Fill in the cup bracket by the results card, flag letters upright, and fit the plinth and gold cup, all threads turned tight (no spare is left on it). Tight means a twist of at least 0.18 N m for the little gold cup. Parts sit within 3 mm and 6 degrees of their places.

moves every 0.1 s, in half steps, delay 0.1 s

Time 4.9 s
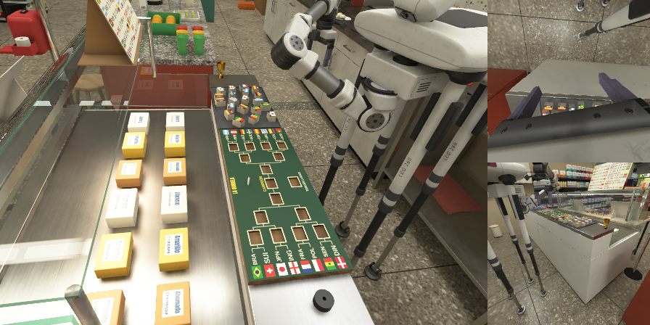C539 R587608558500600501545500411110e542577483

hold
B501500495
B502499482
B504497464
B506495448
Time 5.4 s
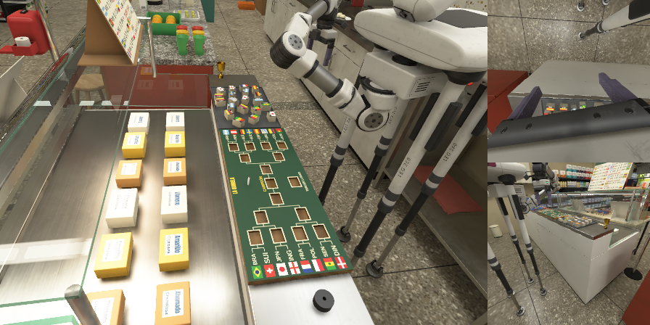C539 R588608561500600501542501409110e542577486

B508495437
B508495434
B508495437
B506495447
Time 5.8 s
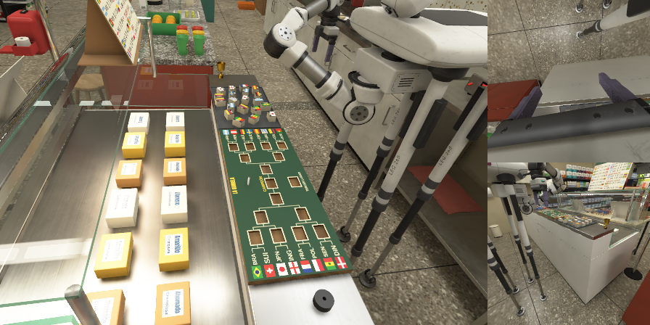C539 R596608576500600500526500403110e538577508

B505497461
B502498480
hold
hold
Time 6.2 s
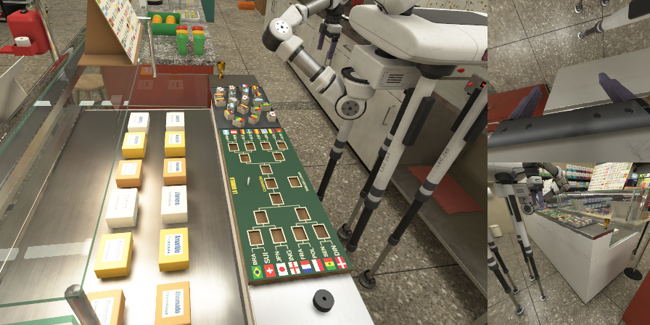C539 R601608583500600500517500401110e537577525

hold
hold
R495500497500500500460
R490502492500500500460
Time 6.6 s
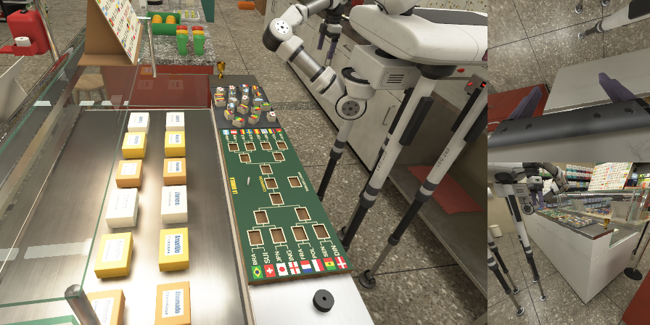C539 R601608583500600500517500401110e537577524

R473504476500500500460
R452508462500498500500
R429510444
R412514431498498500460
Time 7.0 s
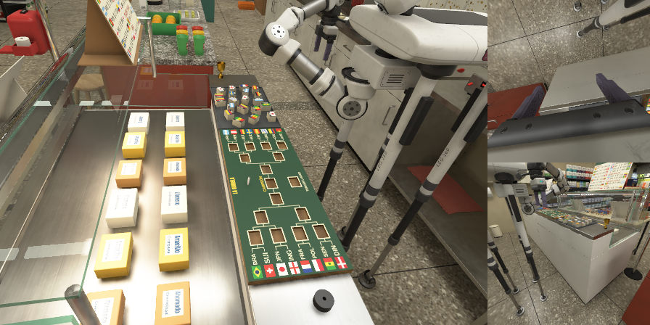C539 R596609579500600501517501402101e534579519

R402520420498498500460e461532377
R398524417500496500462e474526356
R397526415e492514343
R397528415498496500500e510506342
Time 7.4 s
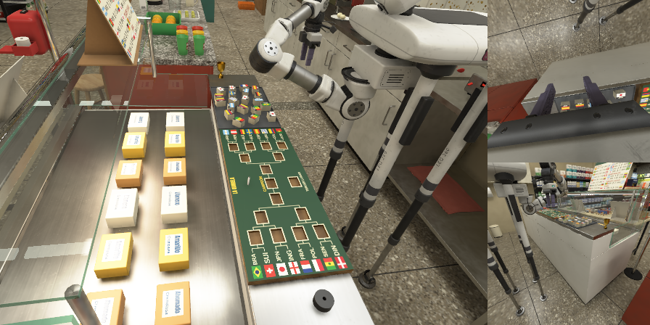C539 R574614562500600501520501402048e526586495

R398528417e529498344
R398528417498498500500e535508357
R400526419500498500500e542510374
R405524424500496500500e547506390
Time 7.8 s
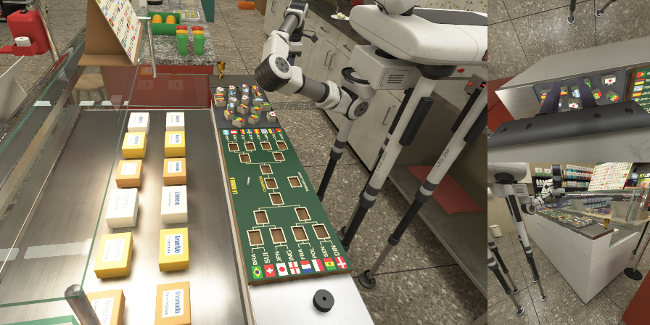C539 R553619545500600500521500402034e530588464

R421522437e546498416
R440518452e531506446
R464514472e515508471
R481510487e504508489
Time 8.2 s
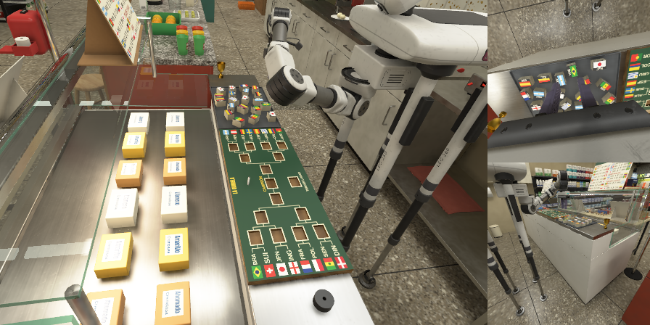C539 R538624533501600501523500403034e538589446

R493504495
hold
R500500500
hold
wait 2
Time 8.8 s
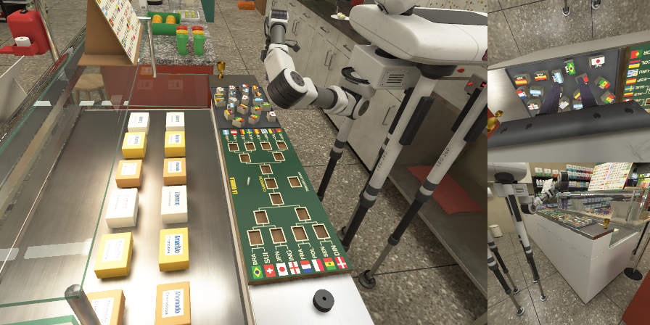C539 R537625532500600500523500403034e539590444

hold
R500506498500498500503
R499512494500496500500
R499528494
R500546498
R500562500
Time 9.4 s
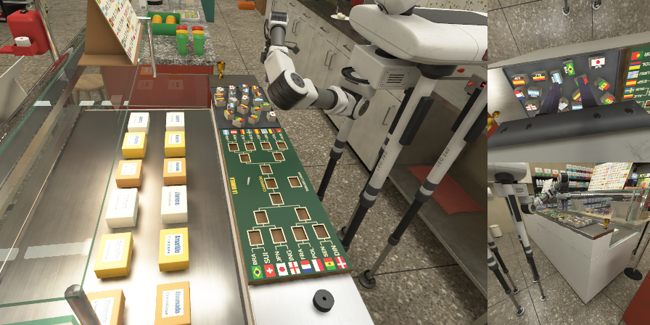C539 R537627531500600500524500403034e539592443

R500570500
R500566498
R500556500
R500536500
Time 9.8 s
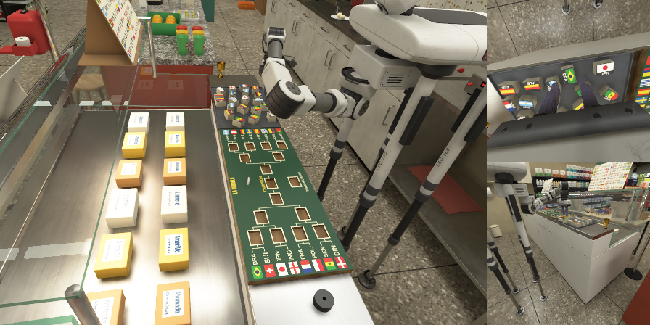C539 R537640531500600500524500403037e538598441

R500520500
R500508500
hold
hold
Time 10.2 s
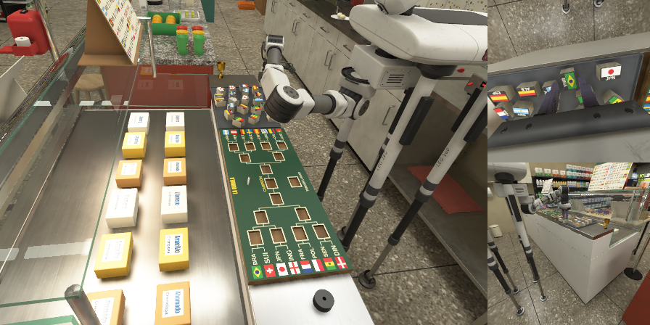C539 R537646531500600500524500403037e538601441

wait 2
R500508498
R500516498
R500522500
R500524500
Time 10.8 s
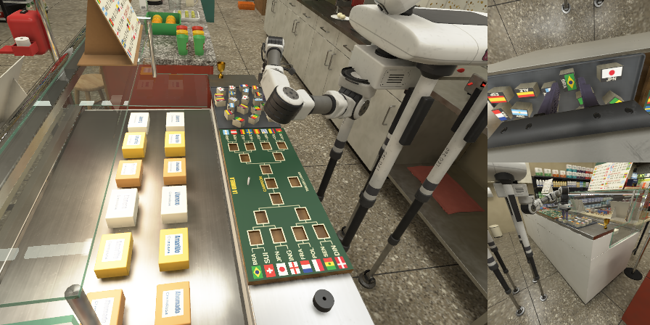C539 R537647531500600500524500403037e538602440

R500520500
R500514500500500500484
R500508500
hold
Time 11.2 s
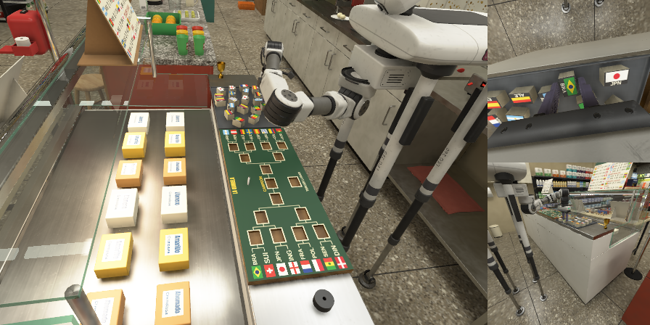C539 R537651531500600500524500403037e538603440

R500502500
hold
R500502500498500500490
hold
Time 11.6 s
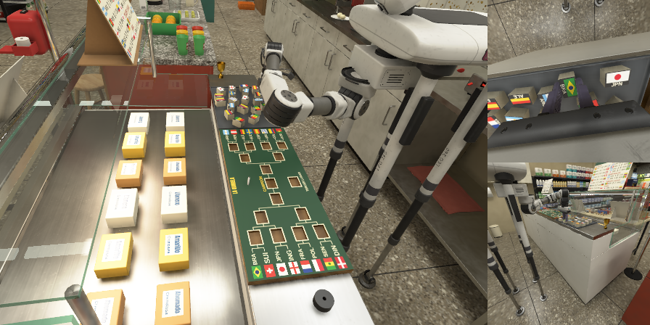C539 R537652531500600500524500403027e538604440

hold
hold
R500490500
R500474500
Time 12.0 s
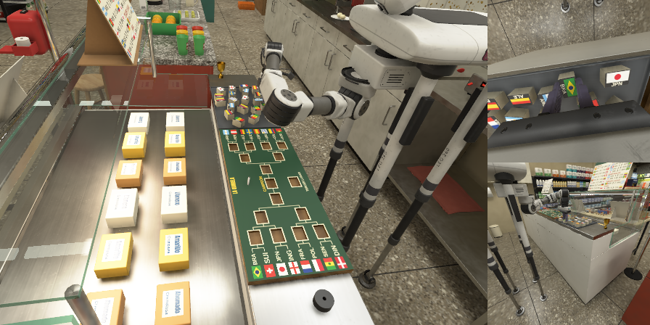C539 R537652531500600500524500403027e537603440

R500448500
R501428496500498500500
R499428482500486500500
R498444464500472500500
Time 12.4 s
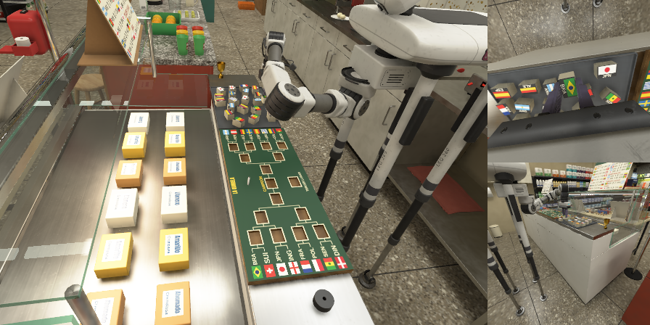C539 R537641530500600500526500403027e538599441

R495468438500452500500
R493488416500434500500
R490498400500422500500
R491500394500416500500
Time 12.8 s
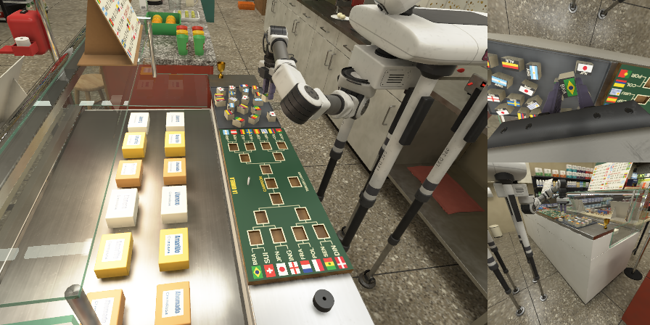C539 R536635516500600500559500419027e548595431

R491500392500414500500
R490500390500414500500
R490500390498416500500
R491500392498416500500
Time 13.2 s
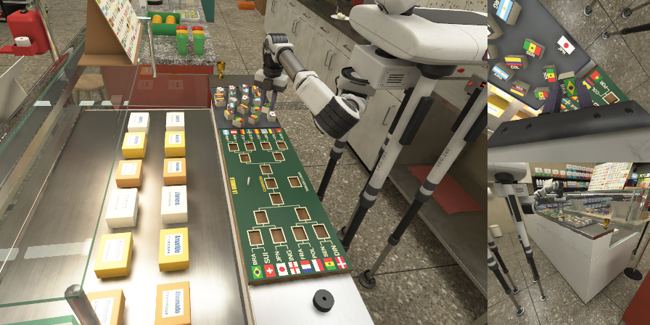C539 R533635494500600501595500467027e570594415

R491498392498414500500
R488498390500414500500
R490500390500414500500
R491500392500416500500
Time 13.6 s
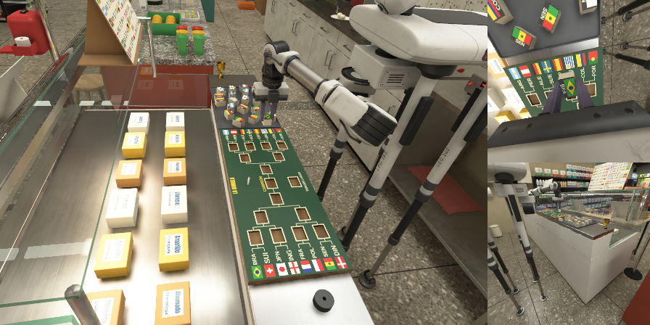C539 R531635472500600500596500527027e591594408

R491500392498416500500
R489498392498416500500
R489500392498414500500
R491500392500414500500
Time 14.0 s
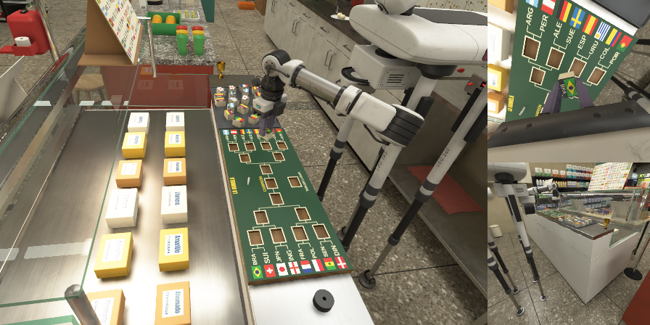C539 R529635450500600500564500577027e606592406

R490500390498414500500
R490498390498416500500
R489498392498416500500
R489500392500414500500
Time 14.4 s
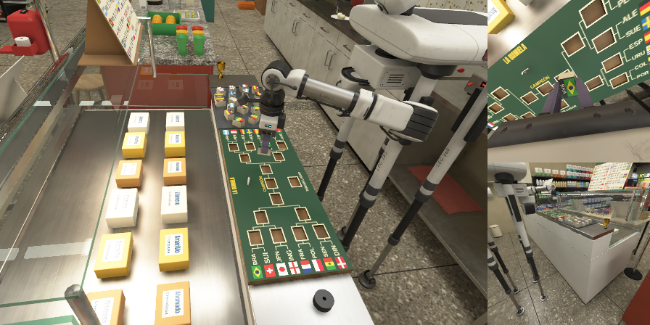C539 R527635427500600500509500600027e615589407

R489500392498414500500
R490500390498414500500
R490498390498416500500
R488498390498416500500
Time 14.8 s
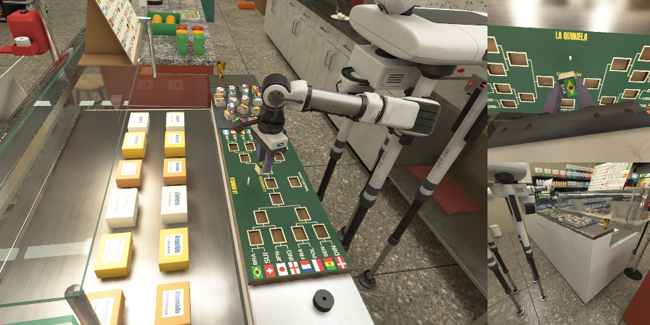C539 R525635405500600500450500586027e616586409

R489498392498416500500e474516492
R487500393498414500500e470524491
R489504392498414500500
R487508395498416500500
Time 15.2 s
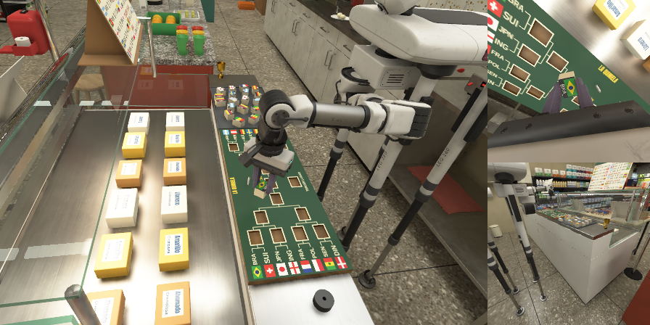C539 R523635383500600500409500542027e611588408

R488520403498424500500
R489534415498434500500
R491546439498452500500
R493550463500470500500
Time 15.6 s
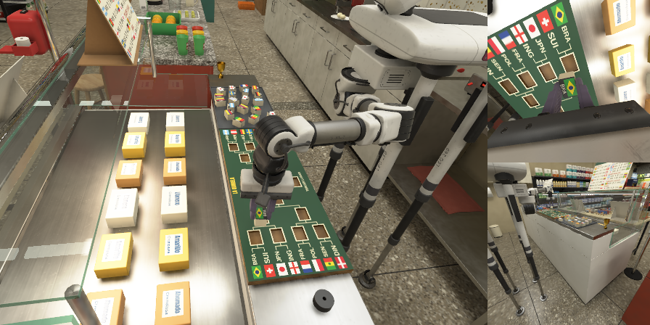C539 R521639363500600500400500492027e602590407

R497540482500486500500
R499524494
R498510500
hold
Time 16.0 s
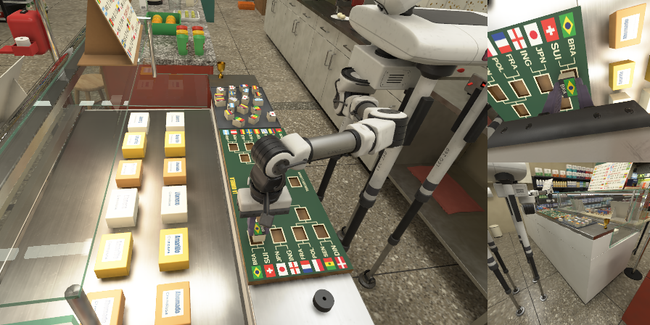C539 R521646360500600500402500482027e599594406

hold
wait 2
R498500500
R496504499
R493508497
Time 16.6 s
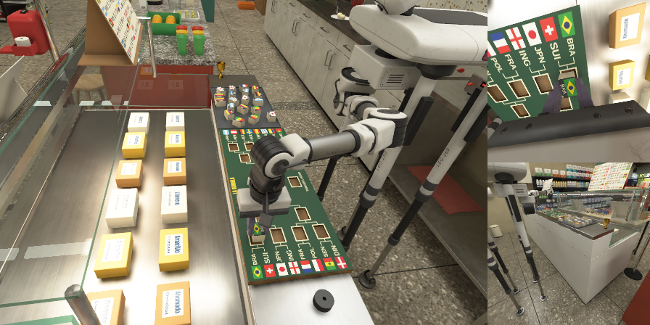C539 R521647360500600500402500483027e599595406

R494512499
R498512498
R500512500
R500512500
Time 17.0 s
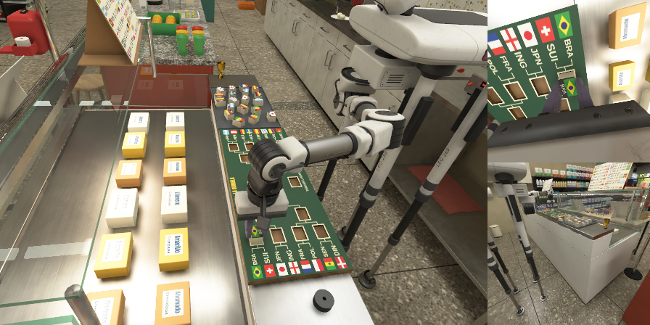C539 R520649360500600500402500483027e598596406

R500510500
hold
hold
R500500500500500500510
R500500500500500500509
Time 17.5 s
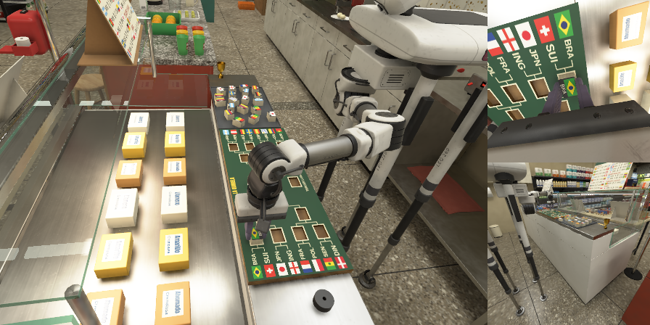C539 R520650360500600500402500483027e598596406

hold
hold
hold
R500492500
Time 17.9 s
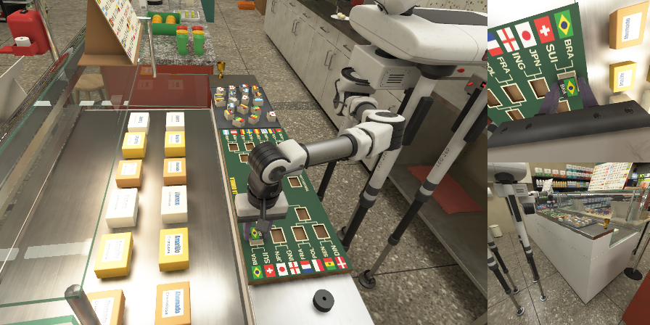C539 R520650360500600500402500483036e598596406

R500480500
R499460504
R499444508500502500500
R498446525500508500500
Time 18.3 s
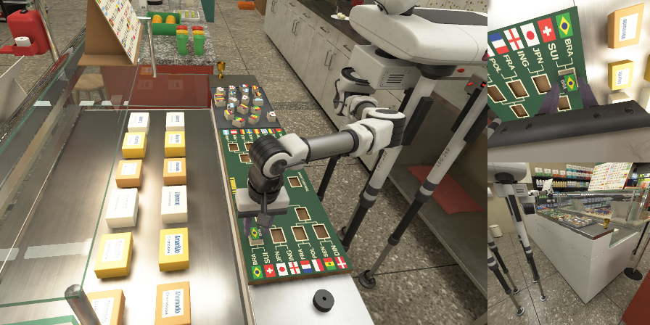C539 R520645360500600500401500483036e598595406

R498462547500516500500
R499482582500526500500
R498494612500534500514
R498500633500540500500
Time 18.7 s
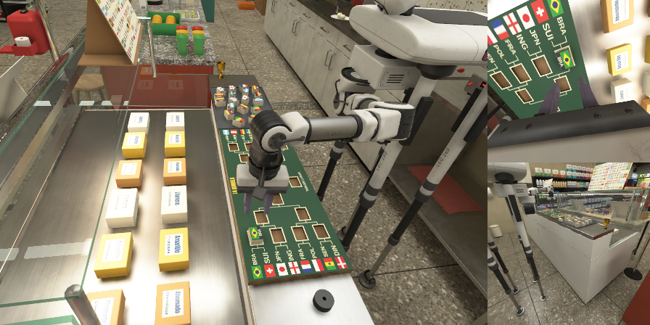C539 R519638372500600499400500496036e602589407

R497500639500544500500
R495500643502544500500
R495502643502544500500e508504499
R496502645502544498500e496524491
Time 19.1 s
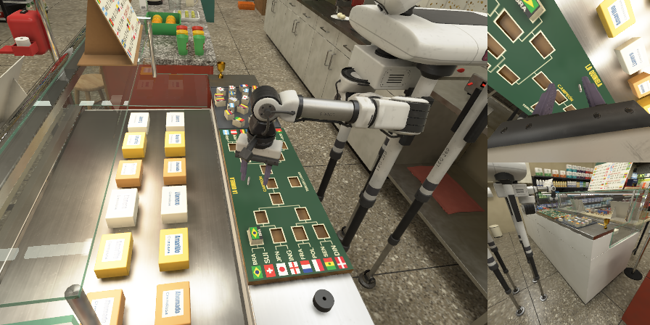C539 R519638400500600499403500526050e609585409

R495502643502546500500e484524491
R495500643502546500500e473510497
R496500645502546500500
R496500645502544500500
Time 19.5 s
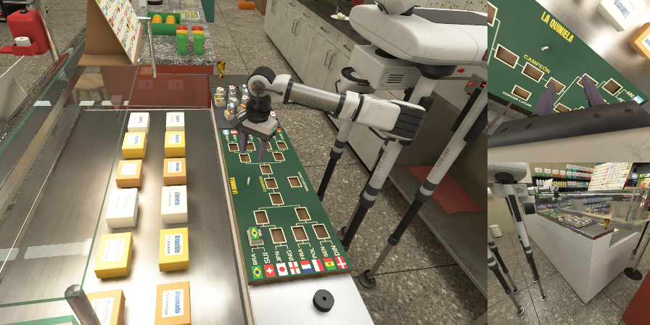C539 R518638429500600499416500555050e607588408

R495500643502544500500
R495500643502544500500
R495500643500546500500
R493500643500546500500e407500523
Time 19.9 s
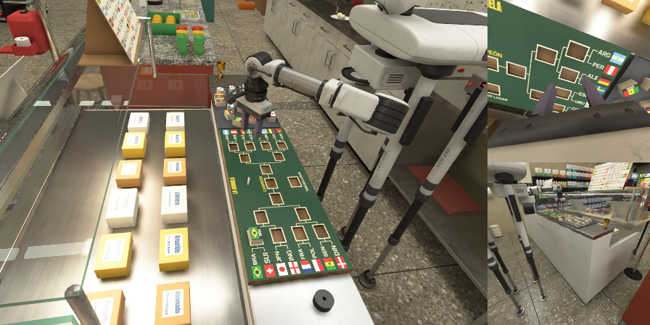C539 R517638458500600499437500578050e596586409

R493500643502544500500e389526524
R495502643502544500500e382526536
R495500643502544500500
R495500643500544500500
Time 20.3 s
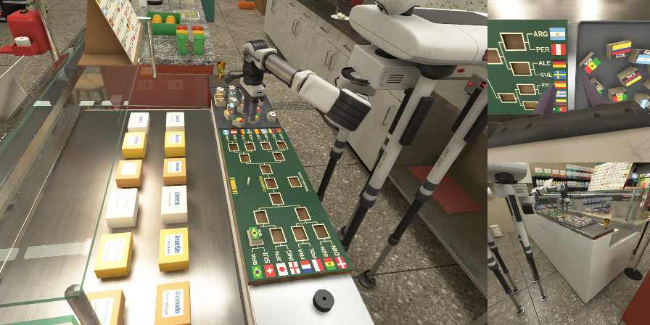C539 R516638488499600499465501594050e575588415

R495500641502544500500
R495500641502546500500
R495500641502544500500
R496508635500542500500e410502600
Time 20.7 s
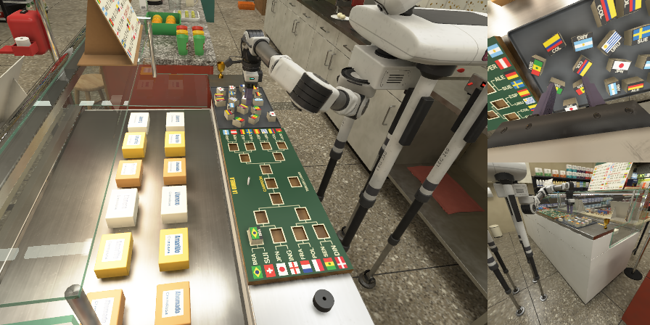C539 R516638517500600499496501600050e553586430

R496518625500538500500e421512594
R497528596502530500500
R498534565502520502500
R498530533502510502500
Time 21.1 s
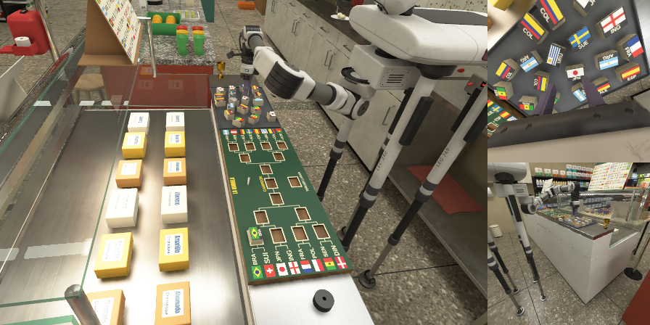C539 R515642540500600499521501598050e537587450

R498520513
hold
R500504498500500500500
hold
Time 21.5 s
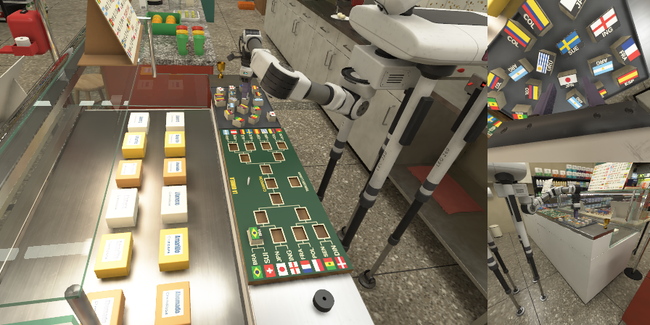C539 R515646542500600500523500597050e534589453

hold
hold
R500508500500498500500
R500516500
R500524500500498500500
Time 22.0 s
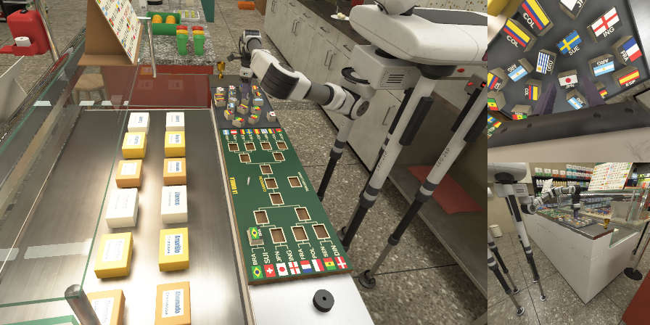C539 R515647542500600500523500597050e534589453

R500524500
R500520500
R500514500500500500483
R500508500
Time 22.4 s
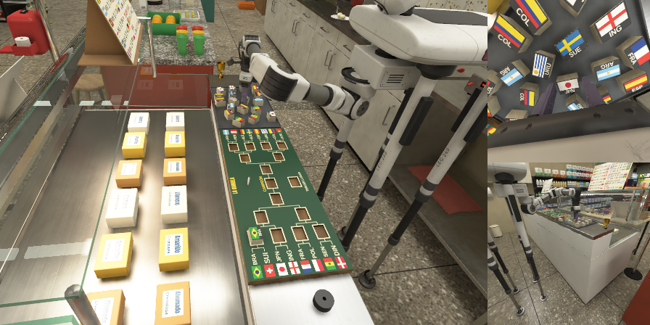C539 R515651542500600500522500598050e534591453

R500504500
hold
hold
R500500500500500500490
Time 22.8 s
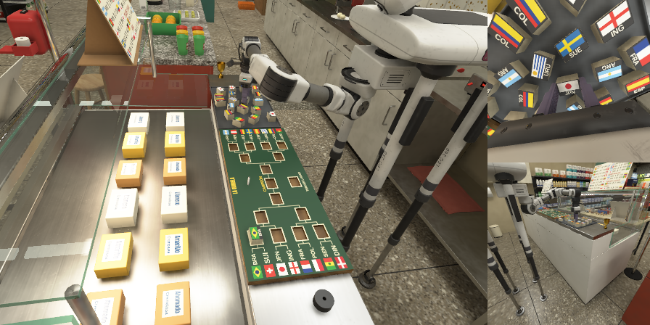C539 R515652542500600500522500598040e533591453

hold
hold
R500490500
R500474500
R500448498
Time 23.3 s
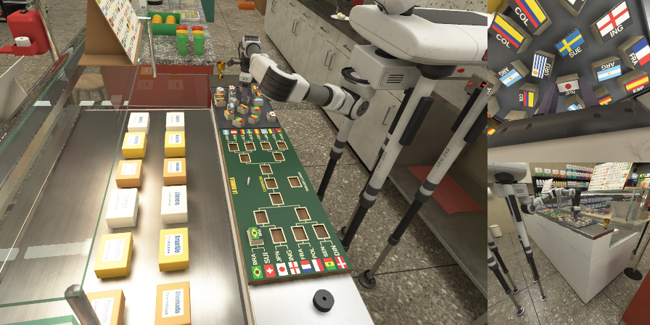C539 R515651542500600500522500598039e533591453

R501430494
R502428479500498500500
R504442457
R508468423500496500500
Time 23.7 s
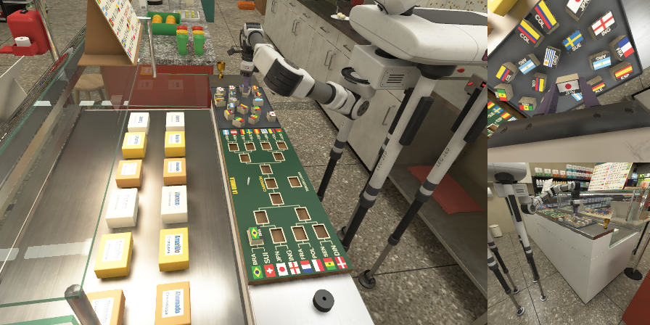C539 R515638539499600500521500598039e536586452

R512488396500494500500
R514498376500492498500e569522398
R514500365500492498500e581528398
R515502361498490498500e592528402
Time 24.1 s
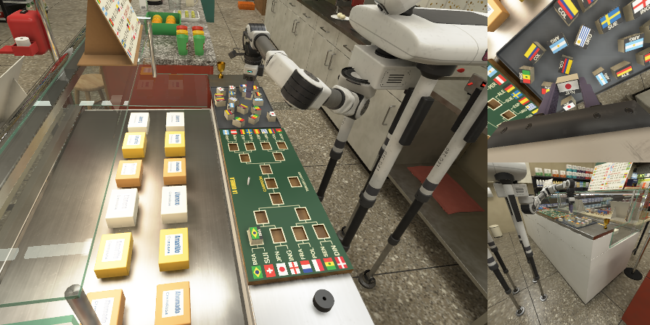C539 R517635518499600501517500599039e548586436

R515502361498490500500e600530411
R515500361498492500500
R515500361500492498500
R515500361500492498500e620502446
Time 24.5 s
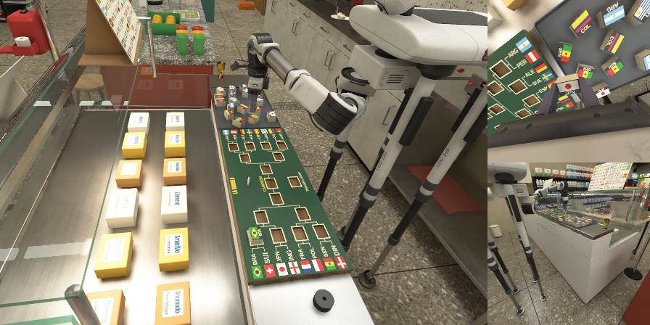C539 R520635490499600500511500599039e568593417

R515500361498490498500e618496458
R515500361498490500500e616496469
R513500361500492500500e610498478
R513500361500492500500e599500486
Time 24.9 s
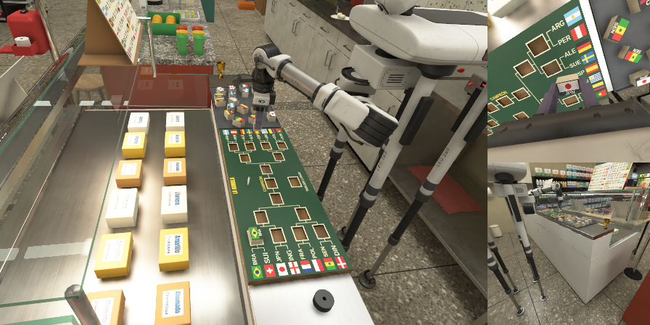C539 R524635461500600500504500600039e591594407

R515500361498492500500
R515500361498490500500e575496499
R513500361500490500500e566484504
R513500361498492500500
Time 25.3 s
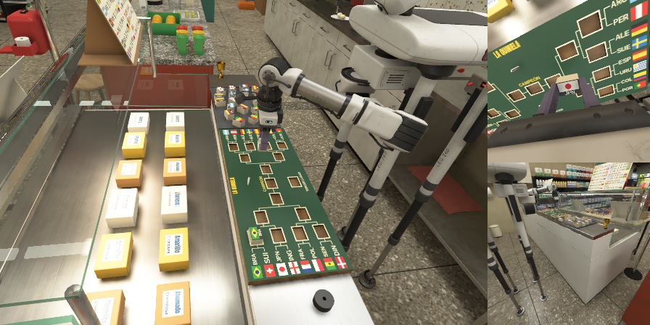C539 R527635433500600500498500600039e610595405

R513500361498492500500
R513500361498492500500
R513500361500490500500
R513500361500490500500
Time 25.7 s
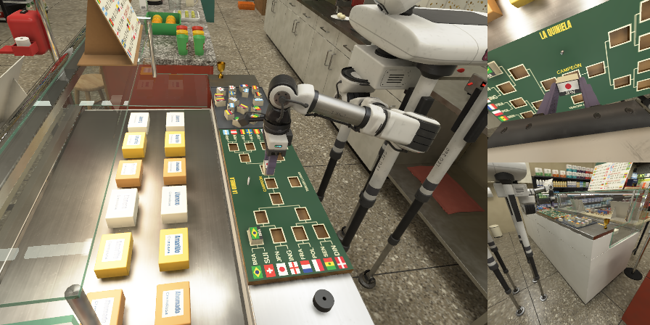C539 R529635405500600500493500600039e618595406

R513500361498492500500
R512504366498492500500
R512508374498492500500
R507522395498494498500
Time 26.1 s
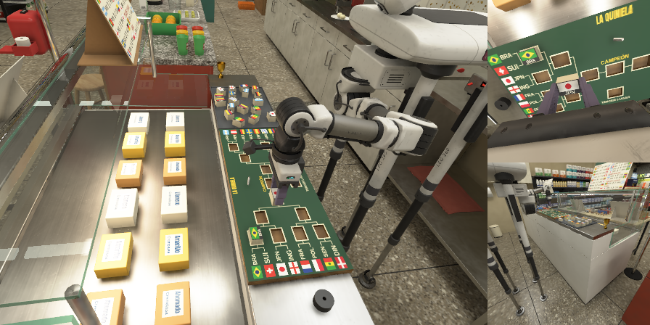C539 R533635377500600501486499599039e617597405

R506536422498496498500
R502548455498496500500
R498548478
R497536492
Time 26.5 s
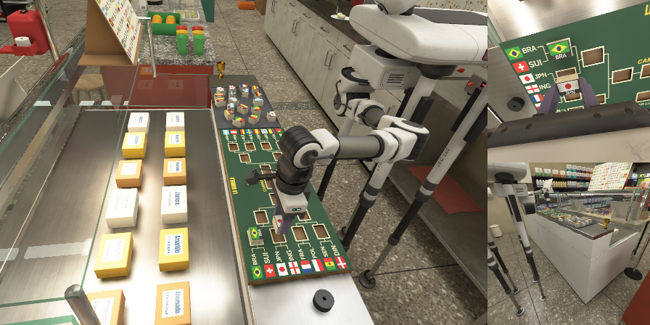C539 R534643363500600500483500599039e613601404

R498522498
hold
R500504502
hold
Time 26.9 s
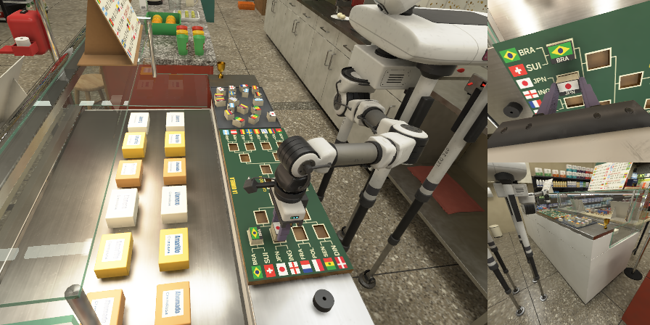C539 R534647362500600499483501599039e614603403

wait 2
R500502500
R500506500
R500510500
R500510500
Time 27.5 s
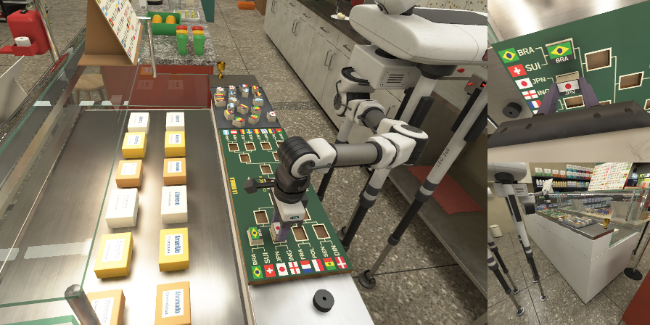C539 R534648362500600499483501599039e614604403

R500510502
R500512500
R500510500
hold
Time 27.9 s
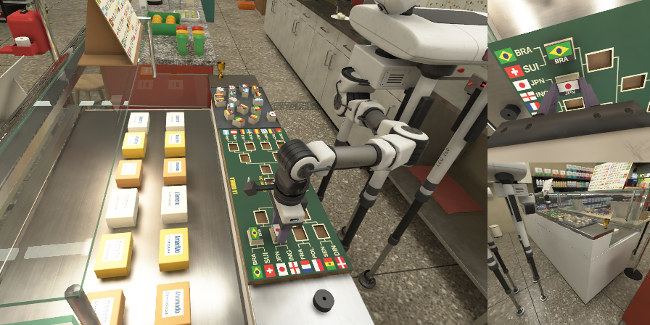C539 R534650362500600499483501599039e614605403

hold
hold
R500500500500500500510
R500500500500500500509
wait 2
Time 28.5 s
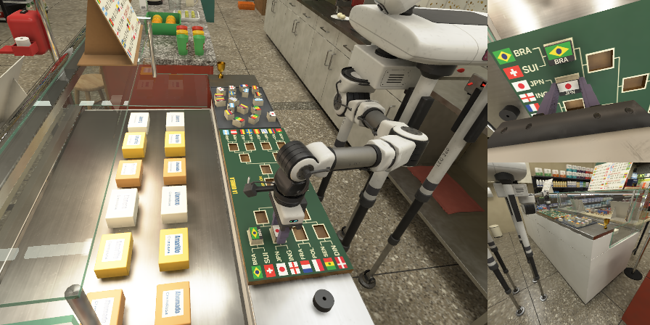C539 R534650362500600499483501599039e614605403

hold
hold
R500496500
R500486500
R498468502
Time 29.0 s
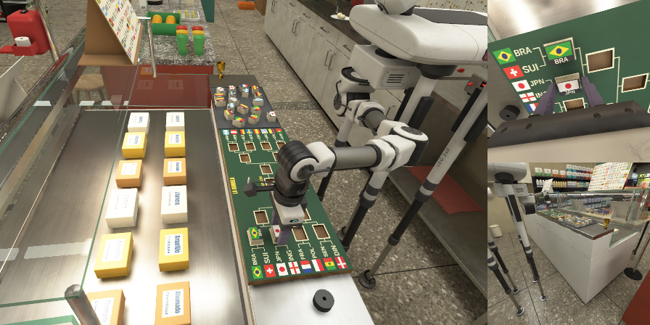C539 R534650362500600499483501599048e614605403

R499448506500502500500
R498444523500506500500
R496456545500510500500
R494476576500516500500
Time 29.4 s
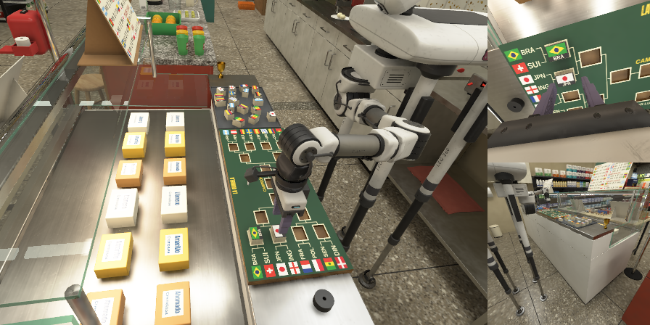C539 R534640365500600499485501599048e614600404

R489490608500520500500
R488498626500524500497e526480508
R486500637502528500497e520470511
R487500641502528500500
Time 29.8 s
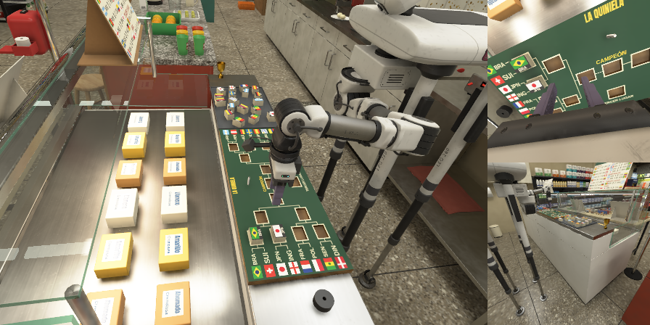C539 R532638387500600499500501600048e619597405

R485500643502528500500
R485502643502528500500
R485502643502528500500
R487500643502530500500
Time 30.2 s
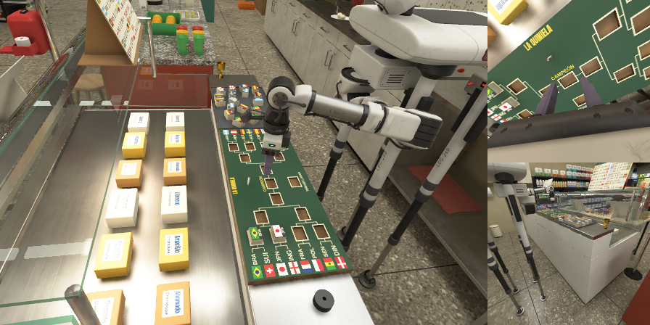C539 R529638416500600499520501598045e619593406

R487500641502530500500
R485500643502528500500e437494501
R483500643502528500500e423498502
R485500641502528500500e412496508
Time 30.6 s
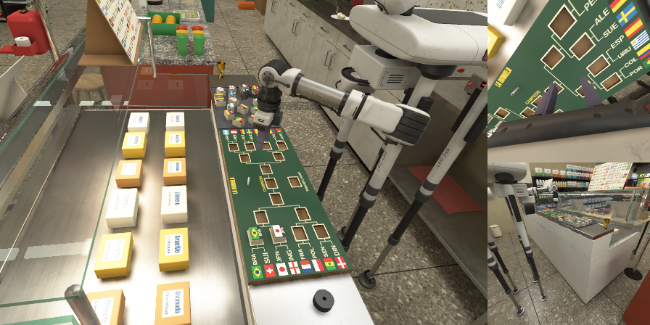C539 R526638444500600499539501592045e610591407

R485500641500528500500
R485500641500528500500
R485500641502528500500
R487500641502528500500e385488541
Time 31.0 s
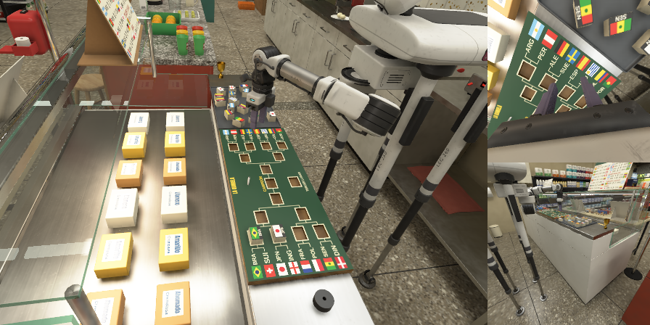C539 R523638473500600499557501582045e591588410

R487502641502528500500e377496553
R485500641502530500500e373502564
R485500641502528500500e369518575
R485500641502528502500e378514587
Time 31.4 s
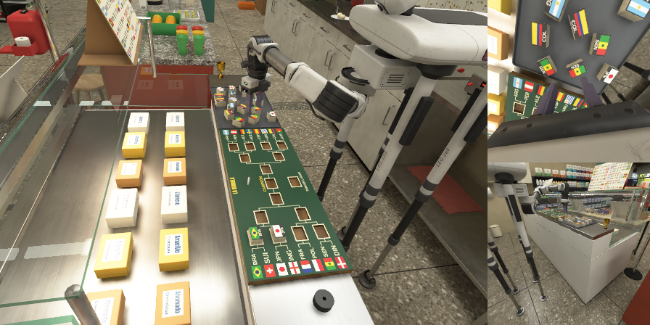C539 R521638502500600499572500569045e567586420

R485502641500528502500e392502599
R485500639500528502500
R485498639502528500500
R485498639502528500500
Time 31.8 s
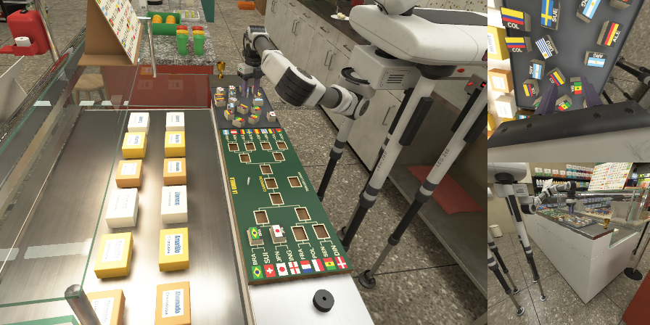C539 R518638530500600499584501554045e544587440

R485500641502528500500
R486506635500528502500
R486514624500526502500
R488524602502520502500
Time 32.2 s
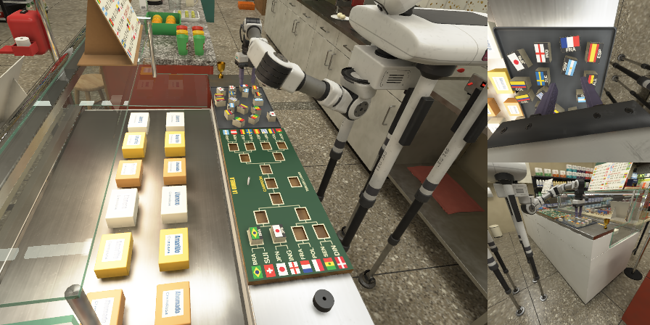C539 R515639558500600499593500536045e530586466

R491534573502514500500
R493532540502508502500
R495522517
R496512503
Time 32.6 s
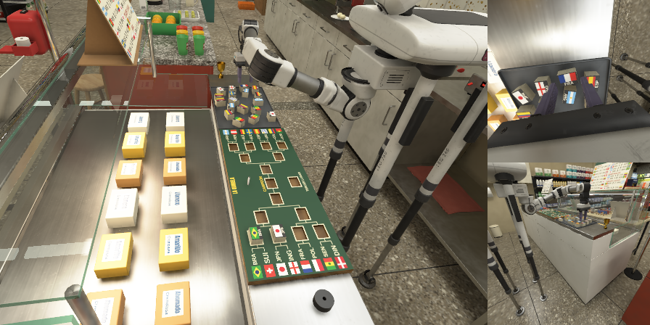C539 R514645571500600500596500528045e525589481

R498506500500500500500
hold
hold
hold
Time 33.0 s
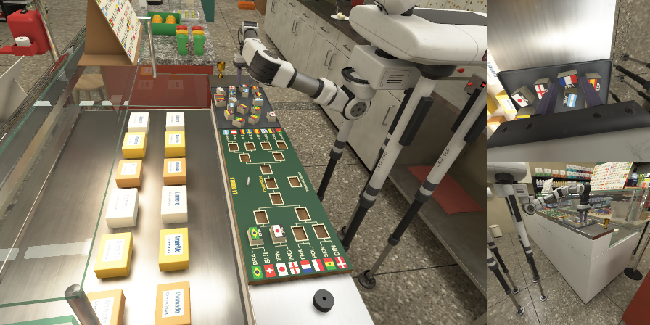C539 R514646572500600500596501528045e525590481

hold
R500508500
R500516500
R500522498
R500524498
R500520500
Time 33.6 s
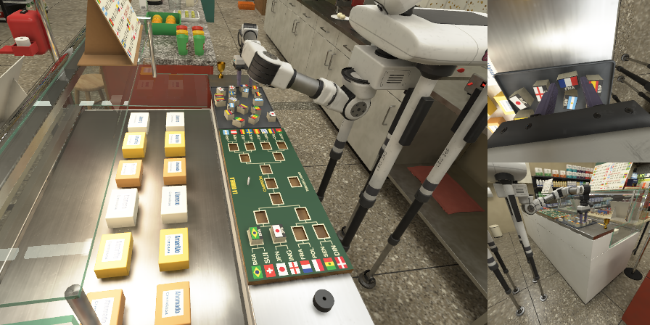C539 R514648572499600500596501528045e525591481

R500514500500500500488
R500508500
R500506500
hold
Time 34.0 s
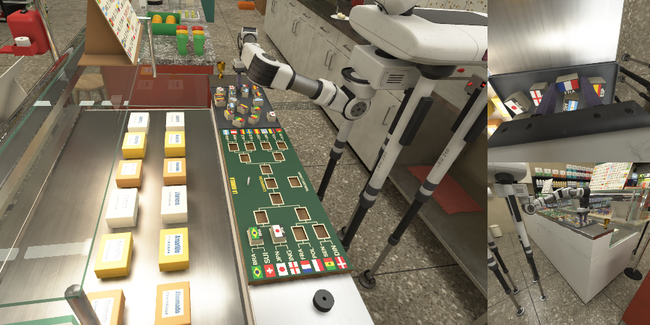C539 R514652572499600500596501528040e524593481

R498504500500500500490
hold
hold
hold
R500494500
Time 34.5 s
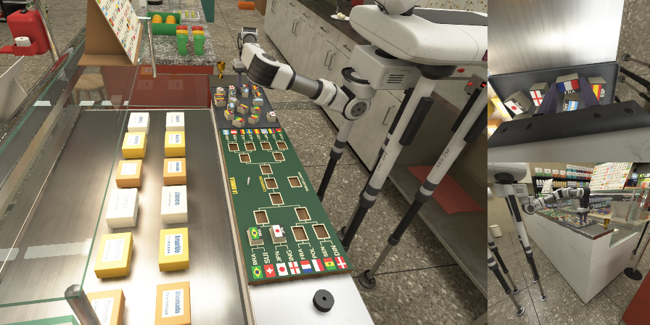C539 R514652572499600500596501528039e524593481

R500480500
R500456500
R500438498
R502440487500498500500
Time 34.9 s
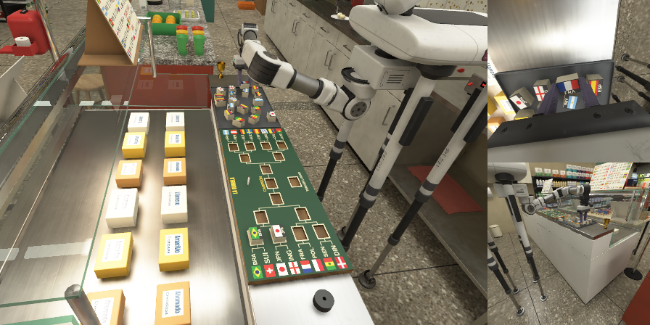C539 R514646572499600500596501528039e525591481

R506454475500494500500
R510474445500488500500
R514490418500484500500
R519500391500478498500
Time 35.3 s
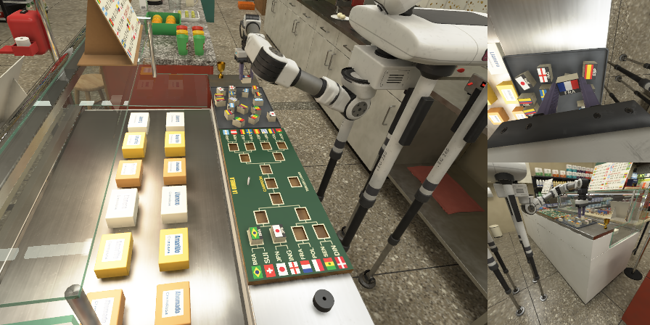C539 R515638564499600500594501533039e528586476

R522500374500476498500
R522500366498474498500e554504374
R524500364498472498500
R522502364498472498500
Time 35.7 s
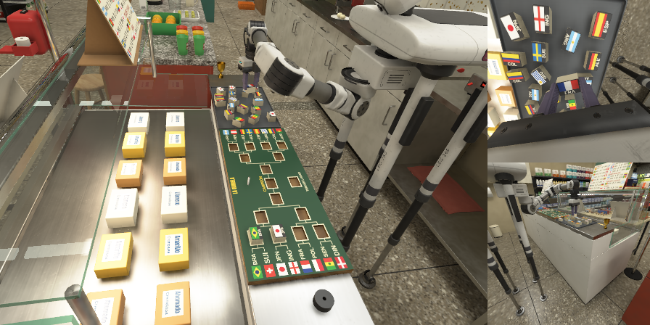C539 R519638539499600500587501549039e536585453

R522502364500472500500
R524500365500472500500
R524500365500472498500
R524500365498472498500
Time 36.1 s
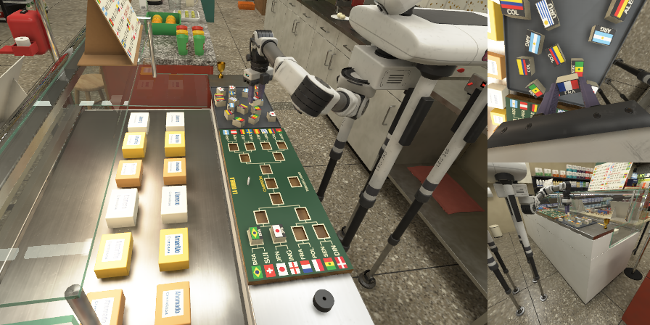C539 R524638511499600501576501565039e554587429

R522500364498474498500
R522500364498474500500
R522500364500472500500
R522500364500472498500
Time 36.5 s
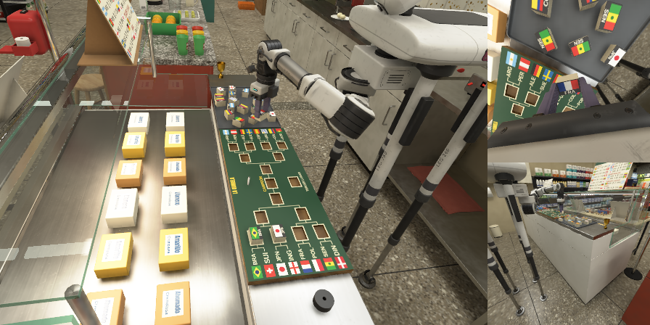C539 R528638484499600500563501578039e578592412

R522500364500472498500e629506471
R522500364498472500500e625498483
R524500364498472500500e614504491
R522500366500474500500e602502500
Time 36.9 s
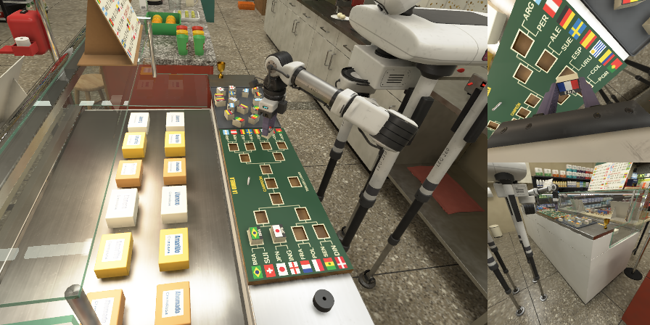C539 R533638456499600500546500589039e604595405

R522500366500474498500e593486510
R522500366498472500500e579488512
R522500364498472500500
R522500364500472500500
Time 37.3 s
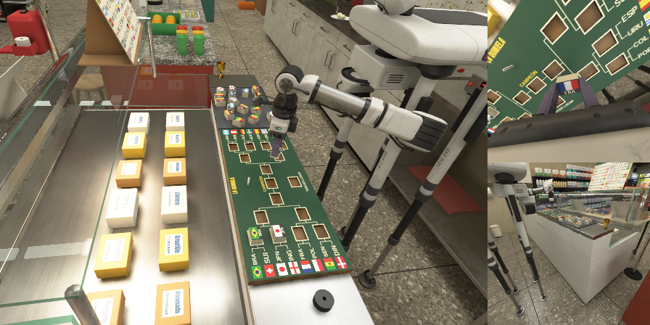C539 R537638432500600500531500595039e623595406

R522500364500472500500
R522500366498472500500
R520500366498474500500
R520500366498474500500
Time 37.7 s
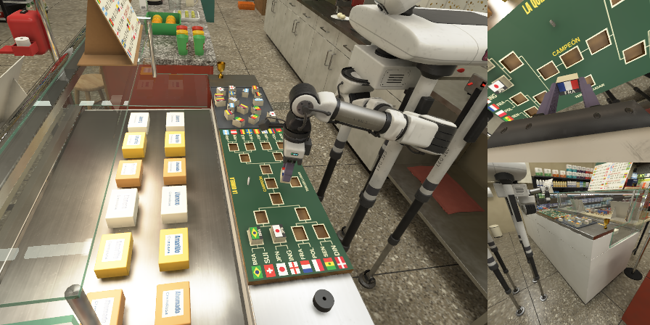C539 R542638402500600500509500600039e631597407

R520500366498474500500
R520502372498474498500
R516504387498476498500
R511514415498482500500
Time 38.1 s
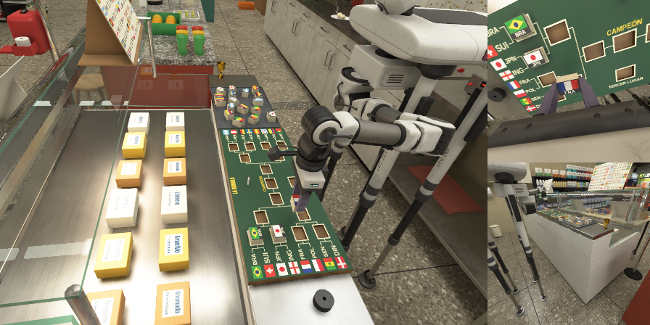C539 R547638375500600500491500600039e631598407

R508524442498488500500
R503536469
R498538488500498500500
R498530498
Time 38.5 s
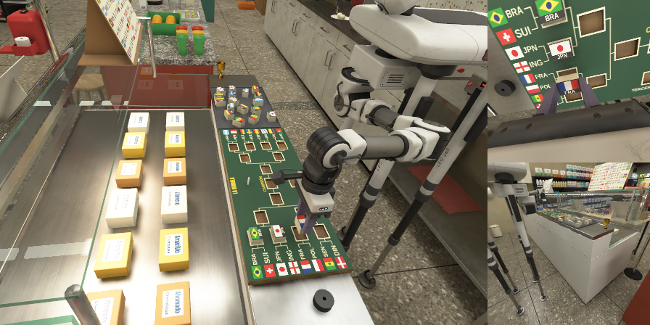C539 R549643365500600500483501599039e628600406

R498516500
R500506500
R498502500
hold
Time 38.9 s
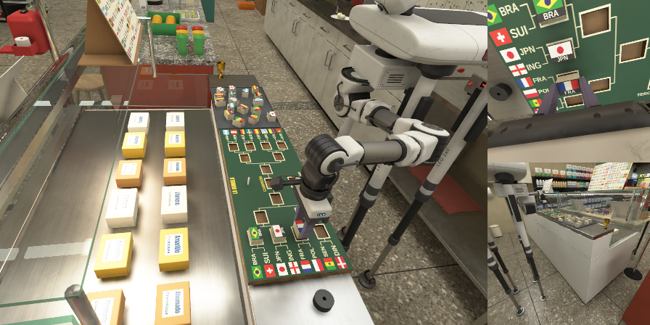C539 R548646364500600500483500599039e628602405

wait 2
R500502500
R500504500
R500508500
R500510500
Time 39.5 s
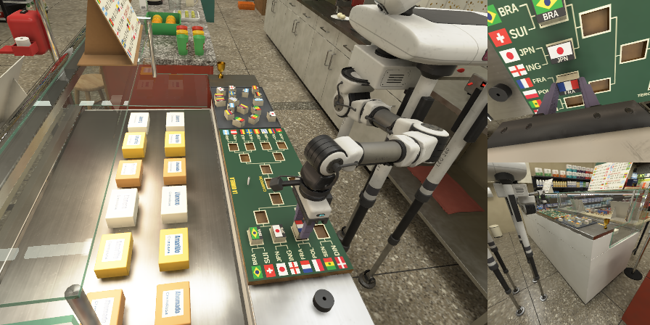C539 R548647364500600500483500599039e628603405

R500512500
R500510500
R500512500
hold
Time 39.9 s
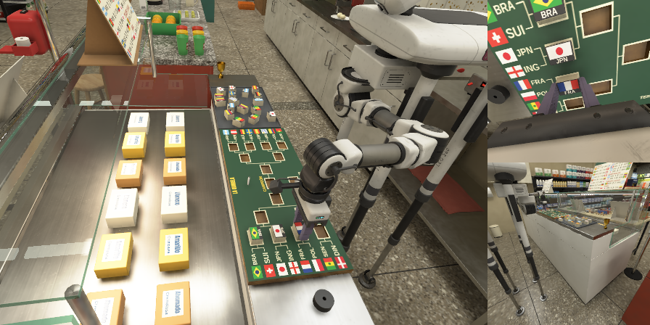C539 R548649365500600500483500599039e629604405

hold
hold
R500502500500500500510
R500502500500500500509
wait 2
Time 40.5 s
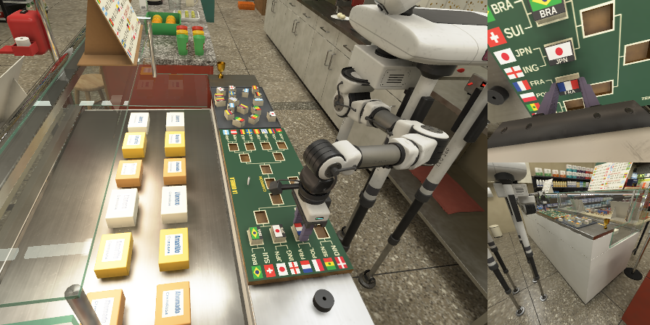C539 R548650365500600499483501599039e629604405

hold
hold
R500494500
R500486500
R498472500
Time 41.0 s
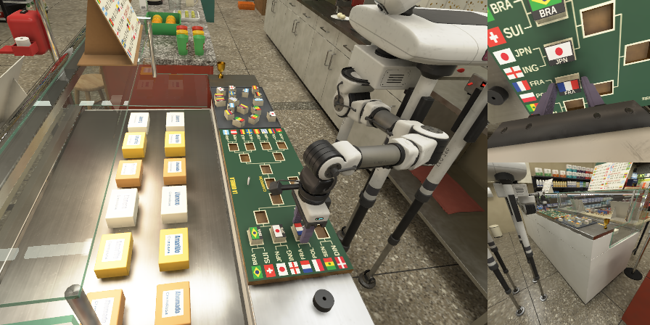C539 R548650365500600500483500599048e629604405

R498460502
R497460515500502500500
R492474532500506500500
R480488560500510500500
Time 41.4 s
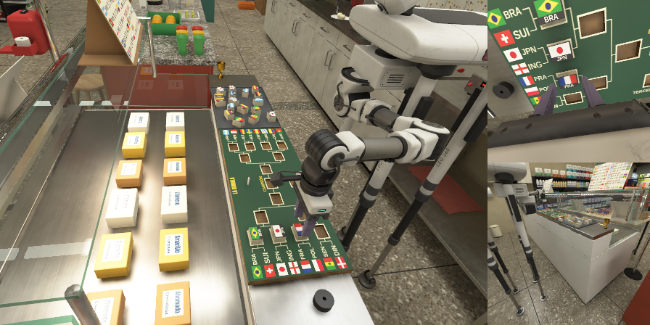C539 R548643366500600500484500599048e628600406

R470496591500514500500
R464500616500518500490
R462500629500522500500
R459500633502522500500
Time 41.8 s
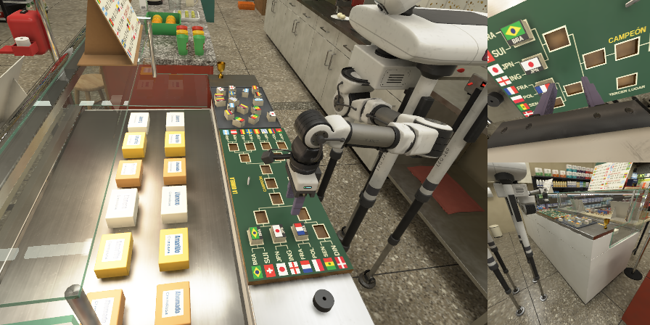C539 R543641382500600499493501600048e629599406

R458500636502522500500
R456502638502522500500
R458500638502522500500
R458500636502522500500
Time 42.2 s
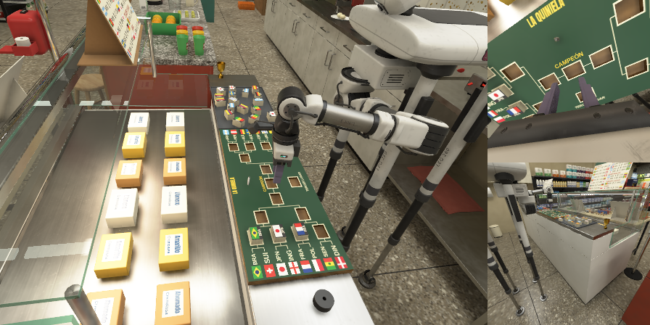C539 R534641410500600499508501600038e624597406

R458500636502522500500
R458500636502524500500
R456500636500524502500e407490505
R456500636500522502500
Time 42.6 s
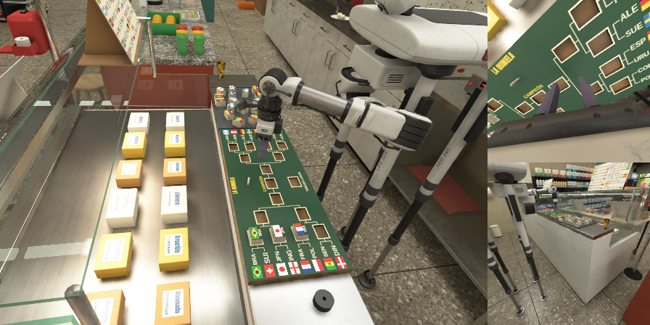C539 R526641437500600499524501597038e610594406

R458500636502522500500
R458500636502522500500
R458500636502522500500
R460502629500520500500
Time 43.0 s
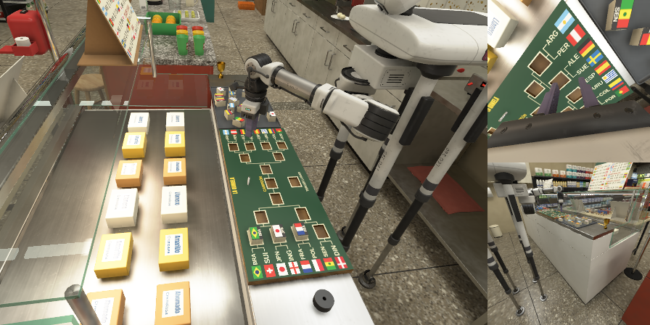C539 R517641465500600500539500592038e589590409

R463504621500520502500
R469512599500516502500
R476518571502512502500
R485520541502506500500
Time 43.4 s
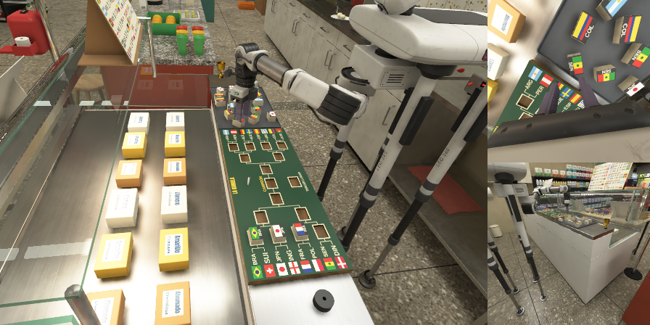C539 R510642490500600499551501586038e567587419

R495516517
R499508504
R500504500
hold
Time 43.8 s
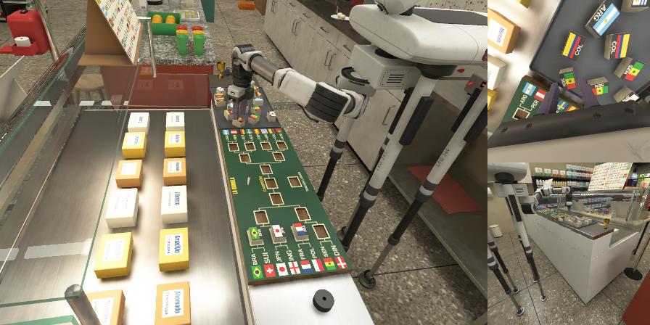C539 R508646495500600500554500584038e562588422

hold
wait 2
R500508498500502500500
R500516498
R500522500
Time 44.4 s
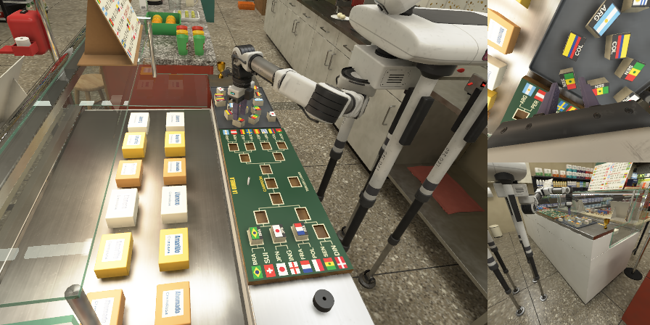C539 R508646495500600500554500584038e562588422

R500524500
R500520500
R500514500500500500483
R500508500
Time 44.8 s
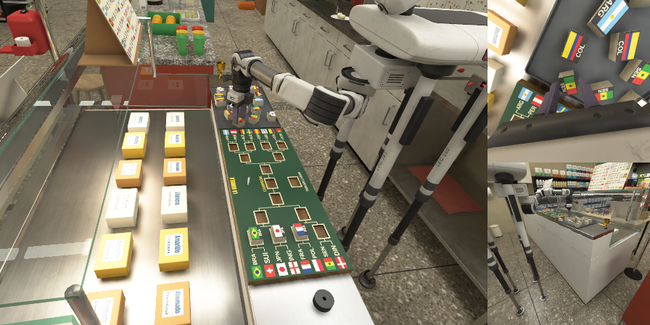C539 R508651495500600500554500584038e562590421

R500506500
hold
hold
R500500500500500500490
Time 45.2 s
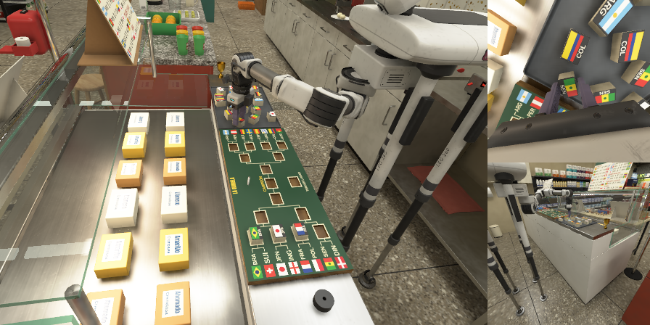C539 R508652495500600500555500584028e562591421

hold
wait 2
R500490500
R500476500
R500454500
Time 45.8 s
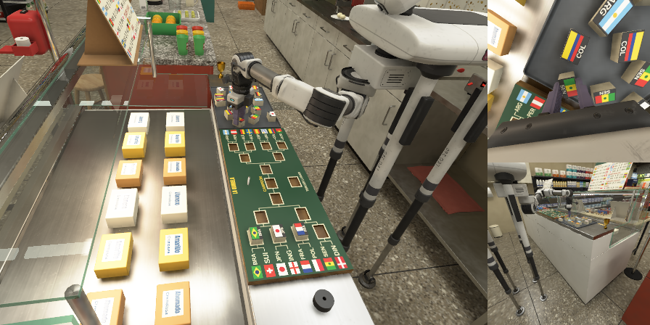C539 R508652495500600500555500584027e562591421

R502440498
R506444489500494500500
R512458475500486500500e525490489
R521478449500472500500e539522467
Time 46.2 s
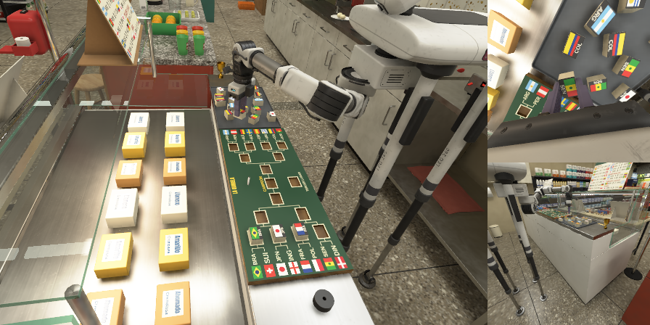C539 R508641494500600500553500585027e564586422

R533492423500460500500e564530452
R544500396500448500500e594520448
R550500383498440498500
R553500377500436498500
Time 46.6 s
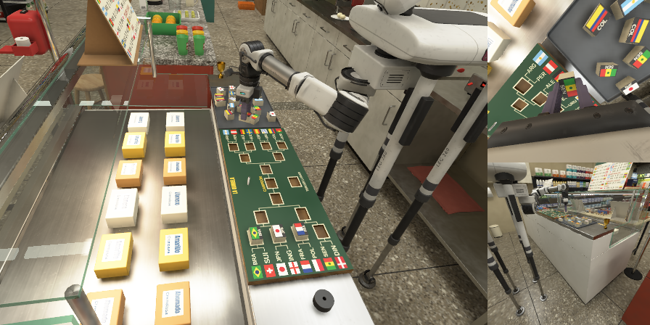C539 R514638480499600500530500596027e577590414

R554500374500434498500
R554500374500434500500
R555500376498434500500
R554500374498436500500
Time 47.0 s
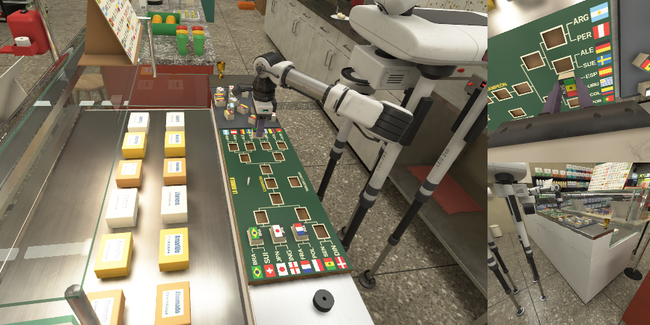C539 R525638454500600500484500599027e603590407

R554500374500436498500
R554500374500434498500
R554500374500434498500
R552500375498434500500
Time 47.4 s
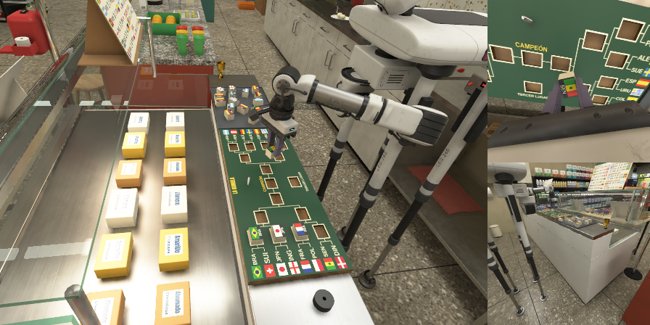C539 R536638429500600500442500581027e624591408

R552500375498436500500e561506513
R552500375498436500500
R554500374500434500500
R554500374500434500500
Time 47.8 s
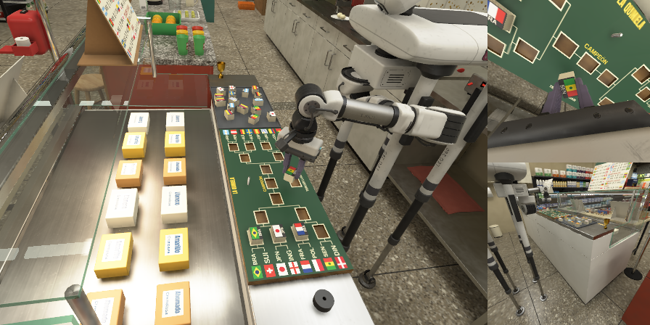C539 R547638403500600500412500547027e637592411

R553498377498436498500
R546500386498442498500
R541504401498448500500
R530514428498462500500
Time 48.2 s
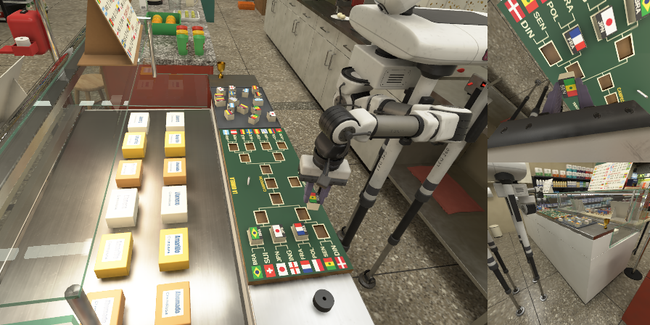C539 R558638378500600500400500503027e641591412

R520524454498476500500
R508534476500488500500
R503536491500496500500
R498528498
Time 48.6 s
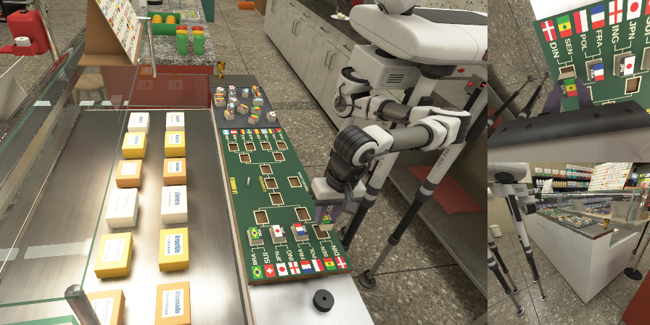C539 R563643367500600500401500483027e642593412

R498518500
hold
hold
R500500500
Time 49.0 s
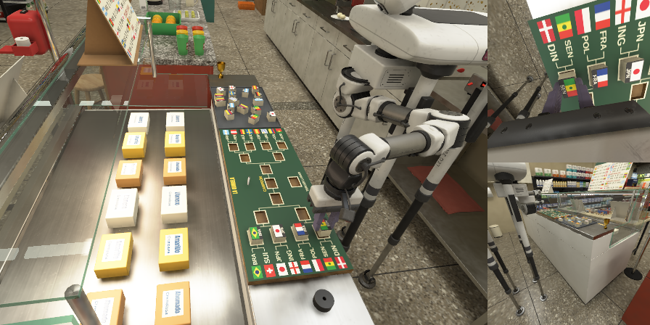C539 R563647367500600500401500483027e642595411

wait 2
R500502502
R500506502
R500510500
R500512498
R500510500
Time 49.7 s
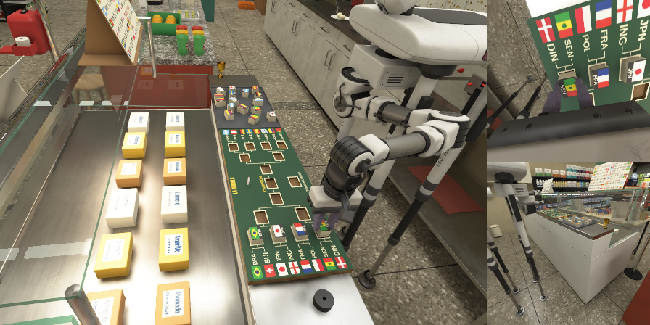C539 R563648367500600500401500483027e642596411

R500510500
R500508500
hold
hold
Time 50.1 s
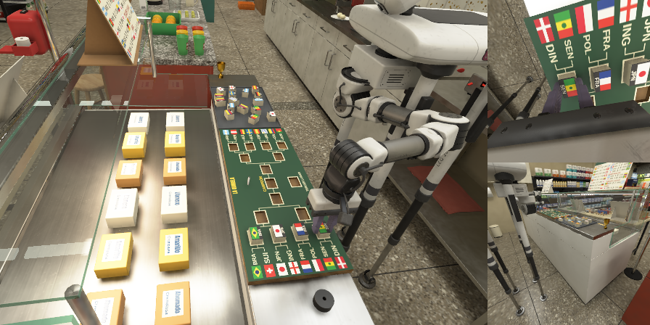C539 R563650367500600500401500483027e642597411

R500502500500500500510
R500502500500500500509
hold
hold
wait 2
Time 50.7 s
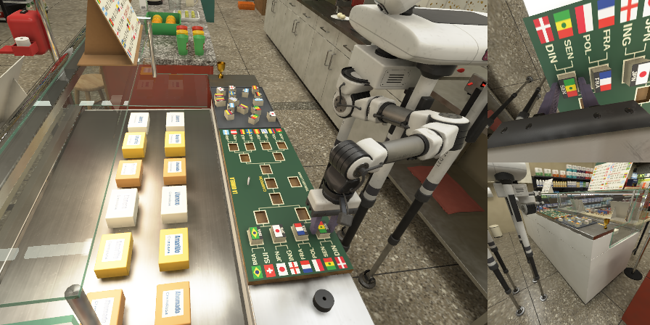C539 R563650367500600500401500483037e642597411

R500498500
R500490500
R500480500
R500464502
R499456506
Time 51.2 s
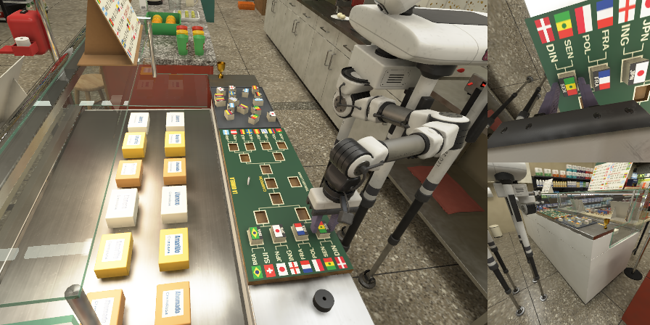C539 R563649367500600500401500483036e642596411

R496462521500504500500
R492480544500510500500
R485492576500520500500
R480498603500526500497e518498509
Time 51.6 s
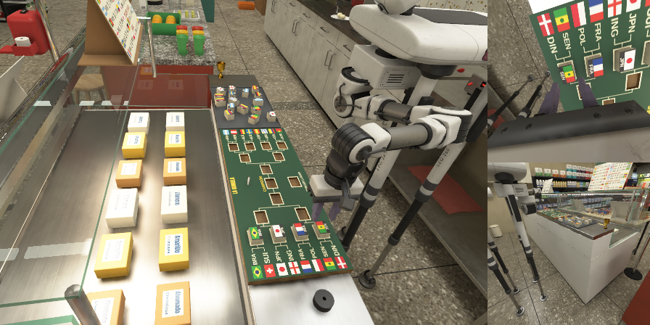C539 R562642371500600500401500486036e643592413

R476500624500530500500
R473500633502532500500
R472500637502534500500
R472502639502536500500
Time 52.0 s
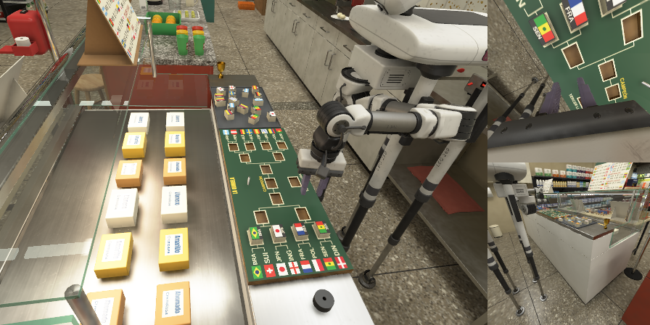C539 R557641395500600499400500506033e646591415

R472502639502536500500
R472500639502534500500
R472500639502534500500
R472500639502534500500e440488484
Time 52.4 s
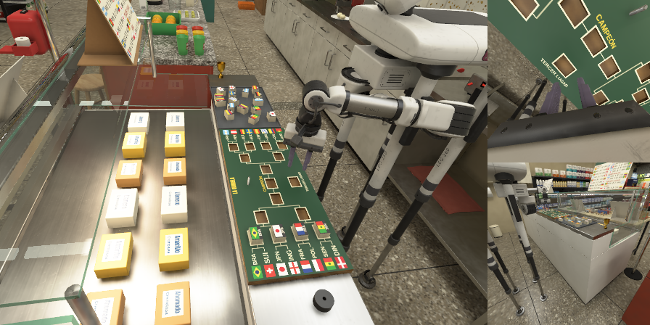C539 R552641422500600499405500530033e642588414

R472500639502534500500e419512470
R472500639502534500500e401518467
R470500640502536500500e388498478
R472500639500536500500e370494487
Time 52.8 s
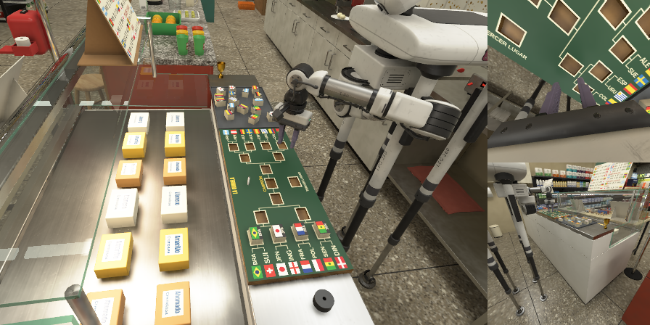C539 R547641451500600499415500552033e627588409

R472500639500534500500e353500496
R470500640502534500500e343500508
R470500640502534500500e330504527
R470498640502534502500e333498544
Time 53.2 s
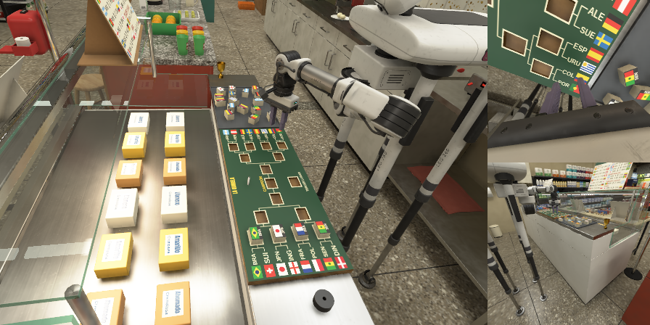C539 R541641478500600499430501571033e599587409

R470500640502534502500e330512561
R470500640502534500500e338510580
R473500641502534500500e353500598
R472500637502534502500e367506609
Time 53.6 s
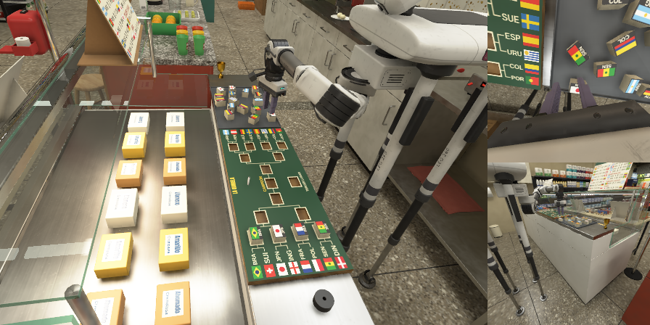C539 R536641507500600500449500586033e565588421

R475502629502532502500e382522609
R476510614502528500500e405522603
R481516585500522500500e437512579
R488520557500514502500
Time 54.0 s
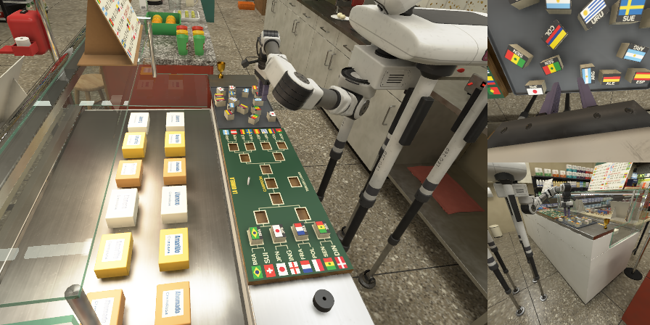C539 R531642532500600500469500595033e541590442

R493518528
R496512511
R498506502502500500500
hold
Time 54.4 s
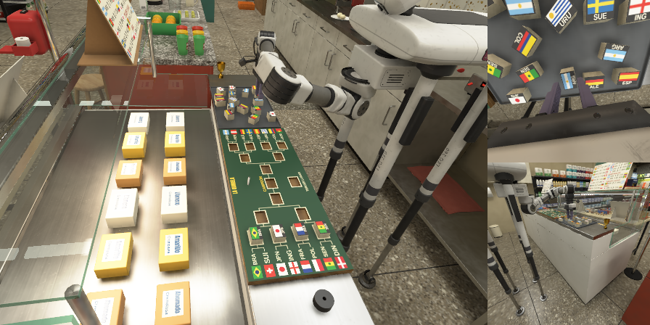C539 R529646540499600500475500597033e535591450

hold
hold
hold
R500508500
R500516500
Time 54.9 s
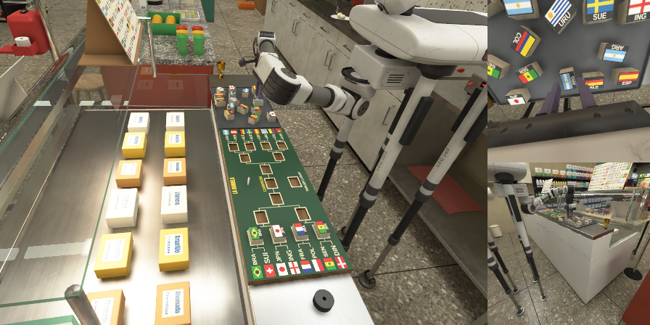C539 R529646540500600500475500597033e535591449

R500522500
R500524500
R500520498
R498514498500500500488
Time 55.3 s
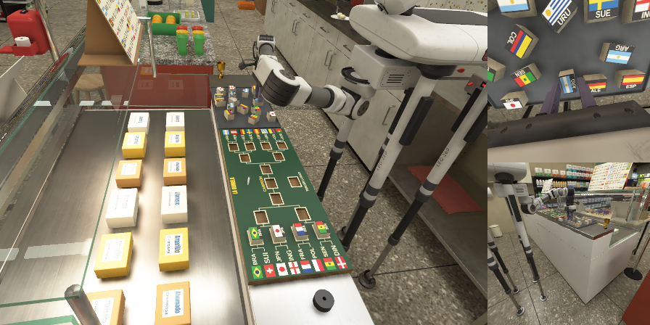C539 R529650540500600500475500597033e535593449

R498508500
R500506502
hold
R500502500500500500490
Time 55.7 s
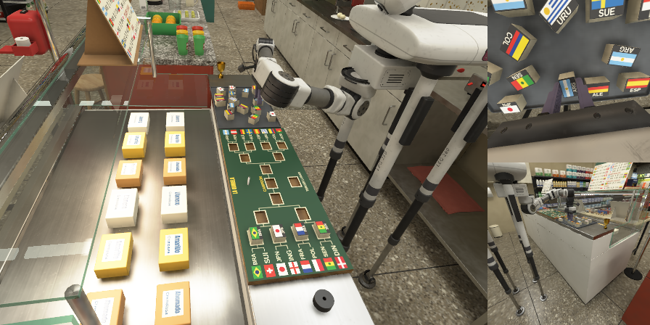C539 R529652540500600500475500597028e535594449

hold
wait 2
R500492500
R502480500
R502458500
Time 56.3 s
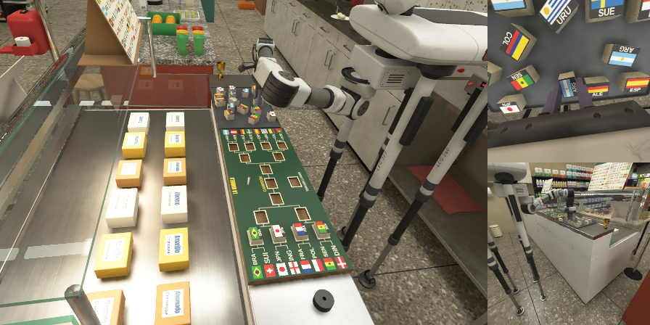C539 R529651540500600500475500597027e535593449

R500444498500502500500
R496450489500506500500
R494466477500512500500
R484484448500528500500
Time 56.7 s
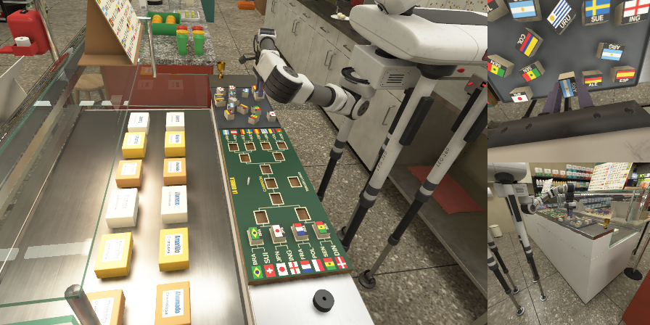C539 R529642540499600501477499597027e536589449

R477494421500544498500e529542434
R470500392500558498500e544556415
R465502376498566500500e567532409
R462502367498572500500e591498408
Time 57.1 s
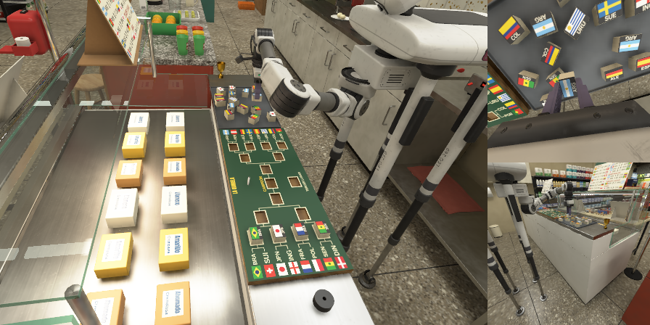C539 R525640525500600501505499600027e542596436

R461500365498574500500e595496418
R461498365500574500500e593498430
R462500367500574500500e589498441
R461500365500574500500e581502453
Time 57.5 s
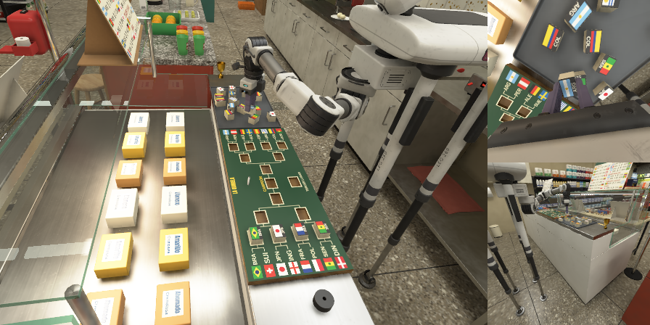C539 R517640498500600500553500585027e561597419

R464500366498574500500e572502462
R464500370498574500500e564502470
R465502376498570500500e551494481
R469508398500558500500e540492487
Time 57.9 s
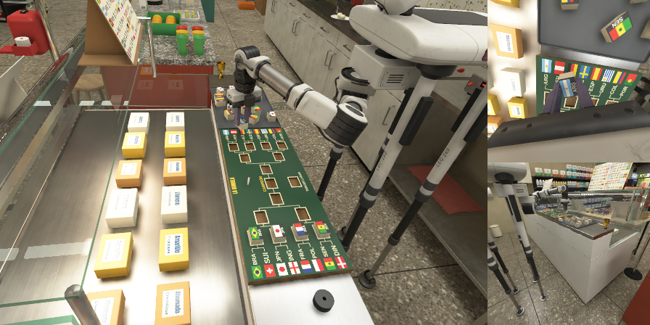C539 R509640470500600500588500548027e576598411

R476516423500544500500e528502489
R486524456498526502500
R494530479498512502500
R497524494
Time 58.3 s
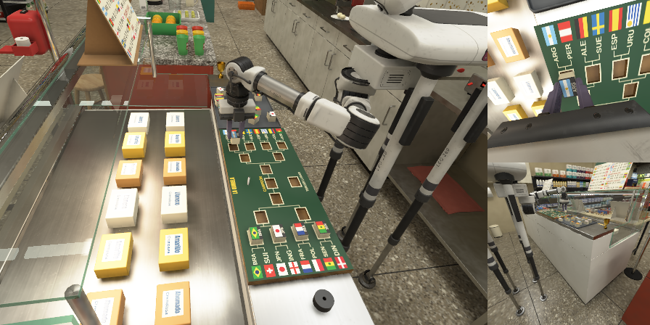C539 R504643453500600500598500518027e582598409

R500516500500502500500
hold
hold
R500500500
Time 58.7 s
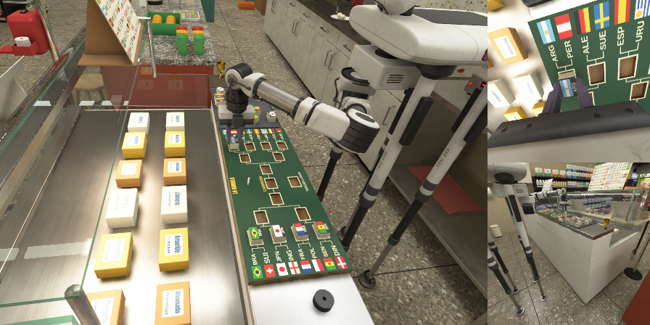C539 R504647453499600500599501516027e583600408

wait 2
R500502500
R500506500
R500510500
R500510500
R500510500
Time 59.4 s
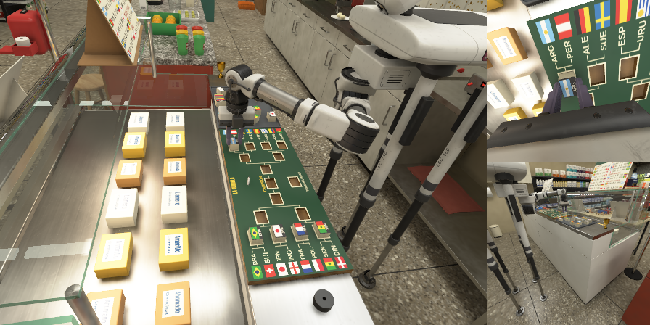C539 R504648453499600500599501516027e583601408

R500512500
hold
R500504500
hold
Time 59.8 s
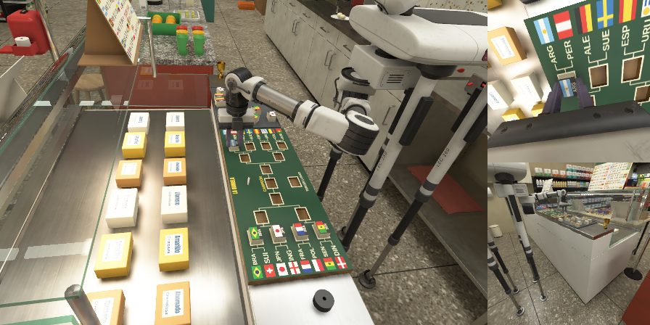C539 R504650453499600500599501516027e583602408

hold
R500502500500500500510
R500502500500500500509
hold
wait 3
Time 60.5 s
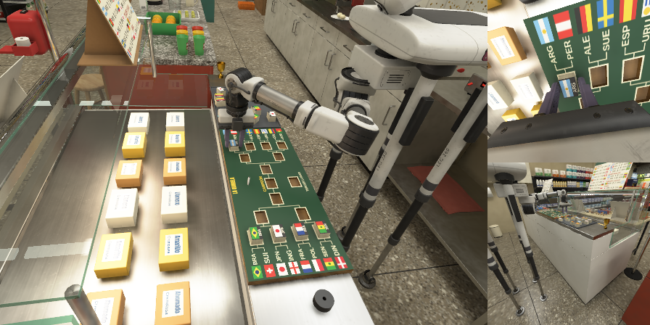C539 R504650453499600500599501516036e583602408

R500496500
R500488500
R500474500
R498460502
R498460513
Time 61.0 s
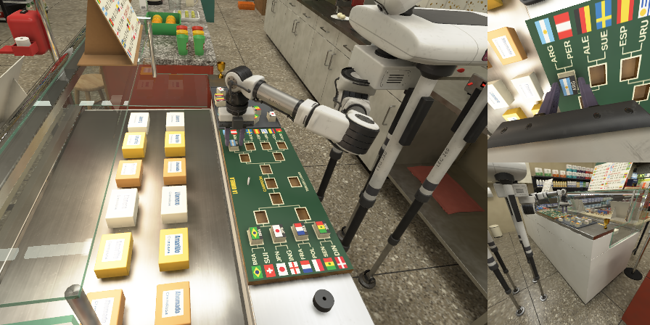C539 R504648453499600500599501516036e583601408

R499470531
R498484557
R497494586
R495500609500500498503
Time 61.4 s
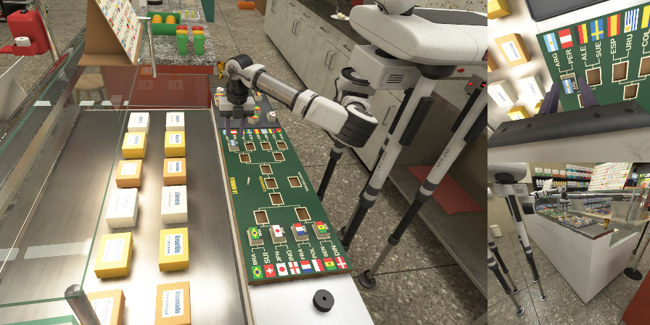C539 R504641459499600500599501516036e580597410

R494502623
R495500629
R495500631500502502500
R496500633
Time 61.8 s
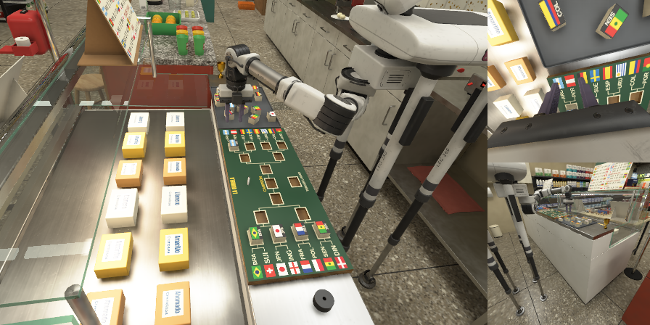C539 R503641483500600499599500516039e566593418

R496500633
R494500633
R493500631
R493500631502502500500
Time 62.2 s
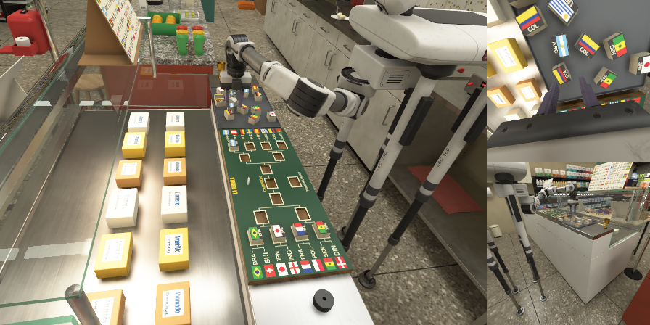C539 R502641510500600499599501516039e549589432

R495500631
R496502625
R496506613
R496512590
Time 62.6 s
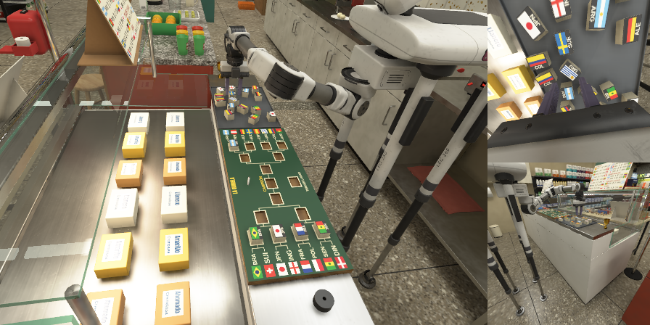C539 R501642536500600500599500515039e536587452

R497520562
R498520533
R498514513
R501506504
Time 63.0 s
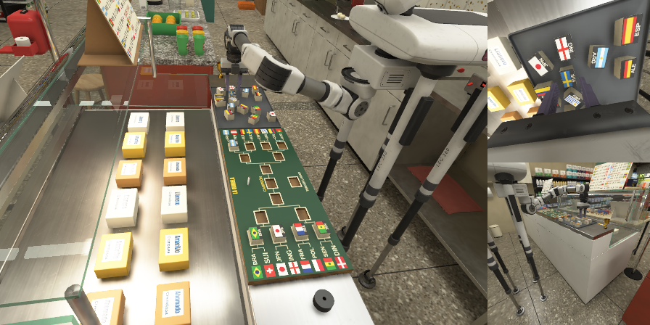C539 R500645550500600500599500515039e530588464

hold
hold
hold
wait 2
R500510498
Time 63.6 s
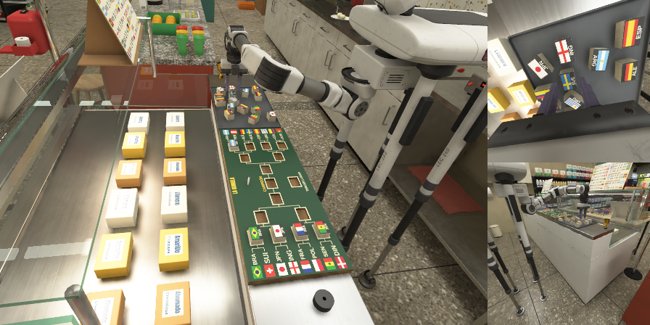C539 R500646551500600500599500515039e530589464

R498518498
R498524498
R500524500
R500520500
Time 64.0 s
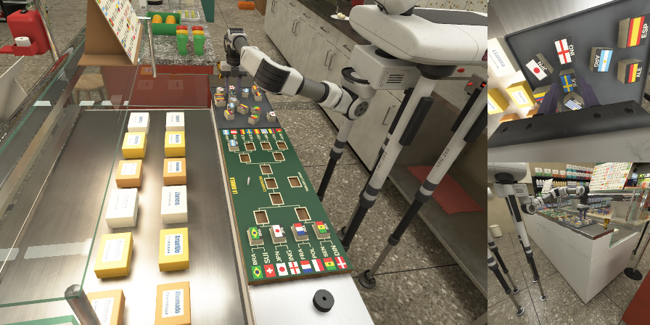C539 R500649550500600500599500515039e529590464

R500514500500500500482
R500508500
hold
R500502500
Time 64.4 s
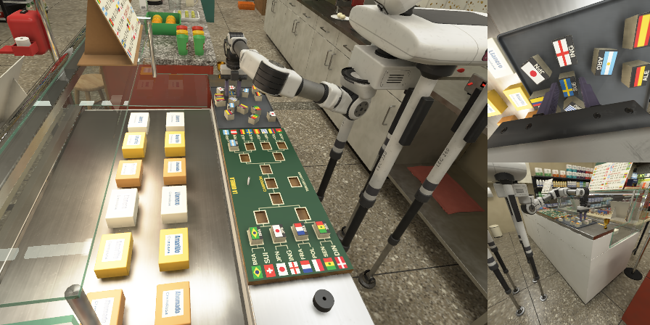C539 R500652550500600500599500515037e529591464

R500502500500500500490
hold
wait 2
R500492500
R500480500
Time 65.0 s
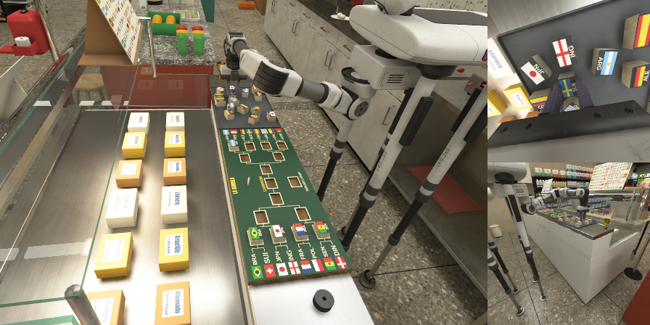C539 R500652550500600500599500515027e529591464

R500456500
R500438498
R502440489
R506456475
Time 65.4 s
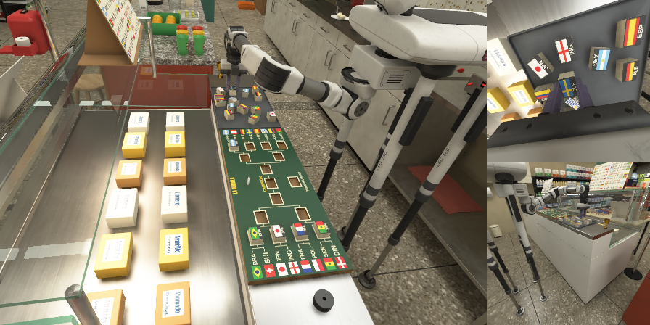C539 R500644550500600500599500515027e530588464

R511476447
R516490420
R519500393
R523500378
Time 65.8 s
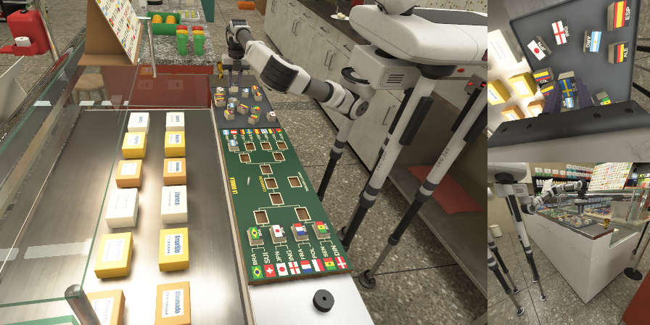C539 R502638541499600500599500515027e535585455

R525500369
R527500367
R525500367
R525500367
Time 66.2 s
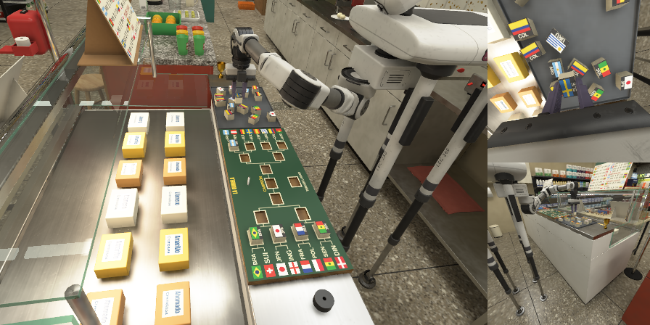C539 R507638515499600500599501515027e549587434

R526502365
R526500365498498500500
R525500367
R525500369
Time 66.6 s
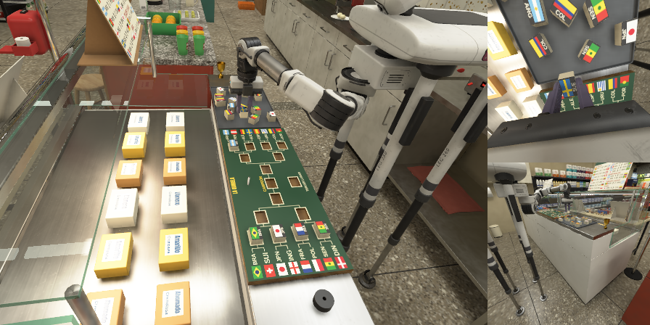C539 R512638488499600500599501515027e569592417

R523502378500500498500
R521504391e582512471
R516514418e568492484
R510524443e549492491
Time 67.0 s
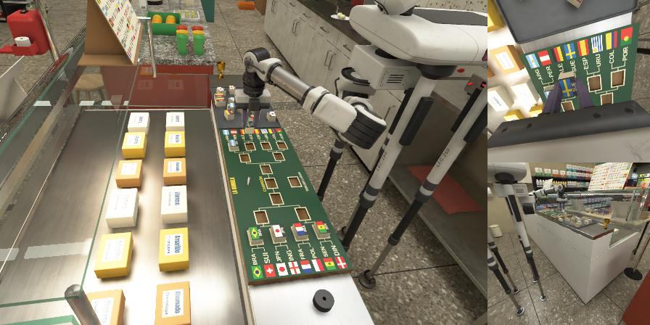C539 R517638463499600500599500515027e587597408

R505534471
R502538489
R500528498
R500516500
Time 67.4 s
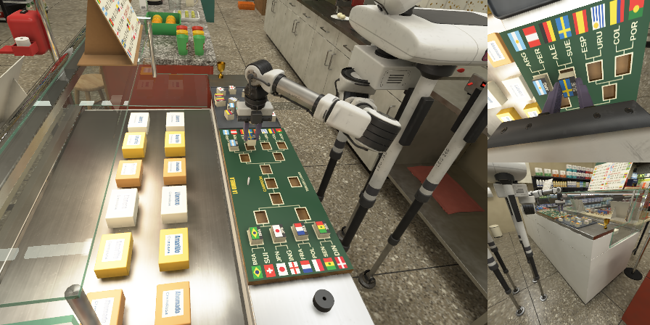C539 R518645455500600500599500515027e594597406

R500506500
hold
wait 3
R500504500
R500508500
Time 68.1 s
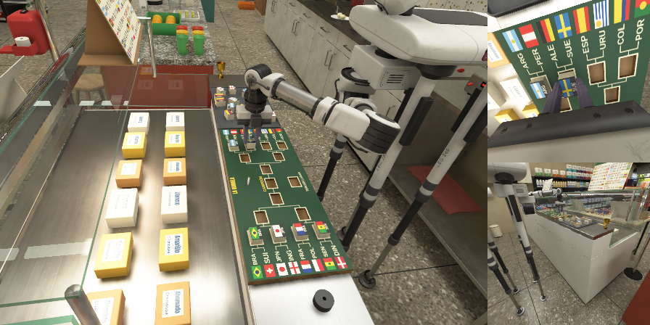C539 R518647455500600500599500515027e594598406

R500510500
R500510500
R500510500
R500510500
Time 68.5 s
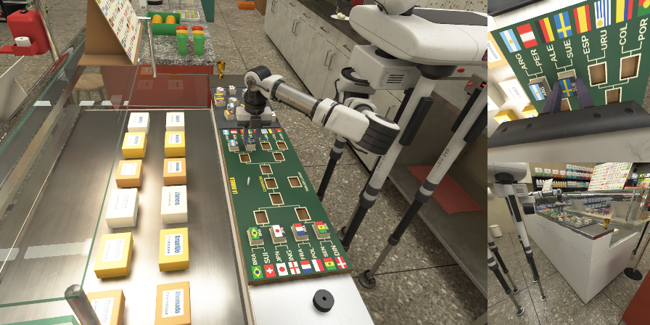C539 R518648455500600500599500515027e594599406

R500508500
hold
hold
R500502500500498500510
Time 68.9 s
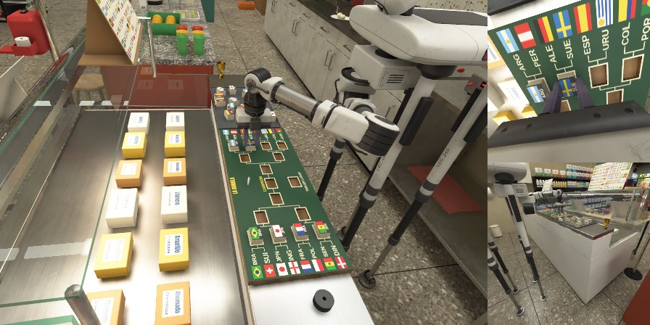C539 R518650455500600500599500515027e594600405

R500502500500498500509
R500502500500500500500
hold
hold
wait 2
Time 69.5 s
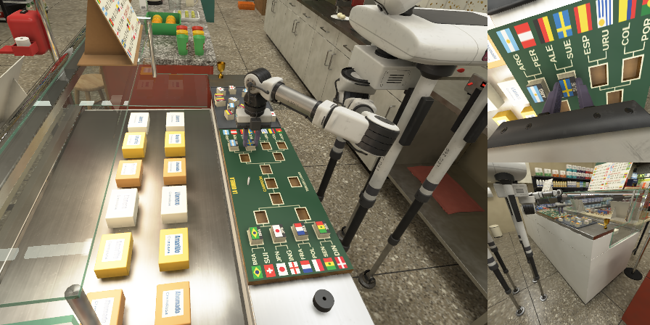C539 R518650455500600500599500516027e594600405

hold
R500496500
R500488500
R498476500
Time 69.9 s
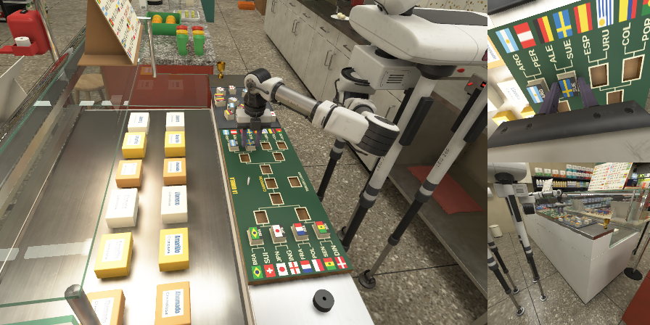C539 R518650455500600500599500516036e594600405

R498462502
R498460513500498500500
R495470529500494500500
R490484555500488500500
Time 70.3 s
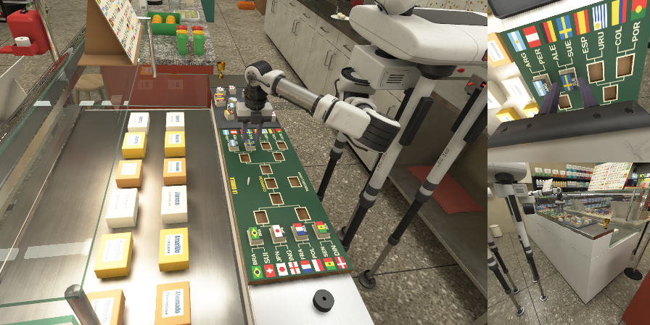C539 R518643456499600500599501516036e594597406

R482494582500482500500
R478498604500476500503
R477500618500472500500
R476500626500472500500e402474552
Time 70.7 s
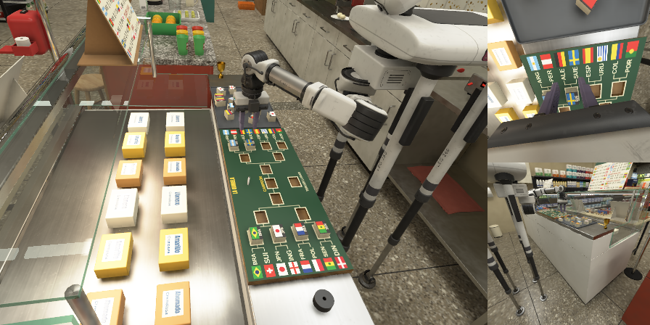C539 R515641471499600500596501528036e583591411

R475500629500472500500e390498556
R475500629502472500500e394500564
R473500629502470500500e397502573
R475500629500470502500e399508581
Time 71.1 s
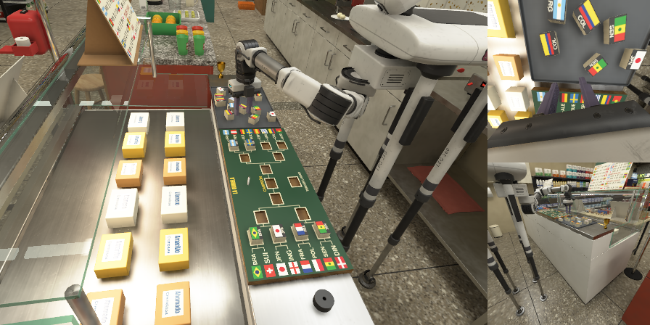C539 R510641497500600500589500546039e562588422

R475500629500472502500e407504590
R475504620500474502500
R477508610500476502500
R483514586502480500500
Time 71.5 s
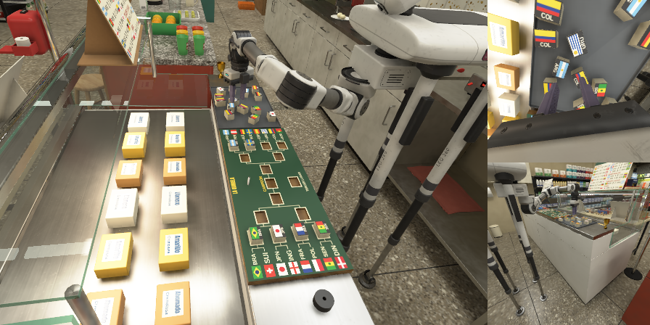C539 R505642523500600499578500563039e543588440

R488518557502486500500
R493518530
R496514513500498502500
hold
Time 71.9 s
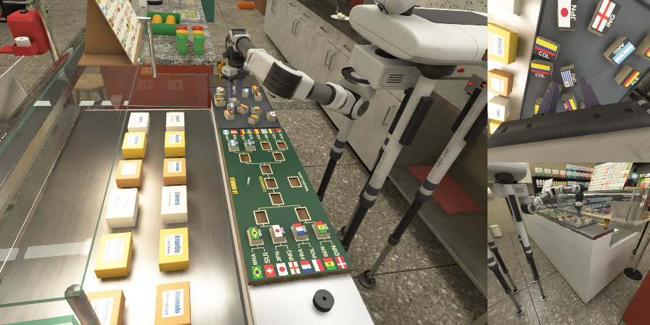C539 R502645536500600500571500571039e536587451

hold
hold
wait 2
R500502500
hold
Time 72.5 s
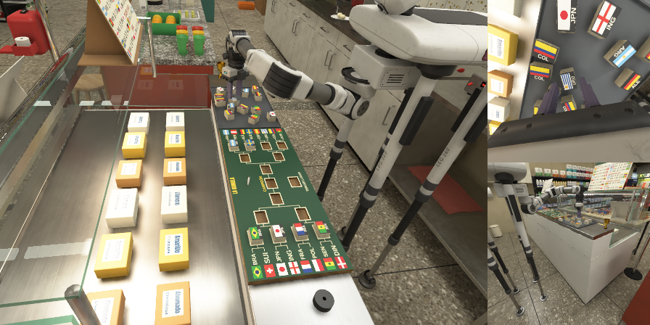C539 R502646537500600500570500571039e536588452

hold
hold
R500506500
R500516500
R500524500
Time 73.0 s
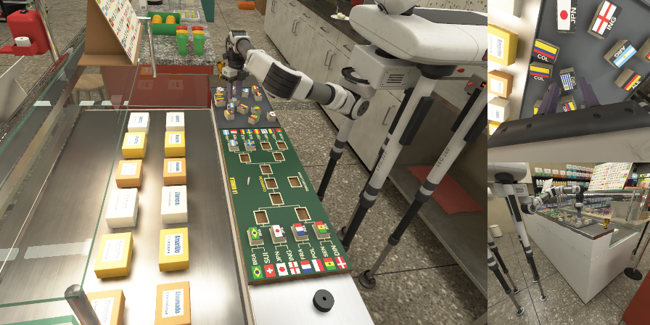C539 R502646537499600500570500571039e535588452

R500524500
R500520500
R500514500500500500482
R500508500
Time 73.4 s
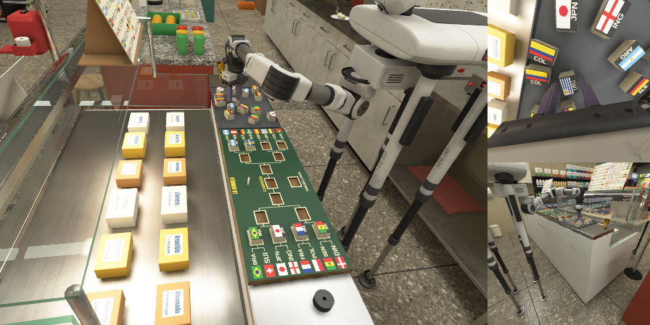C539 R502651537500600500570500571039e535590451

R500504500
R500502500
R500502500500500500480
hold
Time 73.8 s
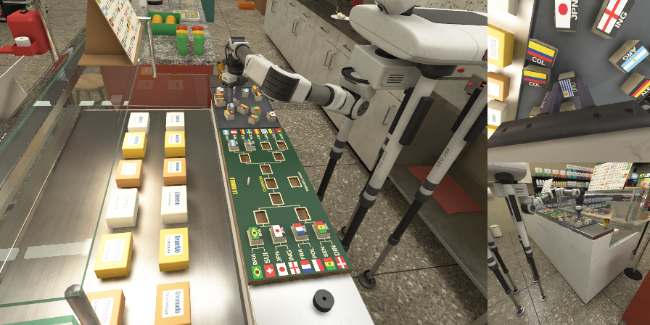C539 R502652537500600500570500571028e535590451

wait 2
R500490500
R500478500
R500454500
R502440498e504492499
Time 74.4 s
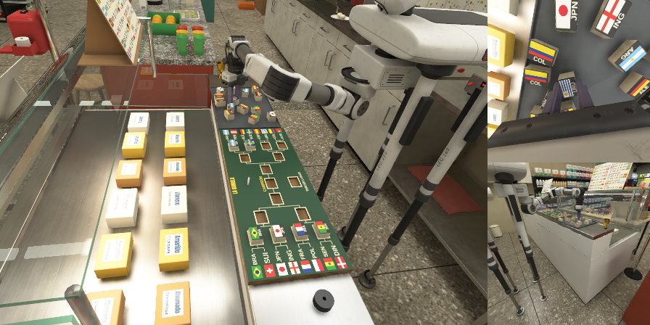C539 R502650537500600500570500571027e535589452

R506442489500502500500e502510489
R509458474500506500500e508514476
R521478445500512500500
R532492419500518500500
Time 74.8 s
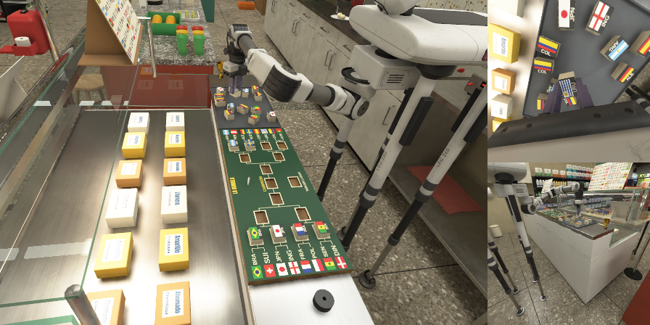C539 R503639534499600500572500570027e536590449

R542500393500524498500
R545500380500528498500e582508402
R548500373498528498500
R550500371498530500500
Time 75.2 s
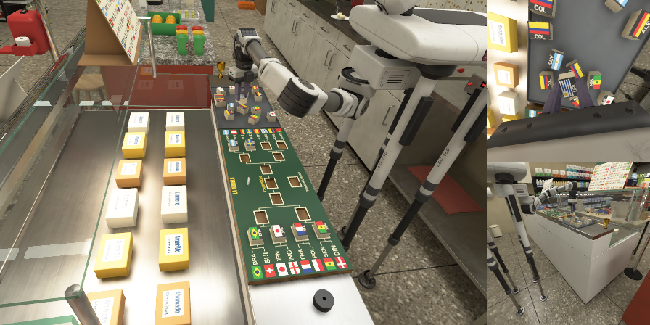C539 R510638514499600501582500558027e548592432

R552500371500530498500
R549500369500530498500e624520421
R550500371500528498500e639494436
R550500373498528498500e641494448
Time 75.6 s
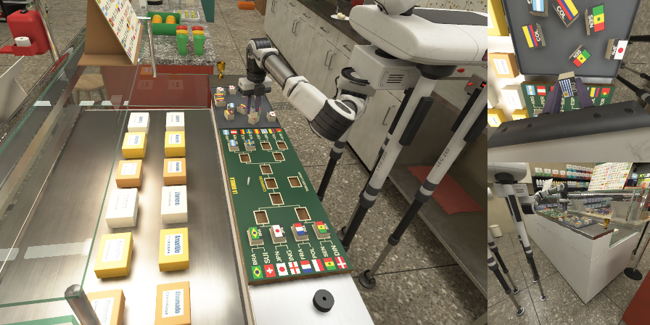C539 R520638488499600501592501540027e571597414

R548500384498528498500e632496464
R540504397500524500500e613508475
R529514424500518500500e580518483
R517524450500512498500e552506493
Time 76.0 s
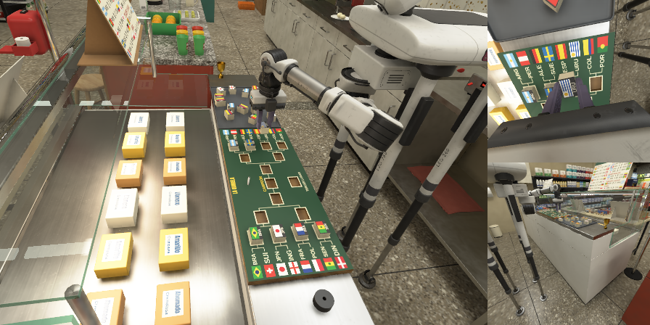C539 R530638464499600500598501522027e598597406

R508534476e533488500
R503536491e518490501
R502530500
R500518500
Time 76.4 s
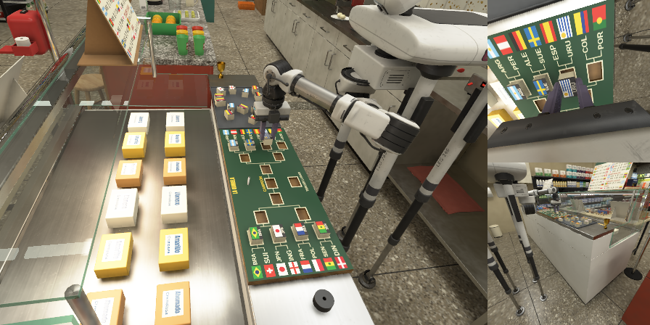C539 R532644458500600500599500516027e606597405

hold
R500502500
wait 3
R500502500
R500506500
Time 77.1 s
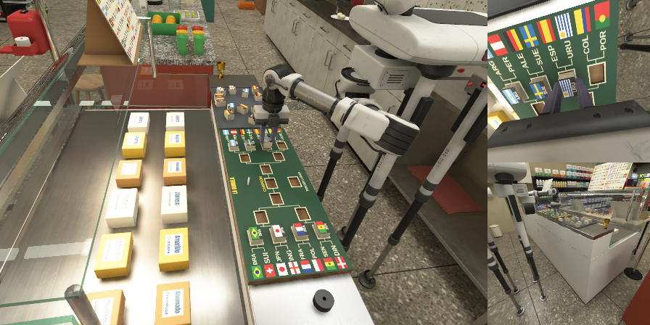C539 R532647458500600500599500516027e606598405

R500510500
R500512500
R500510500500500502500
R500510500
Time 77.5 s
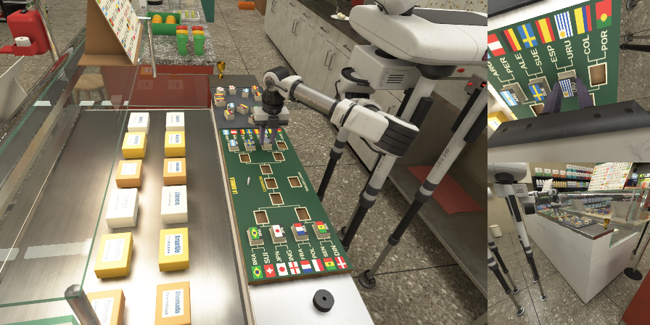C539 R532648458500600500599500516027e606599404

R500508500
hold
hold
R500502500500500500510
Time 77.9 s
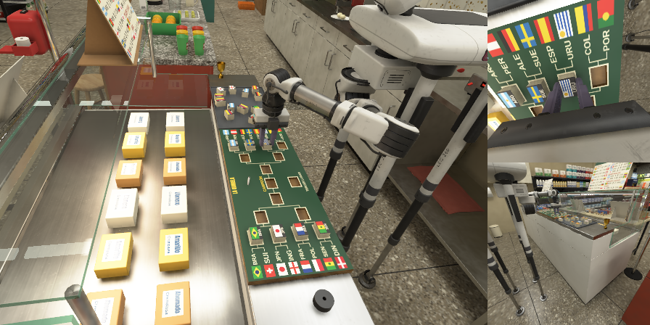C539 R532650458499600500599501516027e606599404

R500502500500500500509
hold
hold
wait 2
R500496500
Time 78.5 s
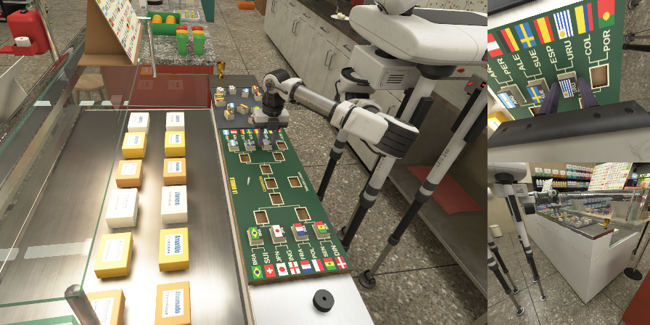C539 R532650458499600500599501516036e606599404

R500488500
R500474502
R500458502
R494458511
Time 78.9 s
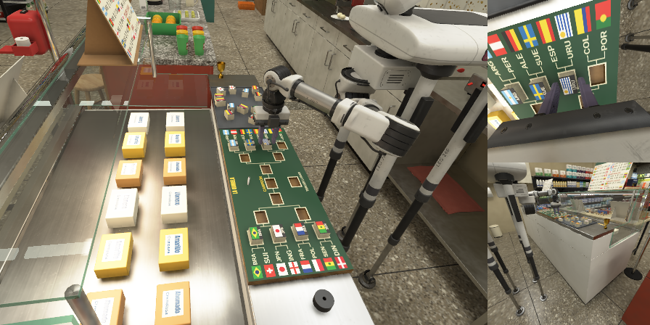C539 R532647458499600500599501517036e606598404

R482470524500498500500
R466486547500494498500
R448496572500490500500
R436500595500488500503
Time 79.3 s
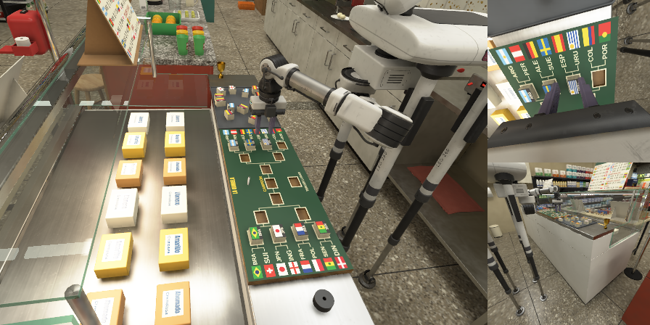C539 R528641464500600500598500519036e600593406

R428500607500488500500
R423500612500488500500e364490555
R421500614500486502500e363508561
R424504609502486502500
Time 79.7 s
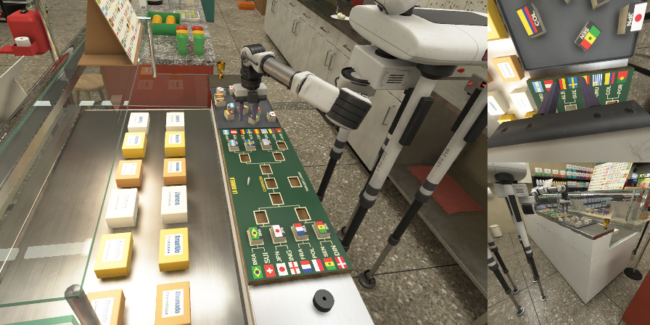C539 R513641486500600499596500527039e575588415

R431506600500488502500
R444512581500492502500
R460520558500494502500
R475522533
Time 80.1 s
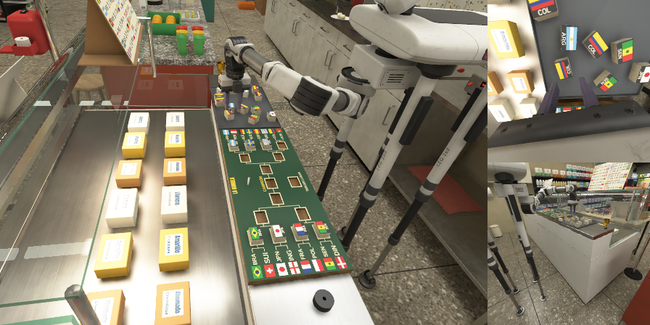C539 R500643505500600499594500535039e553588429

R488516514
hold
hold
hold
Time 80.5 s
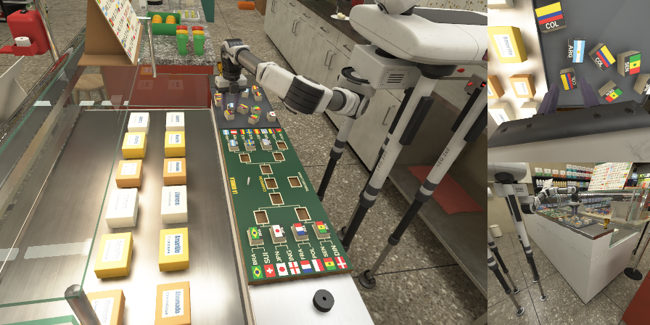C539 R498646508499600500593501536039e549589432

R500502500
hold
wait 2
R500508500500498500500
R500516500
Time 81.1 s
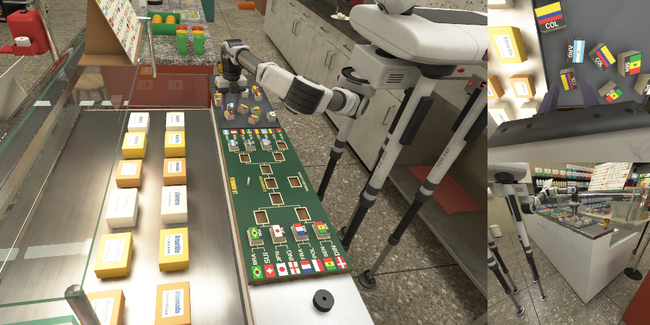C539 R498646508499600500593501536039e549589432

R500522500
R500524500
R500520500
R500514500500500500482
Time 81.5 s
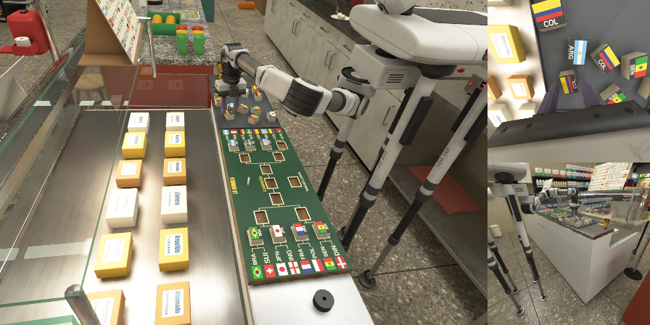C539 R498650508499600500593501536039e549591432

R500508500
R500506500
hold
hold
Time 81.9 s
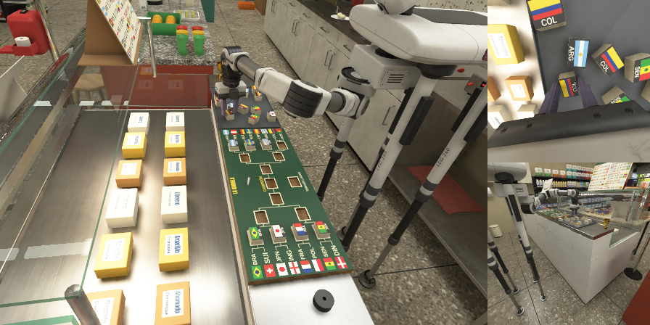C539 R498652508499600500593501536028e548592432

R500500500500500500490
hold
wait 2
R500492500
R500478500
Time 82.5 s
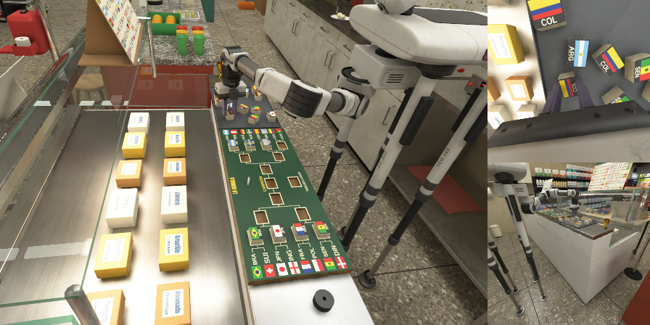C539 R498652508499600500593501536027e548592432

R500456500
R502440498
R507442493
R517456483500502498500
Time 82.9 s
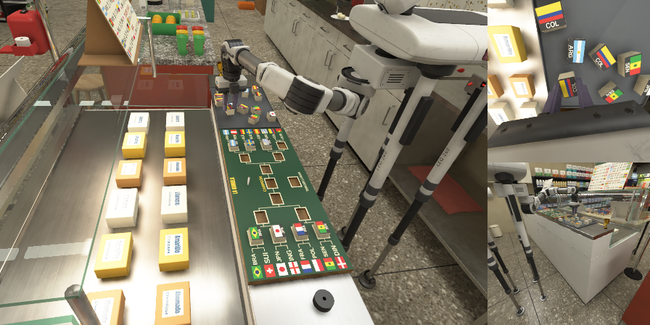C539 R498644508499600500593501536027e550588432

R538476463500504500500
R557490445500508500500
R576498425500510500500
R588500413500510498500
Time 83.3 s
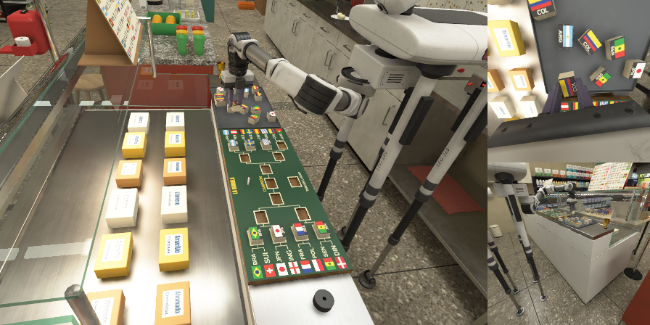C539 R505638501499600500594501534027e558586426

R595502408500510498500
R597502407500512498500
R597500405500512498500
R595500408500512498500
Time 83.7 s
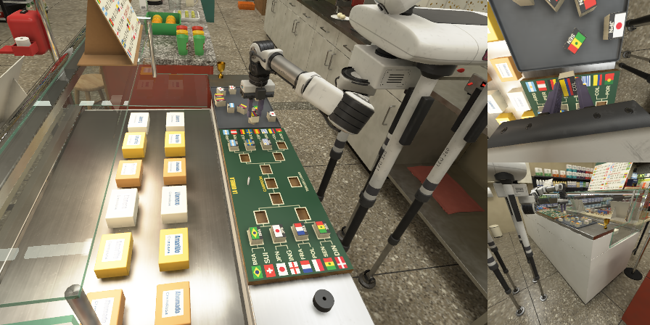C539 R523638483499600500596501526027e580590412

R590502413500512498500e639528469
R579506423500510498500e634512486
R559514443500506498500e603514494
R540524462500504498500e564526494
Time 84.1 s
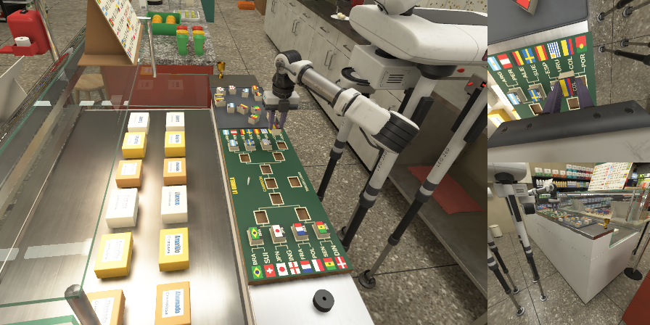C539 R541639465499600500598501519027e608596405

R519534480e531526494
R506536491
R502528498
R500518500
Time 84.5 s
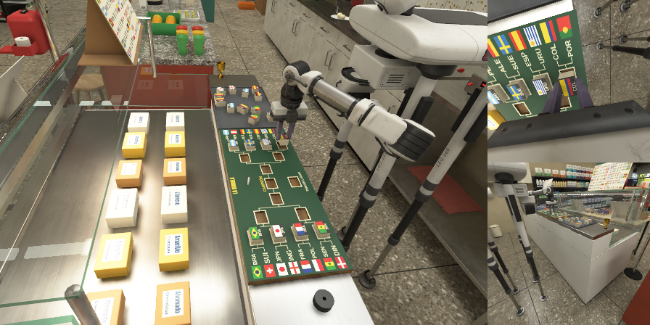C539 R547645460500600500599500517027e617601404

hold
hold
hold
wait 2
R500498500498500500500
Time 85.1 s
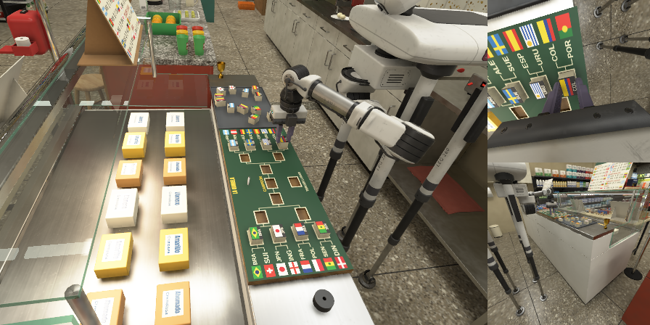C539 R547647460500600500599500517027e617602404

R500496498496500499500
hold
hold
hold
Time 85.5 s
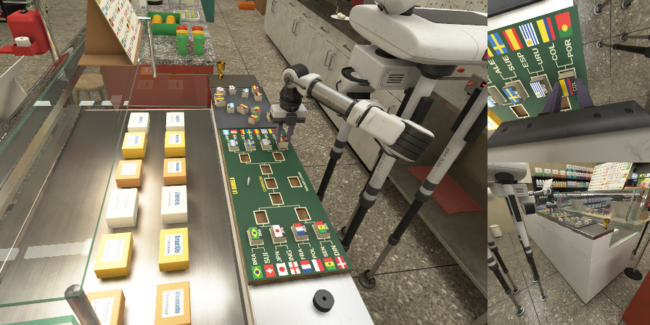C539 R547646460500600498599500517027e616601404

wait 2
R500502500
R500506500
R500510500
R500510500
R500510500
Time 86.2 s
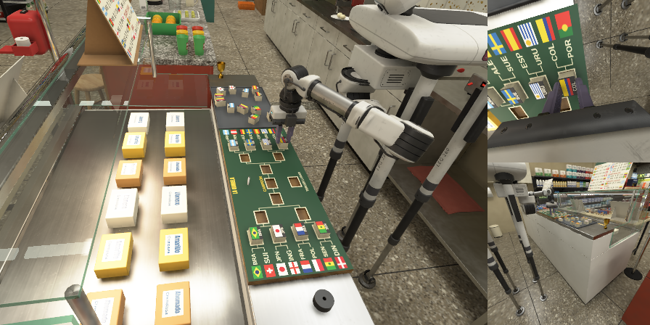C539 R547647460500600498599500517027e616601404

R500514500
hold
R502504500
hold
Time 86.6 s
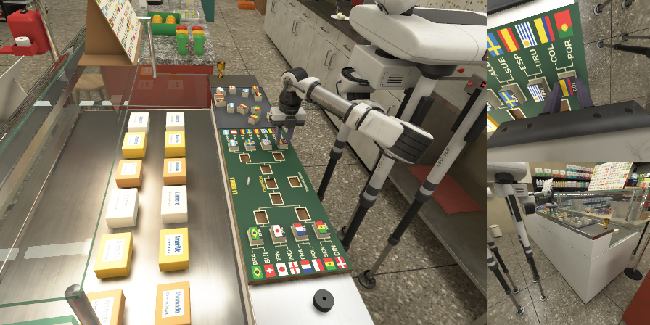C539 R547649460500600498599500517027e616602404

hold
R500500500500500500500
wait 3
R500500500500500500510
R500500500500500500509
hold
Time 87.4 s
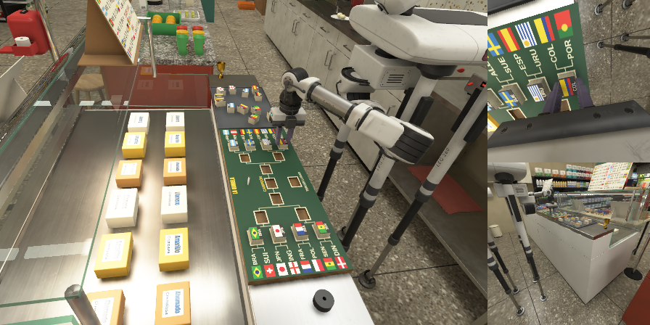C539 R547649460500600498599501517028e617602404

hold
R500498500
R500490500
R500478500
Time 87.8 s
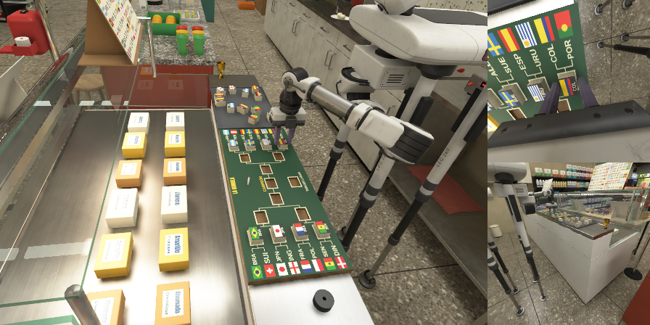C539 R547649460500600498599501517036e617602404

R500464502
R501462514
R496472535
R491486563
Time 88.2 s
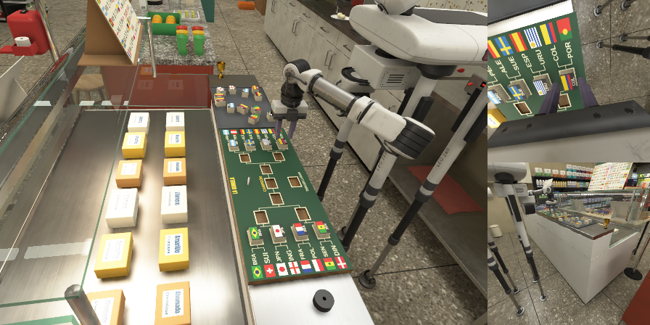C539 R547642462499600498599501517036e616599404

R489496596
R487500620502500500503
R485500633e369448538
R484502635e352470545
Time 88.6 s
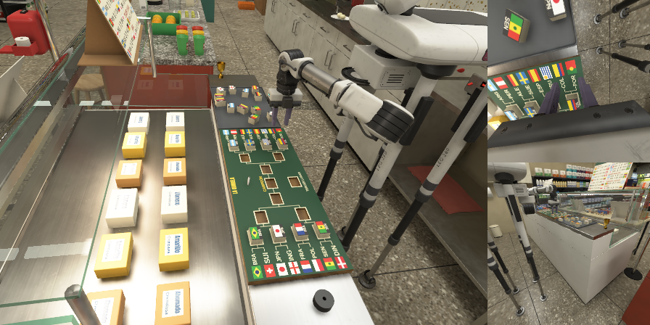C539 R544641482500600498599501517037e600590407

R485506629504498499500e350490556
R487512610e366510555
R492518579e406510543
R495520550502500502500e445506530
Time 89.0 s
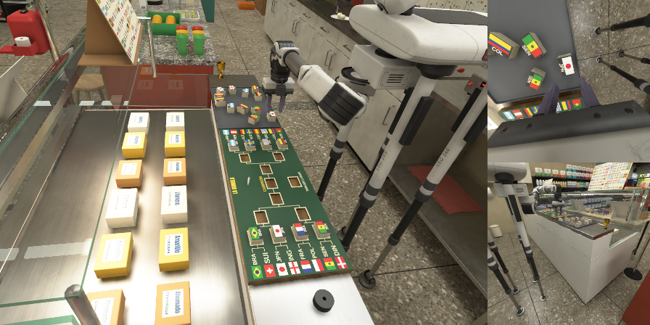C539 R542643506500600500598500518039e571586418

R496516523
R497510509
hold
hold
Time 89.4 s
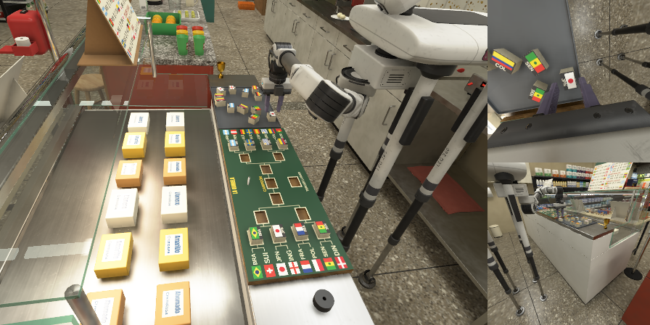C539 R541646511500600500598500518039e563587422

hold
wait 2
R500508500
R500516500
R500522500
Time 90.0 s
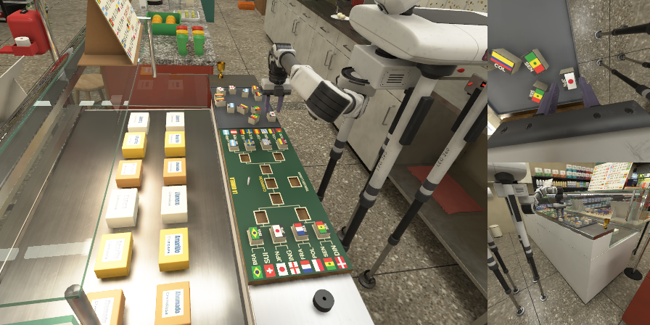C539 R541647510500600500598500518039e563587422

R500524500
R500520500
R500514500500500500482
R500508500
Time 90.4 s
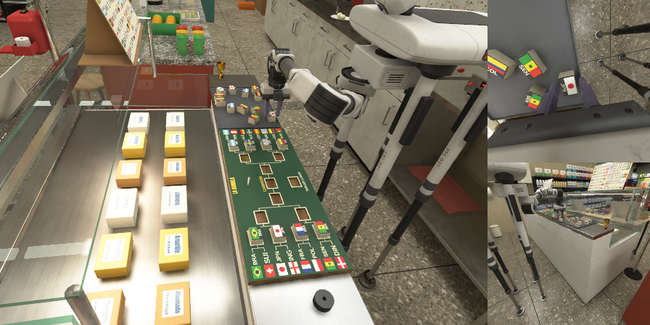C539 R541651511500600500598500518039e562589422

R500506500
hold
hold
R500502500500500500490
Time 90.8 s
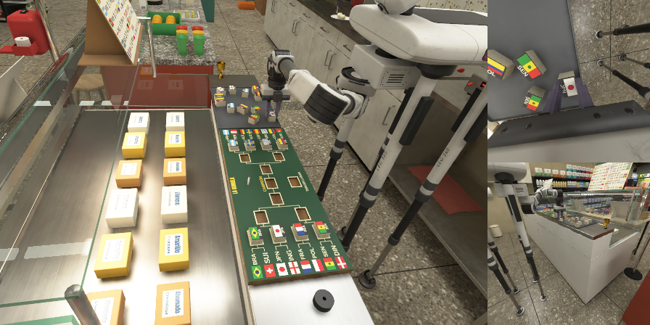C539 R541652510500600500598500518027e562589422

hold
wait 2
R500492500
R500478500
R500452500
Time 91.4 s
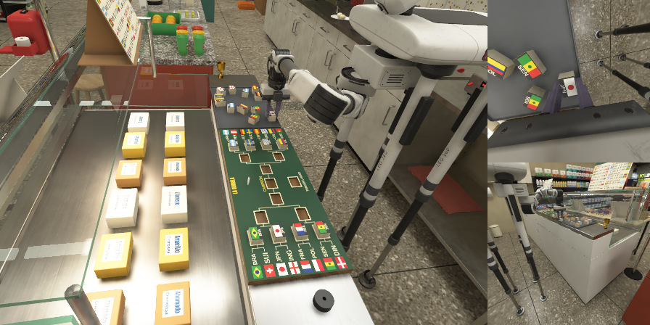C539 R541651511500600501598500518027e562589422

R500430498500498500500
R500428488500490500500
R497442472500480500500
R494466444500464500500
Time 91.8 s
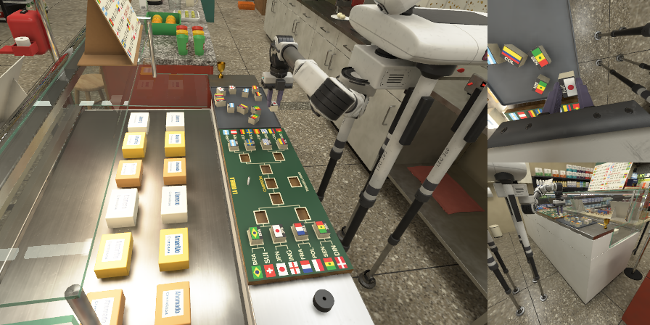C539 R541638509499600501598501522027e565585422

R490484421500448500500
R488496399500432498500
R485500385498424498500
R486502379498418500500
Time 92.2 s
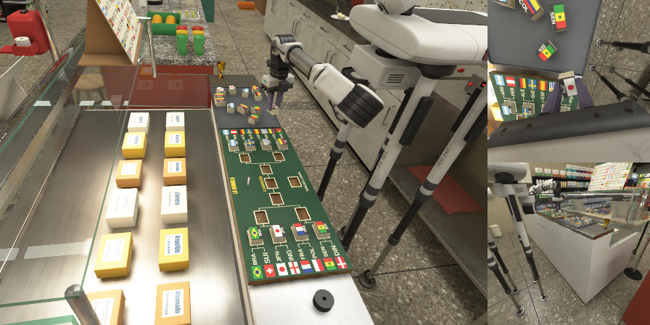C539 R539635492500600501582500558027e581584414

R486500379498418500500
R486500379500418500500
R484500379498418500500
R484500379498418500500
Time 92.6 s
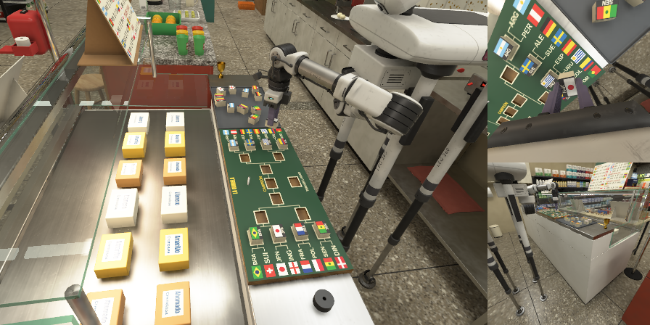C539 R536635467500600501537499593027e603585409

R484500379498420500500e554512496
R484500379498420500500e539526491
R484502379500418500500e532516496
R484500379498418500500e527494505
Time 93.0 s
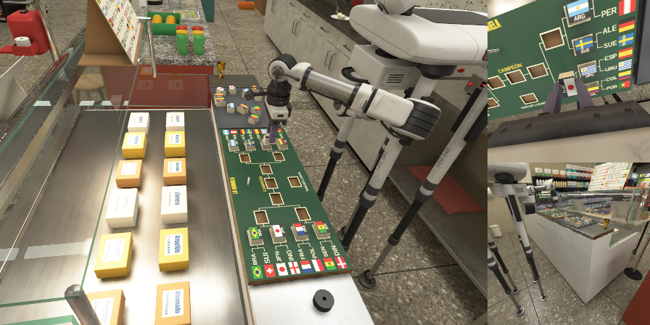C539 R533635442500600500480500598027e616587408

R484500379498418500500
R482500379498418500500
R482500377498418500500
R482500377498420500500
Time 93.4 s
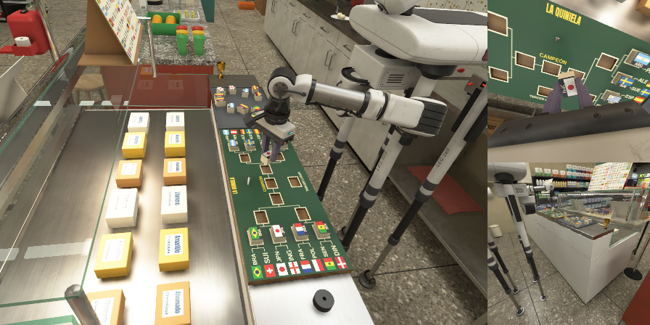C539 R530635417500600500429500571027e620586409

R482500379498420500500e481500497
R483502381498420500500e471526487
R483510385500422500500e465530486
R483526397500430500500e468526490
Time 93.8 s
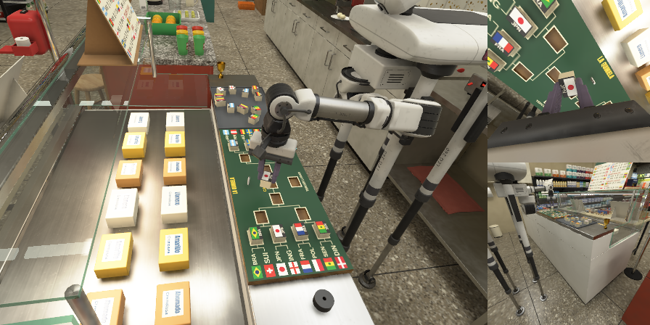C539 R527635393500600500402500521027e617586408

R487538415498442500500
R490546445498462500500
R492546469498480500500
R494534489498492500500
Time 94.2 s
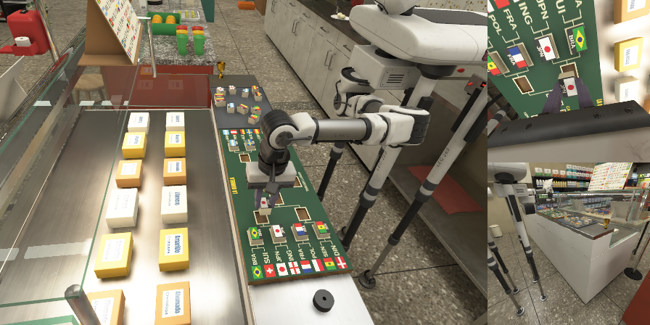C539 R525643377500600500401500485027e611591406

R497522496
hold
hold
R498500500
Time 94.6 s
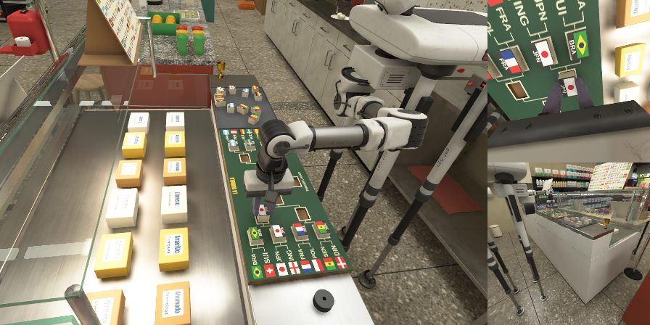C539 R525647376500600499401500483027e611594406

hold
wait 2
R500502502
R500506502
R500510500
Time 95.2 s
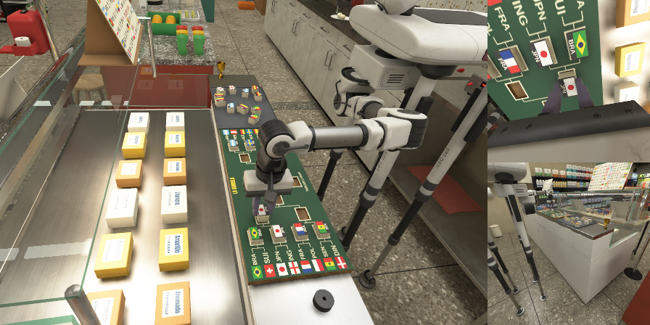C539 R524647376500600499401500483027e611594406

R500512500
R500510500
R500510500
R500508500
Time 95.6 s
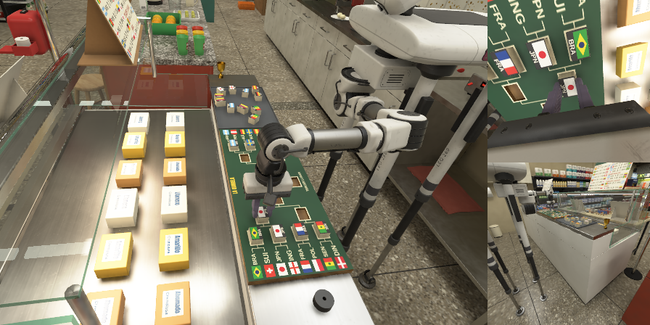C539 R524649376500600499401500483027e611595405

hold
hold
R500502500500500500510
R500502500500500500509
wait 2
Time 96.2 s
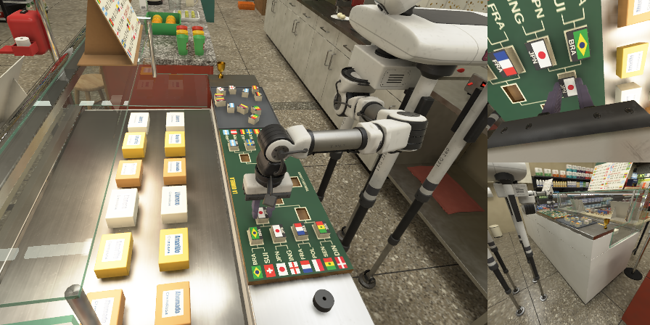C539 R524650376500600499401500483027e611595405

R500496500
R500486500
R500470500
R498452502
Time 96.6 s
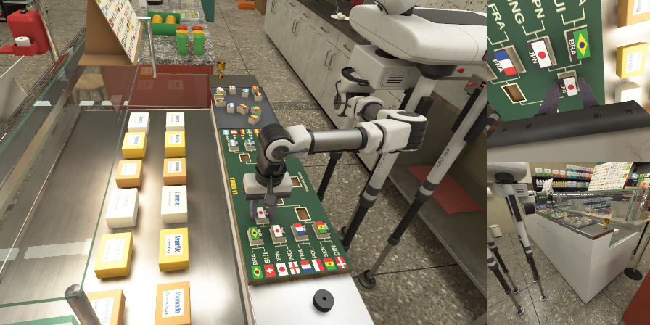C539 R524649376500600499401500483036e611595405

R499446514500502500500
R500454533500506500500
R501472559500510500500
R500488587502514500500
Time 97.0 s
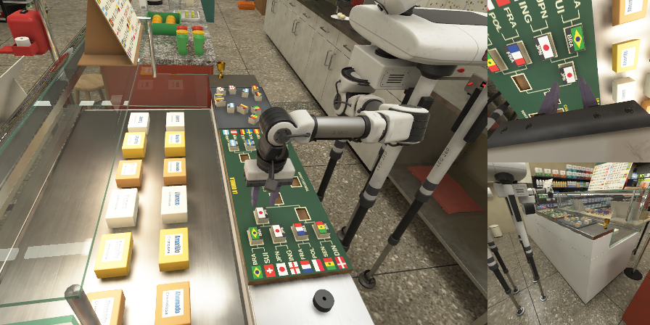C539 R524640379500600499401500485036e611590407

R498496610502518500503
R500500624500520500500
R500500632500522500500
R498502636502522500500e495516493
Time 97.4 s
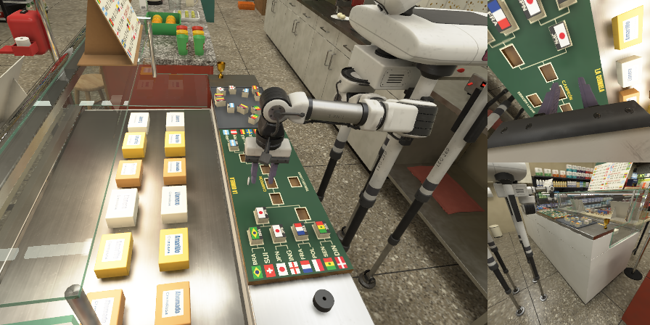C539 R524638400499600499400499497036e615586408

R498500636502522498503e482526489
R498500635502522500500e475514494
R498500635500522500500e466492502
R498500635502522500500
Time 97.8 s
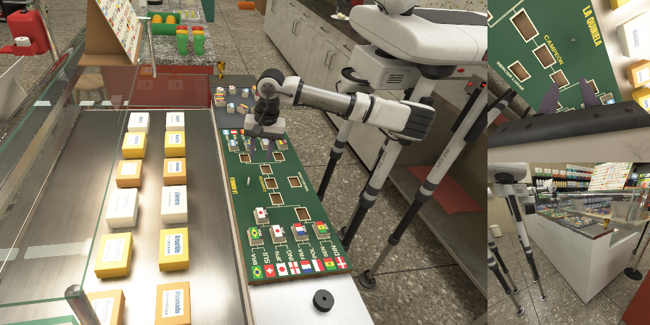C539 R524638427500600499401500512039e612588408

R498500635502524500500e444494504
R498502635502524500500e427518499
R498500635502522500500e416514505
R498500635502522500500e412494518
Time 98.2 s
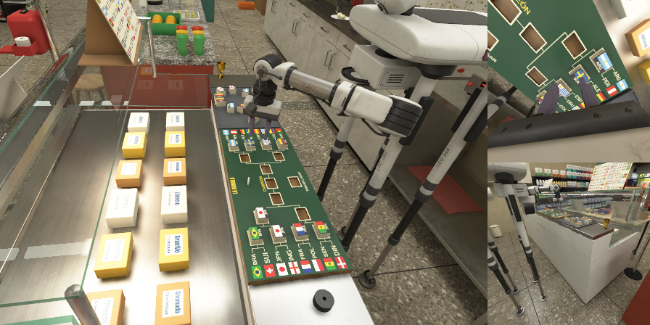C539 R524638455499600499404500528039e602587408

R498500635500522500500e405486527
R498500635500522500500e389510528
R499508626502520500500e391512536
R498518614502518500500e404502542
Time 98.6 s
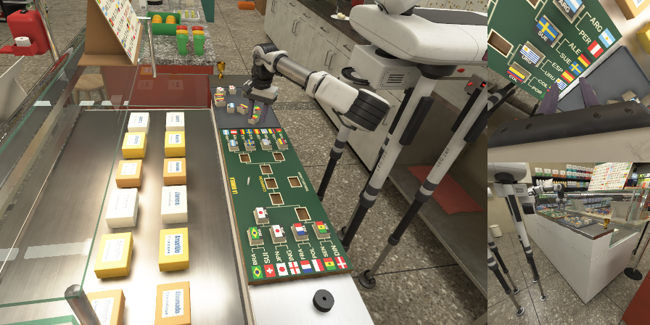C539 R523638482499600499409500542039e582587413

R498526592502514500500
R499532563502510500500
R500530535502506500500
R501520514
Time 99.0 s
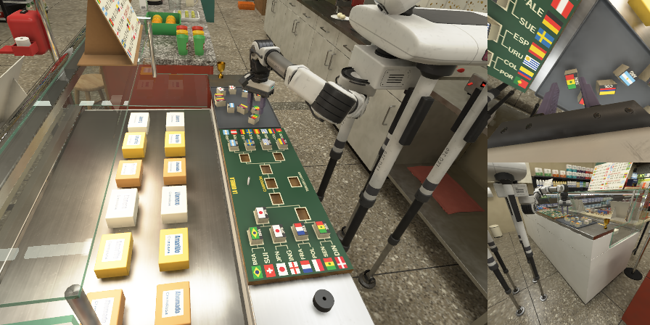C539 R523642500500600500414500551039e565587421

R499510504
hold
hold
hold
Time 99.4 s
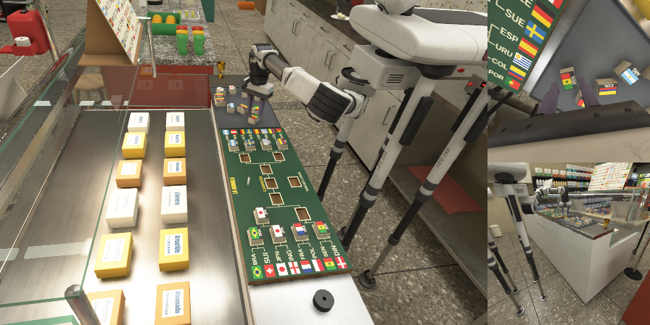C539 R523646503500600501415500553039e564588421

R500500500
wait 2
R500508500
R500516500
R500524500
R500524500
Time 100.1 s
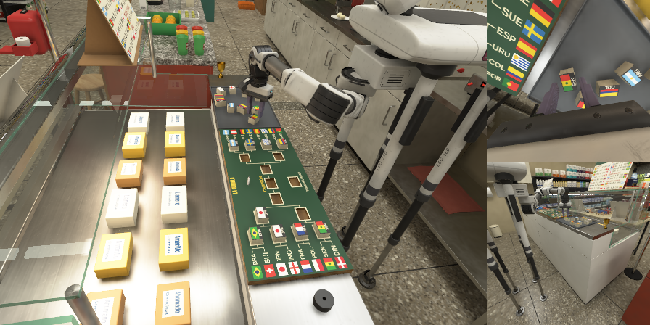C539 R523648503500600501415500553039e563588421

R500520500
R500514500500500500482
R500508498
R500504500
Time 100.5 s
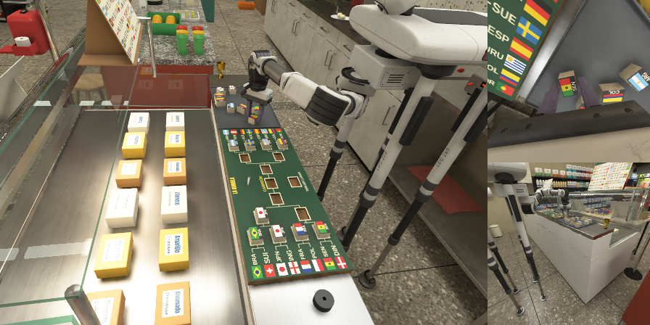C539 R523652503500600501415500553039e563590421

R500502500
hold
R500500500498500500490
hold
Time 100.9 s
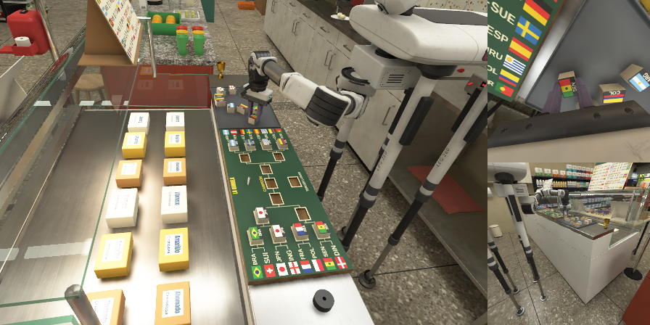C539 R523652503500600501415500553027e563590421

hold
hold
R500490498
R500476500
R500454500
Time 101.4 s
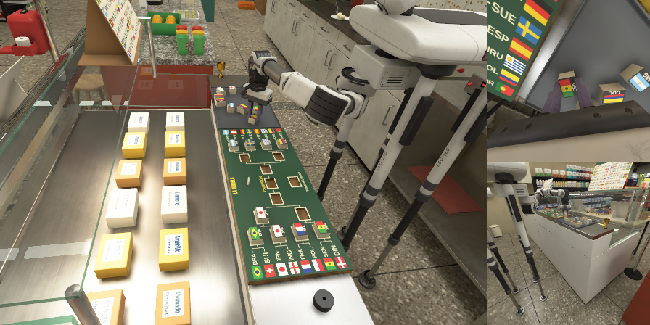C539 R523651503500600500415500553027e563589421

R502438498500502500500
R503442485502508500500e519494491
R508460468502518500500
R515482436500536500500
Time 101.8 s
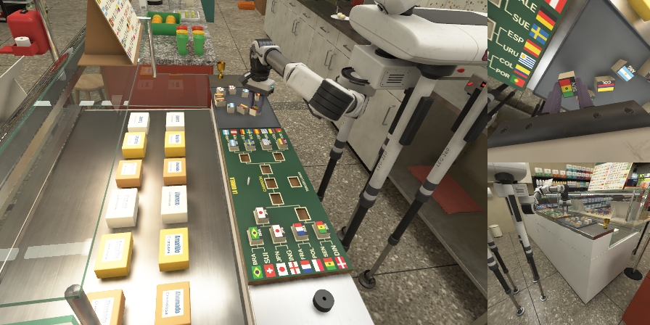C539 R523641502499600500416499555027e565586421

R522494409500554500500
R530498383500566500500e596558438
R533500370500574498500e620536446
R534502364498578498500e635514459
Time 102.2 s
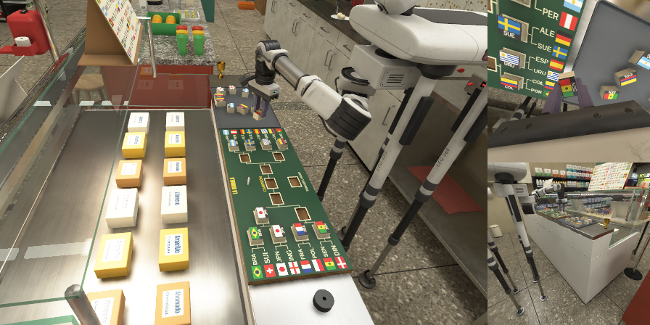C539 R527638485499600501439499579027e579595411

R534500364500580500500e640502475
R536500361500580500500e638498487
R534500362500580500500e630488501
R534500362498580500500e613492508
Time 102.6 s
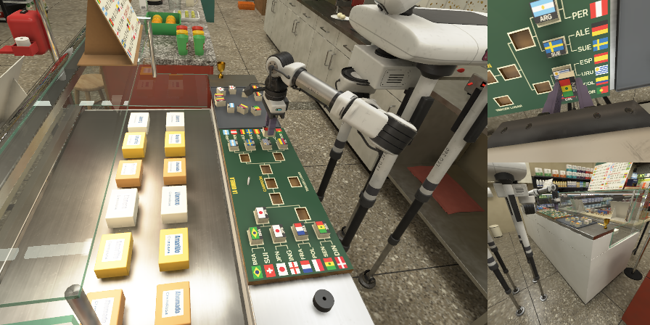C539 R534638457500600501489499599027e607597405

R534500362498580500500e597500511
R534500362498580500500e582500514
R534500362500580500500e570492518
R532500364500580500500e553496515
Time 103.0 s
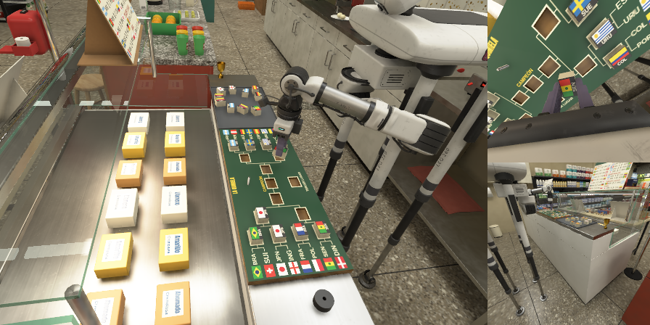C539 R541638429500600500544500590027e628597407

R532500364498580500500e543498513
R532500364498580500500e530500509
R531502368498576500500e514512501
R526512387498566500500e508516499
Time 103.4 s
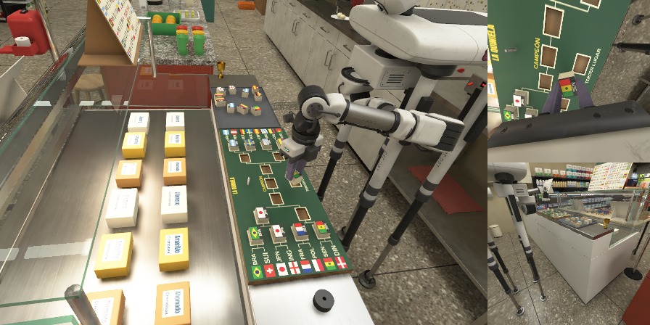C539 R548638401500600500585500553027e637596409

R518524411498552500500e504502501
R510534443498534500500e502498502
R503536471498518500500
R500530490
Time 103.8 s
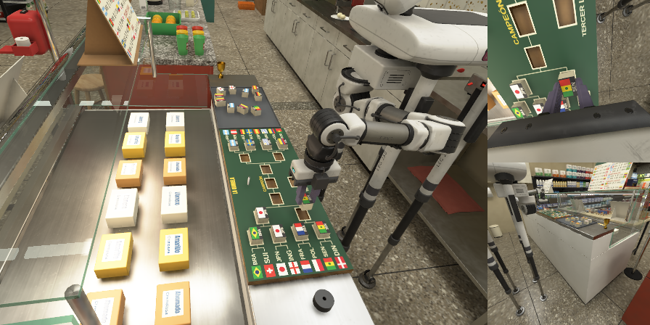C539 R553643382500600500598500519027e639598409

R500520498
hold
hold
R498500500
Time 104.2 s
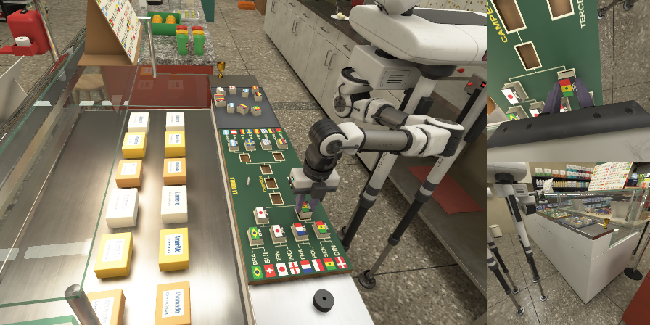C539 R553647381500600499599500516027e639600409

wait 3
R500502500
R500506500
R500510500
R500510500
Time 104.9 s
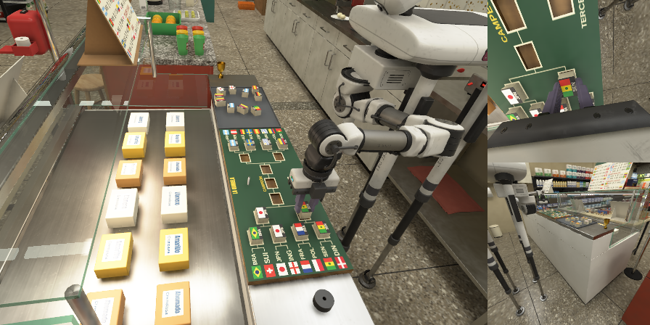C539 R553648381500600499599500516027e639600409

R500510500
R500510500
R500508500
R500504500
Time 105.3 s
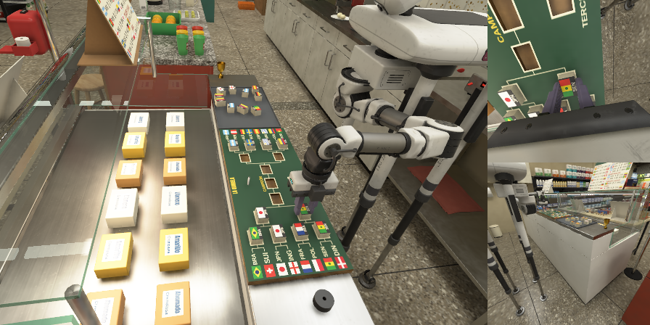C539 R553650381500600500599500516027e639601409

hold
hold
R500502500500500500510
R500502500500500500509
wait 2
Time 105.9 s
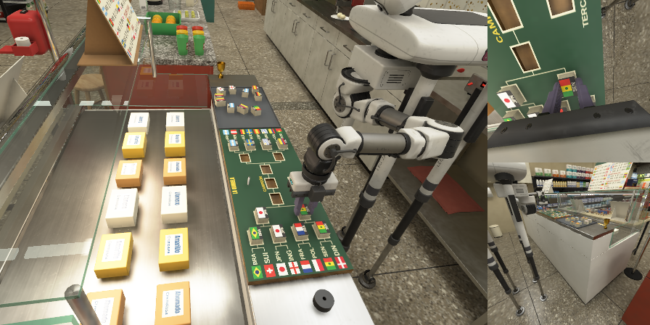C539 R553650381500600499599500516029e639601409

hold
hold
R500494500
R500486500
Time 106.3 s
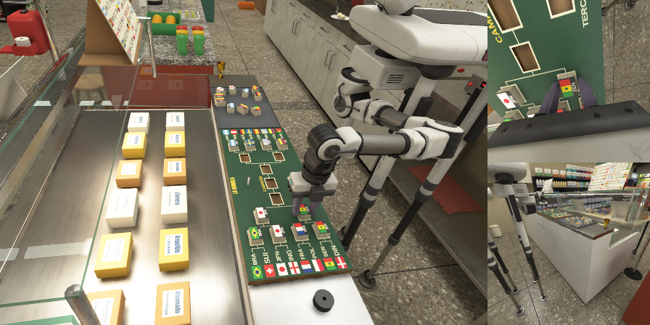C539 R553650381500600499599500516036e639602409

R500472500
R498458502500502500500
R494458513500506500500
R488472533500510500500
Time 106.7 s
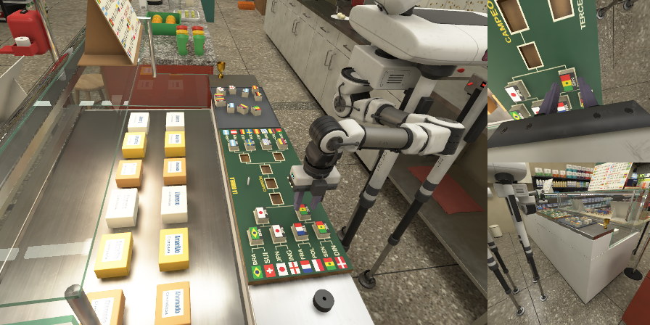C539 R553644381500600499599500515036e639599409

R478488559500520500500
R465496590500530500500
R458500613500538500514
R452502627502542500500
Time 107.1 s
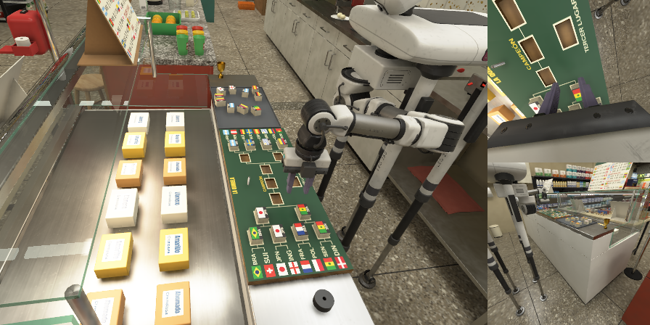C539 R547641395500600499600500499036e637597409

R451500631502544500500
R451500631502544500500
R449500633500544500500
R449500633500544500500
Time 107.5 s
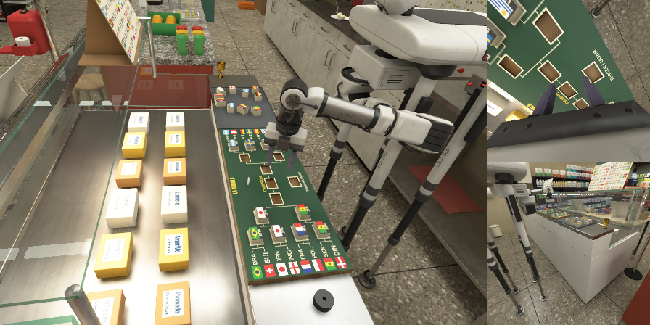C539 R538641422500600499595500469050e628596407

R449500633502544500500
R449500633502544500500e398482500
R449500633502544500500
R449500633500544500500
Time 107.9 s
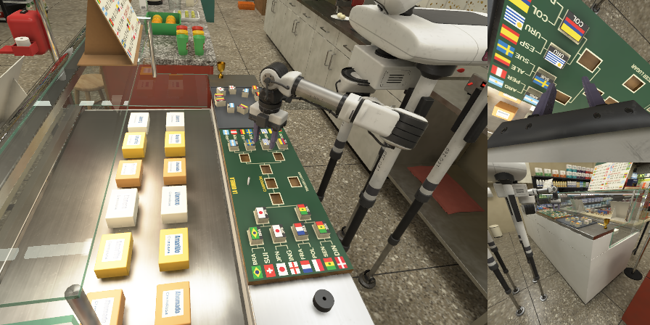C539 R527641449500600499581500441050e609593406

R449500633502544500500
R449500631502544502500
R449500631502544502500
R449500631500544502500
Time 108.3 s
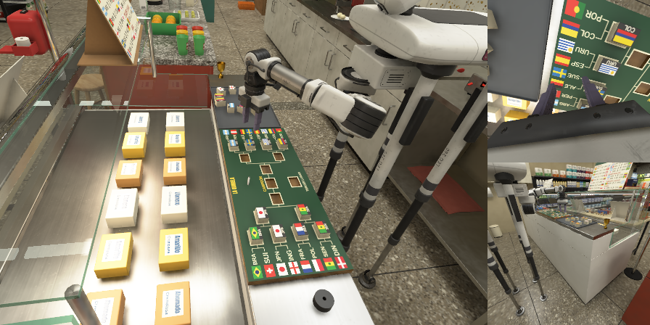C539 R517641476500600500559500419050e584590411

R449500633500544500500
R449500633500542500500e383490582
R452502627500542500500
R454504618502540502500
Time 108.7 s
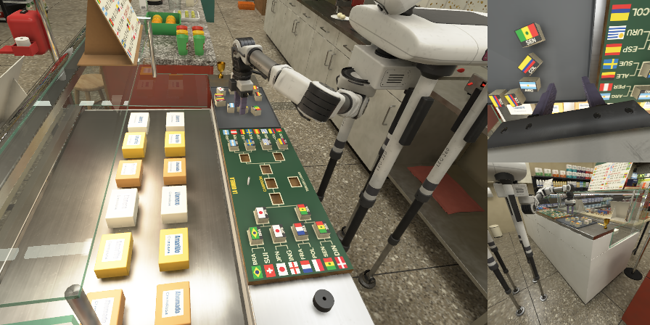C539 R507641503500600499532499405050e558589425

R463512596502532502500
R474520568502522502500
R483520540500512502500
R493514518500506500500
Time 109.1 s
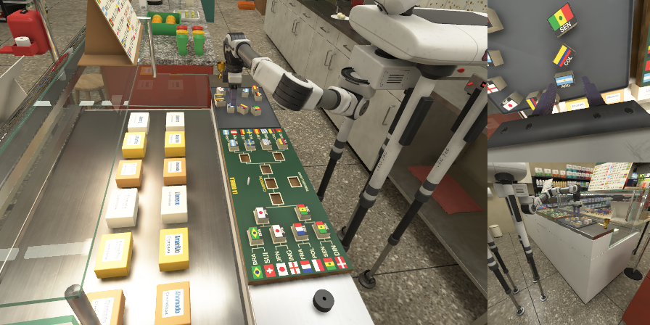C539 R500644521500600500512500401050e542590439

R497508505
hold
hold
hold
hold
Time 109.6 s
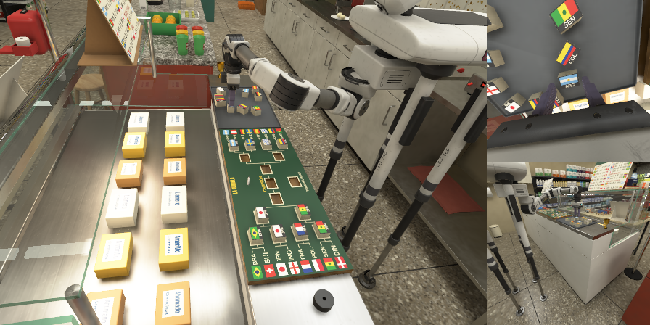C539 R499646522500600500510500401050e540591441

hold
R500510500
R500518500
R500524500
R500524500
R500520500
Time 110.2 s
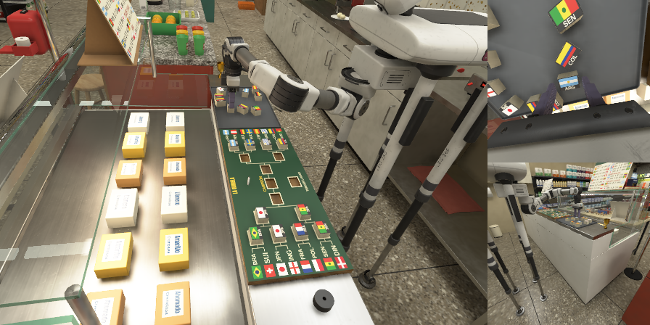C539 R499649522500600500510500401050e540593441

R500514500500500502483
R500508500
hold
R500502498
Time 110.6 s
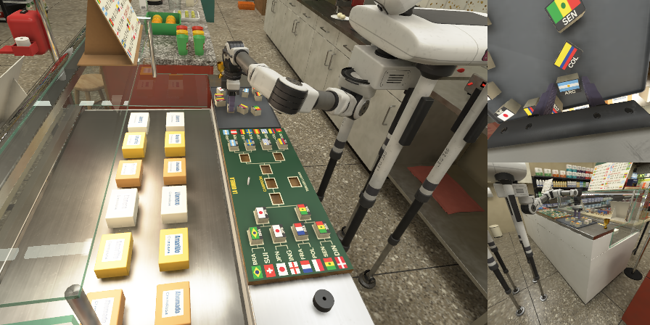C539 R500652522499600500510500401045e540594441

R500502498500500500490
hold
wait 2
R500490500
R500476500
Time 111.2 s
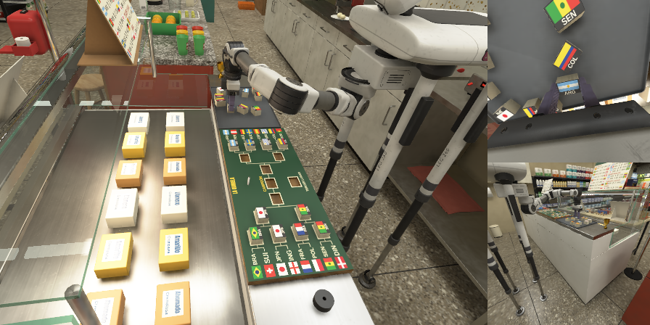C539 R499652522499600500510500401039e540594440

R500452500
R502438498500498498500
R503442491500488500500
R504460479500476500500
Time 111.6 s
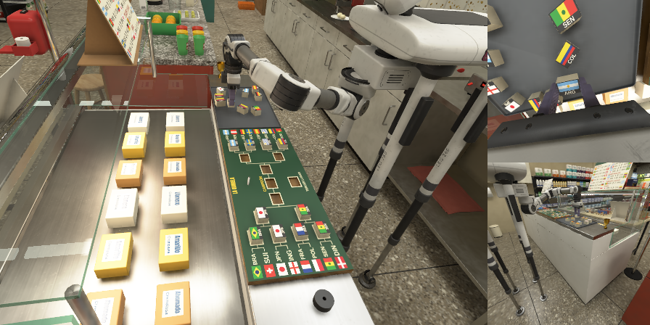C539 R500644522499600500511500401039e541591441

R507480460500456500500
R510492443500438498500e535496459
R512498431500424498500e540508450
R513500425500418500500e548504449
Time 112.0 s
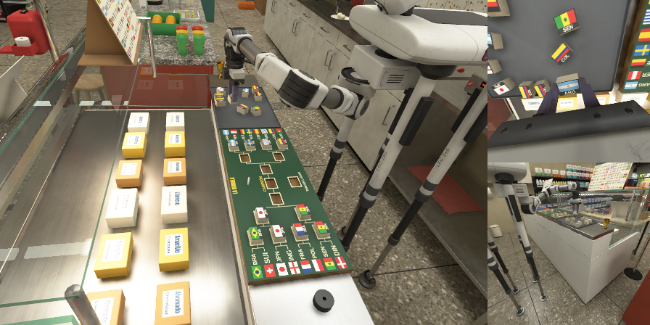C539 R501638515500600500538500408039e547587436

R512502423500416500500e558490451
R512500423500416500500e561486454
R514500422500414500500e553510454
R514500422500414500500e553510458
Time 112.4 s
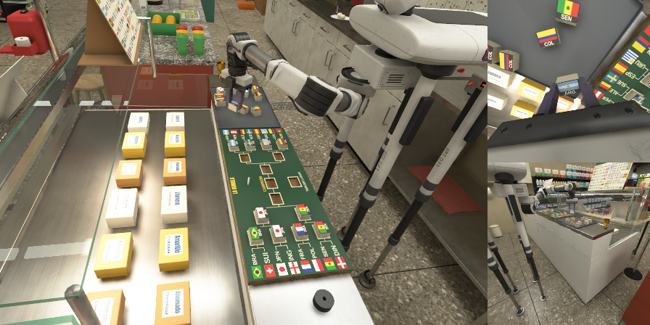C539 R503638501500600500579500438039e558586426

R512502423500414498500e558498463
R512500423500414498500e564482470
R513498425498414500500e555506468
R515498424498414500500e553514468
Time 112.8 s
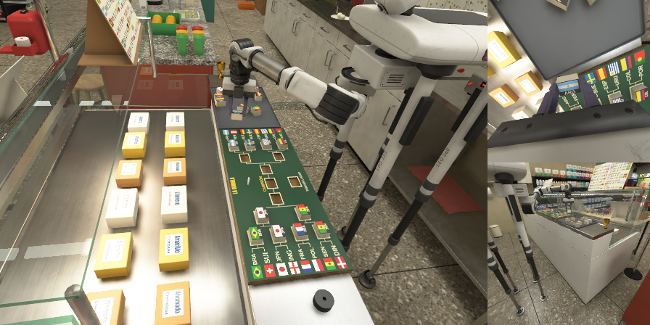C539 R506638483500600500600500502039e569587418

R514500422500416500500
R512500421500414500500
R512500423500414500500
R513500425500414500500e549510481
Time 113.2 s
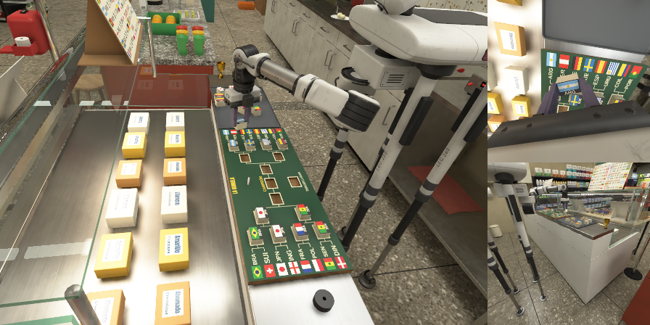C539 R509638468500600500581500558039e581587413

R512500423498416500500e547518479
R512500423498416500500
R513500425500418500500
R514502432500422500500
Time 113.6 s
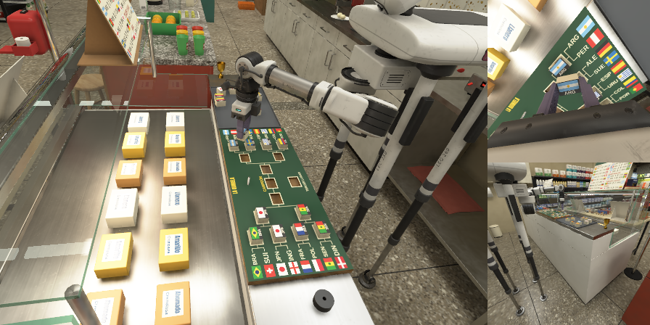C539 R511638452499600500534500594039e592588409

R510512443500436500500
R507524458498454500500e519516491
R504534477498474500500e505544483
R502538489
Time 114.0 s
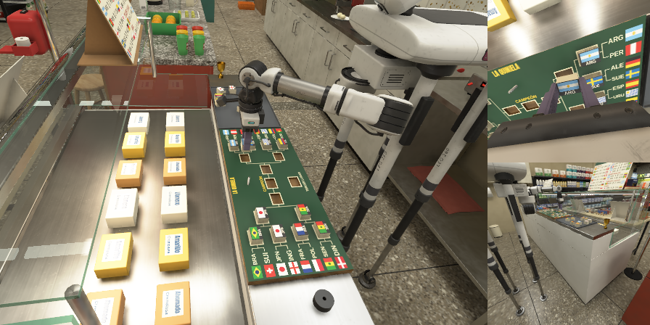C539 R513640440499600500488500599039e599587408

R500530498500498500500
R500518500
R500508500
hold
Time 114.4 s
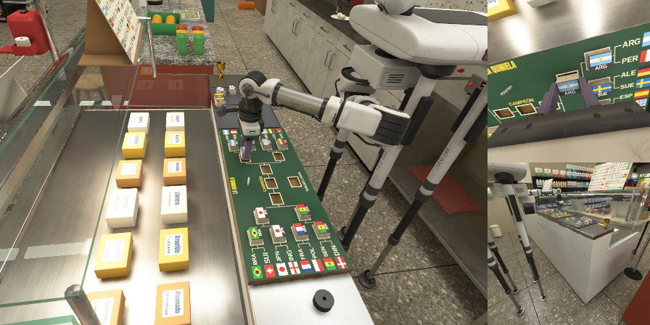C539 R514646439499600499484500599039e599593407

hold
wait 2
R500502500
R500506500
R500510500500498500500
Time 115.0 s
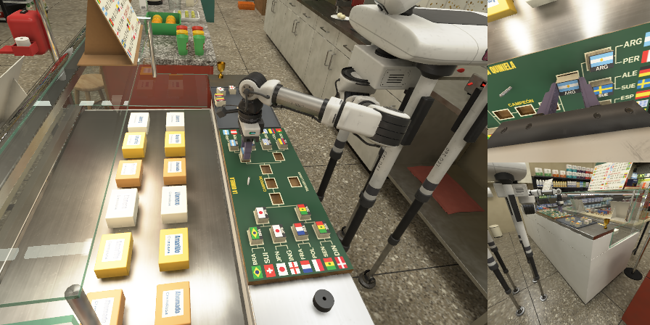C539 R514647438499600499484500599039e599593406

R500512500
R500512500
R500510500
R500508500
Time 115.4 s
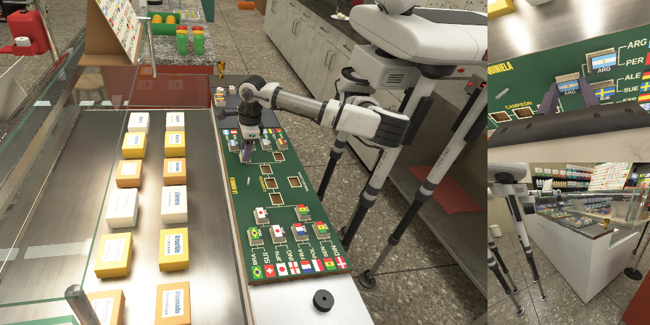C539 R514649438499600499483500599039e599594406

hold
hold
R500502500500500500510
R500502500500500500509
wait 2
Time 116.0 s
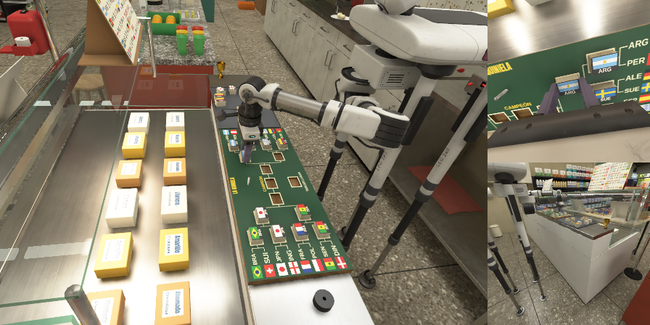C539 R514650438499600500483500599043e599595406

R500496500
R500488502
R500474502
R500460502500502500500
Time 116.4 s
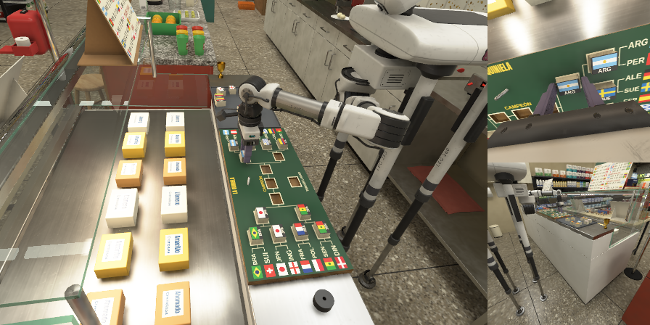C539 R514649439499600500483500599048e599594406

R496460511500506500500
R491470528500512500500
R483484554500522498500
R478494583500534498500
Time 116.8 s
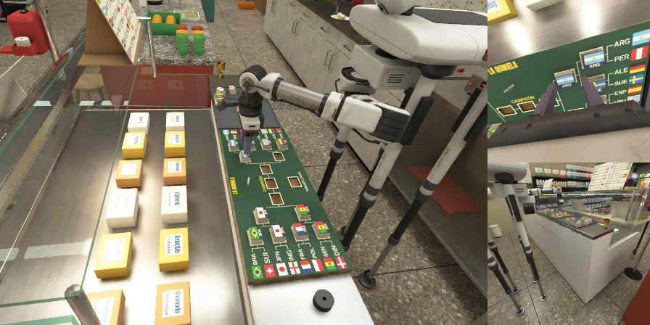C539 R513642441499600500487500599048e598591407

R472500605500544500503
R467500620500550500500
R466500624500554500500
R464500628500554500500
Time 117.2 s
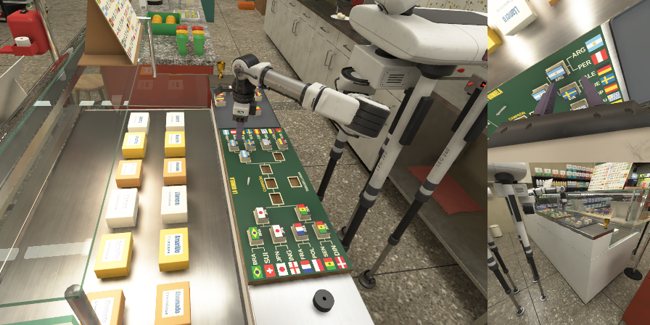C539 R508641461500600499515501599048e583590411

R464502626502554500500
R464500628502554500500
R466500626502554500500
R466500628500552502500
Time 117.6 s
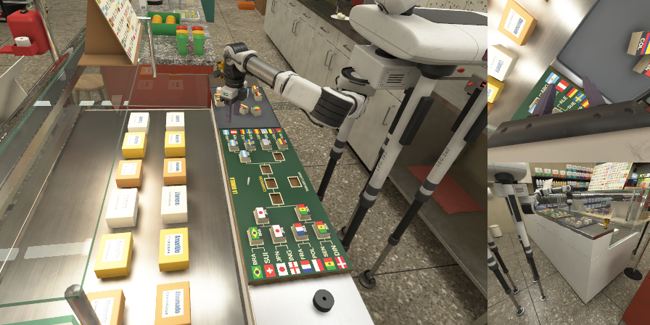C539 R500641487500600500551500586051e563590421

R464500626500552502500
R464500626500552500500
R467502620502550500500
R471508609502546502500
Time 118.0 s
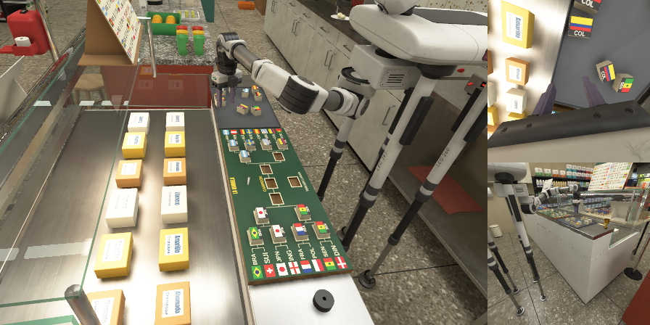C539 R493641513500600499579500561051e544591438

R477514585500536502500
R484520558500524502500
R490520532500514500500
R494514513
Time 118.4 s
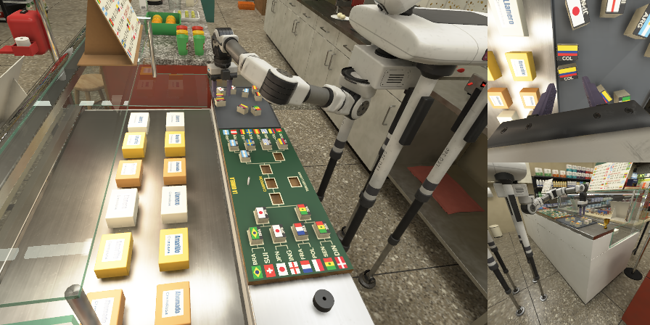C539 R489644531500600499592501538051e533593452

R499506504
hold
hold
hold
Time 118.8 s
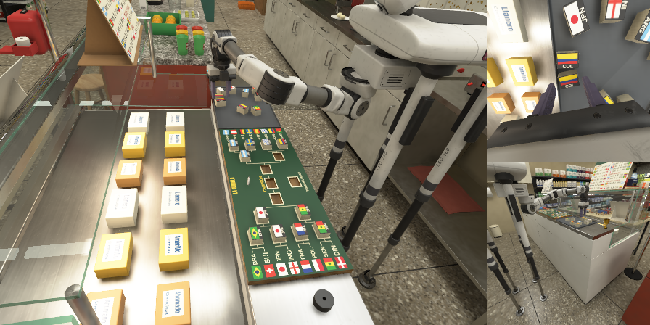C539 R488646533500600500593500536051e532594454

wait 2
R500508500
R500518500
R500524500
R500524500
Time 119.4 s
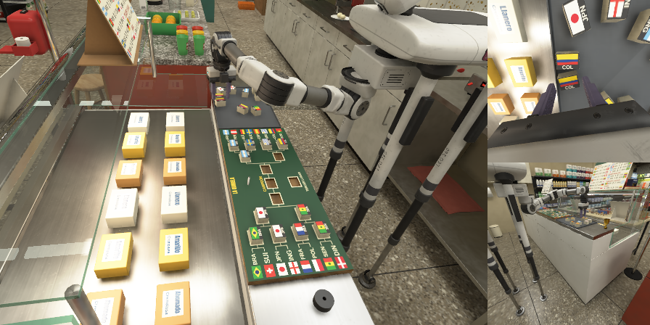C539 R488648533500600500593500536051e532595453

R500520500
R500514500500500502482
R500508500
R500504498
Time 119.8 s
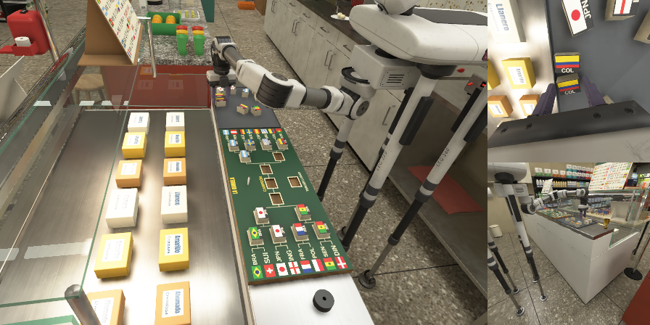C539 R488652533499600500593501536051e532597453

hold
R500502500500500500490
hold
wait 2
R500490500
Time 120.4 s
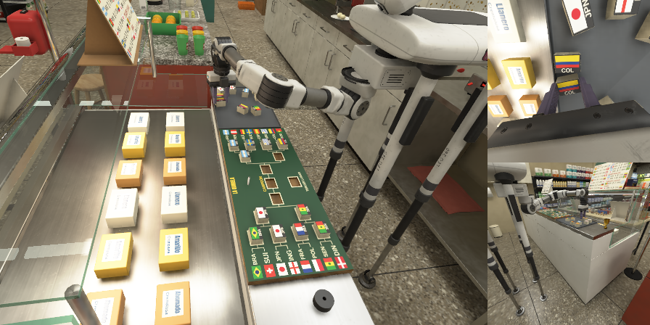C539 R488652533499600500593501536039e532597453

R500476500
R500452500
R502436498
R508442488500494500500
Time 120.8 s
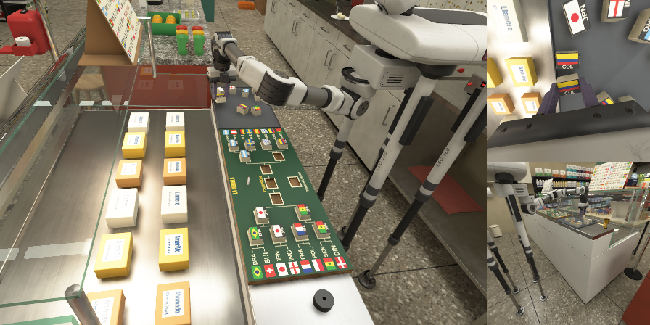C539 R488645533499600500593501536039e532595453

R517460472500488498500
R534480443500476498500
R550492418500464500500e552496419
R564498395500454500500e574496401
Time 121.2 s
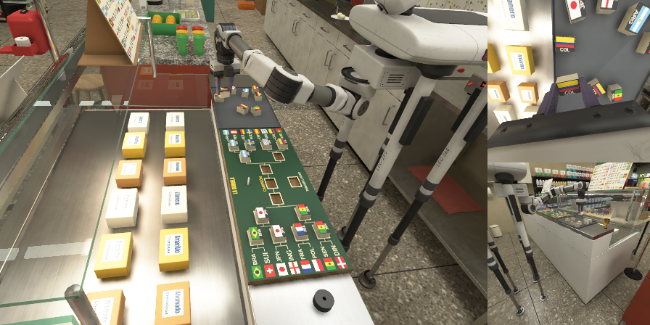C539 R493638525499600500588501547039e536590448

R570500384500448498500
R574500379500446498500
R576500379500446498500
R576500379500446498500
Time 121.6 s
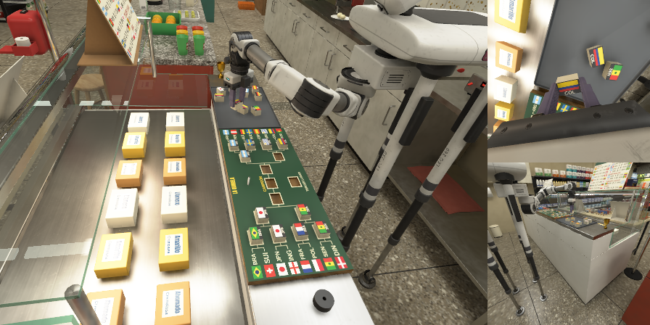C539 R507638501499600500566501575039e554588428

R575500377500444498500
R575502377500444500500
R575500377500446500500
R576500379500446498500
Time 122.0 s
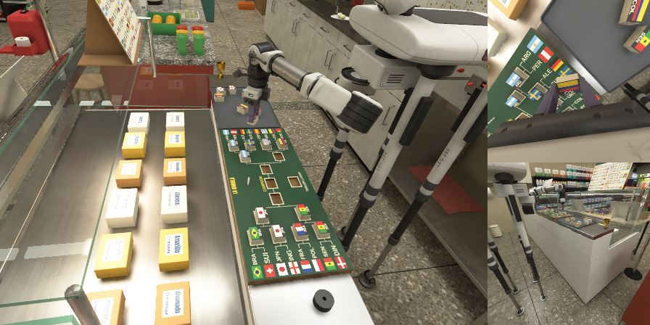C539 R520638480499600500538500593039e581588412

R574500379500446498500
R569502386500448498500
R563504397500454500500
R549512422500466500500
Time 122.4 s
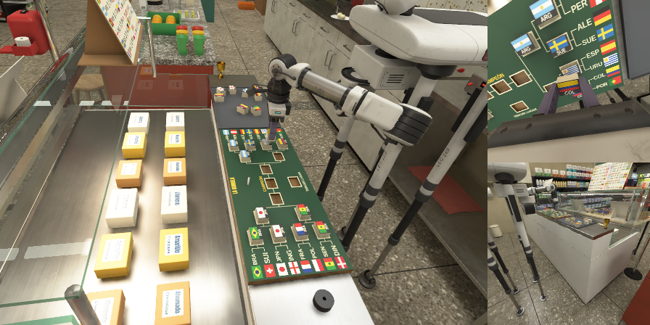C539 R536638453499600500497499600039e611591407

R533522447498478498500
R515534473498488498500
R504538489
R500530498
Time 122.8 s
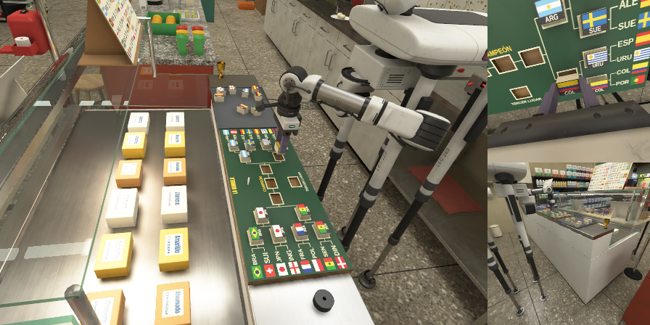C539 R542643443500600500483500598039e625594407

R500518500
R500508500
hold
hold
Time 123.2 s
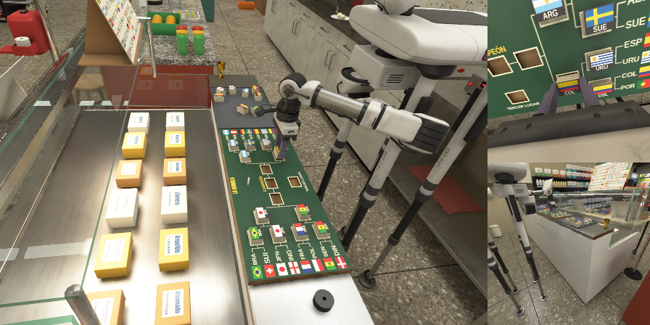C539 R542647443499600500483500599039e625596406

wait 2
R500502500
R500506500
R500510500
R500512500
R500510500
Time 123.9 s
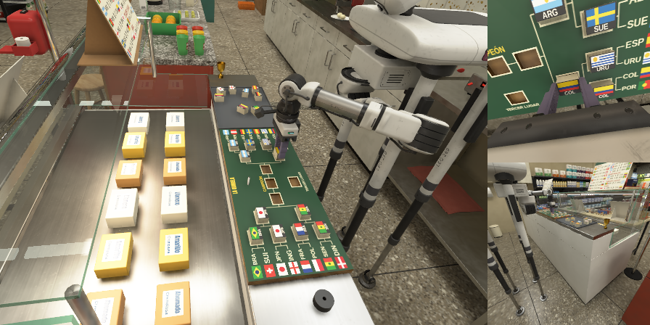C539 R542648443499600499483500599039e625597406

R500510500
R500508500
hold
hold
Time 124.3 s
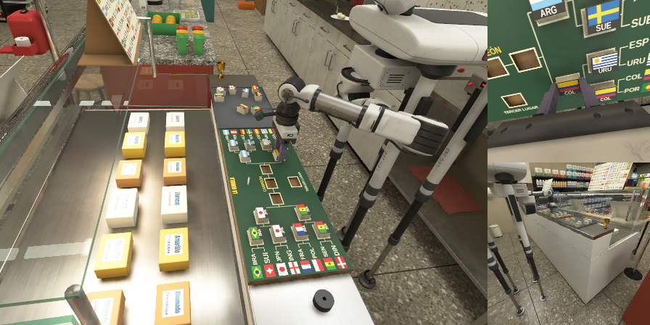C539 R542650443499600499483500599039e625597406

R500502500500500500510
R500502500500500500509
hold
hold
R500496500
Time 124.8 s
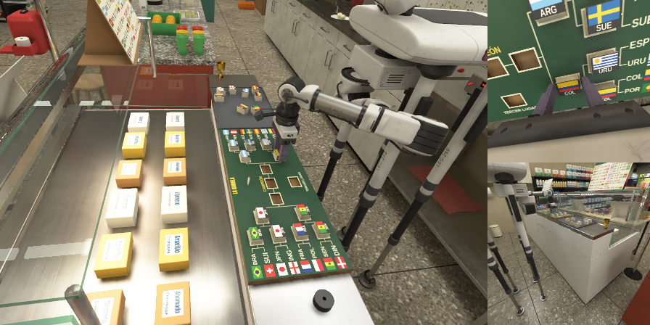C539 R542650443500600499483501598049e625597406

R500488502
R500474502e498496500
R498460502
R494460509502498500500
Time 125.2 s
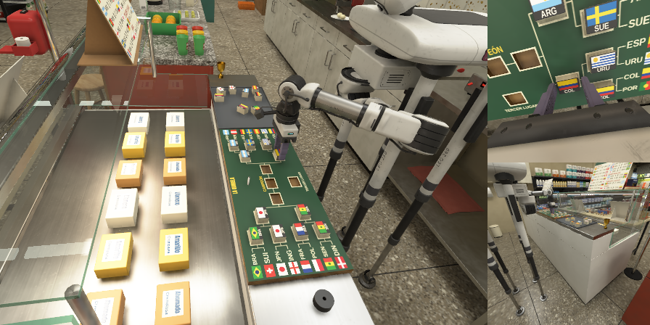C539 R542648443499600499483501599048e625597406

R488472525
R478486549500496500500
R463494576500494500500
R451498598500492500503
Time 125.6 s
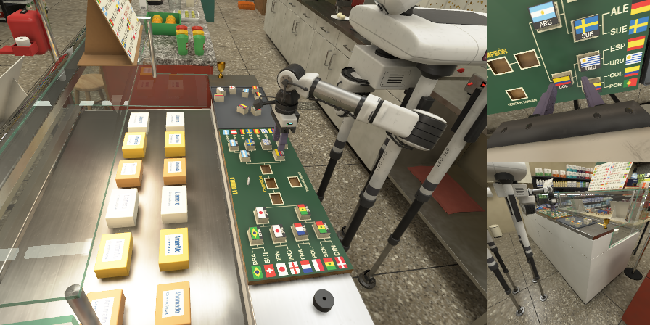C539 R540641448499600500481500598048e620593407

R445500612500490500500e376474512
R443500620500490500500e361490517
R441502623500490500500e350506525
R441502623500490500500e352508537
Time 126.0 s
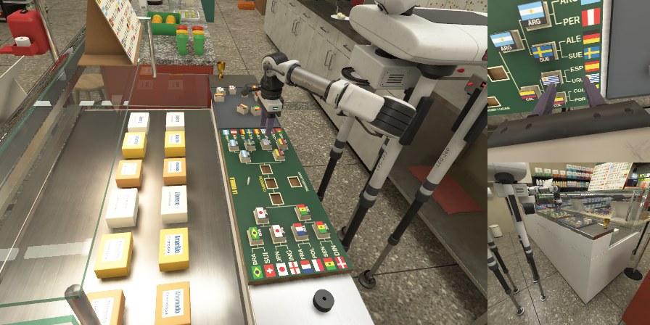C539 R529641470500600500475500597051e596587409

R443500622500488502500e363496553
R443500620500488502500e367504565
R441498621500490502500e371510574
R439500623502490500500e382504587
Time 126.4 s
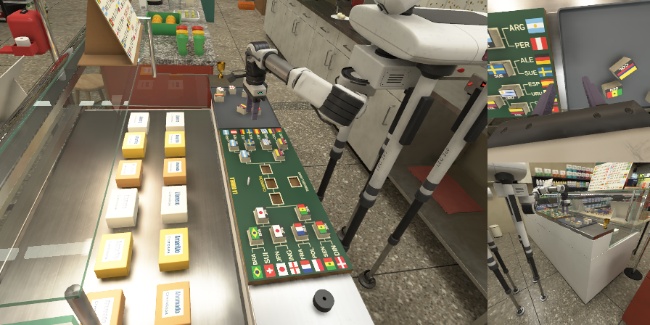C539 R518641495500600499467501594051e567587419

R441500623502490500500e398488598
R441500623500490502500e411488602
R441500621500490502500e409516604
R439500621500490502500e416528607
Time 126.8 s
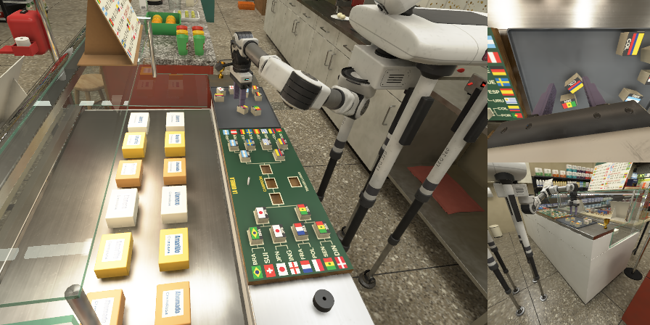C539 R506641520500600500461501592051e545587438

R441500621502490502500e429518614
R444502616500490502500e446506616
R448506607500490502500
R456514585500492502500
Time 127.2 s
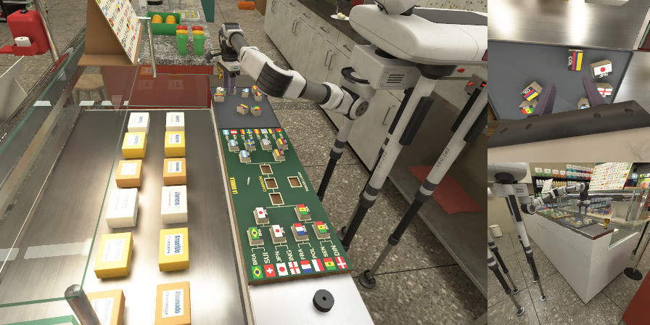C539 R494642545500600500454500589051e530590462

R470520556
R481518530502498502500
R490514512
hold
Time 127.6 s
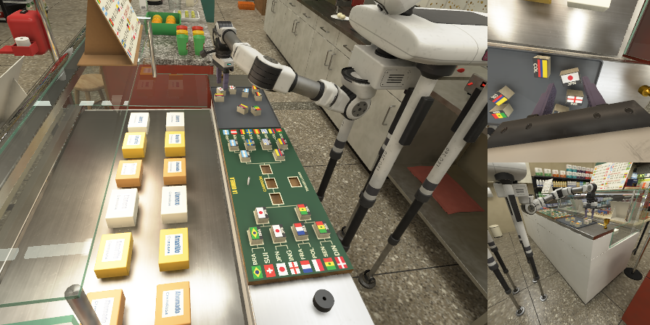C539 R488645558500600500451500587051e525593475

hold
R500500498
hold
hold
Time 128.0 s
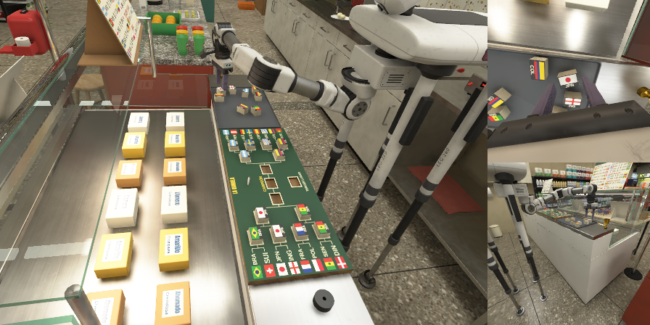C539 R487646559500600500451500587051e525593476

hold
R500508500
R500516500
R500524500
R500524500
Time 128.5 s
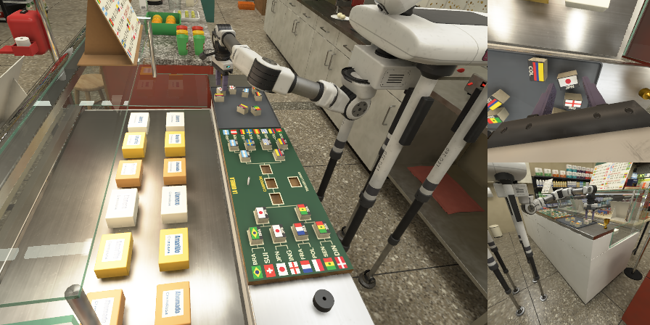C539 R487648559500600500451499587051e525594475

R500520500
R500514500500500500482
R500510500
hold
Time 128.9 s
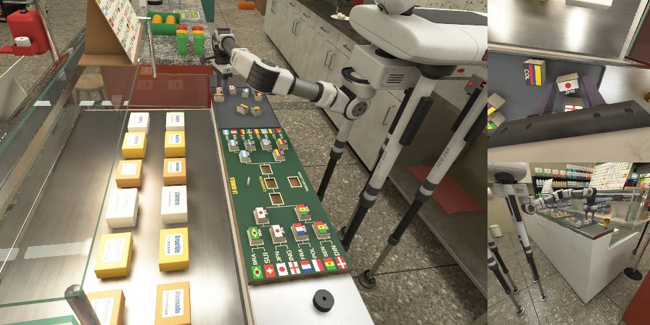C539 R487652559500600500451500587051e524595475

R500502500
hold
hold
R500500500500500500486
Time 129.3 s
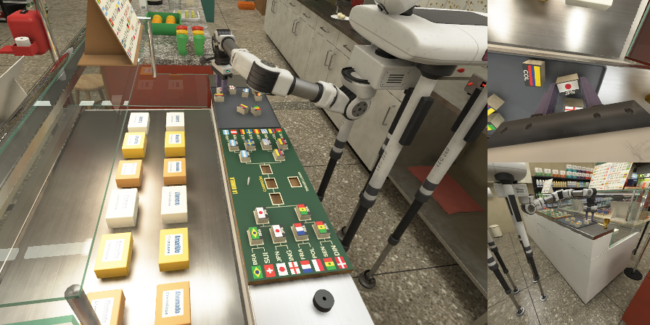C539 R487652558500600500451500587040e524596475

hold
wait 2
R500490500
R500476500
R500452498
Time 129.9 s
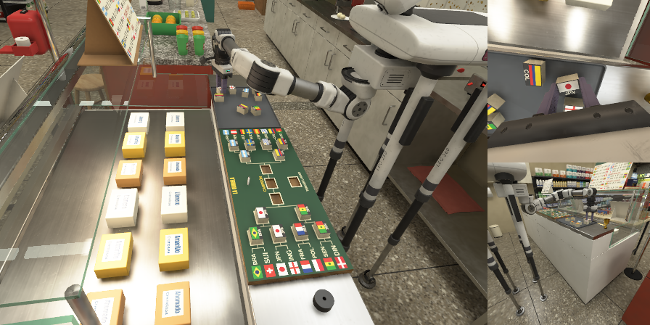C539 R487651558500600500451500587039e524596475

R501438496
R507442482
R512458463500502500500
R520480429498504500500
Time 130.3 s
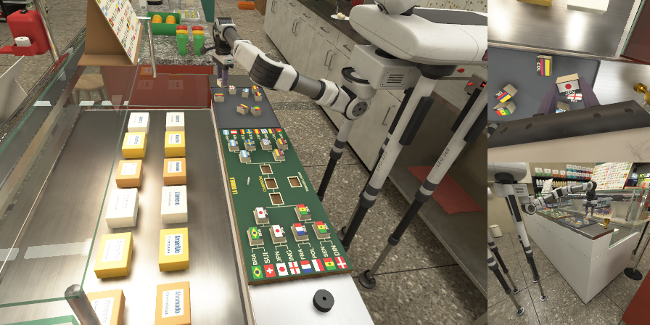C539 R488640556499600500451499587039e526591474

R527492402500506500500
R535500380500508498500e542504387
R540500371500508498500e552510381
R540502365500508498500
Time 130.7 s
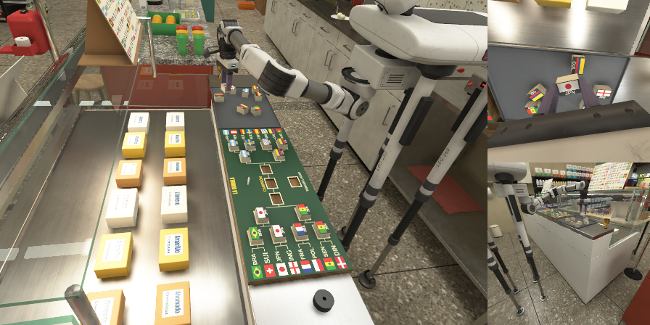C539 R494638536499600500455499589039e532589457

R540500363500508498500
R542502362498508498500
R542502364498508498500
R542502364500508498500
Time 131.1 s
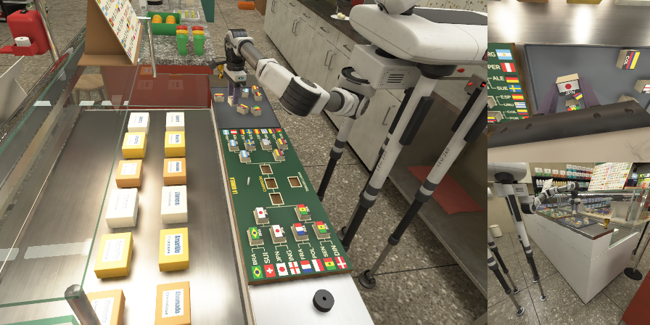C539 R502638508499600500460500592039e547591434

R540500363500510498500e600530413
R540500363500510500500e604536422
R540500365500508498500e616512434
R540500365500508498500e625494447
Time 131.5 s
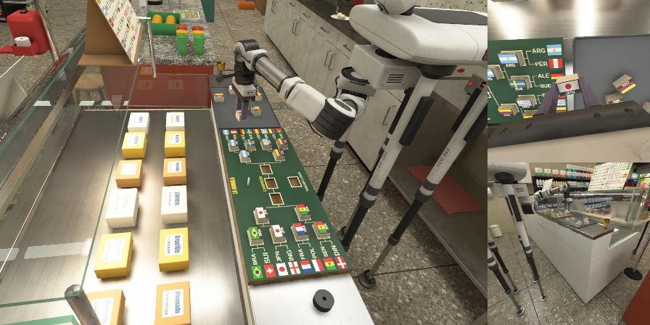C539 R510638481499600500466499594039e568596416

R540498365498508498500
R540500365498508500500e617494471
R540502365500508500500e614494479
R540500365500508500500
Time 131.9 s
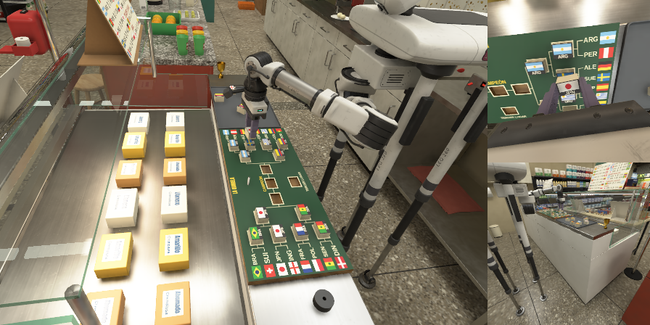C539 R518638453500600500471500596039e592596407

R540500365500508500500e594504493
R540500365498508500500e586494501
R540500365498508500500e574498503
R539498365500508500500
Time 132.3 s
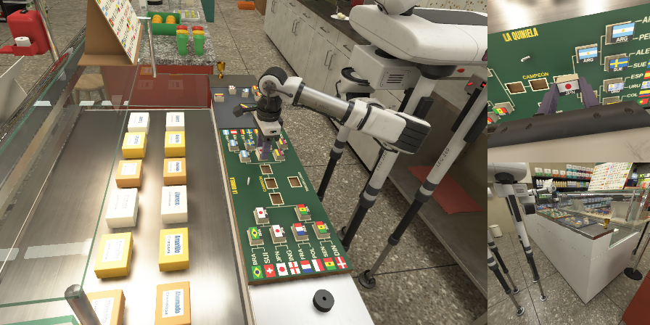C539 R527638425499600500477500597039e612596405

R537504369500508498500
R532514386498508498500e538492507
R528524408498506500500e532486508
R519532438
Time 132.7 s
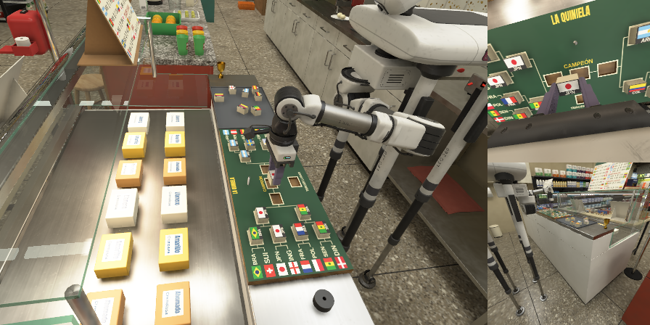C539 R534640401500600500482500598039e623597406

R510536466
R502530487
R499518496
R498508500500502500500
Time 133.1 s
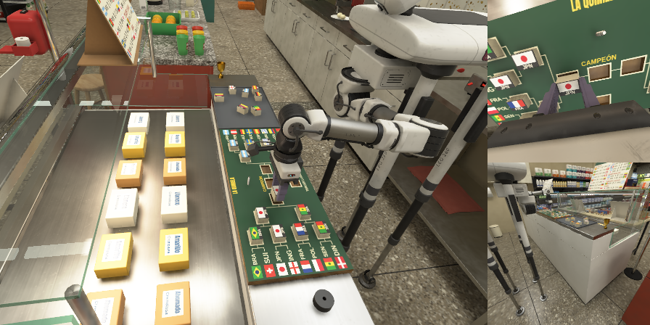C539 R536646394500600500483500599039e626599406

hold
hold
R500500500
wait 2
R500502500
R500506500
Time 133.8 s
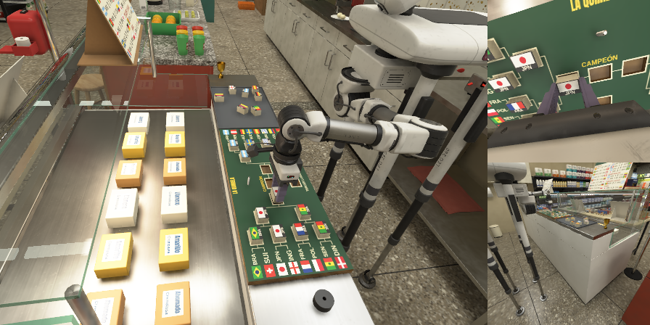C539 R536647394500600500484500599039e626599406

R500510500500498500500
R500510500
R500510500
R500510500
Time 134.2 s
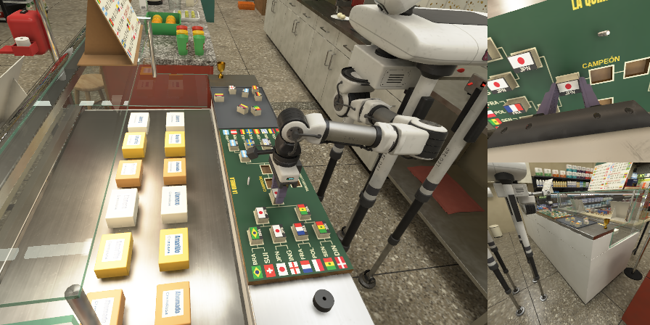C539 R536649394500600500483500598039e626600405

R500508500
hold
hold
R500502500500500500510
R500502500500500500509
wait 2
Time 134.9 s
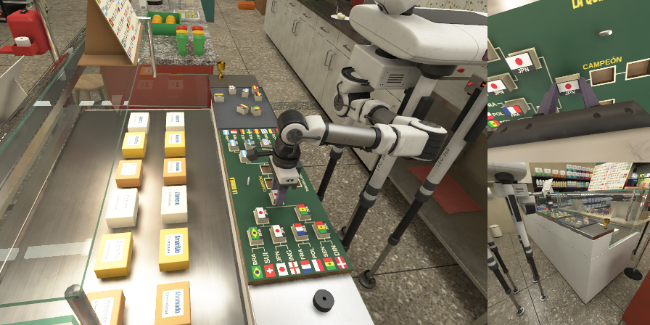C539 R536650394500600500483500598039e626601405

hold
hold
R500498502
R500490500
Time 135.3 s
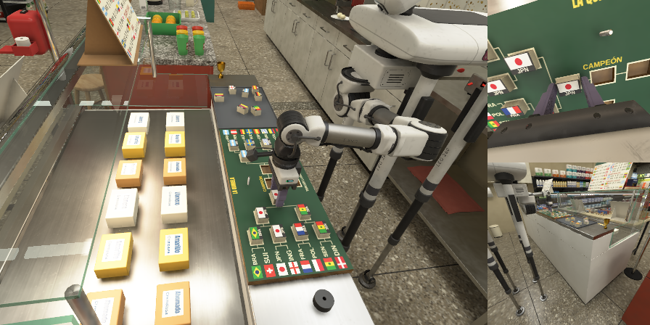C539 R536650394500600500483500598048e626601405

R500480500
R500466502
R499458506500502500500
R495464519500504500500
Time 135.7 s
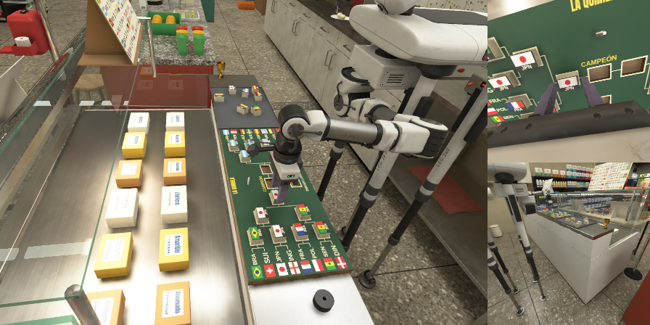C539 R536645394500600500483500599048e626599406

R493478538500508500500
R486492570500514500500
R481498599500518500490
R477500620500522500500
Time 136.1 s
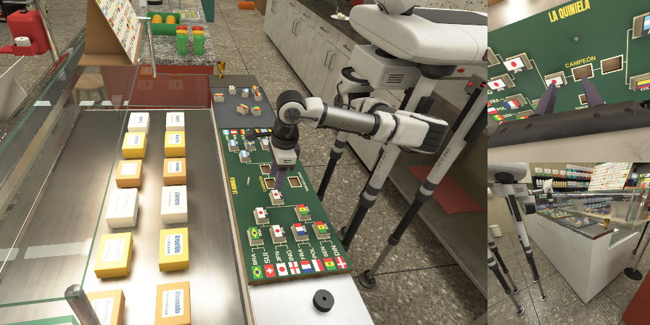C539 R534641404499600500490500600048e625596406

R477500628500524500500
R474500635500526500500
R474500637502526500500
R474500635502526500500
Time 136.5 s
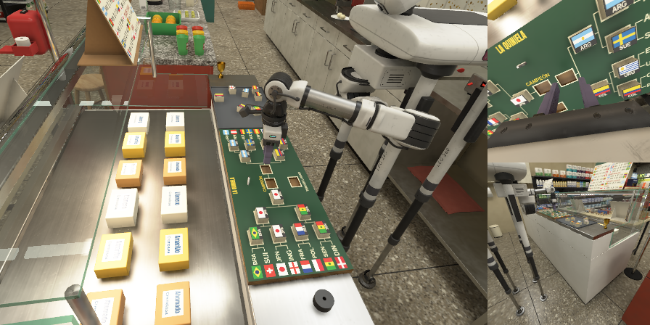C539 R529641431499600499507501600038e618593406

R476500635502526500500
R476500635502526500500
R474500635502526500500
R474500635500526500500
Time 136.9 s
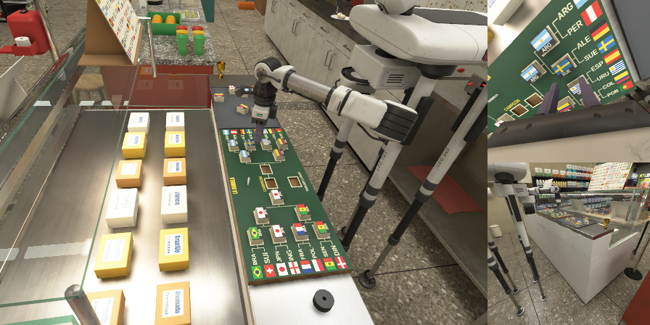C539 R524641458500600500525500597038e602589407

R474500635500526500500
R474500635502526500500e376514535
R473500633502526500500e370526544
R473502633502526502500e377514559
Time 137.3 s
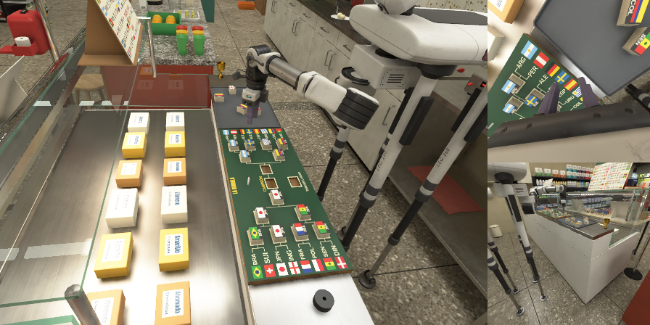C539 R519641486500600500543500590038e579587414

R475500633500526502500e390490575
R478504624500524500500e402490577
R479508608500520500500
R484516578502514500500
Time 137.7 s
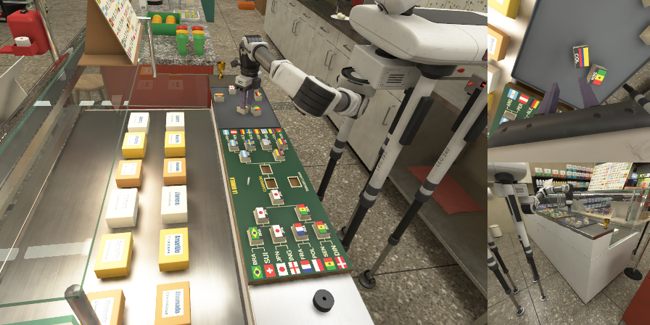C539 R514642512500600499558501582038e555587428

R489520553502510502500
R494518525
R497512509
hold
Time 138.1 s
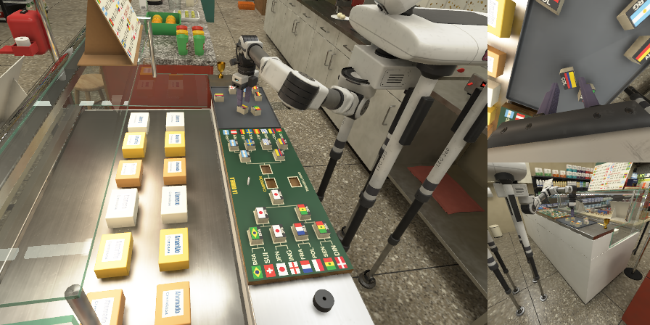C539 R512645521500600500563500578038e546588437

R500502500
hold
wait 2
R500508500
R500516500
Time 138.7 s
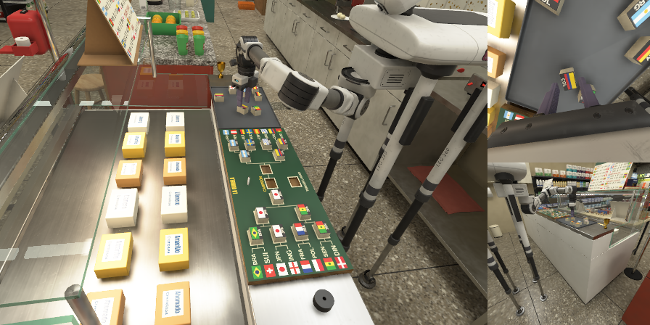C539 R512646521499600500563500578038e546588437

R500522500500502500500
R500524500
R500520500
R500514500500500500483
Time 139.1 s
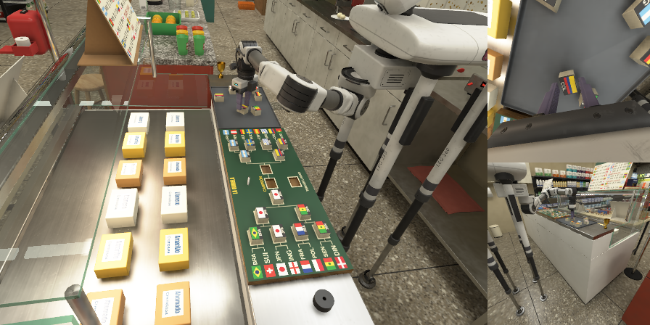C539 R512650521500600500563500577038e545590436

R500508500
hold
R500502500
R500502500500500500490
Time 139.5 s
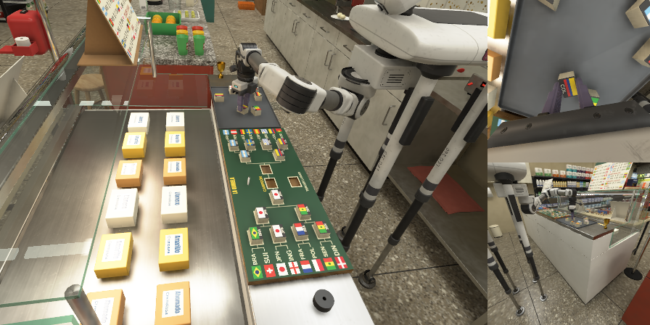C539 R512652521499600500563500577028e545591436

hold
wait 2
R500492500
R500480500
R500458500
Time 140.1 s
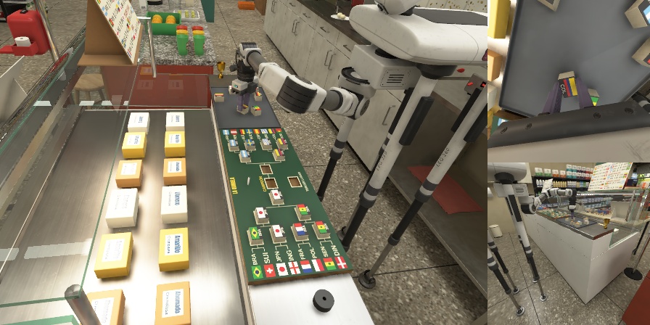C539 R512651521500600500563500577027e545591436

R500440498500498500500
R503440491500494500500e506494497
R505454481500486500500e506514487
R507476458500470498500e523514467
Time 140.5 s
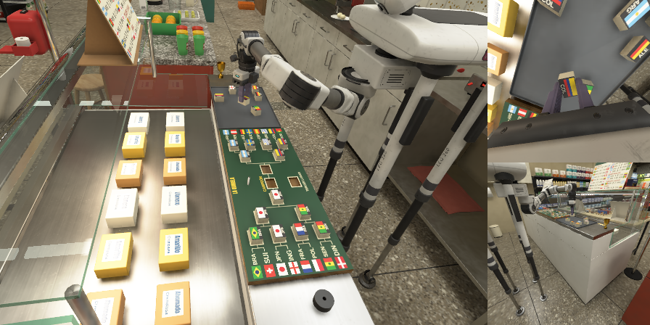C539 R512640520499600501561500579027e546587436

R511492435500452498500e546500453
R516498412498436500500
R522500398498428500500
R523500392500422500500
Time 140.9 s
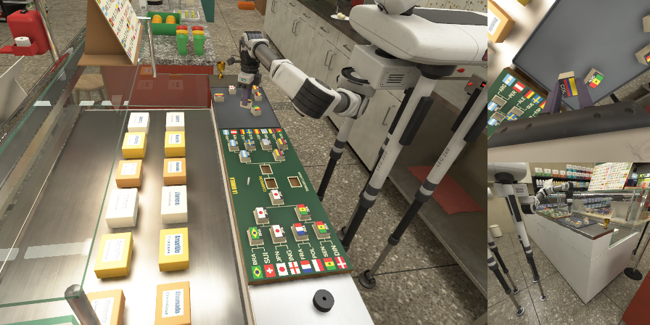C539 R515638506499600500529500596027e555588428

R523500390500420500500
R523500390500420498500
R523500390500420498500
R520500389500420500500e592520459
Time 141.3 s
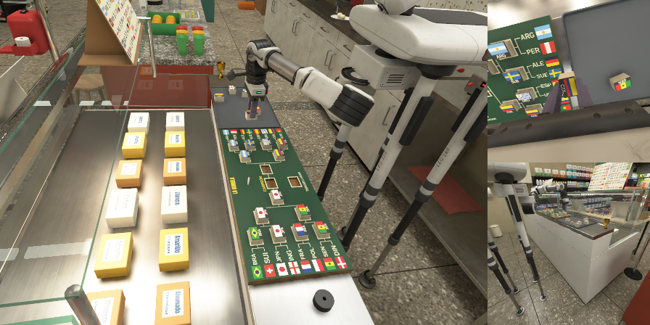C539 R519638484500600501473499596027e576586416

R520500389498420500500e585532462
R520502389498420498500e586520472
R523500390498420498500
R523498390500420500500
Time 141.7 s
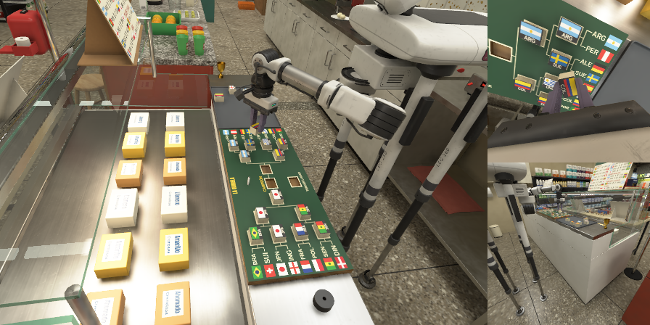C539 R524638461500600500425500567027e595589408

R521498391500420500500
R521502391500422500500
R520506397498424500500
R518514411498436500500
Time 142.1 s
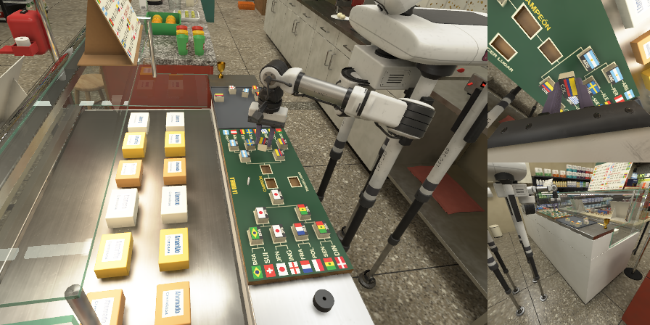C539 R528638439500600500401499517027e612587408

R514524430498450500500
R508534456500468500500e518514497
R504536477500482500500e507516495
R501528492e501516494
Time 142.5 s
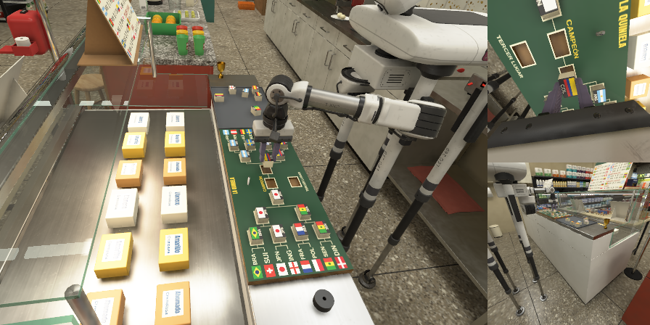C539 R530644426499600500401499485027e620587408

R502516498
R500508500
hold
hold
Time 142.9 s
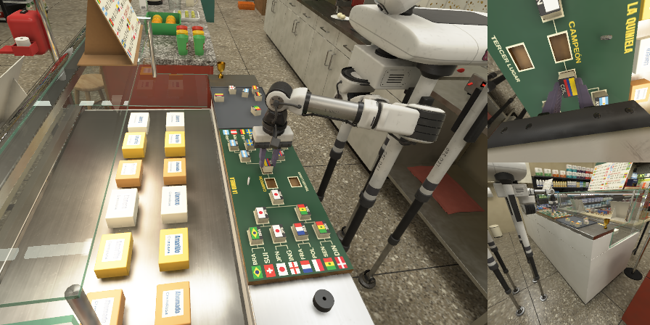C539 R531647425499600500401499483027e620590408

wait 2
R500502500
R500506500
R500510500
R500510500
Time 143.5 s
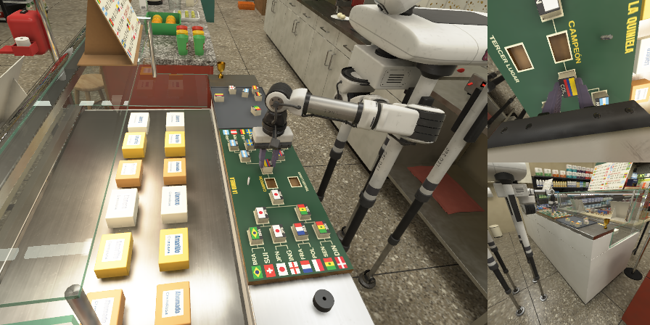C539 R531648425499600500401499483027e620590408

R500510500
R500510500
R500508500
hold
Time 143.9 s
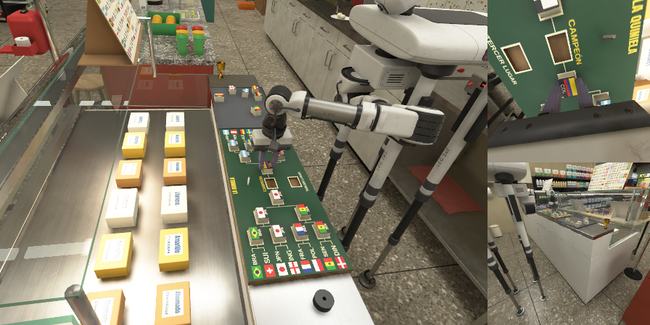C539 R531650425499600500401499483027e620591407

hold
R500502500500500500510
R500502500500500500509
hold
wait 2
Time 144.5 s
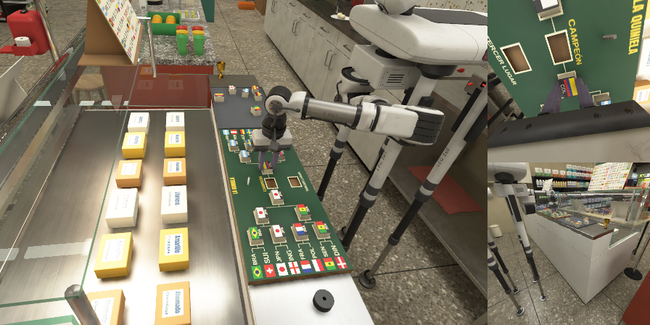C539 R531650425499600500401499483035e620591407

hold
R500498500
R500490500
R500480502
R500466502
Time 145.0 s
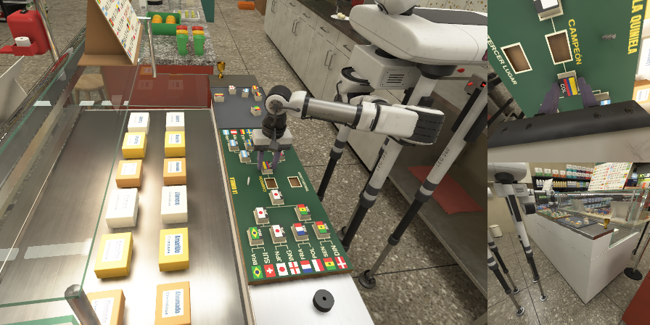C539 R531649425499600500401499484036e620591407

R499458506500504500500
R497464519500518500500
R499480537500532500500
R497492560500552500500
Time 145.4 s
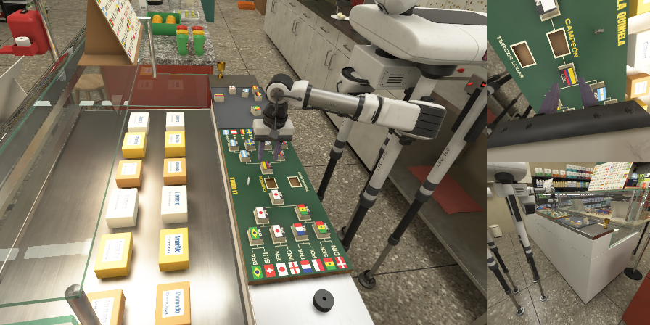C539 R530642428499600500400499491036e620588408

R496498578500568500503
R494500591500578498500
R495502596500582498500
R495500596500584500500
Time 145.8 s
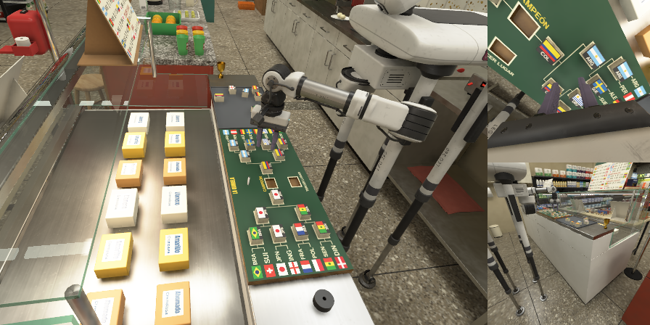C539 R530641444500600499408500538039e614589407

R495500596502586500500
R495500596502586500500e427522499
R495502598502584500500e418520505
R495500598500584500500e414516509
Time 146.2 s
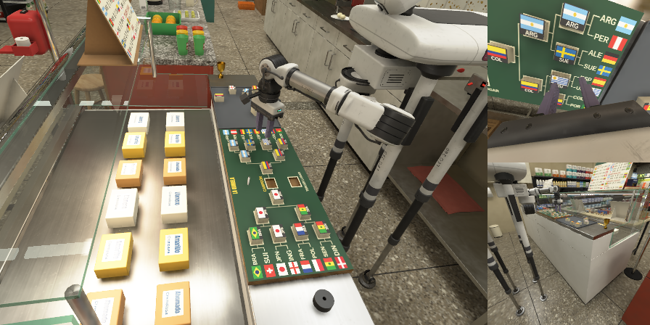C539 R529641464500600500446500584039e601592407

R495500596500584500500
R495500596500584500500
R493500597502584500500
R494500599502584500500
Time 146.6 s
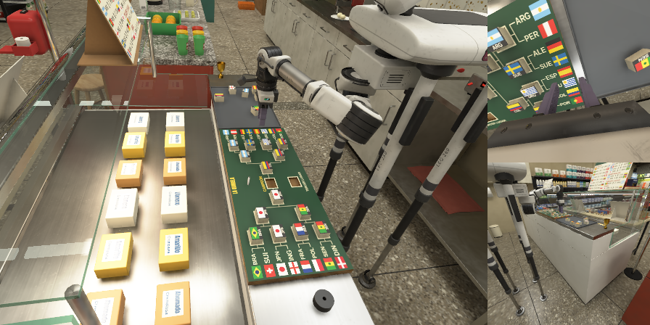C539 R528641484499600499503501600039e583594410

R495500598502584500500
R495500596500584500500
R495502594500584500500
R494504591500578500500
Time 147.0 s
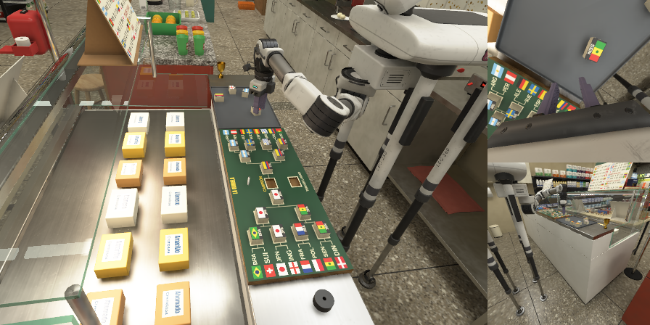C539 R527641504499600500559501581039e563596419

R496508580502570500500
R497516560502552500500
R497522539502534500500
R498518521500518500500
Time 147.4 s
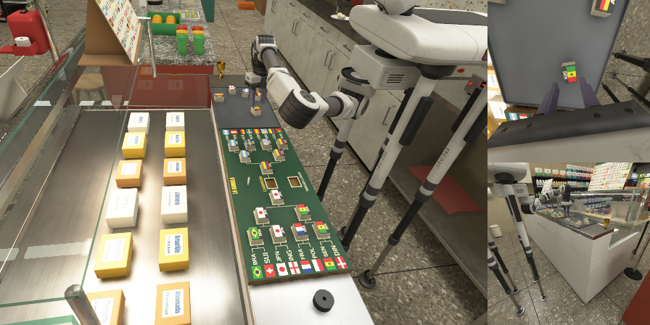C539 R526644519500600500588500548039e547598430

R499510508
R500504500
hold
hold
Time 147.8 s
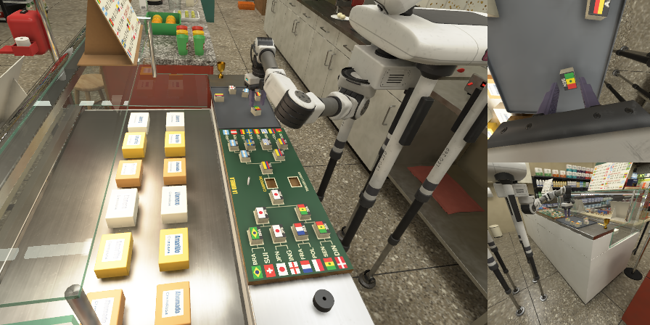C539 R526646520500600500590500543039e545600432

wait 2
R500510500
R500518500
R500524500e496518499
R500524502
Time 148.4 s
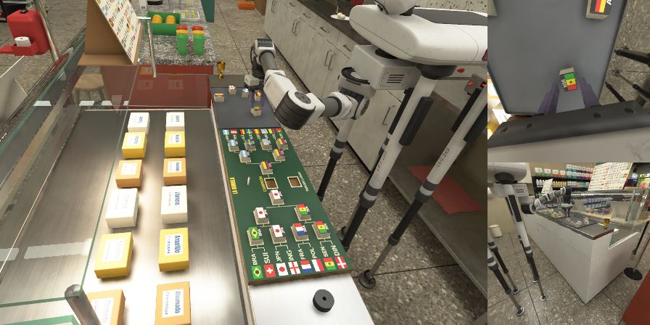C539 R526647520500600500590500543039e545601432

R500520502
R500514500500500500482
R500508500
R500504500
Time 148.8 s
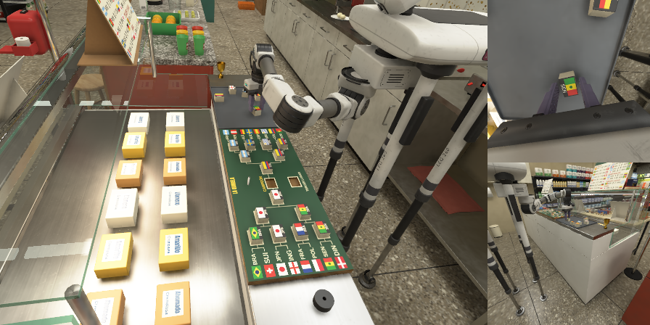C539 R526651520500600500590500543039e544603432

R500502500
R500500500500500500485
hold
hold
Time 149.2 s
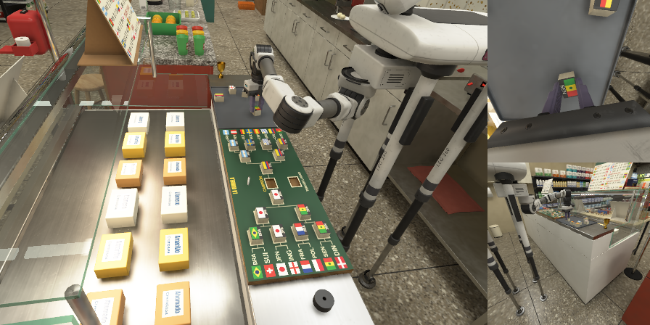C539 R526652520500600500590500543027e544604432

hold
R500490500
R500478500
R502456500
R502440498500498500500
R504442487500490500500
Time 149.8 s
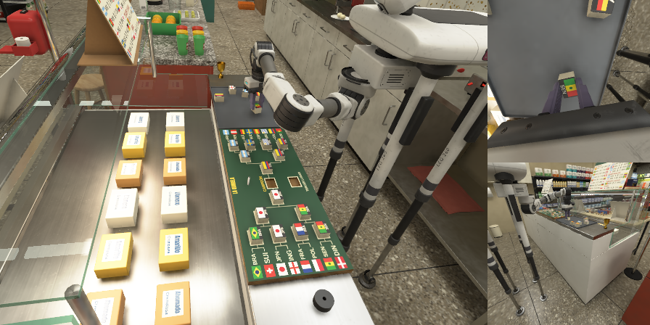C539 R526648520500600500590500543027e545601432

R507456472500480500500
R511476449500462500500
R517492428500444500500
R522500409500430500500
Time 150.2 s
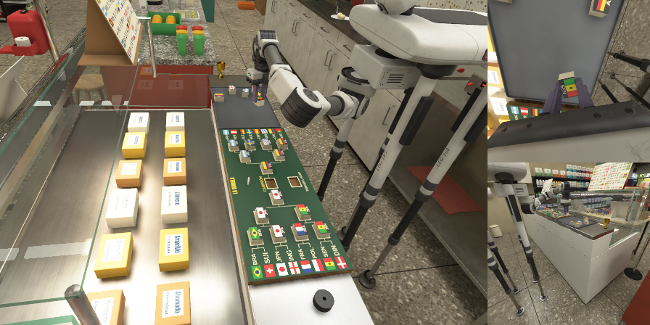C539 R527638515500600500583500556027e550596428

R526500398500422500500e607498428
R527500391500418500500e616502434
R527500391500416498500
R525500392498418498500
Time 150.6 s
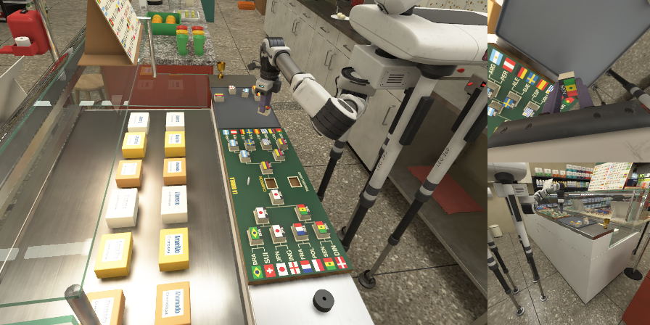C539 R532638495499600501543500590027e571596414

R525500394498418498500
R527500393498418500500
R527500393500418500500
R527500391500418500500
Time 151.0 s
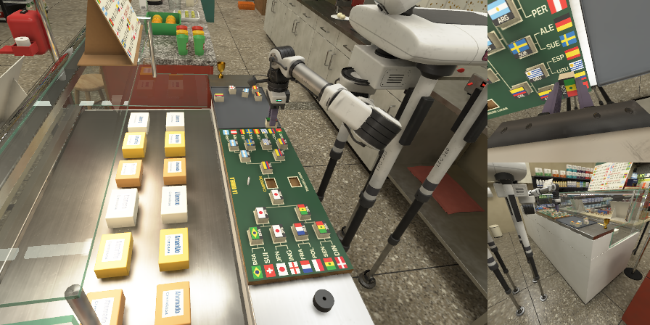C539 R537638473500600500486500599027e597595406

R525500392500418500500
R525500392498418500500e601498508
R525500394498418498500e590496512
R527500393498418498500e580494516
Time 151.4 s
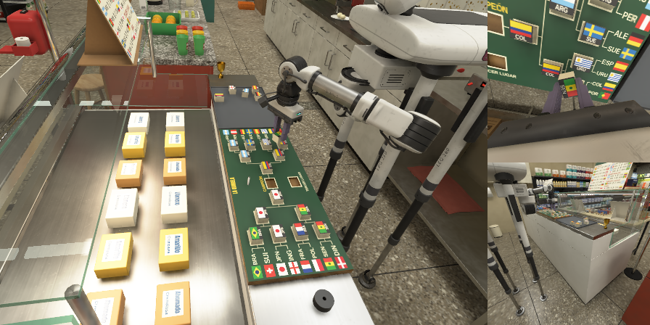C539 R542638451499600500434499575027e621595406

R525498394500418500500
R525500394500418500500
R524504398498422500500
R522514411498432500500
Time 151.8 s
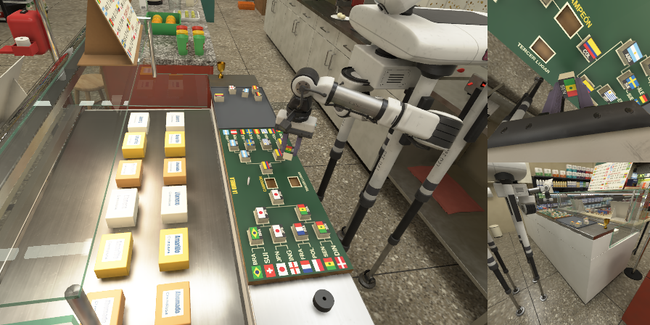C539 R548638429499600501403499526027e636594410

R517524428498446500500
R510532453500464500500
R506536477500482500500
R503530491498494500500
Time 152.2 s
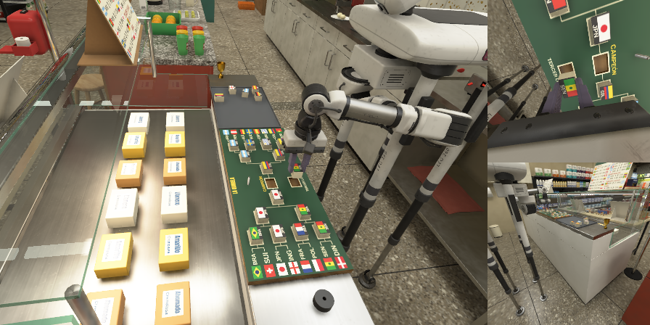C539 R551643414499600500401499486027e642594412

R502518498498498500500
hold
hold
R498500500
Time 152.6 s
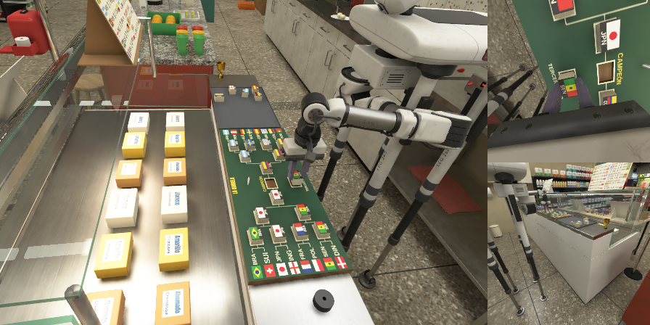C539 R552647413499600499401499483027e643595412

hold
hold
hold
R500494500
R500488500502500500500
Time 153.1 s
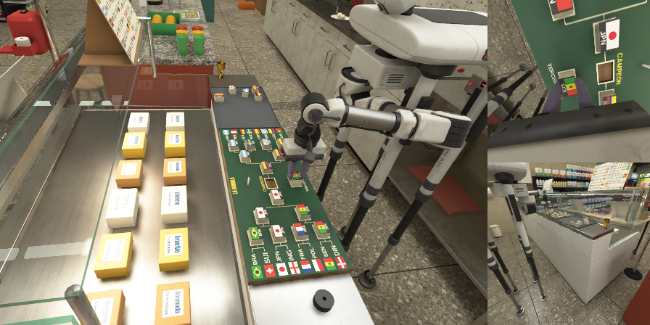C539 R552647413499600499401499483027e643595412

R502492500
R502500500
hold
hold
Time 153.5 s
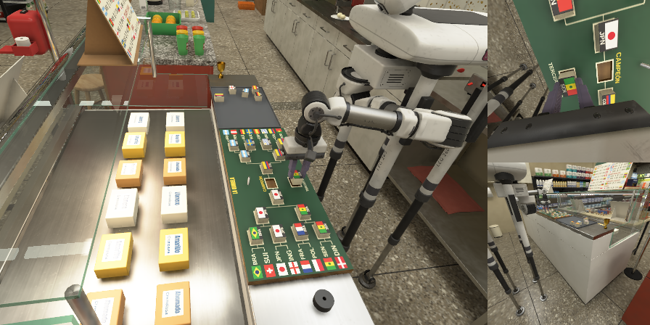C539 R552646413499600500401500483027e643595412

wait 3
R500502500
R500506500
R498510500
R498512500
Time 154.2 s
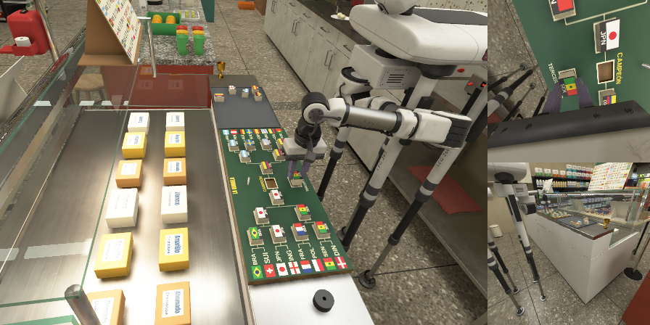C539 R552647413500600500401500483027e643595412

R500510500
R500510500
R500508500
hold
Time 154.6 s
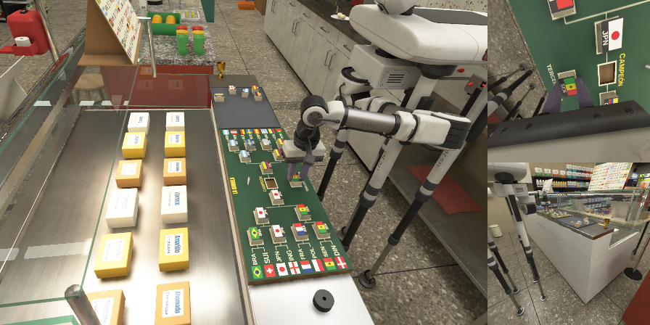C539 R552649413500600500401500483027e643596411

hold
R500502500500500500510
R500502500500500500509
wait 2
R500498498
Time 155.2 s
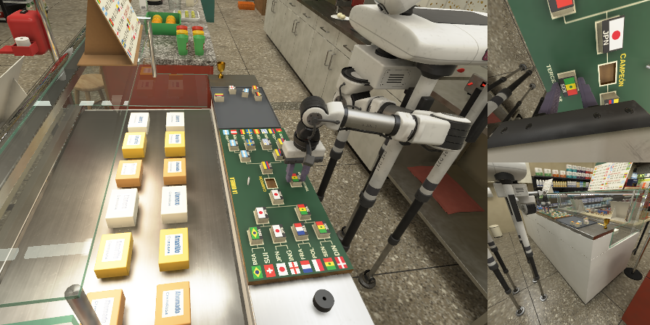C539 R552649413499600500401500483037e643597411

R500490500
R500482500
R500470502
R497462507500502500500
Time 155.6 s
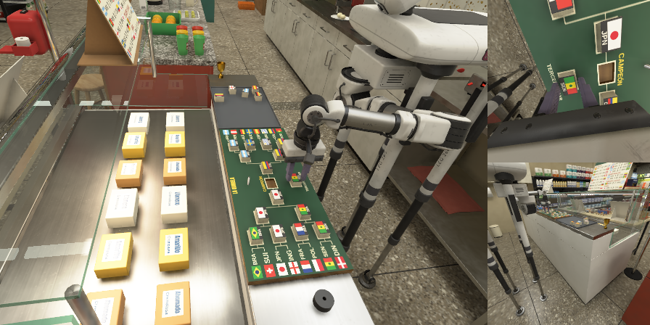C539 R552647413499600500401500483036e643596412

R490468522500508500500
R477482543500514500500
R462494572500524500500e455496486
R450498596500534500503e434494482
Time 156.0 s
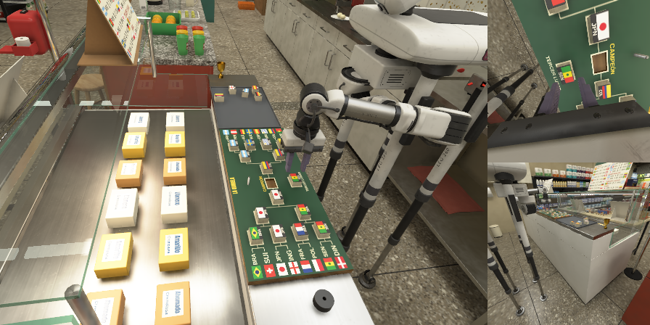C539 R550642416499600500401499486036e640592412

R443500612500540500500e415490481
R440500619500542500500e402482485
R439502621500542500500e388484490
R439502623500542500500e379486495
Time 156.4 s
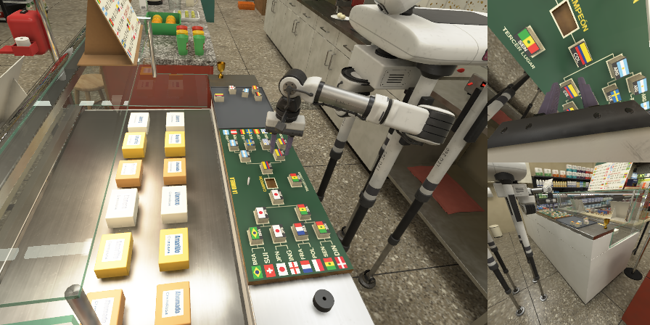C539 R539641438500600500401500514039e624590408

R437500623500542500500
R439500623500542500500
R437500621502542500500
R437500621502542502500e357524528
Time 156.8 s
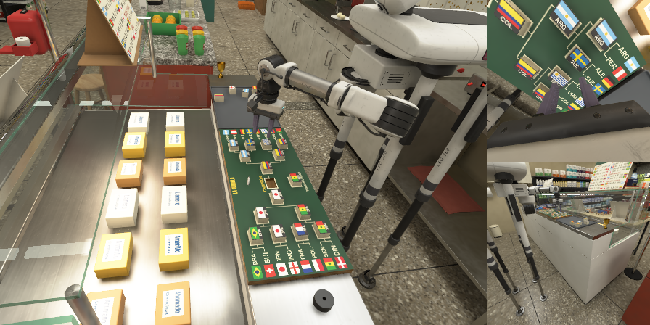C539 R526641463500600499409501542039e598586409

R437500621502544502500e355534539
R437500623500544502500e361520554
R437500623500542500500e371500572
R439500623500542500500
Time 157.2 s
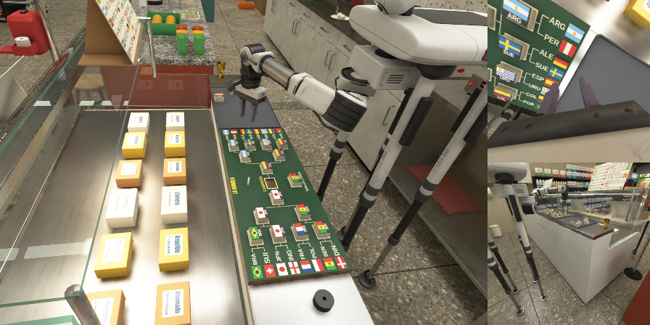C539 R513641488500600500426500568039e569590417

R437500621502542502500
R437498621502542502500
R437500621500542502500
R439502621500542502500
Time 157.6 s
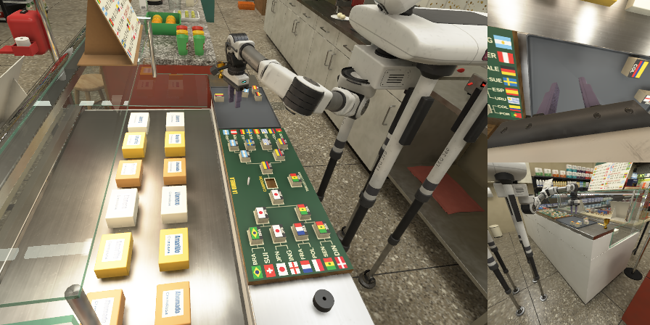C539 R501641514500600500450500586039e546590435

R441504612500540502500
R448508597500534502500
R460516570500526502500
R474520545502516502500
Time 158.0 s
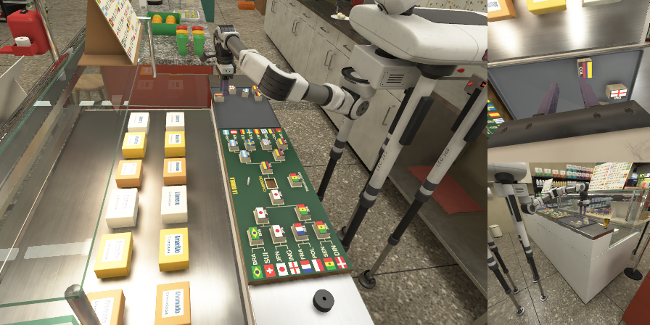C539 R490642537500600499475501597039e532591457

R486518521502508502500
R493510507
R498506500
hold
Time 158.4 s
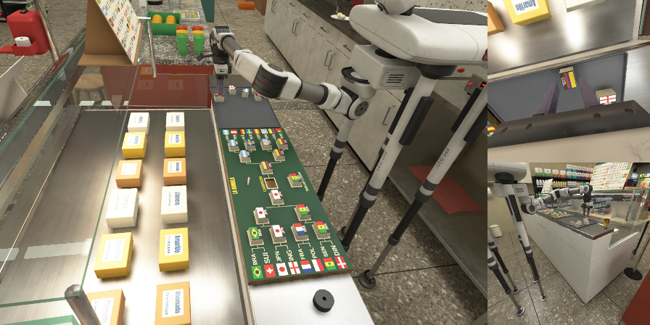C539 R486646543500600500483500599039e528594462

hold
hold
hold
R500508498
R500516498
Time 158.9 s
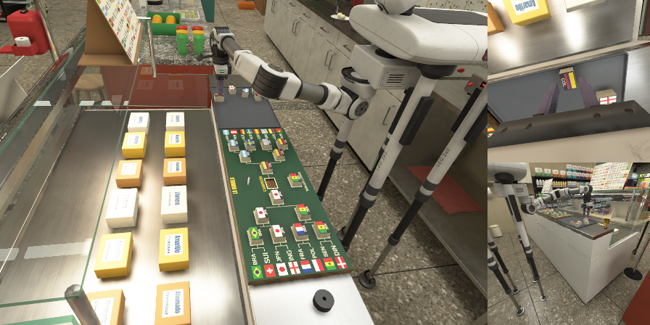C539 R486646543499600500483500599039e528594462

R498522500
R498524500e494518501
R500520500
R502514500500500500482
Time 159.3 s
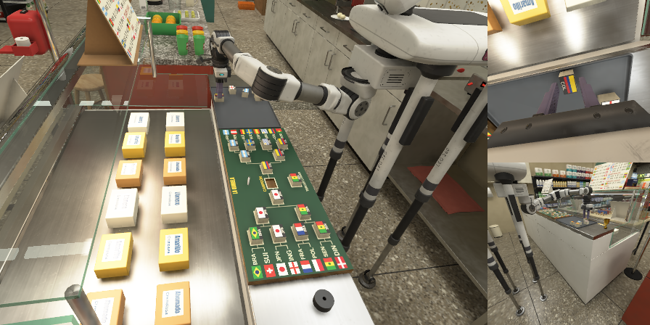C539 R486650543499600500483500599039e528596462

R500508500
R500506500
hold
hold
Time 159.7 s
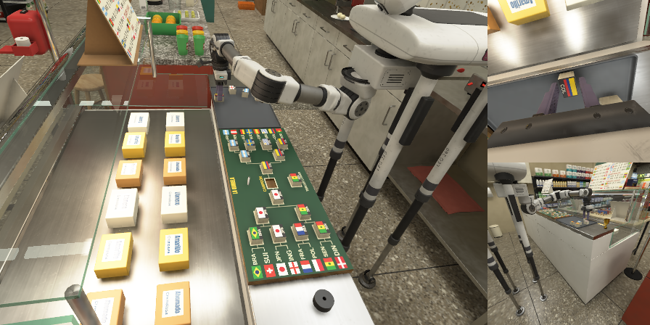C539 R486652543499600500483500599039e528597462

R500500500500500500489
hold
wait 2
R500490500
R500476500
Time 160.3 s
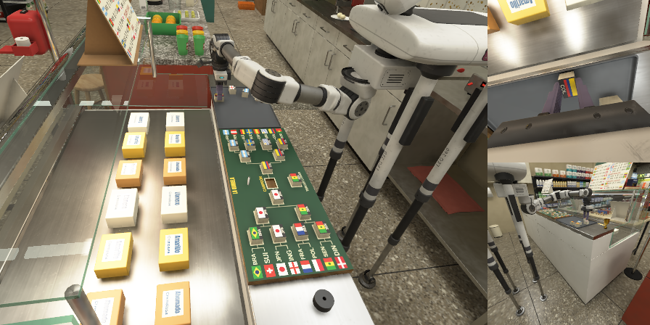C539 R486652543499600500483500599027e528598462

R500454500
R502440498
R504442489500496500500
R509458474500490498500
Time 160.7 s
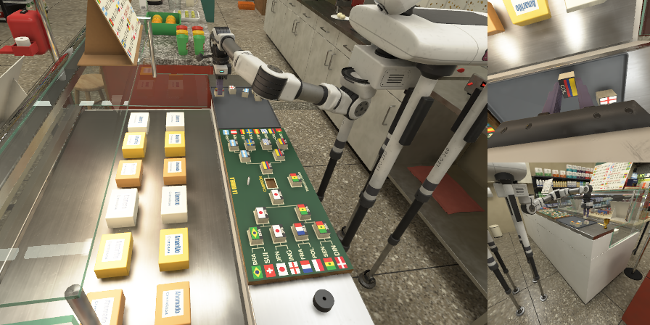C539 R486644543499600500483500599027e528594462

R519478446500482498500
R528492420500474500500
R538498394500464500500
R543500380500460500500
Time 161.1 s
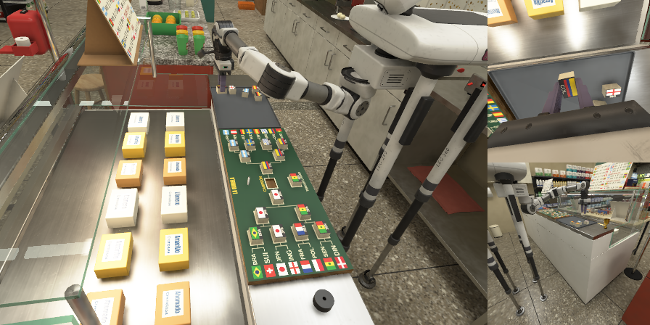C539 R489639533499600500472500596027e534590453

R546500374500456498500e579496396
R548500371500456498500e586500401
R547500369498456498500e593500408
R547500369498456498500
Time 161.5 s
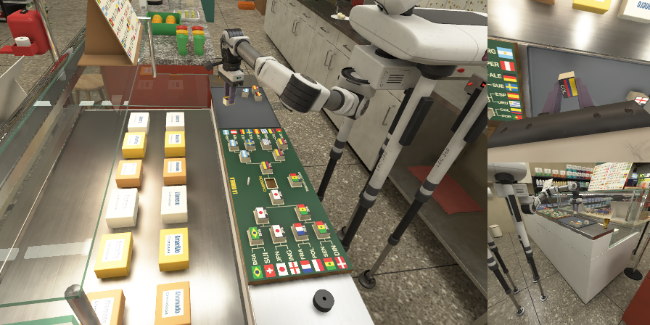C539 R498638508499600501445499583027e549589432

R545500370500456498500
R545500370500456498500
R545500370500456500500
R546500372500456500500
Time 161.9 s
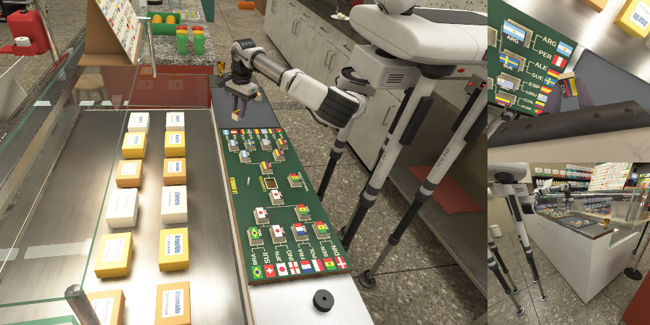C539 R508638481499600500422499563027e571589416

R546500372500456500500e611512462
R548500371500456498500e606514471
R546500372498456498500e604512477
R546500372498456498500
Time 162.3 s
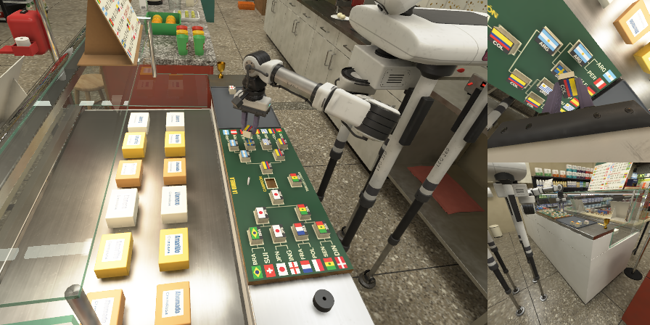C539 R517638455499600501406499535027e595591408

R546500372500458500500
R546500372500458500500
R543500378500460500500
R539504391498464498500
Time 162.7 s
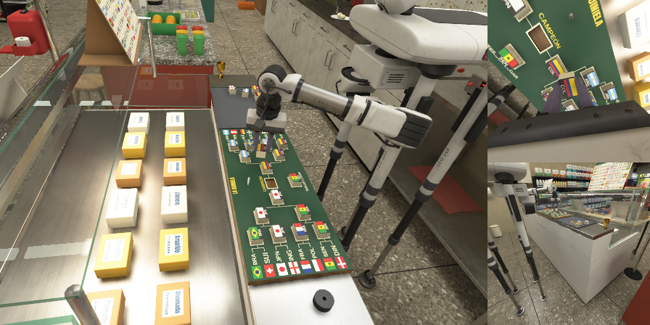C539 R527638429499600500400499506027e614593406

R530514419498472500500
R519524446498480500500
R509534470
R502536487500496500500
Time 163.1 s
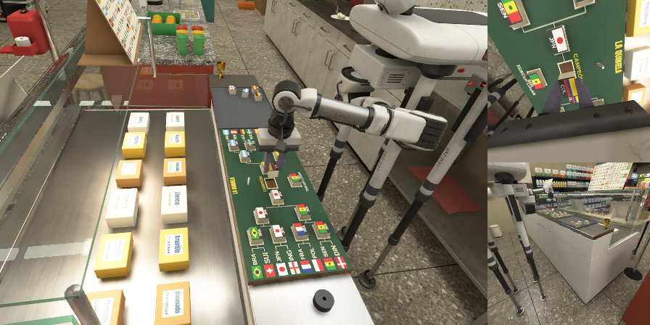C539 R533641411499600500401499485027e623594406

R502530498
R500518502
hold
hold
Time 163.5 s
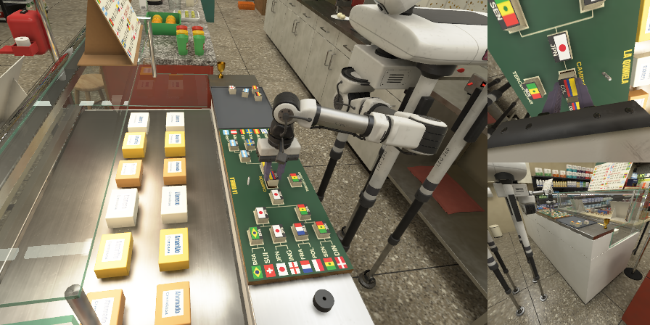C539 R533647410499600500401499483027e624597406

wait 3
R500502500
R500506498
R500510498
R500512500
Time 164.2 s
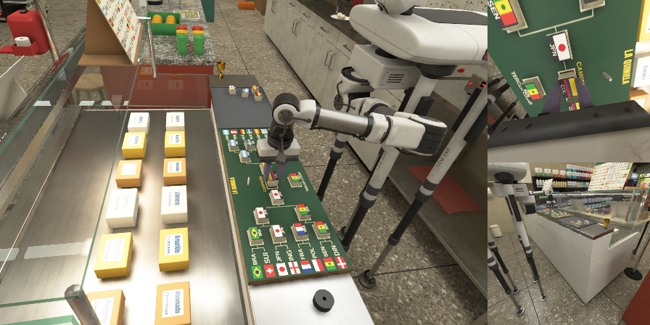C539 R533647410499600500401499483027e624597406

R500510502e500510498
R500510500e500510498
R500508500e498508498
hold
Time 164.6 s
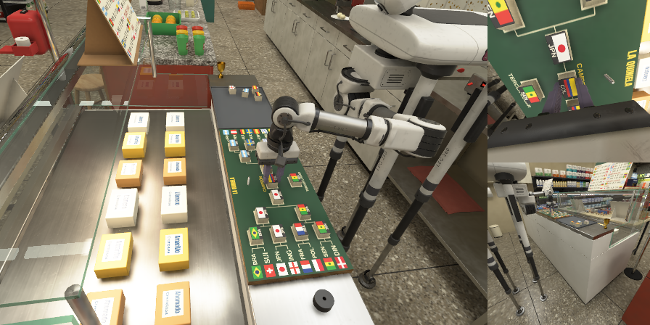C539 R533650410499600500401499483027e624599405

hold
R500502500500500500510
R500502500500500500509
hold
hold
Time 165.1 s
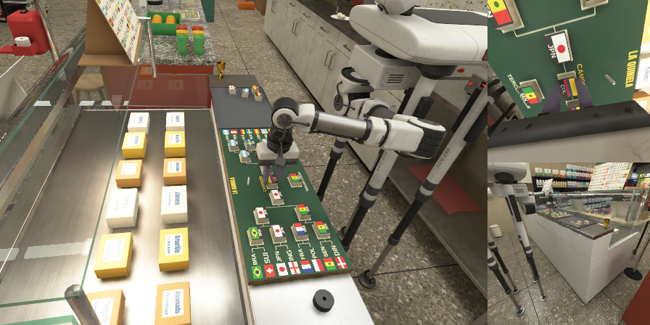C539 R533650410499600499401499483028e624599405

R500498500
R500492500
R500482500
R500468500
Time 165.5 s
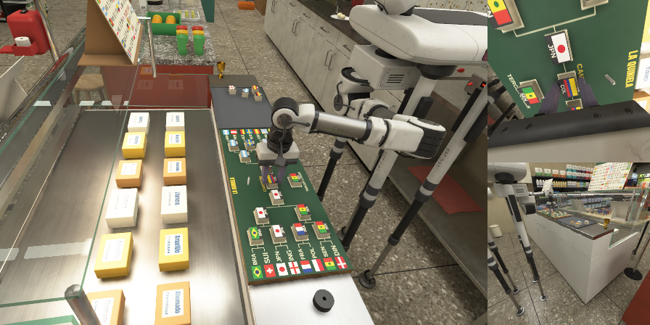C539 R533650410499600500401499483036e624599405

R502458498
R505462483
R508476466
R515490438
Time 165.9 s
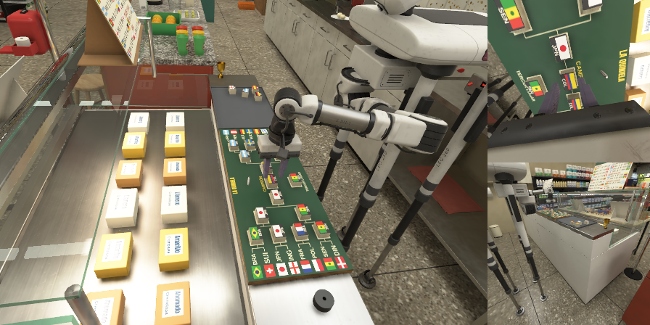C539 R534643409499600499401499483036e624596406

R523498415500500500522
R529500391
R533500380
R534500372
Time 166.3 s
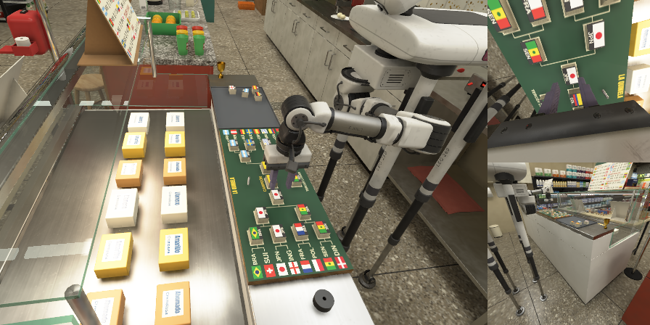C539 R538641392500600500401500483036e627597406

R534500372
R534500372
R534500372
R534500372
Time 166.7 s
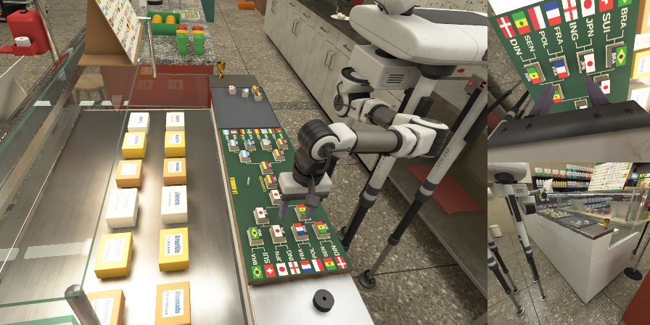C539 R545641367500600500401500483058e625599406

R532500372
R530502377
R528504385
R523512404
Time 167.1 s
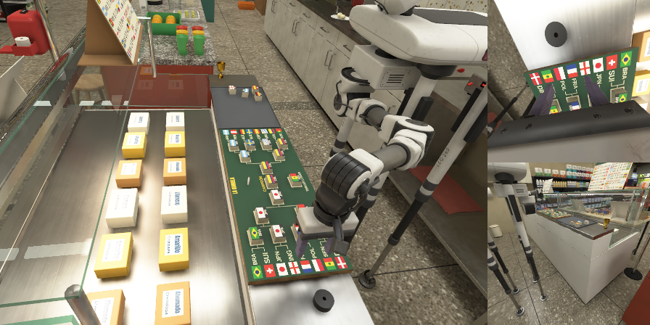C539 R552641341500600501401500483058e614600404

R517520426
R510528453
R504530475
R500526490
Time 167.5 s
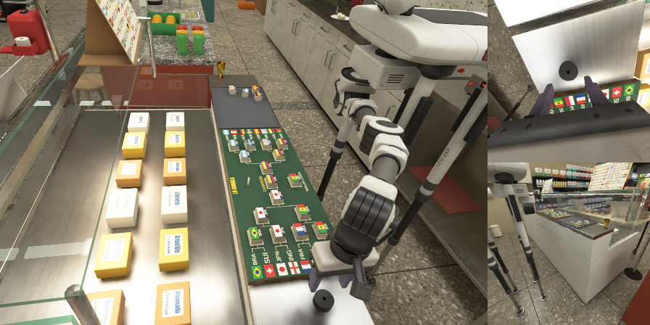C539 R556645326500600500401500483058e597602404

R499516496
hold
R498502500
hold
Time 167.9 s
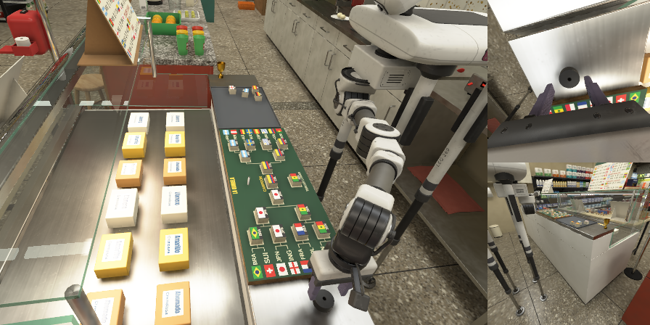C539 R556649324500600500401500483058e597604404

hold
hold
R500506498
R499514496
R499522494
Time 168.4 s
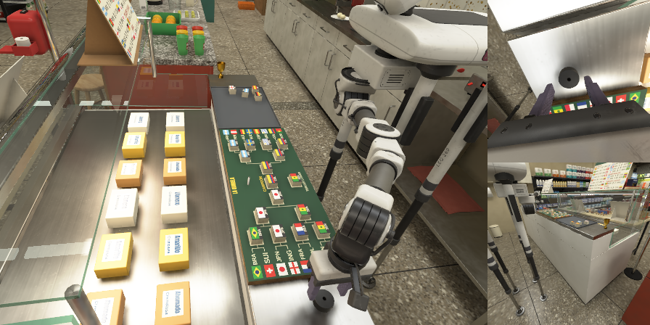C539 R556649324500600499401500483058e597605404

R497522494
R497520496
R500514498500500500474
R500508500
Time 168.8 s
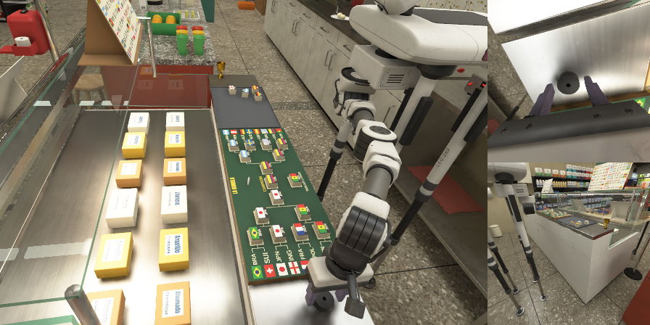C539 R555653323500600500401500483058e596607404

R500504500
hold
hold
R500500500500500500490
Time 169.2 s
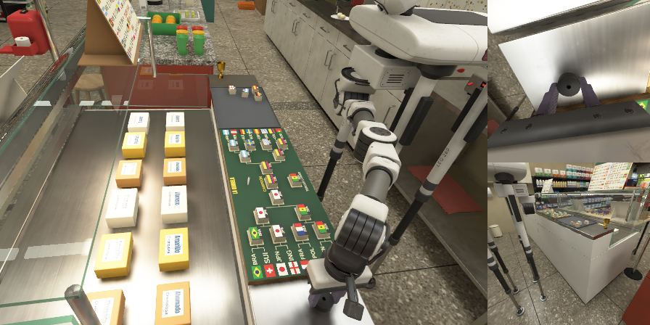C539 R555655323500600500401500483040e596607404

R500500500500500500490
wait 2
R500490500
R500474500
R498446502
R495426507
R489426520
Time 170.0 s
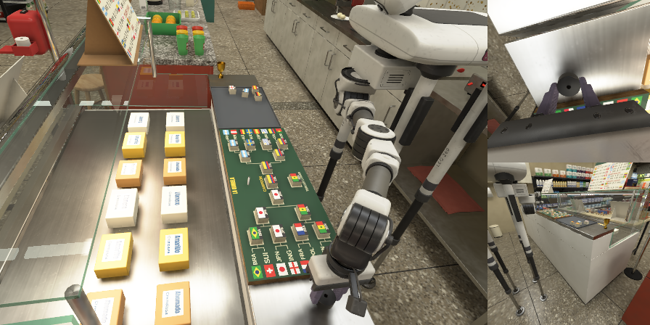C539 R555649323500600500401500483040e594605405

R482442536
R477462555
R468482573
R461494588502500500500
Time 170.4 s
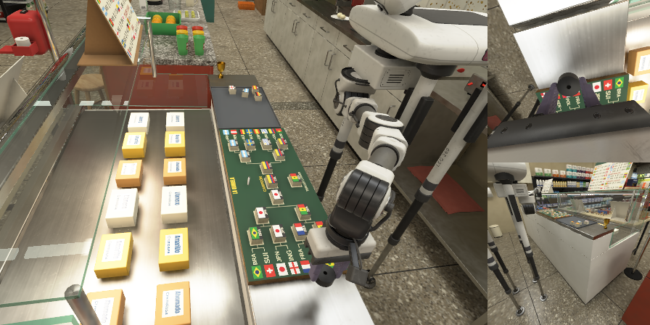C539 R552637330500600499401500483040e599598405

R452500604
R443500620e549500501
R440502629e535502500
R438502629e518500501
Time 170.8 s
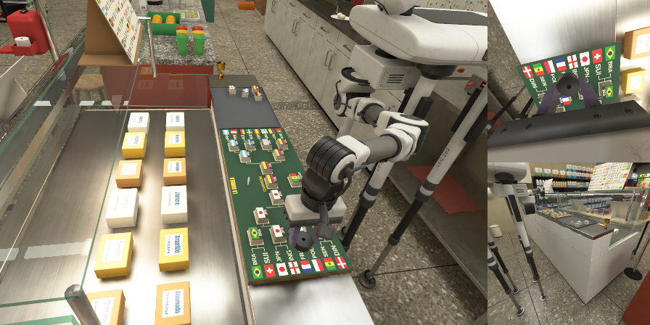C539 R543636350501600499401500483040e613597405

R440502627e504496501
R438500627e492496501
R438500629
R438500627
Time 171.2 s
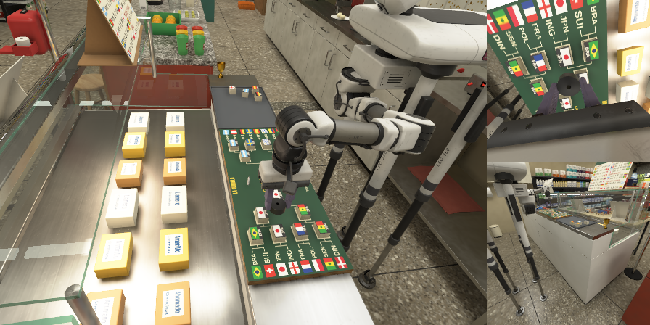C539 R531636376500600499401500483040e615596405

R443504620
R450510605
R461516578
R475520551
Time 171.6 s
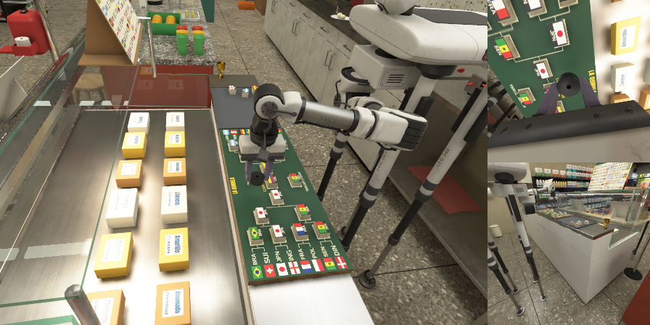C539 R519637400500600499401500483040e609594405

R489518526
R496512511
hold
hold
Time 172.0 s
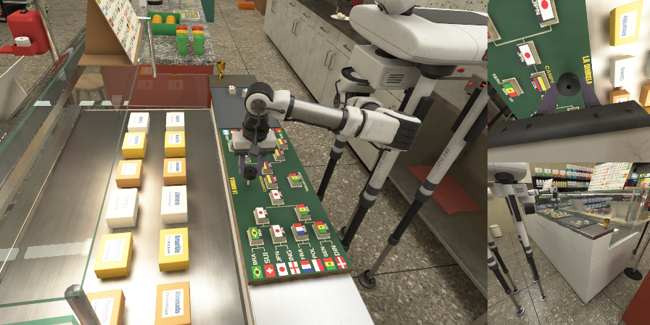C539 R516640407500600500401500483040e606595405

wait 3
R500502500
R500508500
R500510500
R500510500
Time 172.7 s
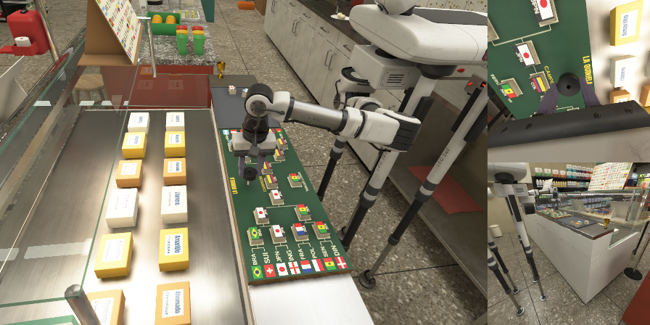C539 R516642407500600500401500483040e606595405

R500510500
R500512500
R500512500
R500512500
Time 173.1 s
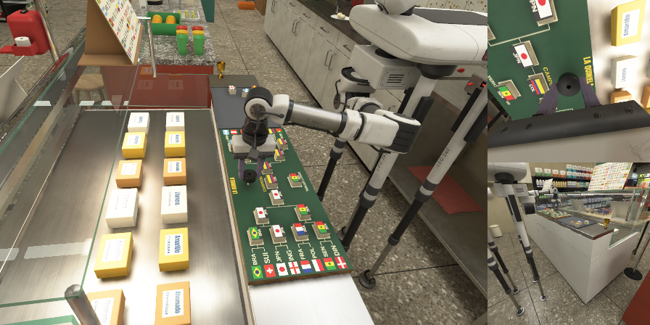C539 R516644407500600500401500483040e606596405

R500510500
R500510500
R500510500
R500510500
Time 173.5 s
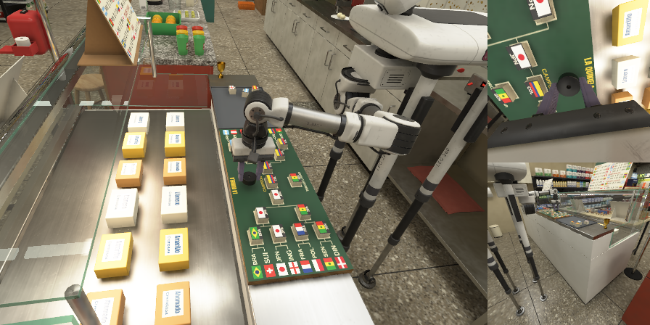C539 R516646407500600500401500483040e607597405

R500510498
R500510498
R500510500
R500510500
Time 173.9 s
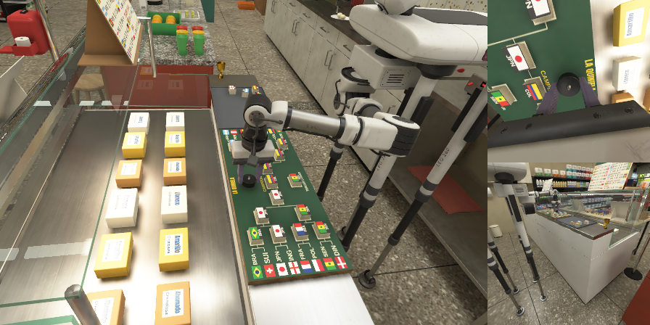C539 R516648407500600500401500483040e607598404

R500510500
hold
hold
hold
R500500500500500500512
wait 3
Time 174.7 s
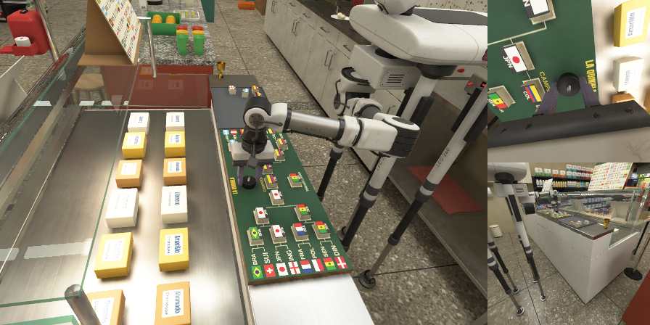C539 R516649407500600500401500483040e607599404

hold
hold
hold
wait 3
R500494500
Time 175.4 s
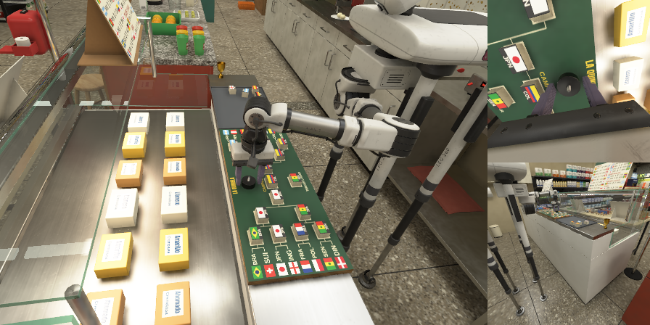C539 R516649407500600500401500483052e607599404

R500484502
R500464502
R499438504
R497424515500502500500
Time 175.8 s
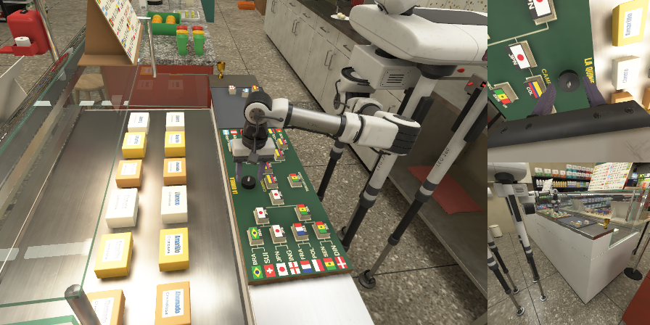C539 R516645407500600500401500483052e607597405

R494428536500504500500e486468511
R489450565500506500500e481476509
R485476594500508500500e473480509
R480492615500508500506e465484508
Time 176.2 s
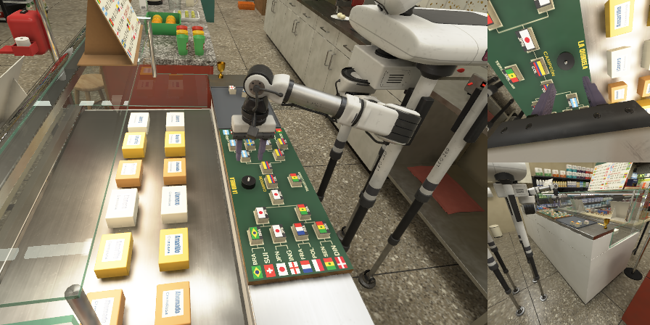C539 R514632416499600500401499486052e604591407

R479498630500510500500e453486511
R480500634500510500500
R480502636500512500500
R478500636502512500500
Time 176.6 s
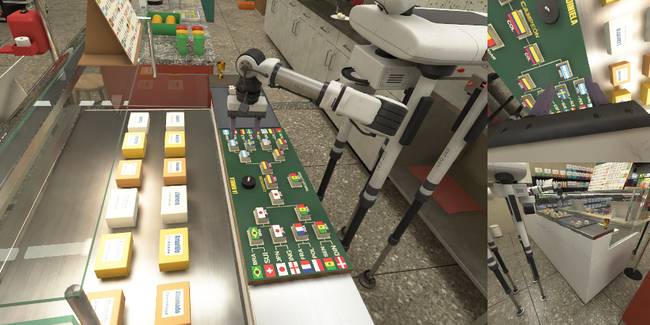C539 R510632443499600499400499493058e596587409

R478500636502512500500
R478500636502510500500e417484535
R478502636500510500500e402510534
R478500636500512500500e396518541
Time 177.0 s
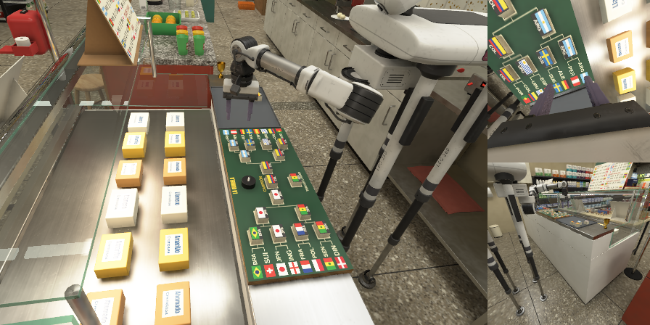C539 R506632470500600499400500501058e581583415

R478500634500512500500e400504555
R478500634500510500500e409488567
R478500636502510500500
R478500636502512500500
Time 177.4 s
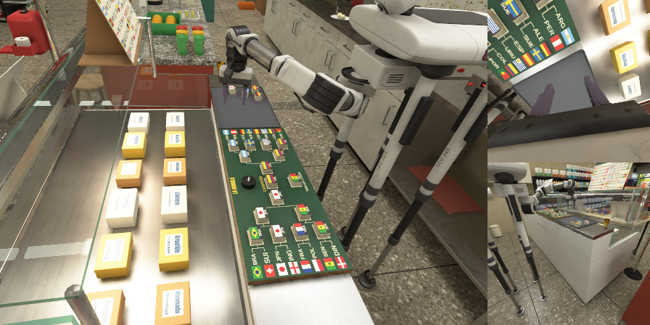C539 R502632498500600499400500508058e560584426

R478500636500512500500
R478500636500512502500e420504596
R478500636500510502500e416530599
R478502634502510502500e424530605
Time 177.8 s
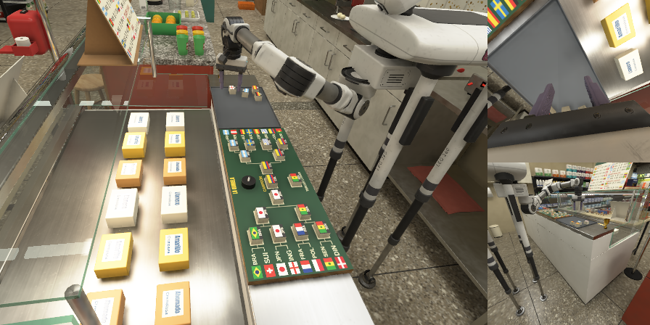C539 R497632526500600499401500517058e543581445

R478500634502510500500e439514615
R478500636500512502500e453504622
R478500636500512502500
R478500636500512502500
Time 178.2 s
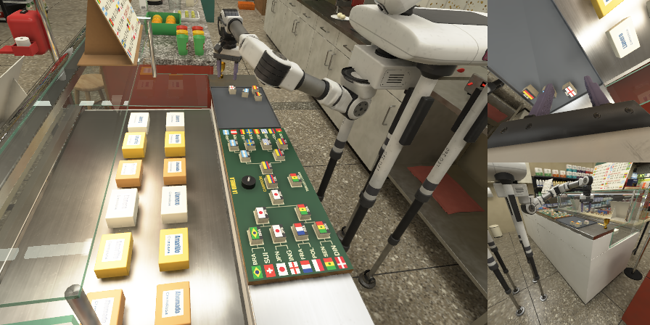C539 R493632554500600499403500524058e530586468

R478500634502510500500
R478500636502512500500
R476500636502512502500
R477500630500510502500
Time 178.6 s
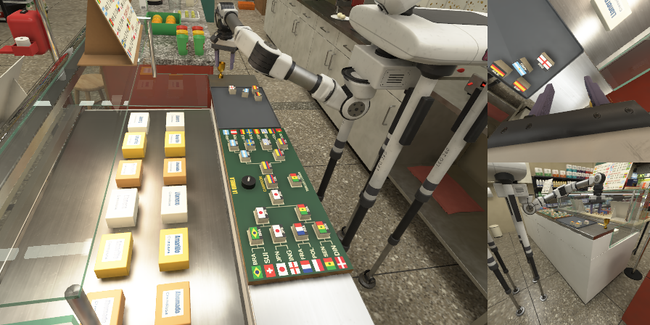C539 R489632581501600499405501532058e525588496

R479504618500510502500
R483508595500508502500
R485514566502506502500
R490512536
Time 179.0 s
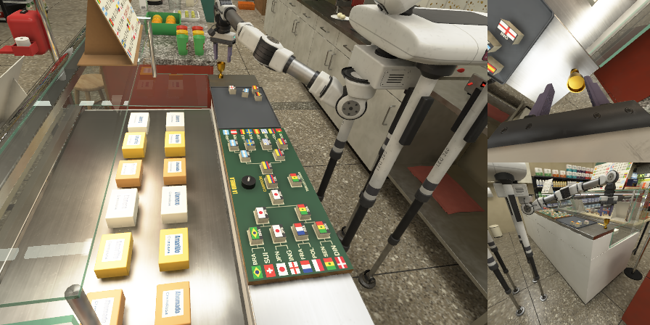C539 R486633604501600499407501538058e531592526

R493510516
R495506505500500502500
hold
hold
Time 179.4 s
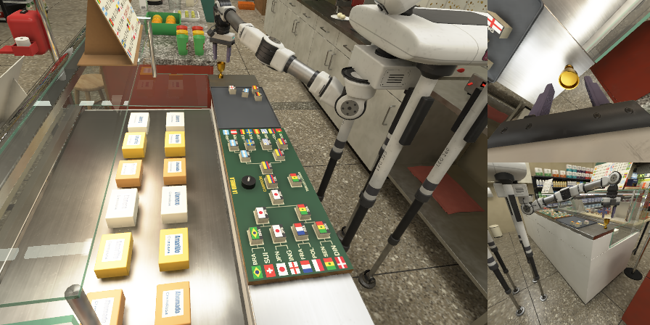C539 R485635607500600500408500539058e533594533

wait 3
R500510498
R499522496
R498530498
R498532500
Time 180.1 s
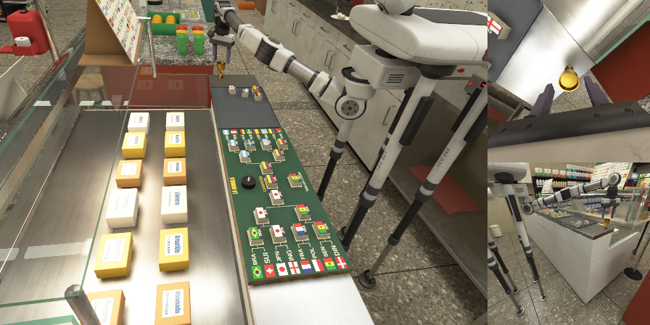C539 R484637607500600500408500538058e532595531

R500526500
R500520498500500500476
R500510500
R500506500
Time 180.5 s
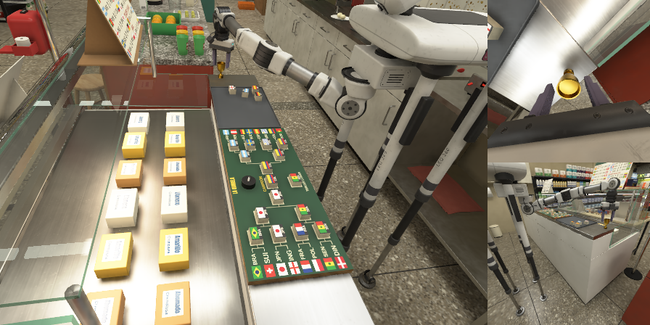C539 R484642607500600500408500539058e531597530

R500502500
R500502500
hold
R500500500500500500490
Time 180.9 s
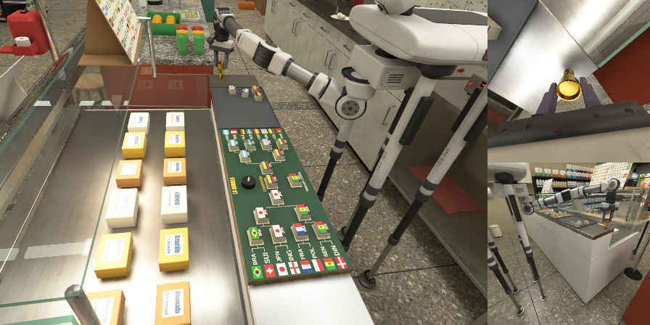C539 R484643607500600500408500539041e530597529

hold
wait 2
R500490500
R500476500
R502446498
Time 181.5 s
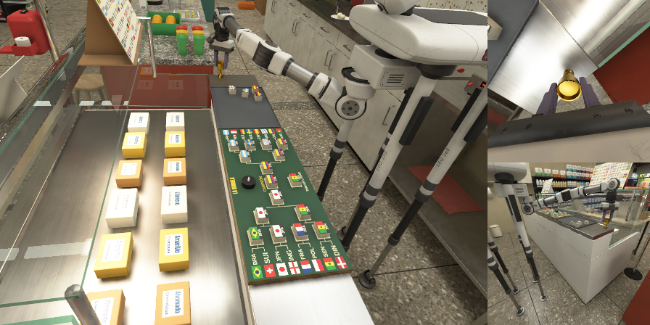C539 R484642606500600500408500539041e531597530

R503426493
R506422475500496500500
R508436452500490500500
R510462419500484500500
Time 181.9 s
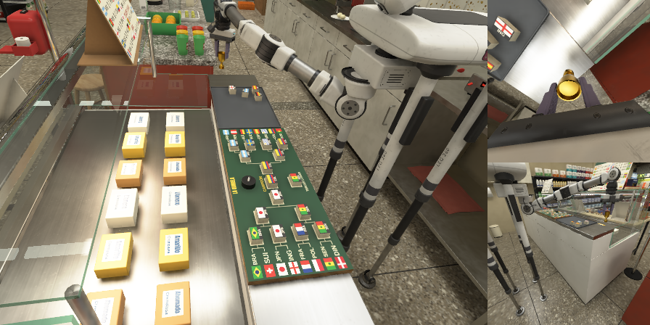C539 R485628603499600500407499537041e533591530

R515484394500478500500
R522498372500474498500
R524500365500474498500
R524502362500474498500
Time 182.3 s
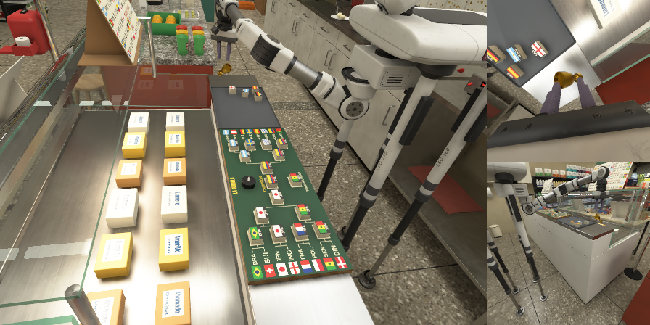C539 R488625581499600500402499522031e527585505

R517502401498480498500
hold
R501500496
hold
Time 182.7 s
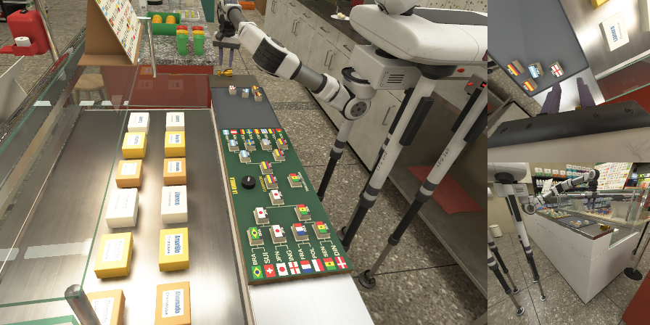C539 R491625566499600500401499511031e528581484

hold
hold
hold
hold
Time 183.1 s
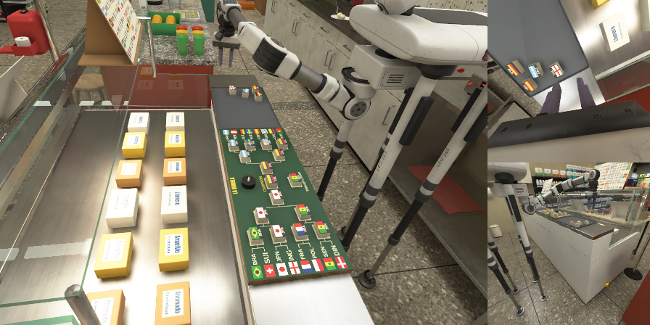C539 R491625565499600499401499511031e528581484

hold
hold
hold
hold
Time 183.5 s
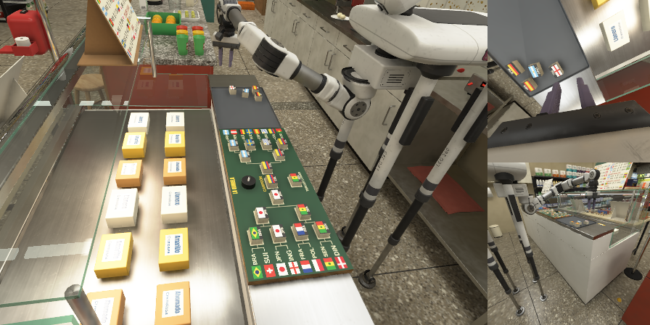C539 R491625566499600499401499511031e528581484

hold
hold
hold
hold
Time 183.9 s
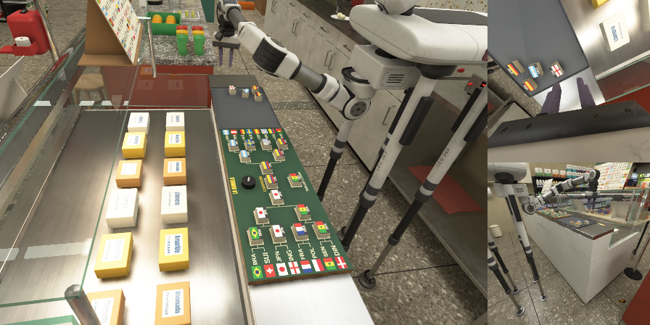C539 R491625566499600499401499511031e528581484

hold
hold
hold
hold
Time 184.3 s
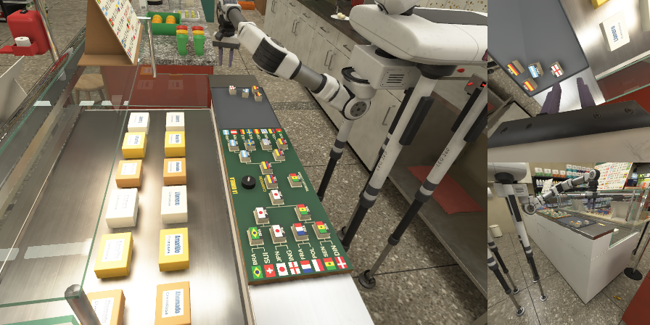C539 R491625566499600499401499511031e528581484

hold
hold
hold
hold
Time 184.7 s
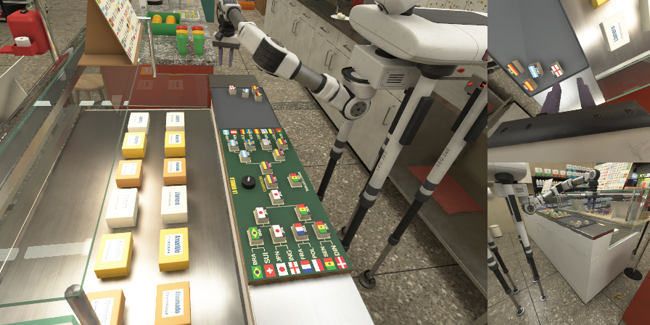C539 R491625566499600499401499511031e528581484

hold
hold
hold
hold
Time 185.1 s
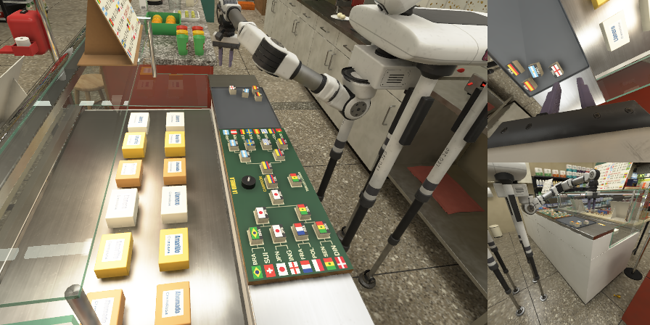C539 R491625566499600499401499511031e528581484

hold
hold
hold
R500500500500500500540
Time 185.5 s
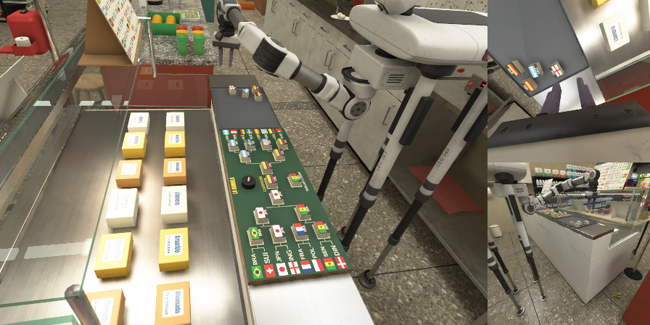C539 R491625566499600499401499511031e528581484

R503500506500502502540
R506500513498506502540
R512502532495514505540
R519504551493524505540
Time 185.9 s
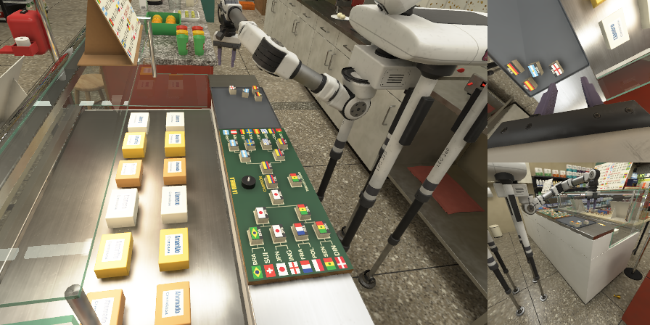C539 R491625567498600499401498514053e528581485

R527506568491532508540
R530506576490534510539
R533504579490534510500
R533504579490536510500
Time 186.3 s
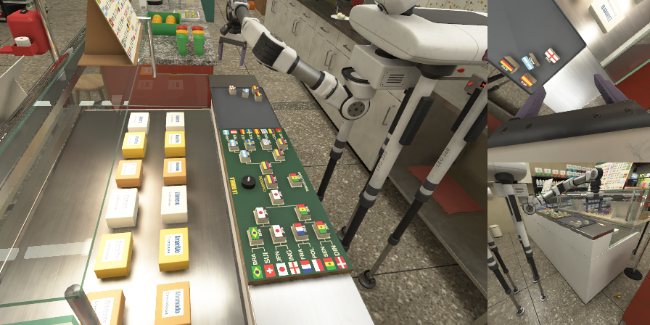C539 R497626581491599493407494535101e528581497

R530504578490536510500
R531506580490536512500
R531506580490536512500
R533506579490536510500
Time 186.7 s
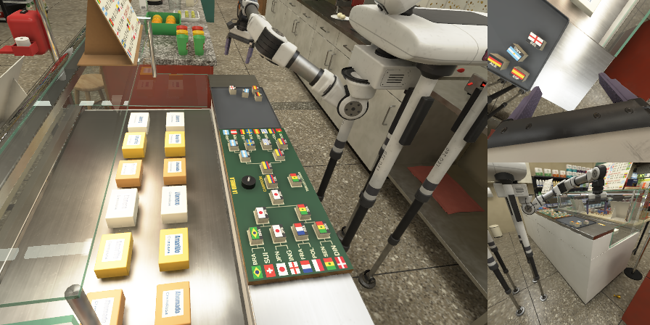C539 R503627597482598489419492558110e531581513

R532506577490536510500
R530506578490536510500
R531506580490536510500
R531506580490536510500
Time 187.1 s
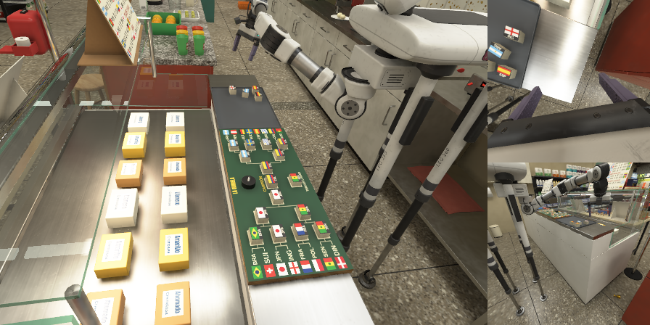C539 R510628613472595487437492577110e536582529

R531506580490536512500
R531506580490536512500
R533506579490536510500
R532506577490534510500
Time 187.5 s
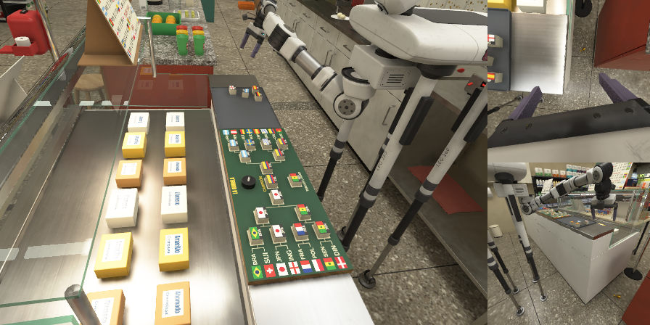C539 R516629629462592488459495591110e545585545

R527506572492532510500
R524504565494530509500
R516502544495520507500
R511502525496512503500
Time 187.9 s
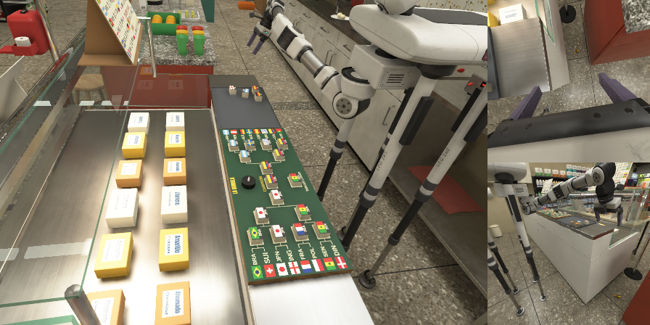C539 R522630643454589491480499598110e556589558

hold
hold
R500498500
hold
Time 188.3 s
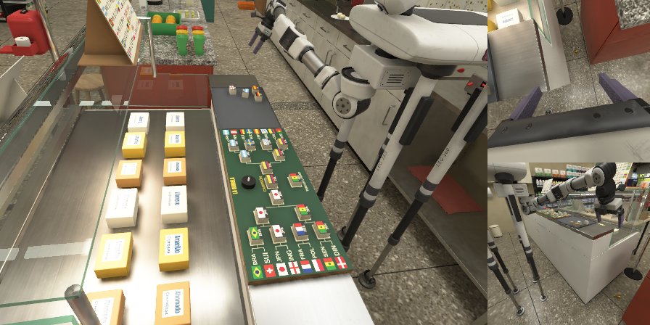C539 R522630645454588492483500599110e558590560

hold
hold
R499500492
R497500482500502500500
R494500456500506500500
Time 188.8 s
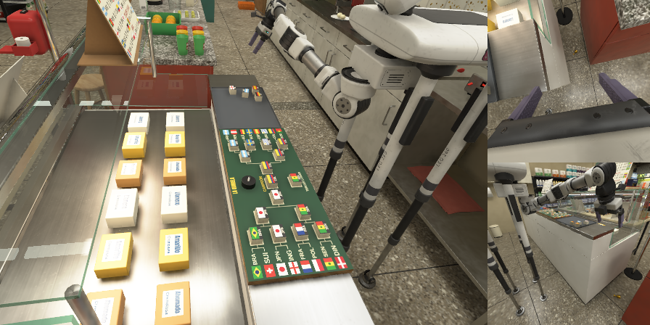C539 R523630645454588492483500599110e558590560

R491500430500508500500
R489498406500512500500
R491500396500514498500e424472386
R491498392500514498500e428488383
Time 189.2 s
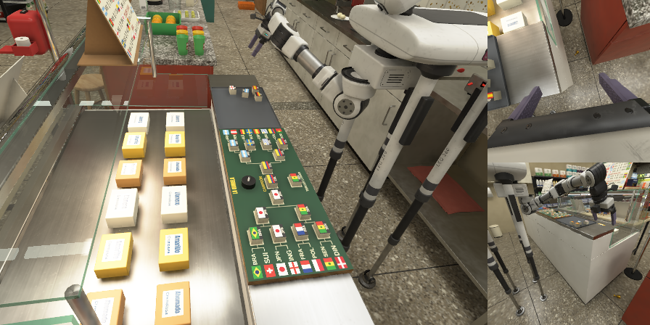C539 R521630633453588495489500599110e546583545

R491500392500512498500e435506386
R490498390500512498500e443512388
R488498390498514498500e455508386
R489498392498514498500
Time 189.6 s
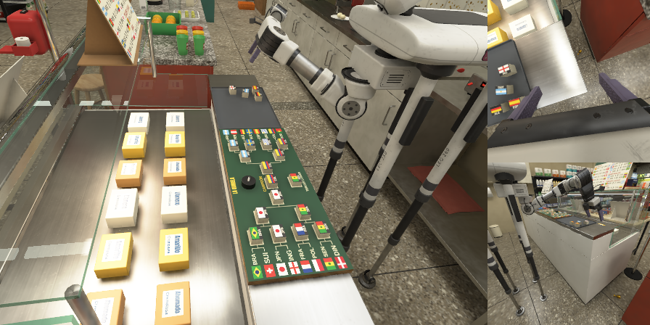C539 R519630611453588500498499600110e533583521

R489500392498514498500
R491500392500514498500
R490498390500514498500
R489498392500512498500
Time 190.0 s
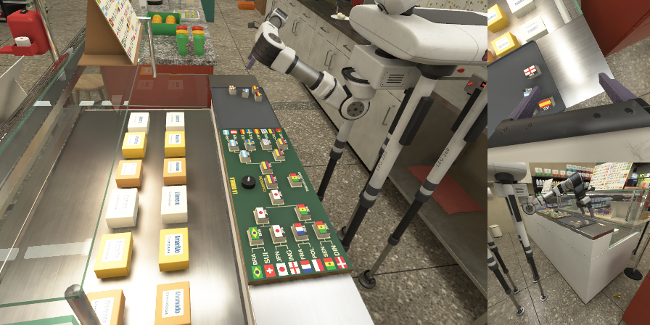C539 R517630589453588504509500600110e528582497

R489498392498512498500
R489500392498514498500e513520380
R491500392498514498500e519528379
R489500392500514500500
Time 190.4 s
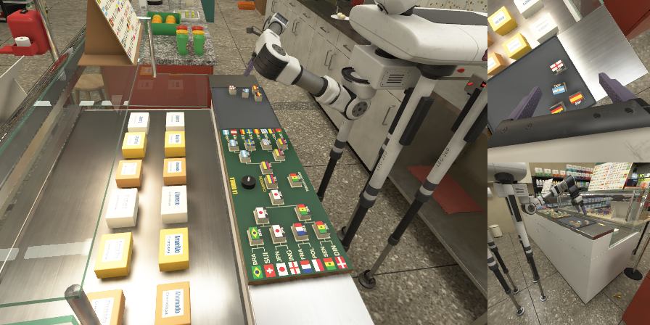C539 R515629567455589508518500598110e529584472

R489498392500514500500
R489498392500512498500
R491498392498512498500
R491500394498514498500e566530393
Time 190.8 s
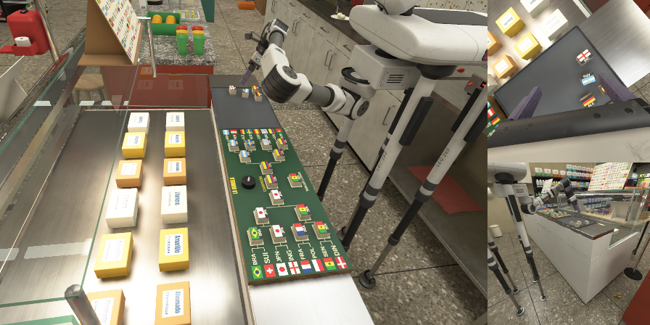C539 R513629545456589513528500596110e537591448

R491500394500514498500
R489500394500514498500
R489500392500512498500
R489498392498512500500
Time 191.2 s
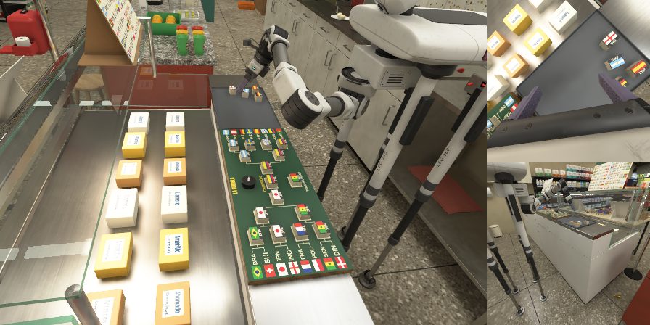C539 R511629523458589517537500593110e551599427

R491498394498514500500
R491498394500514498500
R489500392500514498500
R489500392500514500500
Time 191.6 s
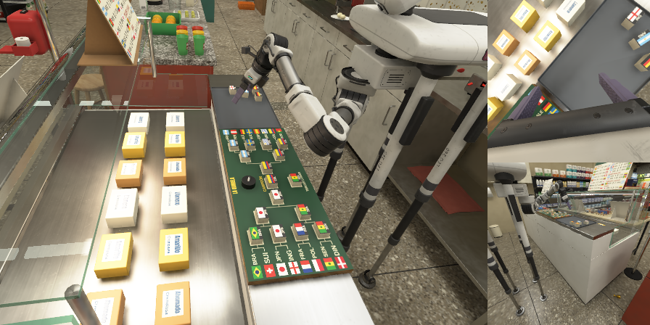C539 R508628502460589520546500589110e567610413

R489498396500514500500
R491498404500512498500e549542481
R493498416498510498500
R496500442498506500500
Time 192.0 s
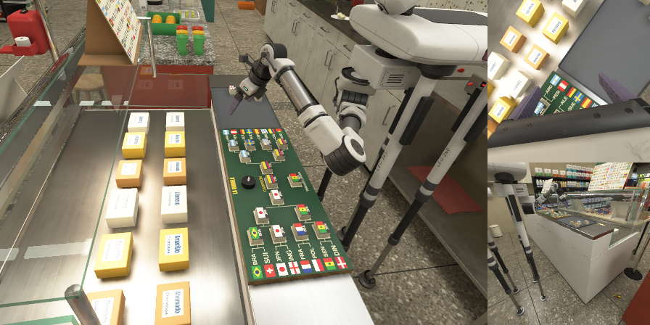C539 R506628480463589524554500584110e581620407

R496500468
R498500488500502500500
hold
hold
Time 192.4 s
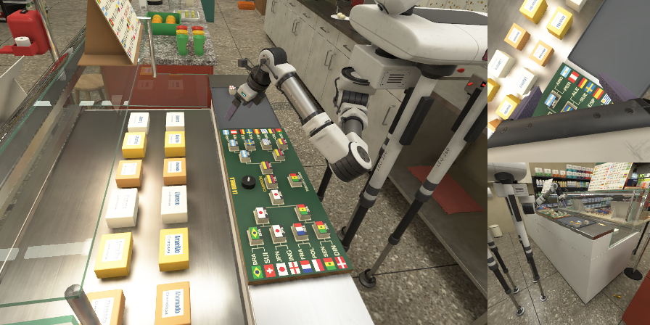C539 R505628472463590525557500582110e585623405

hold
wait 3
B500499500
B500497500
B500495501
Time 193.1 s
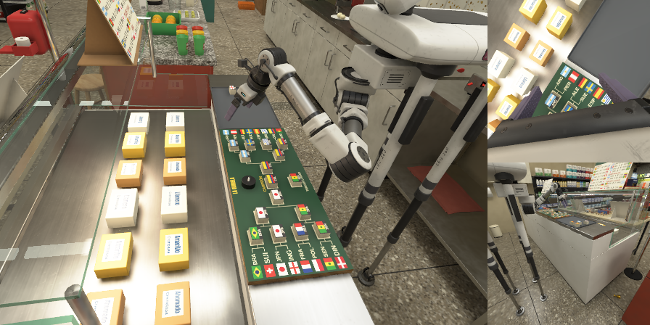C539 R505628472463590525557500582110e585623405

B499493501
B499491502
B499489502
B499487503
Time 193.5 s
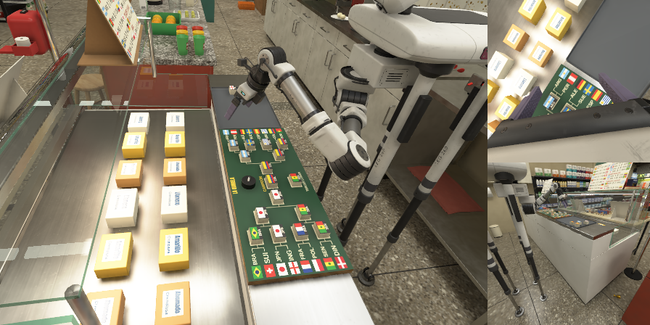C539 R505628474463590525557500582110e585623408

B499486503
B499484503
B499482503
B499479504
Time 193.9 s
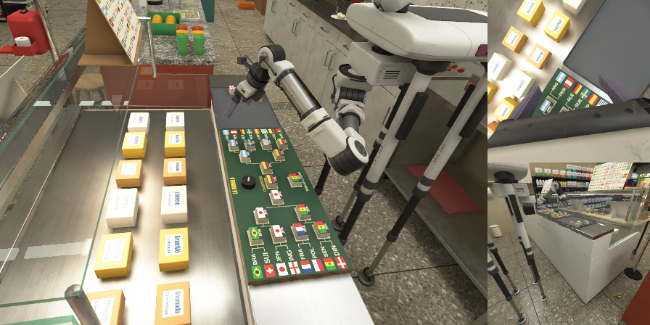C539 R505628478463590525556500583110e585623413

B499477504
B498476505
B498474505
B498473505
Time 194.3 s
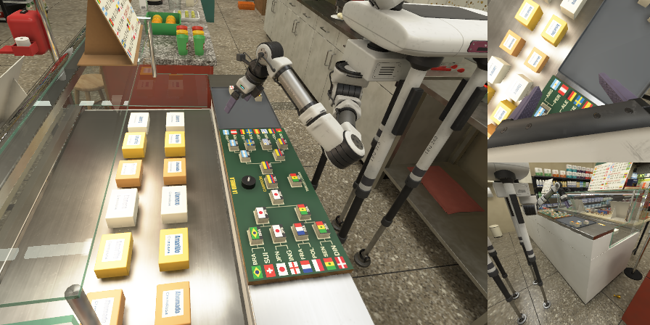C539 R504628486463590524555500583110e585623421

B499471505
B498469506
B498467507
B498466507
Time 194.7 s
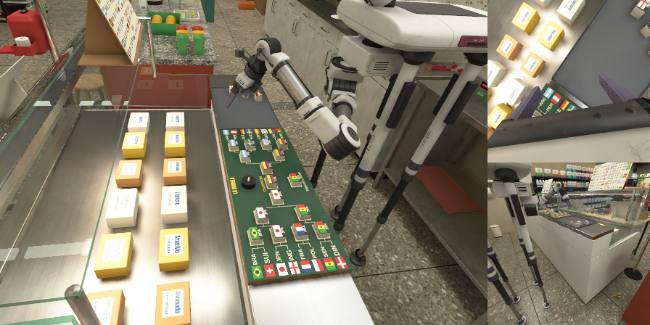C539 R503628495462590524554500584110e585623431

B498465507
B498463507
B497462507
B497460507
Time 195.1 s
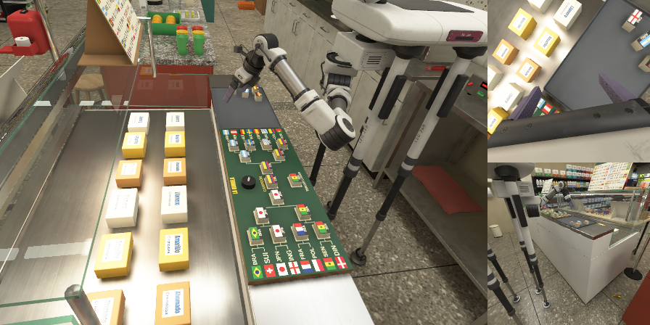C539 R502628505462590523552500585110e584623444

B497459507
B498458508
B498457508
B498456509
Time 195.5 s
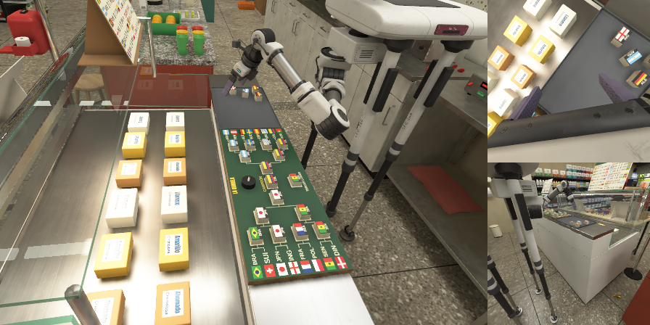C539 R500628519462590522551500586110e584623458

B497455509
B497454509
B497453509
B497453509
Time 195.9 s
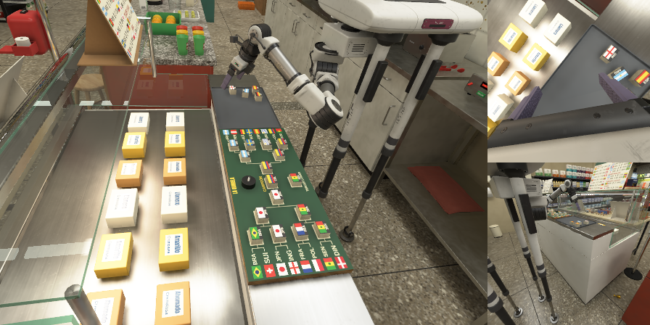C539 R497628532461590521548500587110e583623474

B497452509
B497452509
B497451509
B497451509
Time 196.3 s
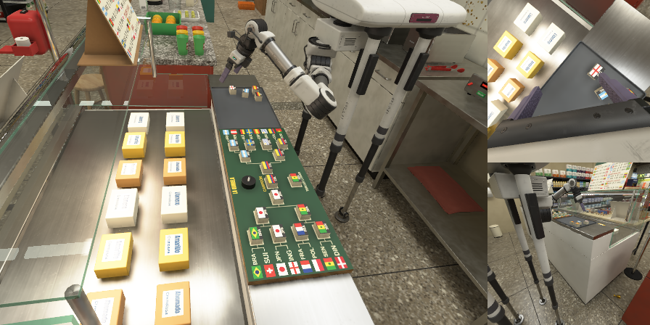C539 R494628547460590520546500589110e581623491

B497450509
B497450510
B497450510
B497450510
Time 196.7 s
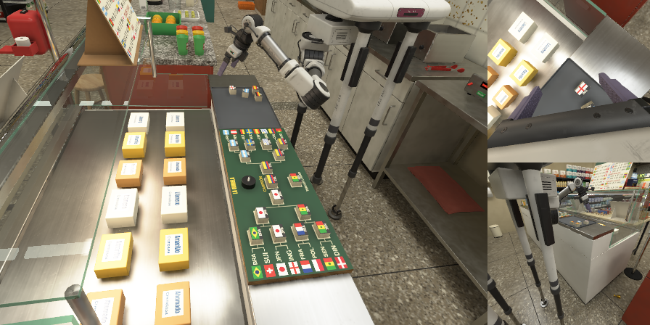C539 R490628563460590519544500590110e579623509

B497450509
B497450509
B497450509
B497450510
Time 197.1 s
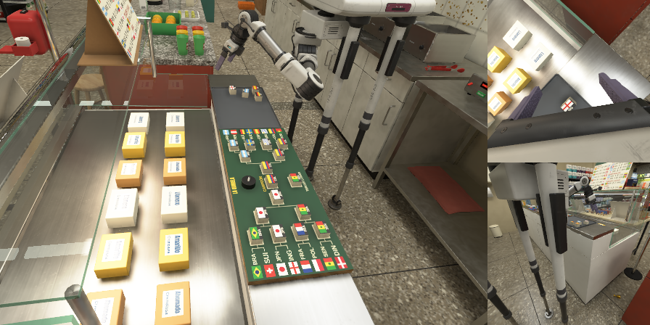C539 R486628578459590518541500591110e576623527

B497451510
B497451510
B497452509
B497452509
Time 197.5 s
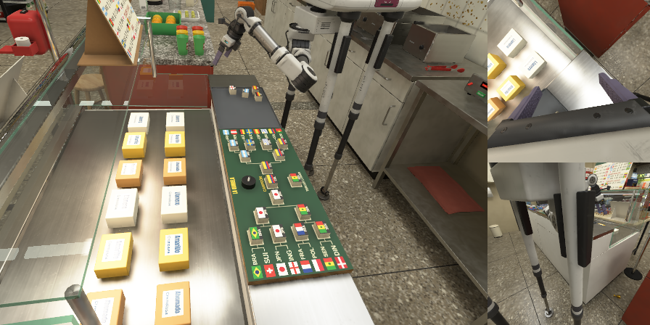C539 R482628593459590517539500592110e573623545

B497453509
B497454509
B498455508
B498455508
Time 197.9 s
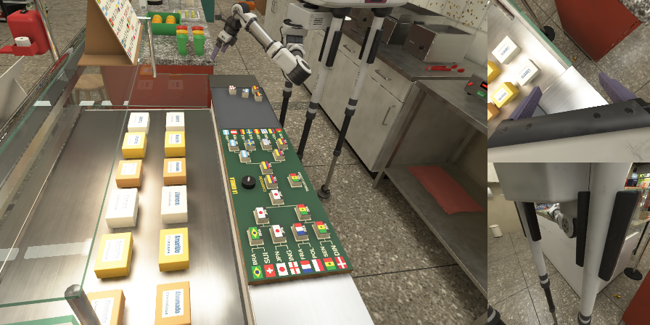C539 R478628608459590516536500593110e570623561

B497456508
B497457508
B497459508
B498460508
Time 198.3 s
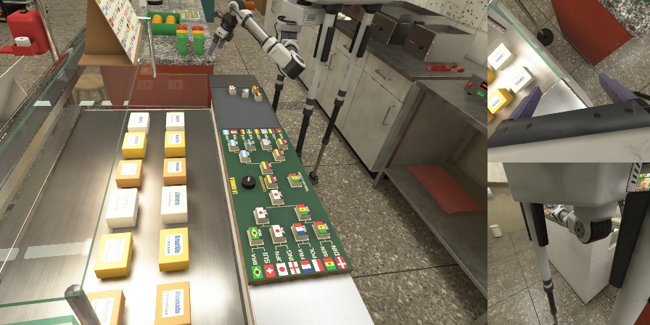C539 R473628621458590515534500594110e566623577

B498461508
B498462507
B497464507
B498465506
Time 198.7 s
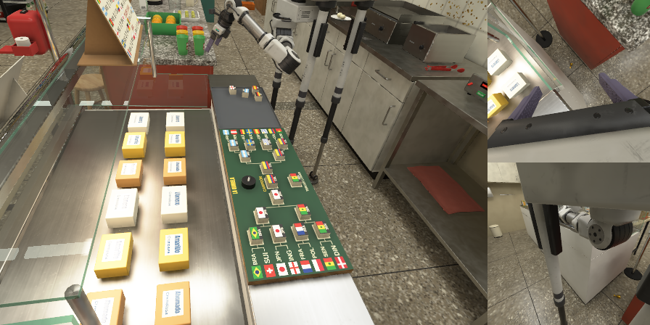C539 R468628633458590514532500595110e563623590

B498467506
B498468506
B498470506
B498471506
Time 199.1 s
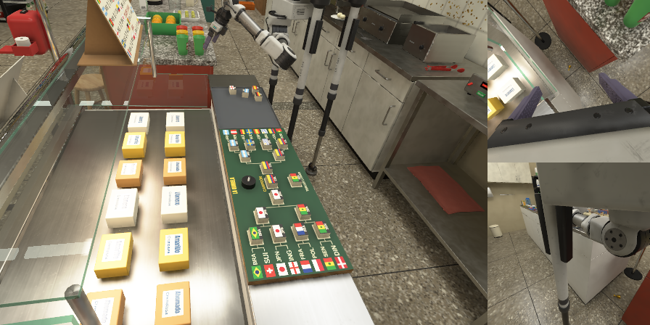C539 R464628643458590513531500595110e560623602

B498473505
B498475505
B499477504
B499478504
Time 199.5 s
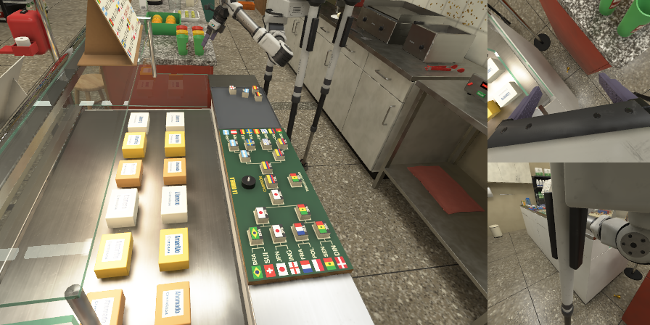C539 R461628651457590513529500596110e557623612

B499480504
B499482504
B499485503
B499486502
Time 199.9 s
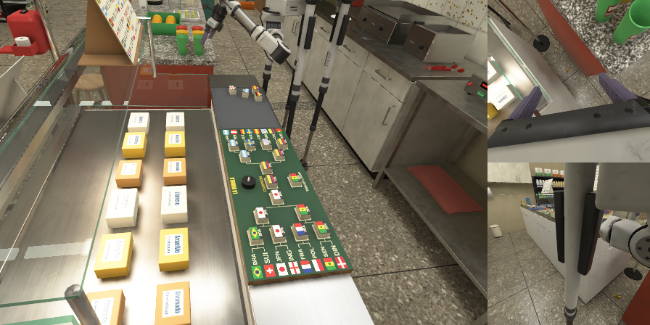C539 R459628657457590512528500596110e555623619

B499488502
B499490502
B499492502
B500494501
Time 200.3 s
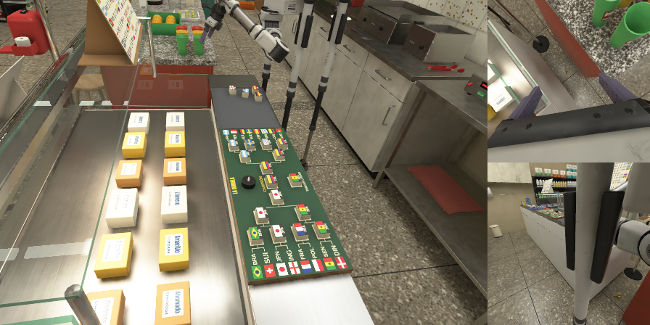C539 R457628660457590512528500596110e554623623

B500496501
hold
hold
hold
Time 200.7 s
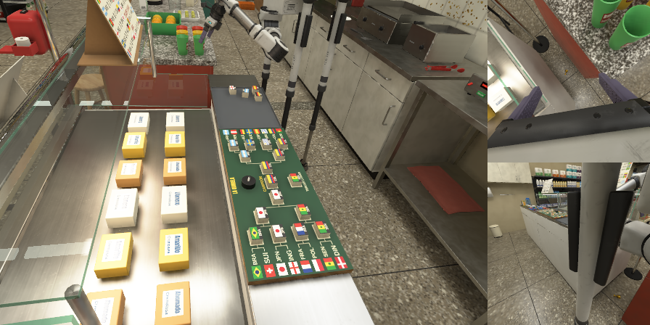C539 R456628661457590512527500596110e553623624

hold
R493500497500502498460
R485502495497506496500
R463504486494512491500
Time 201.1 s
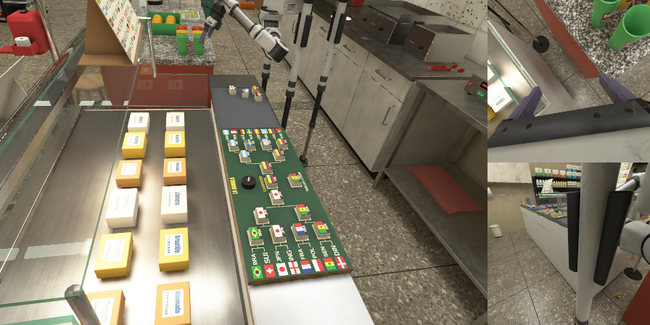C539 R456628661458590512528500596110e553623624

R441504478492520487500
R422504472489524484500
R415506469489528482500
R413508469486528480500e410434518
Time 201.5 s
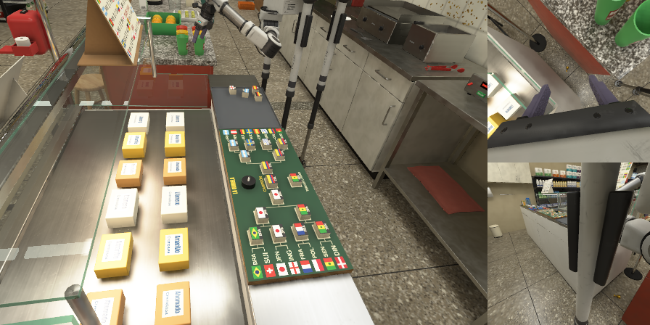C539 R446629657467594512539502592070e541617624

R413506467486528480500e409430527
R413504467487528482500e404442534
R413506467487530482500e400442544
R411508467487530482500e398448553
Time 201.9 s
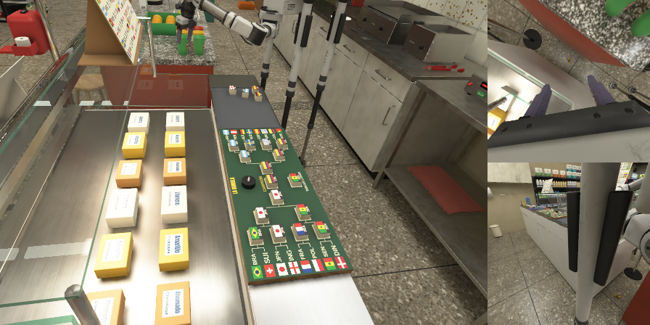C539 R428630651483598509557503582070e521605629

R415508467487528482500
R428522472489522486500
R445542479490516490500
R467568488493510493500
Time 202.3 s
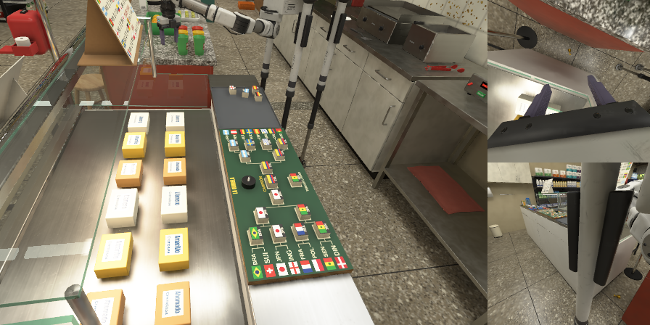C539 R411633645497600503572500569070e501598641

R487588494
R497600496
R500600498
R500598500
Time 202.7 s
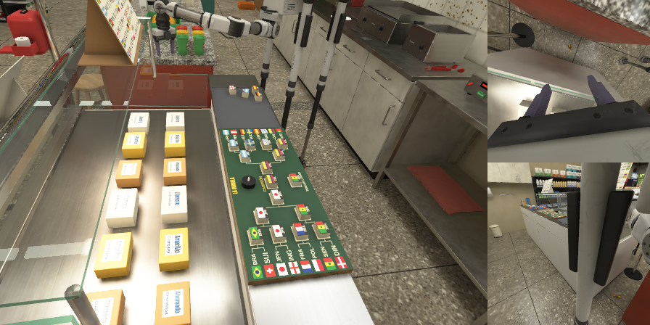C539 R407649643500600500575500566070e497605642

R498596500
R500598498
R500598498
R500598498
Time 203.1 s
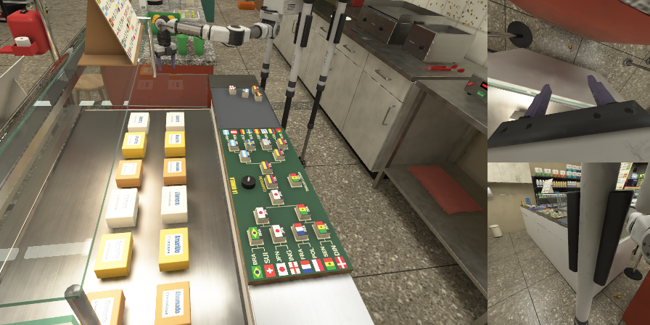C539 R407669643500600500575500566070e498615640

R498598500
R498598500
R498598500
R500596498
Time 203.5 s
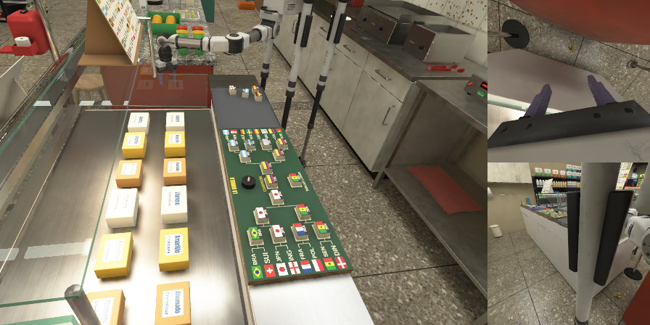C539 R407689643500600500575500566070e498625640

R500596498
R498596500
R498598500
R498598500
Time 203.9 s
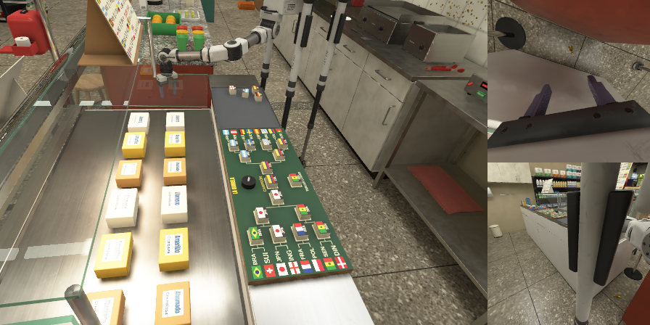C539 R407709643500600500576500566070e496635642

R500596498
R498590500500500502500
R500580498
R500556500
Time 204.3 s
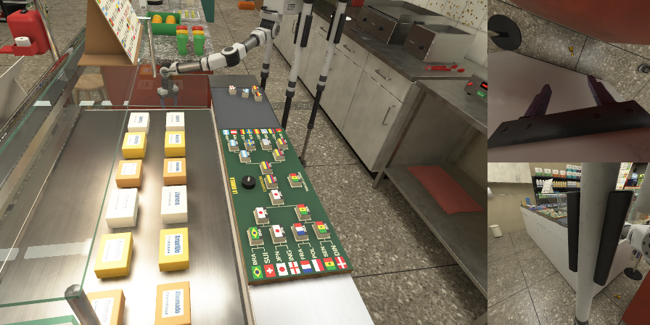C539 R407728642500600500575500566070e494644647

R500530500
R500510500
hold
R500500500
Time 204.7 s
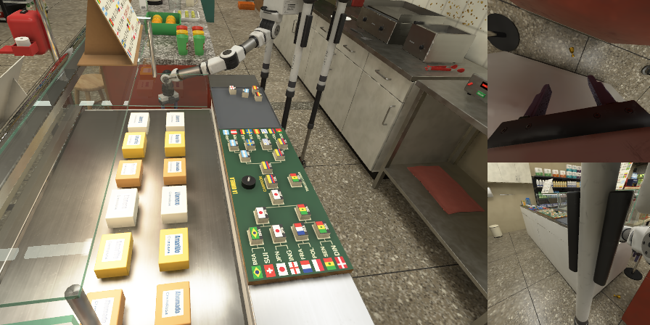C539 R407736642500600500575500566070e493648649

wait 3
R500502500
R500506500e500512502
R500512500e500520502
R500520500e500524500
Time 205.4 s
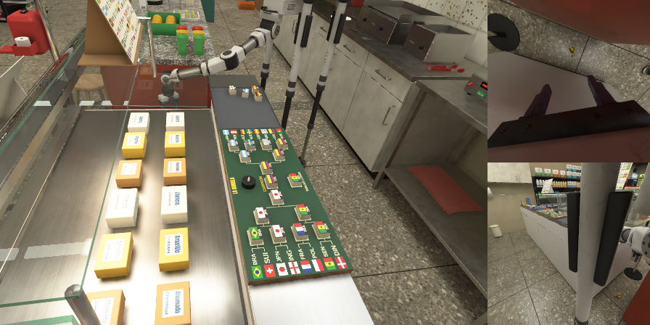C539 R407737643500600500576500566070e493649650

R500526500e500528500
R500534500e500534500
R500540500e498538500
R500546500e498542502
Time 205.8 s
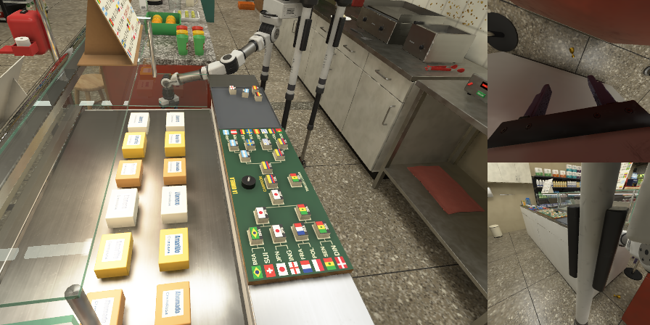C539 R407743642500600500575500566070e493655650

R500548500e497544505
R500544500e498542502
R500540500e498540500
R500538500e500538498
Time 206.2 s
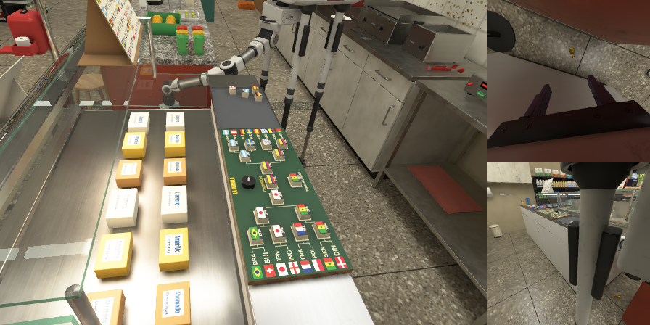C539 R407753643500600500576500566070e492663650

R500540500e500540500
R500542500e498540500
R500540500e500540500
R500536500e500540498
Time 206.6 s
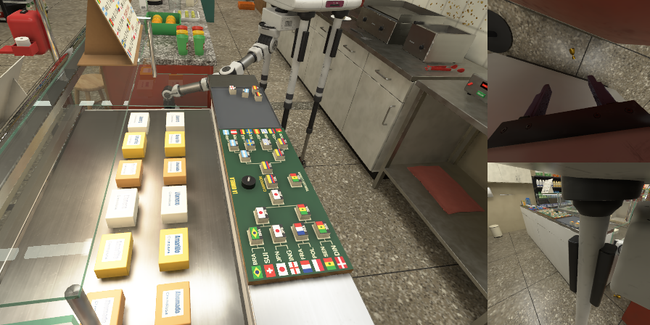C539 R407761643500600500576500566070e492671650

R500540500e500542500
R500542500e498540500
R500542500e498540500
R500538500e500540500
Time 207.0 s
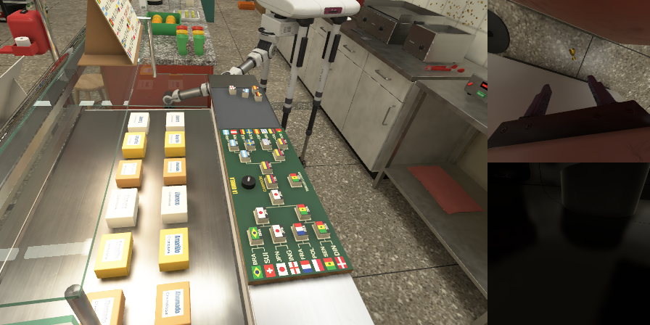C539 R407769643500600500576500566070e492680650

R500536500e500538500
R500538500e500538500
R500540500e500540500
R500538500e500540498
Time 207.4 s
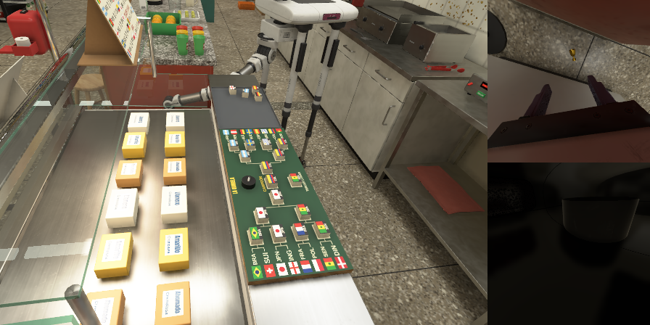C539 R407777643500600500576500566070e492688650

R500542500e500542500
R500540498e500540500
R500542500e500540500
R500540500e500540500
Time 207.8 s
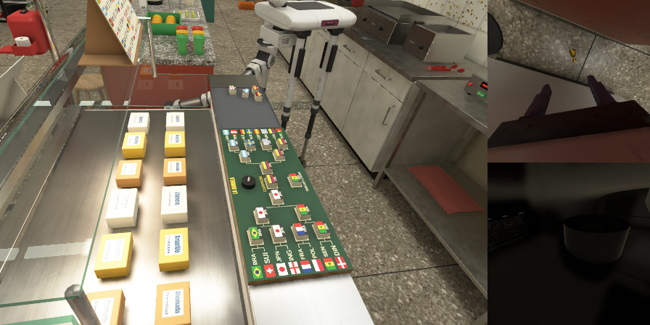C539 R406785642500600500576500566070e492696650

R500538500e500540500
R500538500e500538500
R500536500e500538498
R500542500e500542500
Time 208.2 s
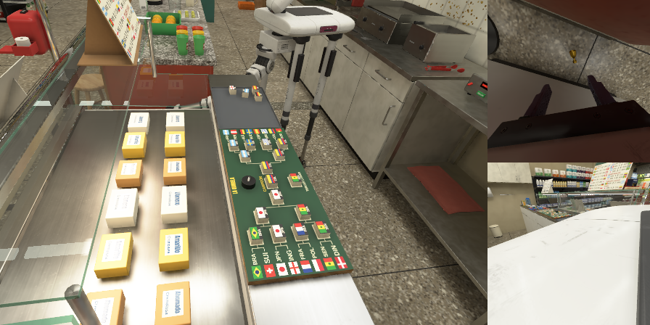C539 R407793642500600500576500566070e492704650

R500542500e500542500
R500544500e498542500
R500542500e500542500
R500540500e500542500
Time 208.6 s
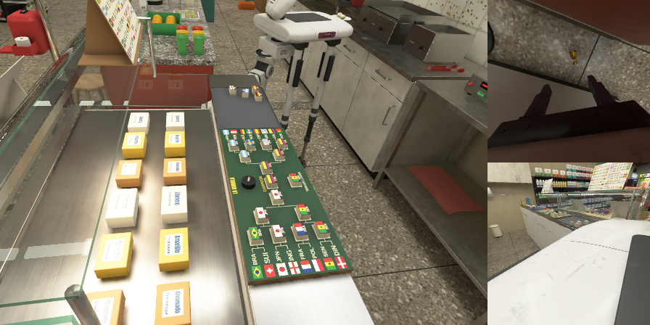C539 R406802642500600500576500566070e492712650

R500538500e500540500
R500538500e500538500
R500538500e500538500
R500538500e500538498
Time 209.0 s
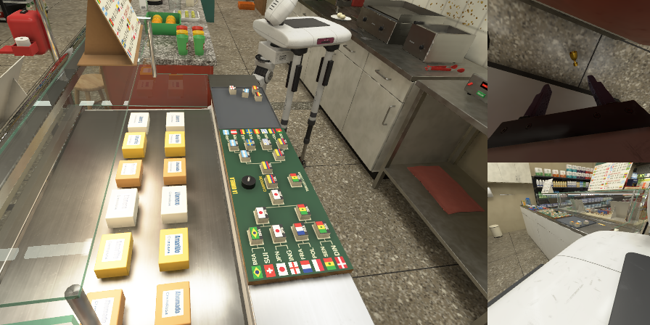C539 R407810642500600500576500566070e492721650

R500542500e500542498
R500546500e500546500
R500546500e500546502
R500542500e500542500
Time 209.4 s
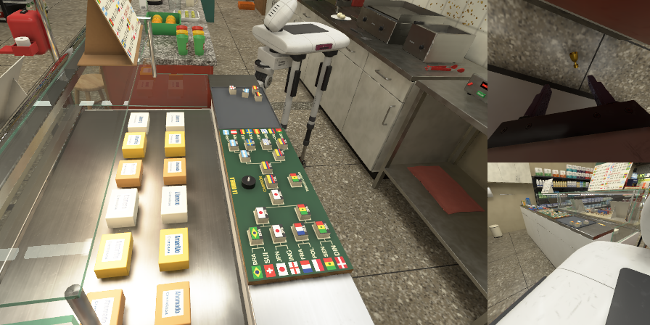C539 R407818642500600500575500566070e492729650

R500542500e500542500
R500542500e500542500
R500540500e500540500
R500540500e500540500
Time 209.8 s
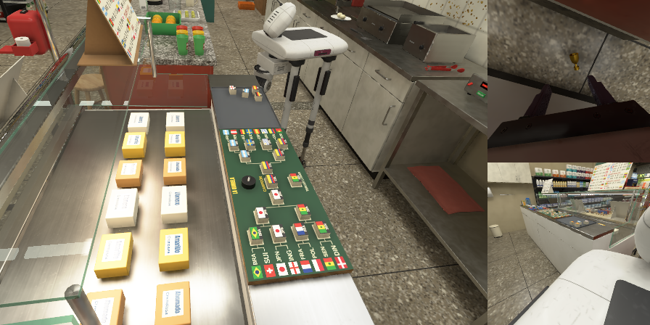C539 R407827642500600500575500566070e492738650

R500538500e500540498
R500534500e501540496
R500526500e503534495
R500520500e502524498
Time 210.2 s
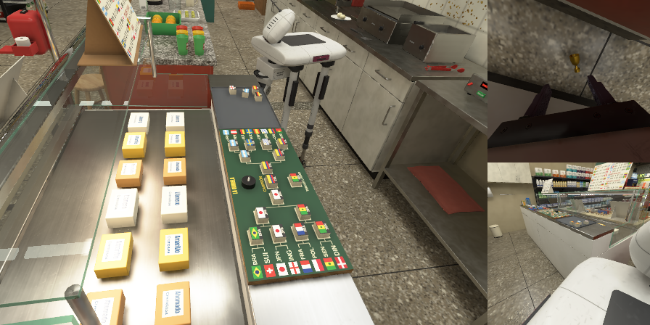C539 R407834642500600500575500566070e493746650

R500514500e500514500
hold
hold
hold
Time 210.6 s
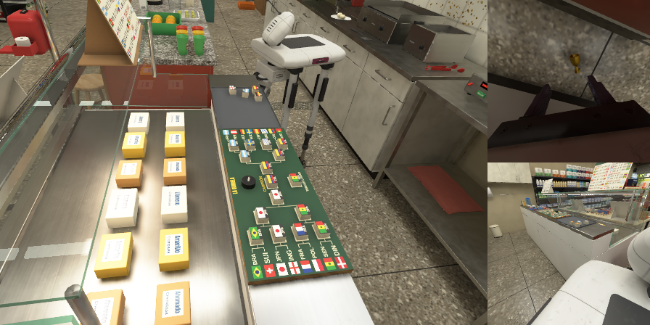C539 R407836642500600500575500566070e493749650

R500506502
R500518502e500516500
R500534500e498532500
R500550500e498546502
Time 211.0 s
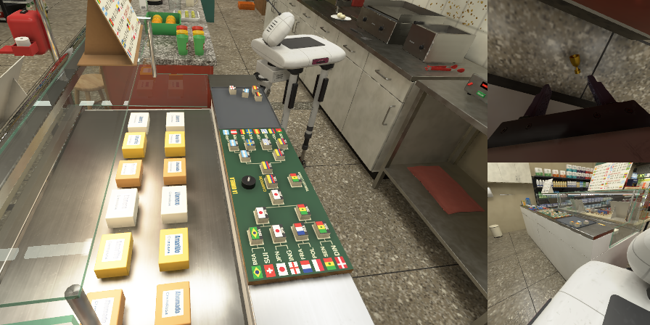C539 R407839643500600500576500566070e493750650

R500550500e497546505
R500544500e498542502
R500540498e498540500
R500540500e500540500
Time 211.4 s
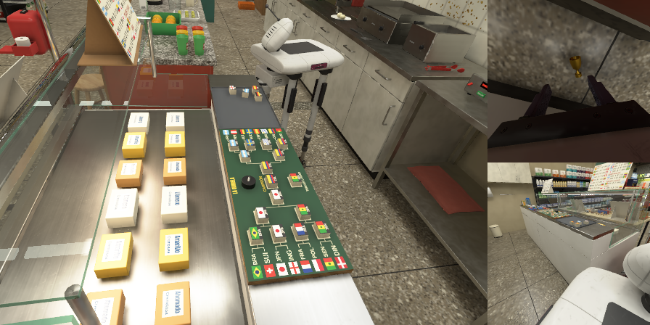C539 R406848643500600500576500566070e492759650

R500538500e500538500
R500536500e500536498
R500532498e501536496
R500522500e503528493
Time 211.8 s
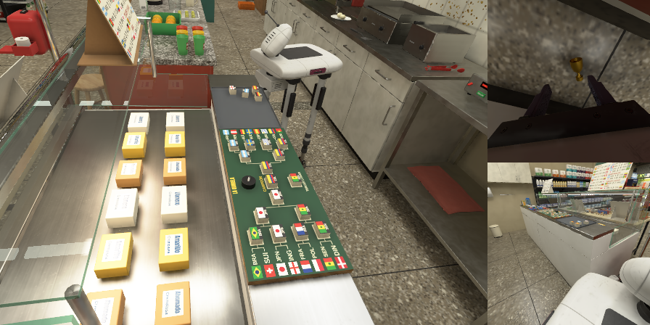C539 R407856643500600500576500566070e492767650

Re501514496
hold
hold
hold
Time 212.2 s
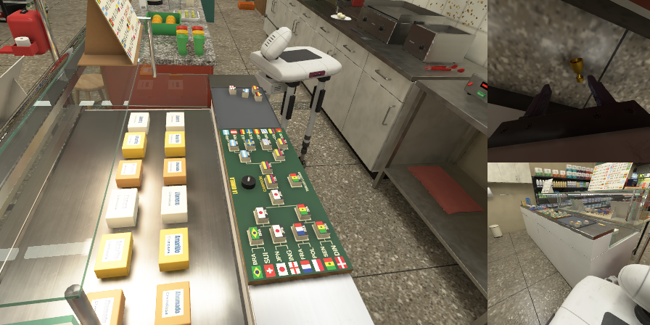C539 R406857642500600500575500566070e493770649

R500502500500500500490
R500504502
R502508502
R505520505
R506532509500498500500
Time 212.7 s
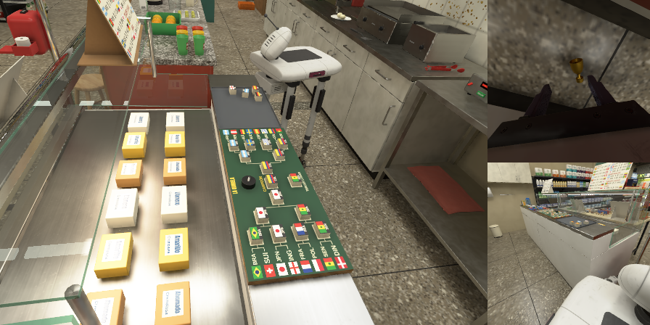C539 R407858643500600500575500566070e493771650

R508544513
R508550513
R510554512500498500500
R511552514
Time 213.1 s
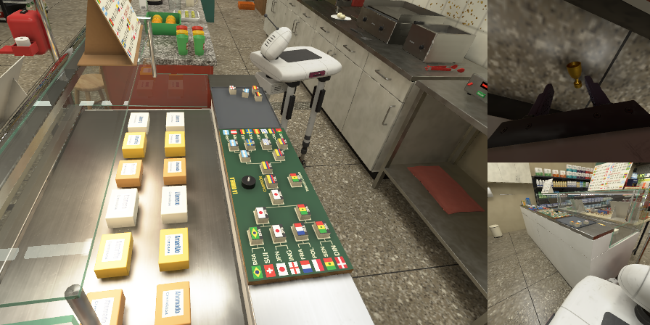C539 R408866645500600500575500566060e493775652

R510546512
R508540511498498498500e490506514
R503526508e490500512
R501514504500500500500e493498505
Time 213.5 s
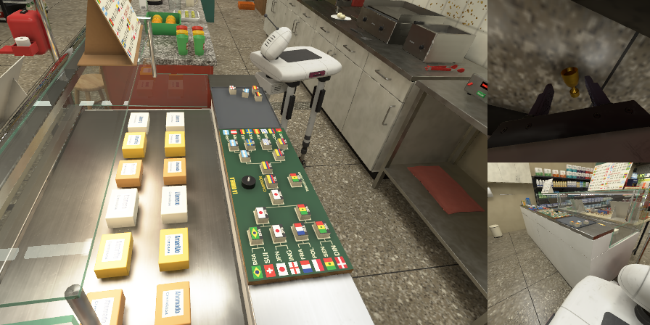C539 R410876647500600500574500567060e492779654

Re500502500
hold
hold
hold
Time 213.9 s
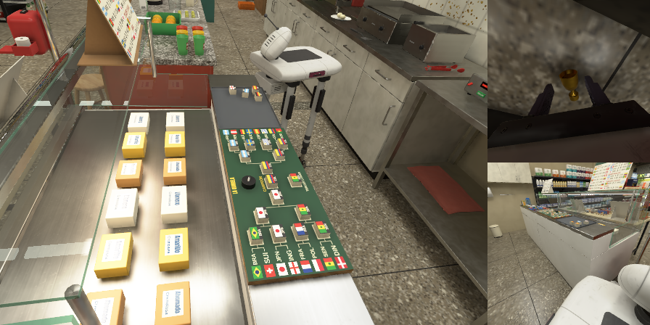C539 R410878648500600500574500567060e491779655

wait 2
Re492484499
Re486472499
Re484468499
R500502502e486476501
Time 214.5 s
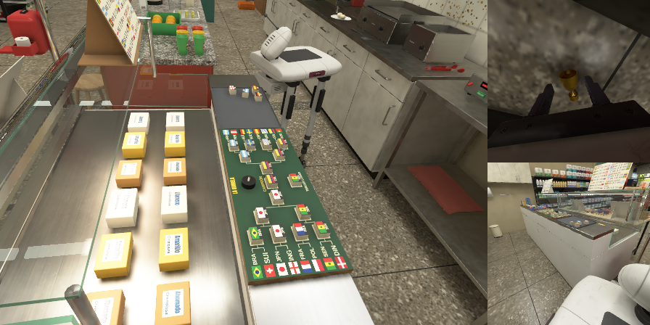C539 R410878648500600500574500567060e490776655

R500514502e487492508
R500528502
R500542502500502500500
R498546500
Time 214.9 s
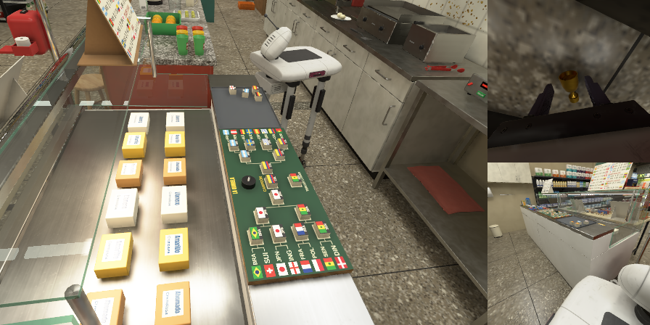C539 R410880648500600500574500567060e487774657

R500540500
R500530500500500500474
R500516500
R500510500e492500512
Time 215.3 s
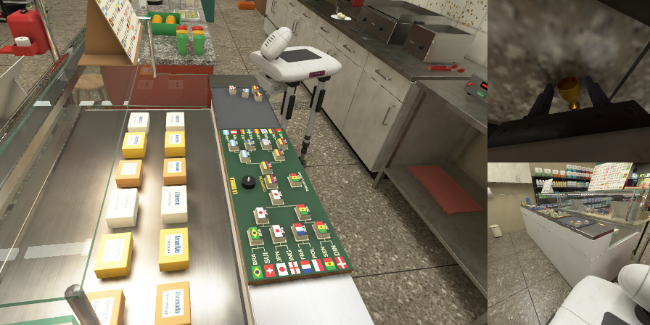C539 R410888648500600500575500567060e485780663

R500504500
hold
hold
R500502500500500500490
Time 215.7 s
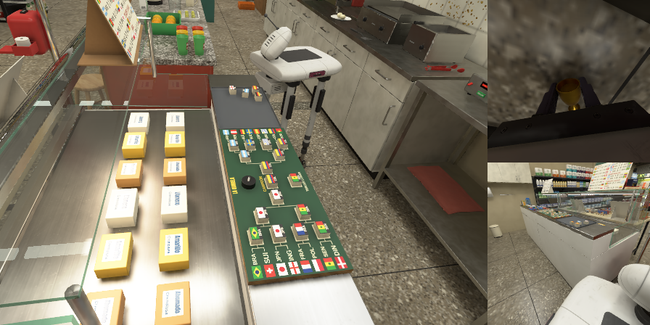C539 R410889648500600500575500566041e484780665

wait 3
R500498500
R500492500
R500474498
R499456496
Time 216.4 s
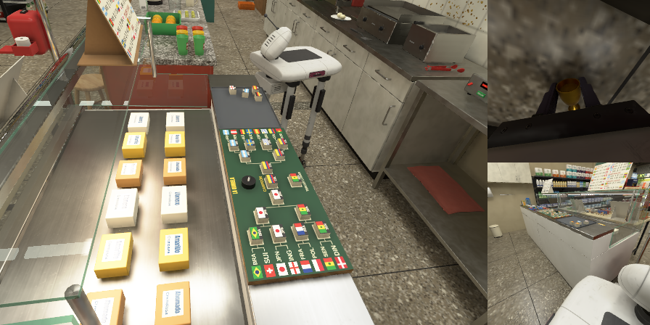C539 R410888648500600500575500566041e484780664

R501444494
R501440494500500498500
R497438492
R492438491
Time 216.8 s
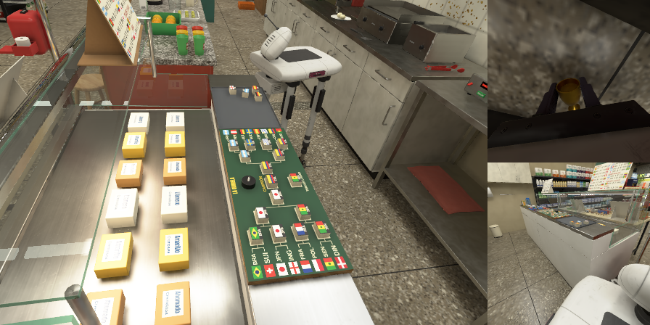C539 R410877647500600499575500567041e487771656

R494438487
R492438487
R494444489
R494452491
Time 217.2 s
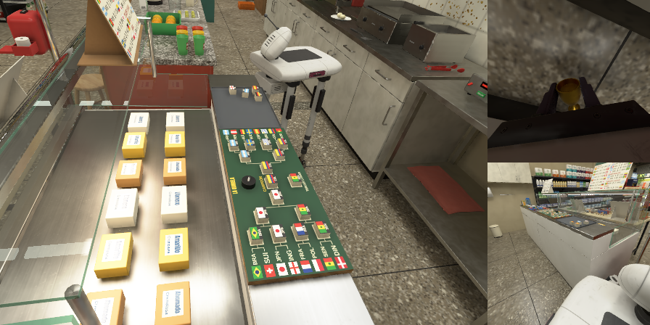C539 R409865645500600499575500567041e488763651

R497466494500500500500
R497480494
R500494500
hold
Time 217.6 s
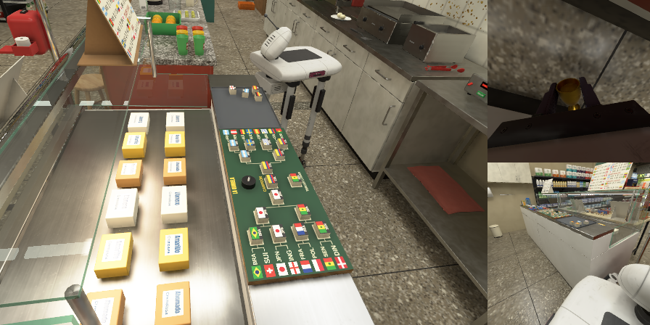C539 R408859644500600500575500567041e489759649

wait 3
R500498500
R500494500e498492500
R500486498e498486500
R498478498e498478502
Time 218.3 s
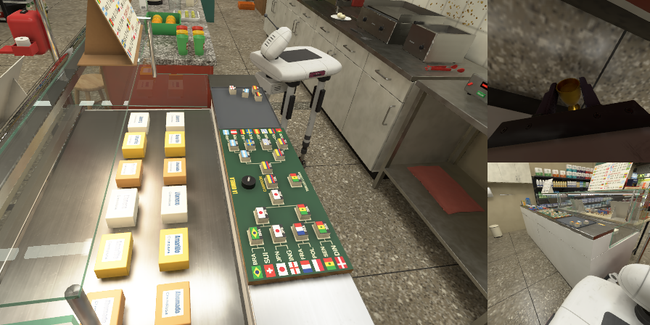C539 R408858644500600500575500567041e489758649

R500472500e500474500
R500466502e500466500
R500460500e500460500
R500454498e500454500
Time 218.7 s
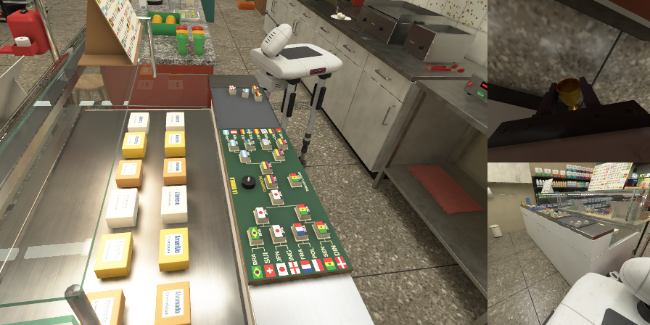C539 R408853644500600500575500567041e489753649

R500448500e502450498
R500444500e503448495
R500452500e502456498
R500458500e500458500
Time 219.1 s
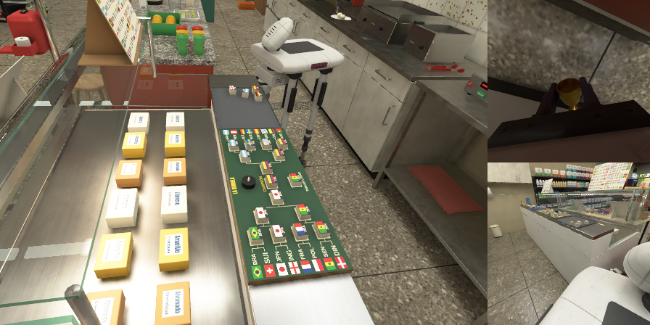C539 R408843644500600499575500567041e489743648

R500462502e500462502
R500456500e500456500
R502458500e500456500
R500456500e500456500
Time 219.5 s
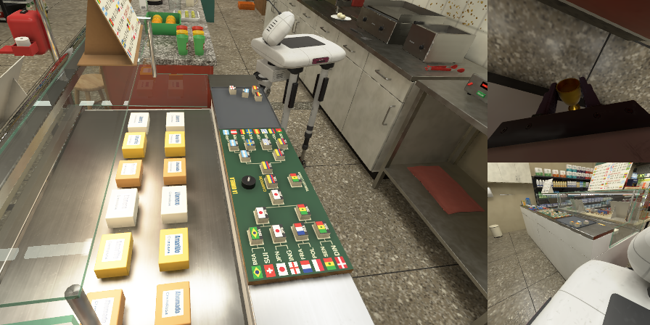C539 R408834644500600500575500567041e489734648

R500456500e500456500
R500456500e500456500
R500458500e500458500
R500458500e500460500
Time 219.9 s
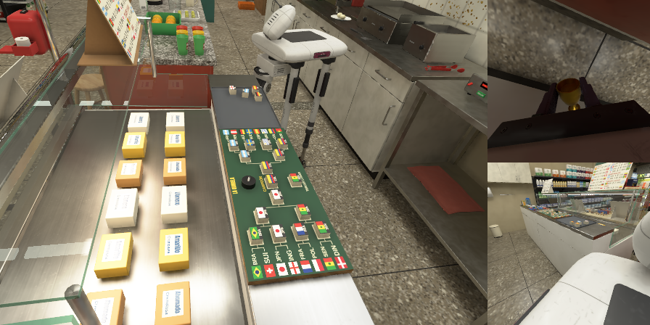C539 R408825643500600500575500567041e489725648

R500458500e500458500
R500458500e498458500
R500458500e500458500
R500458500e500458500
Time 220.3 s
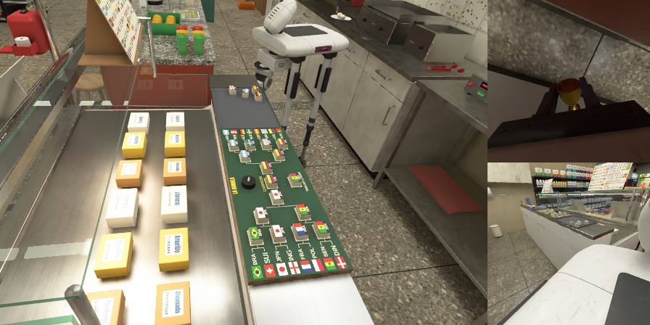C539 R408817644500600500575500567041e489717648

R500456500e500458500
R500458500e498458502
R500454500e500454500
R500454500e500454500
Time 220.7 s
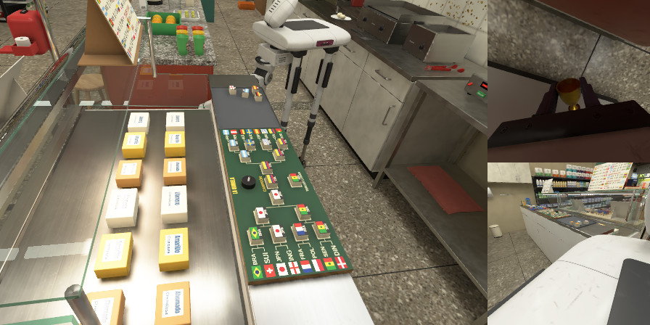C539 R408808643500600500575500567041e489708648

R500452500e500452500
R500454500e498454500
R500456500e500456500
R500456500e500456500
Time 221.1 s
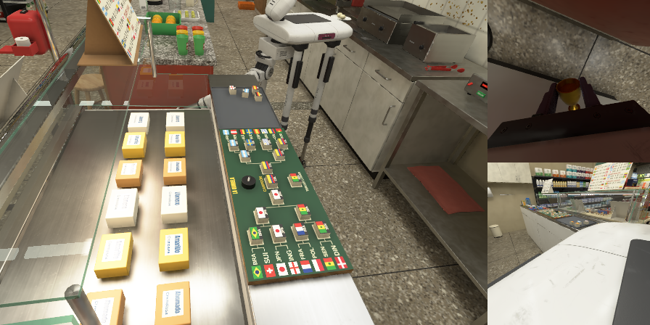C539 R408799644500600500575500567041e489699648

R500456500e500456500
R500458500e500458500
R500462500e500462500
R500460500e500462500
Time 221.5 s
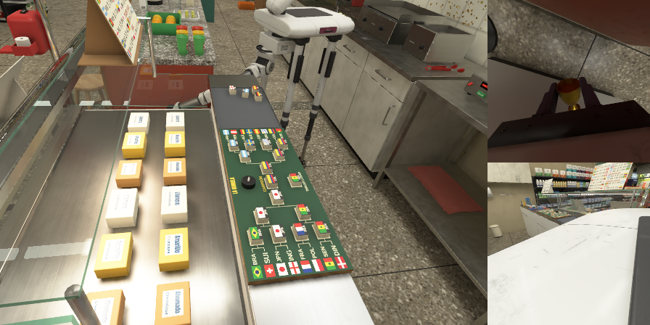C539 R408790644500600500575500567041e489690648

R500458500e500458500
R500456500e500456500
R500458500e500458500
R500458500e500458500
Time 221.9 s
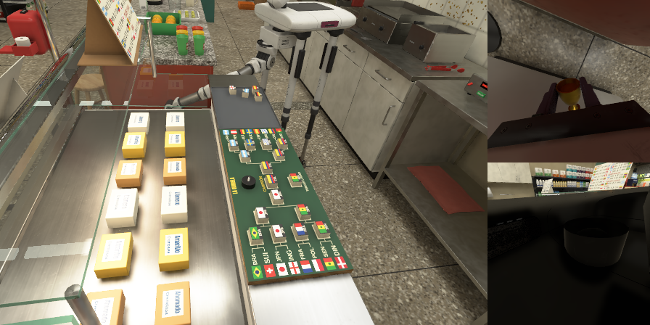C539 R408782644500600500575500567041e489682648

R500460500e500460500
R500458500e500460500
R500456500e500458500
R500456500e500456500
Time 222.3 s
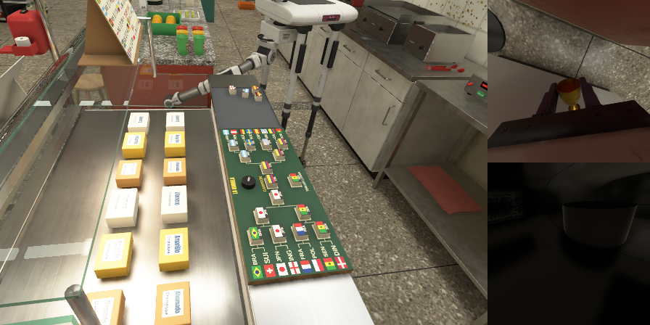C539 R408774644500600500575500567041e489674648

R500458500e498456500
R500460500e498460500
R500462500e500462502
R500468500e499464504
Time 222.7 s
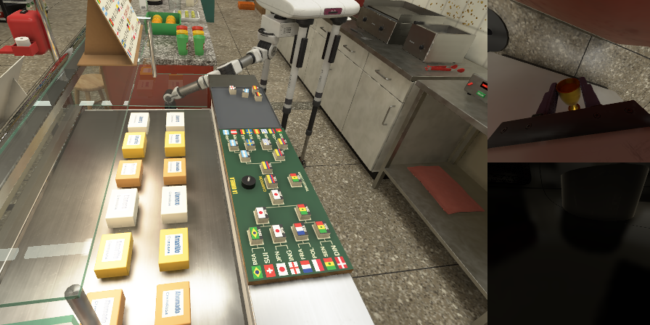C539 R408765644500600500575500567041e489665648

R500474500e497470505
R500480500e498478502
R500486500
hold
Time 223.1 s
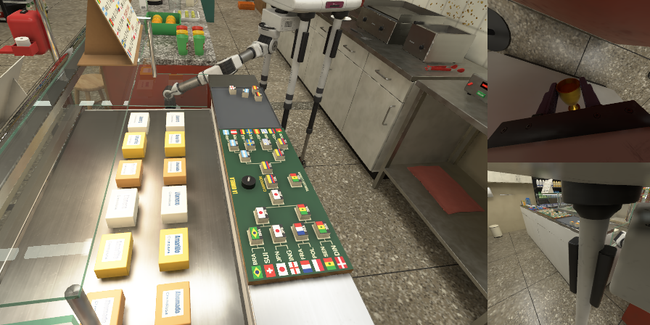C539 R408760644500600500575500567041e488659649

hold
hold
hold
R500494500
R500486500e500486500
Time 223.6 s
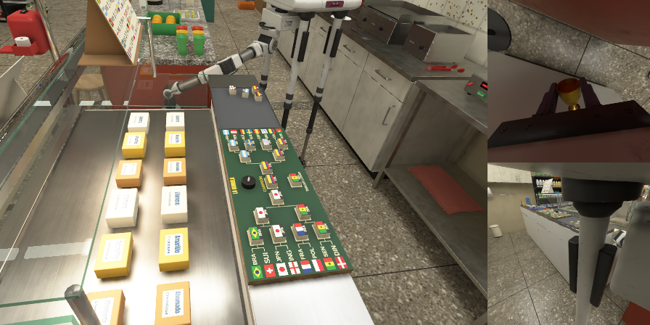C539 R408759644500600500575500567041e489658649

R500472498e498472502
R500458498e498458502
R500448500e500450498
R500444502e503448495
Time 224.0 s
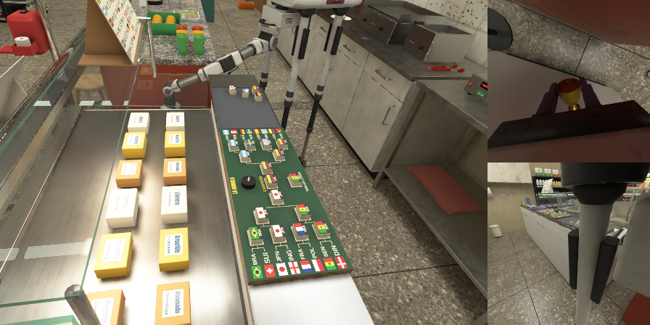C539 R408754643500600500575500567041e489653649

R500446500e501450496
R500456500e500458500
R500458502e500458500
R500460500e500458502
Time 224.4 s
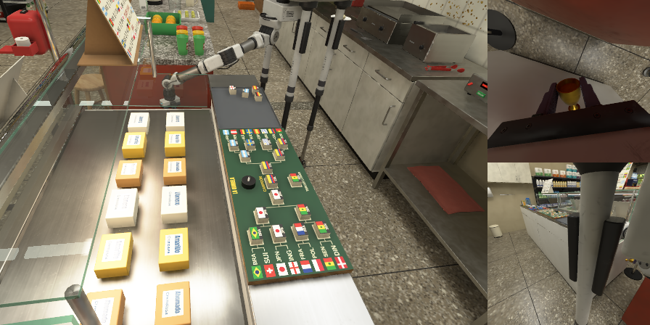C539 R408743643500600499575500567041e489643648

R500454500e500454500
R500456500e500456500
R500456500e500458500
R500456500e500456500
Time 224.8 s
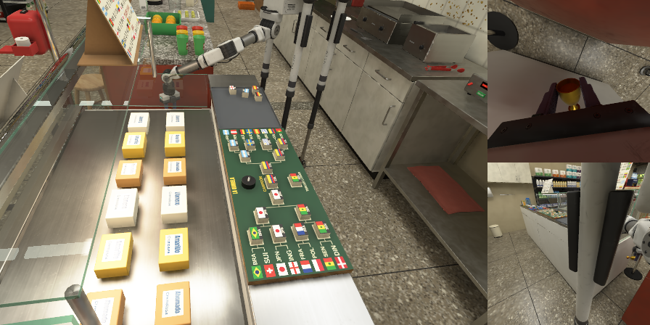C539 R408734644500600499575500567041e489634648

R500458500e500456500
R500462500e500462500
R500466500e500464502
R500470500e499468504
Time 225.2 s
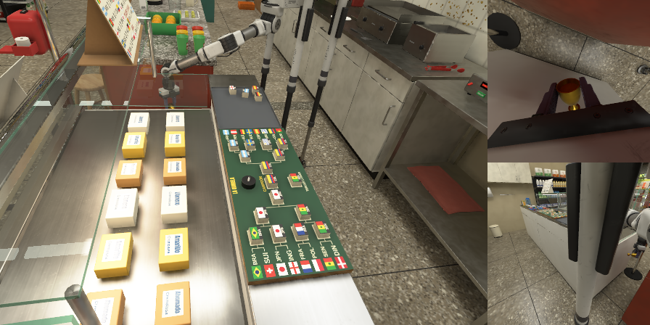C539 R408726644500600500575500567041e489626648

R500482500e497478505
hold
R500500500
hold
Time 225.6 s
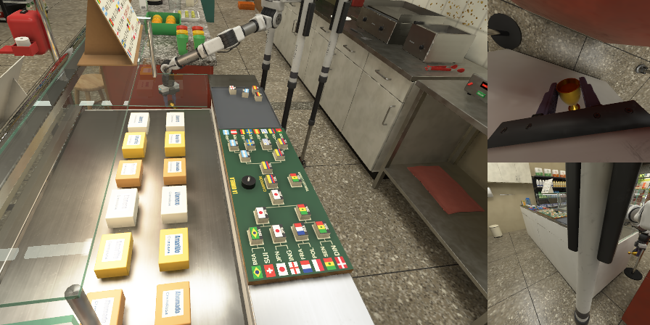C539 R408722644500600500575500567041e488622649

hold
R500496500
R500492500
R502482500500498500500
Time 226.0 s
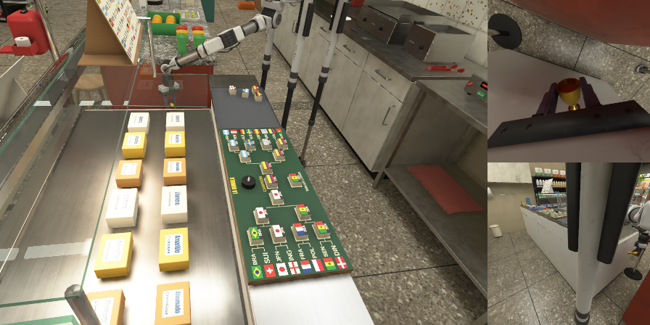C539 R408722644500600500575500567041e488622649

R502458498500494500500
R504434497500490500500
R504414499500488500500
R506406499500486500500
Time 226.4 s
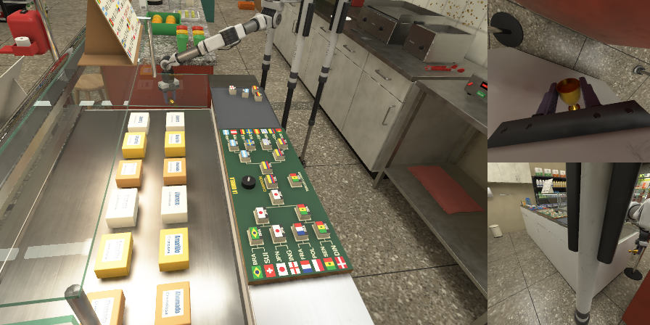C539 R408715643500600499572501569041e490616646

R504402499500486500500
R506404499500486498500
R504404499502486498500
R504402499502486500500
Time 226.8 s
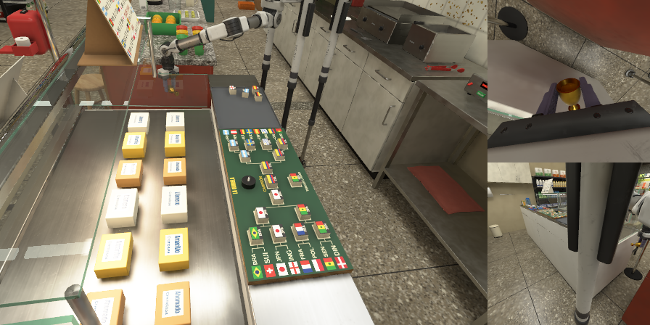C539 R409696643500600499565501576041e494603642

R504402497500486500500
R504402499500486500500
R504404499500486500500
R504404499500486500500
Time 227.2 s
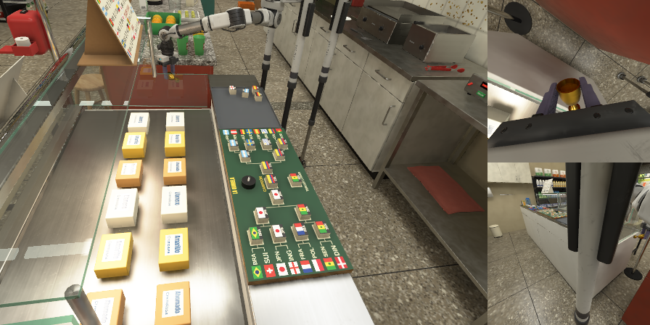C539 R410676643500600499557501582041e498592641

R506404497500486498500
R506404497500486498500
R504404499500486500500
R508408501500484500500
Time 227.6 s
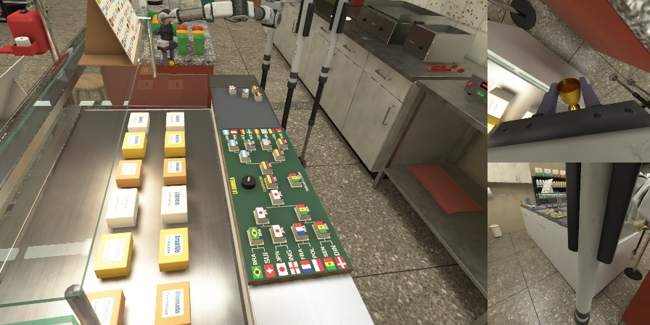C539 R411656642500600499548501588041e501581641

R536428508500476500500e539460491
R566452515500468500500e566480470
R585468519502462500500e583506454
R589470520502460500500e584510458
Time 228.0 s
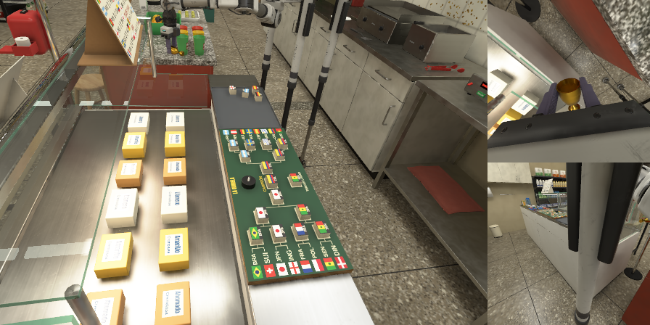C539 R418641644500600499533501594041e509574639

R589472522500460498500e581506467
R589472522500460498500e579502474
R589472522502460498500e580496479
R589472520502460500500e578502482
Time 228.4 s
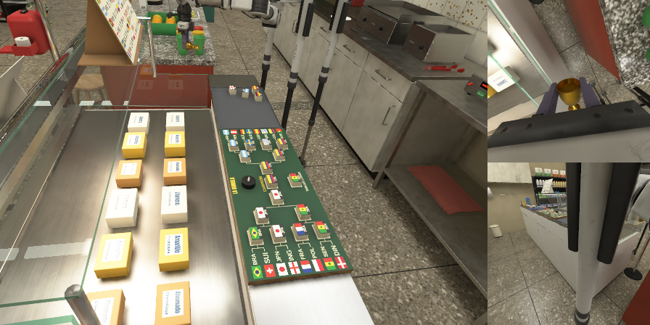C539 R436635648500600499506501600041e525575632

R583474522500464500500e573502487
R573476519500468500500
R551484513502478498500
R530492507502486498500
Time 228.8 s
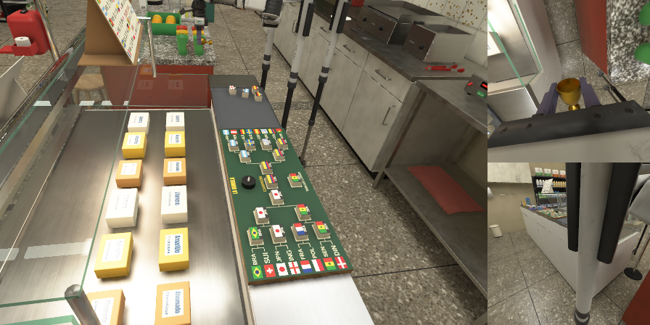C539 R452630652499600499480501598041e541574630

hold
hold
R500498500
hold
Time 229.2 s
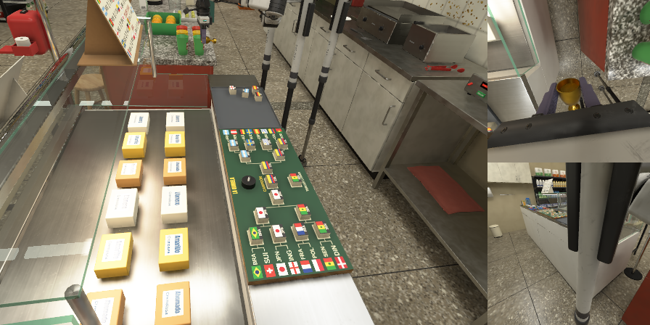C539 R456629653500600500474500597041e544573630

hold
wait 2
B500502500
B500503500
R500500500 B500505499
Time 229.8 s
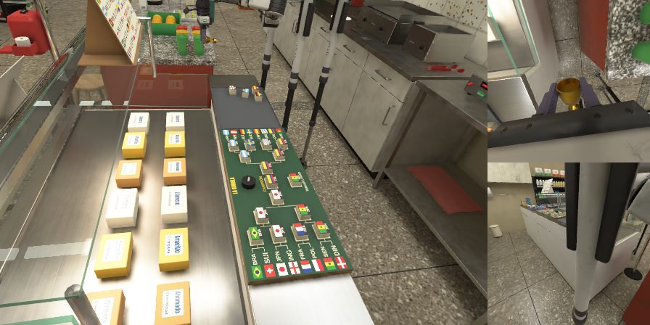C539 R456628653500600500474500597041e544573630

B500507499
B500509498
B500510498
B500512498
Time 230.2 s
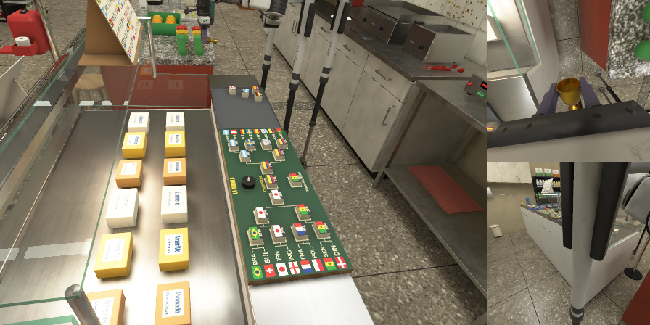C539 R457629651500600499475501597041e545573628

B500514498
B500515498
B501517498
B501519497
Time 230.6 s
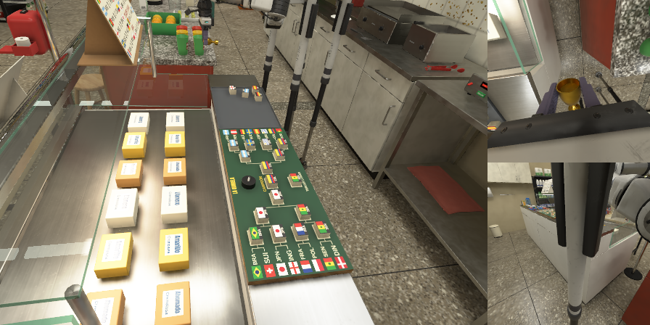C539 R459629647500600500475500597041e547573623

B500521497
B500522497
B500523497
B501525496
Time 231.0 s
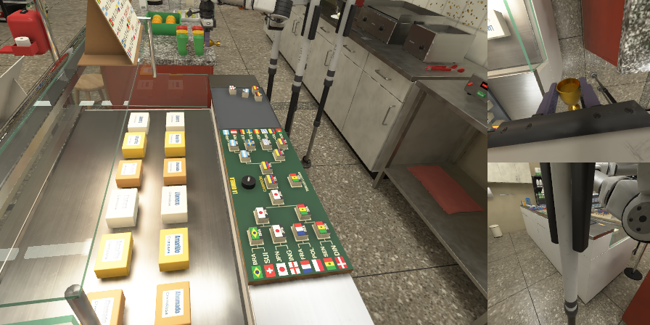C539 R462629641500600500476500597041e550573617

B500526496
B500528496
B500529495
B501531495
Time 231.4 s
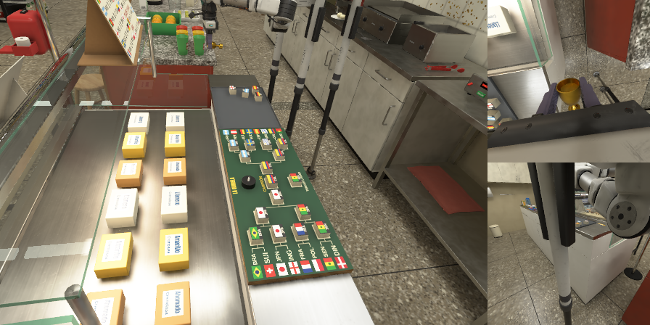C539 R466629633500600500477500597041e553573608

B501533495
B501534495
B500535495
B500536495
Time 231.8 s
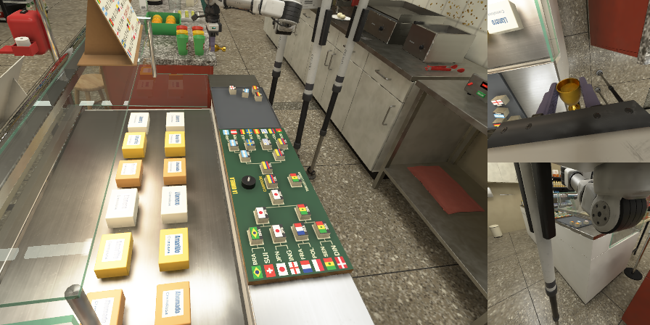C539 R471629624500600500479500598041e558573597

B501537494
B501539494
B501540494
B500541494
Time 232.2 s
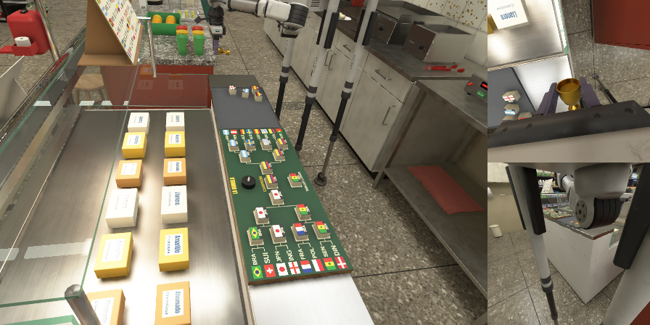C539 R476629612500600500480500598041e562573584

B501541493
B501543493
B501544494
B500545494
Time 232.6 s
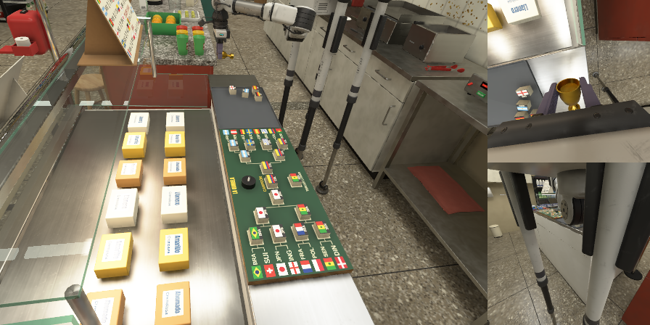C539 R481628600500600499482500598041e567573570

B501545493
B501546493
B501546493
B501547493
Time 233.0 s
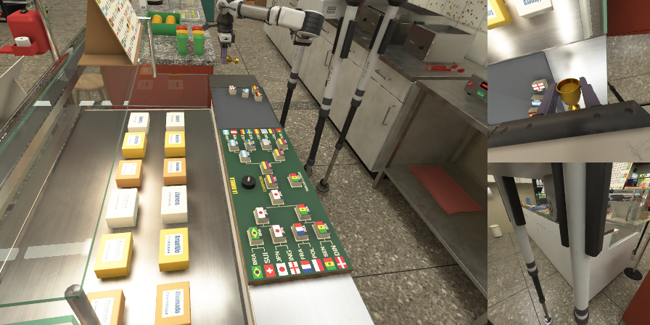C539 R487628586500600500484500599041e573573555

B501548492
B501549493
B500549493
B501549493
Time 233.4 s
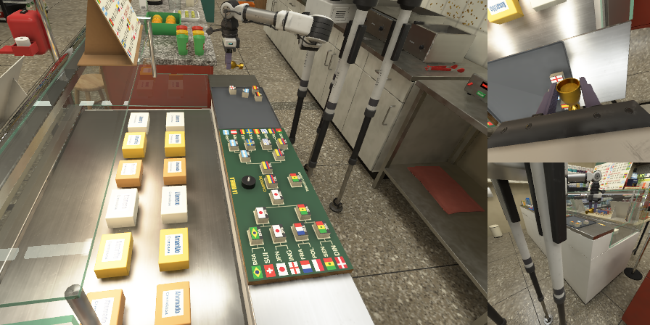C539 R493629571500600500486500599041e578573538

B501550492
B501550492
B501550492
B501550493
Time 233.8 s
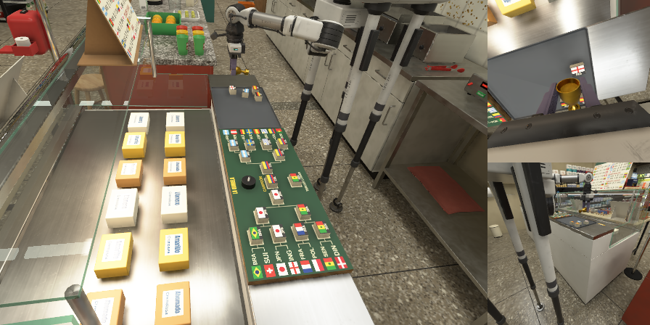C539 R499629556500600500488500599041e583573521

B501550493
B501550492
B501551492
B501551492
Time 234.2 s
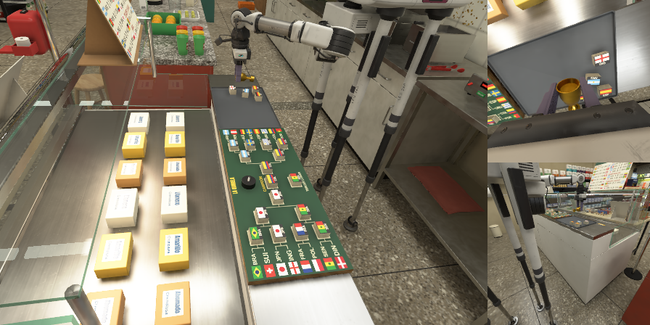C539 R505629540500600500490500600041e588573503

B501550493
B501549493
B500549493
B500550492
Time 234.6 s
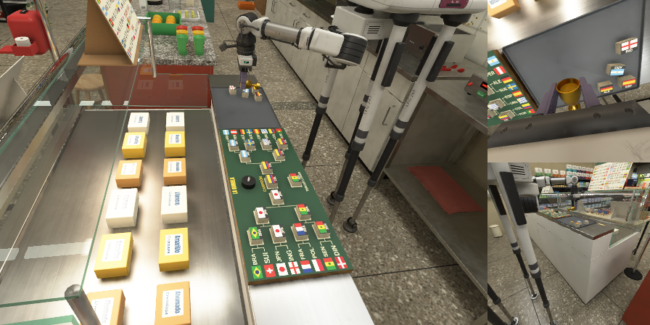C539 R510629524500600500492500600041e592573485

B501549492
B501549492
B501548493
B501547493
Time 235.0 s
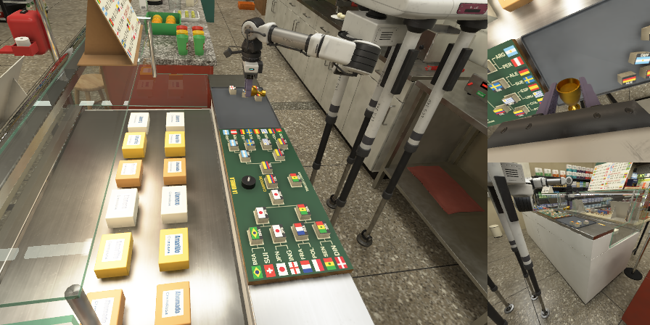C539 R515629508500600500494500600041e596573468

B501546493
B501546493
B501545493
B501544494
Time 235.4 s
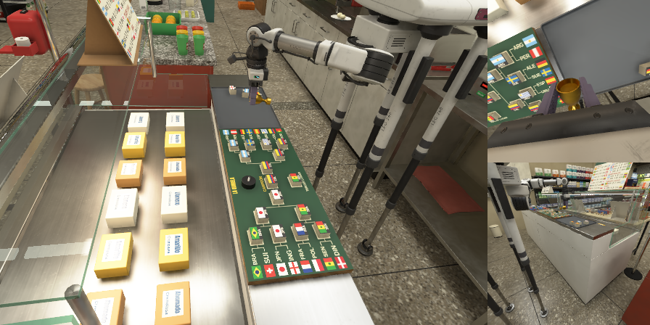C539 R519629493500600500496500600041e600573451

B500543494
B500543494
B501542493
B501541494
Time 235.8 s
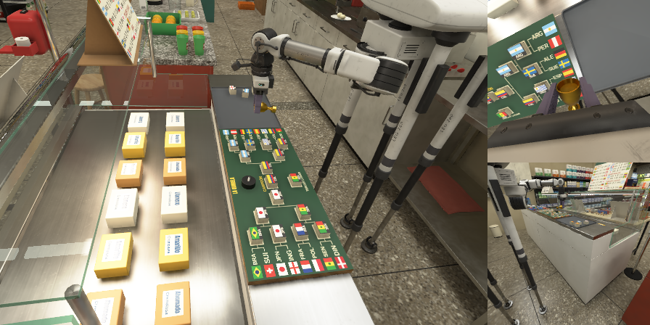C539 R523629479500600500498500600041e603573436

B501539494
B500538494
B501537494
B501536495
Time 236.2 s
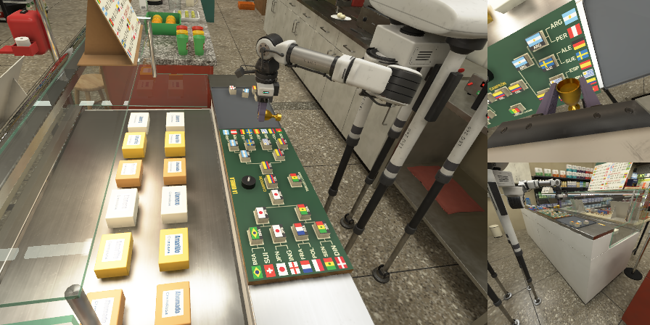C539 R526629466500600500500500600041e605573422

B501535495
B500534495
B500532495
B500530495
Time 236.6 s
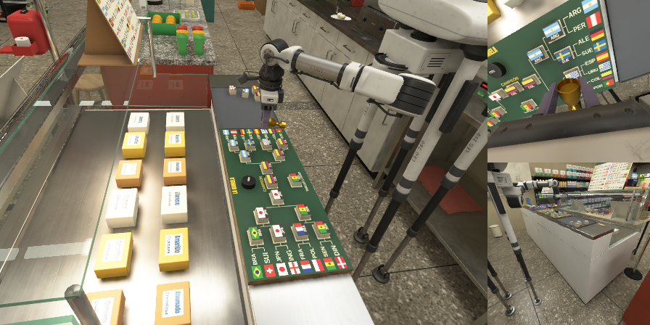C539 R528629455500600500501500600041e607573409

B501529495
B501528496
B500526496
B500525497
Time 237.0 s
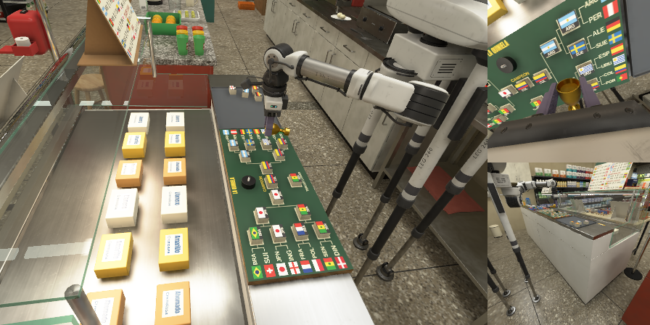C539 R530629445500600500503500600041e608573398

B500523496
B501522497
B500520497
B500518497
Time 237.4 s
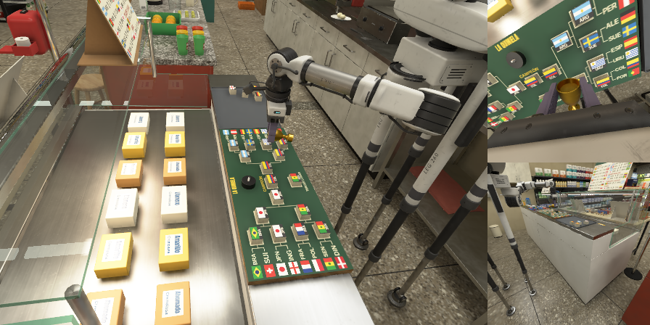C539 R532629437500600500504500600041e609573390

B500516497
B500515498
B500514498
B500512498
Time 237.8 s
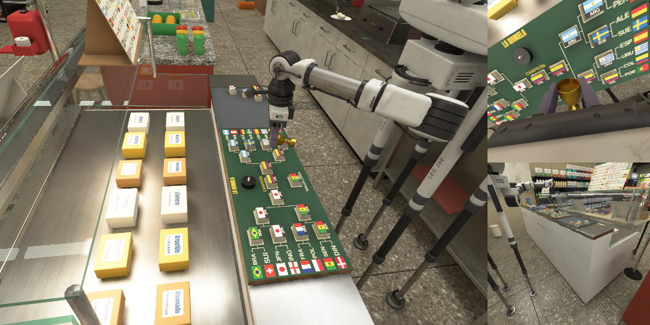C539 R533629432500600500504500600041e610573384

B501510499
B500508499
B500506499
B500504499
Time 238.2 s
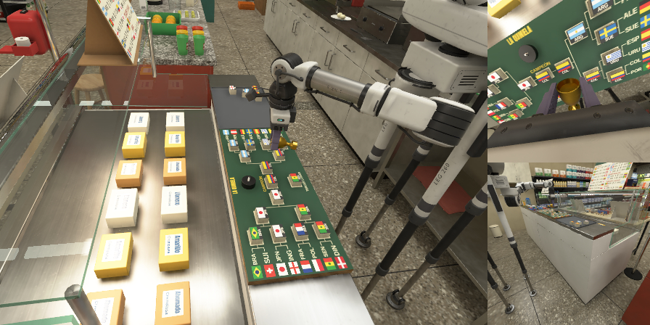C539 R533629428500600500505500600041e611573380

B500503500
hold
hold
hold
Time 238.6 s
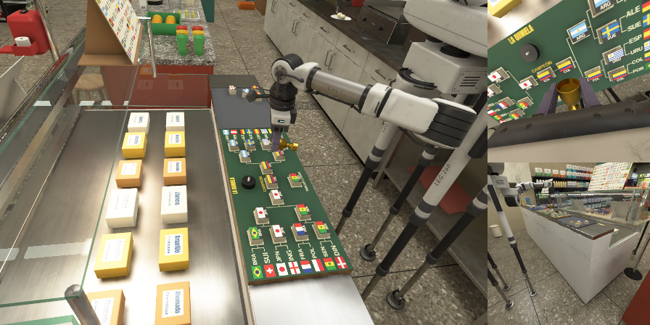C539 R534629427500600500505500600041e611573379

hold
hold
hold
R499500504500500502500
R496500513499500506500
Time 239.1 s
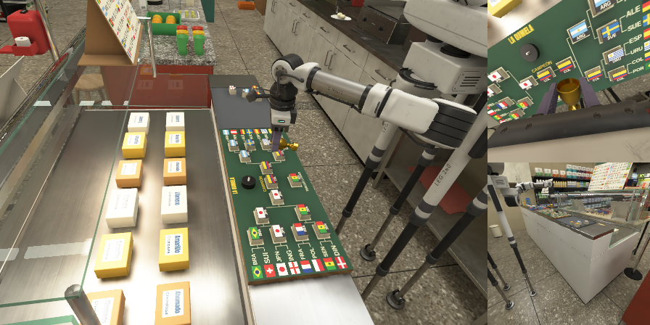C539 R534629427500600500505500600041e611573379

R491498530499498514500e493514497
R484496548498496523500e489526494
R479498561499496529500e484520499
R476498567498496533500e485500507
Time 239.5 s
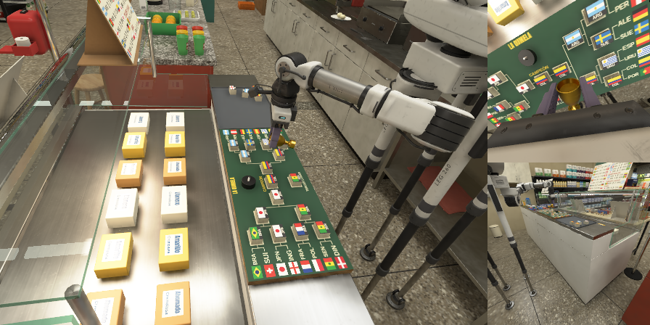C539 R532628433491600499504502600041e610575378

R476496571496496535500e484488511
R476496571496494535500
R474498572498494535500e468496516
R474498572498496535500e454522514
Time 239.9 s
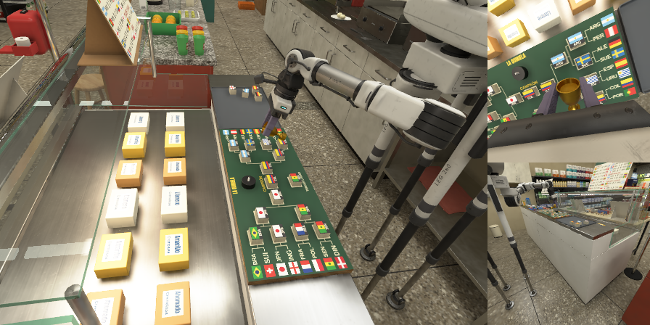C539 R527628447468595496500504600041e606574380

R474498572498496535500e449520519
R476496569498496535500
R476496569496494535500
R476496571496494535500
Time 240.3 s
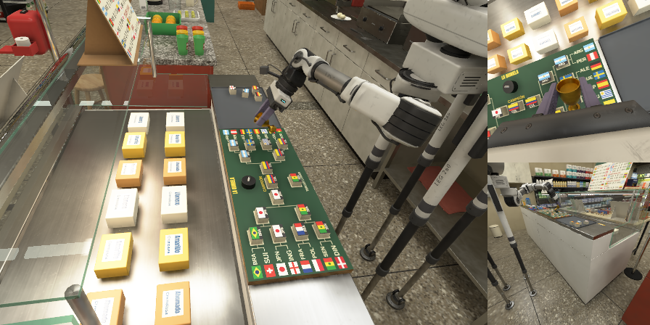C539 R522627461446584493495505600041e596576385

R474496572496496535500e427518548
R474496572498496535500e424534550
R474498572498496535500
R476496571496494535500
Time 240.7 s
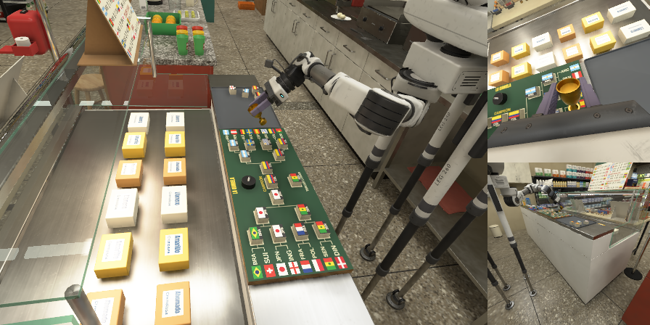C539 R517627476427568490491505599041e582577394

R476494571496494535500
R476496571496496535500
R474498572496496535500e442496596
R476500571498496535500e449494601
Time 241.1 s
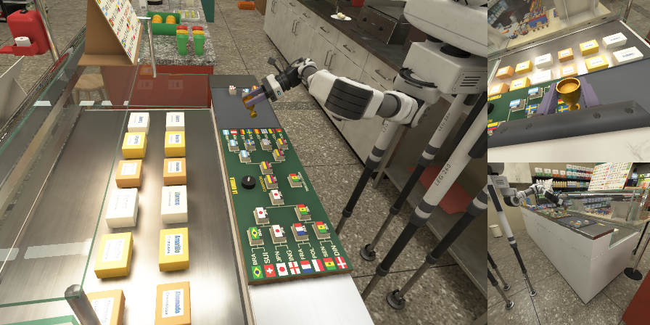C539 R513626489415551486486504599041e568578411

R478514569498496535500e451508602
R482532566498496533500e455516610
R486542559497496531500e465504618
R489540553497496529500e474498614
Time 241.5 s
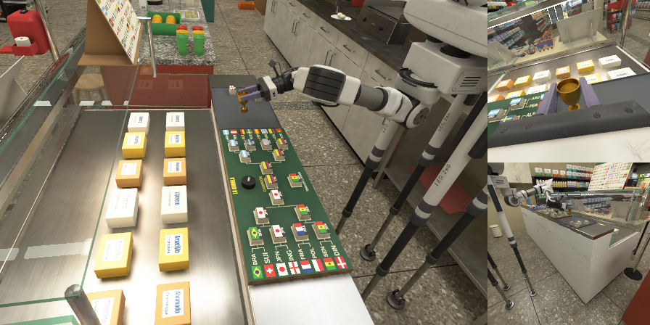C539 R507629505405526482482502598041e558579431

R492526536497498519500e486502580
R495516519500498510500e492510544
R499506504
hold
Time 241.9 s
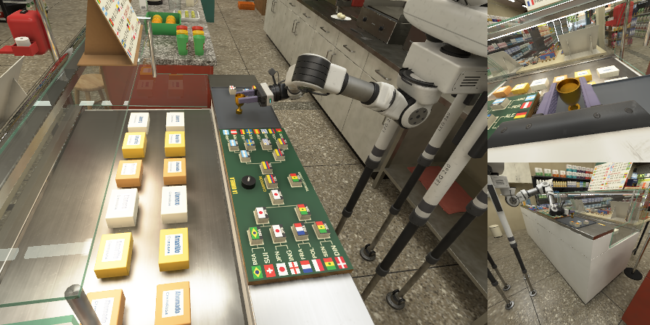C539 R506635513403511480480500598041e554579448

hold
hold
R500500500
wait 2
R500502500
R500506500
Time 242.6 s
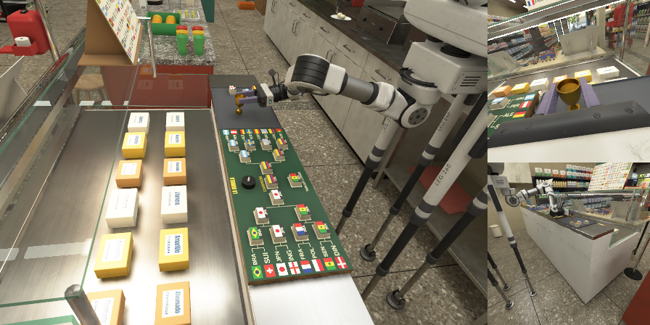C539 R506635513403511480480500598041e554579449

R500510500
R500512500
R500510500
R500508500e502492510
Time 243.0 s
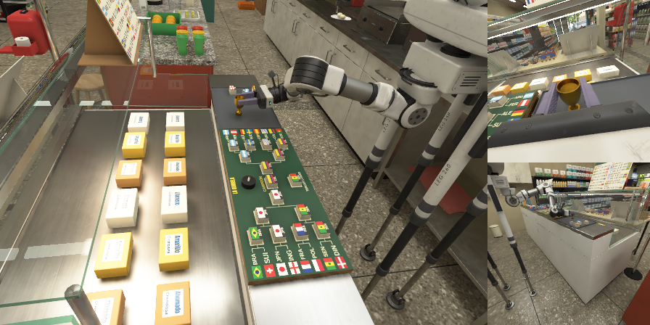C539 R506637513403511480480500598041e554581449

R500508500e503486516
Re503486516
R500502500
hold
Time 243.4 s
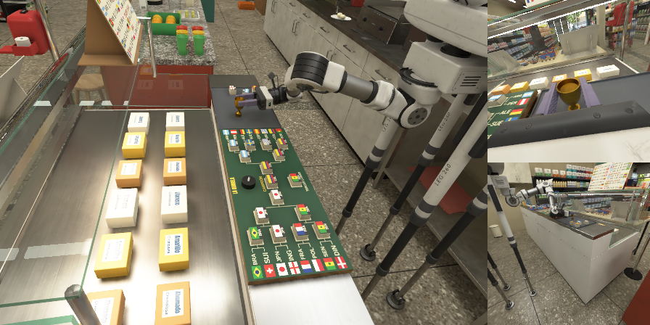C539 R506638513403511480480500598041e554579451

hold
hold
R500502500500500500521
hold
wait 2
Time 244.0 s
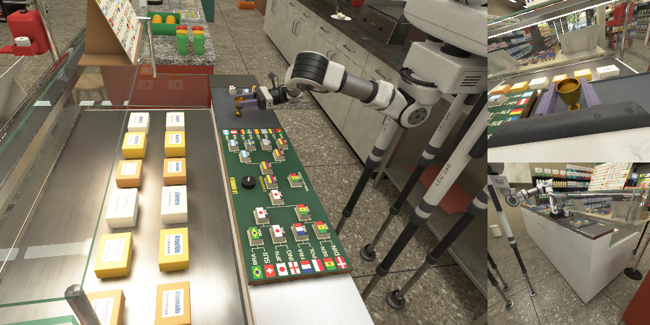C539 R506639513403511480480499598050e554579452

hold
hold
R500500500500500498500
R500502500499500496500
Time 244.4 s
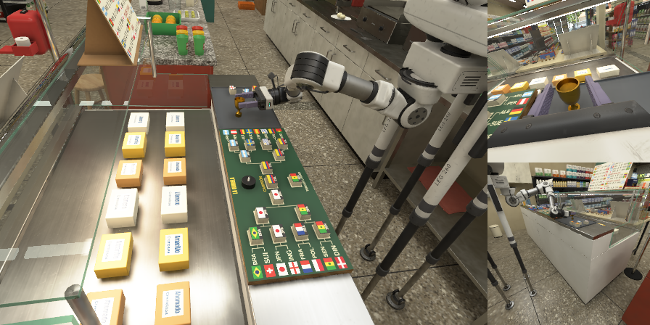C539 R506639513403511480480499598062e554579452

R502502500502500489500
R502502502505500481500e507484481
R502502500505500471500
R502502500506500466500
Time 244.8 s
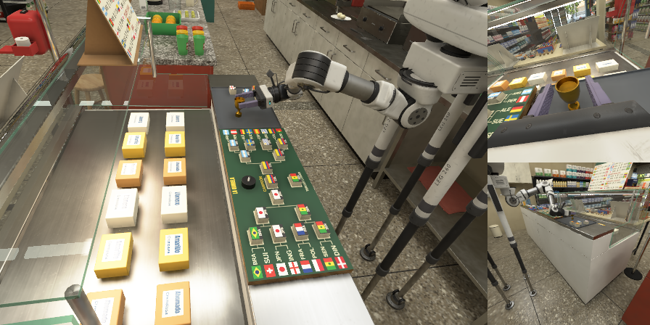C539 R506639513404520480480500598062e555577450

R502502500508500464500
R502504502509500462500
R502504502509500462500
R502504502507500462500e502516457
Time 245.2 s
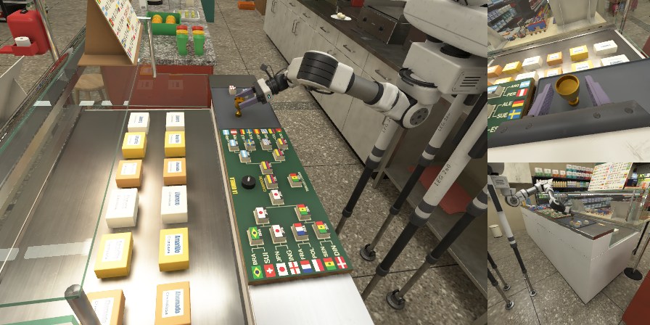C539 R506640513413545482479500598062e557575442

R504504499507502462500e500528457
R502502500508500464500
R502502502510500464500
R502502502510500464500
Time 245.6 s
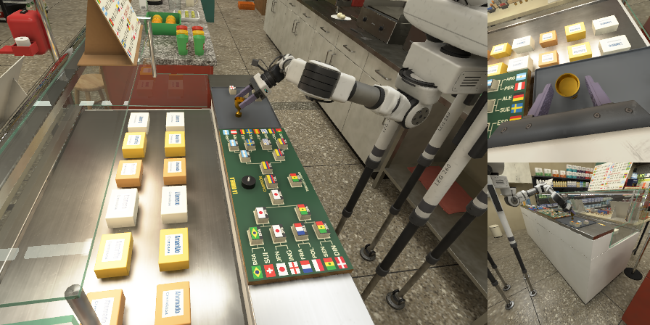C539 R507640513427567485480500598062e557578435

R504504501507502462500
R504502501507502462500
R505502503509500462500
R502502502510500464500
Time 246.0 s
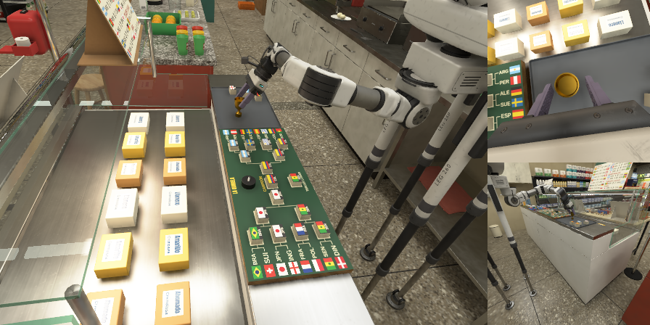C539 R508641514448585489480500598062e558581431

R502502500508500464500
R504504499507500462500
R504504501507500462500e495512507
R504502501508500464500
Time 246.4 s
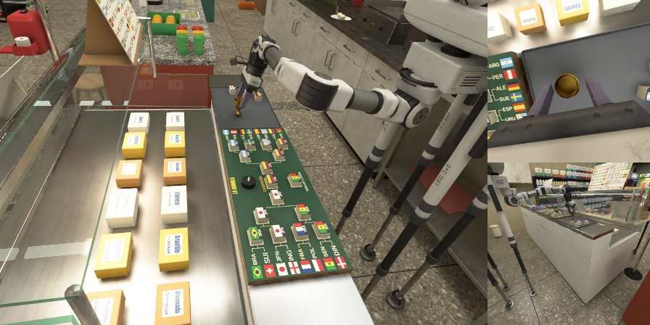C539 R508641513472596494480500598062e557585431

R502500502508500466500
R502502502508500468500
R502502500506502475500
R502502500503502483500
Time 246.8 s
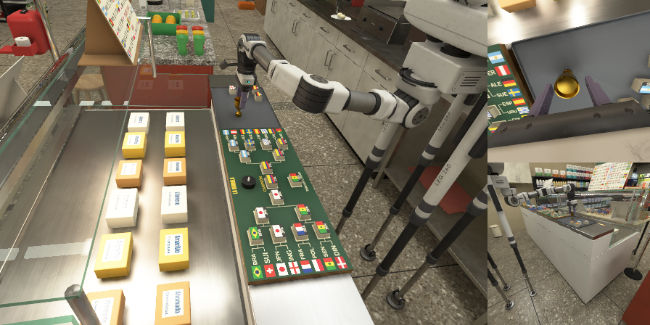C539 R509642514495600500480499598062e555588433

hold
hold
R500500500
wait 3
R495502497
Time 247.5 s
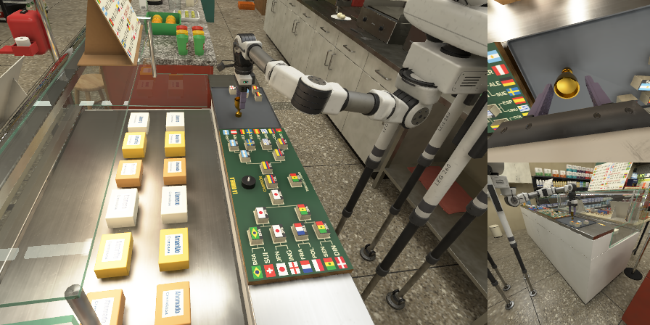C539 R509642514500600500481500598062e555589435

R493504495
R493504495
R498504498
hold
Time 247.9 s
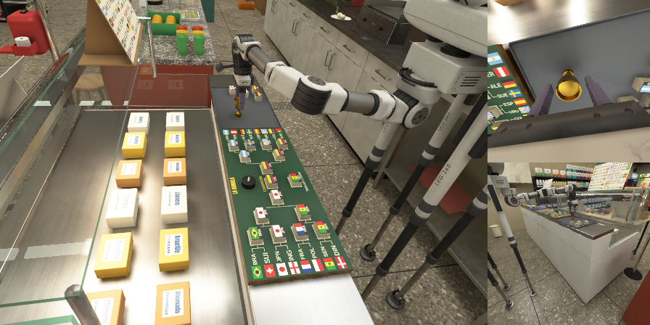C539 R508642513500600500481500598062e555590434

R500502500498500500472
R500500500
R500500500500500500500
hold
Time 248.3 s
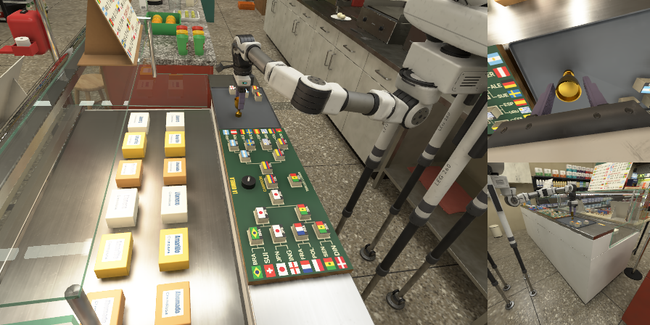C539 R508643513499600500481500598047e554590435

hold
hold
R500500500500500500490
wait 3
R500488500
R500474500
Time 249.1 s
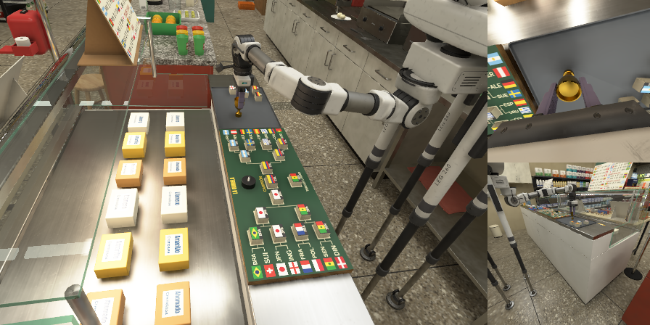C539 R508643513500600500481500598041e554590435

R500448498
R501428492500496500500
R503428473500484500500
R505442450500472500500
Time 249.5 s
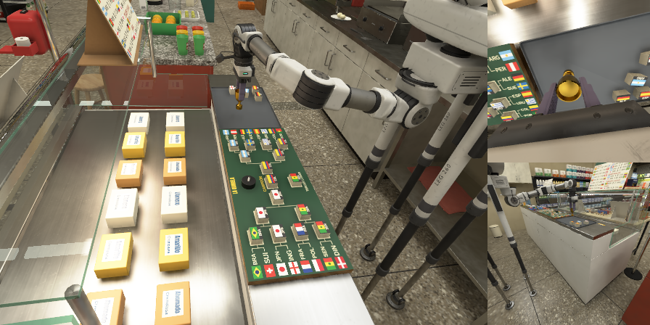C539 R508632512499600500479500598041e555585435

R507468417500454498500
R508486389500440498500
R509500370500430498500
R512500364500426500500
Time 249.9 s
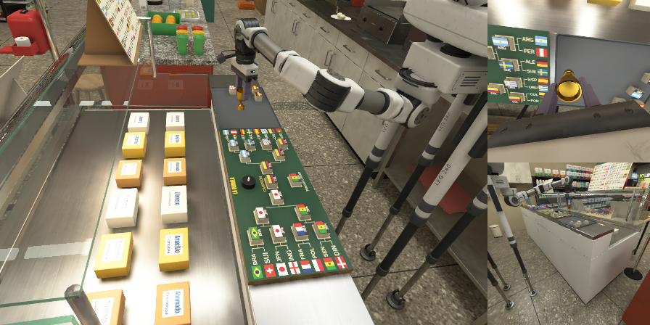C539 R509626494500600500447500585041e561580423

R512500362498422500500
R512498362498422500500
R512500362500424498500
R512500362500424498500
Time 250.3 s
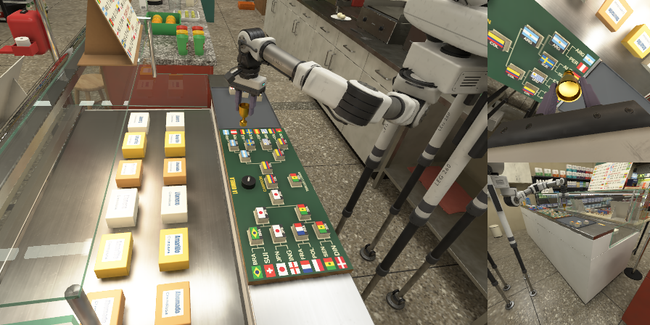C539 R512626466499600500411499545041e574577403

R512500362500424498500
R510498362500424500500e571496442
R510498362500424500500e568498449
R510500362498424500500e564496458
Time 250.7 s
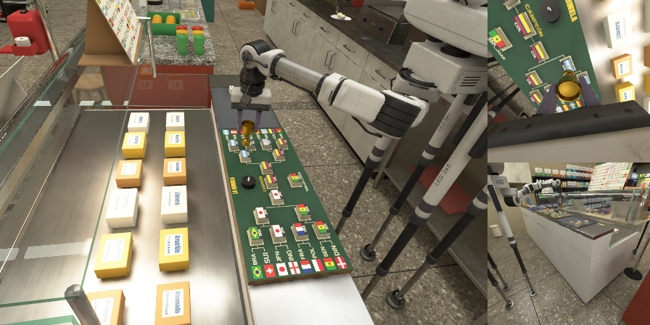C539 R514626437500600500400500492041e589576390

R511504372498430498500
R510508386500438500500
R507514415500454500500
R504520444498468500500
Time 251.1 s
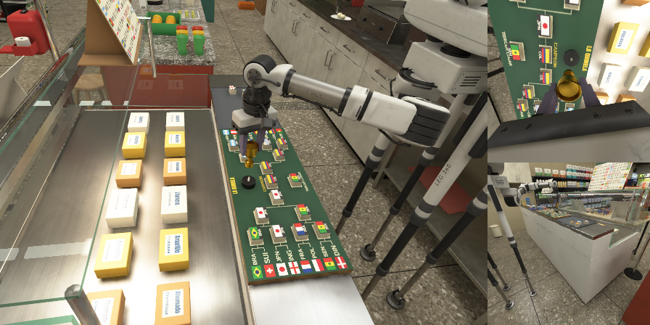C539 R516627412500600500415500447041e600575382

R502518475498484500500
R500512490
R500504498500500500500
hold
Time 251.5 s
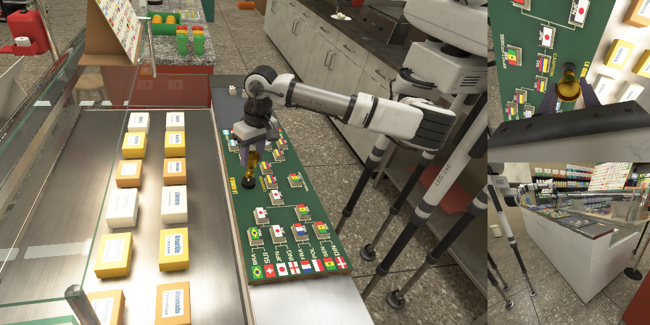C539 R516630407500600500421499439041e603576380

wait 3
R500502500
R500506500
R500510500
R500510500
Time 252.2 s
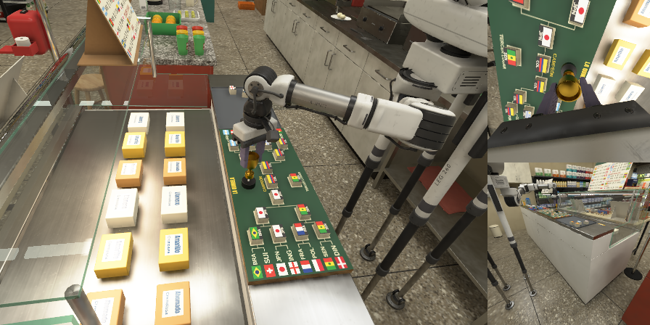C539 R516631407500600500421500439041e603576380

R500510500
R500510500
R500508500
hold
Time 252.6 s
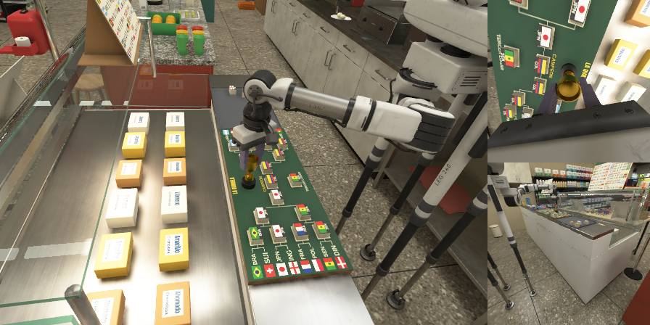C539 R516633407500600500421500439041e603577380

R500502500
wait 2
R500502500500528500500
R500502500500558500500
R500502500500586500500
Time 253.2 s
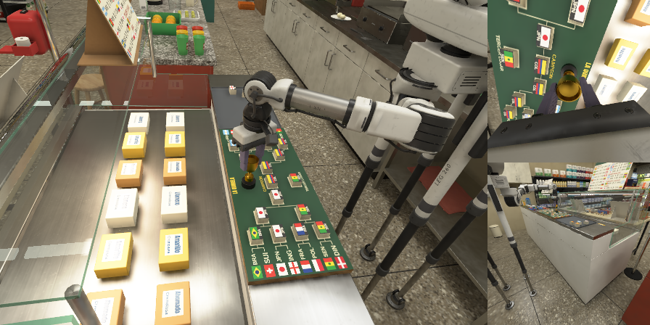C539 R516633407500600500417500444041e603578380

R500502500500604500500
R500502500500616500500
R500502500500618500500
R500502500500618500500
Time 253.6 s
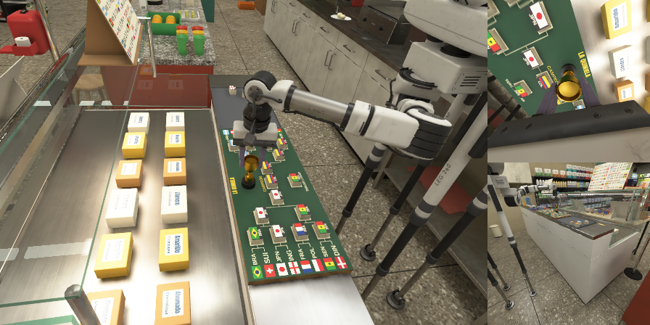C539 R516633407500600499400500508041e603581379

R500502500500618500500
R500502500500618500500
R500502500500618500500e493524497
R500502500500618500500
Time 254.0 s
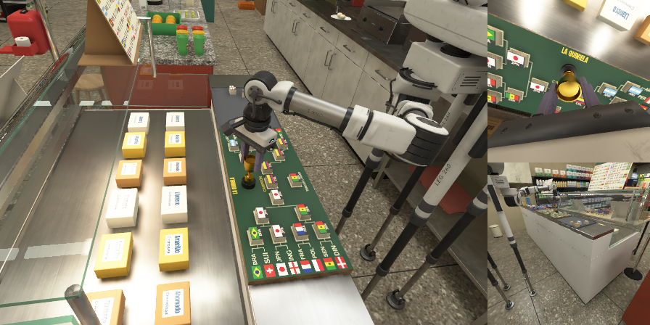C539 R516633407499600499438500579041e602585378

R500502500500618500500
R500502500500618498500
R500500500500618498500
R500500500500618500500
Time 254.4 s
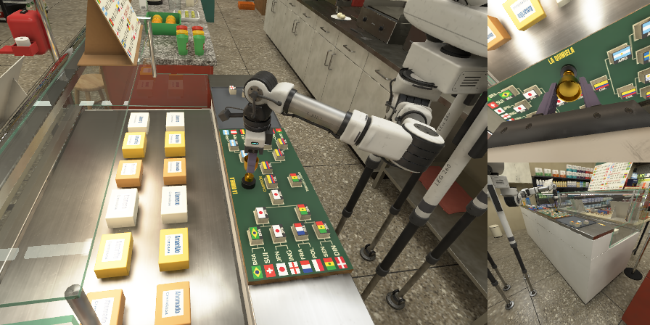C539 R516633407500600500515501599041e601588378

R500500500500616500500
R500500500500616500500
R500500500500616500500e500488502
R500500500500618500500
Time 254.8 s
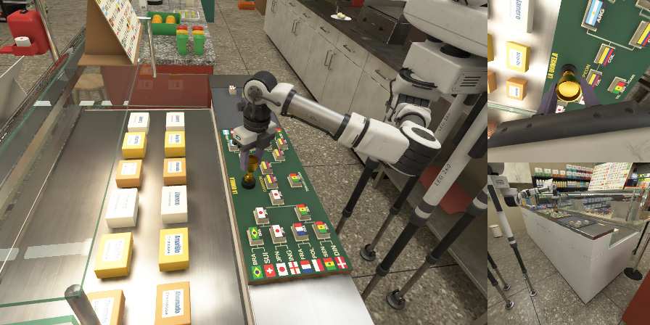C539 R516633407500600499583501556041e601591378

R500500500500616500500
R500500500500616500500
R500500500500616500500
R500500500500618500500
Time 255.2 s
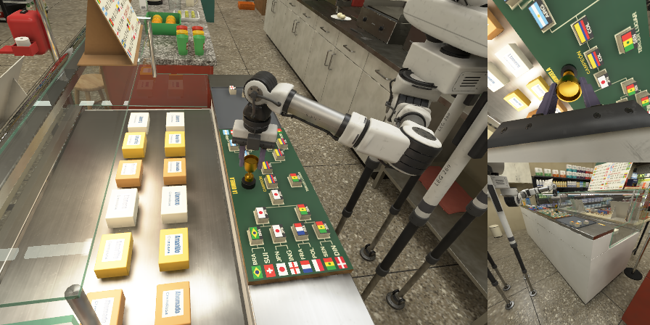C539 R516633407499600500598500478041e601590378

R500500500500616500500e502484502
R500500500500610500500
R500500500500600500500
R500500500500582498500
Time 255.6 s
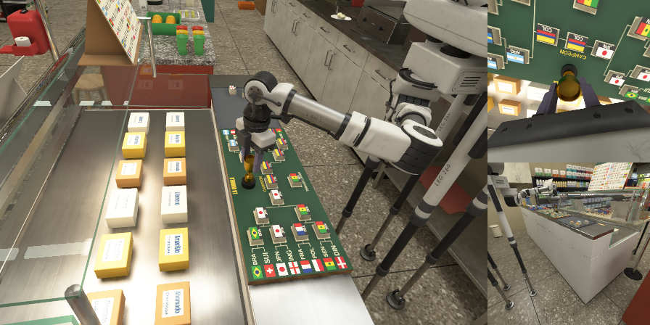C539 R516633407499600500552500415041e601589378

R500500500500562500510
R500500500500540500500
R500500500500522500500
hold
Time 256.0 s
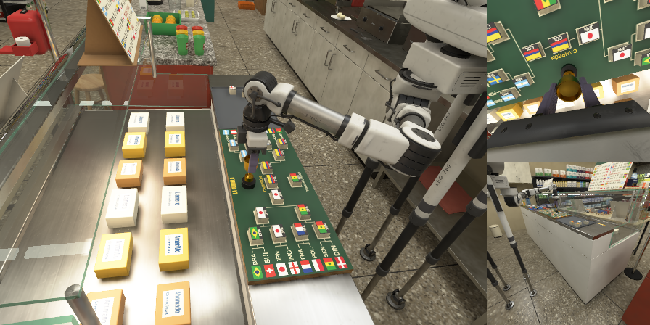C539 R516633407500600500508500400041e601591378

hold
hold
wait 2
R500500500500472500500
R500500500500442500500
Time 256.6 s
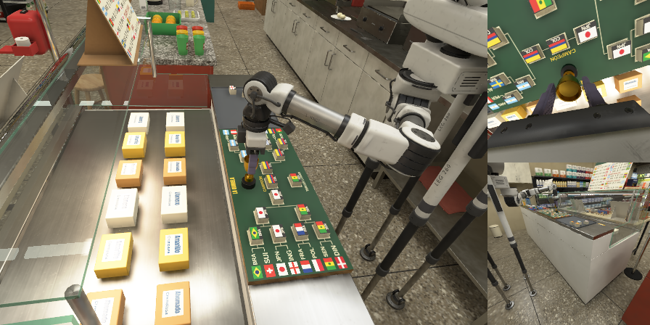C539 R516633407500600500505500400051e601591378

R500500500500412500500
R500500500500394500500
R500500500500386500500
R500500500500384500500
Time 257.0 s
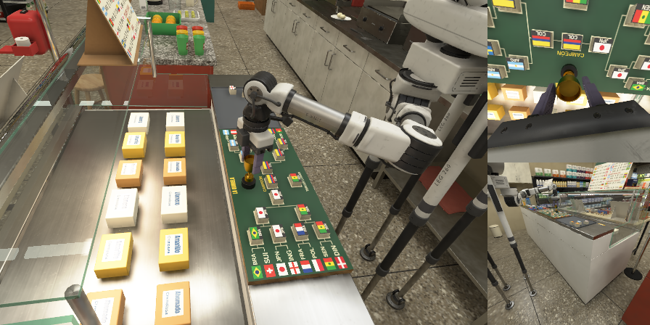C539 R516633407500600500556500417051e601589378

R500500500500382500500
R500500500500382500500
R500500500500382500500
R500500500500382500500
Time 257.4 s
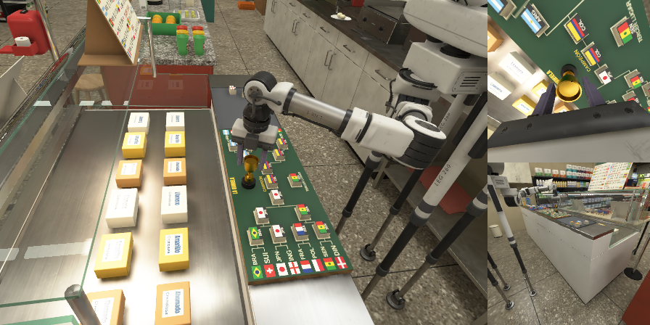C539 R516634407500600500599500485051e602586378

R500500500500382500500
R500500500500384500500
R500500500500384500500
R500500500500382500500
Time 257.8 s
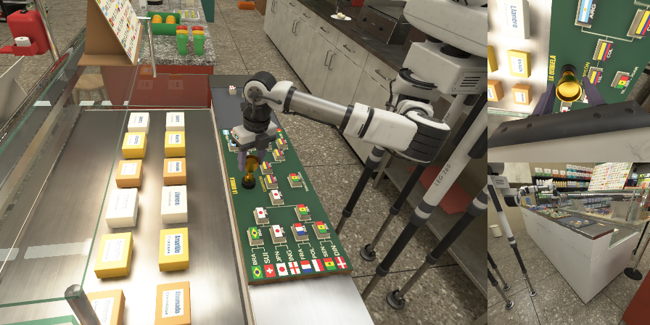C539 R516634407500600500578500562051e603582379

R500500500500382500500
R500500500500382500500
R500500500500382500500
R500500500500382500500
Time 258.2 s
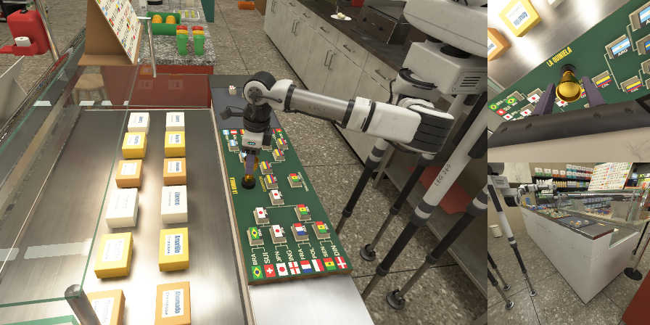C539 R516634407500600500507500600051e603577380

R500498500500384500500e500498500
R500498500500384500500
R500500500500382500500e500498500
R500500500498382500500e500506498
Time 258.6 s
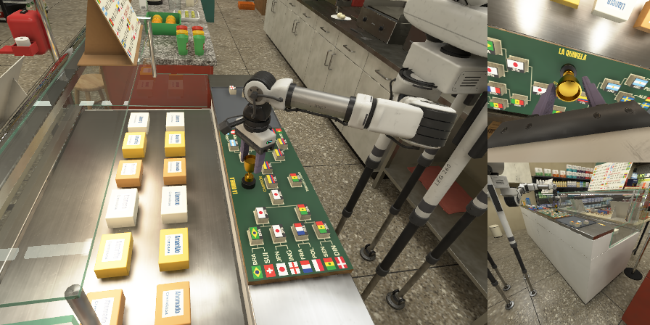C539 R516633407500600500432500573051e603575381

R500500502498382500500
R500502500500384500500e500496502
R500500500500390500500e500506498
R500500500500398500500
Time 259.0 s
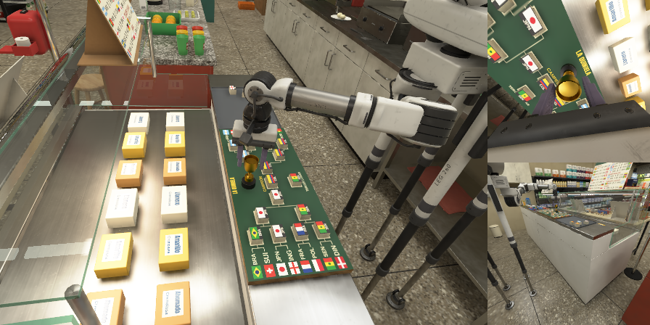C539 R516634407500600499400500500051e604574381

R500500500500418500500
R500500500500438500481
R500500500500462500500
R500500500500478500500
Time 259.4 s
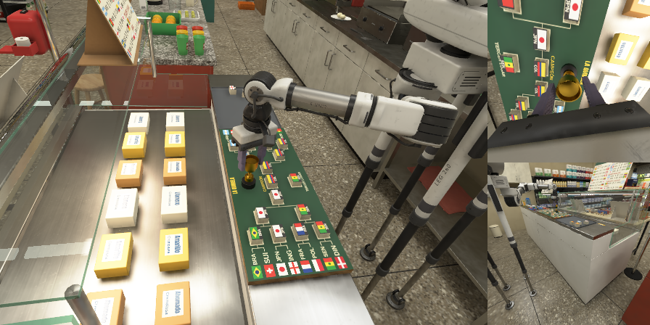C539 R516634407500600500417499444051e604574381

hold
R500500500
hold
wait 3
R500500500500528500500
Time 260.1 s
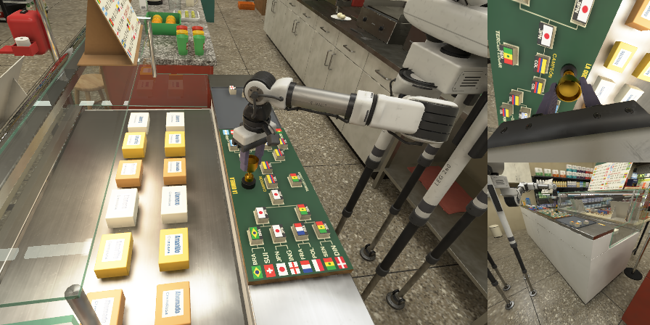C539 R516634407500600500423499436041e604573382

R500500500500558500500
R500500500500588500500
R500500500500604500500
R500500500500614500500
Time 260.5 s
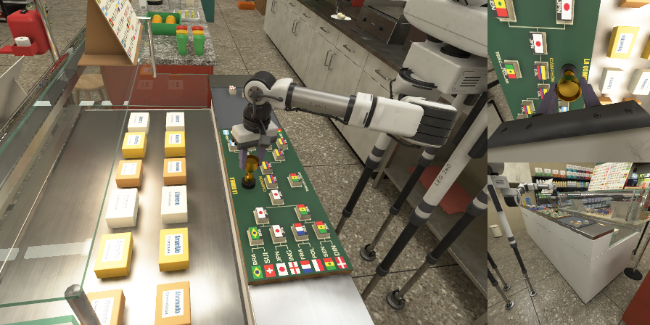C539 R516634407500600499406499466041e604575381

R500500500500616500500
R500500500500618500500
R500500500500618500500e495530493
R500500500500618500500
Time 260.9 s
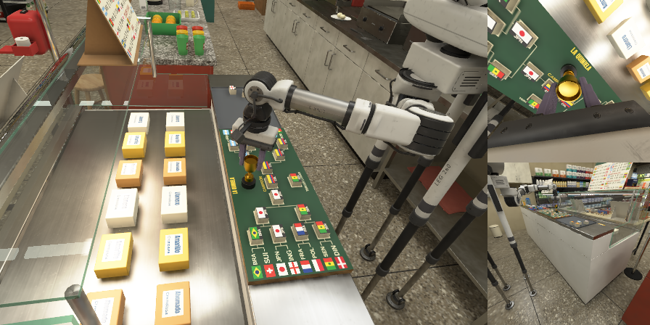C539 R516634407500600499411500545041e603579379

R500500500500618500500
R500500500500616500500
R500500500500616498500
R500500500500618498500
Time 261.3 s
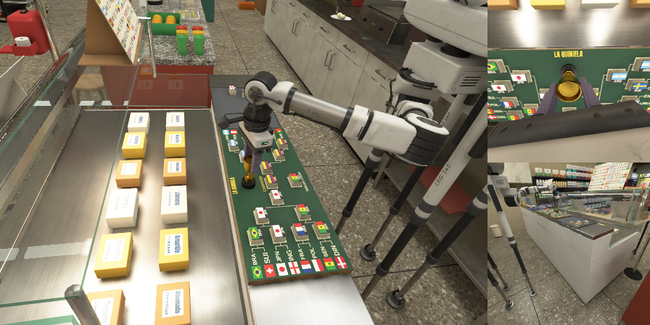C539 R516634407499600500472500596041e602584378

R500500500500618500500
R500500500500618500500
R500500500500618500500
R500500500500616500500
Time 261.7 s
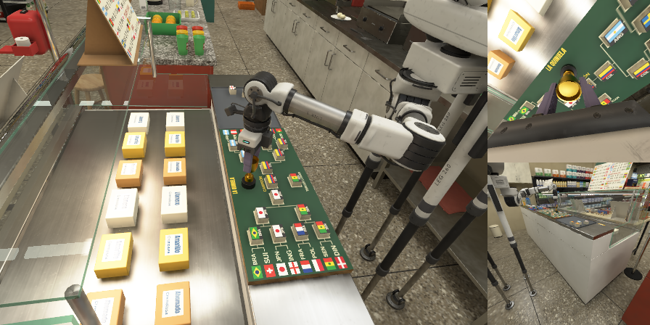C539 R516634407500600500551501586041e602588378

R500500500500616500500
R500500500500618500500
R500500500500618500500
R500498500500618500500e498490502
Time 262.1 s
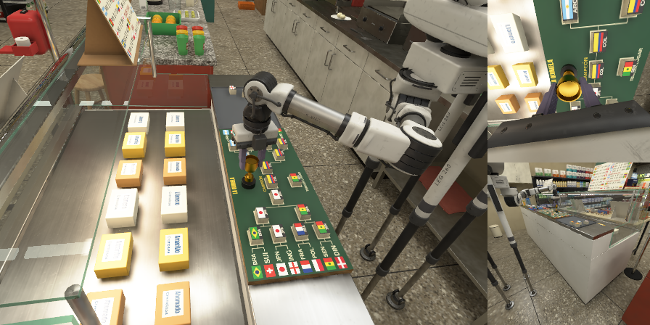C539 R516634407500600499598501521041e601590378

R500498500500616500500
R500498500500616500500
R500498500500616500500
R500498500500612500500
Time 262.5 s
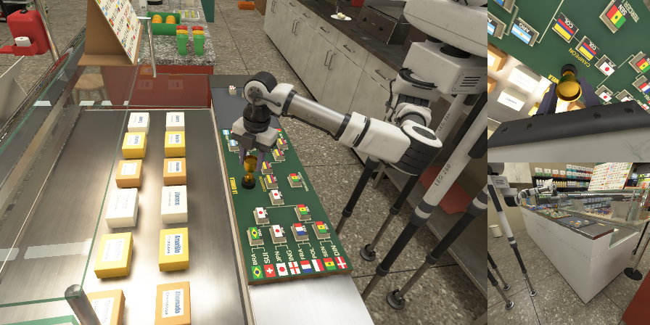C539 R516634407500600500582500443041e601590378

R500498500500602500500
R500498500500582500500
R500498500500562500510
R500498500500538500500
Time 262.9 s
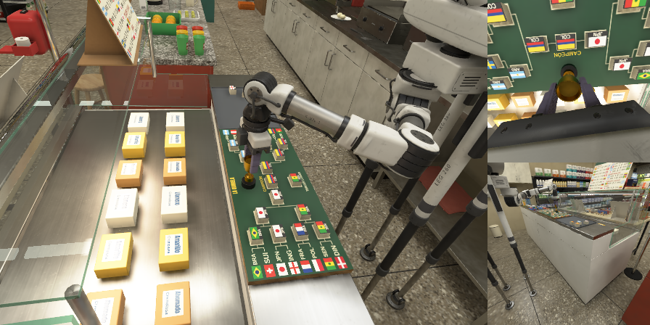C539 R516634407500600500525500403041e601592378

R500498500500520500500
R500500500500508500500
hold
hold
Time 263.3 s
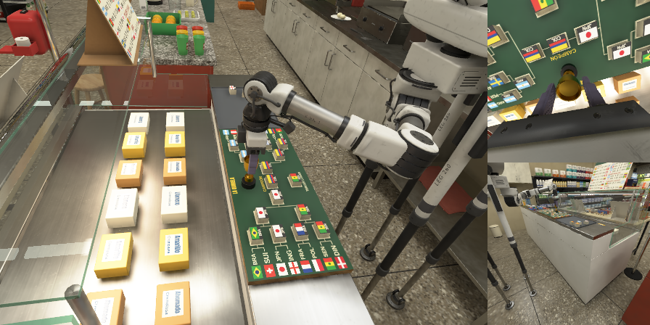C539 R516633407500600500506500400051e601593378

hold
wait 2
R500500500500474500500
R500500500500442500500
R500500500500412500500
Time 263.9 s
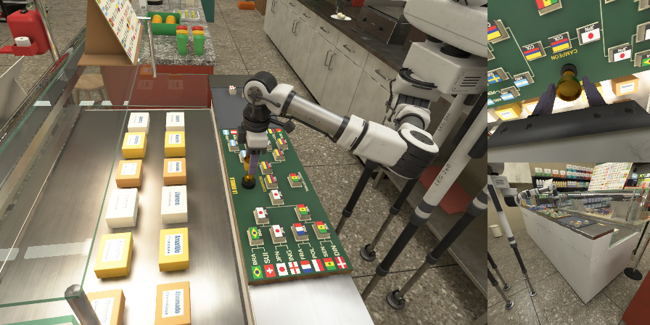C539 R516634407499600500518500402051e601592378

R500500500500394500500
R500500500500386500500
R500500500500384500500
R500500500500384500500
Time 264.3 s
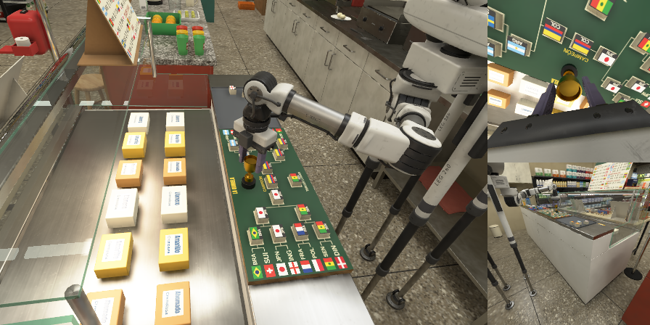C539 R516634407500600499579500439051e601590378

R500500500500382500500
R500500500500382500500
R500500500500382500500
R500500500500384500500
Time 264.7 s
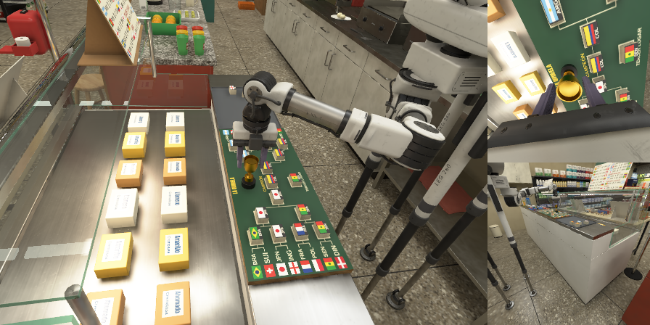C539 R516634407500600499599500517051e602587378

R500500500500384500500
R500498500500384500500
R500500500500382502500
R500500500500382502500
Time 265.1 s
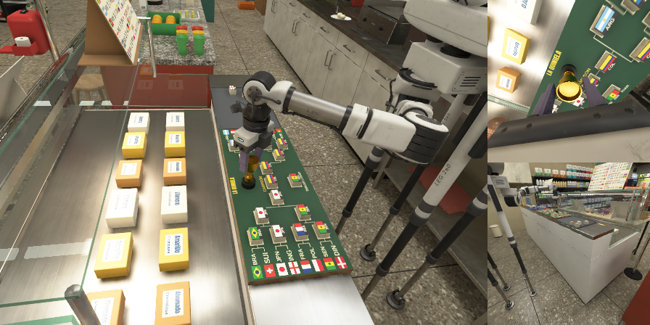C539 R516633407500600500555500583051e602583379

R500500500500384500500
R500500502500384500500
R500500502500382500500
R500500500500382500500
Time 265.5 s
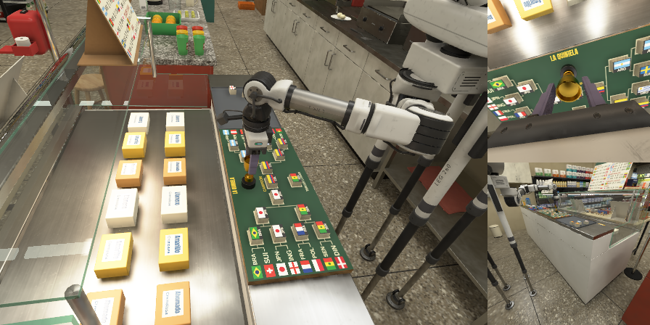C539 R516634407500600500477500597051e603579380

R500498498500384500500
R500500500500384500500e501488504
R500500500500382500500e500506498
R500500500500382500500
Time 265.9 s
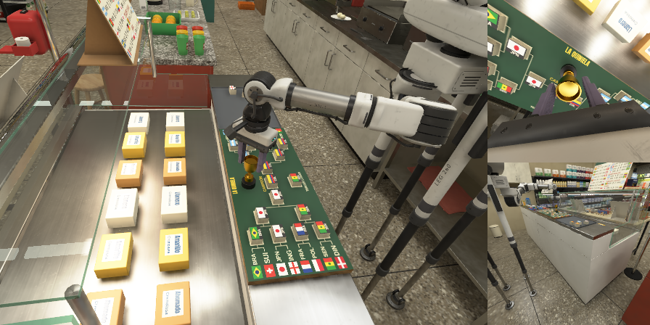C539 R516634407500600500413500549051e603574381

R500500500500384500500e500494502
R500500500500390500500e500506498
R500500500500400500500
R500500500500418500500e500498500
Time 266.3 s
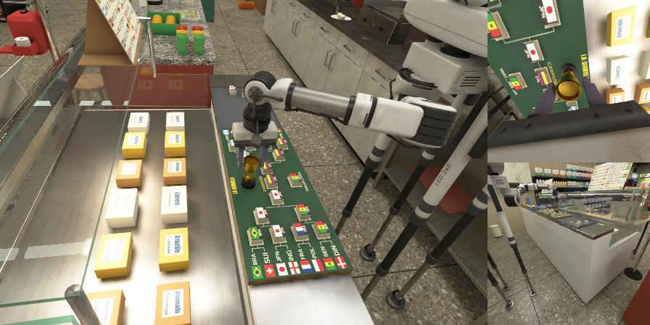C539 R516634407500600500404500472051e604575381

R500498500500438500481
R500500502500462500500
R500502500500480500500
R500500500500492500500
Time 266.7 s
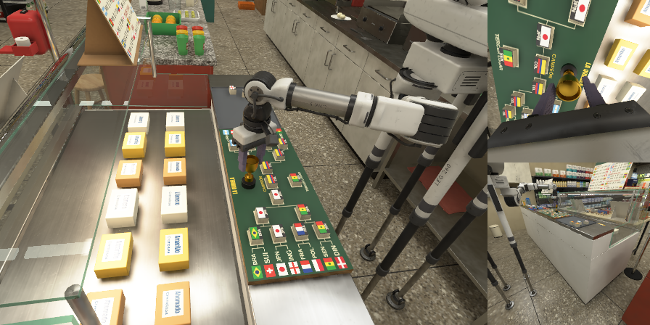C539 R516633407499600500422499438044e604574381

hold
hold
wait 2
R500500500500528500500
R500500500500558500500
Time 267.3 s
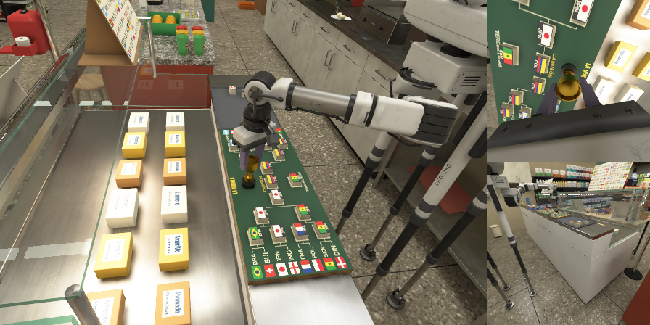C539 R516633407499600500423499436041e604574381

R500500500500588500500
R500500500500604500500
R500500500500614500500
R500500498500618500500
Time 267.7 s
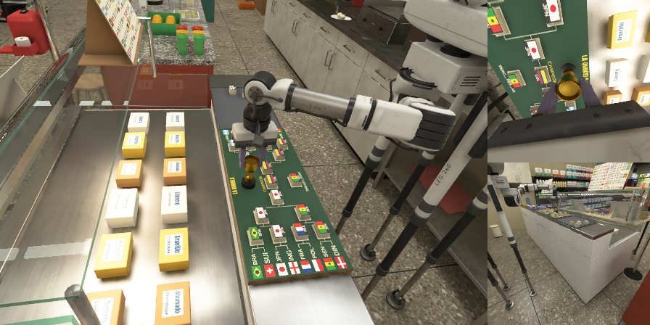C539 R516634407500600500401500485041e603577380

R500500498500618500500
R500500498500616500500
R500500498500616500500
R498500500500618500500
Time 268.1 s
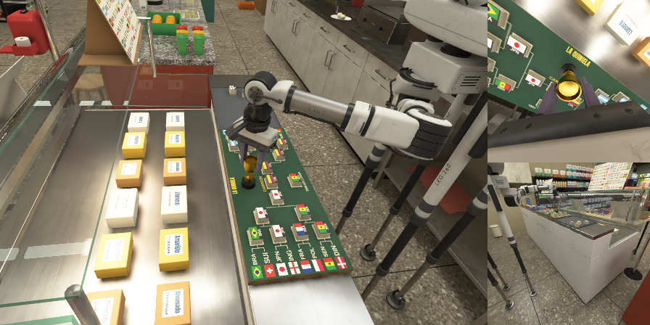C539 R516634407500600500422500562041e603581379

R498500500500618500500
R498500500500618500500
R498500500500618500500
R498500500500618500500
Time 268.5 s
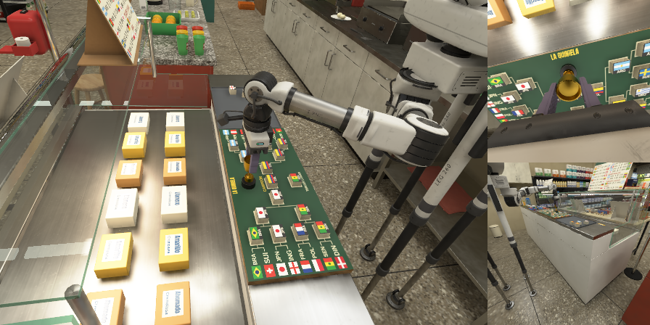C539 R516634407500600500482500598041e602585378

R498500500500616500500
R498500500500616500500
R498500500500618500500
R498500500500618500500
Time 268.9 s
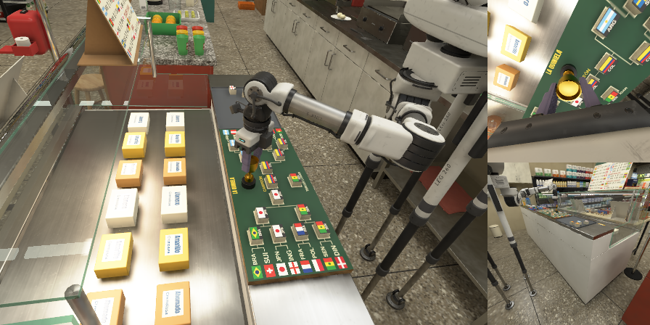C539 R516634407500600500568500573041e602588378

R498500502500618500500
R498500502500618500500
R500500502500618500500e498492502
R500500502500616500500
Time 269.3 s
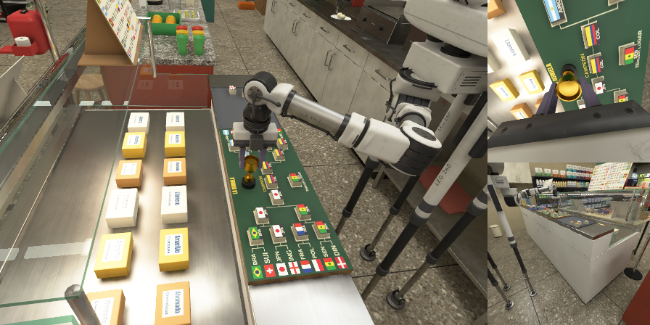C539 R516634407500600499599500510041e601591378

R500498502500616500500
R500498502500616500500
R500498502500612500500
R500498502500602500500
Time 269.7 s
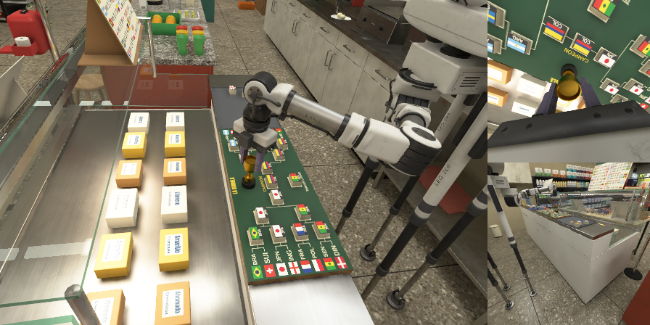C539 R516634407499600499568500427041e601591378

R500498502500582500500
R502498500500562500510
R502498500500538500500
R502498500500522498500
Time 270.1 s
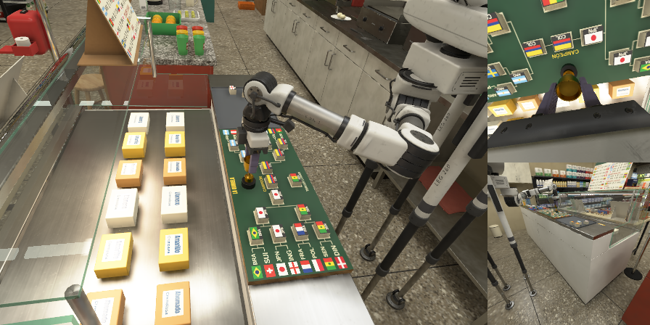C539 R516634407499600500515500401041e601592378

hold
R500498500500502500500
hold
R500502500
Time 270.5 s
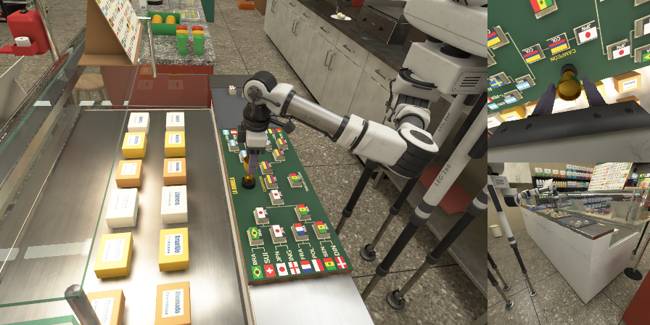C539 R516633407500600500506500400051e600592378

hold
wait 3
R500500500500496500500
R500500500500472500500
R500500500500444500500
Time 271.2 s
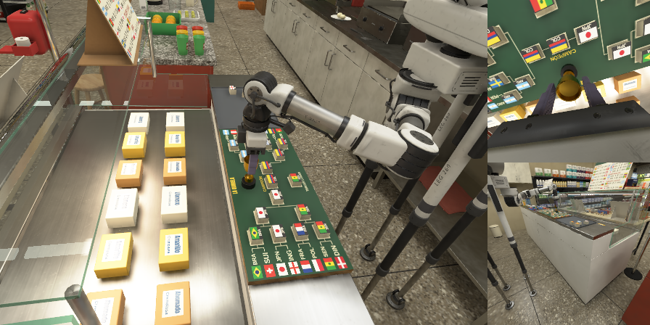C539 R516634407500600500507500400051e601592378

R500500500500414500500
R500500500500396500500
R500500500500386500500
R500500500500384500500
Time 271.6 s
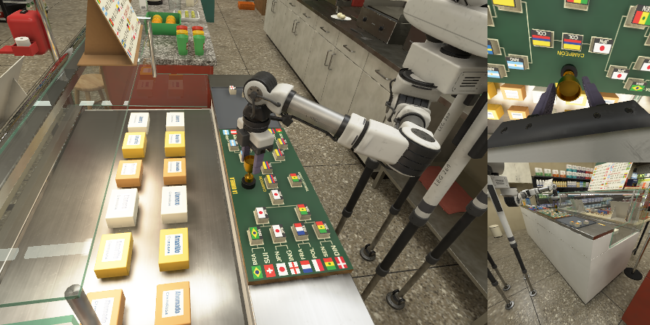C539 R516634407500600500557500418051e601591378

R500498500500382500500
R500500500500382500500
R500500500500382500500
R500500500500384500500
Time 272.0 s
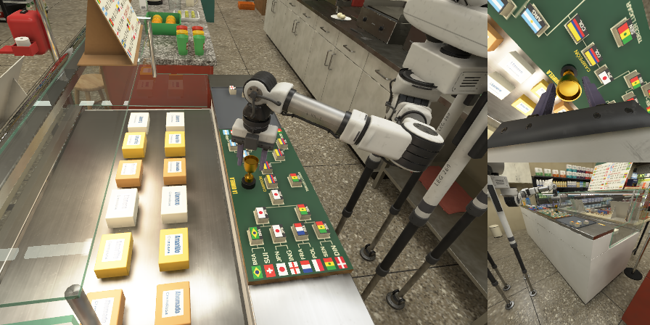C539 R516634407500600500599500486051e601588378

R500500500500384500500
R500500500500382500500
R500500500500382500500
R500500500500382500500
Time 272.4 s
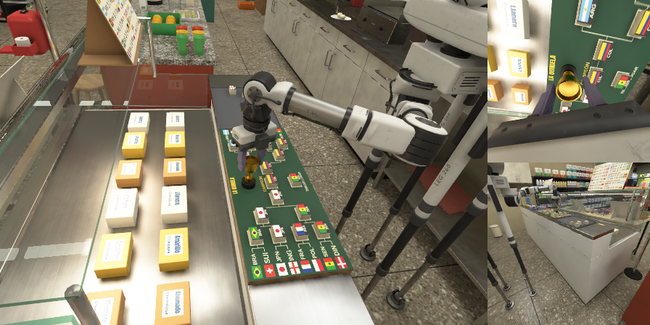C539 R516634407500600500578500563051e602584379

R500500500500384500500
R500498500500384500500
R500500500498382500500
R500500500498382500500
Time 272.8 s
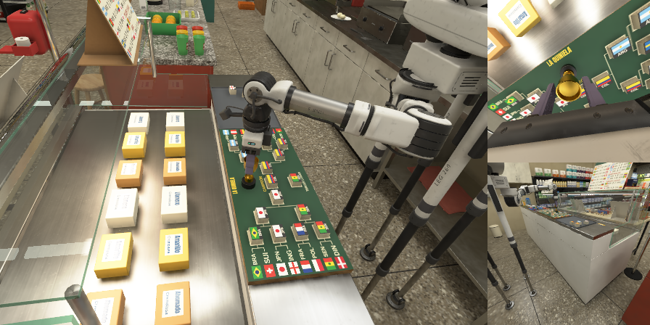C539 R516634407500600500507500600051e603580380

R500500502500384500500e505484503
R500500500500384500500
R500500500500382500500e503486504
R500500500500382500500e502500500
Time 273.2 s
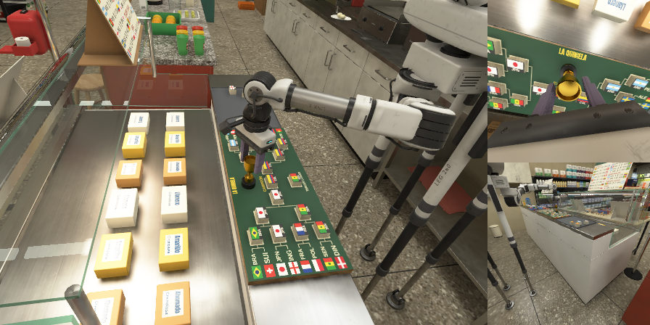C539 R516634407500600500432500573051e603576381

R500500500500384500500
R500500500500384500500e500494502
R500498500498390500500e500506498
R500500502500400500500
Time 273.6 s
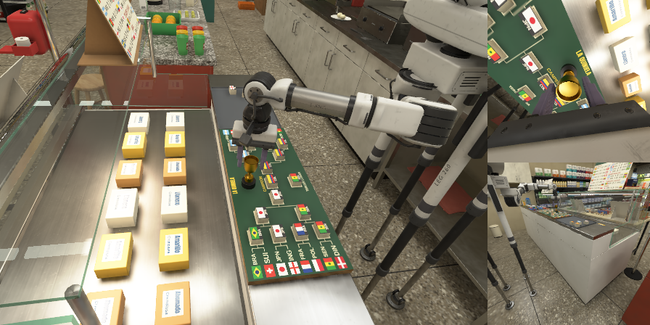C539 R516634407500600500400500500051e604574381

R500502500500418500500
R500500498500438500481
R500500500500462500500
R500498500500478500500
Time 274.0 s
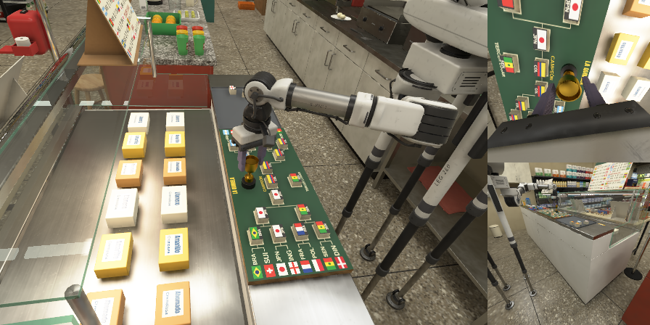C539 R516634407500600500417500444051e604574381

hold
hold
hold
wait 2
R500500500500528500500
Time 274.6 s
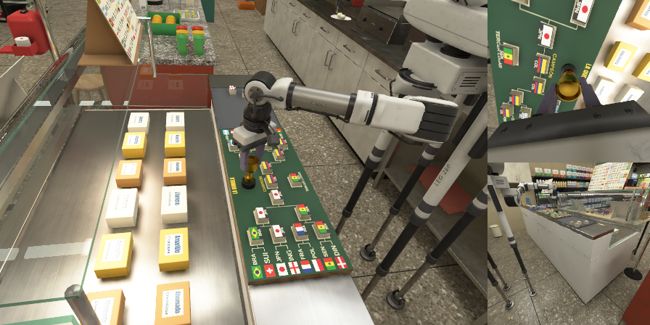C539 R516634407500600500423499436041e604573382

R500500500500558500500e497520492
R500500500500588500500
R500500500500604500500
R500500500500614500500
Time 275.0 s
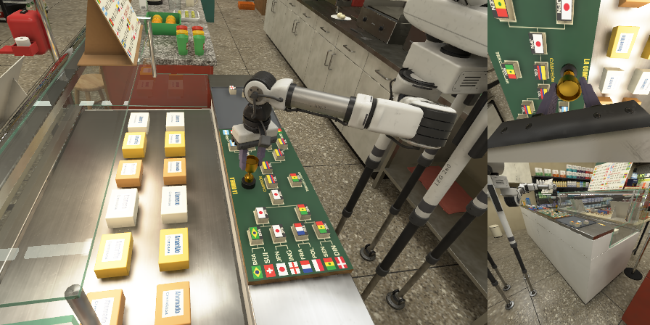C539 R516634407500600500406500467041e603576380

R500500500500616500500
R500500500500618500500
R500500500500618500500
R500500500500618500500
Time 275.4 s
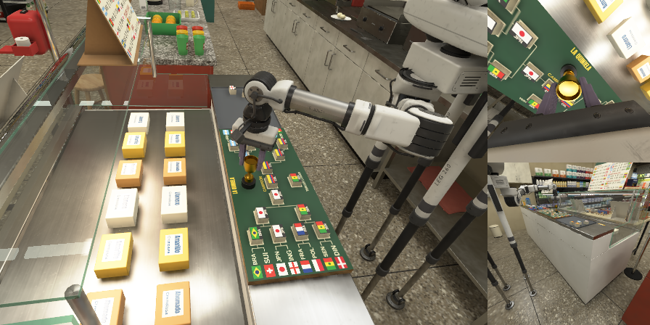C539 R516634407500600500411500545041e603580379

R500500500500616500500
R500500500500616500500
R500500500500618500500
R500500500500618500500
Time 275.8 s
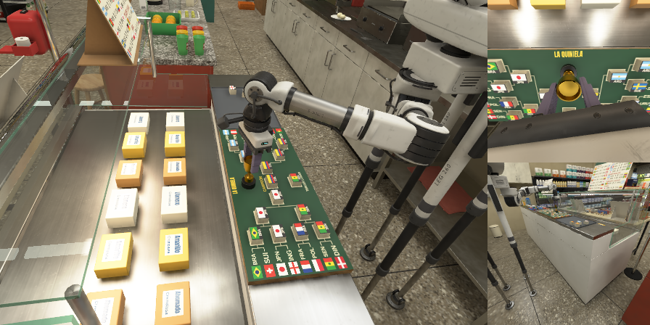C539 R516634407499600500472500596041e602584378

R500500500500618500500
R500500500500616500500
R500500500500616500500
R500500500500618500500
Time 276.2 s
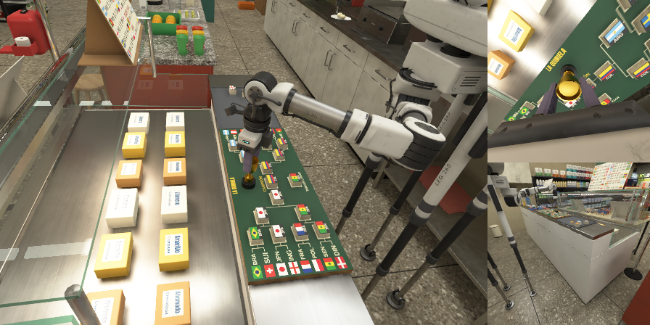C539 R516634407499600500551500586041e602587378

R500500500500618500500
R500500500500618500500
R500498500500616500500
R500498500500616500500e498490502
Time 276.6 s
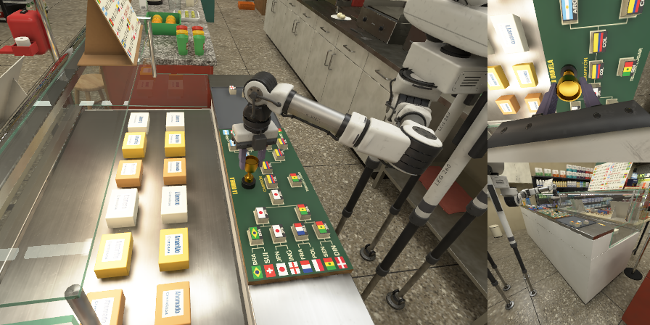C539 R516634407500600500598500521041e601590378

R500498500500618500500
R500498500500618500500
R500498500500616500500
R500498500500610500500
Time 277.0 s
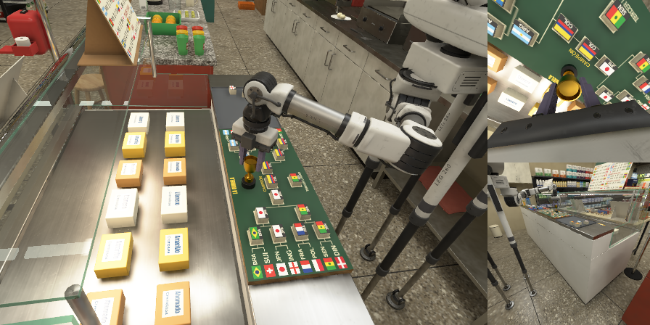C539 R516634407500600500582500442041e601590378

R500498500500600500500
R500498500500582500500
R500498500500562500510
R500498500500540500500
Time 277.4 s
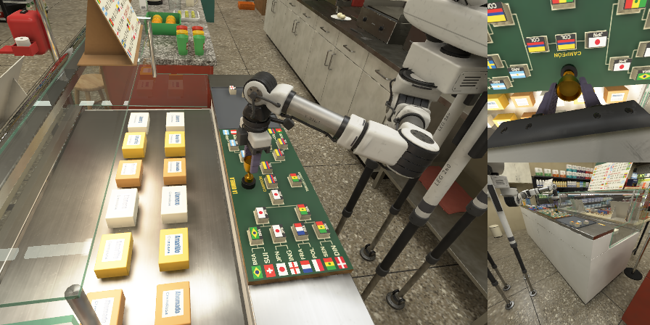C539 R516634407500600500526500403041e601592378

R500498500500522500500
hold
hold
hold
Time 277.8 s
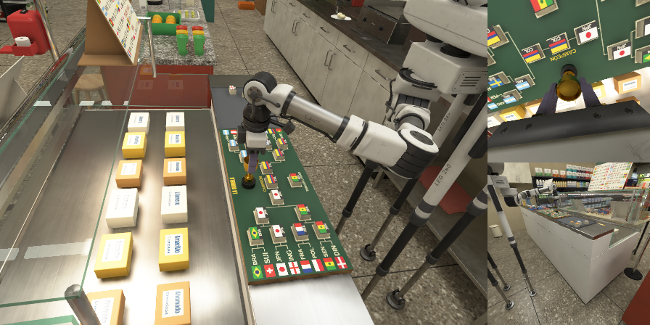C539 R516634407500600500506500400041e601592378

hold
hold
hold
R502500500500472500500
R500500500500442500500
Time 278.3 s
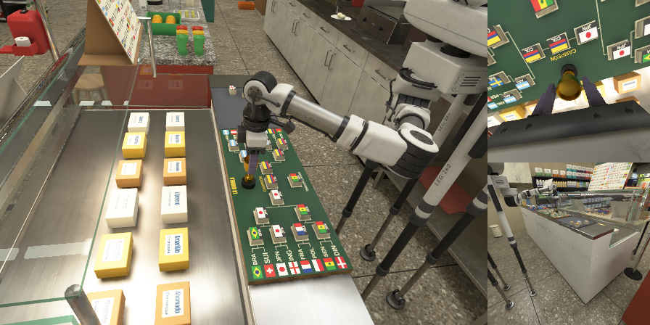C539 R516633407500600500508500400051e601592378

R500500500500412500500
R500500500500396500500
R500500500500386500500
R500500500500382500500
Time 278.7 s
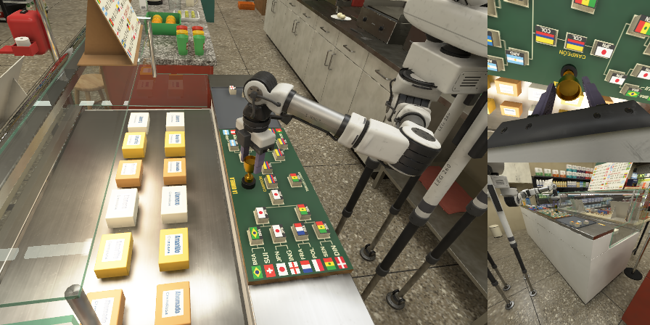C539 R516633407500600500565500424051e601591378

R500500500500382500500
R500500500500382500500
R500500500500382500500
R500500500500382500500
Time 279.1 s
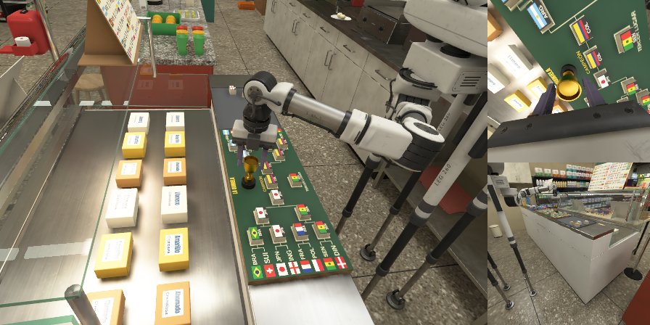C539 R516634407500600500600500497051e602588378

R500500500500382500500
R500500500500382500500
R500500500500384500500
R500500500500384500500
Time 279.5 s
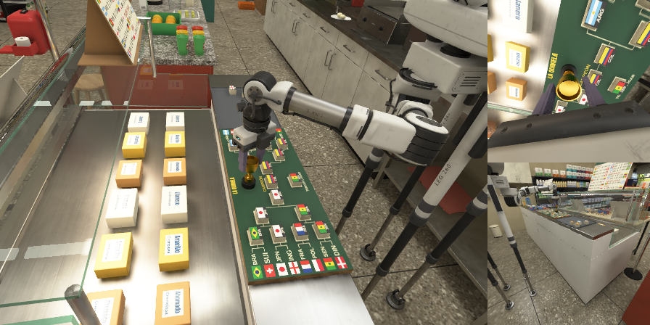C539 R516634407500600500570500572051e602584379

R500500500500382500500
R500500500500382500500
R500500502500382500500
R500500500498382500500
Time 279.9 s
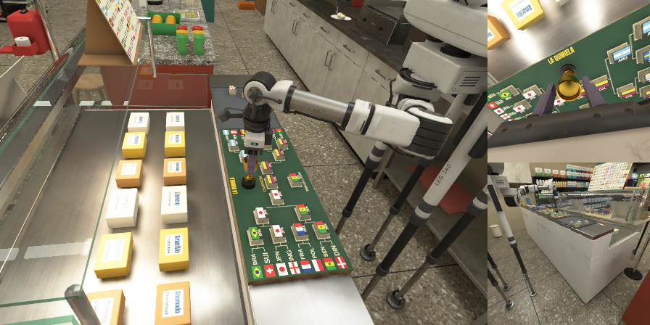C539 R516634407500600500495500600051e603580379

R500500500498382500500e503482506
R500500500500384500500
R500500500500390500500
R500498500500400500500e500500500
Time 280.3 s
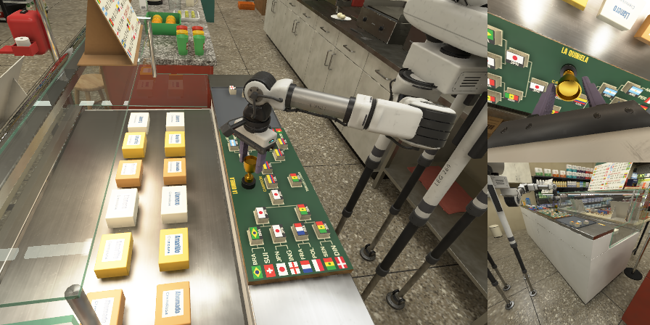C539 R516634407500600500424500565051e603576381

R500498500500418500500
R500500500500438500481e500504498
R500500500500460500500
R500502502500480500500
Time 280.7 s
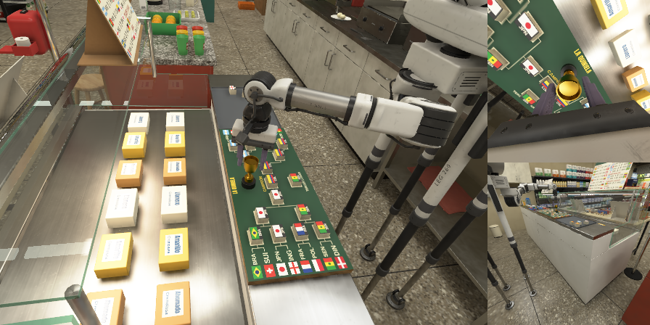C539 R516633407500600500401500517051e604575381

R500502500500492500500
hold
hold
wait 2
R500500500500526500500
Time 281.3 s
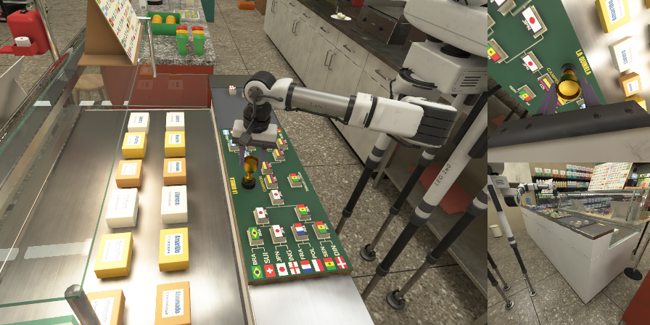C539 R516633407500600500401500511041e604575381

R500500500500554500500
R500500500500580500500
R500500500500596500500
R500500500500606500500
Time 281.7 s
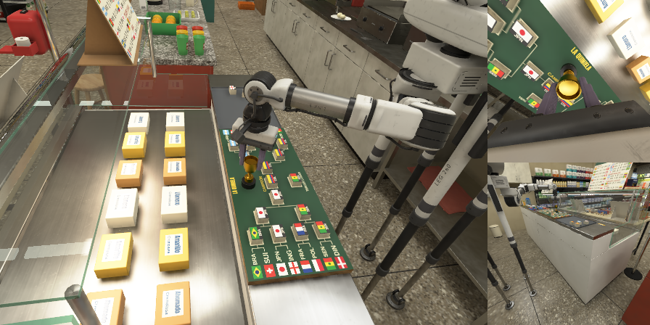C539 R516633407500600500409500542041e603576380

R500500500500608500500
R500500500500606500500
R500500500500606500500
R500500500500608500500
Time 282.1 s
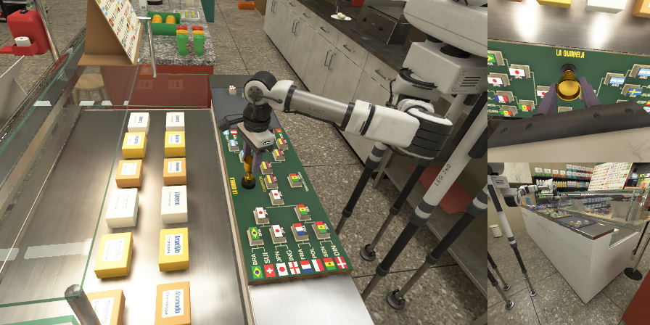C539 R516633407500600500461500592041e603581379

R500500500500608500500
R500500500500608500500
R500500500500608500500
R500500500500608500500
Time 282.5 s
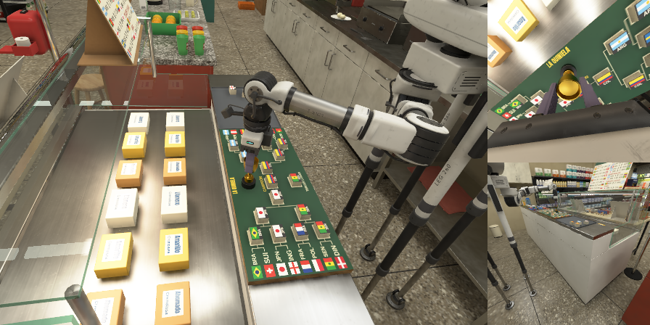C539 R516633407500600500535501594041e602584378

R500500500500608500500
R500500500500606500500
R500500502500606500500
R500500502500608500500
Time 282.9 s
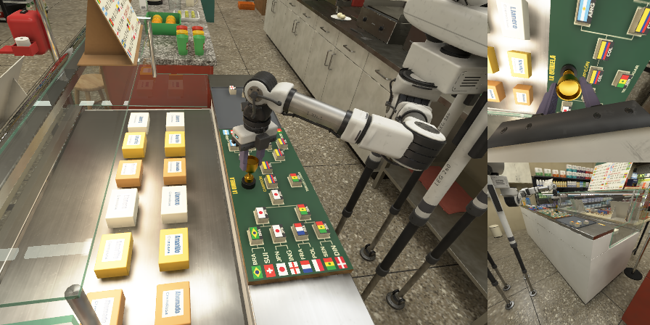C539 R516634407500600499590501544041e602587378

R500500502500608500500
R500500502500600500500
R500500502500590500500
R500500502500576500500
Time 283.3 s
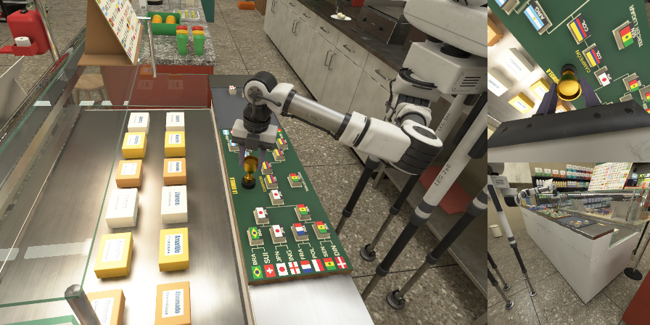C539 R516634407499600499596500473041e601590378

R502500502500564500500
R502500502500554500500
R502500502500546498500e504484501
R502500502500540498500
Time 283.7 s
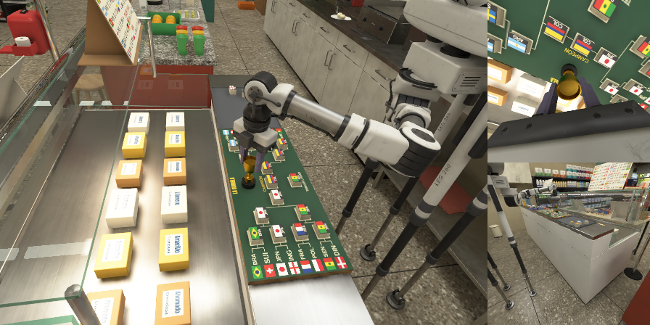C539 R516634407499600499573500432041e601591378

R502500502500534498500
R502500502500528498500
R502500502500524500500
R502500502500518500500
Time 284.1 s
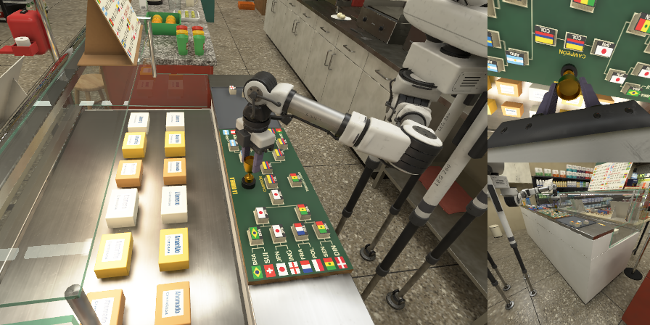C539 R516634407500600500554500416041e601590378

R502500502500514500500
hold
hold
hold
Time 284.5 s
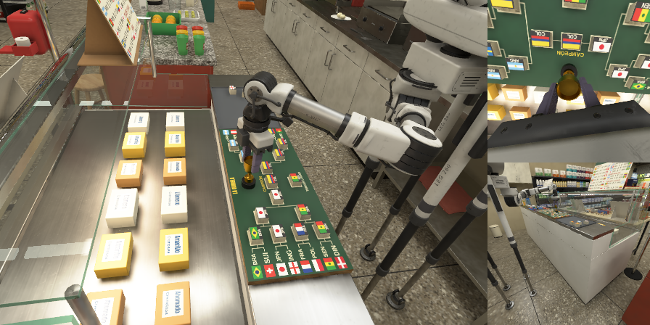C539 R516634407499600500546500411041e601590378

R500500500500500500500
hold
hold
hold
R500500500500500500521
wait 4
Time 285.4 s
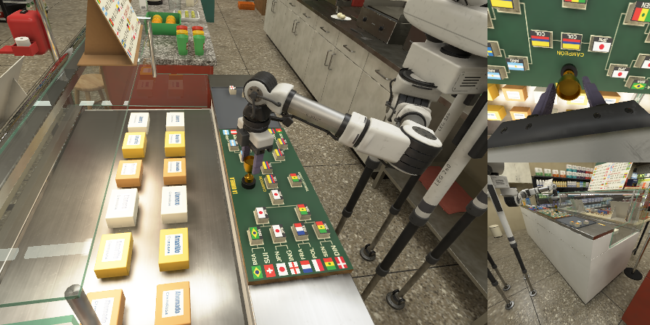C539 R516634407499600500546500411059e601590378

hold
R500496500
R502488500
R502468502
R502440502e502446512
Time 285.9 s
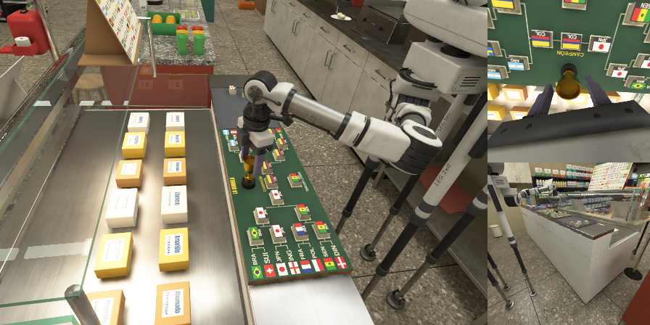C539 R516633407499600500546500411062e601589378

R505414503e503426518
R515400505
R535408514
R559432524
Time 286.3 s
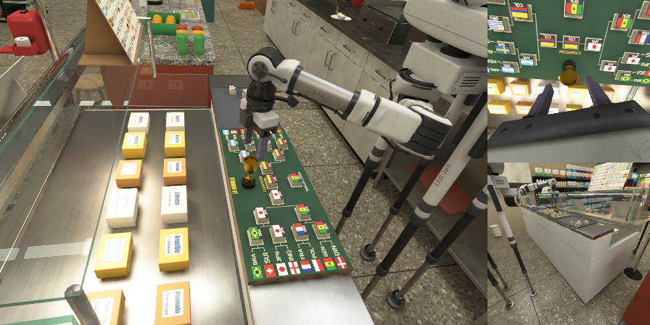C539 R517617408499600500546500411062e602578380

R583460532
R602482538
R607496542502500498500
R601504541
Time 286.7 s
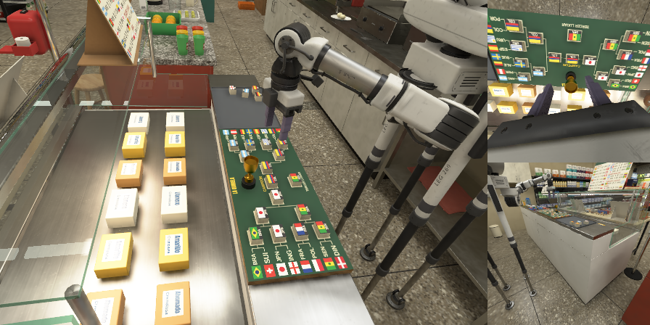C539 R533607414499600499546500411062e613573378

R583510534
R557514522
R533514512e524500496
R515510505
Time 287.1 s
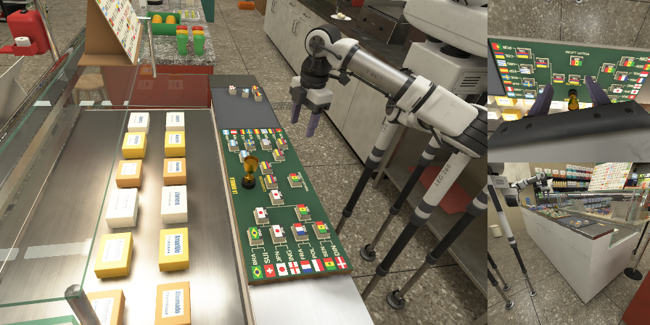C539 R550608420499600500546500411062e625573374

R507506503
R500504502
hold
hold
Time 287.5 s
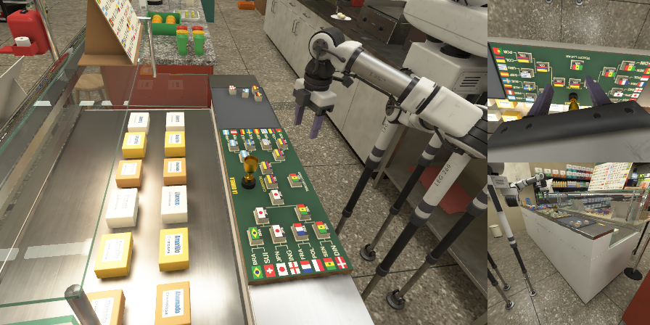C539 R552610421500600500546500411062e627573374

hold
hold
hold
hold
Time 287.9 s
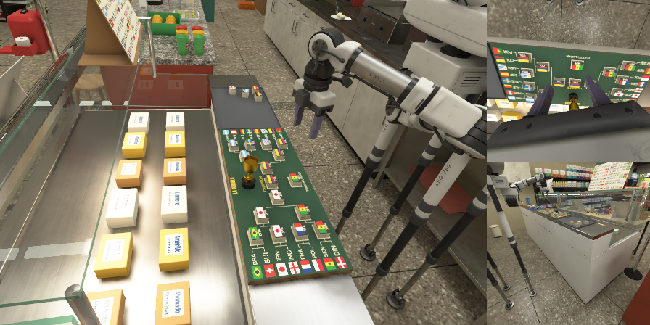C539 R552610421500600500546500411062e627573374

hold
hold
hold
hold
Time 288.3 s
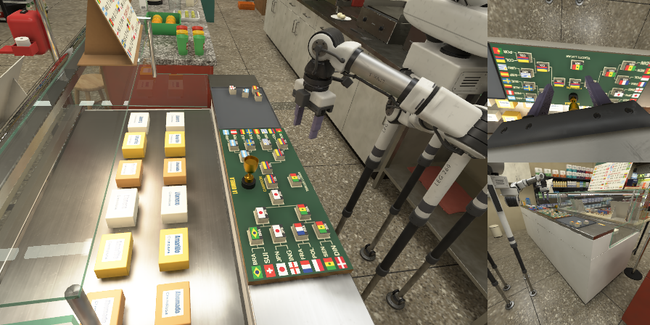C539 R552610421500600500546500411062e627573374

done
